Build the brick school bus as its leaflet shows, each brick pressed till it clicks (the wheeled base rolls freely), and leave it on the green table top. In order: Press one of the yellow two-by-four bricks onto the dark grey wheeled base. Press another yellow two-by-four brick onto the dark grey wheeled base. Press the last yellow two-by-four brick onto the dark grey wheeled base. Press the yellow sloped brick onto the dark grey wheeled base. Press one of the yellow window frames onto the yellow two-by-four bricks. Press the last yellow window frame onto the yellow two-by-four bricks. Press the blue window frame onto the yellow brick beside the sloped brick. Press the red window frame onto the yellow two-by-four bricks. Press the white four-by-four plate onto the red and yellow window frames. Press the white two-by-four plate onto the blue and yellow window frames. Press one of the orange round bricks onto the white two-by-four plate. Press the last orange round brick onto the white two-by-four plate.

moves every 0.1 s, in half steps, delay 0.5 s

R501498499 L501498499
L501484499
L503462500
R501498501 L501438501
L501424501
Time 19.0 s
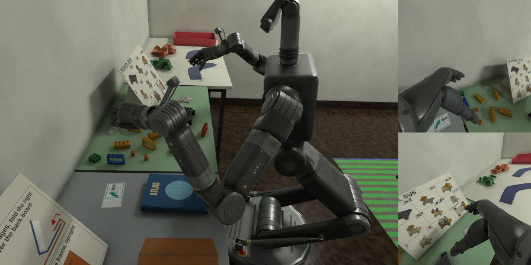C533 R501611582434567466455501589096t515488623i521606624m504606625r487607622l472604602e597621617 L456605431488567573596527491096t515512623i521394624m504394625r487393622l472396602e525646384

L501438499
L503470497
L503492500
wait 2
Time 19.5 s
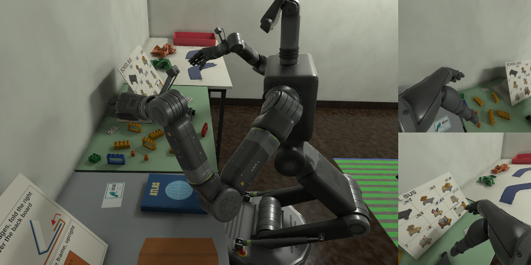C533 R501611582434567466455501589096t515488623i521606624m504606625r487607622l472604602e597621617 L456593431488568573596527491096t515512623i521394624m504394625r487393622l472396602e519637381

hold
hold
L503496500
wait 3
B497497496
B488489485
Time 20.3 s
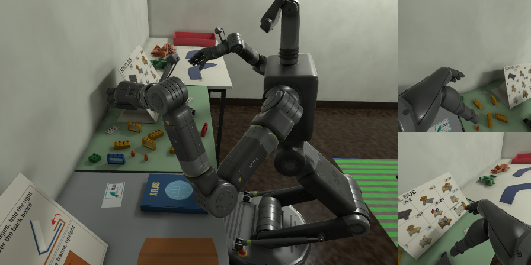C533 R501611582434567466455502589096t515488623i521606624m504606625r487607622l472604602e597621617 L456589431488568573596527491096t515512623i521394624m504394625r487393622l472396602e517634380

B476479470
B465470459
B459465452
B458465450
B462468454
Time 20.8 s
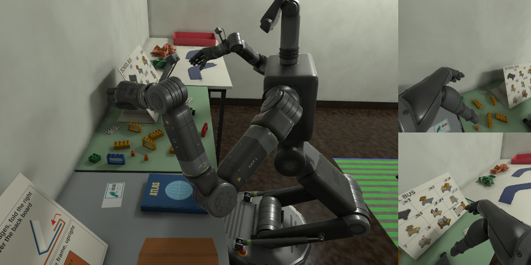C533 R504611584434568468457502590096t515488623i521606624m504606625r487607622l472604602e602621619 L456590434490567573596526489096t515512623i521394624m504394625r487393622l472396602e518634383

B469474463
B480483475
B492493489
hold
hold
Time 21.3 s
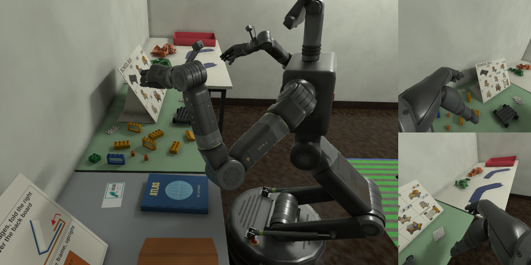C533 R551611610429567479473502596096t515488623i521606624m504606625r487607622l472604602e651621626 L478589470502568574592527472096t515512623i521394624m504394625r487393622l472396602e527634409

hold
hold
hold
hold
hold
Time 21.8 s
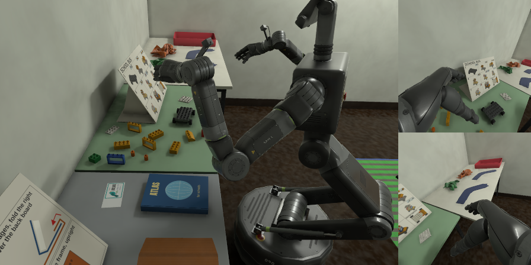C533 R561611614428568482477502597096t515488623i521606624m504606625r487607622l472604602e662621626 L482590478506567574591526469096t515512623i521394624m504394625r487393622l472396602e530634415

hold
L493520521489504500500t500495501i500505501m500506500r500506500l500504502
L485544544477506500500t500489501i500511501m500511500r500511500l500508504
L479556555472506500500t500489501i500512501m500512500r500512500l500507504
L475558554470506499500t500488500i500512500m500512500r500512500l500505502
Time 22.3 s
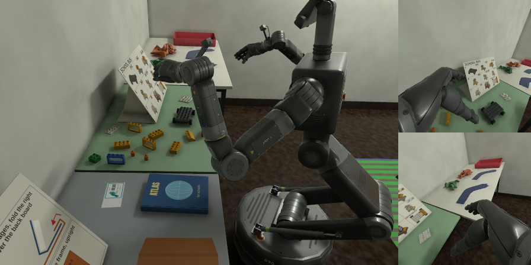C533 R562611615428567482477502597096t515488623i521606624m504606625r487607622l472604602e663621626 L483589478506568574591527468096t515512623i521394624m504394625r487393622l472396602e530634415

L471562550469504500500t500488500i500511500m500512500r500512500l501506503
L466566546469502503500t500488500i500511500m500512500r500512500l501507503
L462574538469502503500t500495500i500502500m500501500r500506500l500509502
L459578530469504503500t501480498i500509499m500505499r500505500l500510501
L459584522470510504500t500498500i500503500m500504500l500504500
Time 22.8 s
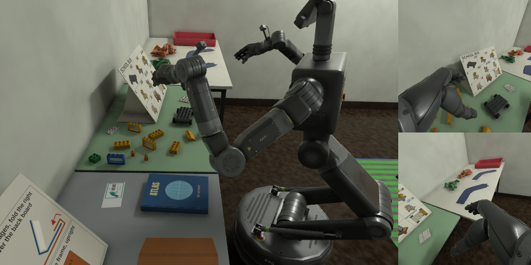C533 R562611615428568482478502597096t515488623i521606624m504606625r487607622l472604602e663621626 L478601488509580559589519460076t515499624i521409626m504407625r488407622l472404606e527631417

L465586513475516506500t500491499i500506500m500505500l500503500
L469590506477520506500t499506500i500499500
L472590503479522504500
L475586503482520504500
L479578502486516506500
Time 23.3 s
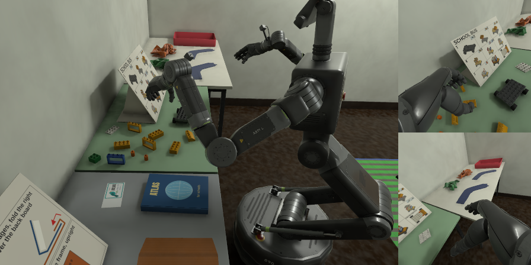C533 R562611615428568482478502597096t515488623i521606624m504606625r487607622l472604602e663621626 L468622497510594533587508451044t516480624i521422625m504419625r488419622l473417609e523630424

L489564500490512504500
L496546499494506503500
L499524499
hold
hold
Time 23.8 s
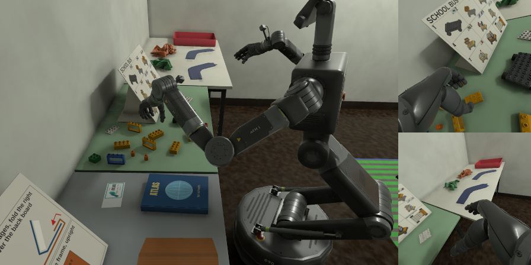C533 R562611615428567482477502597096t515488623i521606624m504606625r487607622l472604602e663621626 L460648497510599512575500434049t515485624i521421625m504421625r488420622l472418609e524634427

hold
hold
hold
L501496499
hold
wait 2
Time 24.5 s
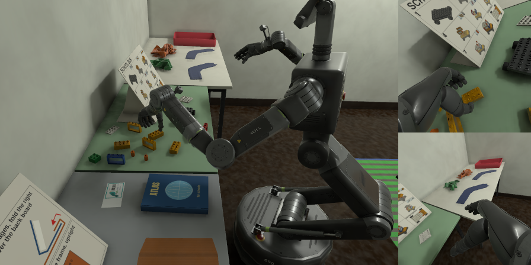C533 R562611615428567482477502597096t515488623i521606624m504606625r487607622l472604602e663621626 L459653497509599510574500433049t515485624i521421625m504421625r488420622l472418609e525636428

Lt500501500i500499500
Lt500507502i501492502m500495501r500506498l500501500
Lt500516501i501486501m501487501r500523488l502517498
Lt501522499i502479499m502479500r502538465l506536484
Lt501519497i502482497m502479499r502529455l506539462
Lt500512498i502489498r502514461l503522457
Lt500505499i501496499r501502480l501506471
Lm500498500
Lr500500498l501500498
Lr500500499l501500498
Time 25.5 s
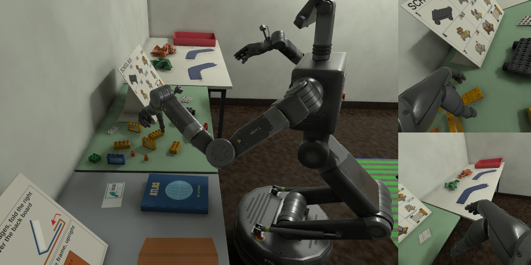C533 R562611615428567482477502597096t515488623i521606624m504606625r487607622l472604602e663621626 L459653497509599510574500433093t515507624i523398625m506400626r489458587l478456591e525636428

Ll500499497
Ll500500498
Ll500500499
hold
hold
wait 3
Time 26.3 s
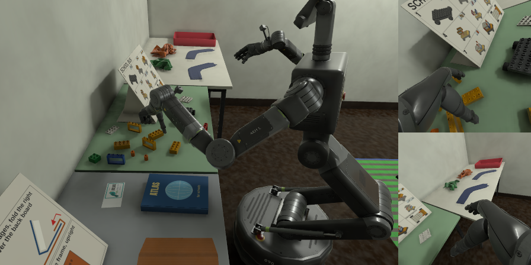C533 R562611615428567482477502597096t515488623i521606624m504606625r487607622l472604602e663621626 L459653497509599510574500433096t515512623i524394624m506394625r490460566l479461560e525636428

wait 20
Lt500491501i500508501m500505500
Lt500485501i500514501m500510500
Lt500485501i500514501m500512500
Lt500487500i500512500m500512500
Lt500487500i500512500m500512500
Lt500493500i500510500m500512500
Lt500495500i500505500m500506500
Li500502500m500505500
Lt500496500i500503500r500500499
Lt500501500i500501500m500501500
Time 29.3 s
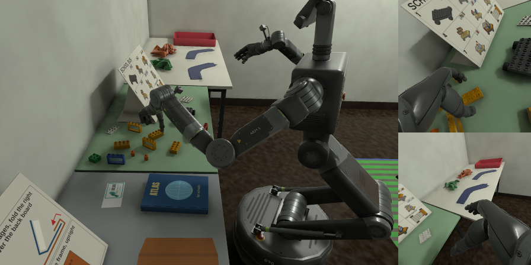C533 R562611615428567482477502597096t515488623i521606624m504606625r487607622l472604602e663621626 L459653497509599510574500433063t515491624i524415626m506411625r490460566l479461560e525636428

L501506499500502500500t499500500m500502500
L503528500i500499500
L503546500500502500500
L501544499
L500532500t501500500
hold
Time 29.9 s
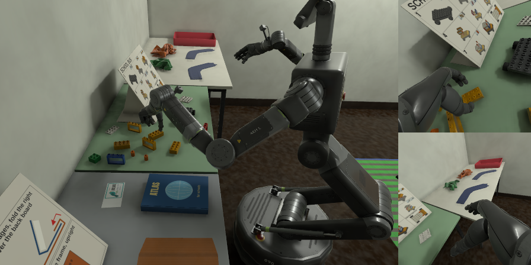C533 R562611615428567482477502597096t515488623i521606624m504606625r487607622l472604602e663621626 L459654497509599510574500433051t515486624i524422626m506419625r490460566l479461560e525636428

L503502500
hold
hold
hold
L501500499
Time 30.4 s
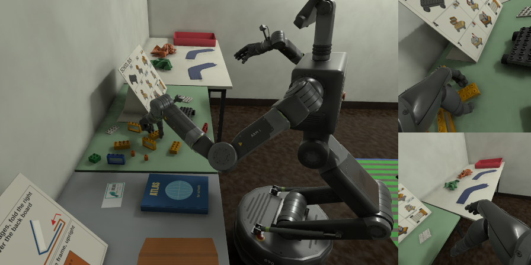C533 R562611615428568482477502597096t515488623i521606624m504606625r487607622l472604602e663621626 L459663498510599510573500432050t515486624i524421626m506421625r490460566l479461560e527639427

L501502499
L501502499
L500502500
L501504499
L501498499
Lm500499500
hold
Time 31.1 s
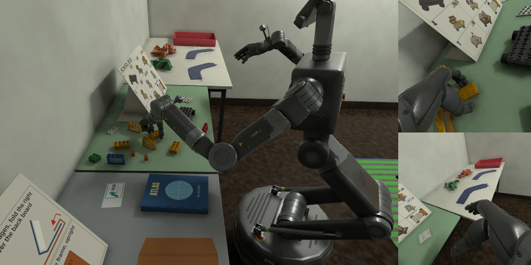C533 R562611615428567482477502597096t515488623i521606624m504606625r487607622l472604602e663621626 L459664498510599510573500432050t515486624i524421626m506421625r490460566l479461560e528640427

hold
hold
hold
L503490500500502500500m500499501
L504484499501504501500t500497500i500503500m500502501
L503486500t500492500i500509500m500508500
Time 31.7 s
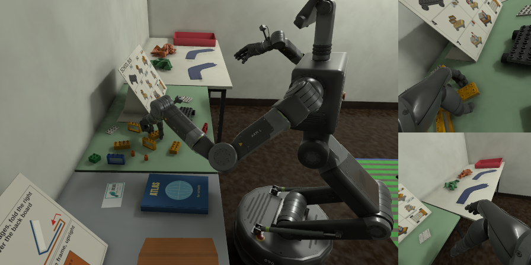C533 R562611615428567482477502597096t515488623i521606624m504606625r487607622l472604602e663621626 L459664498510599510573500432050t515486624i524421626m506421625r490460566l479461560e527640427

Lt500488500i500513500m500513500
Lt500489500i500513500m500513500
L501498499t500490500i500506500m500508500
Lt500500499m500501499
Lt501483495i498509497m500508496r500500499l500500499
Lt503467487i497518493m499516492r500500497l501500497
Lt505456480i497523491m499521490
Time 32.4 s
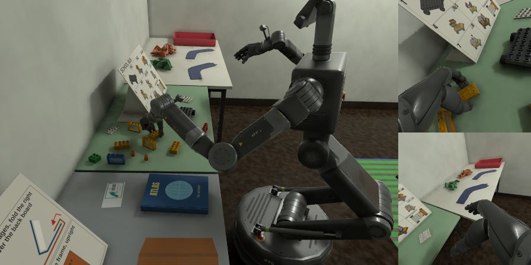C533 R562611615428567482477502597096t515488623i521606624m504606625r487607622l472604602e663621626 L460662498509599510572501431031t515477624i524432626m506430626r490460566l479461560e527639427

Lr500500497l501499497
Lt506457480i497524491m499521491r500500497l501500497
Lr500500497l500500498
Lt506458480i495523491r500500497l500500498
L501492499t506461483i494520492m499519491r500499497l500500498
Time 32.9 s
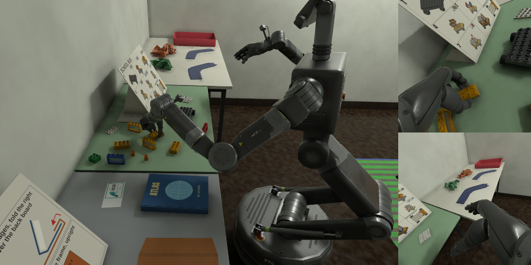C533 R562611615428567482477502597096t515488623i521606624m504606625r487607622l472604602e663621626 L460662498509599510572500431025t515475624i524435625m506434625r490460563l479461557e527639427

L501470499t506463485i494519493m499518492l500499498
L503444500t506465486i496518494m499517493l500499498
L511426511500494500500r499499499
L524426527500488500500i498519493r499499499l500499499
L541448549500478500500t504466486m499516493
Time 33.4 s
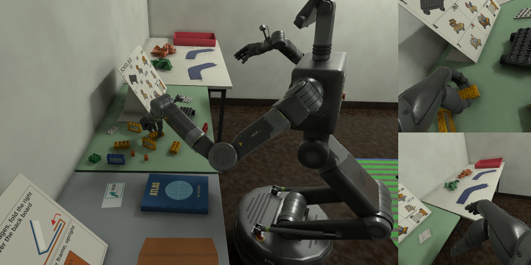C533 R562611615428567482477502597096t515488623i521606624m504606625r487607622l472604602e663621626 L460662498509599510572500431025t514475624i526436625m506434625r490460559l479461554e527639427

L557476565499468499500
L567496572500464500500t504467487i497518493r500499499l500499499
L570506566500464500500
L574516559501464499500
L573516555500464500500t504465486i498519493r500499500
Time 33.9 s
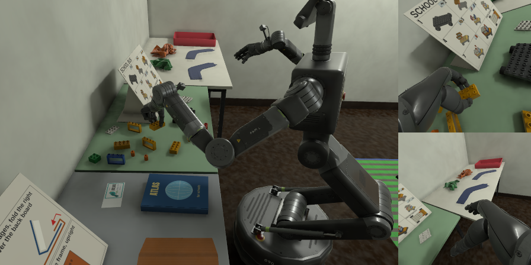C533 R562611615428567482477502597096t515488623i521606624m504606625r487607622l472604602e663621626 L463647502508599511577501436025t516475624i524435626m506434625r490459557l478459552e524635430

L565506556500466500500
L551492556500468500500t504464485i498520493
L534502542500476500500
L520518525500484500500
L509518508
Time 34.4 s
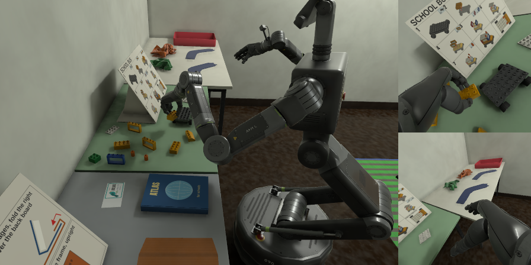C533 R562611615428567482478502597096t515488623i521606624m504606625r487607622l472604602e663621626 L481648519505599513593500464025t516475624i523435625m505435625r490458556l478458551e525642443

hold
Lt503465486
hold
hold
hold
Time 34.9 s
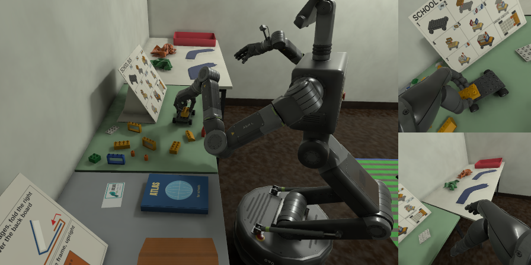C533 R562611615428567482478502597096t515488623i521606624m504606625r487607622l472604602e663621626 L491650531501599514599501486025t516475624i524435626m505434625r490457556l478458551e527646455

hold
L500498497
hold
hold
L500488500500498500500
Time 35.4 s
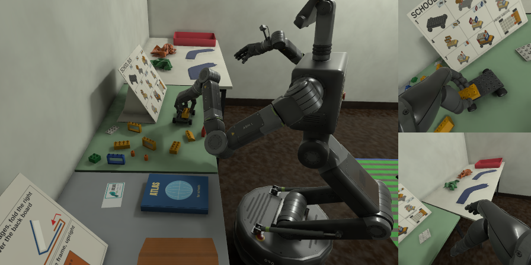C533 R562611615428567482477502597096t515488623i521606624m504606625r487607622l472604602e663621626 L491651531501599514599501486025t515475624i524435626m505434625r490457556l478458551e527645455

L501480501500496500500
L501494501500496500500
L501514501
L501516499
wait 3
L500502497499500501500
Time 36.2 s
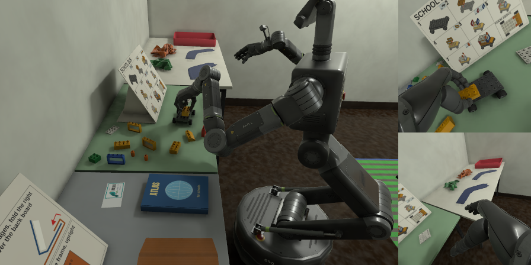C533 R562611615428567482477502597096t515488623i521606624m504606625r487607622l472604602e663621626 L491650532501599514599500489025t515475624i524435626m505434625r490457556l478458551e527645456

L499506499499502501500
L499508499
L501506499
L501504499
L501504499
L500506497
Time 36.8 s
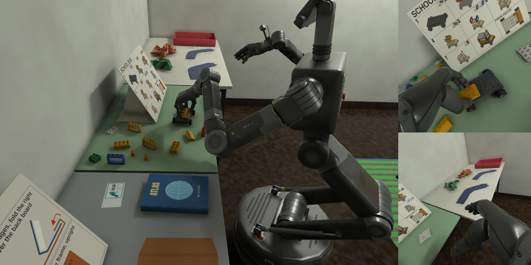C533 R562611615428567482477502597096t515488623i521606624m504606625r487607622l472604602e663621626 L491652531501599513599501488025t515475624i524435626m505434625r490457556l478458551e527646456

L501510496
L501510496500500500500
hold
hold
L501502499
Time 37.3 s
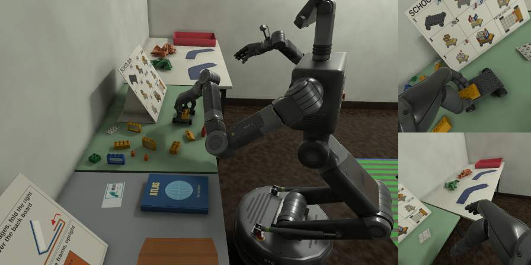C533 R562611615428567482477502597096t515488623i521606624m504606625r487607622l472604602e663621626 L491653532500599513599501488025t515475624i524435625m505434625r490457556l478458551e528646455

L501496499
L501494499
L504494499500502500500
L504498499
hold
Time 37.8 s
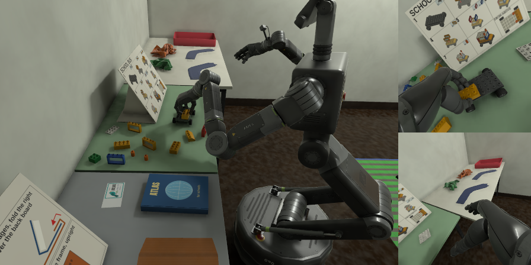C533 R562611615428567482477502597096t515488623i521606624m504606625r487607622l472604602e663621626 L491653532500599514599502488025t515475624i524435626m506434625r490457556l478458551e528647455

L500504497
L500504497
L500506497
L500508497
L500510497
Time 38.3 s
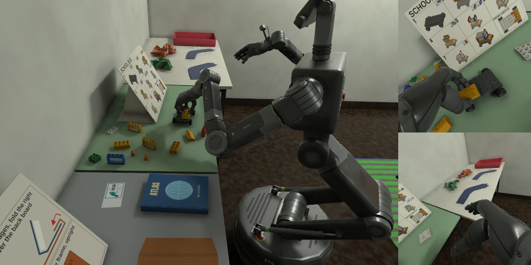C533 R562611615428567482477502597096t515488623i521606624m504606625r487607622l472604602e663621626 L491653532501599513599501487025t515475624i524435626m506434625r490457556l478458551e528646456

hold
hold
L500514497
L500518497
L500524497
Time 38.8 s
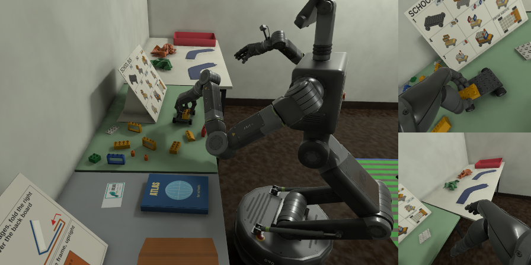C533 R562611615428567482477502597096t515488623i521606624m504606625r487607622l472604602e663621626 L491653532500599514599501487025t515475624i524435625m506434625r490457556l478458551e528647455

L500530497
L500534497t504463485m500518492
L501538496t504462484i497520493
Lt504460483i497521492m499518492
L500532497t504460482i496521492
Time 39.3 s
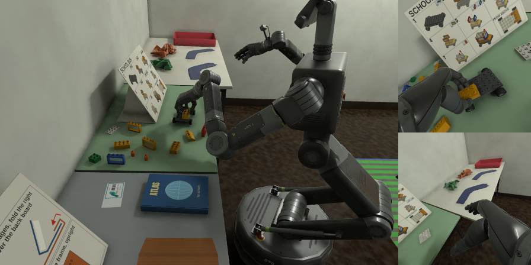C533 R562611615428567482477502597096t515488623i521606624m504606625r487607622l472604602e663621626 L491653532500599514599502487025t515475624i524435625m506435625r490457556l478458551e528647455

hold
Lt505459482m500518492
Lt506458481i497522492m500519492
L500526497497500494500t506457480i497523491
L500530497497500489500
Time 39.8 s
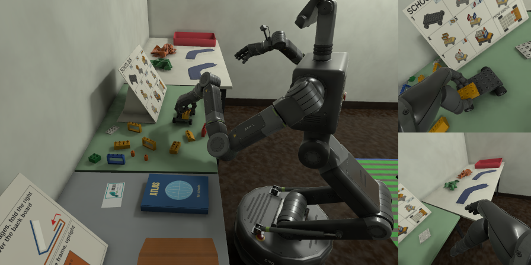C533 R562611615428567482477502597096t515488623i521606624m504606625r487607622l472604602e663621626 L491655532500599514599502487025t515475624i525436625m506435624r490457556l478458551e529648454

L500532497496500487500t505458481i497522492e501500496
Li498522492e500502494
hold
hold
Lt505459482i497520493m499518493
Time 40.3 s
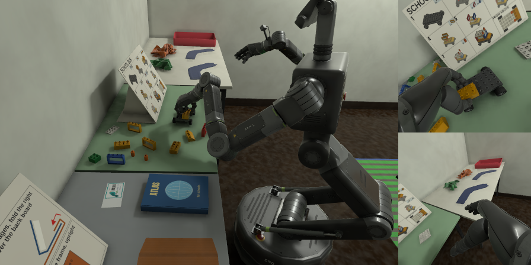C533 R562611615428567482477501597096t515488623i521606624m504606625r487607622l472604602e663621626 L491655532501599515599501487025t515475624i523436625m506435624r490457556l478458551e529648455

hold
hold
L504534496496500501500t504460483i497519493m499517493
L504534496499498513500
L504534496499498513500
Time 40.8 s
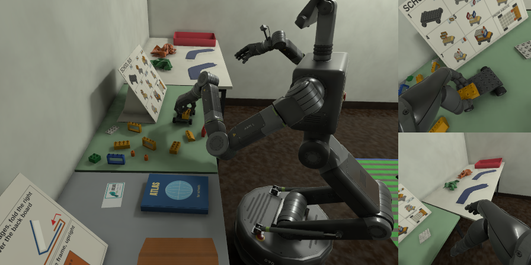C533 R562611615428567482477501597096t515488623i521606624m504606625r487607622l472604602e663621626 L491655532503599514599499487025t515476624i524437625m506436623r490457556l478458551e528647455

hold
hold
hold
hold
L500524497496500490500
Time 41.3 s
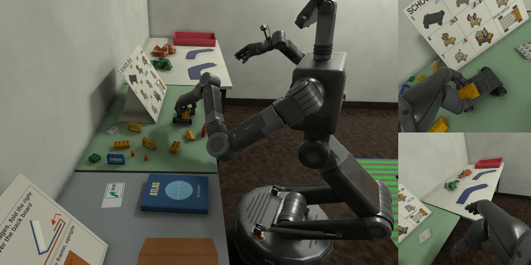C533 R562611615428567482477501597096t515488623i521606624m504606625r487607622l472604602e663621626 L491656532495599515599507488025t515476624i524436625m506436623r490457556l478458551e529648453

L500514497494502486500
L501508499
L503504497
L503500497
L503500497500500497500t503469489i497515495m500513495
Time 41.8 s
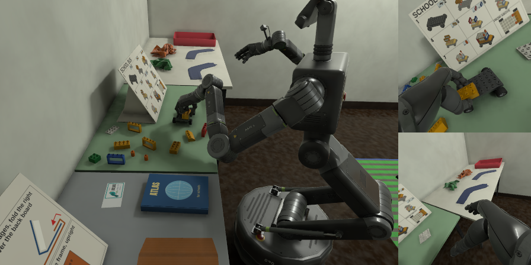C533 R562611615428567482477501597096t515488623i521606624m504606625r487607622l472604602e663621626 L491656532494599515599508488025t515476624i524436625m506436623r490457556l478458551e529648453

Lt501489498i499505499m500505499
L501500499t500501500i501500500m499500500
Lt500501500i501499500m499499500
Lt500501500i500498500m500498500
Lt500501500i500498500m500497500
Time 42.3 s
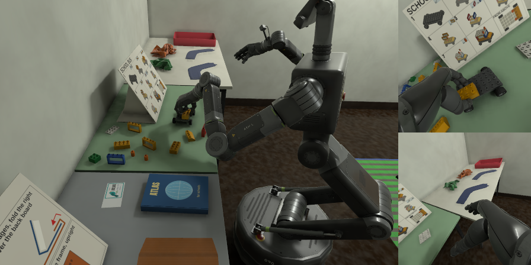C533 R562611615428567482477502597096t515488623i521606624m504606625r487607622l472604602e663621626 L491655532500599513599502487025t515476624i524436625m506436624r490457556l478458551e528647454

Lt500504499i500494499m500493500r500501501l500501501
Lt500508499i500487500m501485501r500502504
Li499486500m501481502l501502505
Lt500503501i499492501m501482502r500501507l501501503
Li499498500m500492501l501501506
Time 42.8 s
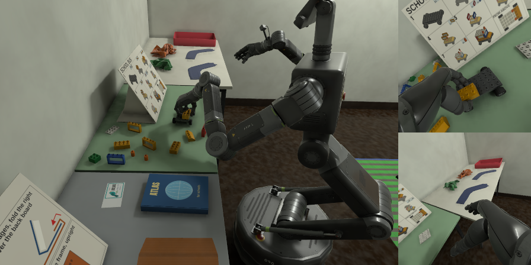C533 R562611615428567482477502597096t515488623i521606624m504606625r487607622l472604602e663621626 L491655532500599513599501487030t515480625i524434625m506434624r490457556l478458551e528647454

Li500501500m500496501r500500504
L500498497r500500502l500501504
L500494497m500499501
L500488497r500500501
L501486499m500501500
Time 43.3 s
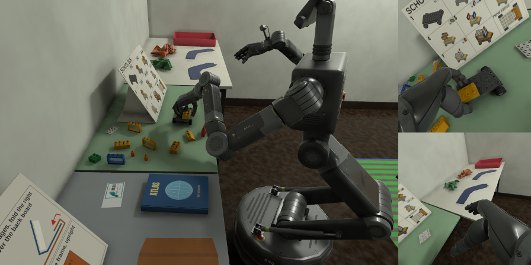C533 R562611615428567482477502597096t515488623i521606624m504606625r487607622l472604602e663621626 L491655532500599513599501487054t514487624i524420625m507417625r490460562l478460555e528647454

L501488499m500505500
L501492499
hold
L500498497
hold
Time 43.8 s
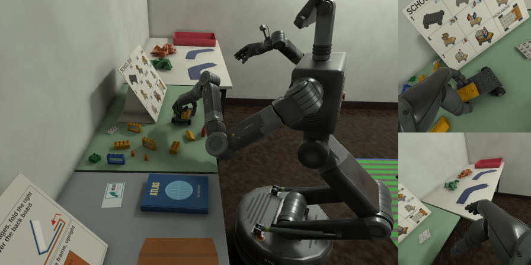C533 R562611615428567482477502597096t515488623i521606624m504606625r487607622l472604602e663621626 L491654532501599513599501487053t514486625i524421625m507415626r490460566l478461560e527646455

hold
L500498494501506499500
L500498492501510499500
L501498493501506499500
L501498496501502499500
hold
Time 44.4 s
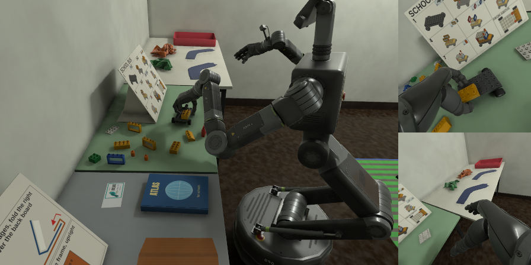C533 R562611615428567482477502597096t515488623i521606624m504606625r487607622l472604602e663621626 L491653532501599513599501487051t514486625i524421625m507420626r490460566l478461560e527646455

hold
Lt501497500i500503500m500503500
Lt501492500i500508500m500509500
Lt500488500i500512500m500512500
Lt500488500i500512500m500513500
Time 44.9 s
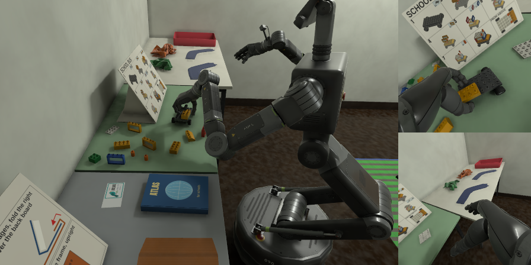C533 R562611615428567482477502597096t515488623i521606624m504606625r487607622l472604602e663621626 L491653531502599514598500483051t514486625i524421625m507420626r490460566l478461560e527646453

Lt500489500i500510500m500506500
Lt500498499i500501500m500501499
Lt502481494i498507497m499508496r500500499l501499499
Lt504466486i497515494m499516492r500500497l501500497
Lt505457479i497522492m499521490l501500497
Li498523492m499522490r500500497l501500497
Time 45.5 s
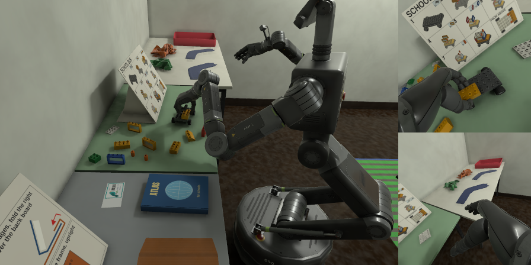C533 R562611615428567482477502597096t515488623i521606624m504606625r487607622l472604602e663621626 L491653531502599514598500483028t515476625i524433626m507433626r490460566l478461560e527646453

Lt505458479i497524491r500500497l501500497
Lm498523489r500500497
Lr500500497l500500498
hold
L500498497500502500500m502521490r500499497l500499498
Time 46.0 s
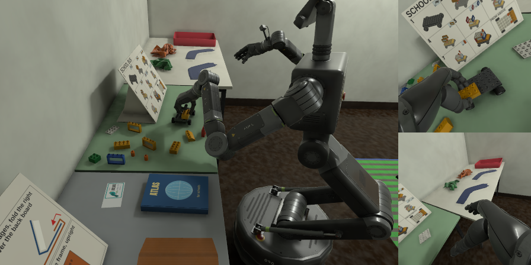C533 R562611615428567482477502597096t515488623i521606624m504606625r487607622l472604602e663621626 L491653531502599514598500483025t515473624i523433625m507433625r490460563l479461557e527646453

L500500497500504500500
L500502497500504500500
L500506497t503458479r499499499l500499499
L497506497
hold
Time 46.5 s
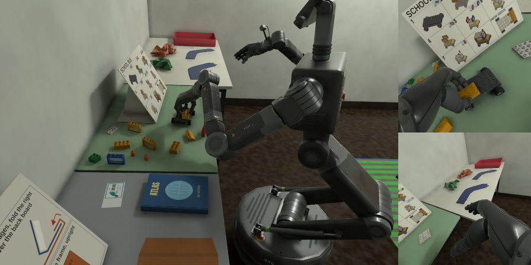C533 R562611615428567482477502597096t515488623i521606624m504606625r487607622l472604602e663621626 L491653531502599514598500482025t516473624i521432625m502434625r490460559l479461553e527646453

Lt502457479r500499499l500499499
L496504499
L494504497
hold
hold
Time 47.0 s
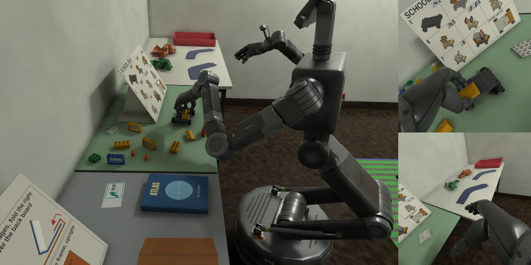C533 R562611615428567482477502597096t515488623i521606624m504606625r487607622l472604602e663621626 L491653531502599514598500480025t516473624i521433625m503434625r490458557l479459551e527646453

hold
hold
L500510497t504458480i500522492r500499500
L501516496
L501522496
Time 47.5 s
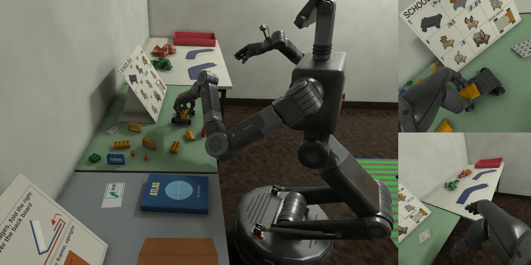C533 R562611615428567482477502597096t515488623i521606624m504606625r487607622l472604602e663621626 L490653531503599514598500480025t513473624i521433625m503434625r490458556l478458551e527646453

L500526497
L500530497t507458480i497521493m501520491
L500534497
L501530496
hold
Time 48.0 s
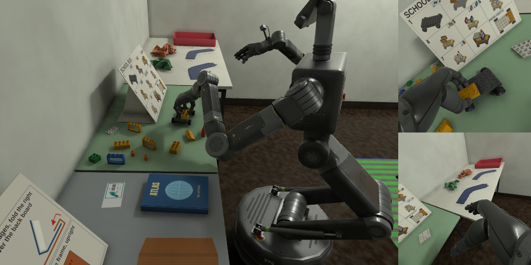C533 R562611615428567482477502597096t515488623i521606624m504606625r487607622l472604602e663621626 L490653531502599515598501480025t513474624i524434625m504434625r490457556l478458551e528647452

hold
L501518499
L503508497
L501502499
L501498499
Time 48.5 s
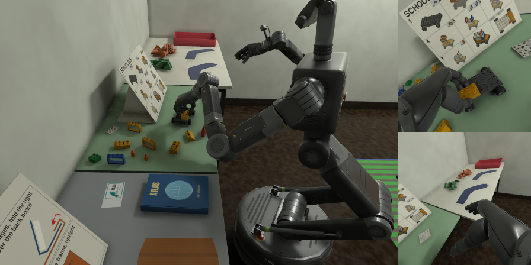C533 R562611615428567482477501597096t515488623i521606624m504606625r487607622l472604602e663621626 L490654531501599515598502480025t515474624i524434625m504434624r490457556l478458551e528647452

L503496497
Lt504467487i497516495m501516494
Lt501488497i499506498m501506498
L500498497t500501500i501500500m499500500
Lt500501500i501499500m499499500
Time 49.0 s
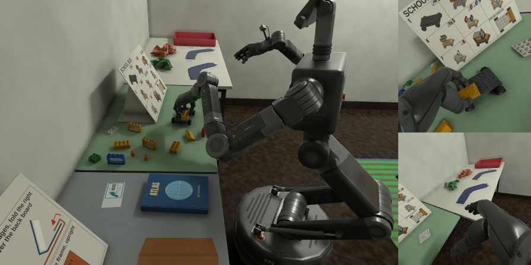C533 R562611615428567482477502597096t515488623i521606624m504606625r487607622l472604602e663621626 L490654531503599514598500480025t515474624i524434625m504434625r490457556l478458551e528647453

Lt500501500i500498500m499498500
Lt500501500i500498500m500497500
Lt500505500i500494500m500494500r500501501l500501501
Lt500510499i500489500m501489500r500500503
Lt500508500i499491500m502491500r500501504l500501504
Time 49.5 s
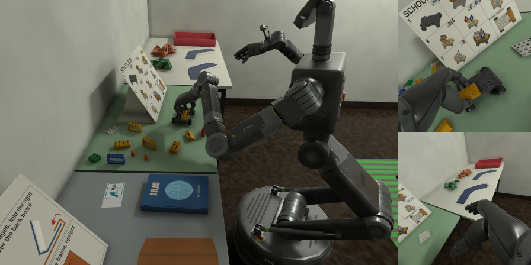C533 R562611615428567482477502597096t515488623i521606624m504606625r487607622l472604602e663621626 L490654531503599514598500480029t515477625i525433625m504433625r490457556l478458551e528647453

Lr500501503l500501503
Lt500501500r500503504l501501506
Lr500502504
L500496497t500499500r500502503l501501504
L500474494500504500500r500500502l500500502
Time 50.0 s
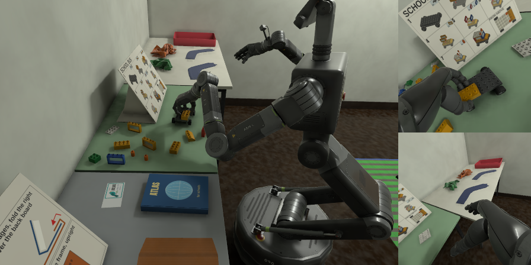C533 R562611615428567482477502597096t515488623i521606624m504606625r487607622l472604602e663621626 L490654531503599514598500480045t515484624i525423625m504424625r490457558l478459552e528647453

L496454490500510500500t500502500i500497500m501497500r500500502l500500501
L489454480500522500500t500508500i500491500m501491500
L484468470500532500500t500514500i500487500m500487500r500499501
L483478466500536500500t500513500i500488500m500488500e488478452
L481480465500536500500
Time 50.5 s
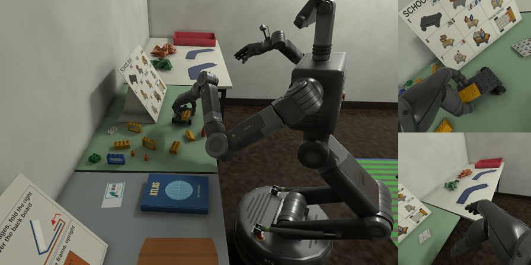C533 R562611615428567482477502597096t515488623i521606624m504606625r487607622l472604602e663621626 L490653531503599514598500480050t515486624i524421625m506421625r490461564l479461559e527646453

L483480463501536499500i500497500
L484480462501536499500
L487480456500536500500m500499500
L490478451501536501500
L494476446501536501500
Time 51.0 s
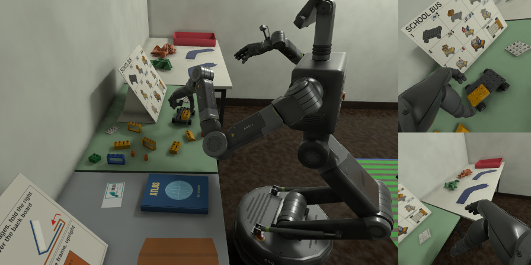C533 R562611615428567482477502597096t515488623i521606624m504606625r487607622l472604602e663621626 L486644524506599512589500454079t515500624i524406625m506406625r490460566l479461559e523640444

L495476442500534500500
L498480439500536500500
L500486441501536499500
L498492442501536499500
L498500445500536500500
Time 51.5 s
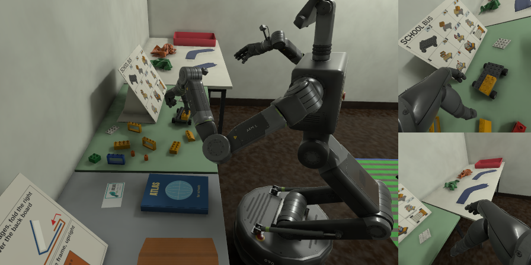C533 R562611615428567482477502597096t515488623i521606624m504606625r487607622l472604602e663621626 L483639513510599510570500429082t515502624i524405625m506405625r490460566l479461559e523636432

L500508449500536500500
L501514450499534499500
L500520452500536500500
L501524456500536500500
L501526456499536501500
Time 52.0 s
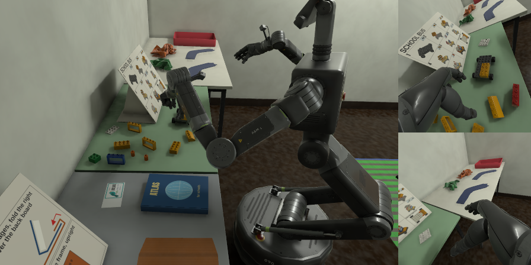C533 R562611615428567482477502597096t515488623i521606624m504606625r487607622l472604602e663621626 L482636496512599506540501408082t515502624i524405625m506405625r490460566l479461559e525632422

L500528458499536501500
L500534458500536500500
L500538460499534499500
L500540469499526499500
L500540480500516500500
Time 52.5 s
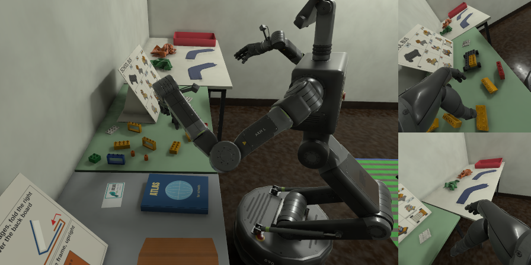C533 R562611615428567482477502597096t515488623i521606624m504606625r487607622l472604602e663621626 L482641485514599502511501401082t515502624i524405625m506405625r490460566l479461559e527631417

L503524491
L503506497499502501500
hold
hold
hold
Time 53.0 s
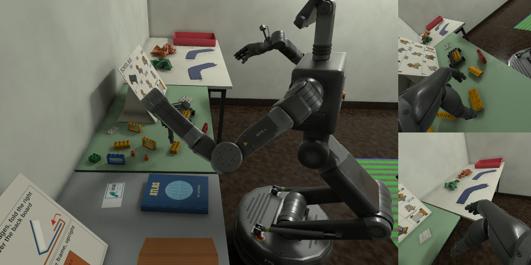C533 R562611615428568482477502597096t515488623i521606624m504606625r487607622l472604602e663621626 L482651475514599498483501402082t515502624i524405625m506405625r490460566l479461559e528632416

hold
hold
L503498500
hold
L503498500
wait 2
L503518497500502500500
L504538496500504500500
L503542497
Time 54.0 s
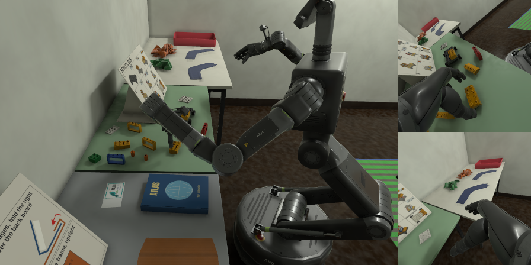C533 R562611615428567482477502597096t515488623i521606624m504606625r487607622l472604602e663621626 L482653475514599497481500402082t515502624i524405625m506405625r490460566l479461559e528632416

L501530499
L501516499
hold
hold
Lt500497500i500503500m500503500
Lt500491500i500508500m500508500
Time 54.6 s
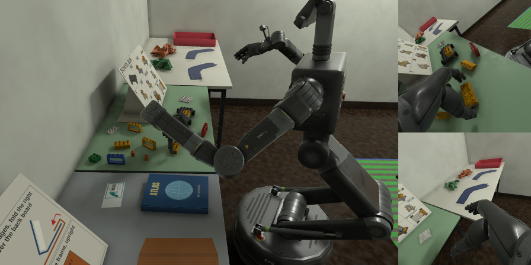C533 R562611615428568482477502597096t515488623i521606624m504606625r487607622l472604602e663621626 L482662474514599497479500402082t515502624i524405625m506405625r490460566l479461559e530635416

Lt500488500i500512500m500512500
Lt500488500i500512500m500512500
Lt500499500i500501500m500501500
Lt501487499i499505500m500504499r500500499l500500499
Lt502468495i499513499m499513497r500500497l500500497
L503498500t504454487i498523496m499522494
Li498524496m499522494r500500497l501499497
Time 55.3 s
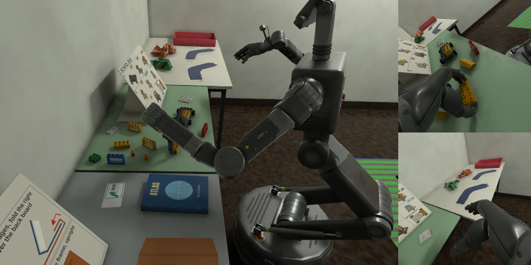C533 R562611615428567482477502597096t515488623i521606624m504606625r487607622l472604602e663621626 L482662474514599497479500402062t515492624i524415625m506414625r490460566l479461559e530635416

Lt504454485i498527495m500526493r500500497l501499498
Ll501499498
Lt504455486i499526496m500524494r500500497l500500498
Lt503459488i498523496m499522495l500500498
L501494501t503465492i498519498m499518497r500499497l500500498
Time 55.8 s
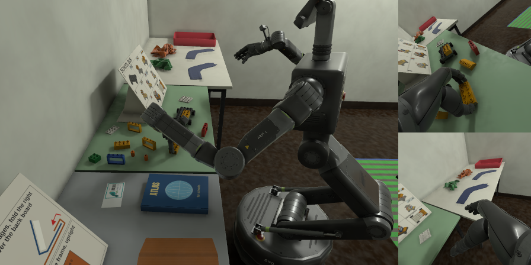C533 R562611615428568482477502597096t515488623i521606624m504606625r487607622l472604602e663621626 L482662474514599497479500402057t515488624i523416625m506416625r490460563l479460556e530635416

L502476513t502469494i498517498m499516497l500499498
L502458530t502472495i499516498m499515497
L503456557t502474495i499515498r499499499l500499499
L503464582500498500500i499515499m500514498r499499499
L502468595t502469494i499517498m500516497
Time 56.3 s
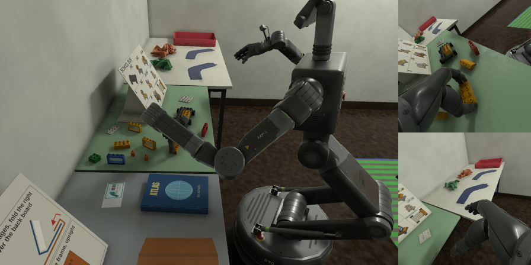C533 R562611615428568482477502597096t515488623i521606624m504606625r487607622l472604602e663621626 L482662474514599497479500402057t515489624i523416625m506416625r490459558l479460553e530635416

L502468598t503462491i499520497m500519496r500499499
L504470596500498500500t503459490i499522497m499521495
L504470596t503459489
L504470596501498501500i498521497m499520495
L502472595501498501500t504461490i498520497m500519495
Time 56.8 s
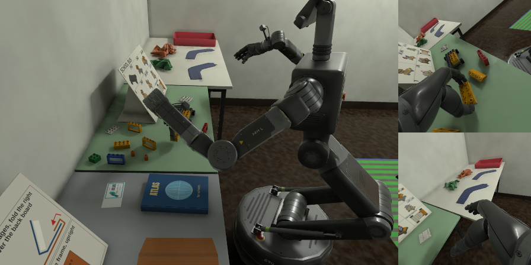C533 R562611615428568482478502597096t515488623i521606624m504606625r487607622l472604602e663621626 L483652491514599497480500402058t515489624i524417625m506416625r490458557l478458551e524634427

L503476590t504462491
L503482582501498501500t503463492i499519498m500518496
L503502557t503465492i499518498m499517496
L503518531t503466493i498517498
L500516511t503467494m499516497
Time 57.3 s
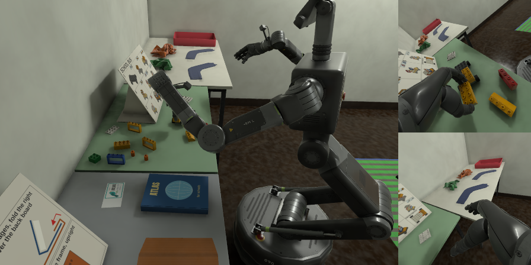C533 R562611615428567482478502597096t515488623i521606624m504606625r487607622l472604602e663621626 L483645518514599497481500402057t514489624i524417625m506417625r490457556l478458551e518630448

Lt503468494i498516498
Lm500515497
hold
Lt502465492i499518497m500517496
L501498499t503463491i499519497m499518496
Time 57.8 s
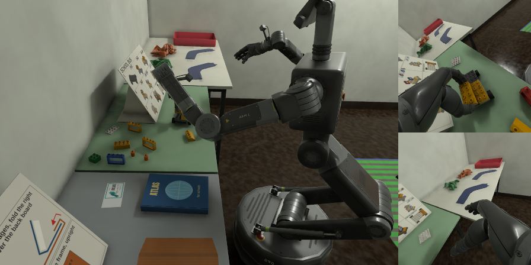C533 R562611615428567482477502597096t515488623i521606624m504606625r487607622l472604602e663621626 L483646532514599497482500402057t515489624i523417625m506417625r490457556l478458551e517629458

L500500500500498500500t503462491
L499504504
L499510504500498500500
L499516501
L500520497t503463492
L503520497
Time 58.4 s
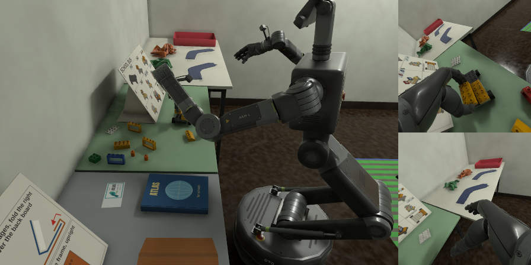C533 R562611615428567482477502597096t515488623i521606624m504606625r487607622l472604602e663621626 L483646532514599498483500402057t515489624i524417625m506417625r490457556l478458551e517629458

L503518497
L503510497t502464492i499518498m500517496
L501504499
L501504499
L501504499
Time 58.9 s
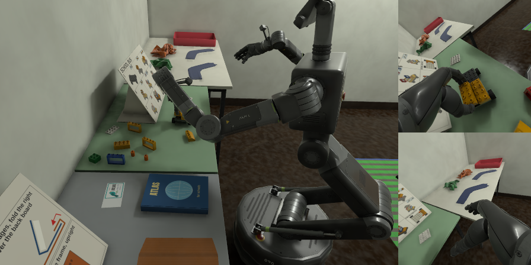C533 R562611615428567482477502597096t515488623i521606624m504606625r487607622l472604602e663621626 L483651532514599497483500401057t515490624i524417625m506417625r490457556l478458551e518631458

L501506499t503465493i498517498
hold
hold
hold
L501510496
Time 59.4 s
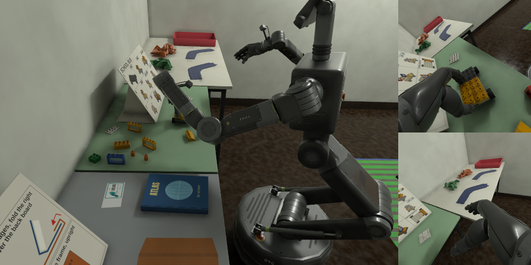C533 R562611615428567482477502597096t515488623i521606624m504606625r487607622l472604602e663621626 L483653532514599498483500401057t514490624i524417625m506417625r490457556l478458551e518632458

L501514496
L501520496
L500524497t503463491i499519497
L501530496
L500532494t503462491m499518496
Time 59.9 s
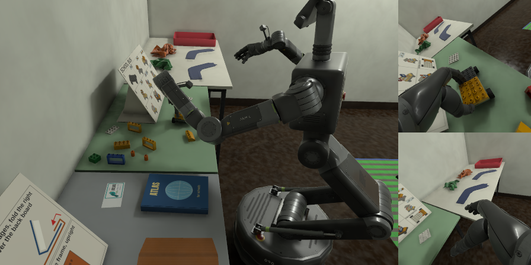C533 R562611615428567482477502597096t515488623i521606624m504606625r487607622l472604602e663621626 L483653533513599498483500401057t515490624i523417625m506417625r490457556l478458551e519632458

L500528494
hold
hold
L500516494
L500506494
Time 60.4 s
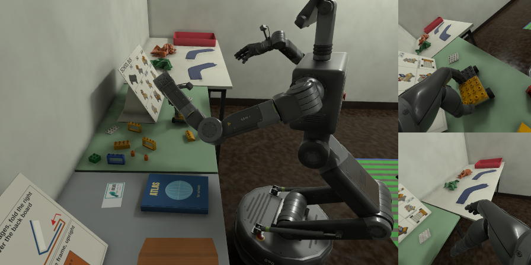C533 R562611615428567482477502597096t515488623i521606624m504606625r487607622l472604602e663621626 L483655533513599499483501401057t515490624i524418625m506417625r490457556l478458551e519633458

L501500496
L501496496
L501494496
Lt502472495i499513499m500513498
L501496499t501490500i500505500m500504500
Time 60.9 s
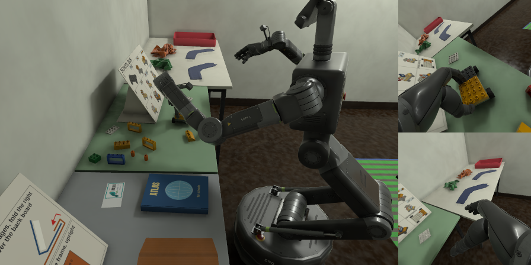C533 R562611615428567482477502597096t515488623i521606624m504606625r487607622l472604602e663621626 L483654533513599498483501401057t515490624i524418625m506418625r490457556l478458551e519633458

Lt500501500i500499500m500499500
L501498499t500501500i500499500
Lt500501500i500498500m500498500
Lt500501500i500498500m500498500
Lt500506500i500495500m500495500r500501501l500501501
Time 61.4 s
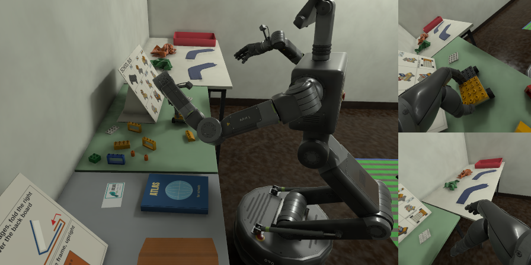C533 R562611615428567482477502597096t515488623i521606624m504606625r487607622l472604602e663621626 L483654532514599498483500401058t515490624i524417625m506417625r490457556l478458551e519633458

Lt500509500i500490500m500490500r500503503l500500503
Lt500509500i500490500m500490500r500502506l500501503
Lt500504500i500495500m500495500l501503504
Lr500500503l501502504
Lr500500502l501501504
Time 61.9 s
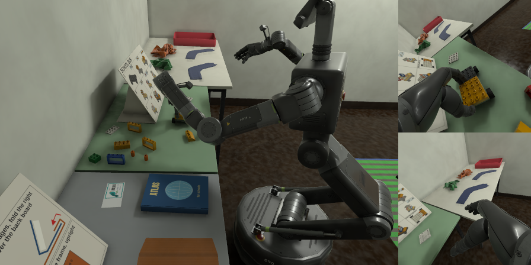C533 R562611615428567482477502597096t515488623i521606624m504606625r487607622l472604602e663621626 L483654532514599498483500401066t515495624i524413625m506413625r490458556l478459551e519633458

L500494497r500500502
L496470496500496500500r500500502
L490446493500492497500r500500502l500500501
L476436485501480496500r500500502
L459436476500470494500
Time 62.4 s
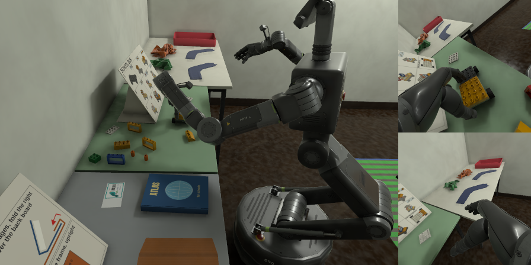C533 R562611615428567482477502597096t515488623i521606624m504606625r487607622l472604602e663621626 L483654532514599498483500401082t515502624i524405625m506405625r490460563l479461558e519633458

L450440471500464492500
L452446472500464492500
L453452471501464493500
L453454468503464494500
L454462464501464493500
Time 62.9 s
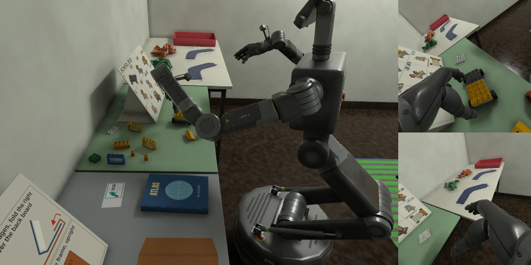C533 R562611615428567482477502597096t515488623i521606624m504606625r487607622l472604602e663621626 L478641530517599500497500400082t515502624i524405625m506405625r490460566l479461559e516627457

L456466462501464493500
L457474458503464494500
L457482452504464496500
L459488445503464494500
L461494442503466494500
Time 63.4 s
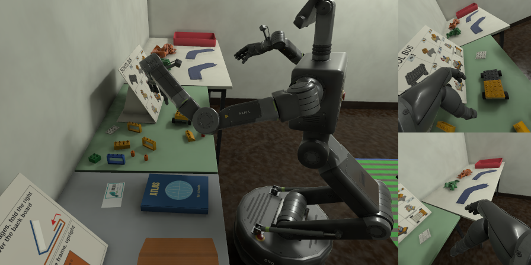C533 R562611615428567482477502597096t515488623i521606624m504606625r487607622l472604602e663621626 L465629522523597508531500405082t515502624i524405625m506405625r490460566l479461559e513619454

L461500439504464496500
L463506438504464496500
L466510438504464496500
L467514439504464496500
L468516444506464497500
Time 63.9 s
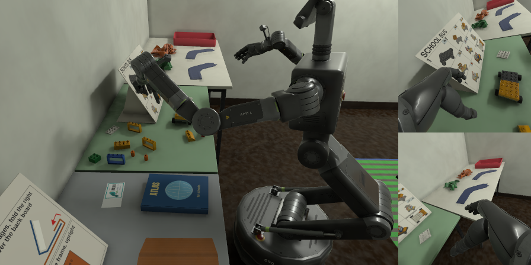C533 R562611615428567482477502597096t515488623i521606624m504606625r487607622l472604602e663621626 L453625510524595518560500420082t515502624i524405625m506405625r490460566l479461559e513617446

L470518448506464497500e514512463
L471522452506464497500
L473524456506464497500
L476528462507464499500
L477528466507464499500
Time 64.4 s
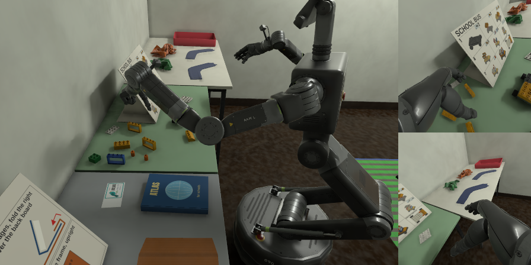C533 R562611615428567482477502597096t515488623i521606624m504606625r487607622l472604602e663621626 L443628494520593530583500445082t515502624i524405625m506405625r490460566l479461559e515621437

L480530472507464499500
L480532475506464500500
L481534479506464500500
L483536480506464500500
L483542480507464501500
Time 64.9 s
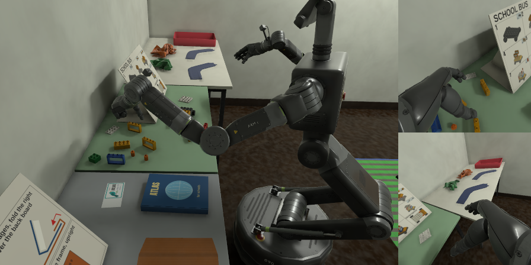C533 R562611615428568482477502597096t515488623i521606624m504606625r487607622l472604602e663621626 L436635483510591541597500475082t515502624i524405625m506405625r490460566l479461559e519625429

L484544482507466501500
L489546486506474500500
L491542492503484500500
L497528497500492500500
hold
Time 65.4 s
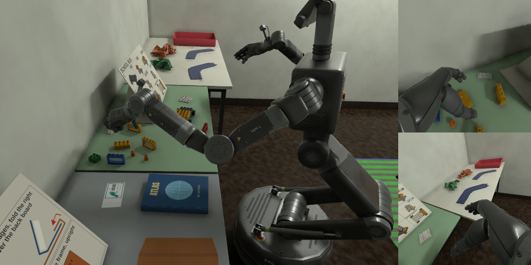C533 R562611615428567482477502597096t515488623i521606624m504606625r487607622l472604602e663621626 L429645478495588548600500509082t515502624i524405625m506405625r490460566l479461559e523632426

hold
L501496499
L501500499
L501518499500496500500
L503536500500494500500
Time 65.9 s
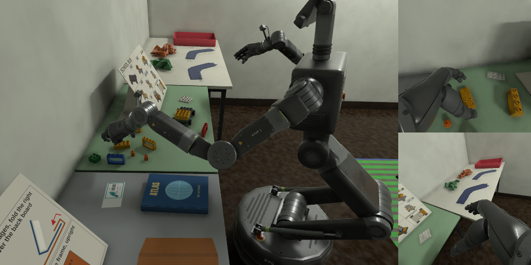C533 R562611615428568482477502597096t515488623i521606624m504606625r487607622l472604602e663621626 L427654476489587549597500523082t515502624i524405625m506405625r490460566l479461559e526636427

L503540500
L503530500
L503516500
hold
hold
Lt500498500i500503500m500503500
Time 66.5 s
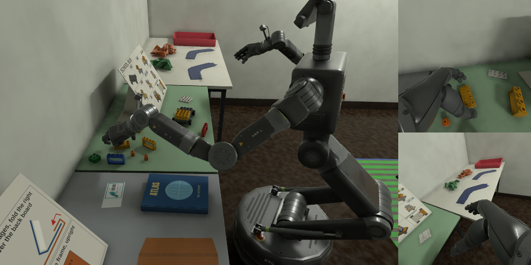C533 R562611615428568482477502597096t515488623i521606624m504606625r487607622l472604602e663621626 L427660476488587548597500525082t515502624i524405625m506405625r490460566l479461559e527639427

Lt500492500i500509500m500509500
Lt500488500i500513500m500512500
Lt500489500i500512500m500512500
Lt500489500i500505500m500510500
Lt500501500i499500500m499500500
Lt501483499i499508500m499507499r500500499l500500499
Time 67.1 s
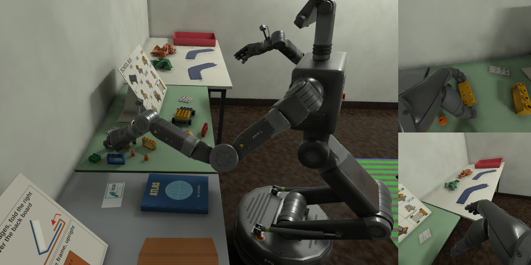C533 R562611615428567482477502597096t515488623i521606624m504606625r487607622l472604602e663621626 L427663476487587548597500525079t515501625i524407625m507406625r490460566l479461559e528640428

Lt502465494i498518498m499515497r500500497l500500498
Lt504452487i498524496m499523494l501500497
Lt504454487r500500497
Lt504453486i498527495m499525493r500500497l501499497
Lr500500497
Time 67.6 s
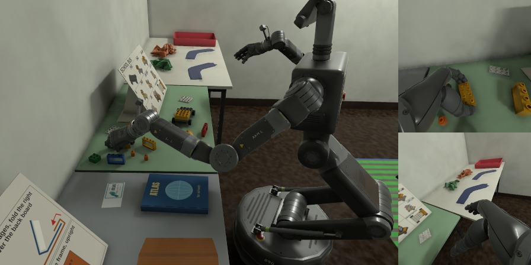C533 R562611615428567482477502597096t515488623i521606624m504606625r487607622l472604602e663621626 L427663476487587548597500525061t515493625i524417625m507417625r490460566l479461559e528640428

Lt504455487i498526495m499524494r500500497l500500498
L500494500t503461490i499523496m500521495r500499497l500500498
L500468500t503465492i499520497m500518496l500500498
L504440504t502469494i499517498m500516497r500499498l500499498
L524428524501506501500t502471495i498516498m499515497
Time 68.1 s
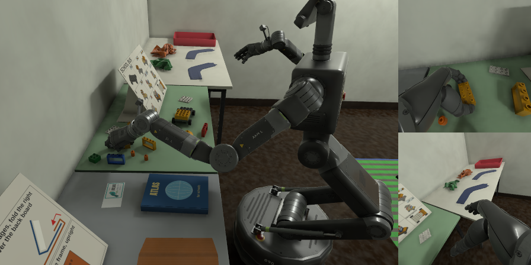C533 R562611615428567482477502597096t515488623i521606624m504606625r487607622l472604602e663621626 L427663476487587548597500525057t515489625i523418626m506417625r490460561l479461555e528640428

L548434551500512500500t502473495i499515498m499514497r499499498l500499499e496490493
L561446569500516500500t502473496i499515498l500499499
L566454576500518500500t502471495i499516498m499515497r500499499
L568462579500518500500t503464493i498520497m499518496r500498499
L568468579500516500500t503461491i498521497m499519495
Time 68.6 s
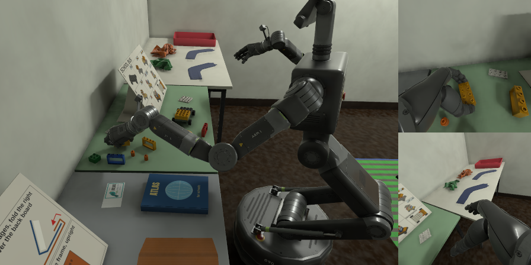C533 R561611615428568482477502597096t515488623i521606624m504606625r487607622l472604602e663621626 L428655477488587548597500525058t515490625i524418626m507417625r490459558l479460552e526638427

L568472582501516499500t503460490i498521496m500520495
L566476582501514499500
L569482584500514500500
L570488583500514500500t503461491m499519495
L571492582500512500500t503462492i499520497
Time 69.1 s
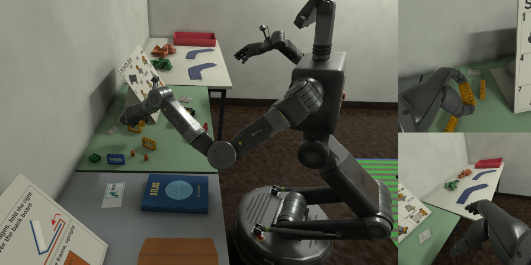C533 R562611615428568482477502597096t515488623i521606624m504606625r487607622l472604602e663621626 L445643496494587549599500511057t515490624i524418625m506418625r490457556l478459551e526638430

L573498577500512500500t502464492i499519497m499517496e500510537
L580504576501514499500t502466493i499517497m499516496
L583510570501514499500t502468494i499517498m499515497
L580516564501514499500t502469495i499516498
L571520556500512500500t502470495
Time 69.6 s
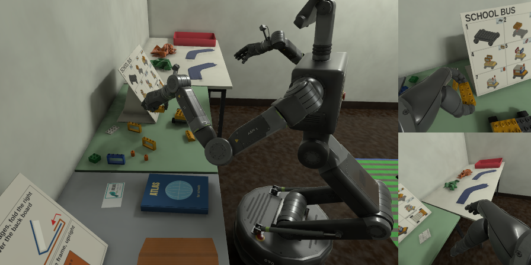C533 R562611615428567482478502597096t515488623i521606624m504606625r487607622l472604602e663621626 L463639518501587550600500498057t515490624i524419625m507418625r490457556l478459551e525641440

L550528538500508500500m500514497
L530534521500506500500t503468495m500515497
L511522506t503465493i498518497m500517496
L503506500t503462492i498520497m499518496
Lt503461491m499519495
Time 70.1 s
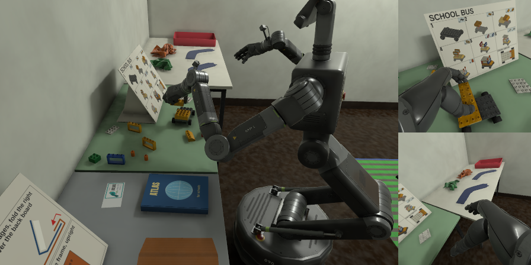C533 R562611615428567482477502597096t515488623i521606624m504606625r487607622l472604602e663621626 L484641538507586550599500486058t514491625i524418625m506418625r490457556l478459551e527646450

Lt504459490i498521497m499520495
Lm499519495
Lt504460491
L499498496
Lt503462492i499520497m500518496
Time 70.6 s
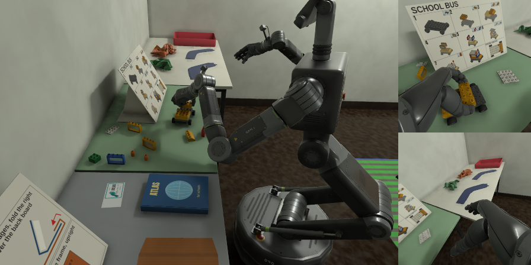C533 R562611615428567482477502597096t515488623i521606624m504606625r487607622l472604602e663621626 L490647542509587549599500483057t514491624i524419625m507418625r490457556l478459551e530649450

Lt503464492i499519497
hold
Lt503465493i498518497m499517496
Lt503466493m499516496
L500498500500498500500
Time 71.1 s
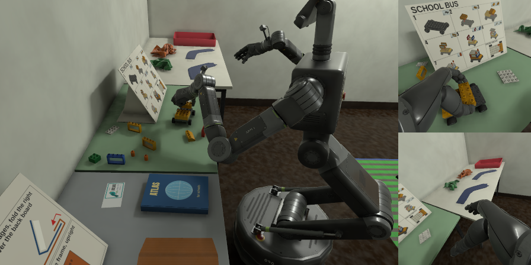C533 R562611615428567482477502597096t515488623i521606624m504606625r487607622l472604602e663621626 L489647542509587549599500483057t515491625i524418626m506418625r490457556l478459551e530649450

L497498506499494501500i499517497
L497498509499492501500
L499502504
L500510500
L500518497
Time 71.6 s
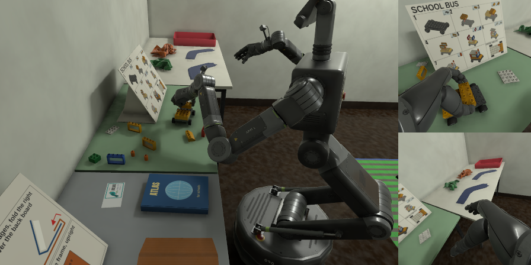C533 R562611615428567482477502597096t515488623i521606624m504606625r487607622l472604602e663621626 L489647542508587549599500484057t515491625i523419625m506418625r490457556l478459551e530649451

L500520497
L501522496
L501516496
L500510497
L499506496
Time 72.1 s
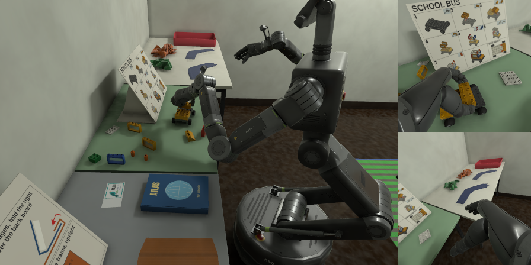C533 R562611615428567482477502597096t515488623i521606624m504606625r487607622l472604602e663621626 L489649543506587549599500487057t515491625i524419625m506418625r490457556l478459551e530650452

L499504496
L497502497
L499504499
L501504499
L506504497
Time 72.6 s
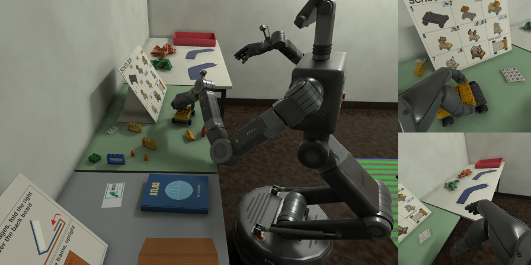C533 R562611615428567482477502597096t515488623i521606624m504606625r487607622l472604602e663621626 L489654543506587549599500487057t515491625i524419625m506418625r490457556l478459551e532652451

hold
L503504497
Lt502465493i498519498m499517496
L501504499
hold
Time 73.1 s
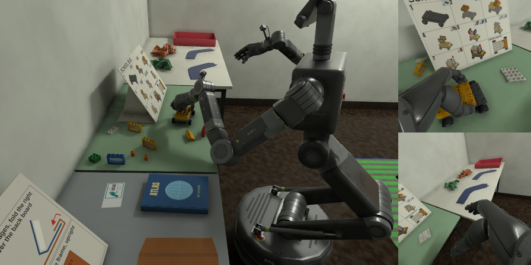C533 R562611615428567482477502597096t515488623i521606624m504606625r487607622l472604602e663621626 L488654543506587549599501487057t515490624i524418625m506418625r490457556l478459551e532652450

hold
L501510499
L501516499
L501520496
L501524496
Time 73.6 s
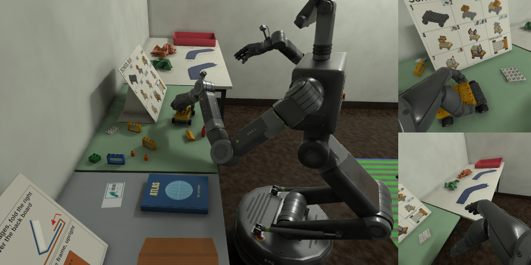C533 R562611615428567482477502597096t515488623i521606624m504606625r487607622l472604602e663621626 L488654543506587549599501487057t515490624i524418626m506418625r490457556l478459551e532652450

L501530499t500464492i498519497e503504491
L501534499e504506493
Lt502463492m499518496
Lt502462492i498520497
Lm499518496
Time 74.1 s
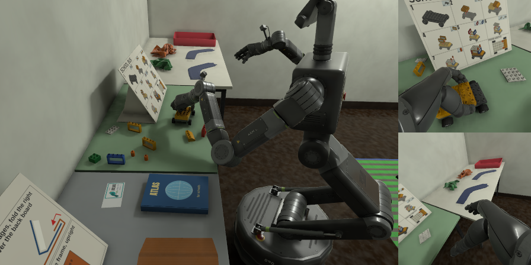C533 R562611615428567482477502597096t515488623i521606624m504606625r487607622l472604602e663621626 L488655543505586550599502487057t516490624i524418626m507418625r490457556l478459551e533652450

hold
hold
L500530497496500493500
L500534497494504489500
L500536497494504489500
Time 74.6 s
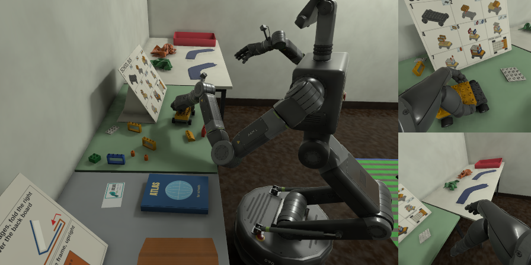C533 R562611615428567482477502597096t515488623i521606624m504606625r487607622l472604602e663621626 L488656543505586550599502486057t517491624i525419625m507418625r490457556l478459551e533652449

hold
hold
L504536499499494501500
L504538499499490510500
L504536499499492507500
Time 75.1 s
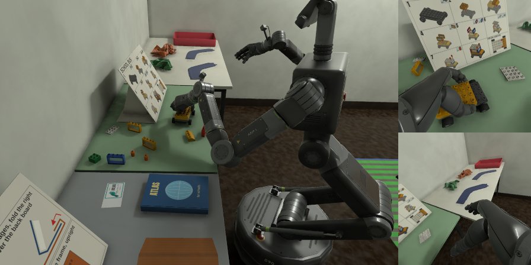C533 R562611615428567482477501597096t515488623i521606624m504606625r487607622l472604602e663621626 L488656543509586549599499484057t518491624i525419625m507418625r490457555l478459551e532652449

hold
hold
hold
L501520499497500492500
L500508497497502486500
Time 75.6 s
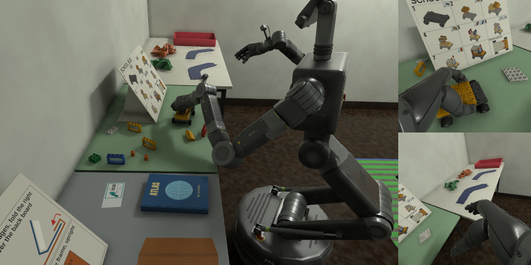C533 R562611615428567482477501597096t515488623i521606624m504606625r487607622l472604602e663621626 L488656543500586550599507488057t518491624i525419625m507418625r490457555l478459551e534653449

L500502500
L501498499
L503498500
Lt502472495i499514498m500513497
Lt501490500i500505500m500505500
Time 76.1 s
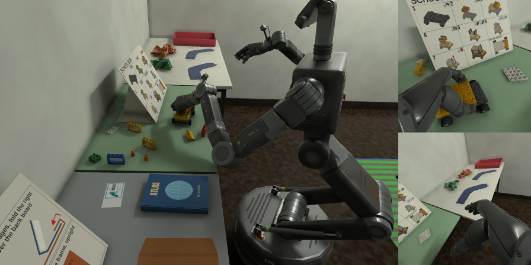C533 R562611615428567482477502597096t515488623i521606624m504606625r487607622l472604602e663621626 L488656543504587549599502487057t517491624i525418625m507418625r490457555l478459551e533653449

Lt500501500i500499500m500499500
Lt500501500i500499500
Lt501501500i500498500m500498500
Lt501501500i500498500m500498500
L500498497t501505500i500495500m500495500r500501501l500501501
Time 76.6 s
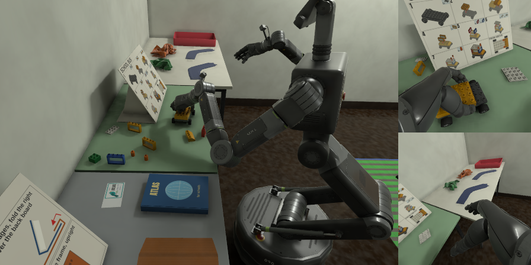C533 R562611615428567482477502597096t515488623i521606624m504606625r487607622l472604602e663621626 L488656543506587549599501487058t516491624i525418625m507418625r490457555l478459551e533652450

Lt500508500i499490500m500490500r500501502l501502503
Lt499508500i499490500m500490500r500502506l501502505
Lt499504500m500494500
Lr500501509
Ll500500502
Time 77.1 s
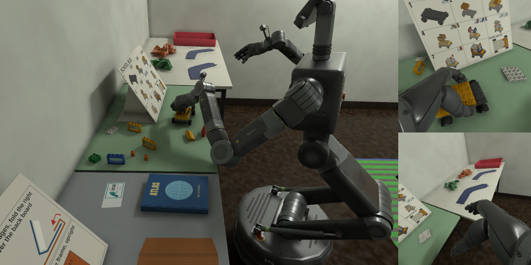C533 R562611615428567482477502597096t515488623i521606624m504606625r487607622l472604602e663621626 L489656543506587549599500487066t516495624i525414625m507414625r490457556l478459551e533652450

Lr500500504
Lr500500502l500500502
Lr500500502
Ll500500502
hold
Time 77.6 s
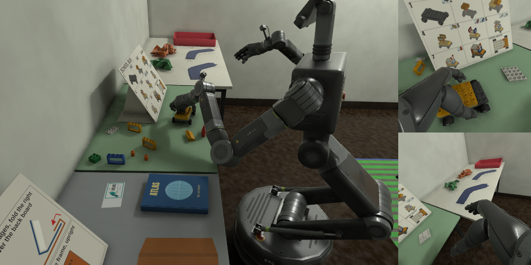C533 R562611615428567482477502597096t515488623i521606624m504606625r487607622l472604602e663621626 L489656543506587549599500487083t515502625i524405626m507405625r490460566l479461556e533652450

L501500499499502499500r499500500
L501496499489502500500
L503494500480502503500r500500499l501500500
L503492503475502506500
L501492501473502504500r500500498
L501492501473502504500r500500499
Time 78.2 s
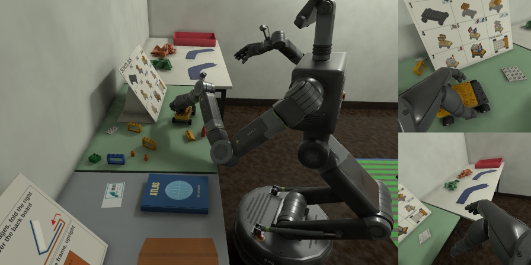C533 R562611615428567482477502597096t515488623i521606624m504606625r487607622l472604602e663621626 L489656543506587548599500487082t515502625i524405626m507405625r490460568l478461559e532652450

L503492500475502503500
L503494500484502502500
hold
hold
L500498497500500500500t500498500i500502500m500503500
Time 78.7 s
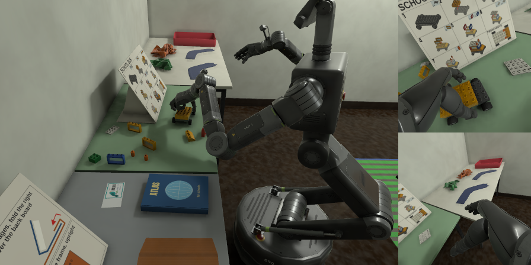C533 R562611615428567482477502597096t515488623i521606624m504606625r487607622l472604602e663621626 L489655543504596528599500485082t515502625i524405626m507405625r490460567l479461559e527646457

Lt500492500i500508500m500509500
Lt500489500i500511500m500512500
Lt499489500i500511500m500512500
Lt499489500i500511500m500505500
Lt500502500i500499500m500499500
Lt501484499i499506500m499508499r500500498l500500499
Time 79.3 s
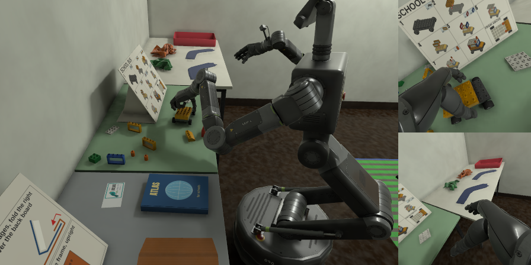C533 R562611615428567482477502597096t515488623i521606624m504606625r487607622l472604602e663621626 L489654543503598521599500484080t516501625i524406626m507407625r490460567l479461559e526644460

Lt503466494i499515498m499517496r500500497l500500498
Lt504453487i498523496m499524494r500500497l501500497
Lr500500497
Lt504453486i498525495m499526493r500500497l501499498
Lt504453485r500500497l500500498
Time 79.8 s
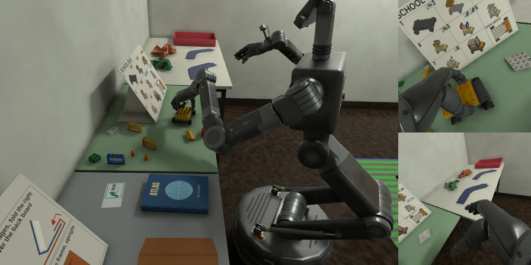C533 R562611615428567482477502597096t515488623i521606624m504606625r487607622l472604602e663621626 L489654543503598521599500484062t515493625i524416626m507416625r490460567l479461559e526644460

Lt504455486i499524495m500524493r500500497l500500498
Lt503459489i499522496m500522494r500500497l500500498
L503502497t502466493i499518498m500518496r500499497l500499498
L501508499t501469494i499516498m499516496l500499498
L501516499t501473495i499514498m499515497r500499498
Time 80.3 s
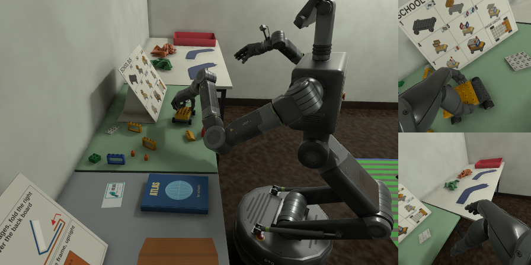C533 R562611615428567482477502597096t515488623i521606624m504606625r487607622l472604602e663621626 L489654543503598521599500484057t515490625i523418625m506418625r490460562l479460555e526644460

L501522496t501474496i499513498m500514497r500499498l500499499
L501528496t501472496i499514498m500515497l500499499
L501532496t501466493i499517498m499518496r500499499
L503534497t502460491i498520497m499520495r499498499
Lt503458490i498521497m499521495
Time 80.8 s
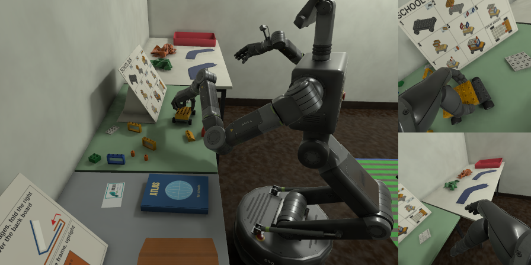C533 R562611615428567482477502597096t515488623i521606624m504606625r487607622l472604602e663621626 L489654543503598521599500484057t515490624i524418625m506418625r490460558l478460552e526644460

hold
hold
hold
L503508497t503460491i498520498m499520496
L503500497t503462492i498519498m499519496
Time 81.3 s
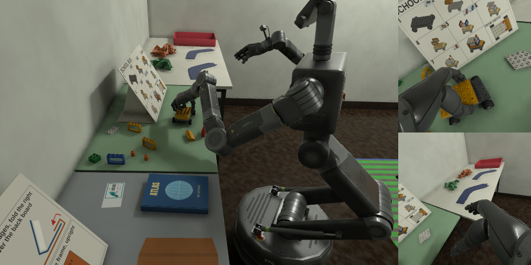C533 R562611615428567482477502597096t515488623i521606624m504606625r487607622l472604602e663621626 L489658543502598522599501484057t515490624i524418625m507418625r490458556l478459551e527646459

L503496497e496492499
L503494497t503464492i499518497m499518496
Lt503465493
Lt502473496i499513498m500513497
Lt500491500i499504500m500505500
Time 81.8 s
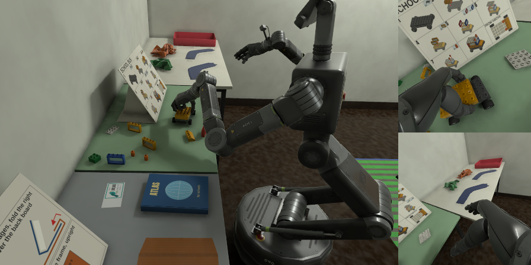C533 R562611615428567482477502597096t515488623i521606624m504606625r487607622l472604602e663621626 L489657543503598521599501484057t515490624i524418625m506418625r490457556l478458551e527646459

Lt500501500i500499500m500499500
Li500498500
Lt500501500i500498500m500498500
Lt500501500i500498500m500498500
Lt500505499i500495500m500494500r500501501l500501501
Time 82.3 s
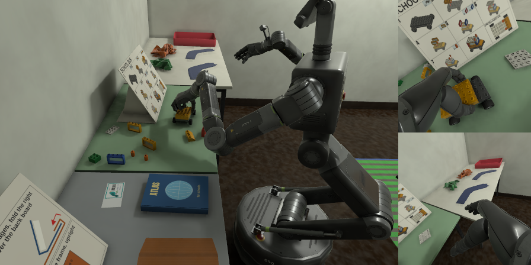C533 R562611615428567482477502597096t515488623i521606624m504606625r487607622l472604602e663621626 L489657543503598521599500484058t515492624i523418625m506418625r490457556l478458551e527645459

Lt500509500i500490500m500490500r500501502l501502503
Li500490500m500490500r500502506l501502505
Lt500504500i500494500m500495500r500501504
Lm500498500
Lr500502503l500500502
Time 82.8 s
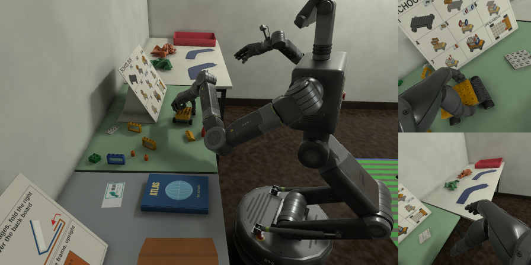C533 R562611615428567482477502597096t515488623i521606624m504606625r487607622l472604602e663621626 L489657543503598521599500484066t515495624i523414625m506414625r490457556l478459551e526644459

L500494497
L500470497r500501503l500500502
L500446494500502500500
L500448483493514501500l501500502
L501462470486526503500r500499501
L500474463484532504500r500499501
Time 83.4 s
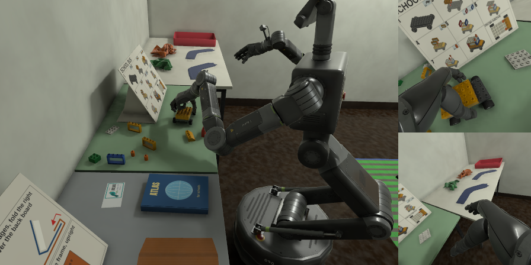C533 R562611615428567482477502597096t515488623i521606624m504606625r487607622l472604602e663621626 L489657543503598521599500484082t515502624i524404626m506405625r490461563l478461557e526644459

L500482460486532506500r500499501
L503492458486532506500
L507494453484532507500
L508498446484532507500
L511500441486532509500
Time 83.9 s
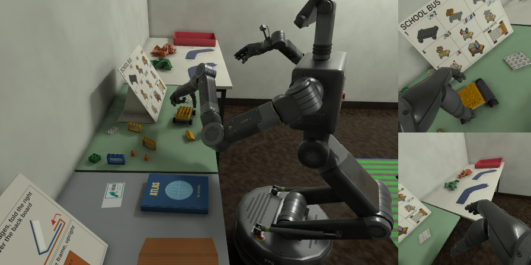C533 R562611615428567482477502597096t515488623i521606624m504606625r487607622l472604602e663621626 L489646538504599512595500469083t515502624i524404626m506405625r490460565l479461559e522638457

L515504433486530509500
L519506429487530510500
L521508428487532510500
L519506435489532511500
L517506443489532511500
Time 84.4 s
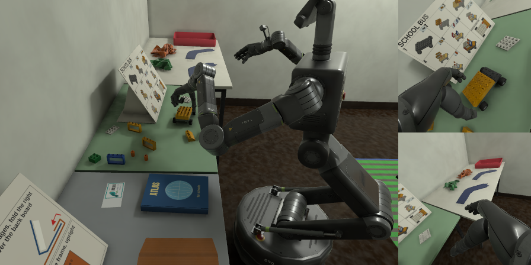C533 R562611615428567482477502597096t515488623i521606624m504606625r487607622l472604602e663621626 L490645526499600499583500445083t515502624i524404626m506405625r490460566l479461560e521636443

L515508453490532513500
L514508463490532513500
L511506472492530514500
L511508477493530516500
L510514479494530514500
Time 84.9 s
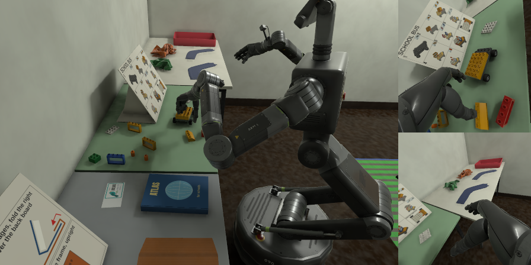C533 R562611615428567482477502597096t515488623i521606624m504606625r487607622l472604602e663621626 L494647508486599490564501423083t515502624i524404626m506405625r490460566l479461560e525633422

L508524483494524511500
L507532487497518509500
L504522493499510504500
hold
L500500500
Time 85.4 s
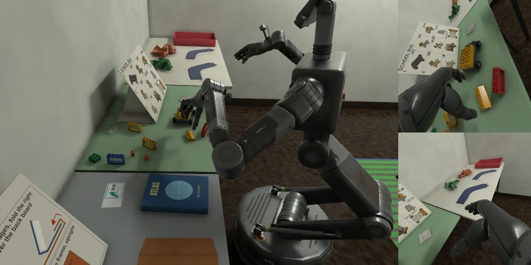C533 R562611615428567482477502597096t515488623i521606624m504606625r487607622l472604602e663621626 L497649499470595488539501408083t515502624i524404626m506405625r490460566l479461560e531628409

hold
L501502499
L503518500500502500500e503498494
L506536503
L504538501
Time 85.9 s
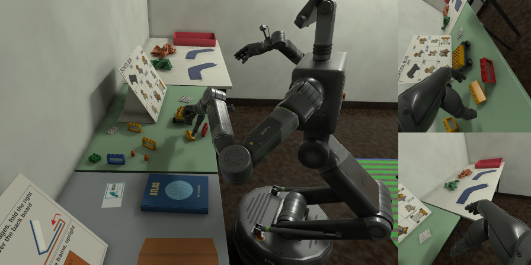C533 R562611615428567482477502597096t515488623i521606624m504606625r487607622l472604602e663621626 L497654497464593490528500404083t515502624i524404626m506405625r490460566l479461560e534628405

L503530500
L501516499
hold
hold
Lt500496500i500502500m500503500
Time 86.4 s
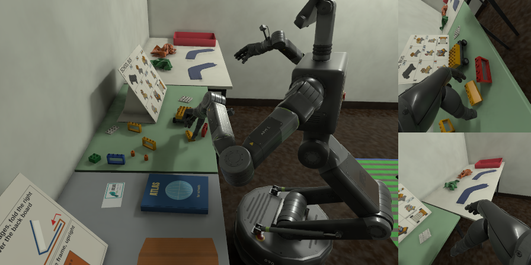C533 R562611615428567482477502597096t515488623i521606624m504606625r487607622l472604602e663621626 L498660498464593490527500404083t515502624i524404626m506405625r490460566l479461560e535629404

Lt500490500i500508500m500508500
Lt500486500i500511500m500512500
Lt500487500i500511500m500512500
Lt500495500i500511500m500510500
Lt500492500i500502500m500503499
Lt502472496i499509499m500510497r500500498l500500498
Lt504455489i499517498m500517496r500500497
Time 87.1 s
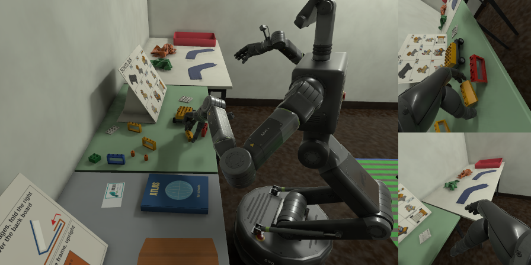C533 R562611615428567482477502597096t515488623i521606624m504606625r487607622l472604602e663621626 L498663498464593490527500404070t515495624i523410626m506410625r490460566l479461560e535630404

Lt504453486i498522497m499522494r500500497l501500497
Lt504453485i498525496m499525494r500500497
Li498526496m499526493r500500497l501499497
Lm500525493r500500497
Lt503457487i499523496m500523494r500500497l500500498
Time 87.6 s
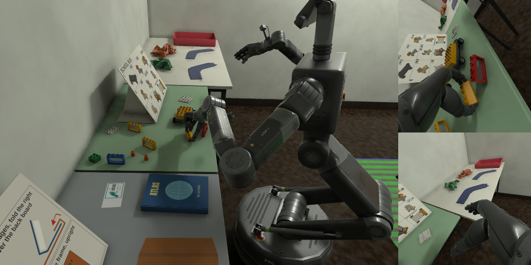C533 R562611615428567482477502597096t515488623i521606624m504606625r487607622l472604602e663621626 L498663498464593490527500404058t515489624i524416625m506416625r490460565l479461559e535630404

Lt503461489i499521497m500521495r500499497l500500498
Lt502465492i499519498m499519496l500500498
L501500501t502468493i498517498m499517496r500499498l500499498
Lt502470494i498515499m499516497r500499498
Lt502471494l500499499
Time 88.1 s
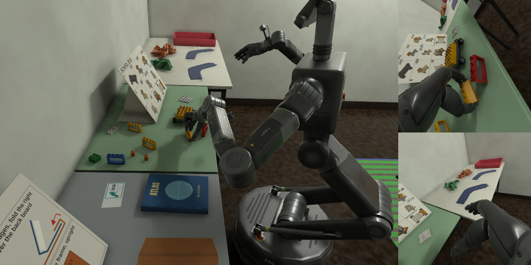C533 R562611615428567482477502597096t515488623i521606624m504606625r487607622l472604602e663621626 L498663498464593490527500404057t515488625i524416625m507416625r490460560l479460554e535630404

Li499514499r500499499l500499499
Lt503467493i499517498m500518496r499498499
Lt503463491i499519498m500520496
L501482499t503460489i499521497m500521495
L501454499
L496430504500496500500t503461490
L490424516500488500500t504462490i498520497
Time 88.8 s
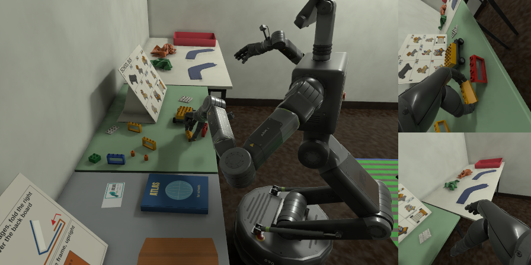C533 R562611615428567482477502597096t515488623i521606624m504606625r487607622l472604602e663621626 L498663498464593490527500404058t515488624i523416626m506416625r490458556l478458551e535630404

L485438527500476500500
L478462537500466500500t503464491i498518498m499519496
L475478543500462500500t503465492i499517498m499518496
L478484545500462500500
L485482547500462500500t503466492
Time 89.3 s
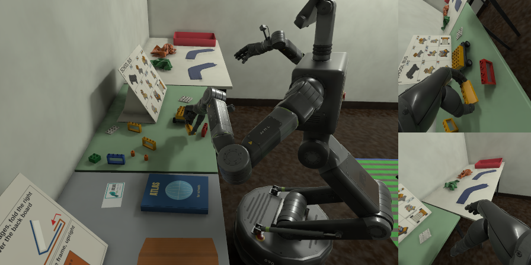C533 R562611615428567482478501597096t515488623i521606624m504606625r487607622l472604602e663621626 L497649500465593488533500406057t515489624i524416625m507416625r490457556l478458551e531628408

L493480552499460501500m499517496
L505478558499462501500
L515476565500462500500
L517478568501462501500e488484612
L518482573500462500500e478448596
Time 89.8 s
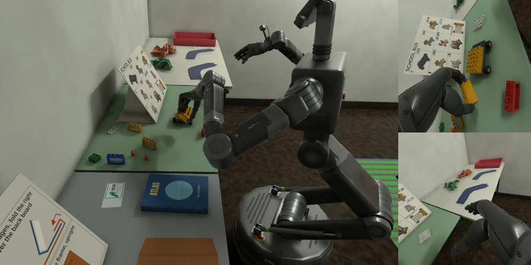C533 R562611615428568482478502597096t515488623i521606624m504606625r487607622l472604602e663621626 L491644510471593478561500420057t516489624i524416625m506416625r490457556l478458551e522632431

L510490575500462500500e472414582
L499498575499462501500e482412581
L489510574500462500500e501438588
L484518576503462500500e513456592
L484528565501468501500t501466492e519468578
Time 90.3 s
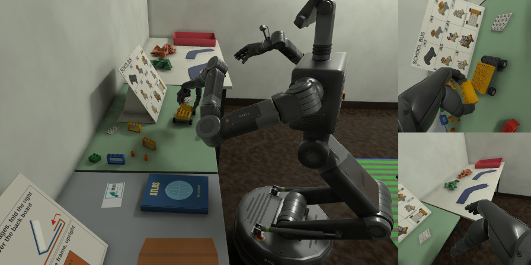C533 R562611615428567482478502597096t515488623i521606624m504606625r487607622l472604602e663621626 L495639528481593468585499447057t516489624i524416625m506416625r490457556l478458551e516627460

L489534543501480501500e516480549
L496530518503490500500e509492523
L499514504
hold
hold
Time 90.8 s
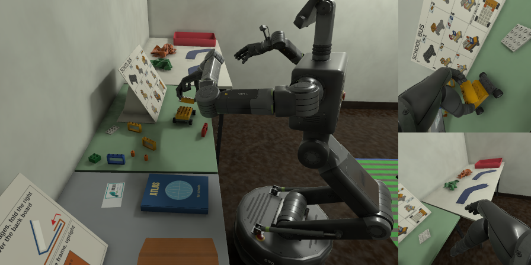C533 R562611615428567482478502597096t515488623i521606624m504606625r487607622l472604602e663621626 L492643548493592463598500479057t516489624i524416625m506416625r490457556l478458551e517611483

hold
L499500504
L497500509499500501500e503488514
L499502507e501484510
L501504501e500488503
L501512499
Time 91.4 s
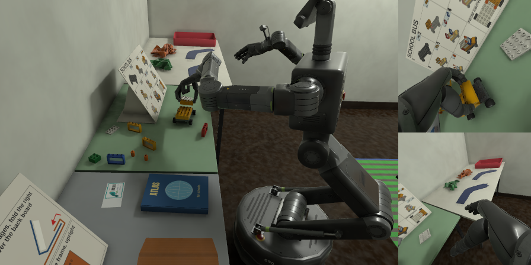C533 R562611615428567482477502597096t515488623i521606624m504606625r487607622l472604602e663621626 L492647551494593463599500484057t515489624i524416625m506416625r490457556l478458551e518610486

L500518497
L501522496
L501520496
L501514496
L499508496
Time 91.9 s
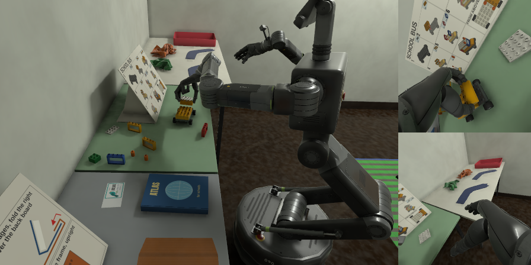C533 R562611615428567482478502597096t515488623i521606624m504606625r487607622l472604602e663621626 L491649553494593463599500484057t515489624i524416625m506416625r490457556l478458551e518608487

L500504497
L500504497
L501504499
L500506497
L501506496t504466492
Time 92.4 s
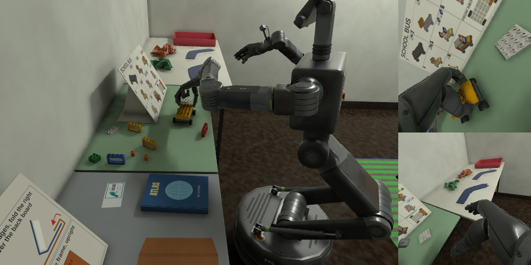C533 R562611615428567482477502597096t515488623i521606624m504606625r487607622l472604602e663621626 L491653552494593463599500484057t515489624i524416625m506416625r490457556l478458551e518610487

L501506496
hold
Lt504465492i498517498m500518497
hold
L501502496
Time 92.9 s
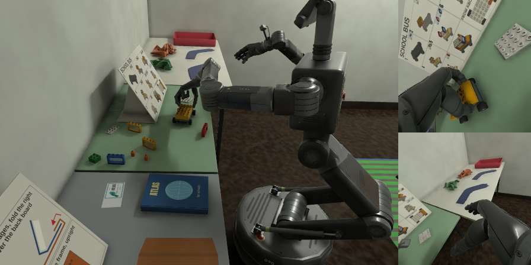C533 R562611615428567482477502597096t515488623i521606624m504606625r487607622l472604602e663621626 L491654552493593463599500484057t514489624i524416625m506416625r490457556l478458551e518611487

L501494496
L500492494
L500492494500502500500
L500494494
L499498496
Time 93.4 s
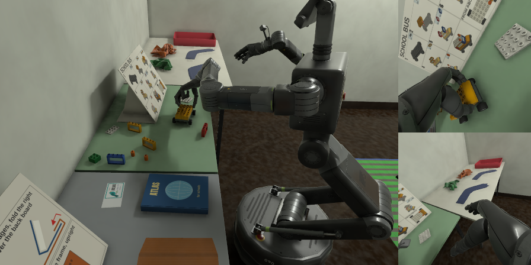C533 R562611615428567482477502597096t515488623i521606624m504606625r487607622l472604602e663621626 L491654552493593463599501484057t514489624i523416625m506416625r490457556l478458551e518611487

hold
L500502497
L501504499
L501506499
L500506497
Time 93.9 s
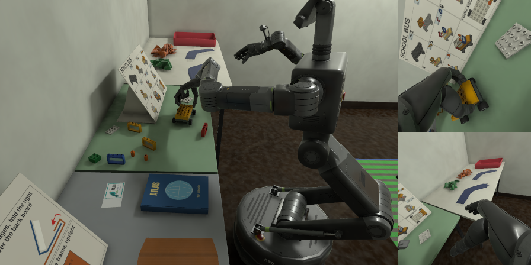C533 R562611615428567482477502597096t515488623i521606624m504606625r487607622l472604602e663621626 L491653552493593463599500483057t515489624i523416625m506417626r490457556l478458551e518611486

hold
hold
hold
L500498497
L501492496
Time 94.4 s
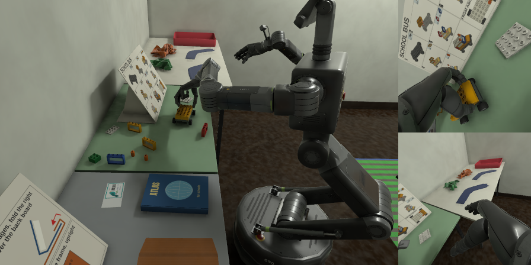C533 R562611615428567482477502597096t515488623i521606624m504606625r487607622l472604602e663621626 L491654552493593463599500483057t515489624i522416625m505417626r490457556l478458551e518611486

L500492494500502500500
L499492493
L499496496501502501500
L500500497
L500504497t501465492i500517498
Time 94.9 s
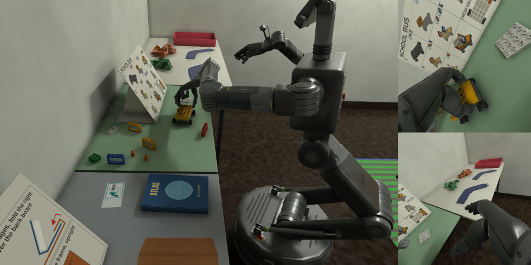C533 R562611615428567482477502597096t515488623i521606624m504606625r487607622l472604602e663621626 L491654552494592462599500483057t515489624i523416625m506417626r490457556l478458551e518611486

L500504497
L501504499
L501506499
hold
hold
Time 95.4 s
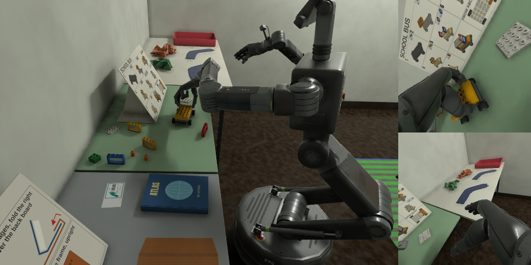C533 R562611615428567482477502597096t515488623i521606624m504606625r487607622l472604602e663621626 L490654551493593463598500482057t516489624i523416625m506417626r490457556l478458551e518611485

hold
L501500496
L501492496
L499492496
L499492496500502500500
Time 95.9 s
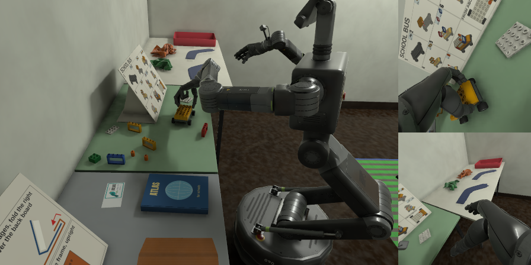C533 R562611615428567482477502597096t515488623i521606624m504606625r487607622l472604602e663621626 L490654551493593463598501482057t514489624i523416625m506417626r490457556l478458551e518611485

L501496496t502466493i499516498m500517496
L500500497
L500504497
L500504497
L501504499
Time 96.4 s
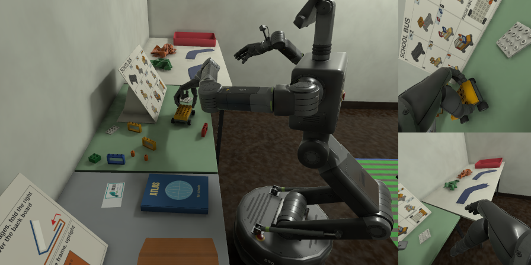C533 R562611615428567482477502597096t515488623i521606624m504606625r487607622l472604602e663621626 L490653551493593463598500482057t515489624i524416625m506416626r490457556l478458551e517611485

L501506499
hold
hold
L500512497
L501516496t504465492e500502500
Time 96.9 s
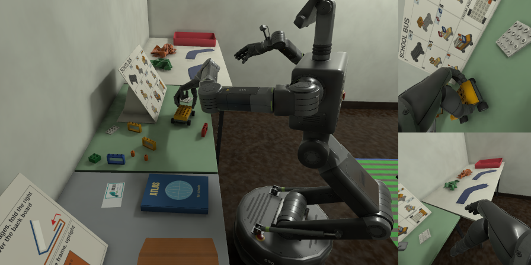C533 R562611615428567482477502597096t515488623i521606624m504606625r487607622l472604602e663621626 L490654551492593463598501481057t514489624i524417625m506417625r490457556l478458551e517611484

L501520496
L501526496
L501530496t505462491i499517498m500518496
L501528496
L500530494
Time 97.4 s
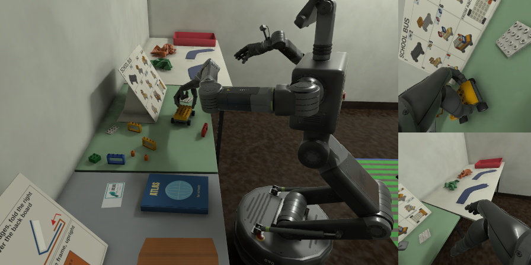C533 R562611615428567482477502597096t515488623i521606624m504606625r487607622l472604602e663621626 L490654551492593463598501481057t513489624i523417625m506417625r490457556l478458551e518611485

hold
hold
hold
L500508494
L500502494t506463492
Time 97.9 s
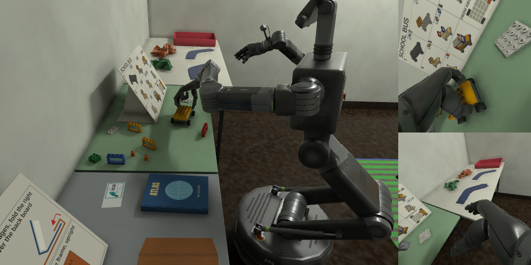C533 R562611615428567482477502597096t515488623i521606624m504606625r487607622l472604602e663621626 L490656551492593463598502481057t512489624i523417625m506417625r490457556l478458551e518612485

L501498496
L501494496
Lt504464492
Lt503473496i499512499m499513498
Lt500491500i500504500m500505500
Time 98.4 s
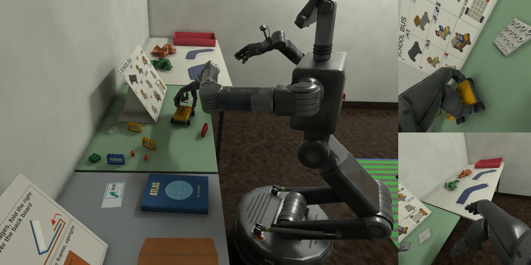C533 R562611615428567482477502597096t515488623i521606624m504606625r487607622l472604602e663621626 L490657551492592463598501481057t512489624i523417625m506417625r490457556l478458551e518612485

Lt500501500i500499500m500499500
Lt500501500i500499500
Lt500501500i500498500m500498500
Lt500501500i500498500m500498500
Lt500505500i500495500m500495500r500501501l500501501
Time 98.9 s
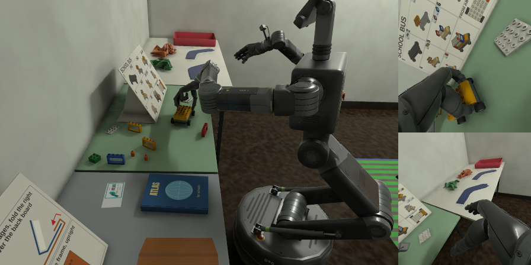C533 R562611615428567482477502597096t515488623i521606624m504606625r487607622l472604602e663621626 L490656551492593463598500481058t513490624i524417625m506416625r490457556l478458551e518612484

Lt501510500i500490500m500490500r500501502l500500503
Lt502509500i500490500m500490500r500502506l500501504
Li500495500m500495500r500501504l501503504
L500494497t501501500r500501507l501502505
L500468494501500499500i500501500
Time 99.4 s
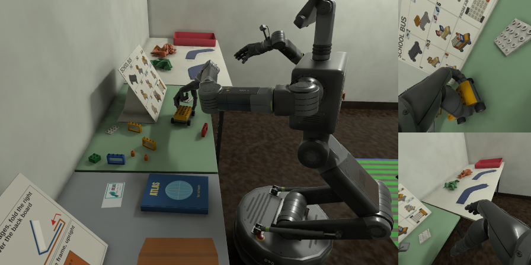C533 R562611615428567482477502597096t515488623i521606624m504606625r487607622l472604602e663621626 L490656551492593463598500481066t513494624i524413625m507413625r490457556l478458551e518612484

L496444484506502497500r500501503
L483448458518504496500r500500501l501500501
L468466427531504494500r500500501e467500386
L458480408535508493500e472508360
L454486404535512490500l500500501e486512352
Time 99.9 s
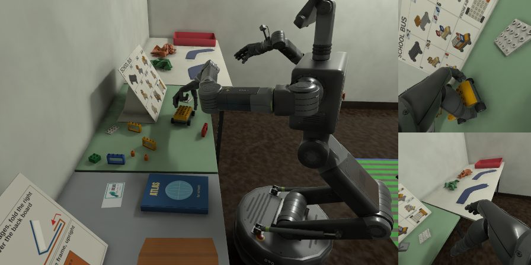C533 R562611615428567482477502597096t515488623i521606624m504606625r487607622l472604602e663621626 L490654551493593463598500481083t515502624i524404625m507404626r490460564l478461558e517611484

L447492406534516488500e502514353
L440492404532518490500e516510358
L437492401530520490500e526504368
L436492400527522490500e532498382
L437494399527522487500
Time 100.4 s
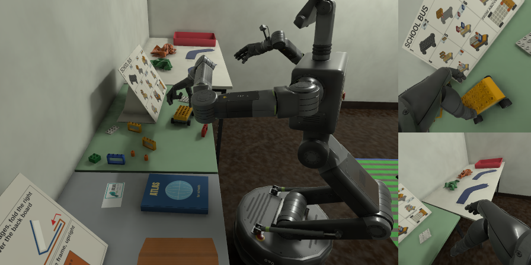C533 R562611615428567482477502597096t515488623i521606624m504606625r487607622l472604602e663621626 L481645533497599488597500474082t515502624i524405625m507404626r490460566l479461559e511611454

L444496397528518486500
L453502394531516486500
L460506390530512484500
L470510391530510484500
L477516401527508484500
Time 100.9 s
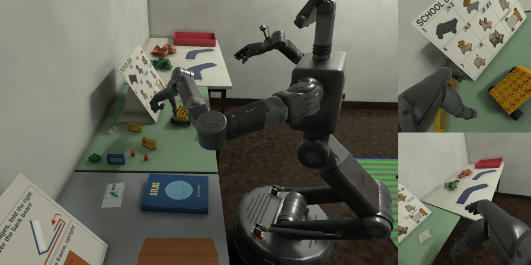C533 R562611615428567482477502597096t515488623i521606624m504606625r487607622l472604602e663621626 L465644509508599514590499456082t515502624i524405625m507404626r490460566l479461560e518611421

L485528429520506489500
L494534460511502494500
L500522486
L503506497
hold
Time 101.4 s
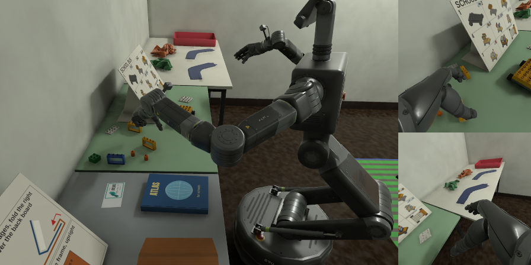C533 R562611615428567482477502597096t515488623i521606624m504606625r487607622l472604602e663621626 L455646481524589538585500447082t515502624i524405625m507404626r490460566l479461560e527612405

hold
hold
hold
hold
L503496500500502500500
hold
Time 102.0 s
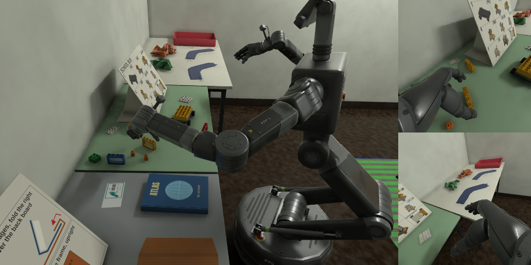C533 R562611615428568482477502597096t515488623i521606624m504606625r487607622l472604602e663621626 L455651476527587542584500446082t515502624i524405625m507404626r490460566l479461560e529614403

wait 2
Li499499500m500502500
Lt500502500i497497500m499514498
Lt501506500i495493500m498539482
Lt500509499i493492499m499545463
Lt500507498i494494498m501533458
Lt500504499m501513472
hold
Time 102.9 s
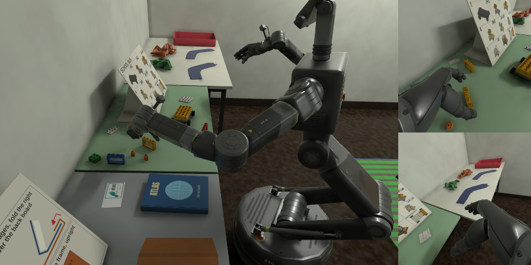C533 R562611615428568482477502597096t515488623i521606624m504606625r487607622l472604602e663621626 L455651476527587542584500445081t515502624i523403625m506409625r490460566l479461560e529614403

Lm500501494
Li500497499m500500495
L501502501t500497501i500503501
L501520501t500491502i500505501
L501538504500502500500t500490501
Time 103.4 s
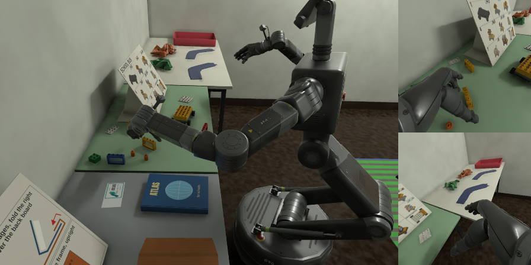C533 R562611615428568482477502597096t515488623i521606624m504606625r487607622l472604602e663621626 L455651476527587542584500445070t515512623i515397625m506456579r490460566l479461560e529614403

L500540503t500496500i500504500e497510506
L501532501i500501500
L501514499500500500500t500491501i500511501m500500499r500500499l500500499
Lt500498500i500501500m500500501r501500500l501500500
Lt500491501i500507501m500500499r500500499l500500499
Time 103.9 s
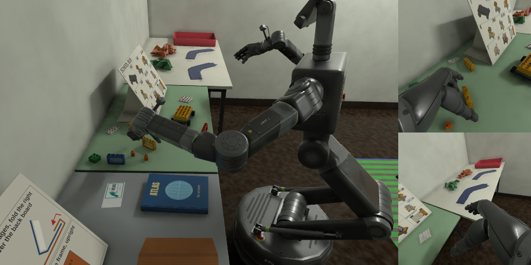C533 R562611615428568482477502597096t515488623i521606624m504606625r487607622l472604602e663621626 L455657477528587542583500444059t515503625i515402626m506456574r490460566l479461560e529616404

L503498500t500502499i500496499m500500501r500500501l501500500
Lt500497499i500503499
Lt500493499i500507499l500500501
Lt500488500i500510500
Lt500489500i500511500
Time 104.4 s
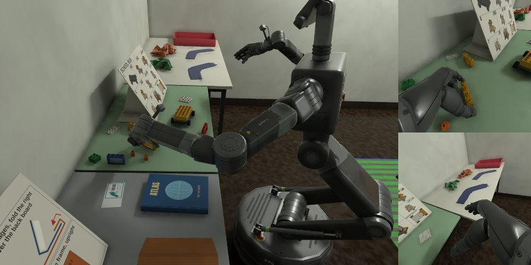C533 R562611615428567482477501597096t515488623i521606624m504606625r487607622l472604602e663621626 L454660477528587542583500444051t515499625i515408626m506456574r490460566l479461559e528617405

Lt501486499i501513499m500500499r500500498l500500499
Lt502470495i503530495m500500497r500500497l501500497
Lt504454487i506545486r500500497
Li505545486m501500497r500500497l501499497
Lt504452484i509547484m501500497r500500497
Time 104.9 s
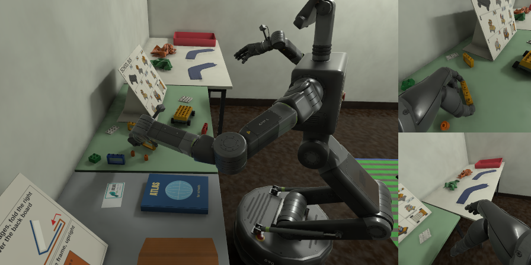C533 R562611615428568482477502597096t515488623i521606624m504606625r487607622l472604602e663621626 L455660477528587542583500444039t515490624i515415626m506456575r490460567l478461560e528617405

Li508547484m500500497r500500497l501500498
Lt502455486i506546486m500500497r500500497l500500498
Lt502460488i507544488m500500497l500500498
Lt501466492i503540491m500500497r500499497l500500498
L503478500t503470494i502535493m500500497l500499498
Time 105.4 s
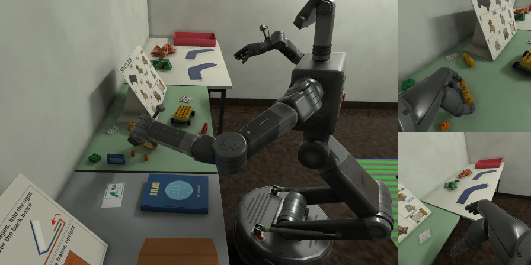C533 R562611615428568482477502597096t515488623i521606624m504606625r487607622l472604602e663621626 L455660477528587542583500444037t516488624i514416625m507456570r490460562l479460556e528617405

L503450500t502472494i502533494m500500497r500499498l500499498
L510436518500508500500t503473495i503530495r499499498
L524444546500522500500t503473495i502529495m500499498l500499499
L536460569500534500500t503469493i503534493r500499499
L542476575500538500500t503465492i504537492r500498499
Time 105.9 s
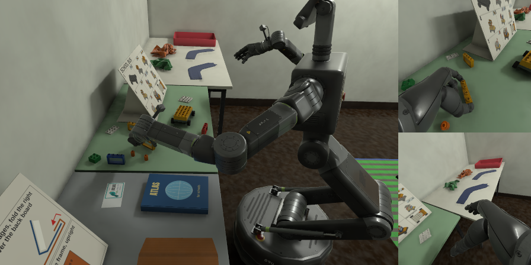C533 R562611615428568482477502597096t515488623i521606624m504606625r487607622l472604602e663621626 L455659477528586542583500444037t514487624i515416625m506456565r490459558l479460553e528616404

L549484576500538500500t503462490i504540490
L557486576500538500500t503461490i504541489e479502541
L566486576500538500500
L568486573501536501500
L568490570501538499500t503462490i504539490
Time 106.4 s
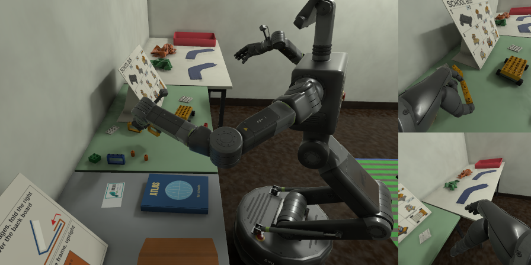C533 R562611615428568482478502597096t515488623i521606624m504606625r487607622l472604602e663621626 L461647489536586535569500428037t515488624i515416625m506455563r490458556l478459551e524615411

L563488567501538499500t504463491i504538491
L551488562500538500500t503464491i504537491
L543488556500538500500t503465492i504536492
L534488551500538500500
L524488546500536500500t503466492i505535492
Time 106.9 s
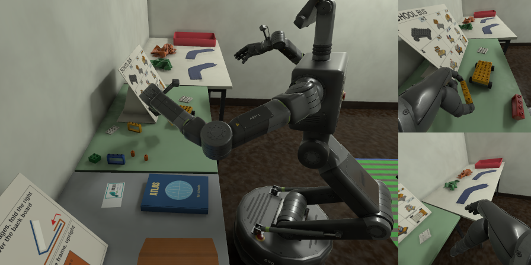C533 R562611615428567482477502597096t515488623i521606624m504606625r487607622l472604602e663621626 L479644509546587520540500408037t515488624i515416625m506455563r490457556l478459551e518617423

L519488544500536500500
L519490544500538500500t502467493i505534493
L514502537500532500500t502466492i504535492
L512518528500524500500i503536492
L507520516500516500500t502465492e500494534
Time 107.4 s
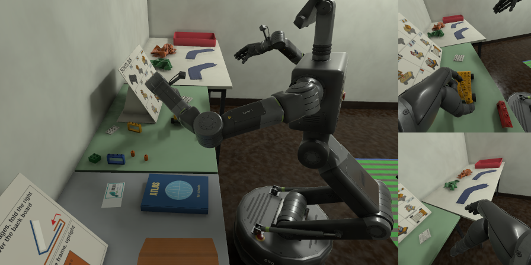C533 R562611615428567482478502597096t515488623i521606624m504606625r487607622l472604602e663621626 L489641523550586503506500400037t515488624i514416625m506455563r490457556l478459551e513617440

Lt503464491i503537491
hold
hold
hold
hold
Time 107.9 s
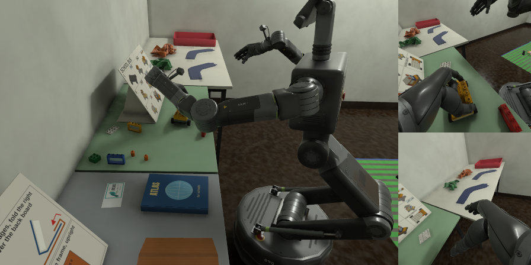C533 R562611615428567482478502597096t515488623i521606624m504606625r487607622l472604602e663621626 L492644532550586489479500402037t515488624i515416625m506455563r490457556l478459551e512615457

hold
L499500496
hold
Lt505464491
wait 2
L503500500501496501500
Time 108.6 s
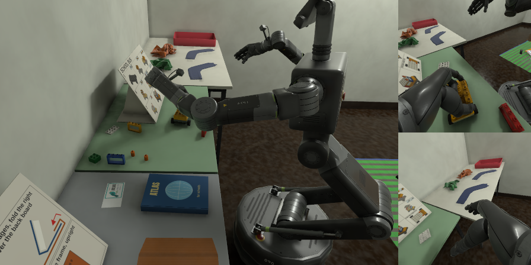C533 R562611615428567482477502597096t515488623i521606624m504606625r487607622l472604602e663621626 L492644532549586490480500402037t515488624i517416625m506455563r490457556l478459551e512614457

L503504500503494503500
L503506497
L503506497
L501506499
L501504499
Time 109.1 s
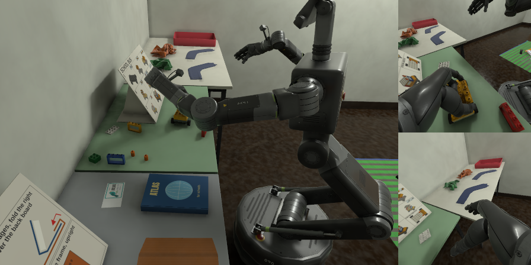C533 R562611615428567482477502597096t515488623i521606624m504606625r487607622l472604602e663621626 L492644532549586490481500402037t516488624i517416625m506455563r490457556l478459551e512615457

L501504499
L501504499
L501504499
hold
hold
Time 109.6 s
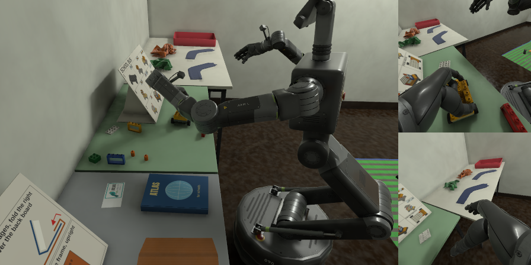C533 R562611615428567482477502597096t515488623i521606624m504606625r487607622l472604602e663621626 L492646532549587492482501402037t517488624i517416625m506455563r490457556l478459551e512616455

hold
L501496496
L501490496
L499490499500502497500
L497492500499506496500
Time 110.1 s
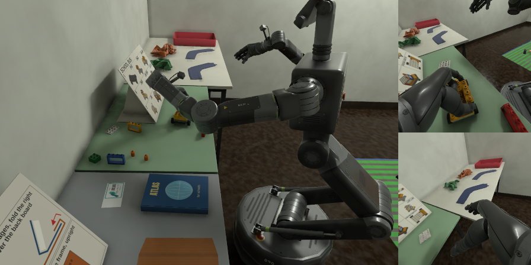C533 R562611615428567482477502597096t515488623i521606624m504606625r487607622l472604602e663621626 L492647532549587492482501402037t518488624i517416625m506455563r490457556l478459551e512616456

L499498501
L500502500
L501504499
L501504496
L501504496
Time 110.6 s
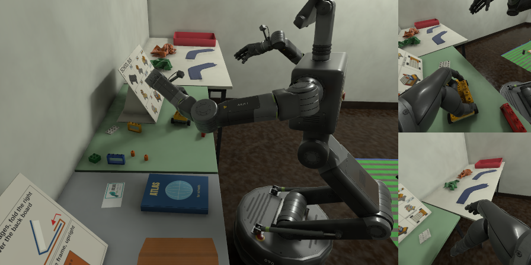C533 R562611615428567482477502597096t515488623i521606624m504606625r487607622l472604602e663621626 L492645532550586490480500402037t517488624i517416625m506455563r490457556l478459551e512615458

L500504497
L501504499
L501504499
hold
hold
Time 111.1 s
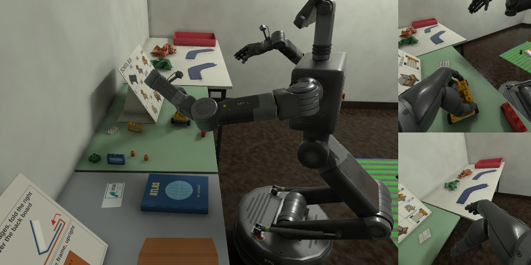C533 R562611615428567482477502597096t515488623i521606624m504606625r487607622l472604602e663621626 L492646532550586490480500402037t518488624i517416625m506455563r490457556l478459551e512616458

L500502497
L500496497
L500490497
L501490501501502499500
L501492504501504499500
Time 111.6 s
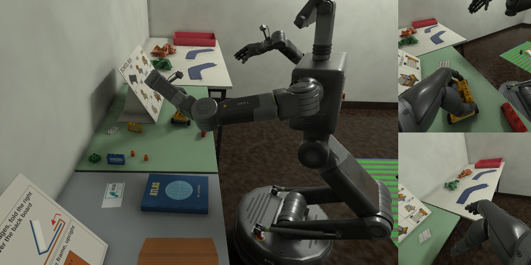C533 R562611615428567482477502597096t515488623i521606624m504606625r487607622l472604602e663621626 L492647532550586490480500402037t518488624i517416625m506455563r490457556l478459551e512616458

L503496503
L501500499
L500504497
L500504497
L501504499
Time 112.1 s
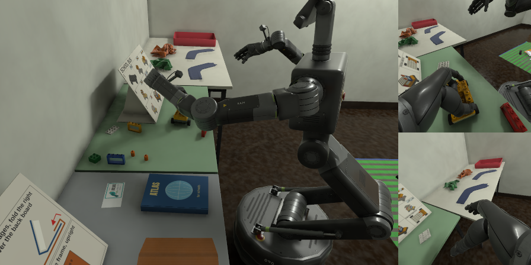C533 R562611615428567482477502597096t515488623i521606624m504606625r487607622l472604602e663621626 L492645533551586489478501402037t518488624i517416625m506455563r490457556l478459551e512615460

L501506499
hold
hold
hold
L500508497
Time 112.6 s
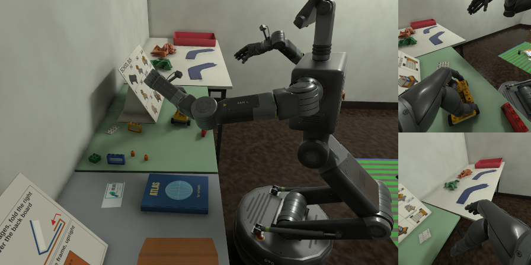C533 R562611615428567482477502597096t515488623i521606624m504606625r487607622l472604602e663621626 L492646533551586489478501402037t518488624i517416625m506455563r490457556l478459551e512615460

L503512497
L503518497
L500520497t499464491i501538491
L499520496499500501500t498464491
Lt498463491
Lt499464491i503537491
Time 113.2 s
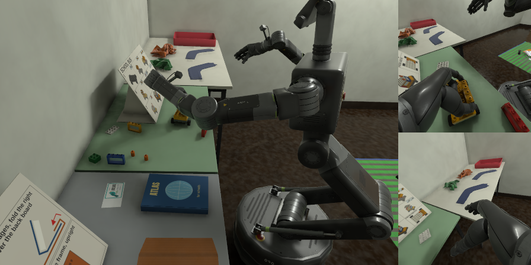C533 R562611615428567482477502597096t515488623i521606624m504606625r487607622l472604602e663621626 L492647533551586489478501402037t519488624i518416625m506455563r490457556l478459551e512616461

Lt499465492i504536492
Lt499466492i504535492
L500514497496502501500
L501516499490506501500
L503516497
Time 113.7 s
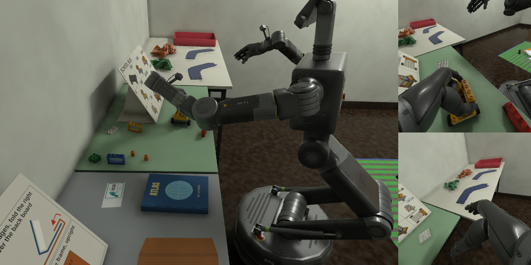C533 R562611615428567482477502597096t515488623i521606624m504606625r487607622l472604602e663621626 L492649533550586489477501403037t520488624i515416625m506455563r490457556l478459551e513616461

hold
hold
Lt497466492i502533493
hold
Lt497467493
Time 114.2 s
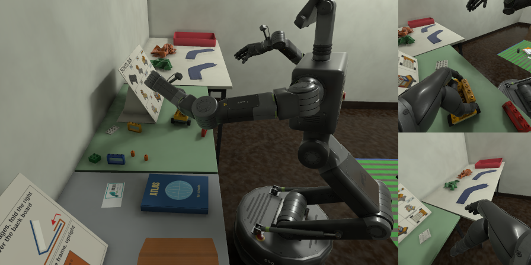C533 R562611615428567482477502597096t515488623i521606624m504606625r487607622l472604602e663621626 L492649534550586486475498403037t520488624i517417625m506455563r490457556l478459551e513615464

hold
L500514494
L499516496
L499516496
L497516494
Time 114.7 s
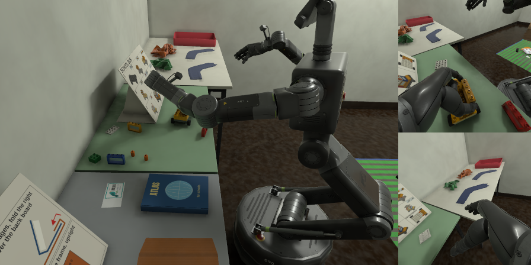C533 R562611615428567482477502597096t515488623i521606624m504606625r487607622l472604602e663621626 L492649534550586486475498403038t520489624i516417625m506455563r490457556l478459551e513615463

L497516494t497465492i502534493
hold
hold
L499518496t496464491i502535492
hold
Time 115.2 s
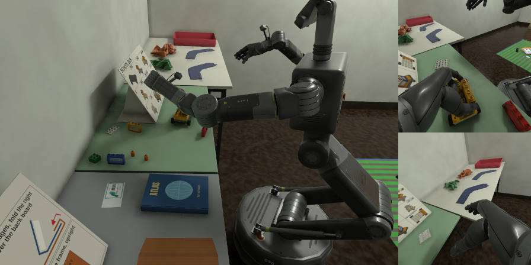C533 R562611615428567482477502597096t515488623i521606624m504606625r487607622l472604602e663621626 L491649534550586486475498403038t521489624i517417625m506455563r490457556l478459551e513615464

L500520494t498464492
L499522493
hold
hold
hold
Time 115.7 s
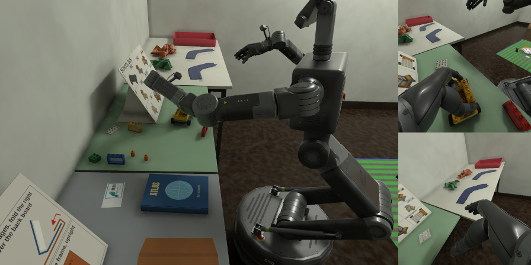C533 R562611615428567482477502597096t515488623i521606624m504606625r487607622l472604602e663621626 L491649534550586486475498403038t521489624i517417625m506455563r490457556l478459551e513615465

L500514494501496501500
L501508493506494500500
L503502491
L503496494
L504496496
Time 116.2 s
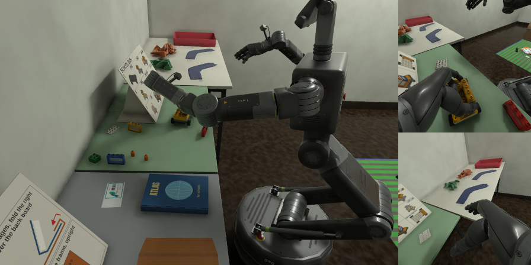C533 R562611615428567482477502597096t515488623i521606624m504606625r487607622l472604602e663621626 L491649534550586485475498403038t521489624i516417625m506455563r490457556l478459551e513615465

Lt499473495i503527496
Lt500491500i501509500
L501492499t500501500i501500500
L501466499t501501500i500499500
L499442496501496501500t501501500i500498500
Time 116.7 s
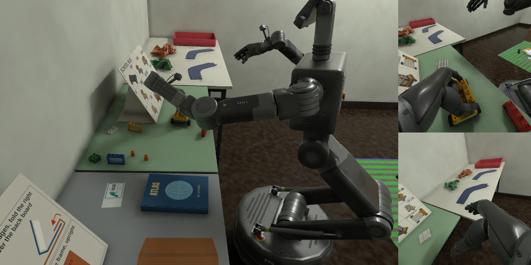C533 R561611615428567482477502597096t515488623i521606624m504606625r487607622l472604602e663621626 L491649533550586488477500403038t520489624i515417625m506455563r490457556l478459551e512616461

L487446482503484503500t501502500i500498500e491478466
L476468468501472504500t500506500i500495500m500501502r500501501l500501501
L467492459500466506500t497510500i500490500m500501506r500501502l501502503
L463504458500462506500t496509500m500502507r500502506l501502505
L462510459500462506500t496505500i500496500m500501507r500501504l500500504
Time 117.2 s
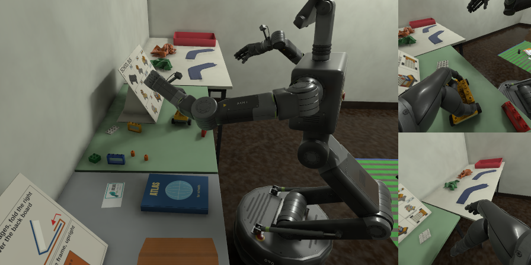C533 R562611615428567482477502597096t515488623i521606624m504606625r487607622l472604602e663621626 L492644533550586489478500403041t520491625i515414625m506455563r490457556l478459551e512614460

L459508459500462506500m500500505r500503504l500500503
L453508459499462507500m500499504r500502503
L446508458499462507500t499500500r500501503l500500502
L436510457499464507500
L425508457497462509500r500500502l500500502
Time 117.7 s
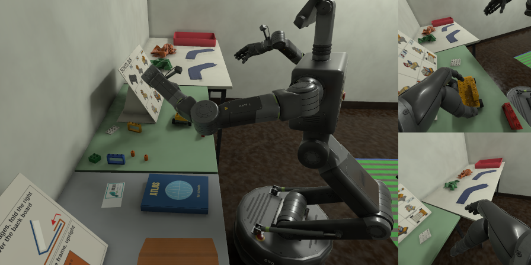C533 R562611615428567482477502597096t515488623i521606624m504606625r487607622l472604602e663621626 L484640525547588503506500400056t517501625i515404625m506457569r490459560l479461555e512614443

L413508460496462507500r500499502e499484493
L409506461496462507500
L416506468496464507500
L429506475494464509500
L443502486493462507500l501501500
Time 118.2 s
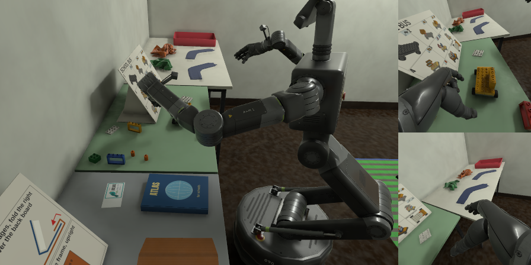C533 R562611615428567482477502597096t515488623i521606624m504606625r487607622l472604602e663621626 L468642515538591517540500408057t515502625i515404625m506456574r490461564l478460558e514614433

L456500493494462506500
L466500500494462506500
L472502503494462506500
L476504504493462504500
L477508506494464503500
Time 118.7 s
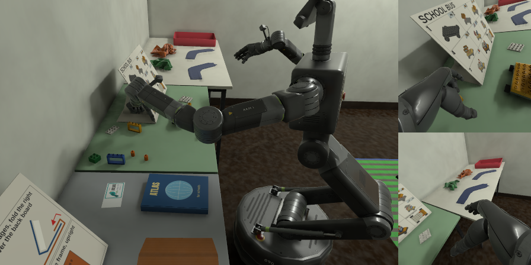C533 R562611615428567482478502597096t515488623i521606624m504606625r487607622l472604602e663621626 L445645506525594524569500427057t515502625i515404625m506456574r490460566l478460559e513611434

L483518506496470504500
L489528503496478501500
L493520501497488500500
hold
L501500499
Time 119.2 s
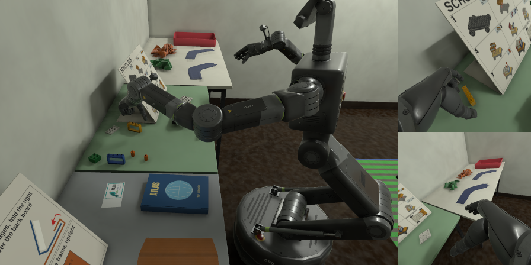C533 R562611615428567482477502597096t515488623i521606624m504606625r487607622l472604602e663621626 L436646507513596525590500456057t515502625i515404625m506456574r490460566l479461559e513610436

hold
hold
hold
L501520499500504500500e500504500
L500540500500510500500e503512506
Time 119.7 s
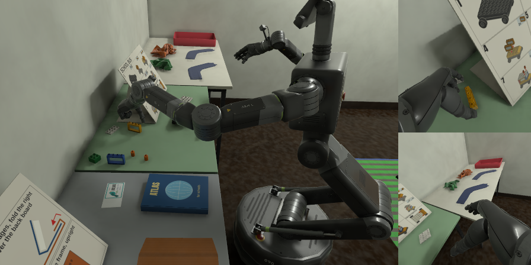C533 R562611615428567482477502597096t515488623i521606624m504606625r487607622l472604602e663621626 L433651508508597525595500468057t515502625i515404625m506456574r490460566l479461559e512611437

L500542500
L501530501
L503518500
hold
hold
Lt500498500i500503500
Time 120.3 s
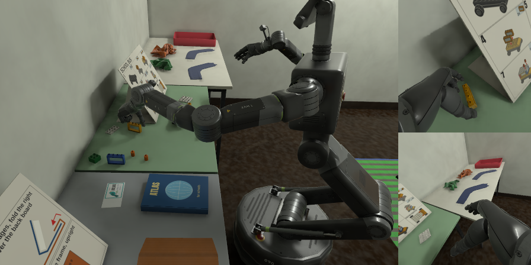C533 R562611615428567482477502597096t515488623i521606624m504606625r487607622l472604602e663621626 L433657508510597524593499464057t515502625i515404625m506456574r490460566l479461559e513613438

Lt500493500i500508500
Lt500489500i500512500
Lt500490500i500512500
Lt500490500i500510500
Lt500501500i500501500
Lt501484499i502517498m500500499r500500498l500499499
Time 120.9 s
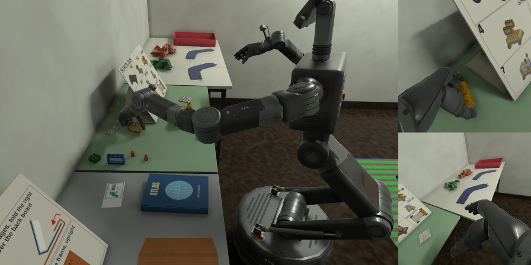C533 R562611615428567482477502597096t515488623i521606624m504606625r487607622l472604602e663621626 L433660508510597524593500464052t515499625i515408625m506456574r490460566l479461559e513614438

Lt502466494i503534493m500500497r500500497l500500498
Lt504453487i505544486r500500497l501500497
Lm500500497r500500497l501499497
Lt504452485i507546484m500500497r500500497l501499497
Lm500500497r500500497
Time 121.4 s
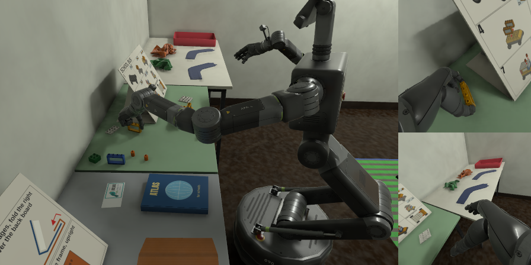C533 R562611615428567482477502597096t515488623i521606624m504606625r487607622l472604602e663621626 L433660508510597524593500464040t515492625i515418625m506456574r490460566l479461559e513614438

Lt502457488i507545486m500500497r500500497l500500498
Lt501463491i506542489m500500497l500500498
Lt501469493i503538491m500500497r500499497l500500498
Lt503472494i499534492m500500497l500499498
Lt504474496i500531494
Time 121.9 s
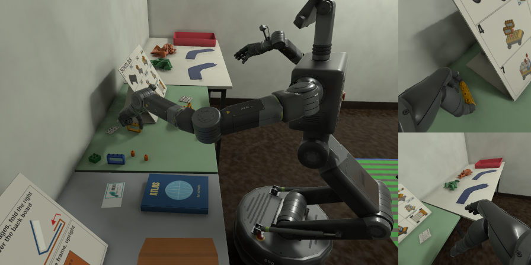C533 R562611615428567482477502597096t515488623i521606624m504606625r487607622l472604602e663621626 L433660508510597524593500464036t516488624i514416625m506456569r490460561l479460555e513614438

L503496500t504474496i502529495m500499498r499499499
Ll500499499
Lt503468494i503532493r499499499
Lt503461491i503538490r500499499
L504482499501502501500t504456488i504543486
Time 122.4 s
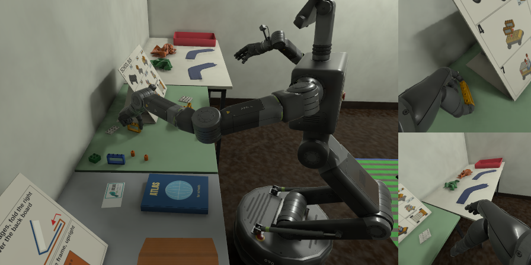C533 R562611615428567482477502597096t515488623i521606624m504606625r487607622l472604602e663621626 L433660508510597524593500464038t514490624i515417625m507456564r491459557l479459552e513614438

L508456497501506501500r500499500
L520444497500516500500
L535450495500528500500t508455487i493545483
L545464494500536500500t513457488
L548470494500540500500t515459489i492543485
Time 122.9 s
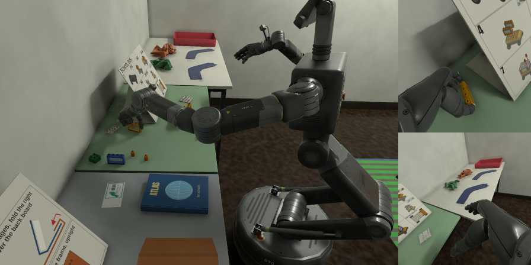C533 R562611615428568482477502597096t515488623i521606624m504606625r487607622l472604602e663621626 L433659508509597524593500464038t515490624i518418626m506455563r490458556l478458551e513614438

L547474498501540499500t514461490i497540488
L547478501500538497500t509465492i499536490
L550480510499538499500t503468494i501532493
L551482522500540500500t497471495i502528495e497494506
L553488541500538500500t495474496i503525496e494496520
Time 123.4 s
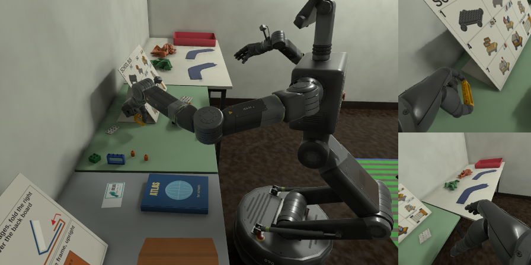C533 R562611615428567482477502597096t515488623i521606624m504606625r487607622l472604602e663621626 L442647507515597521581501441038t515490624i520418626m506455563r490457556l478458551e514611432

L554494559500538500500t495476497i504523497e490502538
L554498570501538499500t496474496i504526495e490504550
L553500569501540499500t498468494i504532493
L550496558500538500500t500461491i505538490
L547492546500538500500t501458489i507541488
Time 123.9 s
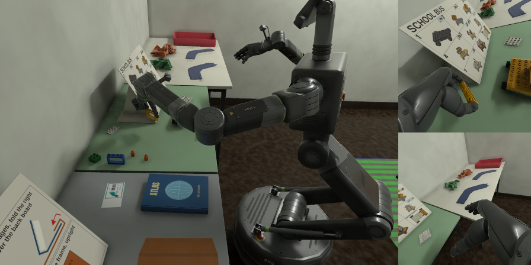C533 R562611615428567482477502597096t515488623i521606624m504606625r487607622l472604602e663621626 L456643511521597514555500416038t522490624i513418625m506455563r490457556l478458551e514610432

L544488535500538500500t500458489
L541488527500538500500t500459490
L538488521500538500500t502458489i500543486
L540488520500538500500t506458489
L535498515500534500500t509459489
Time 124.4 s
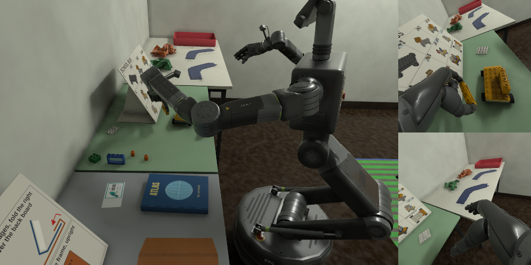C533 R562611615428567482477502597096t515488623i521606624m504606625r487607622l472604602e663620626 L469643528525597506522500402038t519490624i515418625m506455563r490457556l478458551e511611445

L528514511500528500500t514459489i487542485
L520520506500518500500t516458488i485543483
L510512501t517458488i490545484
Lt510460490i500540488
Lt502464492i502535491
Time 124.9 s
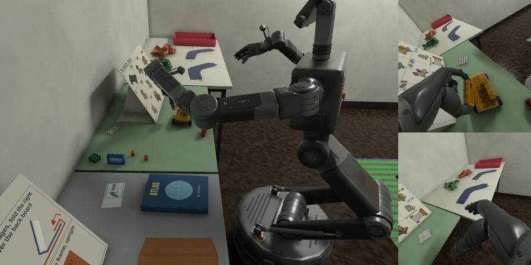C533 R562611615428567482477502597096t515488623i521606624m504606625r487607622l472604602e663620626 L480641534525597497487500401034t509488624i536421625m506455563r490457556l478458551e511610455

Lt496469494i504530493
L500496497500498500500t492475496i503524496
L501496496501492499500t492478497i503522497
L503496494501492499500t493479497i503521497
L503496494500496500500t496479498i503521497
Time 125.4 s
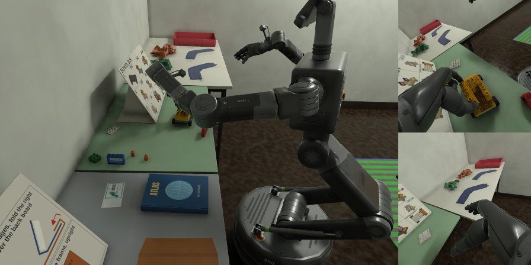C533 R562611615428567482477502597096t515488623i521606624m504606625r487607622l472604602e663620626 L482644535525597495479500402037t527490624i513419625m506455563r490457556l478458551e511611457

Lt498480498i503520497
hold
Lt499480498i503519498
hold
Lt499480498
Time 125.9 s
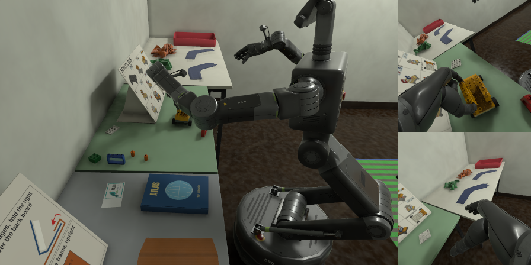C533 R562611615428567482477502597096t515488623i521606624m504606625r487607622l472604602e663620626 L482643534526597496483500401039t518491624i513418625m506455563r490457556l478458551e511612455

L501500499501504504500t499481498
L500504500504510513500
L501506499506512514500
L501506499
L501506499e499498496
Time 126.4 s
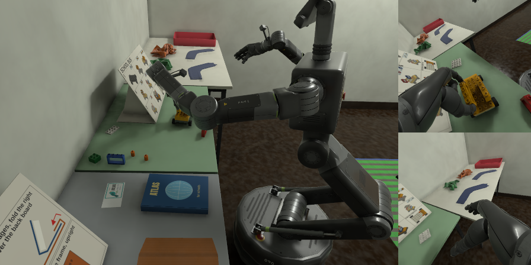C533 R562611615428567482477502597096t515488623i521606624m504606625r487607622l472604602e663620626 L482643534525597496483500401039t517491624i514418625m506455563r490457556l478458551e511612455

L501506499
L501504499t499481498
L501504499
L501504499
hold
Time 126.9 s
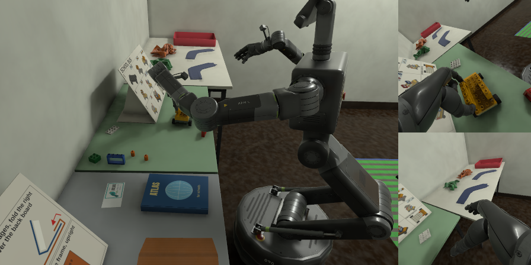C533 R562611615428567482477502597096t515488623i521606624m504606625r487607622l472604602e663621626 L482645535518598497477501403039t517491624i514418625m506455563r490457556l478458551e511612454

hold
hold
L500496497
L501490496t498481498i503519497
L503488497501494501500
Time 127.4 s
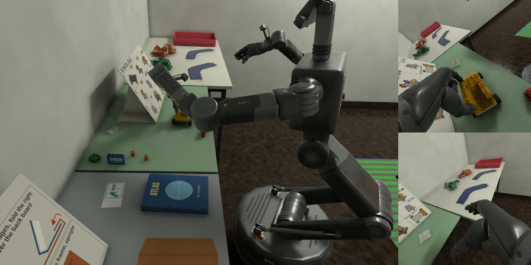C533 R562611615428567482477502597096t515488623i521606624m504606625r487607622l472604602e663621626 L482646535518598497477501403039t516491624i514418625m506455563r490457556l478458551e511613453

L504492499501488501500
L503498497500490500500
L500502497t502481499
L501504499
L501504499
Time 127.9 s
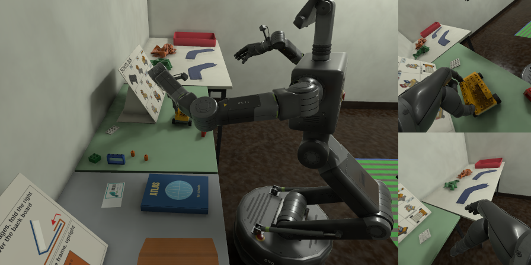C533 R562611615428567482477502597096t515488623i521606624m504606625r487607622l472604602e663621626 L482645535518598498479501402039t513491624i515418625m506455563r490457556l478458551e511612453

L501504499
L500506497t503481498
hold
hold
hold
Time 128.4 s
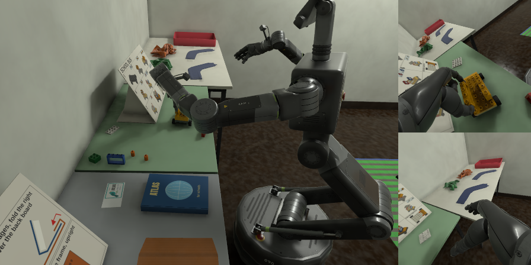C533 R562611615428567482477502597096t515488623i521606624m504606625r487607622l472604602e663621626 L482646535518598498483501401039t513491625i515418625m506455563r490457556l478458551e511613451

L503496497
L503490497
L501488499500496497500
L501492499500494494500
hold
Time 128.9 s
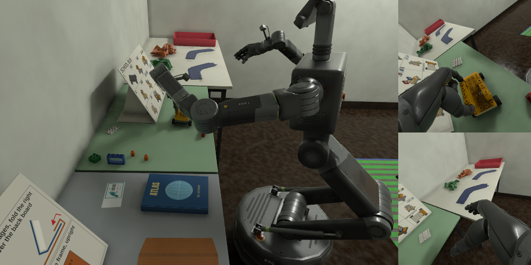C533 R562611615428567482477502597096t515488623i521606624m504606625r487607622l472604602e663621626 L482646535518598498483501401039t514491624i515418625m506455563r490457556l478458551e511613451

L501502499
hold
hold
hold
L501500496t503481498i501518498
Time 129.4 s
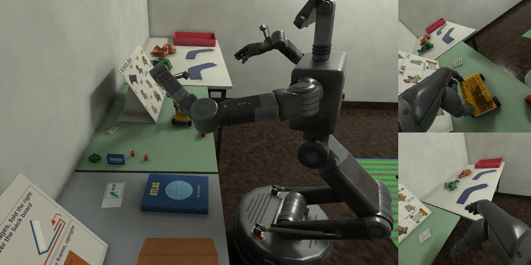C533 R562611615428567482477502597096t515488623i521606624m504606625r487607622l472604602e663621626 L482645534521598498485501401039t514491624i515418625m506455563r490457556l478458551e511613451

L500504497
L500506497
L501504499
hold
L500502497
hold
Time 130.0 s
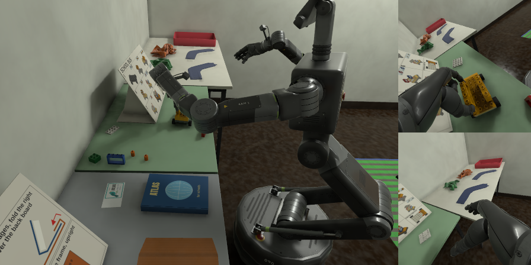C533 R562611615428567482477502597096t515488623i521606624m504606625r487607622l472604602e663621626 L482646534521598498485501401039t515491624i515418625m506455563r490457556l478458551e511613451

Lt499481499i502519498
hold
hold
L500498497
L499498499500504500500
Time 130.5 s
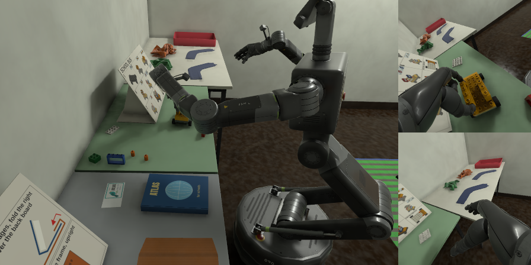C533 R562611615428567482477502597096t515488623i521606624m504606625r487607622l472604602e663621626 L482646534521598498485501401039t517491624i515418625m506455563r490457556l478458551e511614451

L499500499500506500500
L499500499501506499500
L499502499501504499500
hold
L501504499
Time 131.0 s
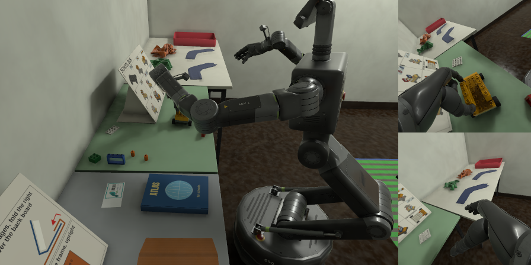C533 R562611615428567482477502597096t515488623i521606624m504606625r487607622l472604602e663621626 L482646534521598498484501401039t516491625i515418625m506455563r490457556l478458551e511613452

hold
L500504497
Lt498481498
hold
Lt499477497i502523497
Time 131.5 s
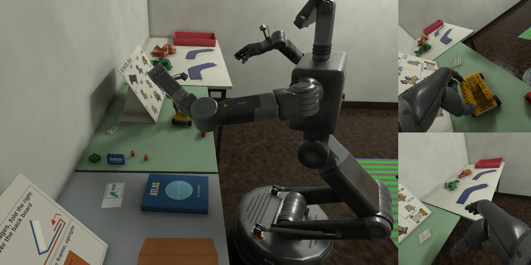C533 R562611615428567482477502597096t515488623i521606624m504606625r487607622l472604602e663621626 L482646535521598498482501402039t517491625i515418625m506455563r490457556l478458551e511613454

Lt500466493i503534492l500500501
L503504497t500464492i503536491
L503508497
L500510497
L500512497
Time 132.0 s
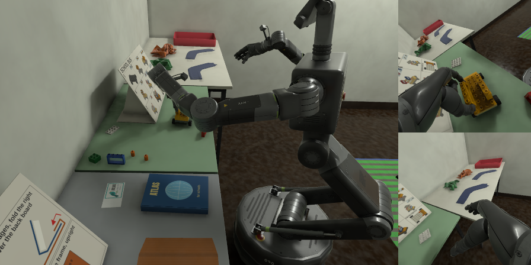C533 R562611615428567482477502597096t515488623i521606624m504606625r487607622l472604602e663621626 L482646535521598497482501402039t516491625i515418625m506455563r490457556l478458551e511613454

L500514497
hold
hold
L501512496
L504512496
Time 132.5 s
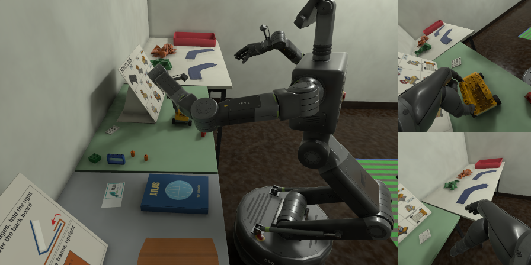C533 R562611615428567482477502597096t515488623i521606624m504606625r487607622l472604602e663621626 L482647535521598498482502402038t515490624i514418625m506455563r490457556l478458551e511613454

L504514496
L504514496
L501516496
L501518496
hold
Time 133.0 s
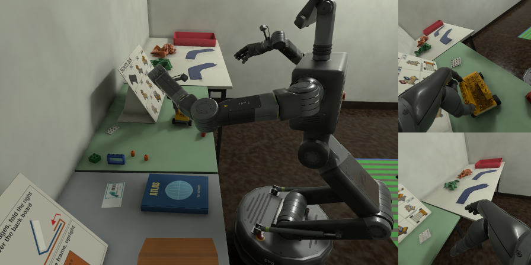C533 R562611615428567482477502597096t515488623i521606624m504606625r487607622l472604602e663621626 L482647535521598498481502402038t515490624i513418625m506455563r490457556l478458551e511614454

L501518496
hold
hold
L501512496t500465493i506536491l500500499
L501506496
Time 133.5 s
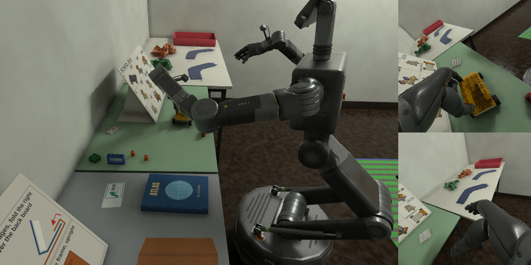C533 R562611615428567482477502597096t515488623i521606624m504606625r487607622l472604602e663621626 L482647535521598498482502402038t515490624i513418625m506455563r490457556l478458551e512614453

L501502496
L503498497500502500500
L503498497
L503498497t500473496i502528495
Lt500491499i500510499
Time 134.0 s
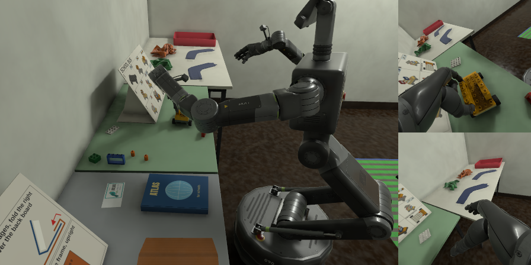C533 R562611615428567482477502597096t515488623i521606624m504606625r487607622l472604602e663621626 L482647535521598498482502402038t515490624i515418625m506455563r490457556l478458551e511614453

L500492497t501500500i499500500
L500466497t501501500i500499500
L499444493500496500500t501501500i500498500
L487458473500484497500t500501500i500498500e497478475
L473490454500470494500t501505500i500495500m500500502r500501501l500501501
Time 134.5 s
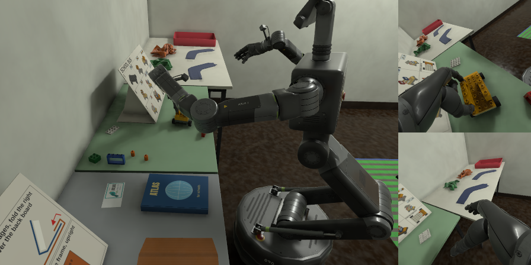C533 R562611615428567482477502597096t515488623i521606624m504606625r487607622l472604602e663621626 L483647535521598497481501402039t514490624i517418626m506455563r490457556l478458551e511614453

L464516442500464494500t500509500i499490500m500501505r500500503
L464526439501462493500t500509500m500502507r500501504l501501504
L464526439501462493500t500505500m500501507l502503505
L463524441501464493500m500500506r500503504l501501506
L461520439501464493500r500502504
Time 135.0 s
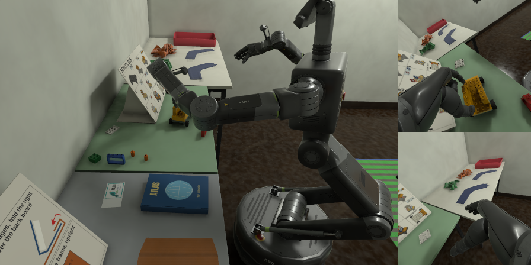C533 R562611615428567482477502597096t515488623i521606624m504606625r487607622l472604602e663620626 L479640530523597499493501400045t515494624i516414626m506455563r490457556l478458551e511610448

L457516435501462493500l500499503
L454510432501462493500r500500502e512496453
L450506431503464494500m500500501r500500502e511492457
L446500430503464494500l500501501
L443496427503464494500
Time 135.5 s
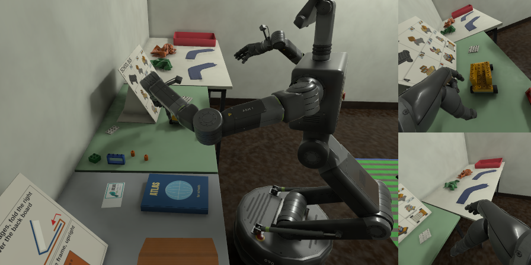C533 R562611615428567482477502597096t515488623i521606624m504606625r487607622l472604602e663621626 L469646514528596509527501404056t515502624i515405626m506457573r490460563l478461558e514614433

L441492425503462494500
L441490423504462496500
L446490424504462496500l501500500
L451492427504464496500
L460492430506464497500
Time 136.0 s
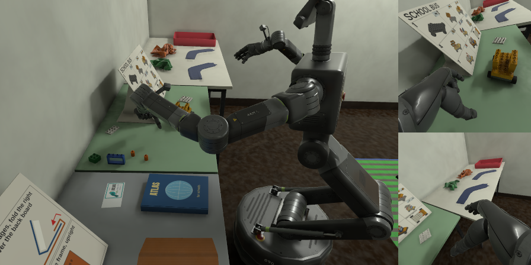C533 R562611615428567482477502597096t515488623i521606624m504606625r487607622l472604602e663621626 L455648496529593521558501419056t515502624i515405626m506456574r490460566l478461560e517613422

L464494431506462497500e514488469
L468496432506462497500
L473496434506464497500
L475500434506464497500
L475498437506462497500
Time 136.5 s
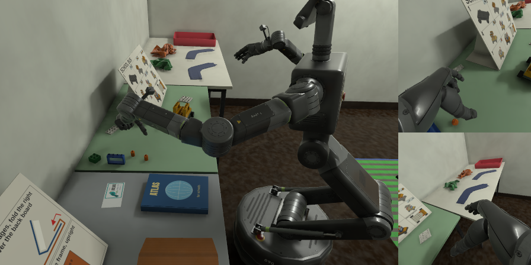C533 R562611615428567482477502597096t515488623i521606624m504606625r487607622l472604602e663621626 L441646477523591535582501443056t515502624i515405626m506456574r490460566l479461560e520612416

L478502437504462499500
L480506441506464500500
L486518452504472501500
L493528470503482500500
L497520486
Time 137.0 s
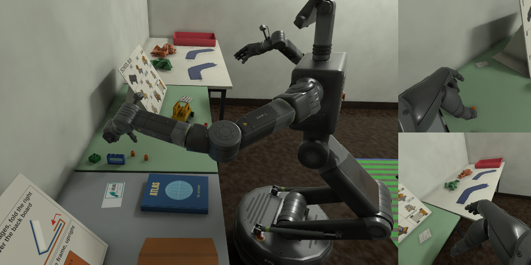C533 R562611615428568482477502597096t515488623i521606624m504606625r487607622l472604602e663621626 L432646459512588546597500475056t515502624i515405626m506456574r490460566l479461560e524610408

hold
hold
hold
hold
hold
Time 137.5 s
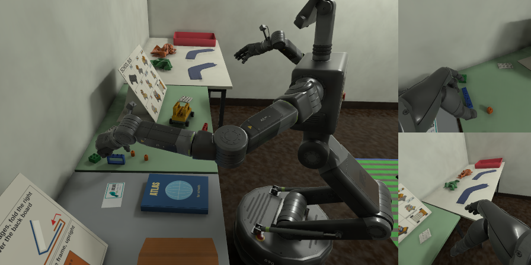C533 R562611614428568482477501597096t515488623i521606624m504606625r487607622l472604602e663621626 L428651449502586550600500497056t515502624i515405626m506456574r490460566l479461560e527611404

L501498501500498500500
L503496503
hold
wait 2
L501520501
L500540503
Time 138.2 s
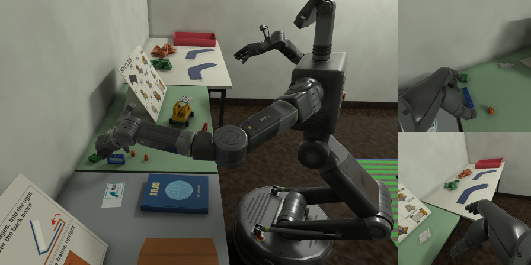C533 R561611615428568482477502597096t515488623i521606624m504606625r487607622l472604602e663621626 L428651449502586550600500497056t515502624i515405626m506456574r490460566l479461560e527610404

L500542503
L500530500
L501516499
L503504500
hold
hold
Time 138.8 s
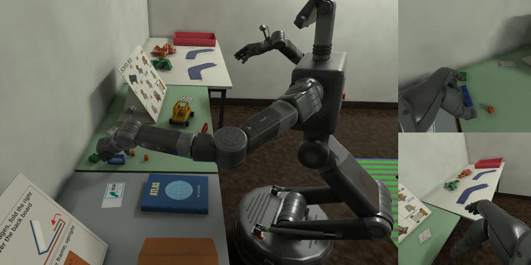C533 R562611615428568482477502597096t515488623i521606624m504606625r487607622l472604602e663621626 L428657450502586550600500497056t515502624i515405626m506456574r490460566l479461560e527613405

Lt500496500i500502500
Lt500491500i500508500
Lt500487500i500511500
Lt500488500i500511500
Lt500499500i500501500
Lt501491500i501509500m500500499r500499499l500500499
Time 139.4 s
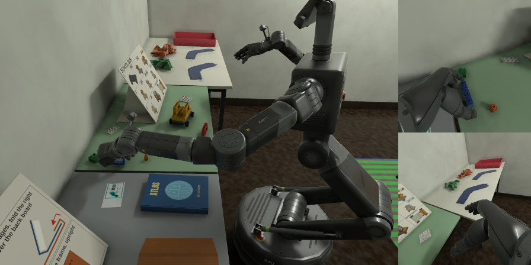C533 R562611615428568482477501597096t515488623i521606624m504606625r487607622l472604602e663621626 L428660449502586550600500497055t515501624i515406626m506456574r490460566l479461560e527614405

Lt502478498i502522498m500500497r500499498l500500497
Lt502465493i503534493r500500497l501500497
Lm500500497r500500497
Lt502464492i503535492m500500497r500500497l501499497
Lt503465492m500500497r500500497
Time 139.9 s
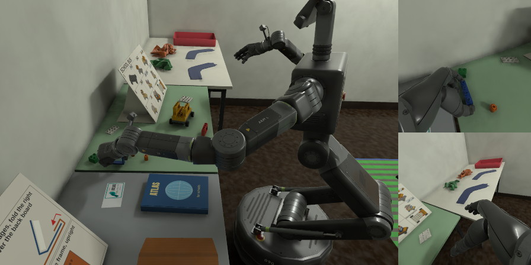C533 R562611615428568482477502597096t515488623i521606624m504606625r487607622l472604602e663621626 L428660449502586550600500497040t515491624i515415626m506456574r490460565l479461560e527614405

Lm500500497r500500497l500500498
Li503536491m500500497r500499497l500500498
L503492500
L503468500m500500497r500499498l500499498
L503442506
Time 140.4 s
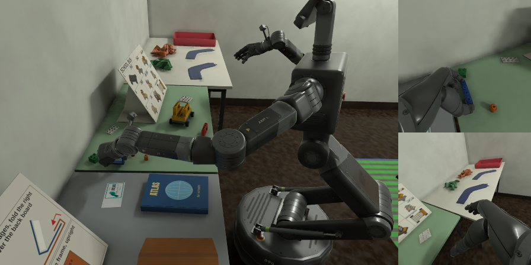C533 R562611615428568482477502597096t515488623i521606624m504606625r487607622l472604602e663621626 L428660449502586550600500497037t515488625i516417626m506456569r490460561l479460555e527614405

L510436532500506500500e499472496
L522446563500512500500m500499498r499499499l500499499e492478503
L528458586500516500500
L532472596500516500500
L539476597500514500500r500499499l500499499
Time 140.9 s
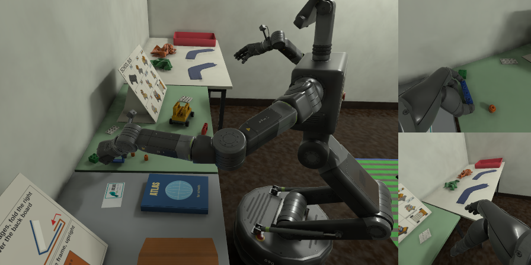C533 R561611614428568482477501597096t515488623i521606624m504606625r487607622l472604602e663621626 L428654450502586550600500497037t515489625i515417626m507456565r490459557l479460552e527612405

L546478593500512500500
L553476589501510501500
L557478584
L560478584501504499500
L563480584501504499500e492494511
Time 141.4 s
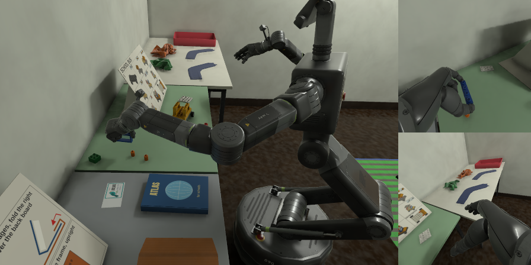C533 R561611615428568482478502597096t515488623i521606624m504606625r487607622l472604602e663621626 L435645471508587549599499485038t515489625i515417626m507455563r490458556l478458551e525609407

L566482582
L566480582500502500500
L566480579
L567478580500502500500
L566480579
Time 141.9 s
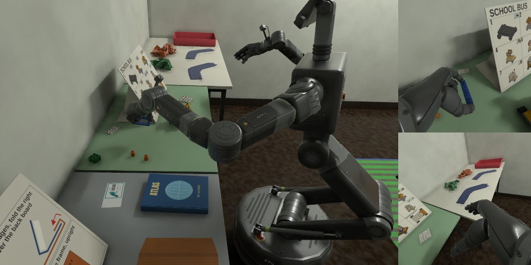C533 R562611615428568482477502597096t515488623i521606624m504606625r487607622l472604602e663621626 L450640495511586549598500479038t515489625i515417626m507455563r490457556l478458551e523609409

L567480580500504500500
L567480580e476500550
L567480577e478498554
L566484573501502499500e481502557
L558490566e483504557
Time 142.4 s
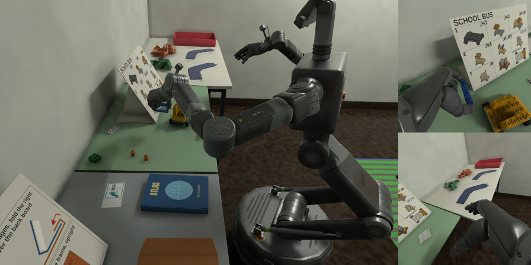C533 R562611615428568482478502597096t515488623i521606624m504606625r487607622l472604602e663621626 L468635517511586549598500478038t515489625i515417626m507455563r490457556l478458551e519610417

L541510546500502500500
L524522527
L510518510
hold
hold
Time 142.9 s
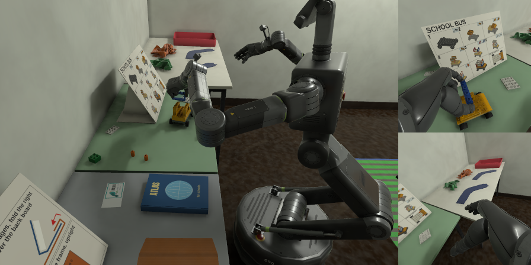C533 R562611615428567482478502597096t515488623i521606624m504606625r487607622l472604602e663621626 L485631537512586549597499476038t515489625i515417626m507455563r490457556l478458551e514611431

hold
hold
hold
L501498496
L500498494
hold
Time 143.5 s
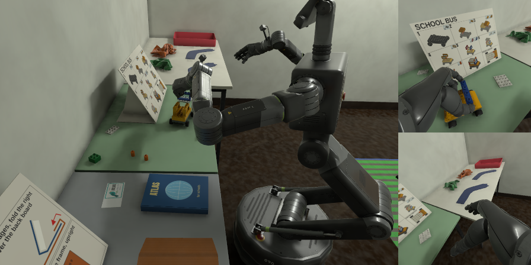C533 R562611615428567482477502597096t515488623i521606624m504606625r487607622l472604602e663621626 L488634541513586549597500476038t515489625i515417626m507455563r490457556l478458551e513613434

Lt501465492
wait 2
L500498506496498501500
L502498513493498501500
L501500510494498503500
L500506503
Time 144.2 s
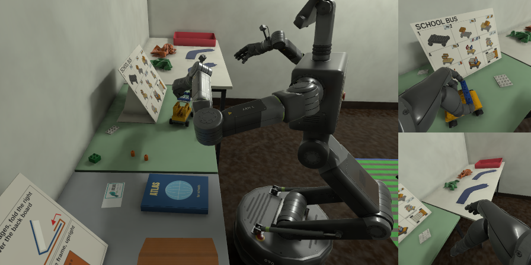C533 R562611615428567482477502597096t515488623i521606624m504606625r487607622l472604602e663621626 L488635540513586549597500476038t514489625i515417626m507455563r490457556l478458551e514613434

L500512497
L501518499
L501520499
L501520499
L500520497t504465492
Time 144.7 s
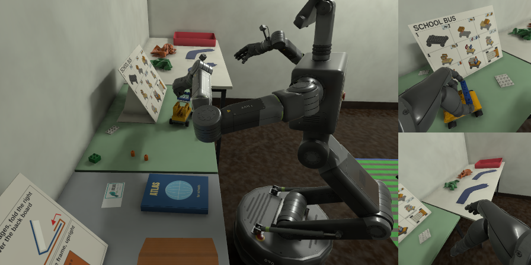C533 R562611615428567482478502597096t515488623i521606624m504606625r487607622l472604602e663621626 L488635542511588546597500477038t514489625i515417626m507455563r490457556l478458551e513613437

L500522497
L500522497
L501520496
L501512496
L501506496
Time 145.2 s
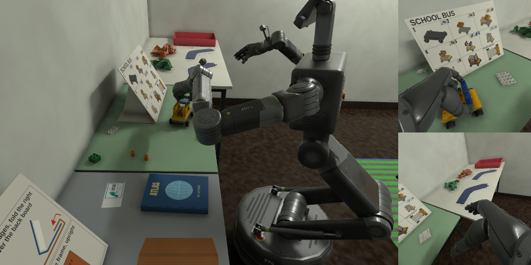C533 R562611615428567482477502597096t515488623i521606624m504606625r487607622l472604602e663621626 L488641542511588546597500477038t514489625i515417626m507455563r490457556l478458551e513615437

L500504497
L500504497
L501504499
L501506499
hold
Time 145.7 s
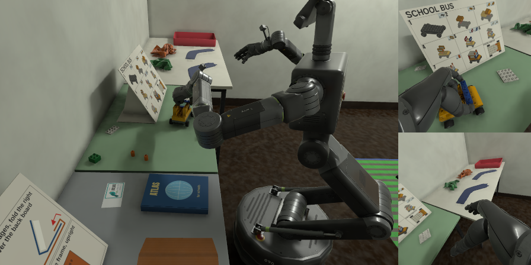C533 R562611615428567482477502597096t515488623i521606624m504606625r487607622l472604602e663621626 L488646542511588546597500477038t515489625i515417626m507455563r490457556l478458551e514618436

hold
L500506497503500497500
L501510496506500497500
L500514494507500499500e504504487
L500518494506500497500
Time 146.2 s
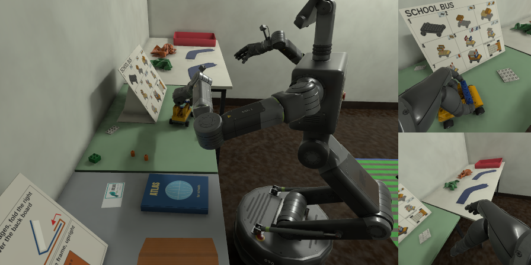C533 R562611615428567482477502597096t515488623i521606624m504606625r487607622l472604602e663621626 L488647542510588546597500477038t516489625i515417626m507455563r490457556l478458551e515618436

L501522496
L500526497
hold
L500526497
hold
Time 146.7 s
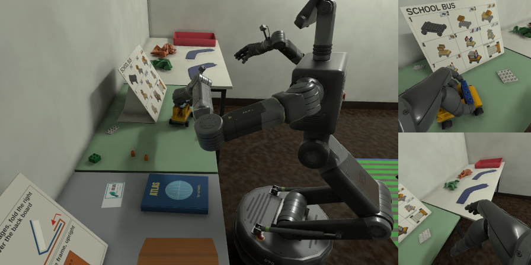C533 R562611615428567482477502597096t515488623i521606624m504606625r487607622l472604602e663621626 L488647542511586550597501477038t516489625i515417625m507455563r490458555l478458550e515619434

hold
L500520497
L500514497
L500508497501500496500
L501504499
hold
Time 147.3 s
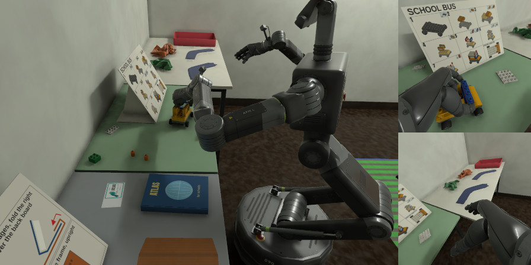C533 R562611615428567482477502597096t515488623i521606624m504606625r487607622l472604602e663621626 L488647542510586550597502477038t516489625i515417625m507455563r490458555l478458550e515619434

L500504500t501473495i502527495
Lt501491499i501509499
L500504497t500501500i500499500
hold
Lt500501500i500499500
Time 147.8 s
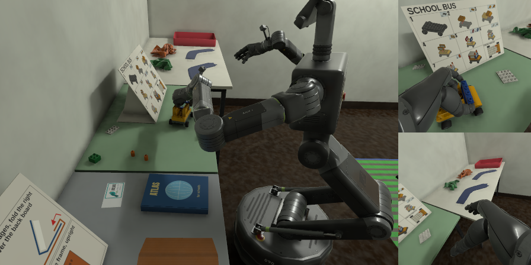C533 R562611615428567482477502597096t515488623i521606624m504606625r487607622l472604602e663621626 L488647542511586550597501477038t515489625i515417625m507455563r490458555l478458550e515619433

Lt500502500i500498500
Lt500506500i500495500m500500502r500501502l500501501
Lt500511500i500489500m500500503r500501505l501503503
Lt500508500i500492500m500501509r500502509l500501504
Li500497500m500501507r500501509l501501506
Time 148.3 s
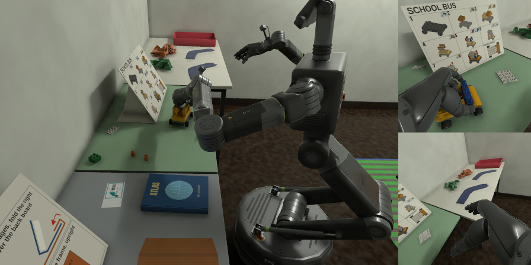C533 R562611615428567482477502597096t515488623i521606624m504606625r487607622l472604602e663621626 L488647542511586550597501477042t515492624i515414625m507455563r490458555l478458550e515619433

L499504499499500499500i500501500m500502509r500500507
L500502500486500500500m499499507r500500507l501501504
L500498503473500504500t500499500m500499504r500499507
L501494507466500506500r500498505
L503492506465500507500m500500498r500499503l500500501
L504492504465500507500r500499500
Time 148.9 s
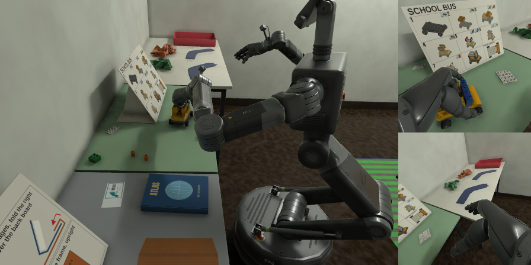C533 R562611615428567482477502597096t515488623i521606624m504606625r487607622l472604602e663621626 L488646542511586550597501477056t515501625i515405625m507457571r490461563l478460556e515618434

L504494504468500507500r500501497
L503496503480502506500
Lr500501497
Lr500500498
hold
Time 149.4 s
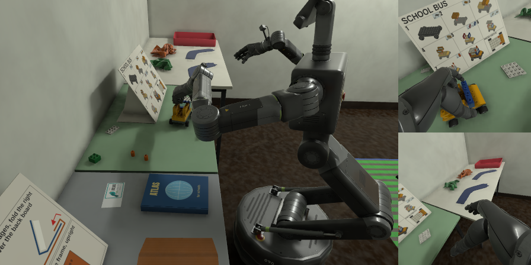C533 R562611615428567482478502597096t515488623i521606624m504606625r487607622l472604602e663621626 L487646542506596526597500477054t515500625i515406625m506456576r490460571l479461559e511613446

L500496497500500500500r500499499
L501496501493498501500e497486517
L503494506486498503500r500500499
L503496506489500503500
hold
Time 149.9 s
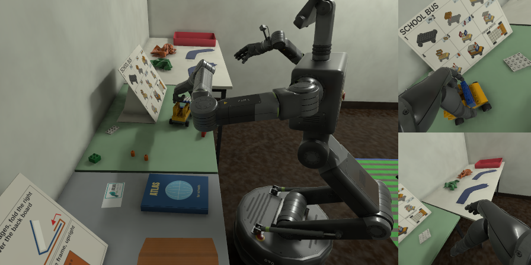C533 R562611615428567482477502597096t515488623i521606624m504606625r487607622l472604602e663621626 L488646542503599514597500477054t515500625i515406625m506456575r490460567l479461560e511611451

hold
Lt500498500i500503500
Lt500492500i500508500
Lt500489500i500512500
Lt500489500i500512500
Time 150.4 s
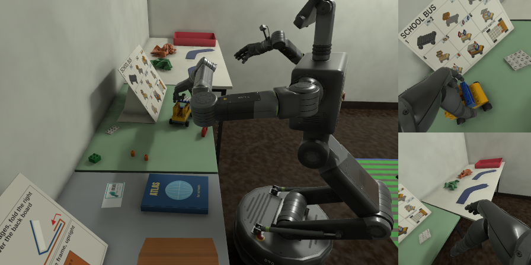C533 R562611615428567482478502597096t515488623i521606624m504606625r487607622l472604602e663621626 L488645543502600507597500477054t515500625i515406625m506456575r490460566l479461560e510608455

Lt500495500i500501500
Lt500490500i501511500m500500498r500500499l500500499
Lt501477497i502524497m500500497r500500497l500500497
Lt502467494i503534493m500500497l501500497
Lm500500497r500500497
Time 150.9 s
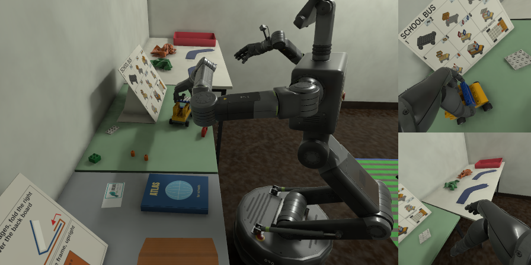C533 R562611615428567482477502597096t515488623i521606624m504606625r487607622l472604602e663621626 L488645543502600507597500477041t515492625i515415625m506456575r490460566l479461560e510608455

Lt503465492i504536491m500500497r500500497l501499498
Lm500500497l501499498
Lm500500497r500500497l500500498
Lm500500497r500500497l500500498
L500496497
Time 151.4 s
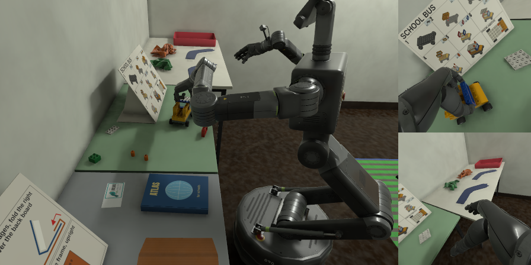C533 R562611615428567482477502597096t515488623i521606624m504606625r487607622l472604602e663621626 L488645543502600507597500477038t515489625i515417626m506456571r490460563l479461557e510608455

L500494494504500499500t502465492m500500497r500499498l500499498
L499492493510502499500
L499494490514502497500
L497496489514502497500m500499498r499499499l500499499
L499498493508500497500
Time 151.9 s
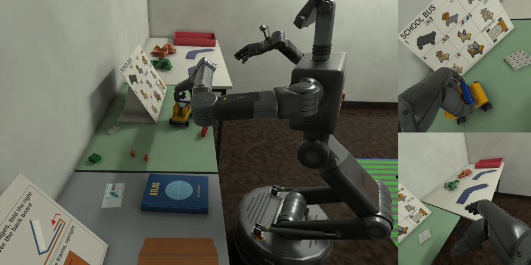C533 R562611615428567482477502597096t515488623i521606624m504606625r487607622l472604602e663621626 L488645543502600507597500477037t515489625i515417626m506456566r490460559l479460553e510608455

L500498497504500499500
Lr500499499
hold
hold
hold
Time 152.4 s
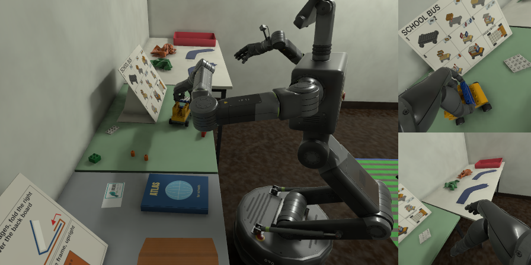C533 R562611615428567482477502597096t515488623i521606624m504606625r487607622l472604602e663621626 L487645542504599516597500476038t515489625i515417626m506455563r490459557l478458551e511610449

L501500496503500500500
L500504494506500497500
L500506494507500499500
L500508494507500499500
L500512494
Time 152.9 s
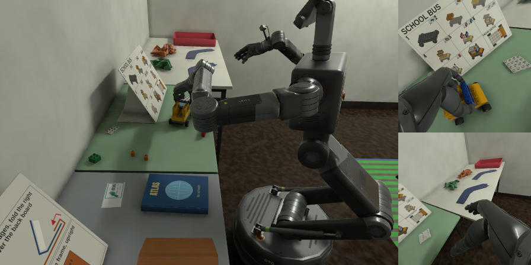C533 R562611615428567482477502597096t515488623i521606624m504606625r487607622l472604602e663621626 L487645542504598517597500476038t515489625i515417626m506455563r490458556l478458551e511610449

L500516497501500499500
L500520497
L500522497
hold
hold
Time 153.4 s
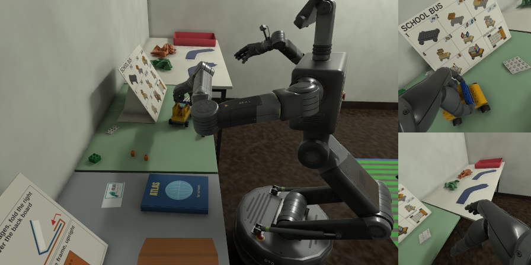C533 R562611615428567482477502597096t515488623i521606624m504606625r487607622l472604602e663621626 L487646541505597522597500476038t515489624i515418625m506455563r490458556l478458551e511612446

hold
L500522497497500494500
L500526497497500492500
L501526496
L501528496
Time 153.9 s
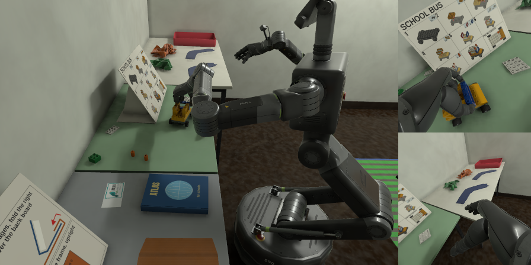C533 R562611615428567482477502597096t515488623i521606624m504606625r487607622l472604602e663621626 L487646542505597523597501476038t516490624i515418625m506455563r490458556l478458551e512613446

hold
hold
L501520496
L501514496
L501508496
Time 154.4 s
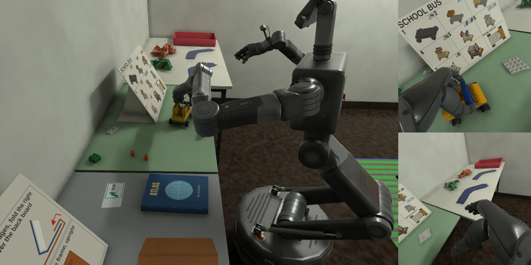C533 R562611615428567482477502597096t515488623i521606624m504606625r487607622l472604602e663621626 L487647542508597523597498476038t516490624i516418625m506455563r490458556l478458551e512613446

L503502497
L503502497497500497500
Lt502473496i502526495r500499499
Lt501491500i501509500r500499500
Lt500501500i500499500r500501500
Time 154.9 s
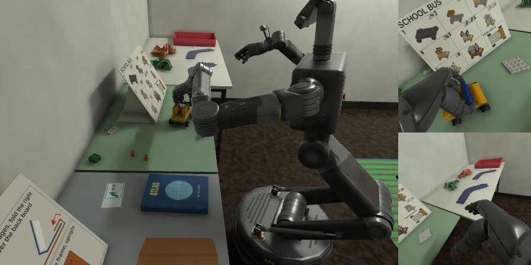C533 R562611615428567482477502597096t515488623i521606624m504606625r487607622l472604602e663621626 L487647541508597523597498476038t516490624i516419625m506455563r490458556l478458551e511612446

Lt500501500i500499500r500501500
Lt500501500i500499500
Lt500502500i500499500
Lt500505500i500496500m500500502r500500502l500501501
Lt500509500i500489500m500501506r500501504l500500503
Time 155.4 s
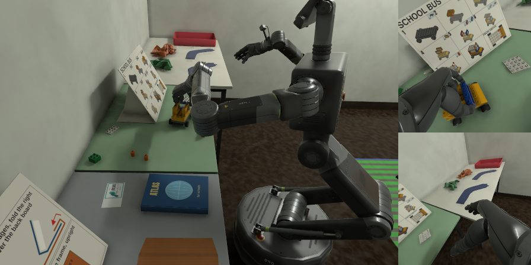C533 R562611615428567482477502597096t515488623i521606624m504606625r487607622l472604602e663621626 L487646541508597522597497476041t516492624i516417625m506455563r490458556l478458551e511612446

Lt500508500i500489500m500502507l500501503
Lt500505500i500494500m500501507r500501506l501503504
L501494499t500501500m500500505l501502504
L501470499m500500504r500500504l501501503
L503444497501504501500i500501500m500500502r500500502e494470500
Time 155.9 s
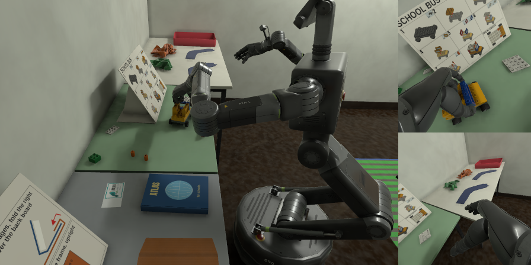C533 R562611615428567482477502597096t515488623i521606624m504606625r487607622l472604602e663621626 L487647541509597521597496476050t515498624i515410625m506456565r490459558l478459552e511612446

L513446493503516500500r500500502l500500502
L523464489504528499500
L525478486507534499500
L528484486507536499500
L528490483506536497500
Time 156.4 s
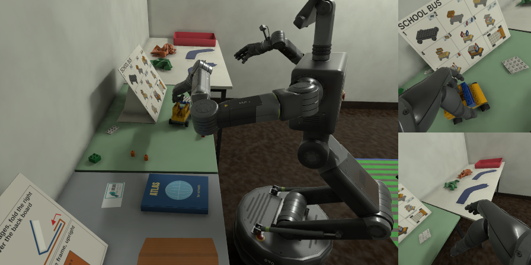C533 R562611615428567482477502597096t515488623i521606624m504606625r487607622l472604602e663621626 L488641541509597522597497475056t515502624i515404625m506457574r490460565l479461558e511609446

L527494481507536496500
L527498476507536496500
L527502467507536496500
L525508457506536494500
L524514447506536494500
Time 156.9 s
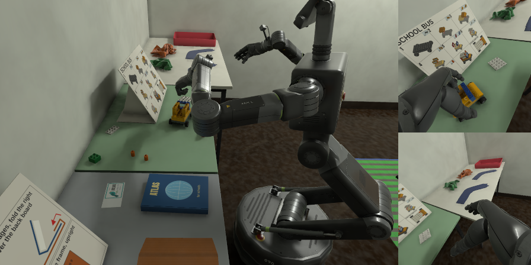C533 R562611615428567482477502597096t515488623i521606624m504606625r487607622l472604602e663621626 L495635538517596522585497447056t515502624i515405625m506457574r490460566l479461559e512608437

L524520436507536493500
L524526428507536493500e532502430
L521524433506536494500
L518522442504536493500
L517518457503538491500
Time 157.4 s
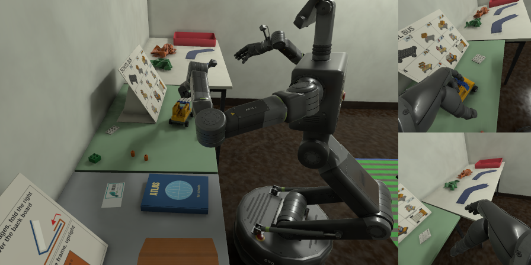C533 R562611615428567482477502597096t515488623i521606624m504606625r487607622l472604602e663621626 L502637529528594520562498422056t515502624i515405625m506457574r490460566l479461559e516611424

L514514469501538493500
L513508479503536494500
L513506484503536494500
L513504490500538494500
L511504494500538494500
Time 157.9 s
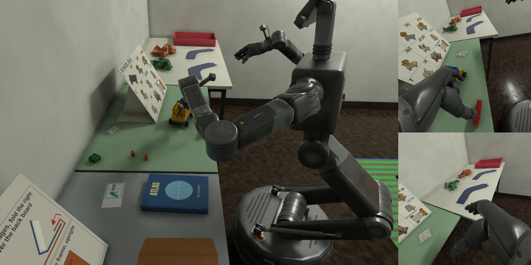C533 R562611615428567482477502597096t515488623i521606624m504606625r487607622l472604602e663621626 L507643513540591513533499405056t515502624i515405625m506457574r490460566l479461559e522612412

L511506494500536494500
L511510494500536494500
L510522496499530496500
L508530497500522497500
L506520497
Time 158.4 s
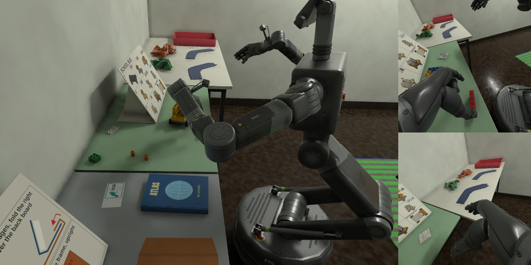C533 R562611615428567482478502597096t515488623i521606624m504606625r487607622l472604602e663621626 L511645509547588499499500400056t515502624i515405625m506457574r490460566l479461559e520615417

L503506497
L501498499500500500500
hold
L500502500
L501520499
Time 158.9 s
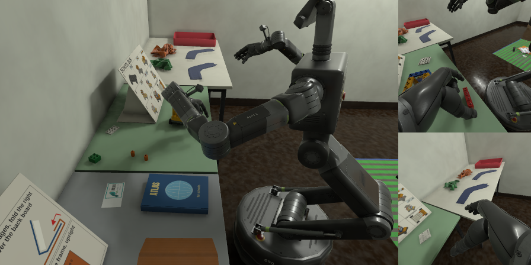C533 R562611615428567482477502597096t515488623i521606624m504606625r487607622l472604602e663621626 L513651507549587488476501403056t515502624i515405625m506457574r490460566l479461559e519619424

L504538499500498500500e504508496
L504542499
L501534499
L501518499
hold
hold
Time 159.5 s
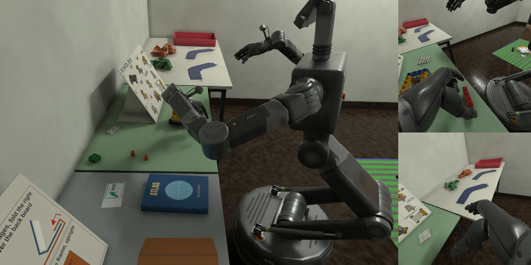C533 R562611615428567482477502597096t515488623i521606624m504606625r487607622l472604602e663621626 L513654507549587489476501403056t515502624i515405625m506457574r490460566l479461559e519620423

Lt500497500i500503500
Lt500492500i500508500
Lt500488500i500512500
Lt500489500i500512500
Lt500489500i500506500
Lt500496500i500505500
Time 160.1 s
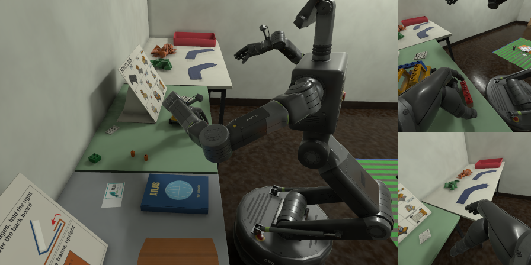C533 R562611615428567482477502597096t515488623i521606624m504606625r487607622l472604602e663621626 L513660507549587489477501403055t515501625i515406625m506457574r490460566l479461559e520622423

Lt501483498i501518498m500500498r500500498l500499498
Lt502471495i503532494m500500497r500500497l501500497
Lt502466493i503535492m500500497r500500497l501499497
Lt502465492i503536491m500500497r500500497l501499498
Li504536491m500500497r500500497l500500498
Lm500500497r500500497l500500498
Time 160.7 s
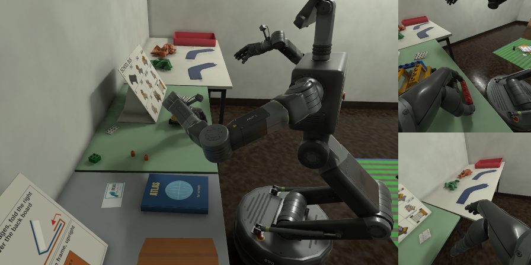C533 R562611615428567482477502597096t515488623i521606624m504606625r487607622l472604602e663621626 L513660507549587489477501403039t515491625i515416625m506457574r490460566l479461559e520622423

Lm500500497r500500497l500500498
hold
Ri499500500m500493500r500499500 Lm500500497r500499497l500499498
Ri497500500m500467494r500480501l501492504
Ri495500500m501445473r501448487l503463506
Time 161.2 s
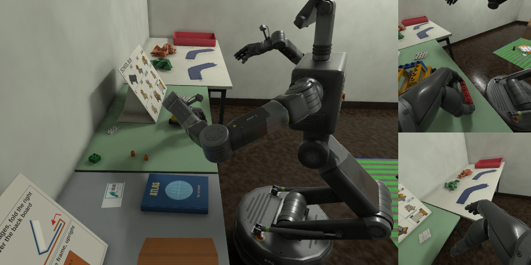C533 R562611615428567482477502597096t515488623i521606624m504606625r487607622l472604602e663621626 L513660507549587489477501403037t515489624i515417625m506457569r490460561l479460555e520622423

Ri495500500m502450457r502438457l507439486 Lm500499498r499499499l500499499
Rm502474462r502460447l506448460
Rm501493479l504475456
Rm500498493r501499488l500497472 Lt504465493m500499499r500499499
Rm500499495r500500498l500500492
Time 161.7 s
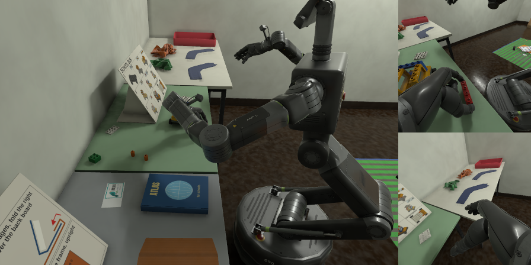C533 R562611615428567482477502597091t515488623i519606624m504582622r488593623l472598605e663621626 L513660507549587489477501403037t515489624i516417626m506457565r490459557l479459552e520622423

Rm500500496r500500498l501500498
Rr500500498l501500498
Rr500500498
R484502485499492499500t500505502i500489502r500500498 L499486499500494500500
R453508457496480499500t500511502i500483502l500500499 L497464500500486500500
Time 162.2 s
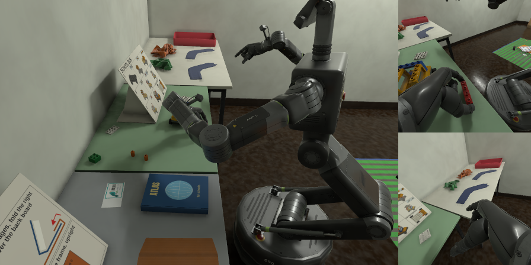C533 R562611615428567482478502597072t515488623i515605624m506543578r490540569l478539562e663621626 L513660507549587489477501403038t515489624i516417626m506455563r490458556l478458551e520622423

R429514435493472499500i500485501 L493450501500478500500
R422516431493468499500t500512500i500489500 L489454503500470500500
R422516431494468497500t500509500i500489500 L487460504500464500500
R425516431494468497500t500509499i500489500e415532481 L487464504500462500500
R423518430493466499500t500510500i500489500e416530477 L484466504500462500500
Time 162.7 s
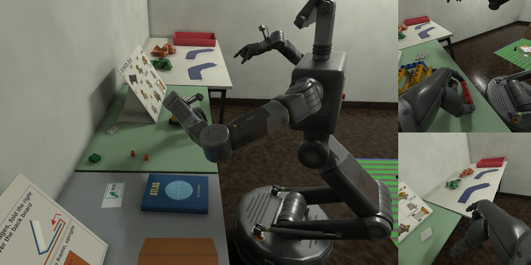C533 R557612611430568476471503596061t515493624i515595626m506544574r490540566l479539560e657623627 L513656508549587491481500402038t516489624i516417626m506455562r490458556l478458551e520620422

R425520431494466497500t500510500e423522475 L483468506501464501500
R423520433494466497500t500511500i500494500e422516474 L480468511503464500500
R423518433494466497500t500509500i500495500e423512469 L476464513501462499500
R425522431496466496500t500501500i500498500e423510467 L472468514500462500500
R426520430496466496500t500509498i501486497m500500499r500501499l500500499e425504462 L466468517499462501500
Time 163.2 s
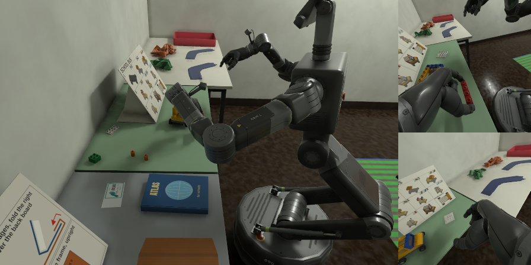C533 R536617591443567453444510582036t515509624i515576626m506544574r490540566l479539560e633632623 L509646510550587507513500401038t516489624i516417626m506455562r490458556l478458551e522615414

R429520427496468496500t500502500i500499500m501500500r500501500l500501500 L468472519500464500500
R430518426496470496500t500504500i500498500m500500501 L468474516501464501500
R432516424496470496500i499506501m500500501r500500501l500500501 L470478513501462501500
R433516423496470496500 L473480510500462500500t504465492i502536491r500499500
R436516423496472496500e429488441 L477484509500462500500
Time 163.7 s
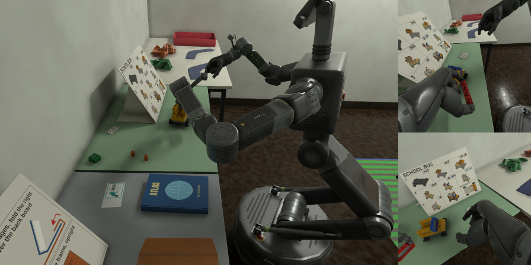C533 R516624572465567435421516559020t515520624i515567625m506544574r490540566l479539559e612634614 L501638514544586523546500411038t516489624i516417626m506455562r490458556l478458551e523611411

R441518428499474496500e434488438 L479486507500464500500
R454526444499480496500 L479488507500464500500
R471532466499488499500 L479490507500462500500e494490506
R487528487 L482490507499462501500t501466493i505535492
R499514499 L482492507499462501500
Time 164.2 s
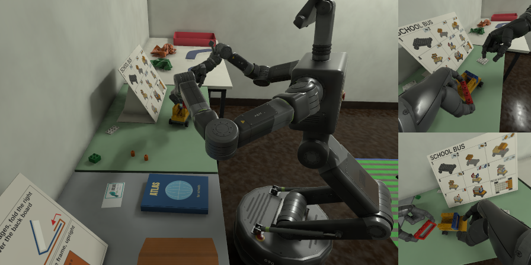C533 R498629550488565425409522534017t515524624i515569625m506544575r490540566l478539560e592631601 L492633518534586538574501432038t517489624i514418625m506455562r490457556l478458551e522609411

L482502507500466500500
L484516504500472500500t499467493i505534492
R503498500500500500500 L492520503500482500500
hold
hold
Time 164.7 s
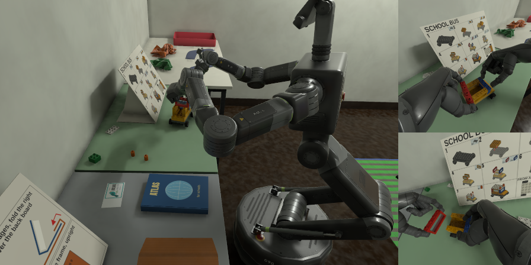C533 R491635541498565424406524524017t515524624i515569625m506544575r490540566l478539560e585630593 L485631520519587546592501461038t518489624i513418625m506455562r490457556l478458551e521607413

hold
L503498500
hold
R503496503 L504498501
R504494501
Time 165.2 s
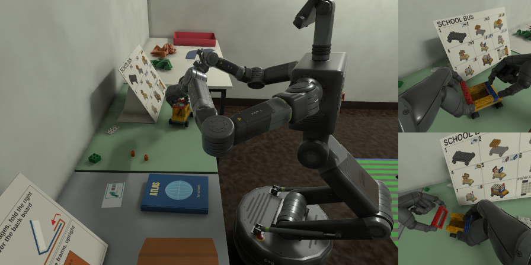C533 R491635541498565424406524524017t515524624i515569625m506544575r490540566l478539560e585631593 L482634520512586549597500475038t516489624i513418625m506455562r490457556l478458551e520609415

R504494501
Lt499467493
hold
L501498501
L500498506501502501500
L500498508501504501500
L501502507
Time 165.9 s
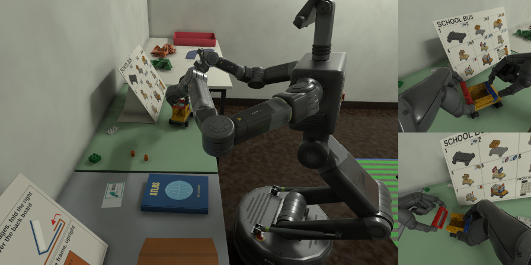C533 R491635541498565424406524524017t515524624i515569625m506544575r490540566l478539560e585630593 L483634520512586549597500475038t515489624i513417625m506455562r490457556l478458551e520609415

L503506503
L504512501
L503516500
L503520500
L503520500
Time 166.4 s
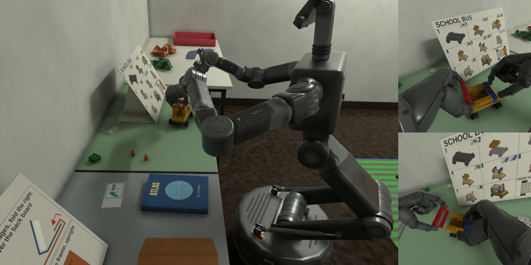C533 R491635541498565424406524524017t515524624i515569625m506544575r490540566l478539560e585630593 L482635522513586549596501473038t513489624i514417625m506455562r490457556l478458551e520609416

L503520500
L501520501
L501520501
L503518503
L504512504
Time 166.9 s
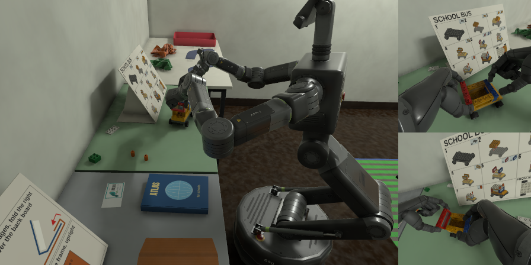C533 R491635541498565424406524524017t515524624i515569625m506544575r490540566l478539560e585630593 L482640522513586549596501473038t513489624i514417625m506455562r490457556l478458551e520611415

L503506503
L503504503
L503504500t503467493
L503506500
L503508500
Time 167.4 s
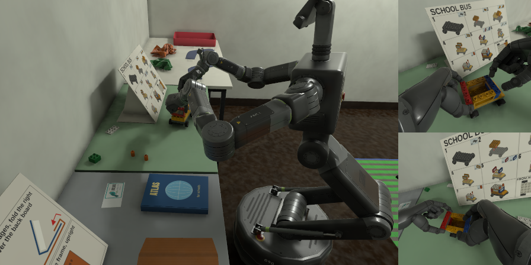C533 R491635541498565424406524524017t515524624i515569625m506544575r490540566l478539560e585630593 L482645522513586549596501473038t513489624i514417625m506455562r490457556l478458551e521613415

hold
hold
R506508508 L503502500
R507518516 L503498500
R507520513 L504494501
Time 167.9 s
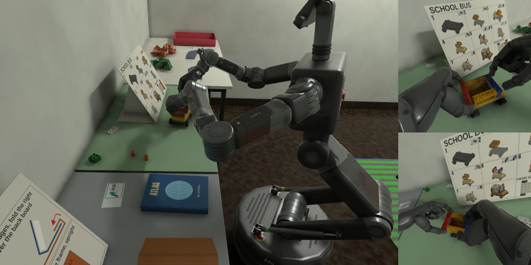C533 R491635541498565424406524524017t515524624i515569625m506544575r490540566l478539560e585630593 L482646522513586550596501473038t515489624i514417625m506455562r490457556l478458551e521614415

R504516504 L504492501
R503512500
R503506500 L503494500
L503496503496500501500
L504496507493500501500e492490514
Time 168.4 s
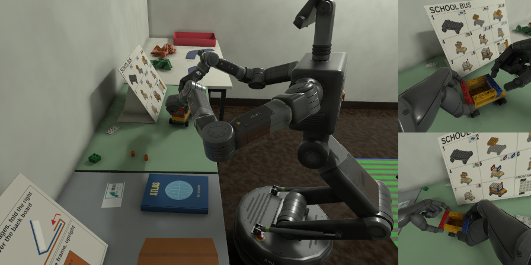C533 R492638543498565424406524524017t515524624i515569625m506544575r490540566l478539560e587632594 L482646522513586549596501473038t515489624i514417625m506455562r490457556l478458551e521614415

R501500501 L504496507492500503500
Ri500502500 L503498506492500503500
hold
Ri500503501
Ri499504501 Lt500467493
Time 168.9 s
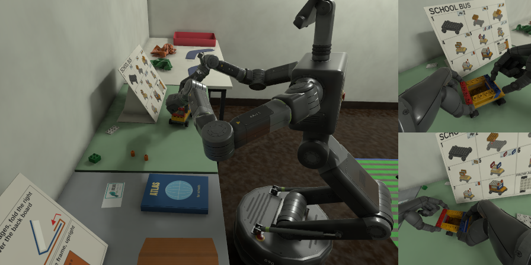C533 R492640543498565424406524524016t515524624i515568625m506544575r490540566l478539560e587633594 L483645523512587547596501473038t514489624i513418625m506455562r490457556l478458551e520613417

hold
Ri499505501
L503502503
Ri499506501 L503504503
L501508501
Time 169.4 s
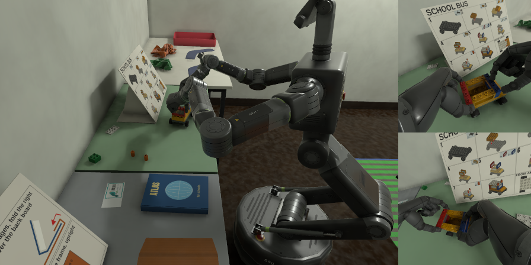C533 R492640544497565424406524524016t515524624i515567625m506544575r490540566l478539560e587633594 L483645523511589544596501473038t513489624i513418625m506455562r490457556l478458551e519612418

L501508501
Ri499506501
Ri499507501 L503508503
hold
hold
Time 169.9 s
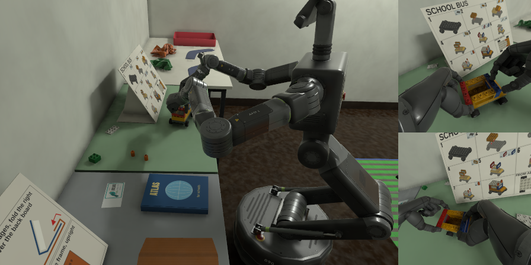C533 R492640544497565424406524524016t515524624i515568625m506543575r490540566l478539560e587633594 L483646523511589544596501473038t513490624i513418625m506455562r490457556l478458551e519612418

hold
Ri499508501 L504504501500498500500
L504500501500494500500
L504500501500492500500
L503500503499492501500
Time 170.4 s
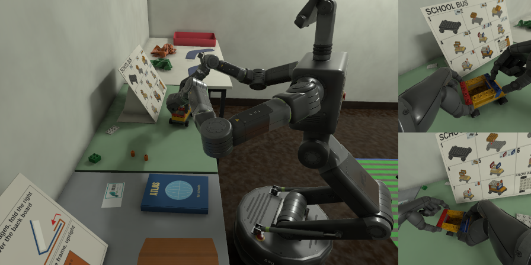C533 R492640544497565424406524524016t515524624i515568625m506543575r490540566l478539560e587633594 L483646523511589544596501473038t513490624i513418625m506455562r490457556l478458551e519612418

Ri499509501 L503502503
L503504503t503466493i505534492
L503506500
L503508500
Ri499509500
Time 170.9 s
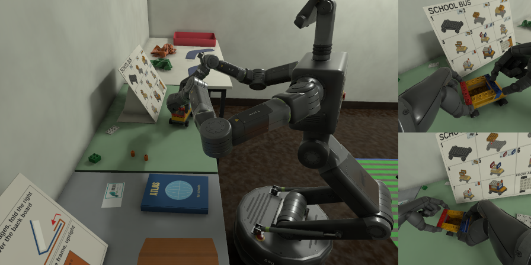C533 R492640543497565424406524524016t515524624i515568625m506544575r490540566l478539560e587633594 L483646523509589544598501478038t512490624i513418625m506455562r490457556l478458551e519613419

L503508503
Lt503465493i505535492
hold
hold
Ri500508502 L503506503500500500500
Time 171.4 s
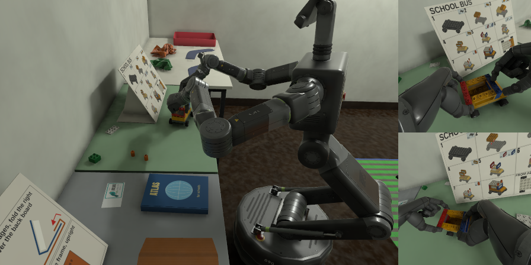C533 R492640544497565424406524524017t515524624i515569625m506544575r490540566l478539560e587633594 L483646523509589544598501479038t513490624i514418625m506455562r490457556l478458551e519613419

hold
L503504503
Ri499508501 L503500503500498500500
L503494503t504465493i502536491
Ri499508501 L503490503501498501500
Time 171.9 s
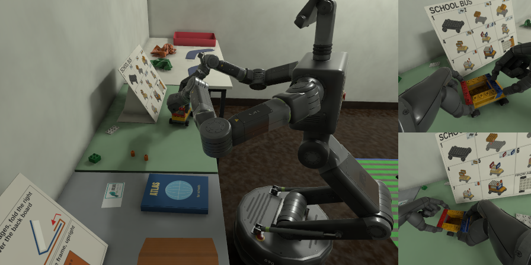C533 R492640544497565424406524524017t515524624i515570625m506544575r490540566l478539560e587633594 L483646523509589544598501479038t514490624i517418625m506455562r490457556l478458551e519613419

L504490501501498501500
L504492501
hold
Ri499507501 L503498503
L503500503
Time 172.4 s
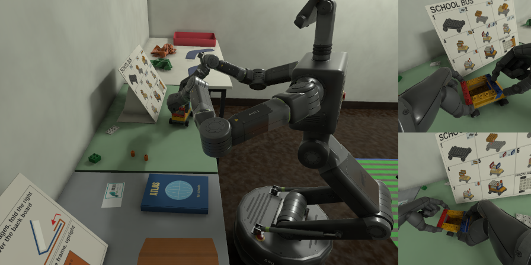C533 R492640544497565424406524524017t515524624i515569625m506543575r490540566l478539560e587633594 L483646523509589545598500481038t514490624i516418625m506455562r490457556l478458551e519613419

L503504503t505464492
L503506503
L503508503
Ri499506501 L503508503
R501502499
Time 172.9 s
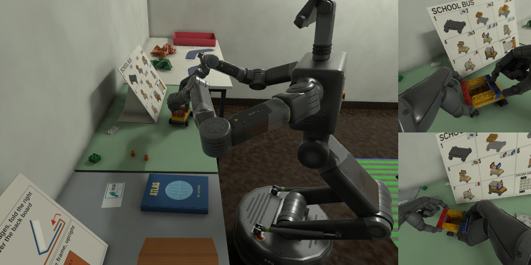C533 R492640544497565424406524524017t515524624i515570626m506543575r490540566l478539560e587633594 L483645523508589545598501481038t514490624i516418625m506455562r490457556l478458551e519613419

hold
hold
hold
L501510501499498499500
Ri499506500 L501516501t505464492
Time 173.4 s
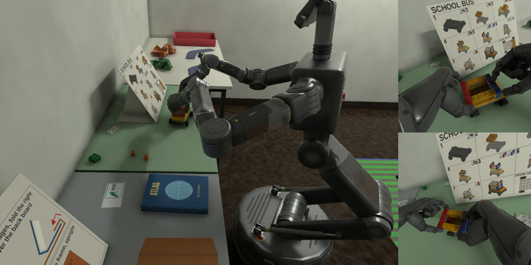C533 R492640544497565424406524524017t515524624i515570626m506543575r490540566l478539560e587633594 L483646523508589545598501481038t515490624i516418625m506455562r490457556l478458551e519613419

L501520499
Ri499505500 L501524499497500497500
L501528499496500496500
L501530499t500464492i502535491
Ri500503501 L501530499496498496500
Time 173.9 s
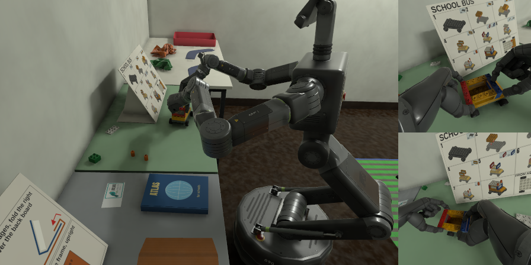C533 R492640544497565424406524524017t515524624i515570626m506543575r490540566l478539560e587633594 L483646523508589545598501481038t516490624i516418625m506455562r490457556l478458551e519614419

hold
Ri500502500
hold
Ri500501500
L503520500
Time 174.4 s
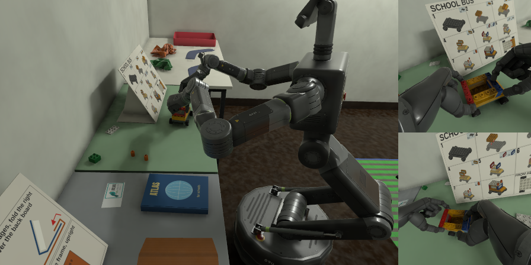C533 R492640543497565424406524524018t515524624i515571626m506544575r490540566l478539560e587633594 L483647523509589546598500481039t519490624i517419625m506455562r490457556l478458551e519614419

L503512500
R500502500i499501500 L503506500
L503500503
L503494503
L503492503
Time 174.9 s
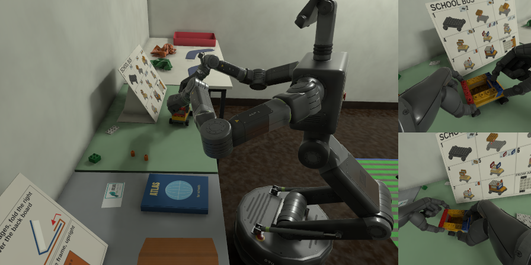C533 R492640543497565424406524524018t515524624i515571626m506543575r490540566l478539560e587633594 L483647523509589545598500481039t519490624i517419625m506455562r490457556l478458551e519614420

Lt502465493i503533492
Ri499503501
hold
Lt502466494i503532493
hold
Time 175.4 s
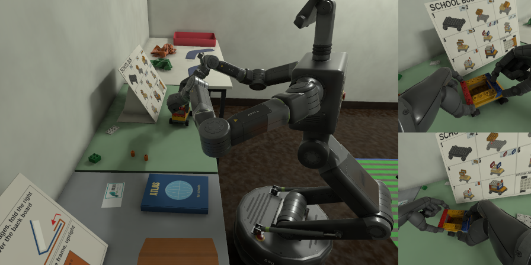C533 R492641543497565424406524524017t515524624i515569625m506543575r490540566l478539560e587633594 L483646524510589544598498482039t516490624i515419625m506455562r490457556l478458551e518614420

hold
L503500503
L501502504500502500500t503465493i504534492
L500504503
L501506501t503464492i504535491
hold
Ri500503500 L504504501
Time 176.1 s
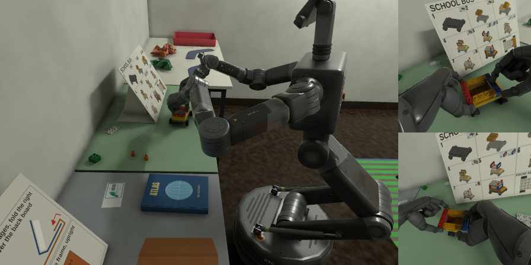C533 R492640543497565424406524524017t515524624i515569626m506543574r490540566l478539560e587633594 L483646524510589544598498481039t516490624i515418625m506455562r490457556l478458551e518613421

L504506501
hold
L503506500t503465493i505534492
hold
hold
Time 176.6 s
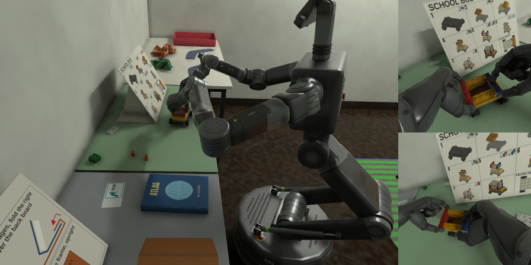C533 R492640543497565424406524524017t515524624i515569626m506543574r490540566l478539560e587633594 L482647524510589544598498480039t516490624i514418625m506455562r490457556l478458551e518614421

hold
L503508503
L503512503499502499500t501464492i503535491
L503516500499504499500
L503518500
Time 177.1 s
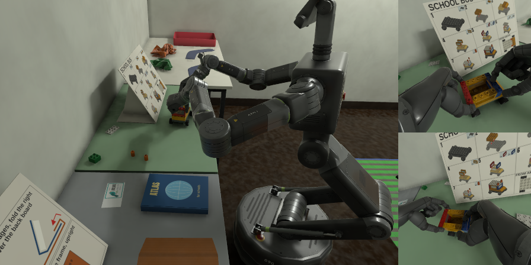C533 R492640544497565424406524524017t515524624i515569625m506543575r490540566l478539560e587633594 L482647524510589544598499480039t517490624i515418625m506455562r490457556l478458551e519614420

Ri499503500
Lt501465493i506534493
hold
L503514500t500466493i505533493
Ri499503501 Lt499465493i503534492
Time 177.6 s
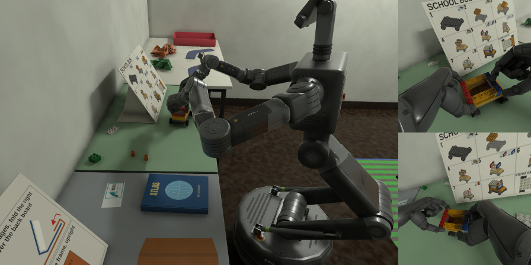C533 R492640543497565424406524524017t515524624i515569625m506543575r490540566l478539560e587633594 L482648524511589544598499478039t517490624i513419625m506455562r490457556l478458551e519614420

Lt498464492i502535491
hold
L503516500
L504522499
Ri500503501 L503524497
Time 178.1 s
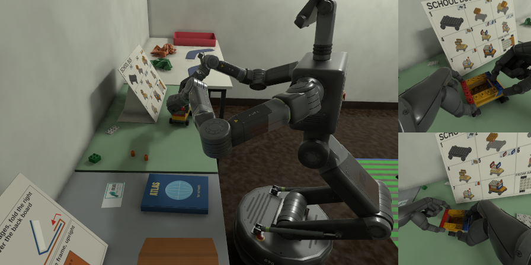C533 R492640544497565424406524524017t515524624i515569625m506544575r490540566l478539560e587633594 L482648524511589544598499479039t519490624i517419625m506455562r490457556l478458551e519614420

R500502500 L503526497
Lt500464493i504533492
hold
hold
hold
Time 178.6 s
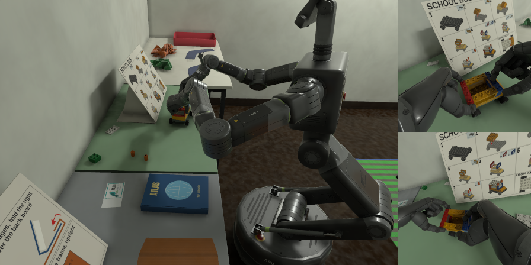C533 R492640543497565424406524524017t515524624i515569625m506543575r490540566l478539560e587633594 L482648524510589545598500479039t518491624i515419625m506455562r490457556l478458551e519615420

Ri500503500
Ri499503500 L503522500
R500500500 L503516500
R500496500i499503500 L503510500e496494501
R500492500 L504504499
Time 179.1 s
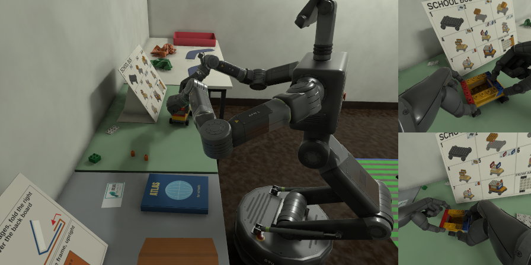C533 R492640544497565424406524524017t515524624i515569626m506543575r490540566l478539560e587633594 L482648524510589545598500479039t519491624i516419625m506455562r490457556l478458551e519615420

R500486500 L504502499
R503480500
R504482499i500499500 Lt500481498i501518498
Lt501500500i501500500
Lt501501500i500499500
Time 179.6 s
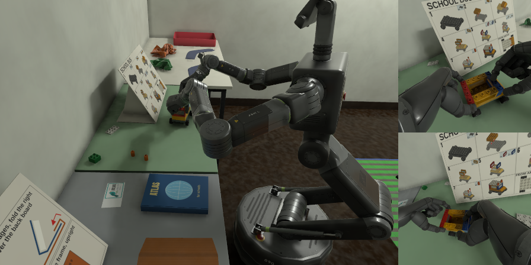C533 R492640543498565424406524524017t515524624i515569625m506543575r490540566l478539560e587633594 L482648524511589545598499479039t519491624i516419625m506455562r490457556l478458551e518614420

Ri500499500 Lt500502500i500499500
Ri500499500 Lt500502500i500499500
Lt500502500i500499500
Lt499506500i500492500m500501504r500502503l501502502
Lt497509500i499487500m500502507r500503504l501502503
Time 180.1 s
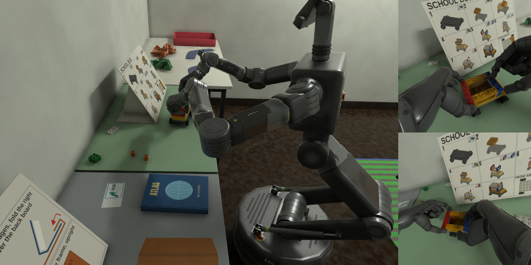C533 R492637543498565424406524524018t515524624i515571626m506543575r490540566l478539560e586632595 L482648524511589544598499479041t519492624i516417625m506455562r490457556l478458551e518613420

Lt497507500i499490500m500501508r500502507l500502506
Li499497500m500500506l500501505
Lt499500500m500500505r500500504
Lt499499500r500500502l500500502
R506486506500498500500 L501482501r500500502
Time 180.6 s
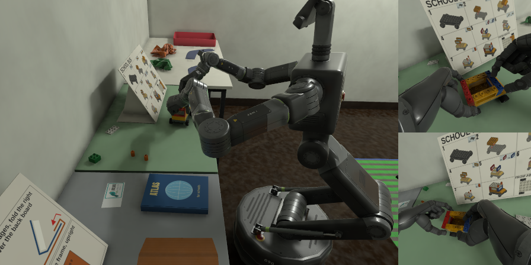C533 R492637543498565424406524524017t515524624i515570626m506543575r490540566l478539560e586632595 L483649524511589544598498479052t518499625i516408625m506456566r490459559l479460553e518613420

R511464514499496501500 L501452501
R527458535500492506500 L507440524499500501500t500495500i500505500l501500501
R546474562501484507500 L516456564496500501500
R560490582501482507500e547510543 L521480596493500501500t500499500i500501500
R566494587500486508500 L522498609492500500500t500491500i501509500m500500499r500500499l500500499
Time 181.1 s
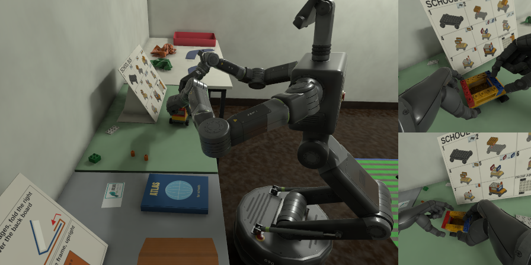C533 R492637544498565424406524523017t515524624i515570626m506543575r490540566l478539560e586631595 L482647524511589544598498479056t515502624i515404625m506457574r490460565l478461559e518613420

R568494582501494510500 L523508607493504501500t499499500i500501500m500500501r500500501l500500501e482500612
R571492579501502510500 L526514607493506501500t500493500i500507500m500500499r500500499l500500499e489498610
R573488577501510507500 L522516606493508501500t500503500i500497500m500500501r500500501l500500501e498500610
R574488579500514506500 L516520609493510501500e506502610
R573488577500516506500 L506520610494512503500i500496500e515500610
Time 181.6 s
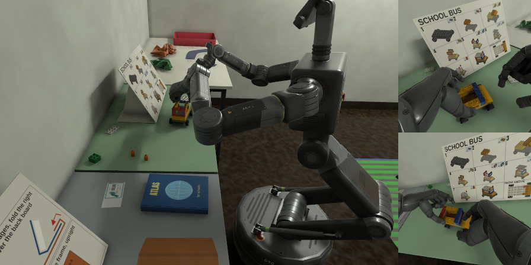C533 R504631560502566425403518513017t515524624i515570626m506543574r490540566l478539560e596631605 L486639541511591540598497479048t515496625i515410625m506457574r490460566l479461559e512611439

R573490577500516506500 L499522609496512504500e522498609
R574490576501512507500 L494526603497512503500e529498604
R574492576503508506500 L491528598497512503500
R571492573503506506500 L491530575497510503500
R570494574501504507500 L495536545499506501500
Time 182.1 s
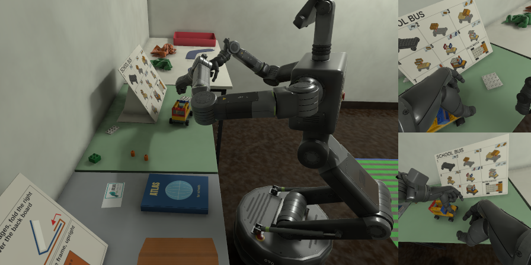C533 R522629582490567426403511522017t515524624i515570626m506543574r490540566l478539560e619635617 L490644570514594532595496470047t515496625i515411626m506457574r490460566l479461560e512611468

R570496572501500507500 L496532518
R566498567501498504500 L497514503501500501500
R556498558501498504500e545492500
R544498546e533496498
R528498528501498501500 L500500497
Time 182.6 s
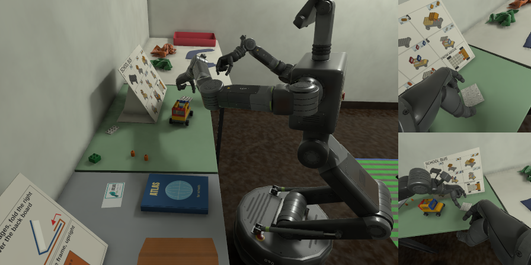C533 R542627603480567428405504531017t515524624i515570626m506543575r490540566l478539560e643633623 L489653593516595527592496461048t515496625i515410626m506457574r490460566l479461560e521611492

R511498511
hold
hold
hold
hold
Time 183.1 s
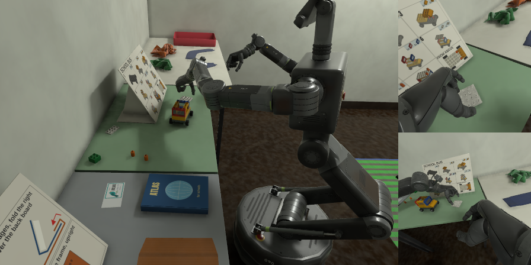C533 R555627617478567429405500530017t515524624i515570626m506543574r490540566l478539560e655630624 L488655594515595527592497461048t515496625i515410626m506457574r490460567l479461560e522612493

hold
R500498494 L499496496
R499498493
hold
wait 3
Lt500503500i500496500
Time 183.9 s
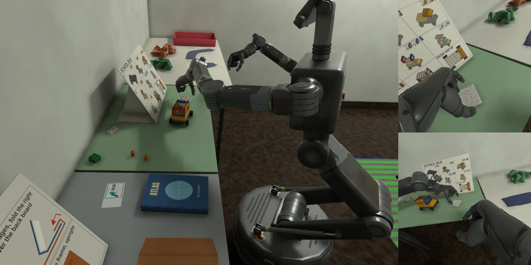C533 R555627617478567429404500529017t515524624i515570626m506543575r490540566l478539560e655630624 L488655594515595527592497461048t515496625i515410626m506457574r490460567l479461560e522612493

Lt500509500i500491500
Lt500513499i500487499
Lt500512498i500489498
hold
hold
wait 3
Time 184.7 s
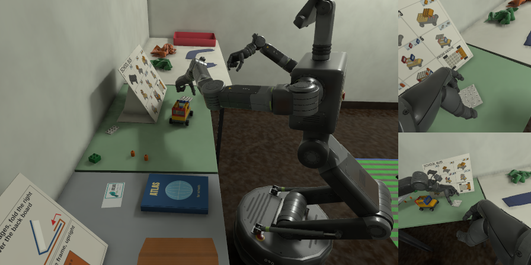C533 R555627617478567429404500529017t515524624i515570626m506543574r490540566l478539560e655631624 L488655594515595527592497461065t515507624i515398625m506457574r490460567l479461560e522612493

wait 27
Lt500491501i500504501
Lt500490502i500509502
Lt500491501i500512501
Lt500493500i500507500
Li500504500
Lt500498500i500502500l500500499
Lt500493501i500509501m500500499r500500499
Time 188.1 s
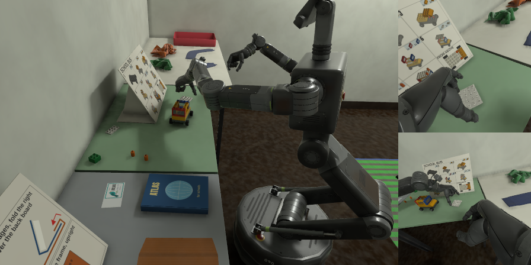C533 R555627617478567429404500529017t515524624i515570626m506543575r490540566l478539560e655631624 L488655594515595527592497461062t515505624i515399625m506457574r490460567l479461560e522612493

Lt500498500i500501500m500499500
L500502497i500499500m500499500
L501522501500498500500i500498499m500500501
L501538504
L501538501
L501526499
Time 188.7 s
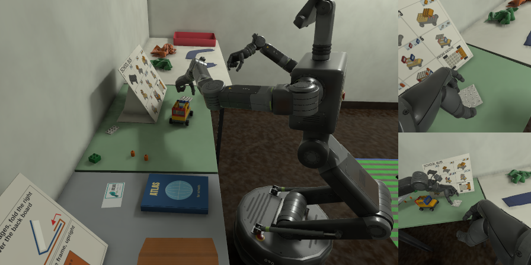C533 R555627617478567429404500529017t515524624i515570626m506543575r490540566l478539560e655631624 L488655594515595527592497461046t515495625i515412626m506457574r490460566l478461559e522612493

L500512497m500500499
L500504497t500499498i500504494
L501508499t500494492i500509485
L501514499t501489483i501511484
L500510497t500490485i501510489
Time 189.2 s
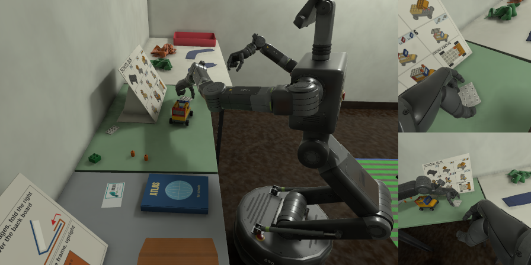C533 R555627617478567429404500529017t515524624i515570626m506543575r490540566l478539560e655631624 L488663594515595527593496462048t515496624i515410625m506456575r490460566l478461559e524616494

L501506496t500493495i500500501
Lt498499506i500504503m500500499r500500499l501500499
Li500505502m500500497r500500497l501499498
Lt499497500i501507496l501500497
Lt500496497i501505496m500500497r500500497
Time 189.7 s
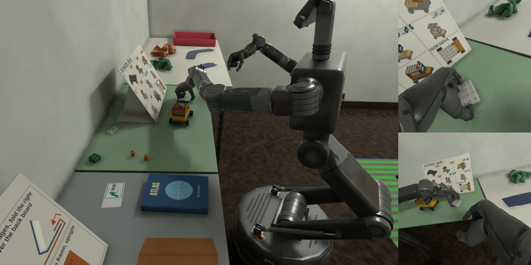C533 R555627617478567429404500529017t515524624i515570626m506543574r490540566l478539560e655631624 L488666594515595527593496462035t517488613i516420610m506456574r490460566l478461559e524617494

Lt500495497i501505496m500500497r500500497l500500498
Lt500494499m500500497
Lt500493499i501505499m500500497r500499498l500499498
Lt500491497i501507498m500500497r500499498
hold
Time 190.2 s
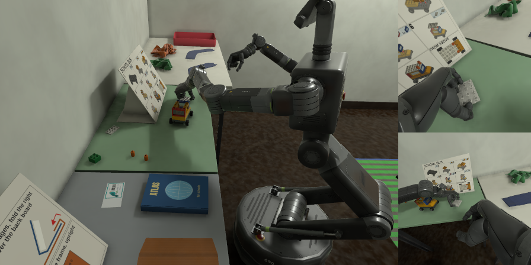C533 R555627617478567429404500529017t515524624i515570626m506543575r490540566l478539560e655631624 L488666594515595528593497462033t516487614i516422610m506456571r490460563l479461557e524617494

Lt500490497i501509498m500499498r500499498l500499498
L501498499t500493499i501506499m500500499l500499499
L501494499t500498500i500501500m500500501r500500501l500500501
L501488499t500501501i500499500
L500482497t501502503i500498501
L500482497t500501501i500499500
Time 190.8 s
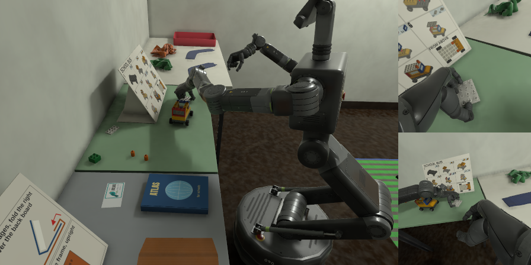C533 R555627617478567429404500529017t515524624i515570626m506543574r490540566l478539560e655631624 L488666594515595527593497462033t516487611i516422608m506456565r490459558l479459553e524617494

L500484497500504500500t500504506i499494509m500501503r500500502l500500502
L501488499500508500500t499507510i499489517m500501505r500501504
L499494499501508501500t500508510m500500506r500501505
L499498499501508501500t500504505r500501503l500500502
Lt500500501m500500503r500500502e499494501
Lt500500501
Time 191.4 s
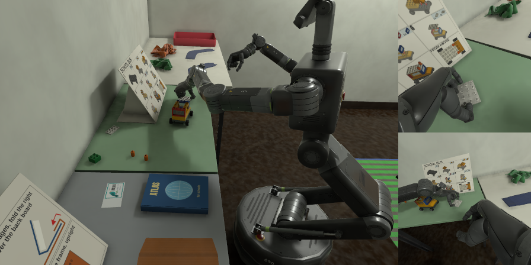C533 R555627617478567429404500529017t515524624i515570626m506543575r490540566l478539560e655631624 L488664594515595527592496462035t516489614i516421609m506456567r490459560l478460554e524616494

Lt500501500m500500501l501501502
hold
L503498497
L504500499
L503504500500502500500t500498498i500503496
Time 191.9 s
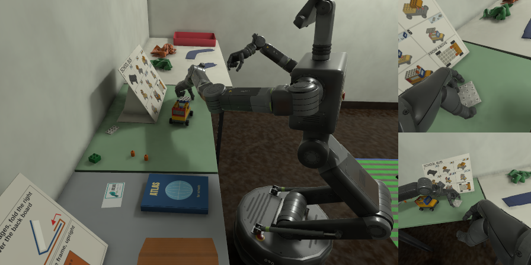C533 R555627617478567429404500529017t515524624i515570626m506543575r490540566l478539560e655631624 L488663595516595527590497456047t515496624i515410625m506457574r491460565l478460558e523615494

L503508500t500496498i500502500
L501508499t500493500i501506500m500500498r499500499l500500499
L500508497t499500498i500502495m501500500r499500500l500500501
L501514496t499498493i500502492m500500501l500500501
L503514497i500503492m500500501r500500501
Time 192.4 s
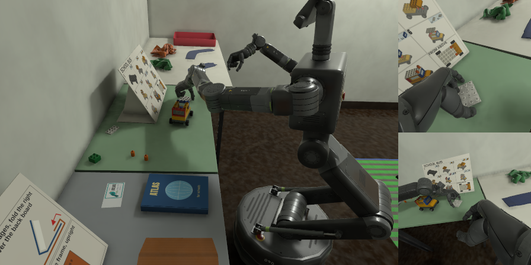C533 R555627617478567429404500529017t515524624i515570626m506543574r490540566l478539560e655631624 L488664595516595527590497456047t516496624i515411624m506457574r491460566l479461559e523616494

L501512499t499496492i500502494
L500506497t499494499i500504499m500500499l500500499
Lt500494501i500505501m500500497r500500498l500500498
Lt500494500i500507499r500500497l500500497
Lt500494498m500500497r500500497
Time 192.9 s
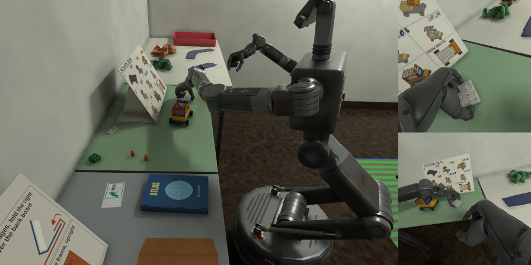C533 R555627617478567429404500529017t515524624i515570626m506543575r490540566l478539560e655631624 L488666595516595527590497456041t516492617i515416616m506457575r490460566l479461560e524617494

Lm500500497r500499497l501500498
Li501504499
hold
hold
hold
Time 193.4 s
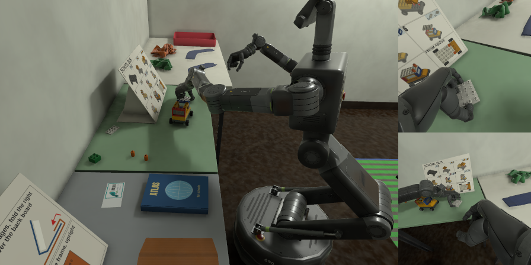C533 R555627617478567429404500529017t515524624i515570626m506543574r490540566l478539560e655631624 L488666595516595527590497456037t516490615i515419614m506456571r490460563l478461557e524617494

L501500496
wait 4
Lt500495499i500505499m500500499r500499499l500499499
Lt499494499i500506499m500500498r500499498
Lt499493499i500507499l500499498
Lt500491499m500499498r500500498
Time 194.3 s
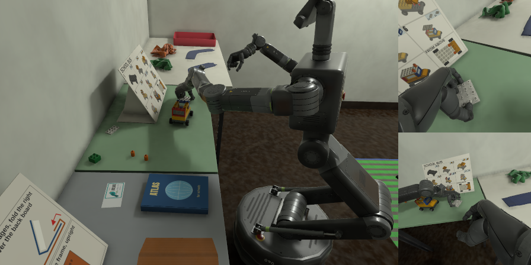C533 R555627617478567429404500529017t515524624i515570626m506543575r490540566l478539560e655631624 L488666595516595527590497456035t516488613i515420613m506456567r490458560l479459555e524617494

Li501508498m500499498l500500498
Lt500490498i501509498r500499498
hold
Lt500488498i501511497m500500498r500499498l500499499
L500498494t500487498i501512497
L500478486t500486498i501513497m500500499
L500454472499498499500m500500501r500500501l501501501
L498438448501496499500t500485497i502514496m500500502
L497438426501494499500t501484497i503515496
L492442414500492497500t501483497e463478421
L491444410500490497500t501482496i502516495
L489446408500488497500
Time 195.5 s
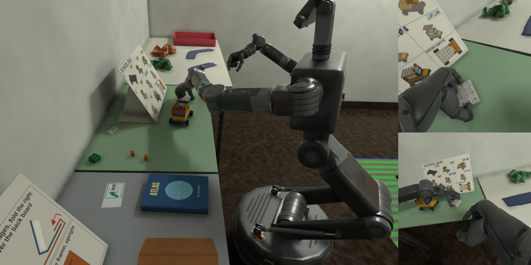C533 R555627617478567429404500529017t515524624i515570626m506543575r490540566l478539560e655631624 L488662592516595526590497456035t515488613i515420613m506455564r490457557l478459552e522616491

L487450408500486497500t501481496i502518495m500500499
L484456405500484497500t501480495i503519494l500499499
L487462403500484497500e491482421
L492468400499486499500t501478495i503520494m500500499r500500499e495484417
L498474400499490499500e499490415
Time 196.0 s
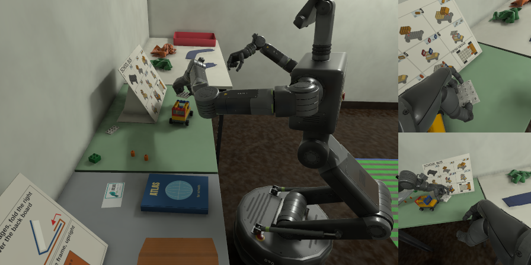C533 R555627617478567429404500529017t515524624i515570626m506543574r490540566l478539560e655631624 L486648573515595528593496463035t516488613i516420613m506455566r490457558l479459553e513611469

L504484402500494497500t501477494i502522493e505496415
L506492411500496497500e511496418
L507510436t502475493i503523492m500500499r499499499l500500499
L505524463499498499500
L501520484
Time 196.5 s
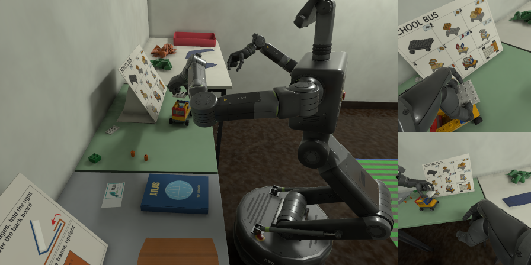C533 R555627617478567429404500529017t515524624i515570626m506543575r490540566l478539560e655631624 L483638548512594531597496476035t516488613i516420613m506455565r490458558l478459552e511608447

hold
hold
hold
L504502499501498501500
L503506500501498504500
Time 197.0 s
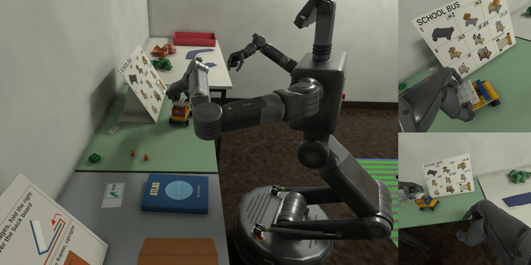C533 R555627617478567429404500529017t515524624i515570626m506543575r490540566l478539560e655631624 L484640531512594531598494479035t516488613i515420613m506455563r490457557l478458551e513609433

L501508499501498504500
L501506499
L501506499
L501504499
L501506499
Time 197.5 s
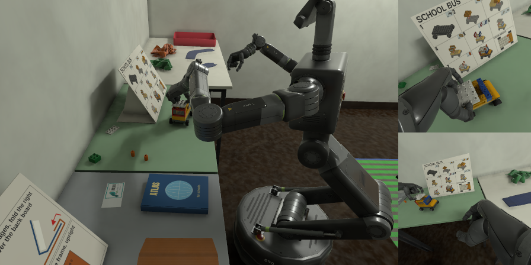C533 R555627617478567429404500529017t515524624i515570626m506543575r490540566l478539560e655631624 L484641531511594531598495480035t516488613i515420613m506455563r490457557l478459551e513609433

L501508499
hold
hold
L501500496
L501494496t500474494m500499499r500500499
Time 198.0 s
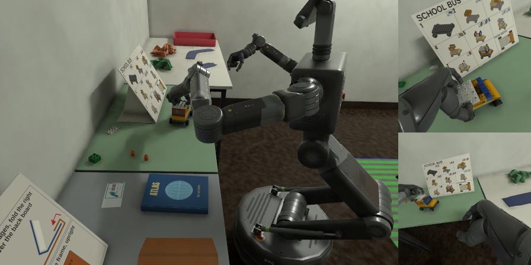C533 R555627617478567429404500529017t515524624i515570626m506543575r490540566l478539560e655631624 L484643532509594532598497480035t516488613i515420613m506455563r490457557l478459551e513610433

L501492499501502499500
L503490500
R503496497 L501496499500502500500
L501500499
L501504499
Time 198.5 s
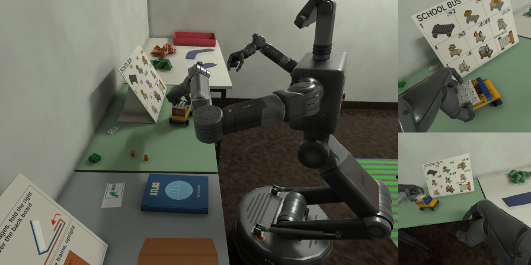C533 R555627617478567429404500529017t515524624i515570626m506543574r490540566l478539560e655631624 L484643531509594532598497481035t516488613i516420612m506455563r490457557l478459551e513610433

L501504499
L501504499
L500506497
hold
hold
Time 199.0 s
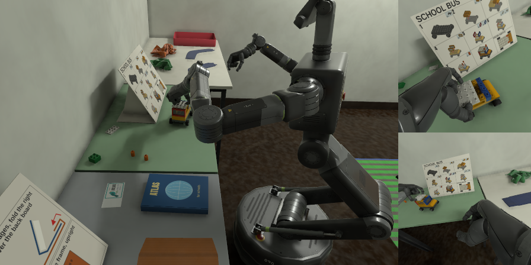C533 R555627617478567429404500529017t515524624i515570626m506543575r490540566l478539560e655631624 L484642532510594532598496479036t515488613i516420612m506454562r490457556l478459551e513610433

hold
L500504497
L500500497500498500500
L499500499500496500500
L497500497500494500500
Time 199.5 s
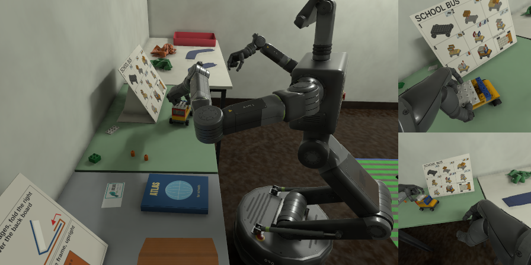C533 R555627617478567429404500529017t515524624i515570626m506543574r490540566l478539560e655631624 L484643532510594532598497479036t515488613i516420612m506454562r490457556l478459551e513610433

L500500497
L500502497
L500504497
L500506497500502500500
hold
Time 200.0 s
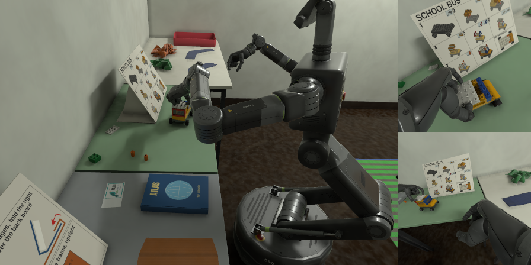C533 R555627617478567429404500529017t515524624i515570626m506543575r490540566l478539560e655631624 L484643532510594532598496481036t515488613i516420612m506454562r490457556l478459551e513610433

hold
L501506499
L501512499499500499500
L500518497499502496500
L500524497497502494500
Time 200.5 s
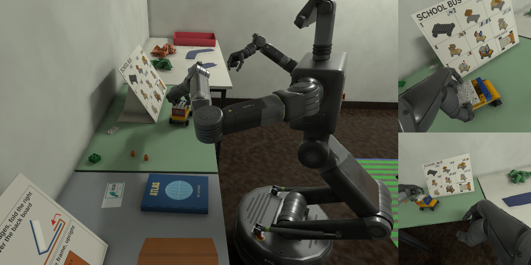C533 R555627617478567429404500529017t515524624i515570626m506543574r490540566l478539560e655631624 L484643532510594532598496481036t515488613i516420612m506454562r490457556l478459551e513611433

L499530496497502494500
L500536497499502493500
L501538496497500492500
L503538494
hold
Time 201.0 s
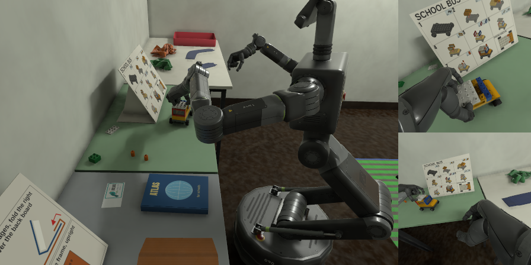C533 R555627617478567429404500529017t515524624i515570626m506543574r490540566l478539560e655631624 L484643532511594532598495480036t516489613i516420612m506454562r490457556l478459551e513611434

hold
hold
L501538496494502492500
L501540496496504487500
hold
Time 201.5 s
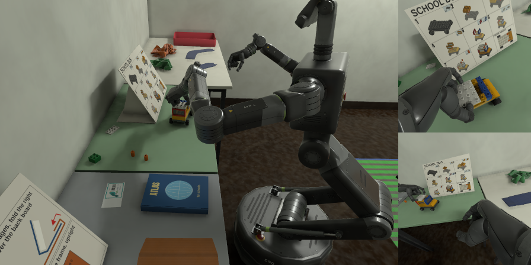C533 R555627617478567429404500529017t515524624i515570626m506543574r490540566l478539560e655631624 L483644532514594532597492479037t517490613i517421610m506454562r490457556l478459551e513611434

L504536496496500493500
hold
hold
hold
L506536494499496510500
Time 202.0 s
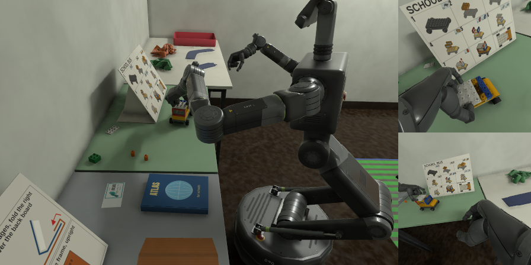C533 R555627617478567429404500529017t515524624i515570626m506543575r490540566l478539560e655631624 L483644532519593532597488477037t518490613i517422610m506454562r490457556l478459551e513611434

L507540493499492518500e506512489
L506538494500494514500t499472495i502520496
hold
hold
hold
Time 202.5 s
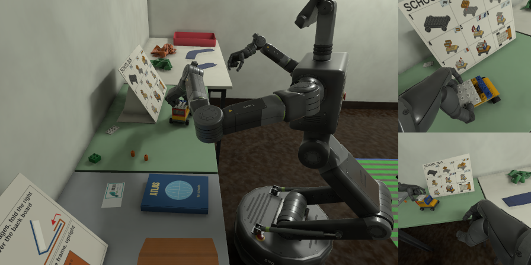C533 R555627617478567429404500529017t515524624i515570626m506543574r490540566l478539560e655631624 L483645532517593532597490478037t518490612i516422610m506454562r490457556l478459551e513611434

L503540494
hold
L501540496494502492500
L499542496493504484500
L499544496493504482500
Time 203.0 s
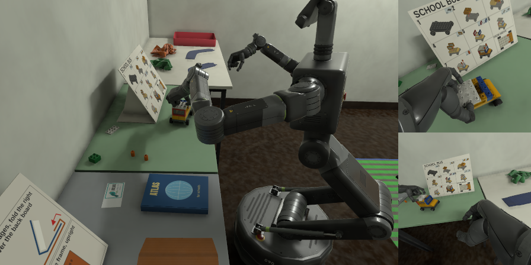C533 R555627617478567429404500529017t515524624i515570626m506543575r490540566l478539560e655631624 L484645532511594534598496480037t519490611i516420611m506454562r490457556l478459551e513611433

L499542496493504484500
L501542496494504489500
L504540496494502494500
hold
hold
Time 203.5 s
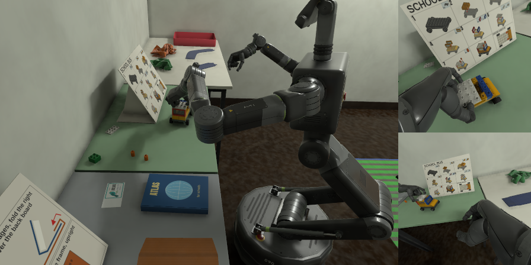C533 R555627617478567429404500529017t515524624i515570626m506543575r490540566l478539560e655631624 L483645532520593532597487477037t520490612i516421610m506454562r490457556l478459551e513611434

L506526494497496506500
L506516494499496510500
L506506494500496511500
L504500496500494514500
L504500496500496511500i503522494
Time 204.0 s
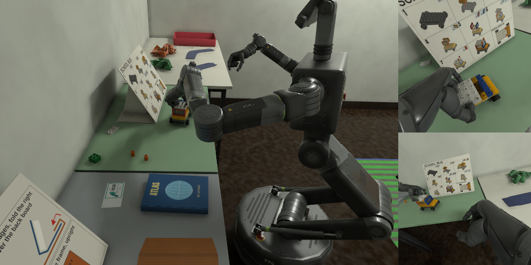C533 R555627617478567429404500529017t515524624i515570626m506543575r490540566l478539560e655631624 L483646532525592530595483476038t521491612i516421610m506454562r490457556l478459551e513611435

L503500497500498508500t499480497i502517496
Lt500493499i501506499
Lt501500500i500499500
Lt501501502i500498502
Lt500502504i500498504
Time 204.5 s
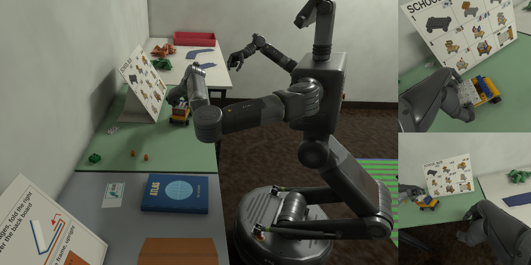C533 R555627617478567429404500529017t515524624i515570626m506543574r490540566l478539560e655631624 L484644532516594531597491479037t518490613i515421612m506454562r490457556l478459551e513611434

Lt500503505i500498505
Lt499505507i500498507
Lt498503506i500498506
Lt500501502i500499503
Lt499499499i500499500m500501505r500500503l501502502
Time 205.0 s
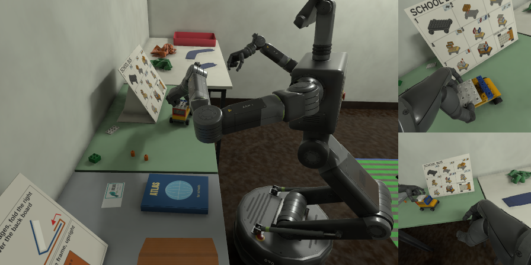C533 R555627617478567429404500529017t515524624i515570626m506543575r490540566l478539560e655630624 L484645532514594531598492480041t520492615i515417615m506454562r490457556l478459551e513611434

Lt498500501i500496503m500502507r500500504l501502505
L500496497500498503500t497501503i500495504m500502507r500501504l500501504
L500492497501498504500i500498503m500500506r500502506l500501503
L501486499501498504500t499505502i500496501m500500505r500503504l500500502
L501480499501498504500t500503501i500498500r500502503
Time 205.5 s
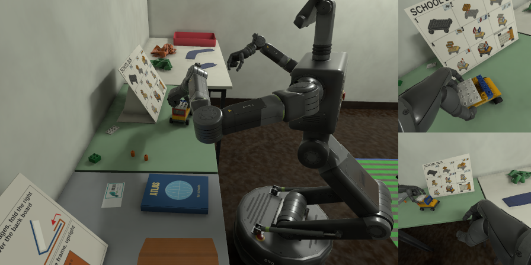C533 R555627617478567429404500529017t515524624i515570626m506543574r490540566l478539560e655630624 L484645532513594531598493480045t519495621i515414622m506455564r490457557l478459551e513611434

L501476499t499505500i500495500r500500502l501500502
L503474497r500500502
L501466499l500500502
L501460499t500501500l500500502
L501474499e496482501
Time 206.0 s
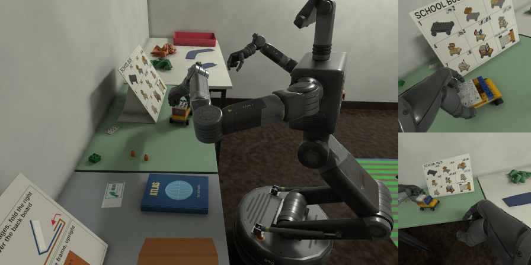C533 R555627617478567429404500529017t515524624i515570626m506543575r490540566l478539560e655630624 L484642532510594532598496481053t515500625i515407626m506457574r490460564l478461557e513610434

L500490497
L500498497
hold
hold
Lt500501500i500498500
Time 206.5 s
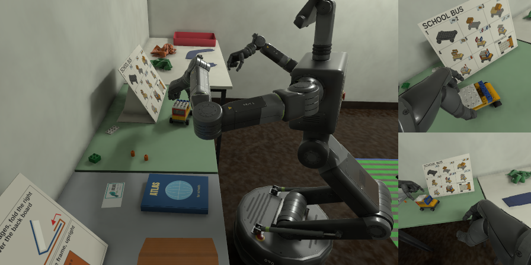C533 R555627617478567429404500529017t515524624i515570626m506543575r490540566l478539560e655631624 L484635532510594532598496481057t515503624i515404625m506457574r490460566l478461560e512606434

Lt500504500i500495500
Lt500507500i500493499
Lt501508499i501493499
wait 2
Lt500501500i500499500
hold
Lt500499500i500504501
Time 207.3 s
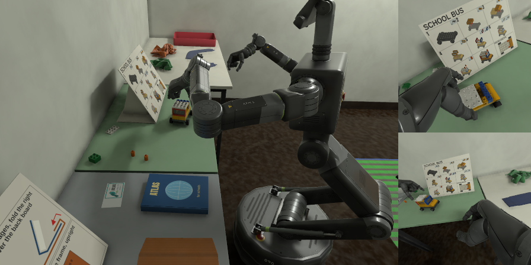C533 R555627617478567429404500529017t515524624i515570626m506543574r490540566l478539560e655631624 L484635532510594532598496481067t515509624i515397625m506457574r490460566l478461560e512606434

L496498499492500506500t500494502i500505502
L490500499479498510500t500493501i500505501
L493498499479498510500t500493501i500508501
hold
L500498497i500505500
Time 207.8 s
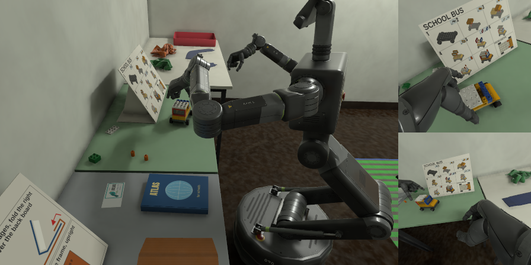C533 R555627617478567429404500529017t515524624i515570626m506543575r490540566l478539560e655631624 L484635532510594532598496481071t515512623i515396624m506457574r490460566l478461560e512606434

Li500504500
Li499504500
Lt499499499i499504500
Lt500497500i500504500
Lt500496500i500504500
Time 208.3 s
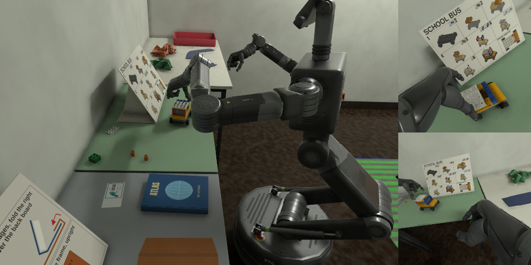C533 R555627617478567429404500529017t515524624i515570626m506543575r490540566l478539560e655631624 L482635531504598520598500482058t515504624i516405626m506457574r490460566l478461560e511604439

Lt500496500i500504500
Lt500496500i500504500
Lt500496500i500504500
Lt500496500i500504500
Lt500496500i500504500
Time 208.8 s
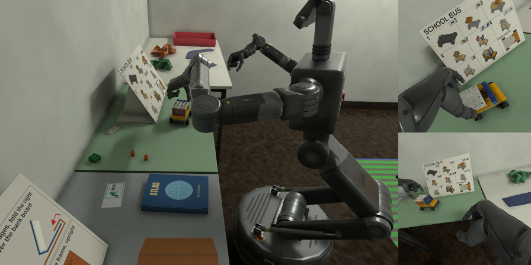C533 R555627617478567429404500529017t515524624i515570626m506543574r490540566l478539560e655631624 L482635531504598521598500482050t515500625i515413626m506457574r490460566l478461560e511604439

Lt500496500i500504500
Lt500496500i500505500
Lt500496500i500505500
Lt500497500i500506500
Lt500496500i500506500
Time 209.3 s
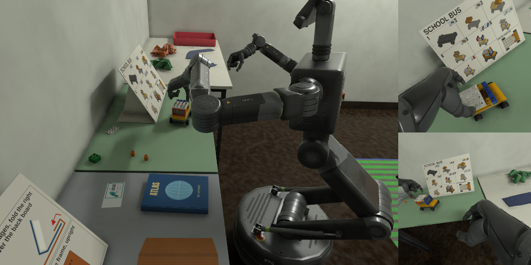C533 R555627617478567429404500529017t515524624i515570626m506543575r490540566l478539560e655631624 L482635531504598521598500482041t515494625i515419626m506457574r490460566l478461560e511604439

Lt500496500i500506500
Lt500496500i500506500
Lt500495500i500506500
Lt500495500i500506500
Lt500495500i500506500
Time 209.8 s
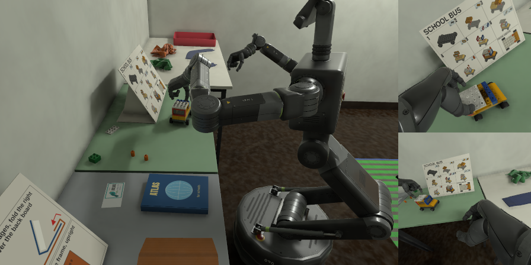C533 R555627617478567429404500529017t515524624i515570626m506543574r490540566l478539560e655631624 L482635531504598521598500482032t515489625i515427626m506457574r490460566l478461560e511604439

Lt500494500i501507500
Lt500494500i501507500
Lt500494500i501507500
Lt500494500i501507500
Lt500494500i501507500
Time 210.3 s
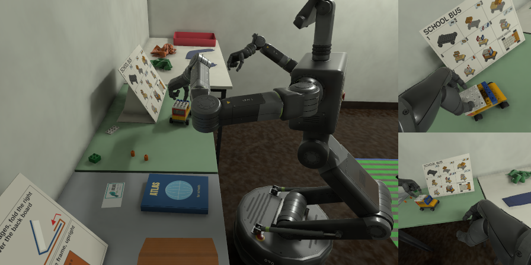C533 R555627617478567429404500529017t515524624i515570626m506543574r490540566l478539560e655631624 L482635531504598521598500482019t515481625i515437626m506457574r490460566l478461560e511604439

Lt499494500i500505499
Lt500494500
Lt500494500
Lt500494499
Lt500494500
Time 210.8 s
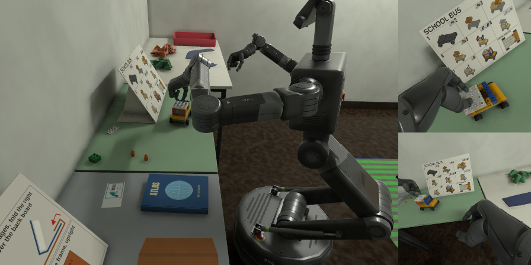C533 R555627617478567429404500529017t515524624i515570626m506543574r490540566l478539560e655631624 L482635531504598521598500482006t515473625i517446626m506457574r490460566l478461560e511604439

Lt500494500
Lt500495500
Lt500495499i500501500
Lt501488496i502511496m500500499r500500499l501500499
L501502499t504471486i506528485m500500497r500500497l501500497
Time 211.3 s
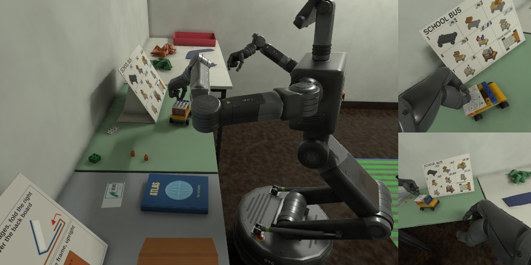C533 R555627617478567429404500529017t515524624i515570626m506543574r490540566l478539560e655631624 L482635531504598521598500482000t515464624i517451625m506457574r490460566l478461560e511604439

L501514499t506458474i509541471
L501522499t506464480i508535478m500500497r500500497l501500497
L500520497t507464479i508536476m500500497r500500497l501500497
L500512497t508467481i507534478m500500497r500500497
L501510496t508472486i506528484m500500497r500500497l500499498
L503510497t510463477i509540470m500500497r500499498l500499498
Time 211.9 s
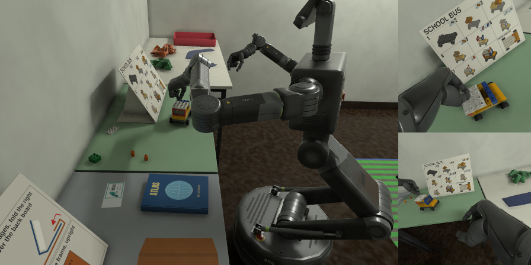C533 R555627617478567429404500529017t515524624i515570626m506543575r490540566l478539560e655631624 L482635531504598521598500482000t514459624i517451625m506457572r490460564l479461558e511605439

L501516499t510467481i508536475m500500497r500499498
L501520499t509472485i507532480m500499498l500499499
L501524496t508476489i506527485r500499499
L501530496t507481492i504522488r500498500
L501532496t506486494i503519491m500500502l500500501
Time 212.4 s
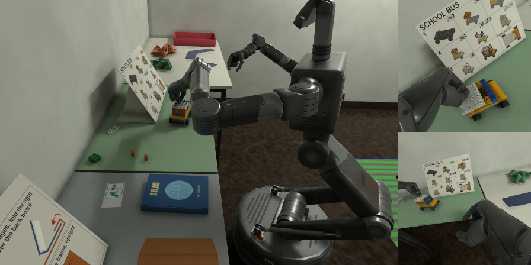C533 R555627617478567429404500529017t515524624i515570626m506543574r490540566l478539560e655631624 L482639531503598521598500482000t510457623i517452625m506456567r490460560l479460554e511606438

L501536496t506485494i504520490r500500501
Lt506484494i504522489
Lt505483493i504524488
Lt506482493i505525488
Lt506481492i505526487
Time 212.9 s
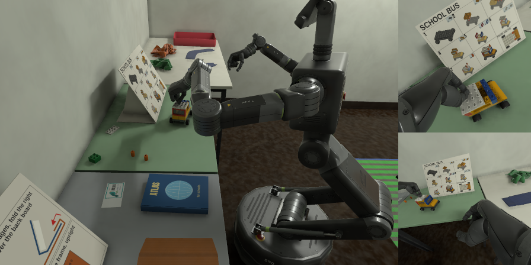C533 R555627617478567429404500529017t515524624i515570626m506543574r490540566l478539560e655631624 L482640532503598522598501482000t511456623i517451625m506456565r490458558l479459553e512607438

L499532496t506480491i505527486
L500522494t506479490i505527485
L500512494t506478490i505528485
L500502497t507477490i506529484
L501492499t507475489i505529483m500500499
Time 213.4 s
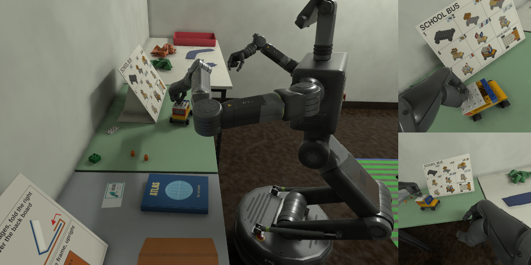C533 R555627617478567429404500529017t515524624i515570626m506543575r490540566l478539560e655631624 L482640532502598522598502482000t512456622i517450625m506456567r490459559l478459554e512607438

L503482497t508474488i506529483r499499499
R503488497 L503468497t509475489i505525485m500501500r499500500
R503466497 L503452497t507497500i499497502m500500501e497472503
R503444497 L501452499t507494498i500500501r500500501l501500501
R501426499 L500470497t507496499i500499500m500500501
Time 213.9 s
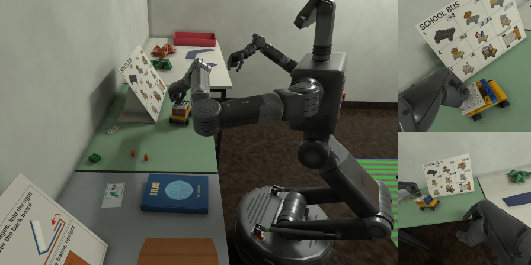C533 R555627617478567429404500529017t515524624i515570626m506543574r490540566l478539560e655631624 L482640531504598521598500482000t510457623i518453624m506456567r490459559l478459554e511607439

R500416497 Lt507498500i500499500m500500502r500500501l500501501
R500410497 Lt507496499i500501499l500501501
R500422497 Lt510477487i504519487m500500501
R500456497 Lm500500498r500500499l500499499
Lt510477487m500500497r500499498
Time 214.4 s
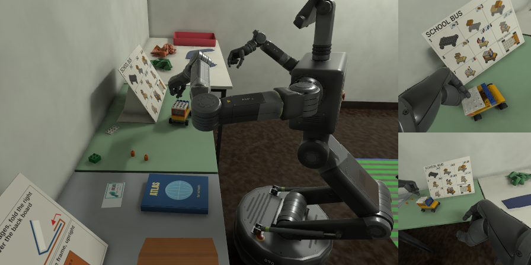C533 R555617617478567429404500529017t515524624i515570626m506543575r490540566l478539560e653626626 L482630531504598521598500482000t509450620i519462620m506456567r490458560l479459554e511602439

R501498499 Lt508491496i501505497l501499498
Lt508489495i501506496m500501499r500500499l501500499
Lt508489496
Lt509488495i502508495 B501501504
Lt511475484i505520484m500500499 B502503512
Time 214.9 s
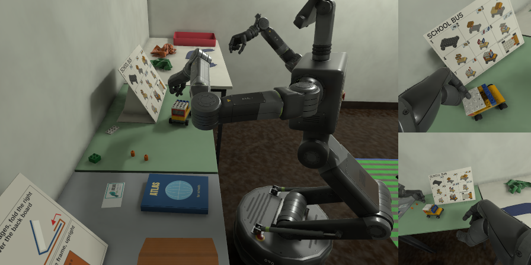C533 R555602617479567429404500529017t515524624i515570626m506543575r490540566l478539560e647620629 L482630531504598521598500482000t509446618i520467618m506455567r490459560l478460554e511602439

Lt511474483i505521483m500500498r500499499l500500499 B504505522
Lt511474483m500500497r500499498l500499499 B505508530
Lm500500498l500499498 B507510539
Li504517486 B508512547
Lt511478486m500501498r500499499 B509514554
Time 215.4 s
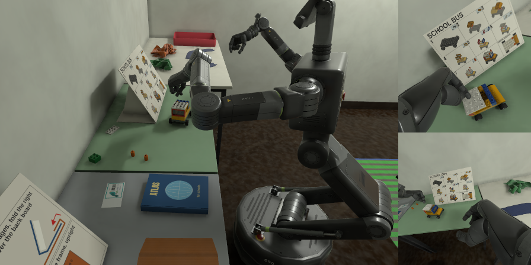C533 R554602616479567429404500528017t515524624i515570626m506543574r490540566l478539560e644620628 L482630530504598521599500483000t509447619i520466618m506456567r490458559l479459553e511602437

Lt510482489i502510492m500501499 B510516561
B511517568
Li503511490 B512518572
Lt508484490i503513488m500502499 B512519574
B513521578
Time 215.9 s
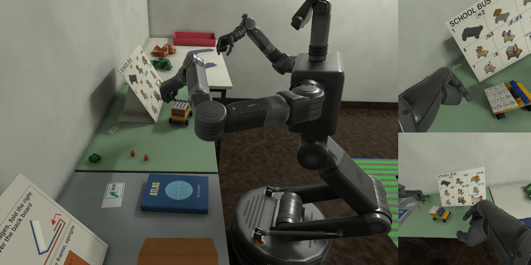C533 R531602601489567426401500514017t515524624i515570626m506543574r490540566l478539560e617620625 L472630505501598521600500497000t510439614i522475612m506453565r490457557l478458551e516602415

Li502510492 B513521580
Lm501502499 B513521581
B513520579
Li503513488m500502500 B513520578
Li503513488m500502500 B512519574
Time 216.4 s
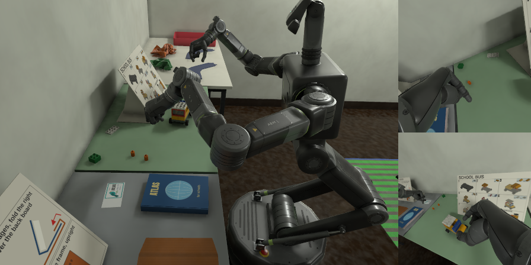C533 R497602564510567426401500487017t515524624i515570626m506543575r490540566l478539560e571620610 L465630456495598520597500524000t512438614i522476611m506451566r490457556l478458551e532602380

Li503512489 B511519571
Li502510492 B511517566
Li502509492 B510515561
B509514555
Li503511490 B508512546
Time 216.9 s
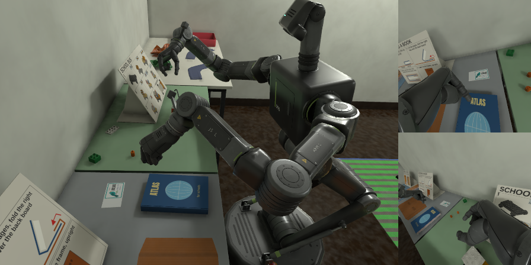C533 R471602513531567433409500458017t515524624i515570626m506543575r490540566l478539560e528620580 L474630401489598518585500552000t512438614i522475612m506451566r490457556l478458551e559602348

Li502510492 B507510538
Li502509492 B505508530
B504505522
Lt507486491i503511490 B502503512
Li502510492
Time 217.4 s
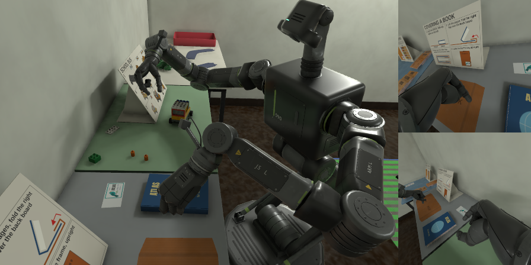C533 R462602469546567442422500438017t515524624i515570626m506543575r490540566l478539560e504620550 L491630361485598515571500571000t512437613i522476611m506450566r490457556l478458551e585602331

hold
hold
Li503513489
hold
hold
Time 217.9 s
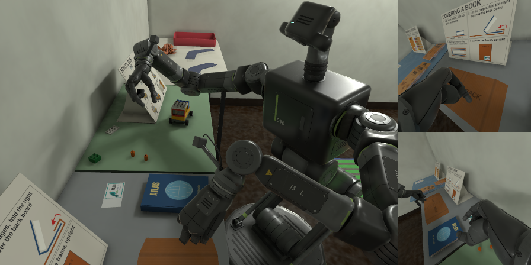C533 R462602453551567446427500431017t515524624i515570626m506543575r490540566l478539560e498620539 L500630347484598514564500577000t512437613i522476611m506450566r490457556l478458551e594602327

hold
R487494507501516501500t500498500i500501500
R469490514503530503500t500493500i500507500
R462488516504536504500t500487500i500512500 Li503512489
R463490514506538503500t500484500i500516500
R463490514506538503500t500486500i500513500
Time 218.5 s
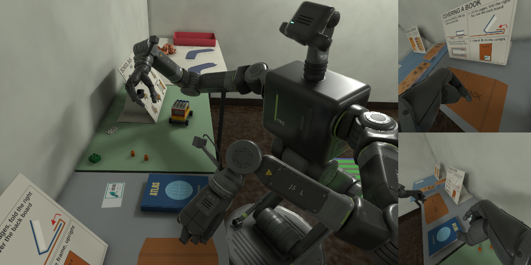C533 R462602453551567446427500432017t515524624i515570626m506543575r490540566l478539560e498620539 L500630348484598514564500577000t512437613i521474613m506450566r490457556l478458551e594602327

R463488514506538503500 Li502509492
R466490517506538503500 Li502509493
R468494519506538503500
R472498520506538500500 Li502510491
R473498521506536500500 Li503512489
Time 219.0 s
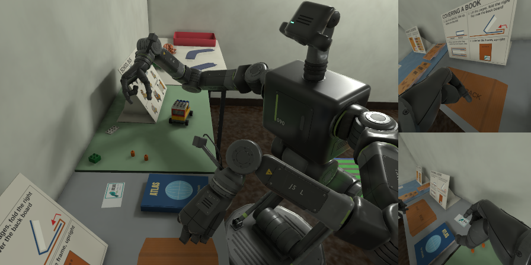C533 R452600457533570436411501455039t515510625i515585626m506543575r490540566l478539560e500616544 L500630348484598514564500577000t512437613i522476611m506450566r490457556l478458551e594602327

R476502524506536500500
R478504526504538501500 Li502509492
R480506528504538501500
R482508530506538500500
R483510531504536499500
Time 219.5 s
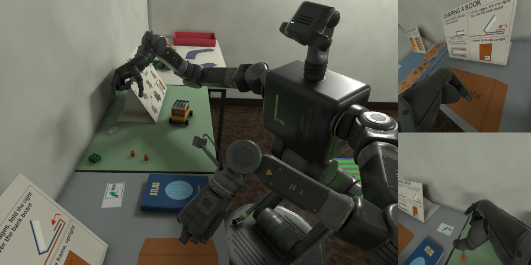C533 R442599462509574433401501488048t515504624i515589626m506543575r490540566l478539560e500612547 L500630348484598514564500577000t512437613i522475612m506450566r490457556l478458551e594602327

R483512531504536499500
R486514531504538499500
R488514533504538499500
R489516534504536499500
R489518534506536497500
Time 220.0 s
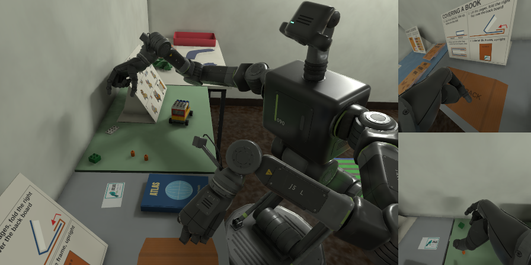C533 R434602469486576437403501523048t515504624i515589626m506543575r490540566l478539560e501610549 L500630348484598514564500577000t512437613i522476611m506450566r490457556l478458551e594602327

R489520534504538496500
R488520533503538497500
R488522533503538497500
R486524531503538497500
R485526530503536497500e489496486
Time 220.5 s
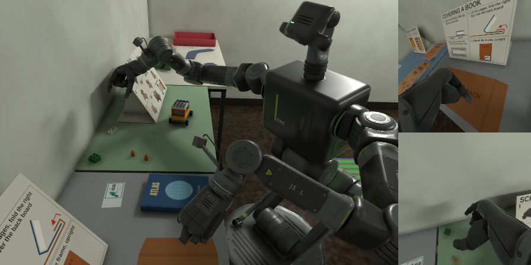C533 R429606479467579448416501555048t515504624i515589626m506543575r490540566l478539560e501611548 L500630348484598514564500577000t512437613i522476611m506450566r490457556l478458551e594602327

R485530527504536496500e490484490
R485532527501538496500e489482489
R485534527501538496500e487484485
R483538526501536496500e484490479
R482538521501536496500e483488477
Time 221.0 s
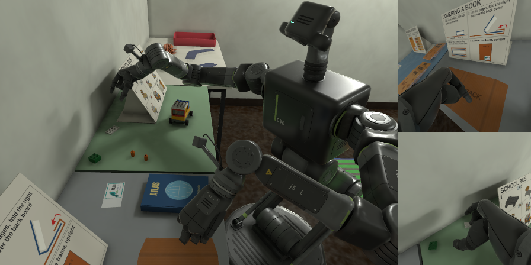C533 R425613488454581464440502580048t515504624i515589626m506543575r490540566l478539560e498612544 L500630348484598514564500577000t512437613i522476611m506450566r490457556l478458551e594602327

R483544520501538496500e481488473
R480544520501538496500e480490466
R480546517500536494500e480490463
R480548517500536494500e478492459
R479550519500538494500e478492456
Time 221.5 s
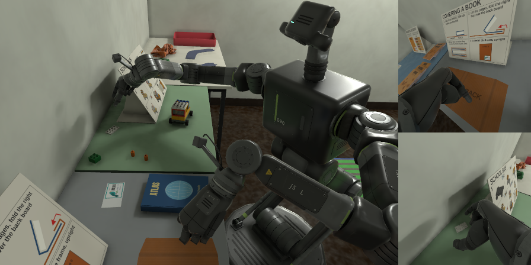C533 R419625497448584484474503597048t515504624i515589626m506543575r490540566l478539560e495608540 L500631348484598514564500577000t512437613i522476611m506450566r490457556l478458551e594602327

R480552517500536494500e478492453
R480556517499536496500e478494448
R480556514499534496500e483498444
R486552511499524499500e486506452
R493546507500514500500
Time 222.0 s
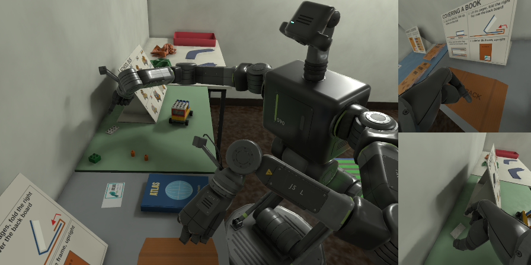C533 R413637502449586500506503600048t515504624i515589626m506543575r490540566l478539560e490605531 L500630348484598514564500577000t512437613i522476611m506450566r490457556l478458551e594602327

R499526504500506500500
hold
hold
R504496499500500500500
Ri500501500
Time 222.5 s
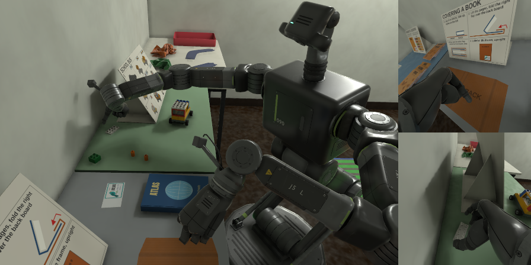C533 R408653507454588514534503594048t515504624i515589626m506543575r490540566l478539560e486606519 L500630348484598514564500577000t512437613i522476611m506450566r490457556l478458551e594602327

Rt500498500i500503500
Rt500493500i500508500
Rt500488500i500512499
Rt500487499i501512498 Li502508493
hold
Rt500496499i500503499
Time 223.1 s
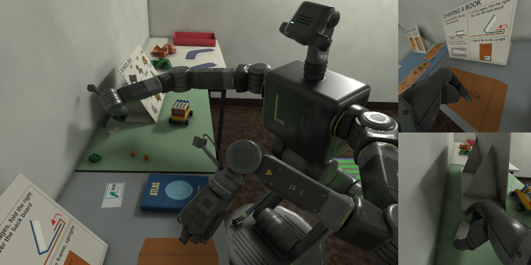C533 R408655507455588514536503593049t515503624i515591626m506543575r490540566l478539560e486606518 L500630348484598514564500577000t512437613i522476611m506450566r490457556l478458551e594602327

hold
hold
R501518496500504500500t500503501i500498501
R503536491500506500500t500508502i500492502
R504540493t500513501i500489501
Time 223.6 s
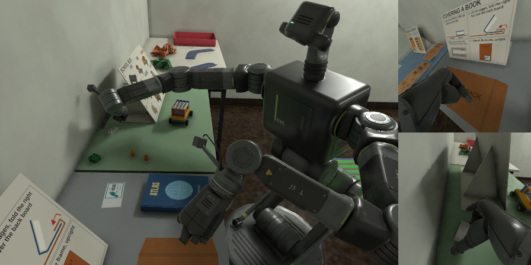C533 R408655507455588514536503593072t515488623i515605624m506543575r490540566l478539560e486606518 L500630348484598514564500577000t512437613i522476611m506450566r490457556l478458551e594602327

R503530497t500512500i500488500
R501514501t500505500i500496500
R503504500t500503499i500494496
R503502500t500504497
R503506500t500506499i500496501m500500499r500500499l501500499
R503508500t500509500i500493501m500500497r500500498l501500498
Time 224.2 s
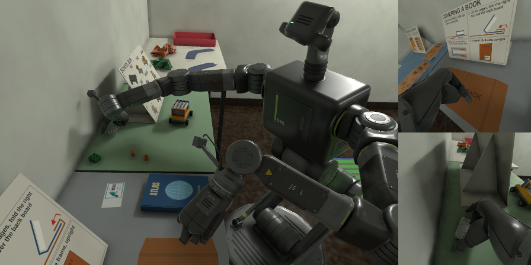C533 R408662506456588516538503592056t515499625i515595625m506543575r490540566l478539560e485610515 L500631348484598514564500577000t512437613i522476611m506450566r490457556l478458551e594602327

R503510500t500501497i500496492m499500500r500499500l501500500
R500516500t499501493i499498492m500500501r500500501l500500501
R499514499t499499497i499501498r500500501l500500501
R500510500t498503504i500499506m500500499r500500499l500500499
Rt499503506m500500497r500500497l500500498
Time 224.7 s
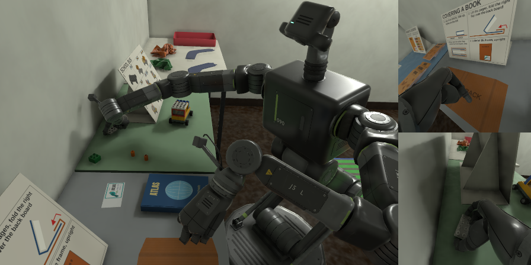C533 R408664506455588516538503592043t515507623i515587624m506544574r490540566l479539559e485610514 L500630348484598514564500577000t512437613i522476611m506450566r490457556l478458551e594602327

Rt499505500i501495498l500500497
Rt498505495i500495495m500500497r500500497
R497514503r500501498l500501498
Ri500496498m500500498
hold
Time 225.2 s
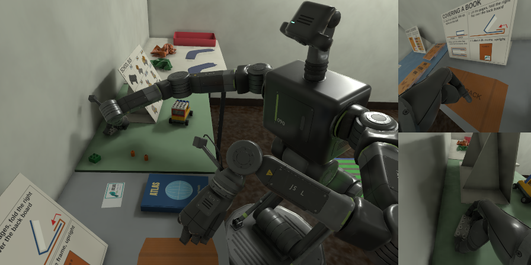C533 R408665506455588516539502592039t517510622i515583620m506544573r490540566l479539559e486611514 L500630347484598514564500577000t512437613i522476611m506450566r490457556l478458551e594602327

hold
hold
R501504501
hold
hold
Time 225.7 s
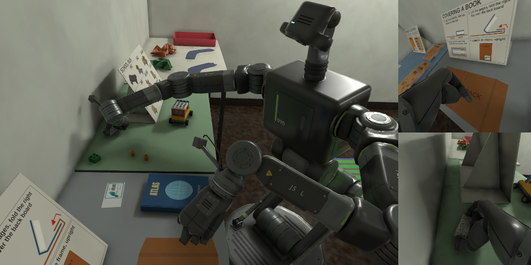C533 R408666506455588515538503592037t518511618i515583616m506544569r490541562l478540556e486611514 L500631347484598514564500577000t512437613i522476611m506450566r490457556l478458551e594602327

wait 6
Ri500497501
R501502501
Rm500500501
hold
hold
R503498500t499502500i500498500
R504496499t500500499i500500499m500500499
R503496500t500499502i500501502
Rt500498504i500502504
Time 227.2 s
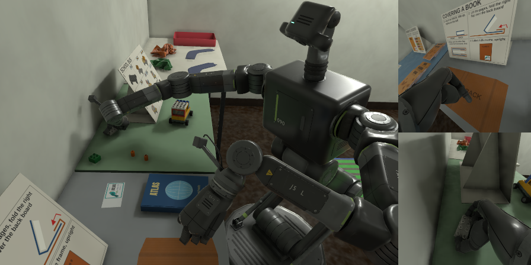C533 R408666506455588516538503592038t517510618i515582617m506544570r490541562l478540556e485611514 L500630347484598514564500577000t512437613i522476611m506450566r490457556l478458551e594602327

Rt500498505i500502505
R503498500i500502504
Rt500499502i500503503
hold
Rt499500497i499504498m500500505r500499504l501499504
R500504503501502499500t498502499i499502500
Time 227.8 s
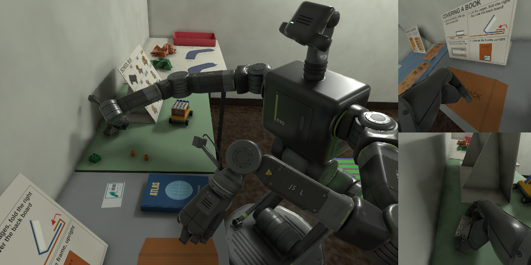C533 R408665506455588516538503592041t517507621i515583619m506544569r490541562l478540556e486611514 L500630348484598514564500577000t512437613i522476611m506450566r490457556l478458551e594602327

R500504503t499508500i500495500m500500502r500500501l500500501
R501506501501502499500t500516498i501488497m500500497r500500497l500500497
R503510503t500516497i501486496
Rt498509498i500494498m500500497r500500497l501501498
R503510503t497503499i499500500m500500497r500501498l501501498
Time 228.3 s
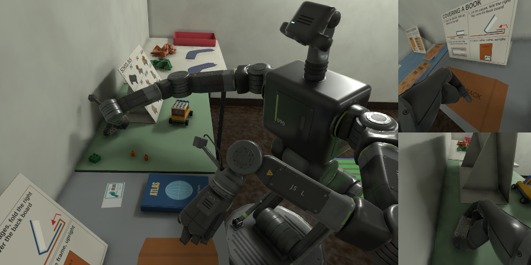C533 R408665506456588516538502592041t517507622i516583621m506543572r490540564l479539558e485611513 L500630347484598514564500577000t512437613i522476611m506450566r490457556l478458551e594602327

R503512503501500499500l500501499
Ri500498500
hold
R501510504t495502500m500500501
hold
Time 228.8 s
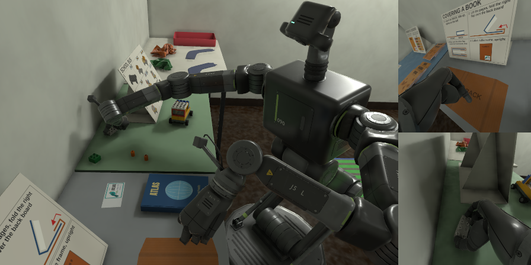C533 R408665505456588517539502592036t518511621i516581619m506543569r490540562l479540556e485611512 L500630347484598514564500577000t512437613i522476611m506450566r490457556l478458551e594602327

hold
hold
R503504503
R503500503
Rm500500501r500500501l500499501
R503500503
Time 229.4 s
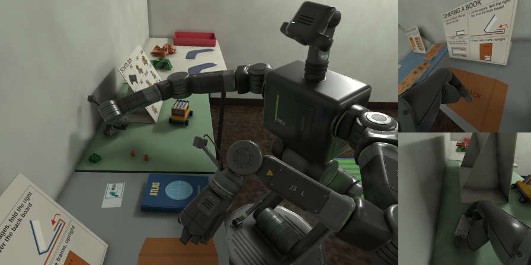C533 R408665506456588517539502592038t518510621i516582620m506543568r490541561l479540555e485611512 L500630347484598514564500577000t512437613i522477611m506450566r490457556l478458551e594602327

R503502503
Rt497504499
R504504501t498504499
hold
R503504503
R503504503
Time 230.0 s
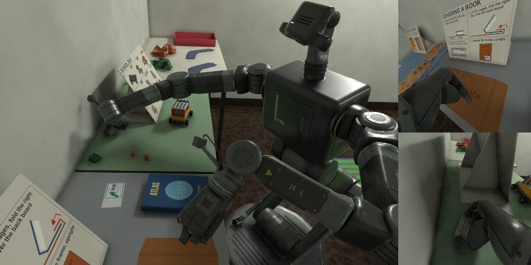C533 R408665506456588518539501592038t516510621i516581620m506543569r490541562l478539556e485611513 L500630348484598514564500577000t512437613i522477611m506450566r490457556l478458551e594602327

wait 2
R503500503
R503498503
R503494503
R504490501
R504486501t499502500
R503484500t501501500
R501482501t501502500i500499499
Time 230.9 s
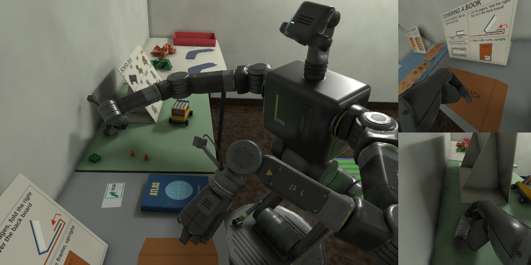C533 R408665506456588518539501592037t516511620i516582620m506543569r490541562l478539556e485611512 L500630348484598514564500577000t512437613i522477611m506450566r490457556l478458551e594602327

R503480500t500495498i499504496m500500505r500499504l501500504
R503500500t500499491i500499488
Rt501506487i501493490
Rt501510489i501491493
Rt501510494i501492498
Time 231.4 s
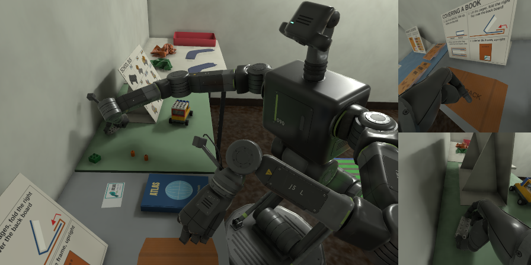C533 R408662506457588518539501592033t515514620i516579619m506543569r490541562l478539556e485609513 L500630348484598514564500577000t512437613i522477611m506450566r490457556l478458551e594602327

Rt500505497i501495498m500500499l500500499
Rt500507498i501493498m500500497r500500497l500500497
Rt501509498i502491497
Rt501509498i501492498m500500497r500500497l501500497
R503500500t500495501i499507502m500500502r500500502l500500502
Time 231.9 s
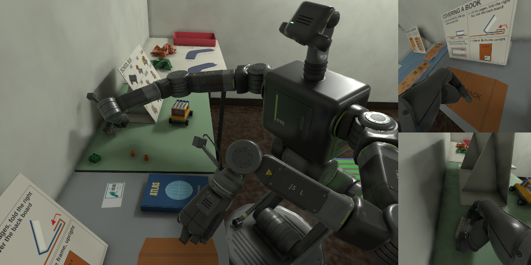C533 R408662506457588518539501592022t516521607i517571607m506543574r491540566l479539560e485609513 L500630348484598514564500577000t512437613i522477611m506450566r490457556l478458551e594602327

R503510500t500491502i498510503r499501503l500500502
R501518501
R501520501t500497501m500500501l500500501
R504514501m500500501r500500501
R503506500
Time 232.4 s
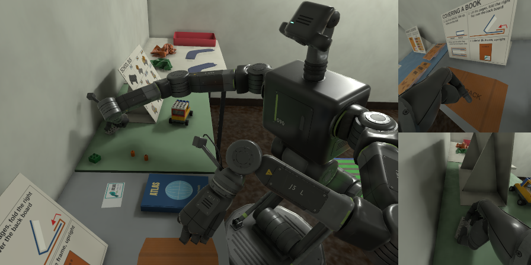C533 R408663506457588518539501592008t517530604i518563605m506543571r491540563l479539557e485610513 L500630348484598514564500577000t512437613i522477611m506450566r490457556l478458551e594602327

R503504500500498500500
R504502499500494500500t499500500
R508502497500488500500
R513502496499480499500i500501501
R516502496499474499500
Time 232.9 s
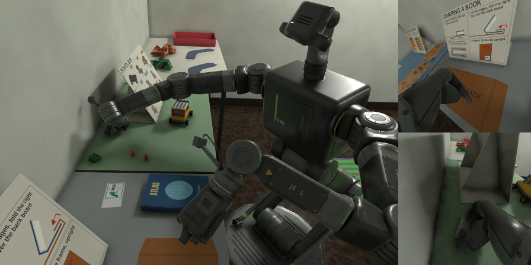C533 R408666506456588518539501592020t517522606i517571607m506543574r490540566l479539559e485611512 L500630348484598514564500577000t512437613i522477610m506450566r490457556l478458551e594602327

R518502496500472500500
R520502494500470500500t498500501i499501502
R520502494500468500500
R518502496500470500500
R516504496500476497500t498499500i499502501
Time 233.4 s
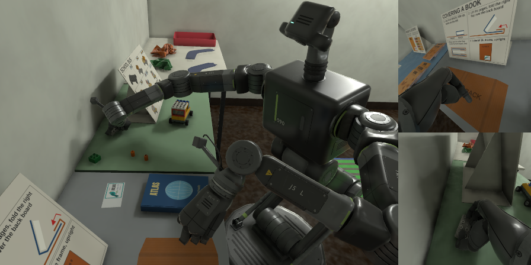C533 R410666505454588511524501597020t517522606i517571607m506543574r490540566l479539559e487611520 L500630348484598514564500577000t512437613i522477610m506450566r490457556l478458551e594602327

R511504494500482497500
R507500496 Lt503525511i495473515m500506508r500503510l501503509
R504494499 Lt503523511
R503486500
R503478500500500497500t499496500i499505500 Lt505510504i497485506
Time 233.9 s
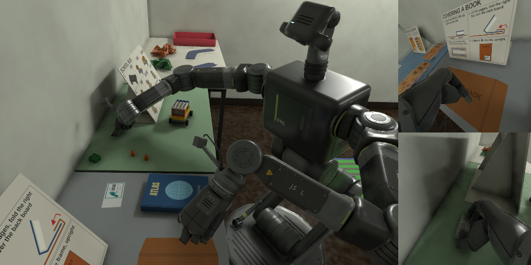C533 R413666504453588500501501600020t517522607i517571608m506543574r490540566l479539559e491609531 L500630348484598514564500577000t512437613i522477610m506450566r490457556l478458551e594602327

R501470499498498484500t499491504i498508503 Lt506509504
R501468499498496470500t500487511i499512511 Lt506507504
R500470497498494465500t500487515i499510515 Lt507507503i498490504
R500474497498494467500t503491512 Lt507508503i498489504
R500482497498496479500t501497506i500503505
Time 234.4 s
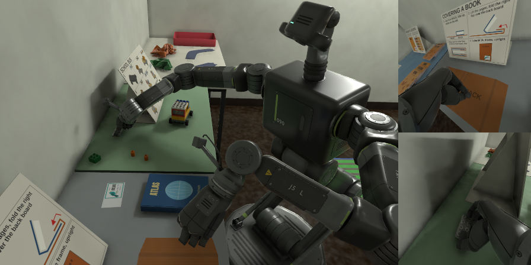C533 R414664503456590498497501600025t515519607i516576609m506543574r490540566l479539559e491608533 L500630348484598514564500577000t508450621i519462621m506456574r490460566l479461560e594602327

hold
Rt500499501
Rt500498500
Rt499499500
Lt508506503
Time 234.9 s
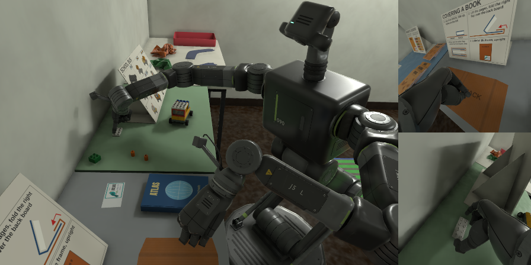C533 R414658503479598495494504600047t516504623i515589624m506543574r490540566l479539559e488604528 L500630348484598514564500577000t507452621i519460622m506456574r490460566l479461560e594602327

Rt499500500
hold
hold
R501496501
hold
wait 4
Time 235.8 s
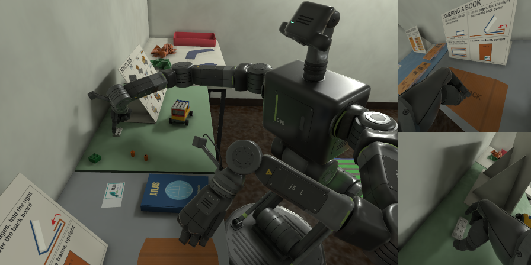C533 R414658503480598495493504600048t515504624i515590625m506543574r490540566l479539559e488604528 L500630348484598514564500577000t507453622i518459622m506456574r490460566l479461560e594602327

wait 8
R504510501500502500500
R506522503500504500500
R506524503
R503516500
R503508500
Rt500501499i500497496
R503502500t500503498i500498499
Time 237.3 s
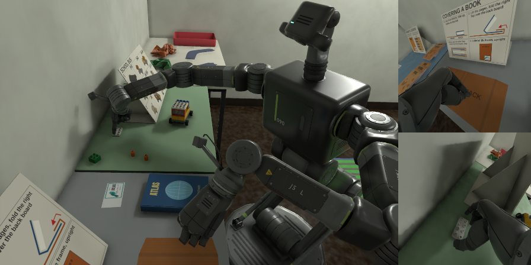C533 R415661503480598496495504600048t515504624i515590625m506543574r490540566l479539559e488605527 L500630348484598514564500577000t507453622i518459622m506456574r490460566l479461560e594602327

R503506500t501506500i501495501m500500499r500500499l500500499
R503508500t500500499i500499497m500501500r501500500l500499500
R501512499t500502494i501497492m500501500r500500501
R501514499t500501493i500497492m500500501r500500501l500500501
R501512499500500500500t500505490i500495490
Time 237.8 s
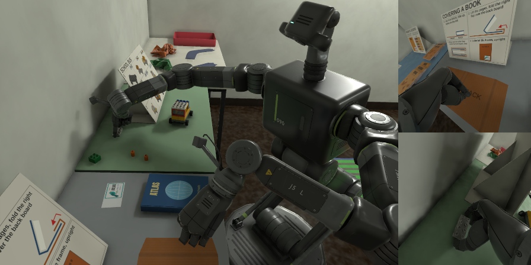C533 R415664503480598495495504600045t515505623i515587623m506543574r490540566l479539559e488607527 L500630348484598514564500577000t507453622i518459622m506456574r490460566l479461560e594602327

Rt501510488i501491491
Rt500507497i500498501m500500499r500500499
Rt499503504i500497505m500500498r500500498l501500498
Rm500500497r500500497
Rm500500497r500500497l501500497
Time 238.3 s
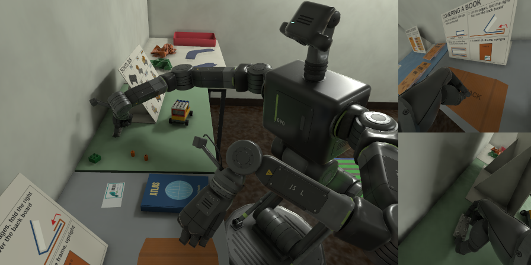C533 R415666503480598496495504600040t516509615i515583614m506544575r490540567l478539560e488608527 L500631348484598514564500577000t507453622i518459622m506456574r490460566l479461560e594602327

Rt499505498i500495497m500500497r500500497
Rt500506497i501494497m500500497l500500498
Rt500507497i501493497m500500497r500501498l500501498
Rm500500497r500501498
Rt500509499i501492499m500500497r500501498l500501498
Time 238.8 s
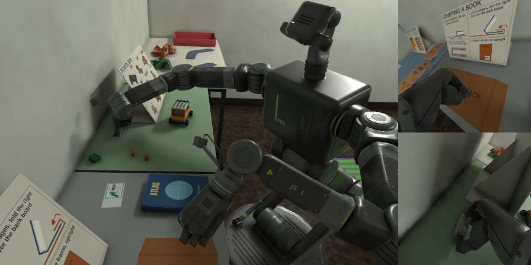C533 R415665503479598496495503600035t516513615i515580615m506544572r490540564l479539558e488607527 L500630348484598514564500577000t507453622i518459622m506456574r490460566l479461560e594602327

Ri501491498r500501498l500501498
Rt500511499i501490498m500501498r499501498
hold
Rt500512498i501488497m500501498r500501498l500501498
R503500500
R503498500
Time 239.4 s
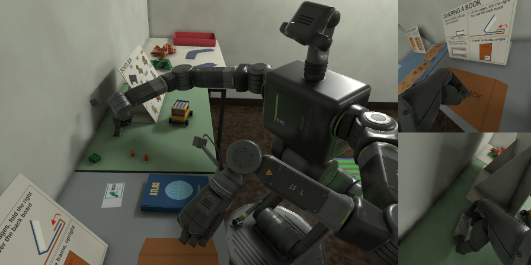C533 R415666503479598496495503600035t516512613i515581612m506544566r490541559l479541554e488607527 L500630348484598514564500577000t507453622i518459622m506456574r490460566l479461560e594602327

R503496500m500500499r500501498
R503492500
R501488499
R501484499
R504480499
R503476500
R503472500
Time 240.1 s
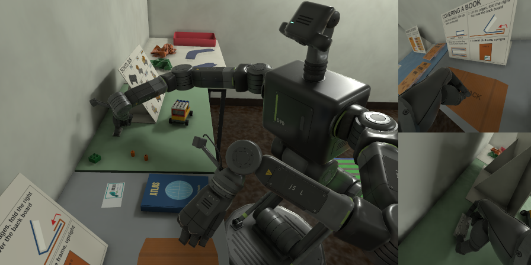C533 R415666503480598496495503600036t516512613i515581612m506545563r490543556l478542551e489607527 L500630348484598514564500577000t507453622i518459622m506456574r490460566l479461560e594602327

R503480500
hold
hold
hold
hold
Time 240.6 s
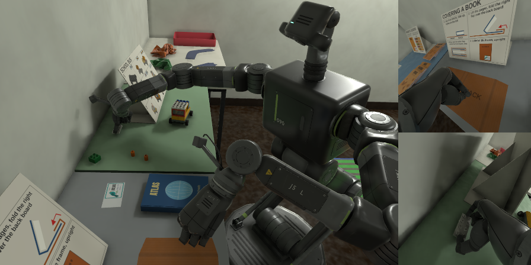C533 R415661503479598496495503600036t516512613i515581612m506545563r490543556l478542551e488605528 L500630348484598514564500577000t507453622i518459622m506456574r490460566l479461560e594602327

hold
R520486486500484500500t500519496i503482495r499500500
R537476471500468500500t501525494i504477493
R545470466499462501500i504477492
R545472466499462501500
R544472464500460500500
R539470466500462500500
R535468464500462500500
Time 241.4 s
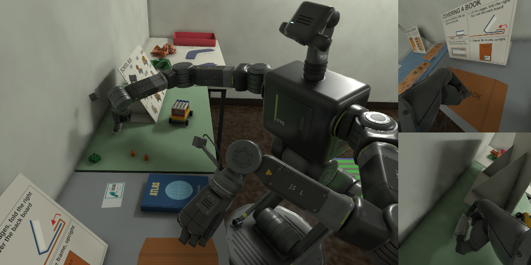C533 R417659501480598494487503599036t516512613i515581612m506545563r490543556l478542551e490604532 L500631348484598514564500577000t507453622i518459622m506456574r490460566l479461560e594602327

R532468464499462499500
R529466462499460499500
R524464462500460500500
R520464460500462500500
R517462457499462499500
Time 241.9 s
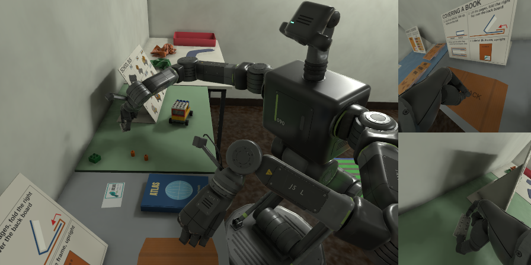C533 R428652492482598487453503588035t516512613i516581612m506545563r489543556l478542551e494601541 L500630348484598514564500577000t507453622i518459622m506456574r490460566l479461560e594602327

R514462457499462499500
R512462459499462501500
R514464463499462501500
R518466467500462500500
R522472472500462500500
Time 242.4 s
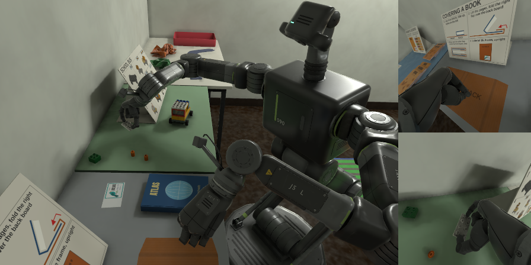C533 R435643481489598482425504566035t516512613i516581612m506545563r489543556l478542551e496599544 L500630348484598514564500577000t507453622i518459622m506456574r490460566l479461560e594602327

R525476477497462500500
R531480483497462500500
R537486491500462500500
R542492497500460500500
R545496502499460499500t502525493
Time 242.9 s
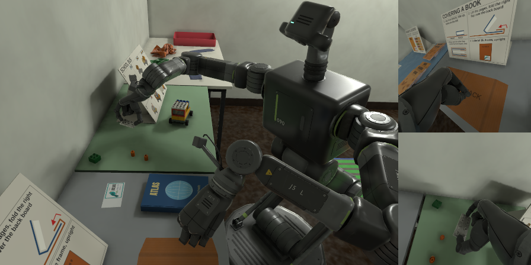C533 R439634471496598479407504535035t516512613i516581612m506545563r489543556l478542551e497597545 L500630348484598514564500577000t507453622i518459622m506456574r490460566l479461560e594602327

R547498507499462499500
R544500507500466500500
R530500504500480500500
hold
R501498499499498499500
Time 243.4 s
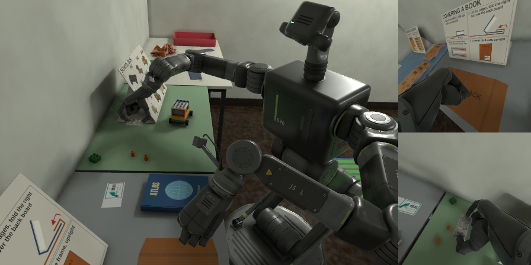C533 R448631468504598478400504500035t516512613i516581612m506545563r489543556l478542551e502596552 L500630348484598514564500577000t507453622i518459622m506456574r490460566l479461560e594602327

hold
hold
hold
R503496500 B497500495
B489499482
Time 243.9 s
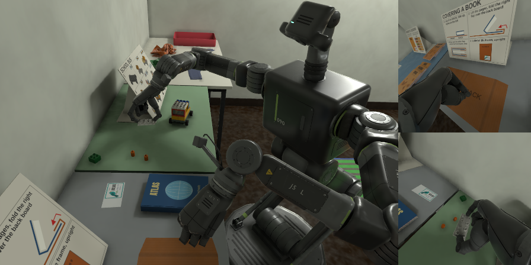C533 R455631469509597479402504480035t516512613i516581612m506545563r489543556l478542551e506596557 L500630348484598514564500577000t507453622i518459622m506456574r490460566l479461560e594602327

B480498465
B471498451
B464498440
B462498435
B462498435
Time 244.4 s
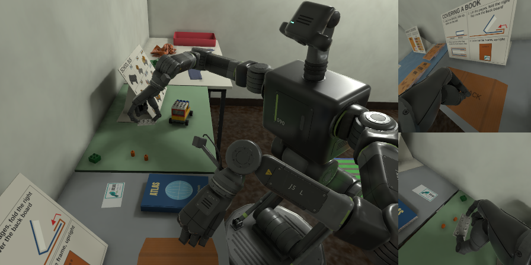C533 R456631471509597479402505481035t516512613i516581612m506545563r489543556l478542551e510596560 L499631349484598514565500576000t507453622i518459622m506456574r490460566l479461560e593602328

B466498442
B472499452
B480499466
B491499483
hold
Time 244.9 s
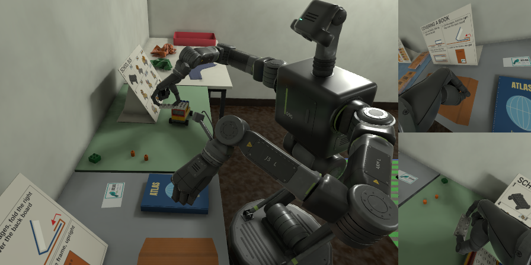C533 R478631512504597477400504502035t516512613i516581612m506545563r489543556l478542551e551596589 L495630384487598517580500560000t507453622i518459622m506456574r490460566l479461560e580602344

hold
hold
hold
hold
hold
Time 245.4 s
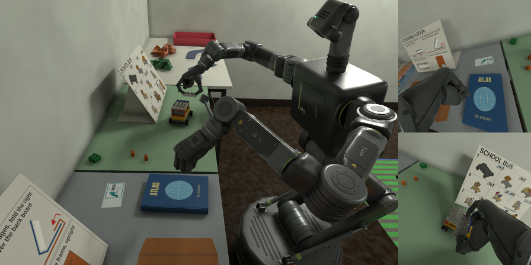C533 R495631534501597477401504515035t516512613i516581612m506545563r489543556l478542551e573596599 L495630405490598518587500549000t507453622i518459622m506456574r490460566l479461560e575602353

hold
hold
Rt503525493
hold
hold
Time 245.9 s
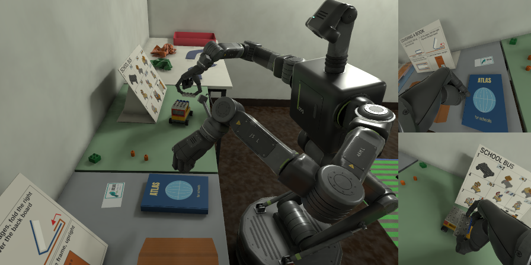C533 R494631534501597477401505515035t516512613i516581612m506545563r489543556l478542551e573596599 L494630405490598518587500549000t507453622i518459622m506456574r490460566l479461560e575602353

hold
hold
hold
hold
hold
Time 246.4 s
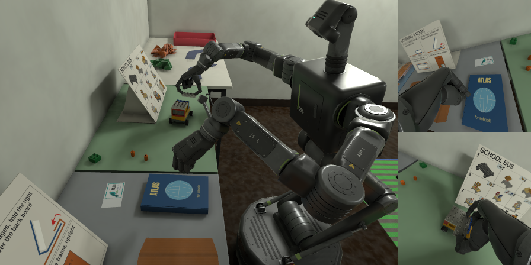C533 R494631534501597477401505515035t518512613i516581612m506545563r489543556l478542551e573596599 L494630405490598518587500550000t507453622i518459622m506456574r490460566l479461560e575602353

hold
hold
hold
hold
hold
hold
hold
Rt500525493
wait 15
R489508514
R475518528
R468526536499502501500
R468530536
R478532526
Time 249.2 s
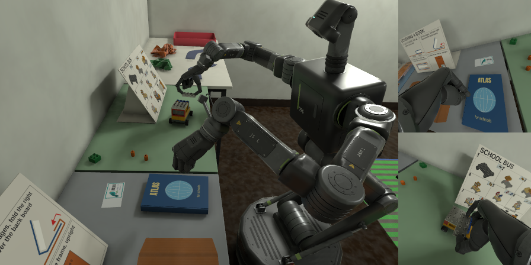C533 R494631534501597477401505515035t517512613i516581612m506545563r489543556l478542551e573596599 L494630405490598518587500550000t507453622i518459622m506456574r490460566l479461560e575602353

R489530511
R497518503
hold
hold
hold
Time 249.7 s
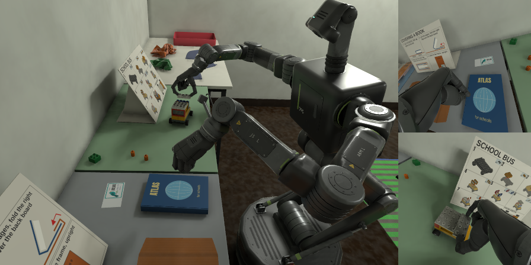C533 R486639542501597476401505515035t517512613i516581612m506545563r489543556l478542551e573597599 L494630405490598518587500550000t507453622i518459622m506456574r490460566l479461560e575602353

hold
hold
hold
hold
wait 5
R503500497
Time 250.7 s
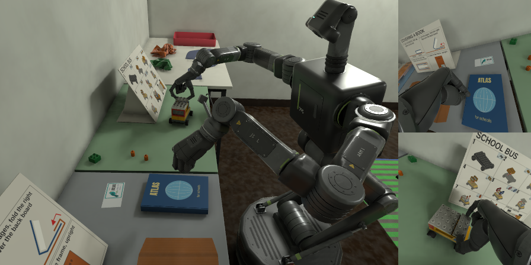C533 R486641543500597476401504516035t517512613i516581612m506545563r489543556l478542551e573598599 L494630405490598518587500550000t507453622i518459622m506456574r490460566l479461560e575602353

R501502496
R501504496
R501502496
R501500496
R501500499
R501504499
R503506500
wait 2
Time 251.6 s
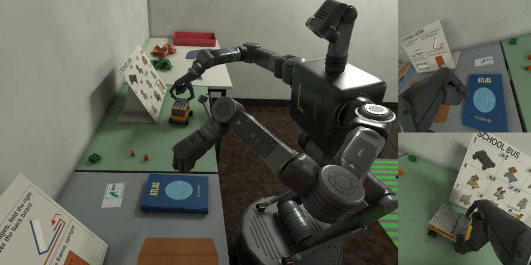C533 R486643542500597476401504516035t517512613i516581612m506545563r489543556l478542551e573598599 L494630405490598518587500550000t507453622i518459622m506456574r490460566l479461560e575602353

hold
hold
Rt499525493
hold
hold
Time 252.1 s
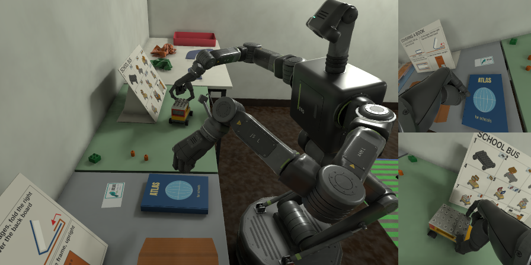C533 R486643542500597476401504516036t517512613i516581612m506545563r489543556l478542551e573598599 L494630405490598518587500550000t507453622i518459622m506456574r490460566l479461560e575602353

hold
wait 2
R501508499500500497500
R501514499500498494500
R501518501499498493500
R501522501500498492500
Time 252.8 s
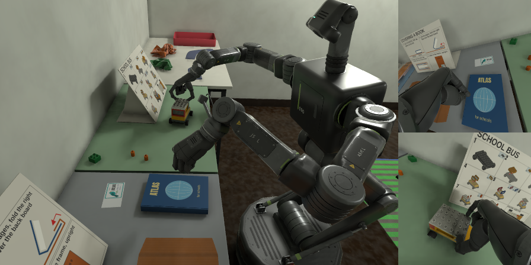C533 R486643542500597476401504516036t517512613i516581612m506545563r489543556l478542551e573598599 L494630405490598518587500550000t507453622i518459622m506456574r490460566l479461560e575602353

R503524500500498492500
R503526500
R504526501500500494500t500526494
hold
hold
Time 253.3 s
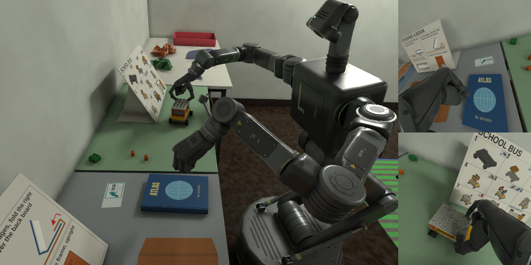C533 R485644542504597475401507515036t517511613i516580611m506545563r489543556l478542551e572598598 L495630405490598518587500550000t507453622i518459622m506456574r490460566l479461560e575602353

hold
hold
hold
hold
hold
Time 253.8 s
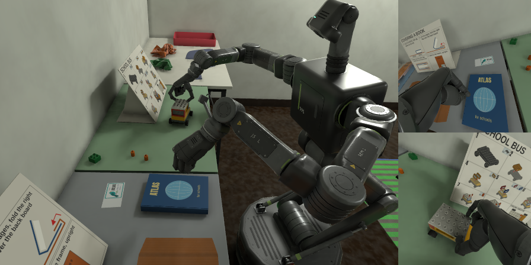C533 R485644542504597475401508515037t517510613i516579610m506545563r489543556l478542551e571598598 L495630405490598518587500550000t507453622i518459622m506456574r490460566l479461560e575602353

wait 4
R508512500501500499500
R508504500503500503500
R507498499503502506500
R507494499501502504500t500521496i502484496
R507494499500500503500t500507499i500494498
Rt500499501i500499500
R501496499t500497502i500501502
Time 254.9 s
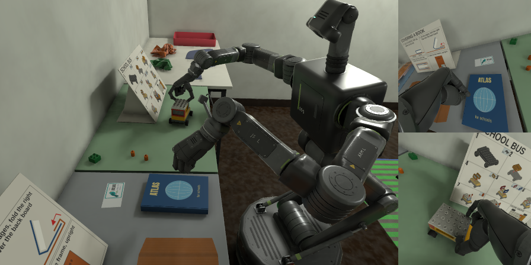C533 R485644542503597476401507515037t517511613i516579611m506545563r489543556l478542551e572598598 L494631405490598518587500550000t507453622i518459622m506456574r490460566l479461560e575602353

Rt500497504i500502504
Rt500496505i500503505
Rt500496506i500505508m500499502r500499501l500499501
Rt499499504i500504506m500499505r500500503l500500503
Ri500503503m500498507r500499504l500499504
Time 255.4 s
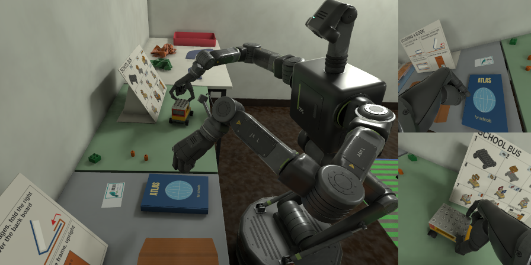C533 R486643542501597476401505515037t517510614i516580612m506545563r489543556l478542551e573598599 L494630405490598518587500550000t507453622i518459622m506456574r490460566l479461560e575602353

Rt499501499m500499507r501497505
Rt498499501i499503503m500500505r501497504l501498504
R503492500t497497503i499504504m500501503r500498504
R503486500t500497504i500502503m500500502r500500502l501499503
R501480499t503495502i500503501r500500502
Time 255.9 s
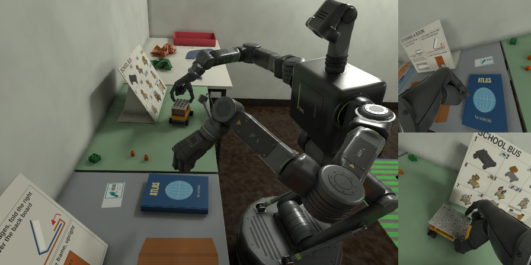C533 R486643542501597476401505515044t516506621i516586621m506544568r490542559l478541554e573598599 L494630405490598518587500550000t507453622i518459622m506456574r490460566l479461560e575602353

R501476496t502500500i500498498m500500501r500501502l500500502
R496468484499498501500t500507493i500490487l500500501
R487464468494496503500t500514485i501487483
R476480442489494503500t500512484i502490486
R465496421483492503500t501510489
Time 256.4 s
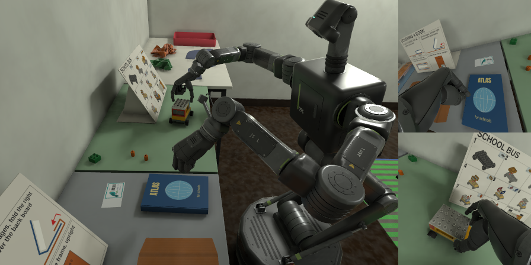C533 R486641542501597476401505515050t515502624i515591625m506543574r490539564l479539559e573598599 L494630405490598518587500550000t507453622i518459622m506456574r490460566l479461560e575602353

R460506410482492502500t500504495i500497499e446512466
R458510408480492503500t500502498i500496500e443512461
R458514411480492506500t500501499i500499500e447516459
R460520413479494504500t500508498i501493498m500500498r500500498l501500498
R458522414477496503500t500501500i500499500m500501500r499500500l501500500
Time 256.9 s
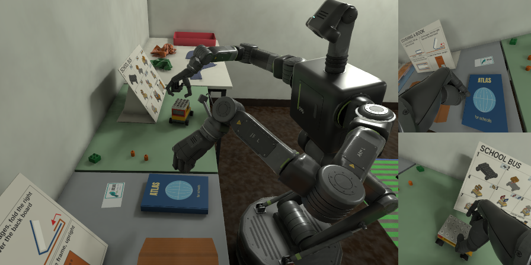C533 R480636531500595469401504511028t517517608i517576607m506543574r490540566l478539560e565599595 L494630405490598518587500550000t507453622i518459622m506456574r490460566l479461560e575602353

R458526417476500504500t500505499i501494498m500500498r500500499l500500499
R456526417476504504500t500498501i499502501m500500501r500500501l500500501
R453524417476508504500
R451518418477512506500
R451516418479516504500
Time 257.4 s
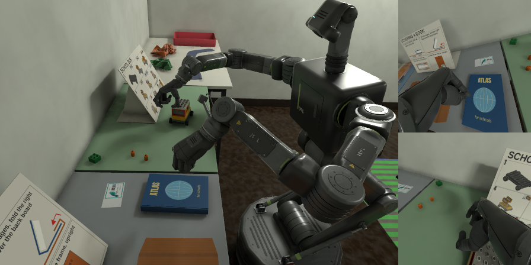C533 R469641506501587451400503504019t517523605i517570606m506544573r490540565l479539559e551604583 L494630405490598518587500550000t507453622i518459622m506456574r490460566l479461560e575602353

R448512418482518504500i500501500
R448510418483520506500
R451510424483518506500
R457516432486516506500
R471526455490514504500
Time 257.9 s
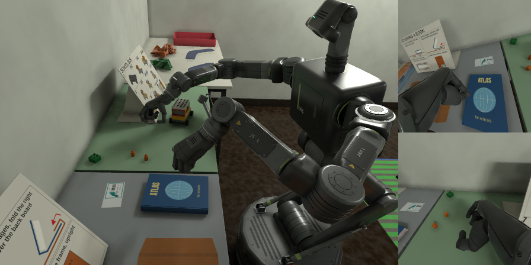C533 R454647481493574433401501512021t516522606i517572607m506544574r490540566l479539560e540613568 L494630405490598518587500550000t507453622i518459622m506456574r490460566l479461560e575602353

R483530475
R493520493
R500506500499502501500
hold
hold
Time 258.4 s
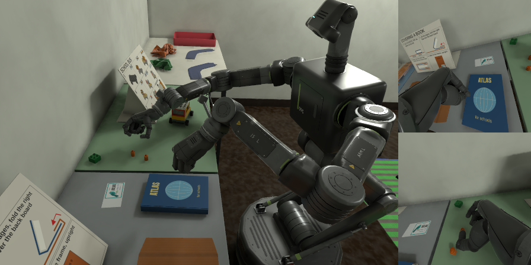C533 R443651464481565427403500525022t517522606i517573607m506544574r490540566l479539560e533620548 L494630404490598518587500550000t507453622i518459622m506456574r490460566l479461560e575602353

hold
hold
hold
Rt501497505i499504507
Rt502488514i498515515
Rt500477517i498526516
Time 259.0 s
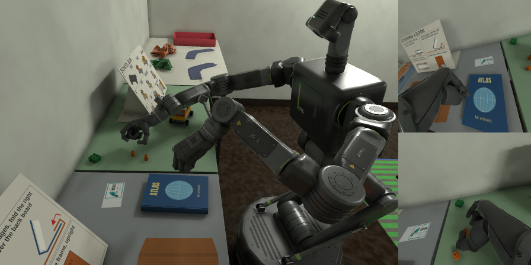C533 R441654463480564426404500526022t517522606i517573607m506544574r490540566l479539560e533622546 L494630405490598518587500550000t507453622i518459622m506456574r490460566l479461560e575602353

Rt499472510i500523508
Rt500480503
Rt498491499i501505498
Rt498496499
hold
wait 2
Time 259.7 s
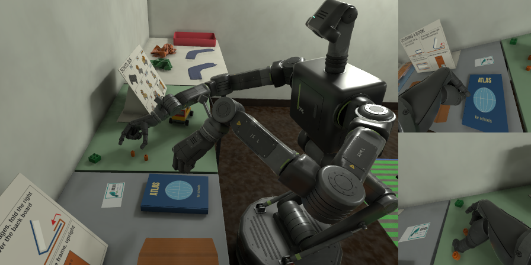C533 R441654463480564426404500526063t517495624i515601625m506544574r490540566l479539560e533622546 L494630405490598518587500550000t507453622i518459622m506456574r490460566l479461560e575602353

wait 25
Rt500504501i499500500
Rt500512501i500494500
Rt500517501i500489500
Rt499514501i500489500
Rt500513500i500490500
Rt500513500i500489500
Rt500511500i500489500
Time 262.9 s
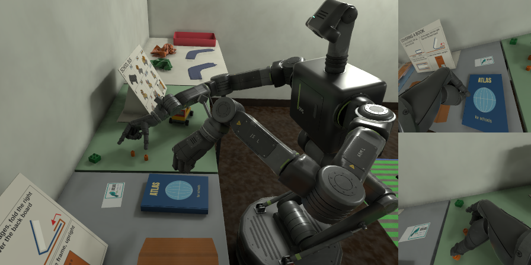C533 R441654463480564426404500526067t515490623i515601625m506544574r490540566l479539560e533622546 L494630405490598518587500550000t507453622i518459622m506456574r490460566l479461560e575602353

Rt500510500i500489500
Rt500502500i500497500
Rt500497500i500498500
Rt500501500i500497500
Rt500505499i500494499
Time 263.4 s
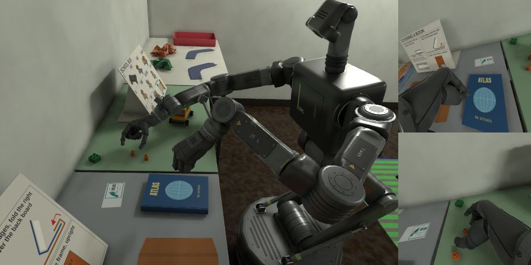C533 R441654463480564426404500526034t515514624i515582626m506544574r490540566l479539560e533622546 L494630405490598518587500550000t507453622i518459622m506456574r490460566l479461560e575602353

Rt500501500i500498500
Rt500501500i500498500
Rt501507499i501492499m500500499r500500499l500500499
R501510501t500501500i500501500m500500501r500500501l501500500
R503530503i500502500m500500501l501500500
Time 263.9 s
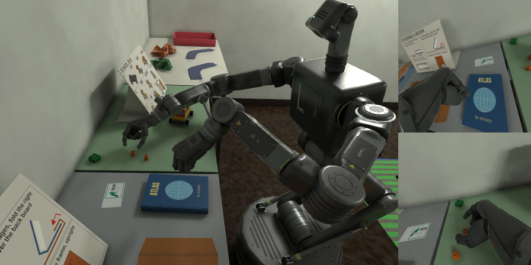C533 R441654463480564426404500526026t515518624i515574626m506544574r490540566l479539560e533622546 L494630405490598518587500550000t507453622i518459622m506456574r490460566l479461560e575602353

R504538504t499498501r500500501
R504532501
R503518500
hold
hold
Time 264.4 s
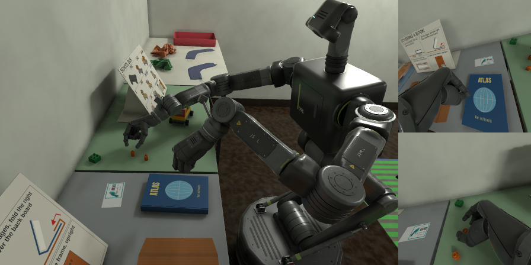C533 R441656463480564426404500526019t515523624i516570625m506544574r490540566l479539559e534624546 L494630405490598518587500550000t507453622i518459622m506456574r490460566l479461560e575602353

Rt500503500
Rt500507500i499494500
Ri500490500
Rt500506500i500495500
Rt500505500i500495500
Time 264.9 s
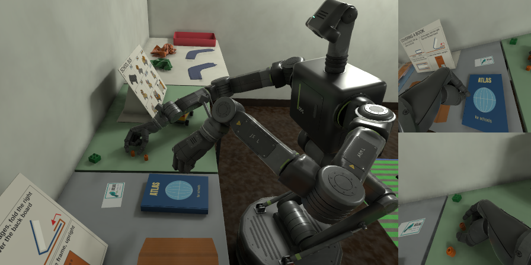C533 R442662464480564426404500526021t515522625i516572625m506544575r490540566l479539559e534626545 L494630405490598518587500550000t507453622i518459622m506456574r490460566l479461560e575602353

Rt500505499i500496499m500500499r500500499
Rt500501500i500499500
Ri500499500
Rt500501500i500499500
Rt500501500i500499500
hold
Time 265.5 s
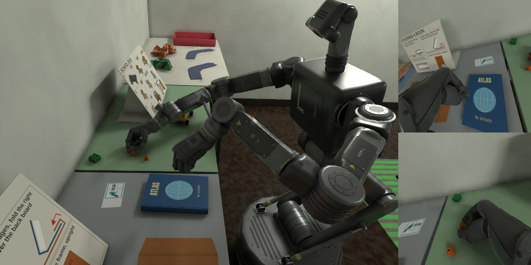C533 R442662464480564426404500526008t515531625i515563626m506544575r490540566l479539559e534626545 L494630405490598518587500550000t507453622i518459622m506456574r490460566l479461560e575602353

R503500500
R503504500t500502500i500499500
R501504501t500506500i500495500
R501502501
Rt500506498i501495498
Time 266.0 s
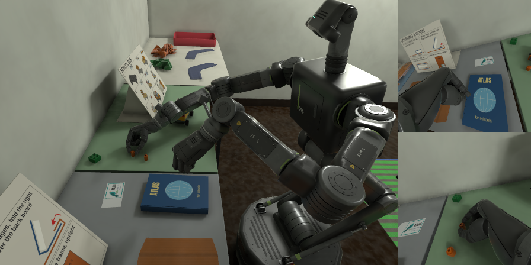C533 R442662464480564426404500526006t515532625i515562625m506544574r490540566l479539559e534626545 L494630405490598518587500550000t507453622i518459622m506456574r490460566l479461560e575602353

Rt501513495i502488495m500500498r500501498l500500498
Rt502520492i504481492m500500497r500500497
Rm500500497r500500497l500500497
Ri503481493m500500497r500500497
Rm500500497r500500497l501500498
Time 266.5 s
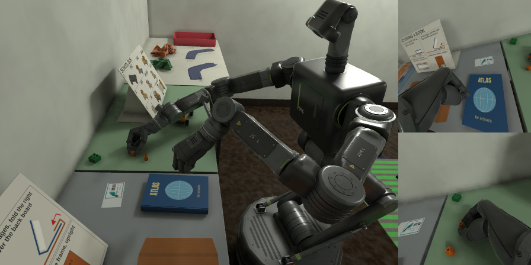C533 R442663464480564426404500526003t515534625i515561626m506544574r490540566l479539559e534626545 L494630405490598518587500550000t507453622i518459622m506456574r490460566l479461560e575602353

Rm500500497r500500497l501501498
Rt502519493i502480492m500500497r500500497l500501498
hold
Rm500500497r500501497l500500498
hold
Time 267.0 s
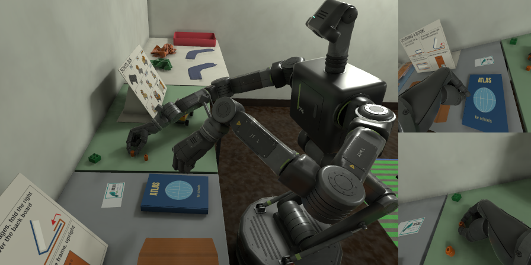C533 R442663464480564426404500526001t515536624i517560625m506544569r490540561l479539556e534626545 L494630405490598518587500550000t507453622i518459622m506456574r490460566l479461560e575602353

Rm500500497l500501498
hold
Rm500501498r499501499
hold
R503496500
R503474500t503519493r500502499l500501499
R503448503
R516438521500498500500
R536444546500494500500
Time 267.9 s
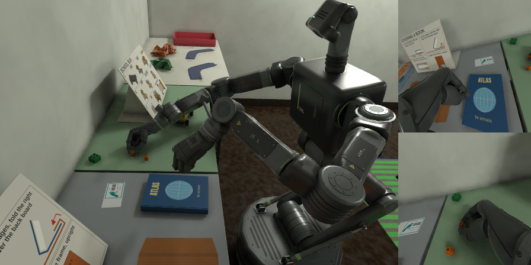C533 R442663464480564426404500526002t515535624i517560625m506545562r490542556l478541551e534626545 L494630405490598518587500550000t507453622i518459622m506456574r490460566l479461560e575602353

R549454570500492500500
R556468580500490500500
R557476584500490500500
R557476584500490500500
R556472583499490499500e552462582
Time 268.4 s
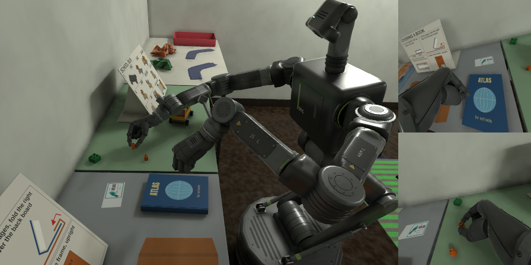C533 R445652468481564426403500525002t516535624i517560625m506545562r490543555l478542551e535622553 L494631404490598518587500550000t507453622i518459622m506456574r490460566l479461560e575602353

R557470582499492499500e556458577
R556466583
R554464584500496500500
R553462583
R553464583
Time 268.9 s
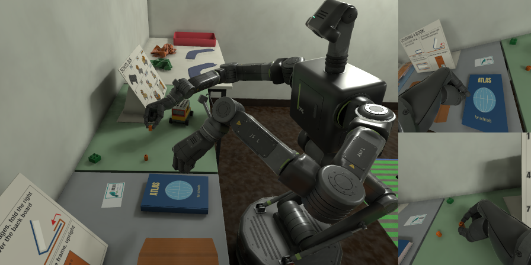C533 R460645491486564425402499517002t516535624i517560625m506545562r490543555l478542551e548615577 L494630405490598518587500550000t507453622i518459622m506456574r490460566l479461560e575602353

R553468583500500500500
R554472584500502500500t504519493
R556480586
R556484586500504500500
R553492580
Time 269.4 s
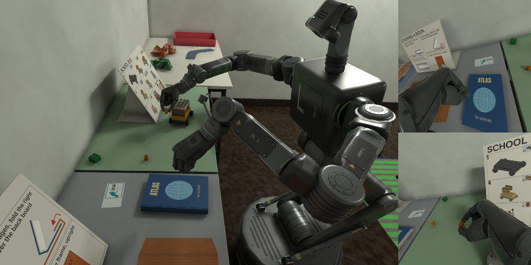C533 R475635515488564424401499515002t516535624i517560625m506545562r490543555l478542551e566604595 L494630405490598518587500550000t507453622i518459622m506456574r490460566l479461560e575602353

R550498572500504500500
R537512553
R524524532
R510522513
R503508503
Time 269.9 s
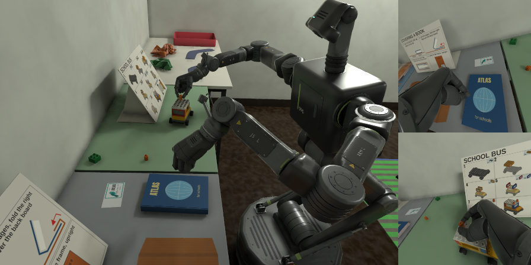C533 R488632536486564425402499518002t517535624i517560625m506545562r490543555l478542551e589594604 L494630405490598518587500550000t507453622i518459622m506456574r490460566l479461560e575602353

R501498499501500499500
hold
hold
hold
hold
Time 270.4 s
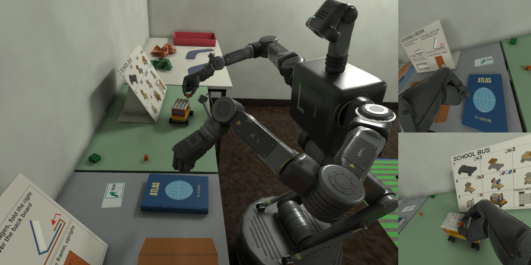C533 R493636544485564425402499519002t517535624i517560625m506545562r490543555l478542551e596591605 L494631405490598518587500550000t507453622i518459622m506456574r490460566l479461560e575602353

hold
R503498497
hold
hold
hold
R501496499
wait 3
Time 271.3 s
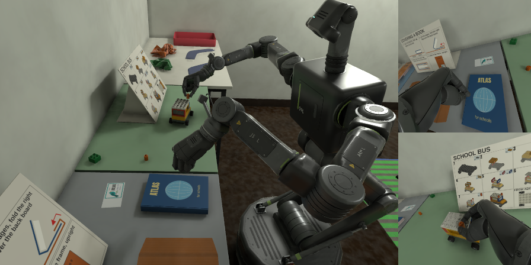C533 R493636544485565425402500519002t517535624i517560625m506545562r490543555l478542551e596591605 L494630405490598518587500550000t507453622i518459622m506456574r490460566l479461560e575602353

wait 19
R503500500500502500500t504519493
R503502500500504500500
R503504500
R503506500
R503506500
R501504499
R501504499
R501504499
hold
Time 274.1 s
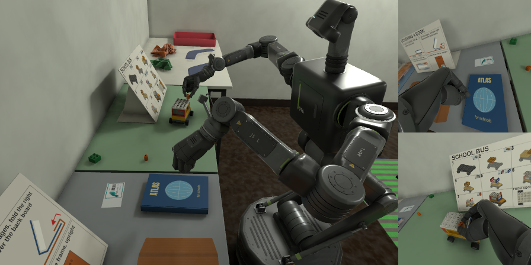C533 R493637545484565425402500521002t518535624i517560625m506545562r490543555l478542551e596591605 L494630405490598518587500550000t507453622i518459622m506456574r490460566l479461560e575602353

hold
hold
hold
Rt500519493
hold
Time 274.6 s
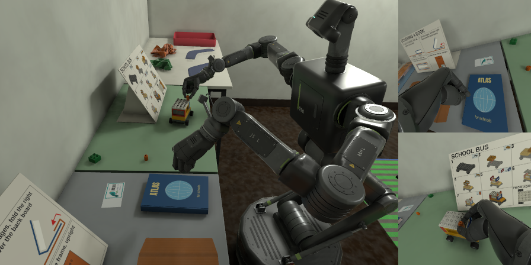C533 R493639545484565425402500521002t519535624i517560625m506545562r490543555l478542551e595591605 L494630405490598518587500550000t507453622i518459622m506456574r490460566l479461560e575602353

hold
hold
hold
hold
hold
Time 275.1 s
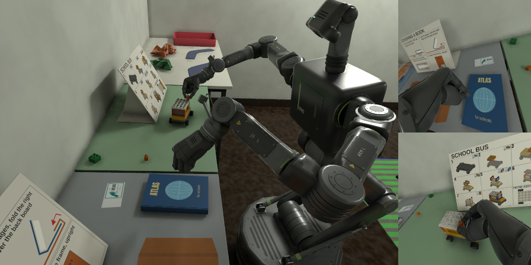C533 R493639545484564425402500521002t519535624i517560625m506545562r490543555l478542551e595591605 L494630405490598518587500550000t507453622i518459622m506456574r490460566l479461560e575602353

hold
hold
hold
Rt499519493
hold
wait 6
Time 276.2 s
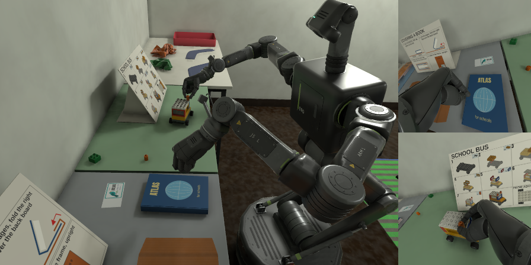C533 R493638545484564425402500521002t518535624i517560625m506545562r490543555l478542551e595591605 L494630405490598518587500550000t507453622i518459622m506456574r490460566l479461560e575602353

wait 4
R503496500
R503494500
hold
R501498499
hold
hold
R504500499
hold
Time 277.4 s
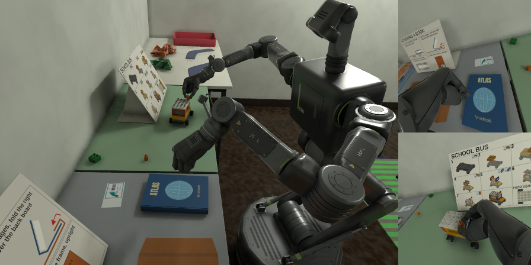C533 R493638545484565425402500521002t516535624i517560625m506545562r490543555l478542551e596591605 L494630405490598518587500550000t507453622i518459622m506456574r490460566l479461560e575602353

R504500499
R503502500
hold
hold
hold
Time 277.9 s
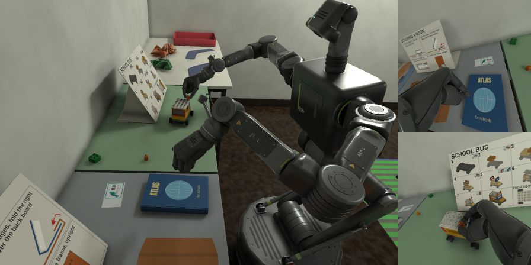C533 R493638545484565425402500521002t516535624i517560625m506545562r490543555l478542551e596591605 L494630405490598518587500550000t507453622i518459622m506456574r490460566l479461560e575602353

hold
hold
hold
R501504499
R501508499
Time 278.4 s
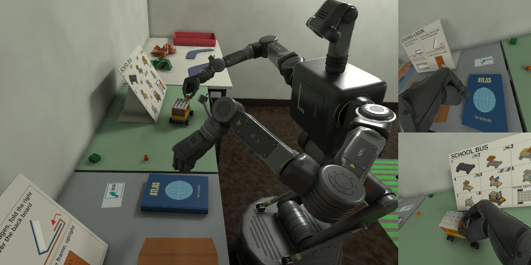C533 R493638545484565425402500521002t516535624i518560625m506545562r490543555l478542551e596591605 L494630405490598518587500550000t507453622i518459622m506456574r490460566l479461560e575602353

R503512500
R503514500
hold
hold
hold
hold
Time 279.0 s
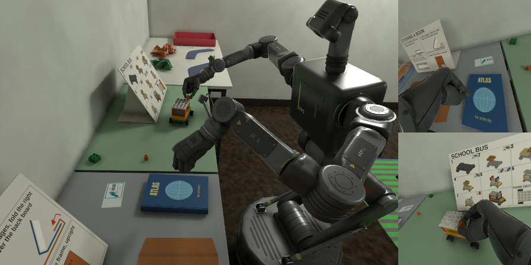C533 R493639545483564425402499521002t517535624i518559625m506545562r490543555l478542551e596591605 L494630405490598518587500550000t507453622i518459622m506456574r490460566l479461560e575602353

hold
hold
hold
hold
hold
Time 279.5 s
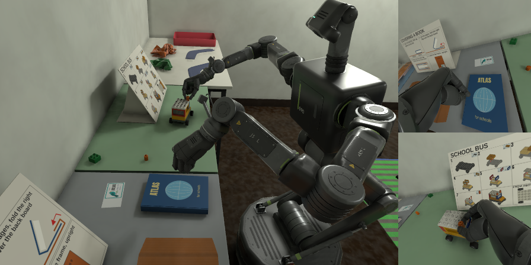C533 R493640545483564425402499521002t518535624i518560625m506545562r490543555l478542551e595591605 L494630405490598518587500550000t507453622i518459622m506456574r490460566l479461560e575602353

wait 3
R501498499
R503494500
hold
Rt499514495i501485494
R503496497t500505499i500495499
Rt500499500i501500500
Rt501499500i501501500
Rt501498500i501501500
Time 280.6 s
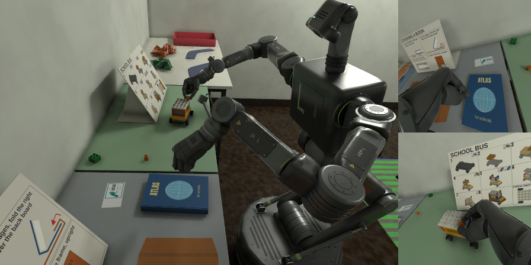C533 R493640545484565425402500521002t517535624i517560625m506545562r490543555l478542551e596591605 L494630405490598518587500550000t507453622i518459622m506456574r490460566l479461560e575602353

Rt501498500i500502500
Rt500494500i500505500m500499502r500499501l500499501
Rt498489500i498511500m500499506r500499502l501497503
Ri498508500m500499508r500498506l500499504
Rm500499507r500499504l501498504
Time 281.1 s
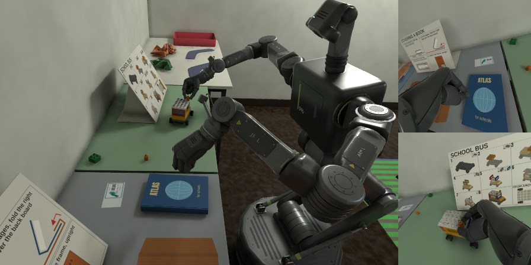C533 R493640545484565425402500521005t517533625i518562626m506545562r490543555l478542551e596591605 L494630405490598518587500550000t507453622i518459622m506456574r490460566l479461560e575602353

Rt499498500m500500505r500499507l501499505
Rm500500504r500499505
Rr500499504l500500503
hold
R503492497l500500501
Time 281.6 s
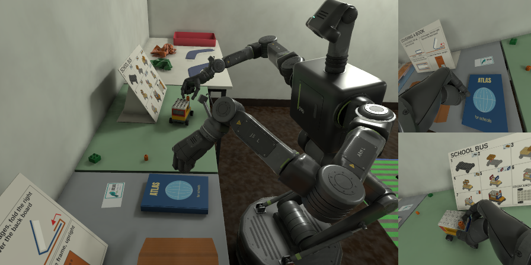C533 R493640545484565425402500521020t516523625i516572626m506543569r490541560l478540554e596591605 L494630405490598518587500550000t507453622i518459622m506456574r490460566l479461560e575602353

R500470492
R497448480500498500500
R488456446500494500500
R478480411500490500500
R472500394500490500500
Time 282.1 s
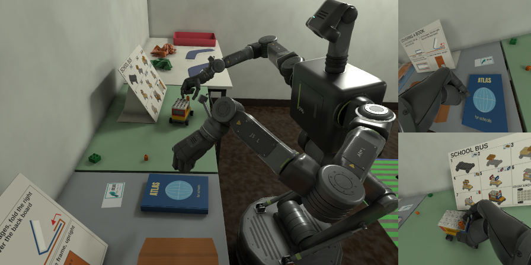C533 R493639545484565425402500521021t516521625i516572626m506543574r490540566l479539559e596591605 L494630405490598518587500550000t507453622i518459622m506456574r490460566l479461560e575602353

R470506391
R470512394e418540469
R470516397e416536462
R468520398499504501500
R467526397500508500500
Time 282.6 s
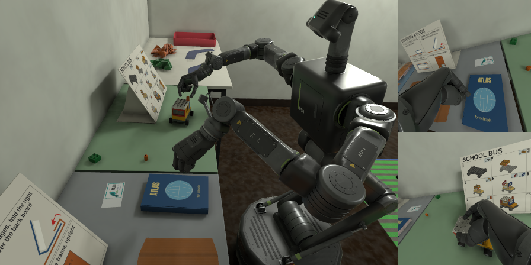C533 R489632529489565425401500515021t516521625i516572626m506543574r490540566l479539559e585596603 L494630405490598518587500550000t507453622i518459622m506456574r490460566l479461560e575602353

R464528397500510500500
R463526401501510501500
R460526401500510503500
R457524404499508501500
R451524404500508500500
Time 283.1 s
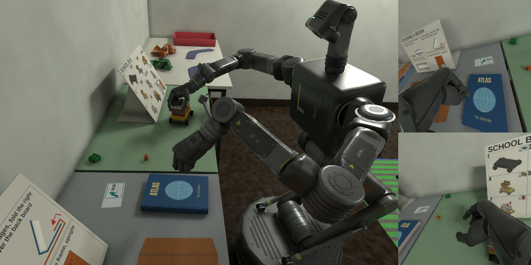C533 R480638501487564425401500517021t516521625i516572626m506543574r490540566l479539559e563608592 L494630405490598518587500550000t507453622i518459622m506456574r490460566l479461560e575602353

R447520408
R446520416500504500500
R449522427
R464528448
R480532472501502501500
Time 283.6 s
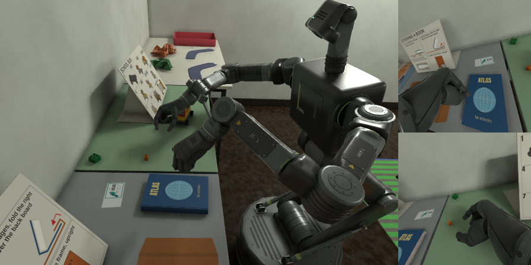C533 R466646472481564426403500525021t516521625i516572626m506543574r490540566l479539559e544620570 L494630405490598518587500550000t507453622i518459622m506456574r490460566l479461560e575602353

R493524490
hold
hold
hold
hold
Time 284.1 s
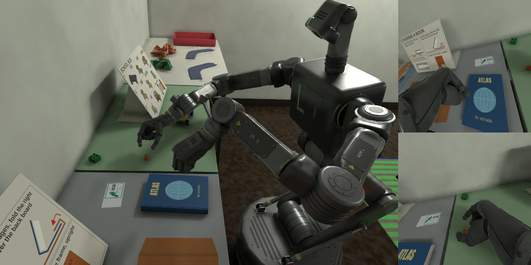C533 R456653457480564426403500526021t516521625i516572626m506543574r490540566l479539559e536625551 L494631404490598518587500550000t507453622i518459622m506456574r490460566l479461560e575602353

hold
R501498504
R500498506
hold
hold
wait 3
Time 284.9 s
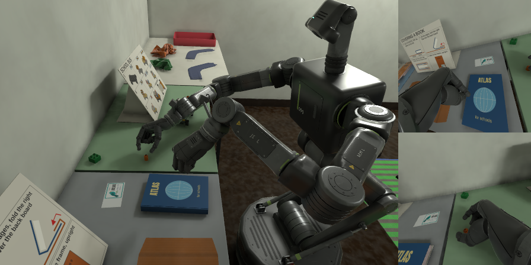C533 R456654457480565426404500526021t516521625i516572626m506543574r490540566l479539559e536626551 L494630404490598518587500550000t507453622i518459622m506456574r490460566l479461560e575602353

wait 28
R504516501
R503534503
R503540503
R501530501
R503516500
hold
hold
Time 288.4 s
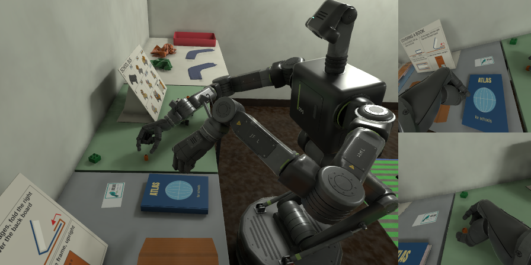C533 R456658458480565426404500526021t516521625i516572626m506543574r490540566l479539559e536628550 L494630405490598518587500550000t507453622i518459622m506456574r490460566l479461560e575602353

Rt499504500i499496500
Rt499506500i499494500
Rt500506500i500493500
Rt500505500i500493500
Rt500505500
Rt500504499i500494499
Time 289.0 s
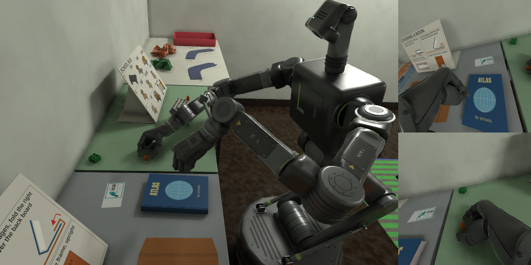C533 R456662458480565426404500526021t515522625i516572626m506543574r490540566l479539559e537630550 L494630405490598518587500550000t507453622i518459622m506456574r490460566l479461560e575602353

R501498501t501510497i502489496m500500498r500501498l500500498
R501502501t500501500i500500499m500501500r500500501l500500501
R501504501t500501500i500498500r500500501l500500501
Rt500508498i501491498m500500499r500500499l501500499
R501500501t501516494i503483494m500500497r500500497
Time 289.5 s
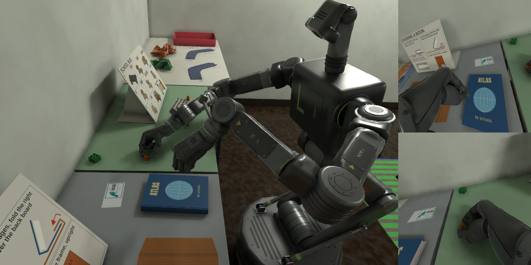C533 R456662458480565426404500526008t515530625i515563626m506543574r490540566l479539559e537630550 L494630405490598518587500550000t507453622i518459622m506456574r490460566l479461560e575602353

Rt501518494i503482493l501500497
Rt502519494i503482493m500500497r500500497l501500497
Rm500500497r500500497
Rm500500497r500500497l500500498
Rm500500497r500500497l500500498
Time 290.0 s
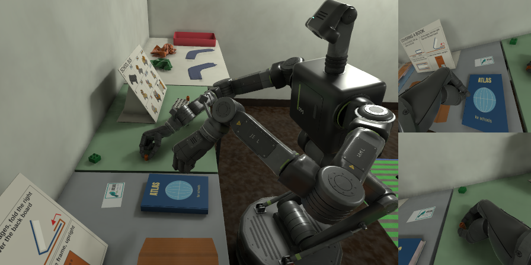C533 R456663458480565426404500526003t515533624i516558625m507544572r490540564l479539558e537630550 L494630405490598518587500550000t507453622i518459622m506456574r490460566l479461560e575602353

hold
Rm500500497r500501497l500501498
hold
Rm500500497
Rr499501499l500501499
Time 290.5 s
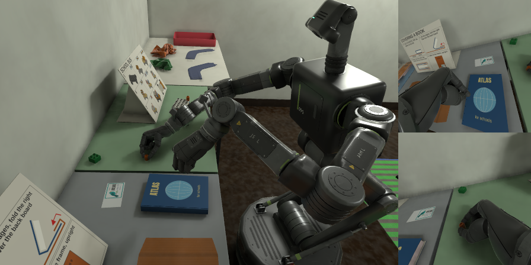C533 R456663458480565426404500526003t515533624i516558625m507544567r491540559l479539553e537630550 L494630405490598518587500550000t507453622i518459622m506456574r490460566l479461560e575602353

hold
hold
Rm500501499r500501499l500501499
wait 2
R503496503
R504476513
R506454528
R509442557e507460555
R515446582
R515450596
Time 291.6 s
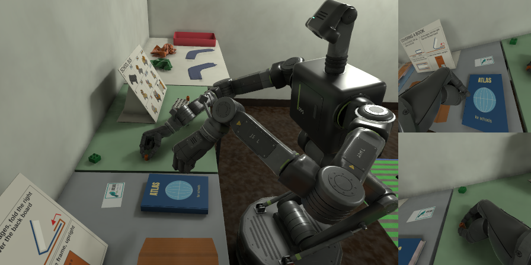C533 R456663458480565426404500526003t516533624i516558625m507545563r490542556l478542551e538630550 L494630405490598518587500550000t507453622i518459622m506456574r490460566l479461560e575602353

R518456596500498500500
R519458597
R523460596500496500500
R528462595
R532466596500496500500
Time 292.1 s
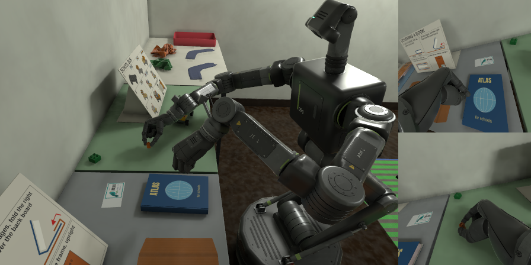C533 R458652472479565426404500527003t515534624i516558625m507545563r490542556l478542551e541622565 L494630405490598518587500549000t507453622i518459622m506456574r490460566l479461560e575602353

R535468596500496500500
R535470596500496500500
R535474596500496500500
R536476597500496500500
R537478596
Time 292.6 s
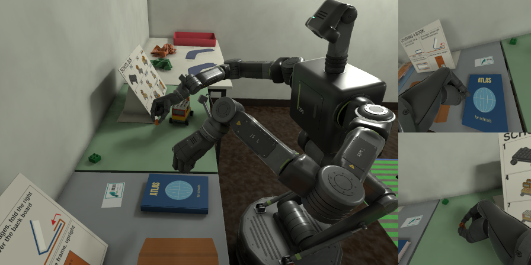C533 R464642498481565426403499525003t515534624i516558625m507545563r490542556l478542551e555611585 L494630405490598518587500550000t507453622i518459622m506456574r490460566l479461560e575602353

R537480596
R535484590501498499500
R532490585
R523506559500498500500
R514520534
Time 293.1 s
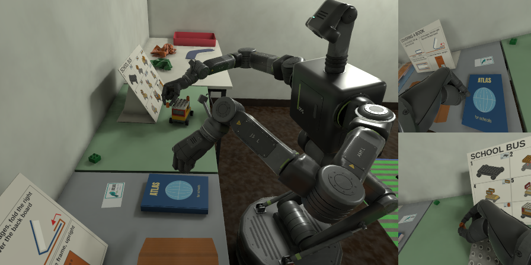C533 R474634528483564426402499522003t515534624i516558625m507545563r490542556l478542551e574601599 L494630405490598518587500550000t507453622i518459622m506456574r490460566l479461560e575602353

R507518513
R503506503
hold
hold
hold
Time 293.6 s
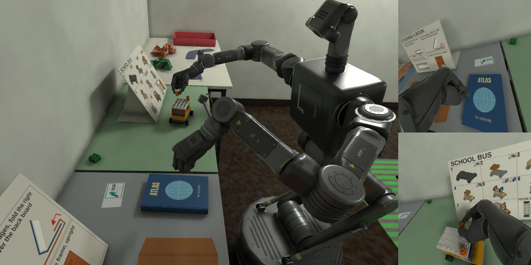C533 R481634546483565426402499521003t515534624i516558625m507545563r490542556l478542551e586596603 L494630405490598518587500550000t507453622i518459622m506456574r490460566l479461560e575602353

hold
R504496496
R504496493
hold
hold
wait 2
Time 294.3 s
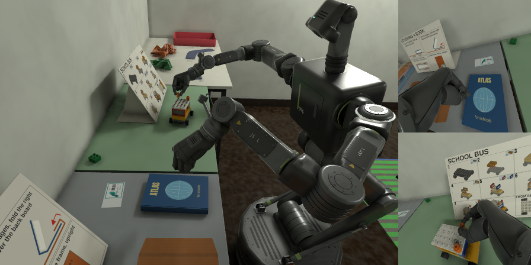C533 R481636547484565426402499521003t515534624i516558625m507545563r490542556l478542551e586596604 L494630405490598518587500550000t507453622i518459622m506456574r490460566l479461560e575602353

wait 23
R503500503
R501504504
R501506504
R503506500
R501504499
R503504497
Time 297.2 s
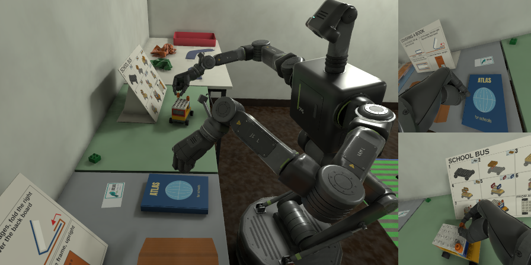C533 R481636546484565426402499521003t515534624i516558625m507545563r490542556l478542551e586596604 L494630405490598518587500550000t507453622i518458622m506456574r490460566l479461560e575602353

R503504500
R503504500
hold
hold
hold
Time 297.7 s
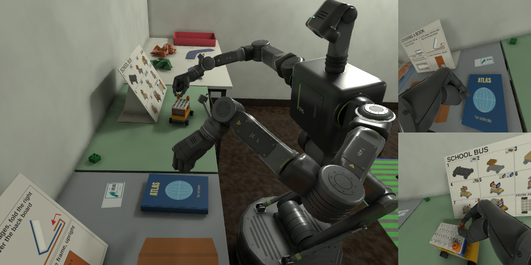C533 R481638547483565425402499521003t516534624i516558625m507545563r490542556l478542551e586596604 L494630405490598518587500550000t507453622i518458622m506456574r490460566l479461560e575602353

hold
hold
hold
R503504497t500518493r500501500
R503508497
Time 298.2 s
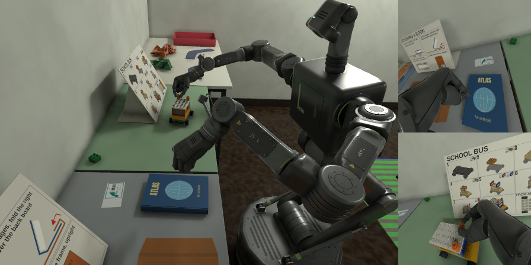C533 R481638547483565425402499521003t516534624i516558625m507545563r490542556l478542551e586596603 L494630405490598518587500550000t507453622i518458622m506456574r490460566l479461560e575602353

R501508499
R503508500
hold
R503508500
hold
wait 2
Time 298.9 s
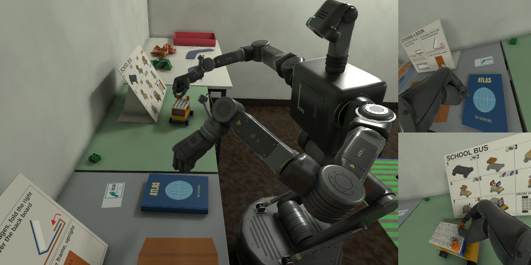C533 R481639547483564425402499521003t516534624i516558625m507545563r490543556l478542551e586596603 L494630405490598518587500550000t507453622i518458622m506456574r490460566l479461560e575602353

hold
hold
R501502499
R501498499
R501496499
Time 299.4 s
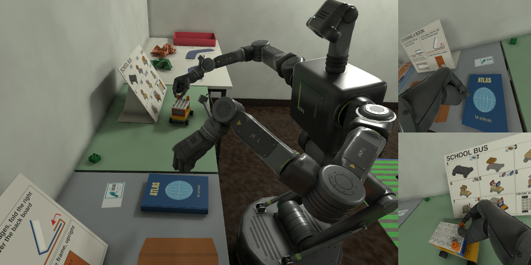C533 R481639547483564425402499521003t516534624i516558625m507545563r490543556l478542551e586596603 L494630405490598518587500550000t507453622i518458622m506456574r490460566l479461560e575602353

Rt500514495i503487495
Rt500505499i501495499
Rt501500500i500501500
Rt500499500i499501500
Rt500499500i499502500
Rt500498500i499502500
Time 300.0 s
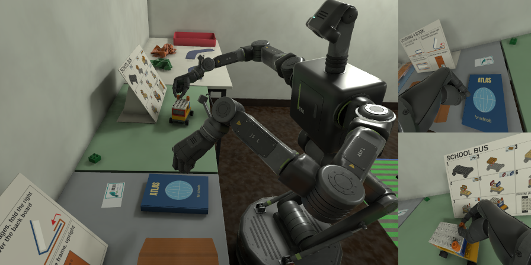C533 R481639547484565425402499521003t516533624i516558625m507545563r490543556l478542551e586596603 L494630405490598518587500550000t507453622i518458622m506456574r490460566l479461560e575602353

Rt500494500i500506500m500500502r500499501l500499501
Rt500493500i500508500m500501504r500500503
Rt499495500m500499505r500499504l501498505
Rm499498507r500497505l501499504
R503494497m499498507r500498506
R503474500m500499504r500499505l501499503
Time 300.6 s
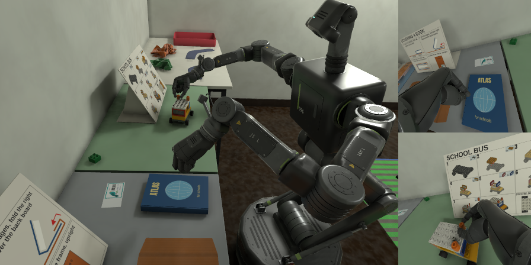C533 R481639547484565426402499521008t516530624i515561625m507545563r490543556l478542551e586596603 L494630405490598518587500550000t507453622i518458622m506456574r490460566l479461560e575602353

R503452500m500500502
R506436500m500500502r500500502l500499502
R510426504t500497500i500503500l500500502
R524420518t500491500i500509500
R538422532t500497500i500503500
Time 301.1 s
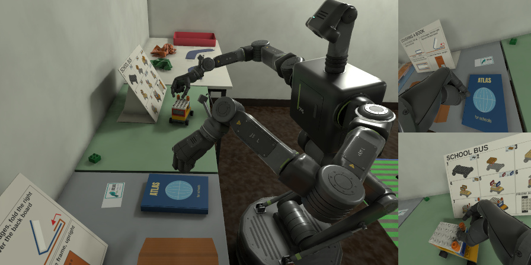C533 R481638547484565426402500521017t515524624i516569625m506543572r490540563l479540556e586596604 L494630405490598518587500550000t507453622i518458622m506456574r490460566l479461560e575602353

R547434541t500494500i499505500e548482508
R548450542t500491500i499509500e550490507
R537468534t500486500i500514500e538494504
R523484522
R510494510
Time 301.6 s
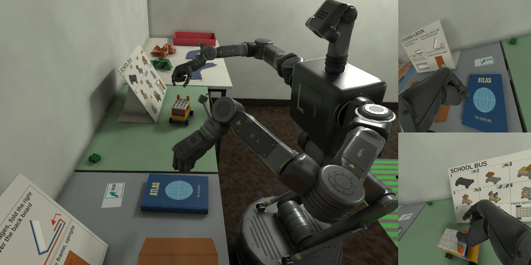C533 R484621550483565426402499521025t515519624i516575626m506543574r490540566l479539559e593592605 L494630405490598518587500550000t507453622i518458622m506456574r490460566l479461560e575602353

hold
R501496499
hold
hold
hold
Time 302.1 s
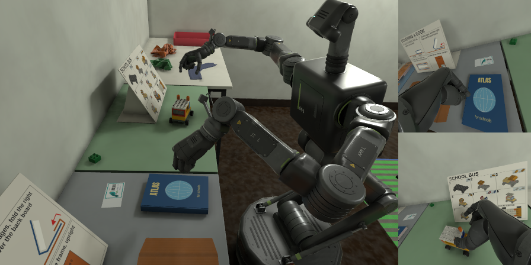C533 R493612559483565426402499521045t515506624i515588626m506543574r490540566l479539559e602590606 L494630405490598518587500550000t507453622i518458622m506456574r490460566l479461560e575602353

hold
R503498500
hold
hold
R501496499
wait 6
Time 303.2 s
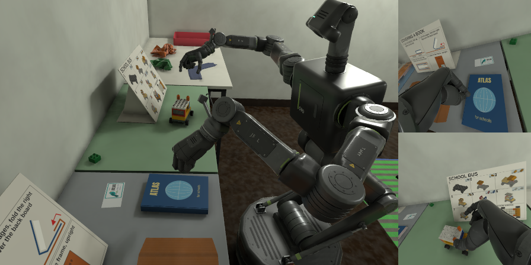C533 R493611560484565426402499521047t515504624i515589626m506543574r490540566l479539559e602590606 L494630405490598518587500550000t507453622i518458622m506456574r490460566l479461560e575602353

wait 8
R499492538500504500500
R498488579500508500500
R508490595500508500500
R520494590
R532496582
R539500566500498500500
R539504546500494500500
R536504529500490500500
R521502513e506508500
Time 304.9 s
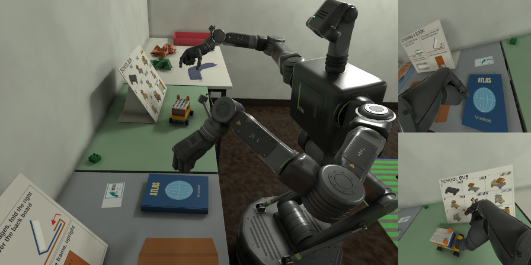C533 R494610576480565426403499525047t515504624i515589626m506543574r490540566l479539559e605589606 L494630405490598518587500550000t507453622i518458622m506456574r490460566l479461560e575602353

Re503510500
hold
hold
hold
hold
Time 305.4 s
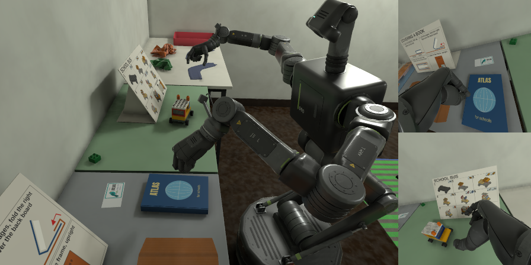C533 R503611590484564425402500521047t515504624i515589626m506543574r490540566l479539559e610590606 L494630405490598518587500550000t507453622i518458622m506456574r490460566l479461560e575602353

hold
hold
hold
hold
hold
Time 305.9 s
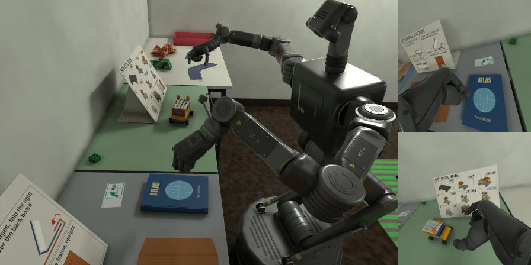C533 R503611590484565425402500521047t515504624i515589626m506543574r490540566l479539559e610591606 L494630405490598518587500550000t507453622i518458622m506456574r490460566l479461560e575602353

hold
hold
hold
hold
hold
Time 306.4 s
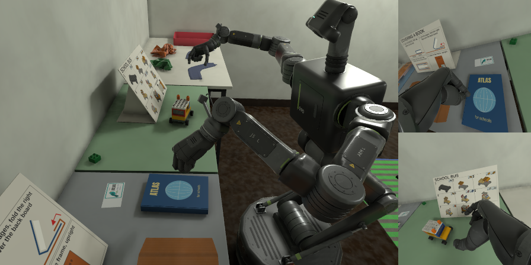C533 R503611590484565425402500521047t515504624i515589626m506543574r490540566l479539559e610591606 L494630405490598518587500550000t507453622i518458622m506456574r490460566l479461560e575602353

hold
hold
hold
hold
hold
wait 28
done
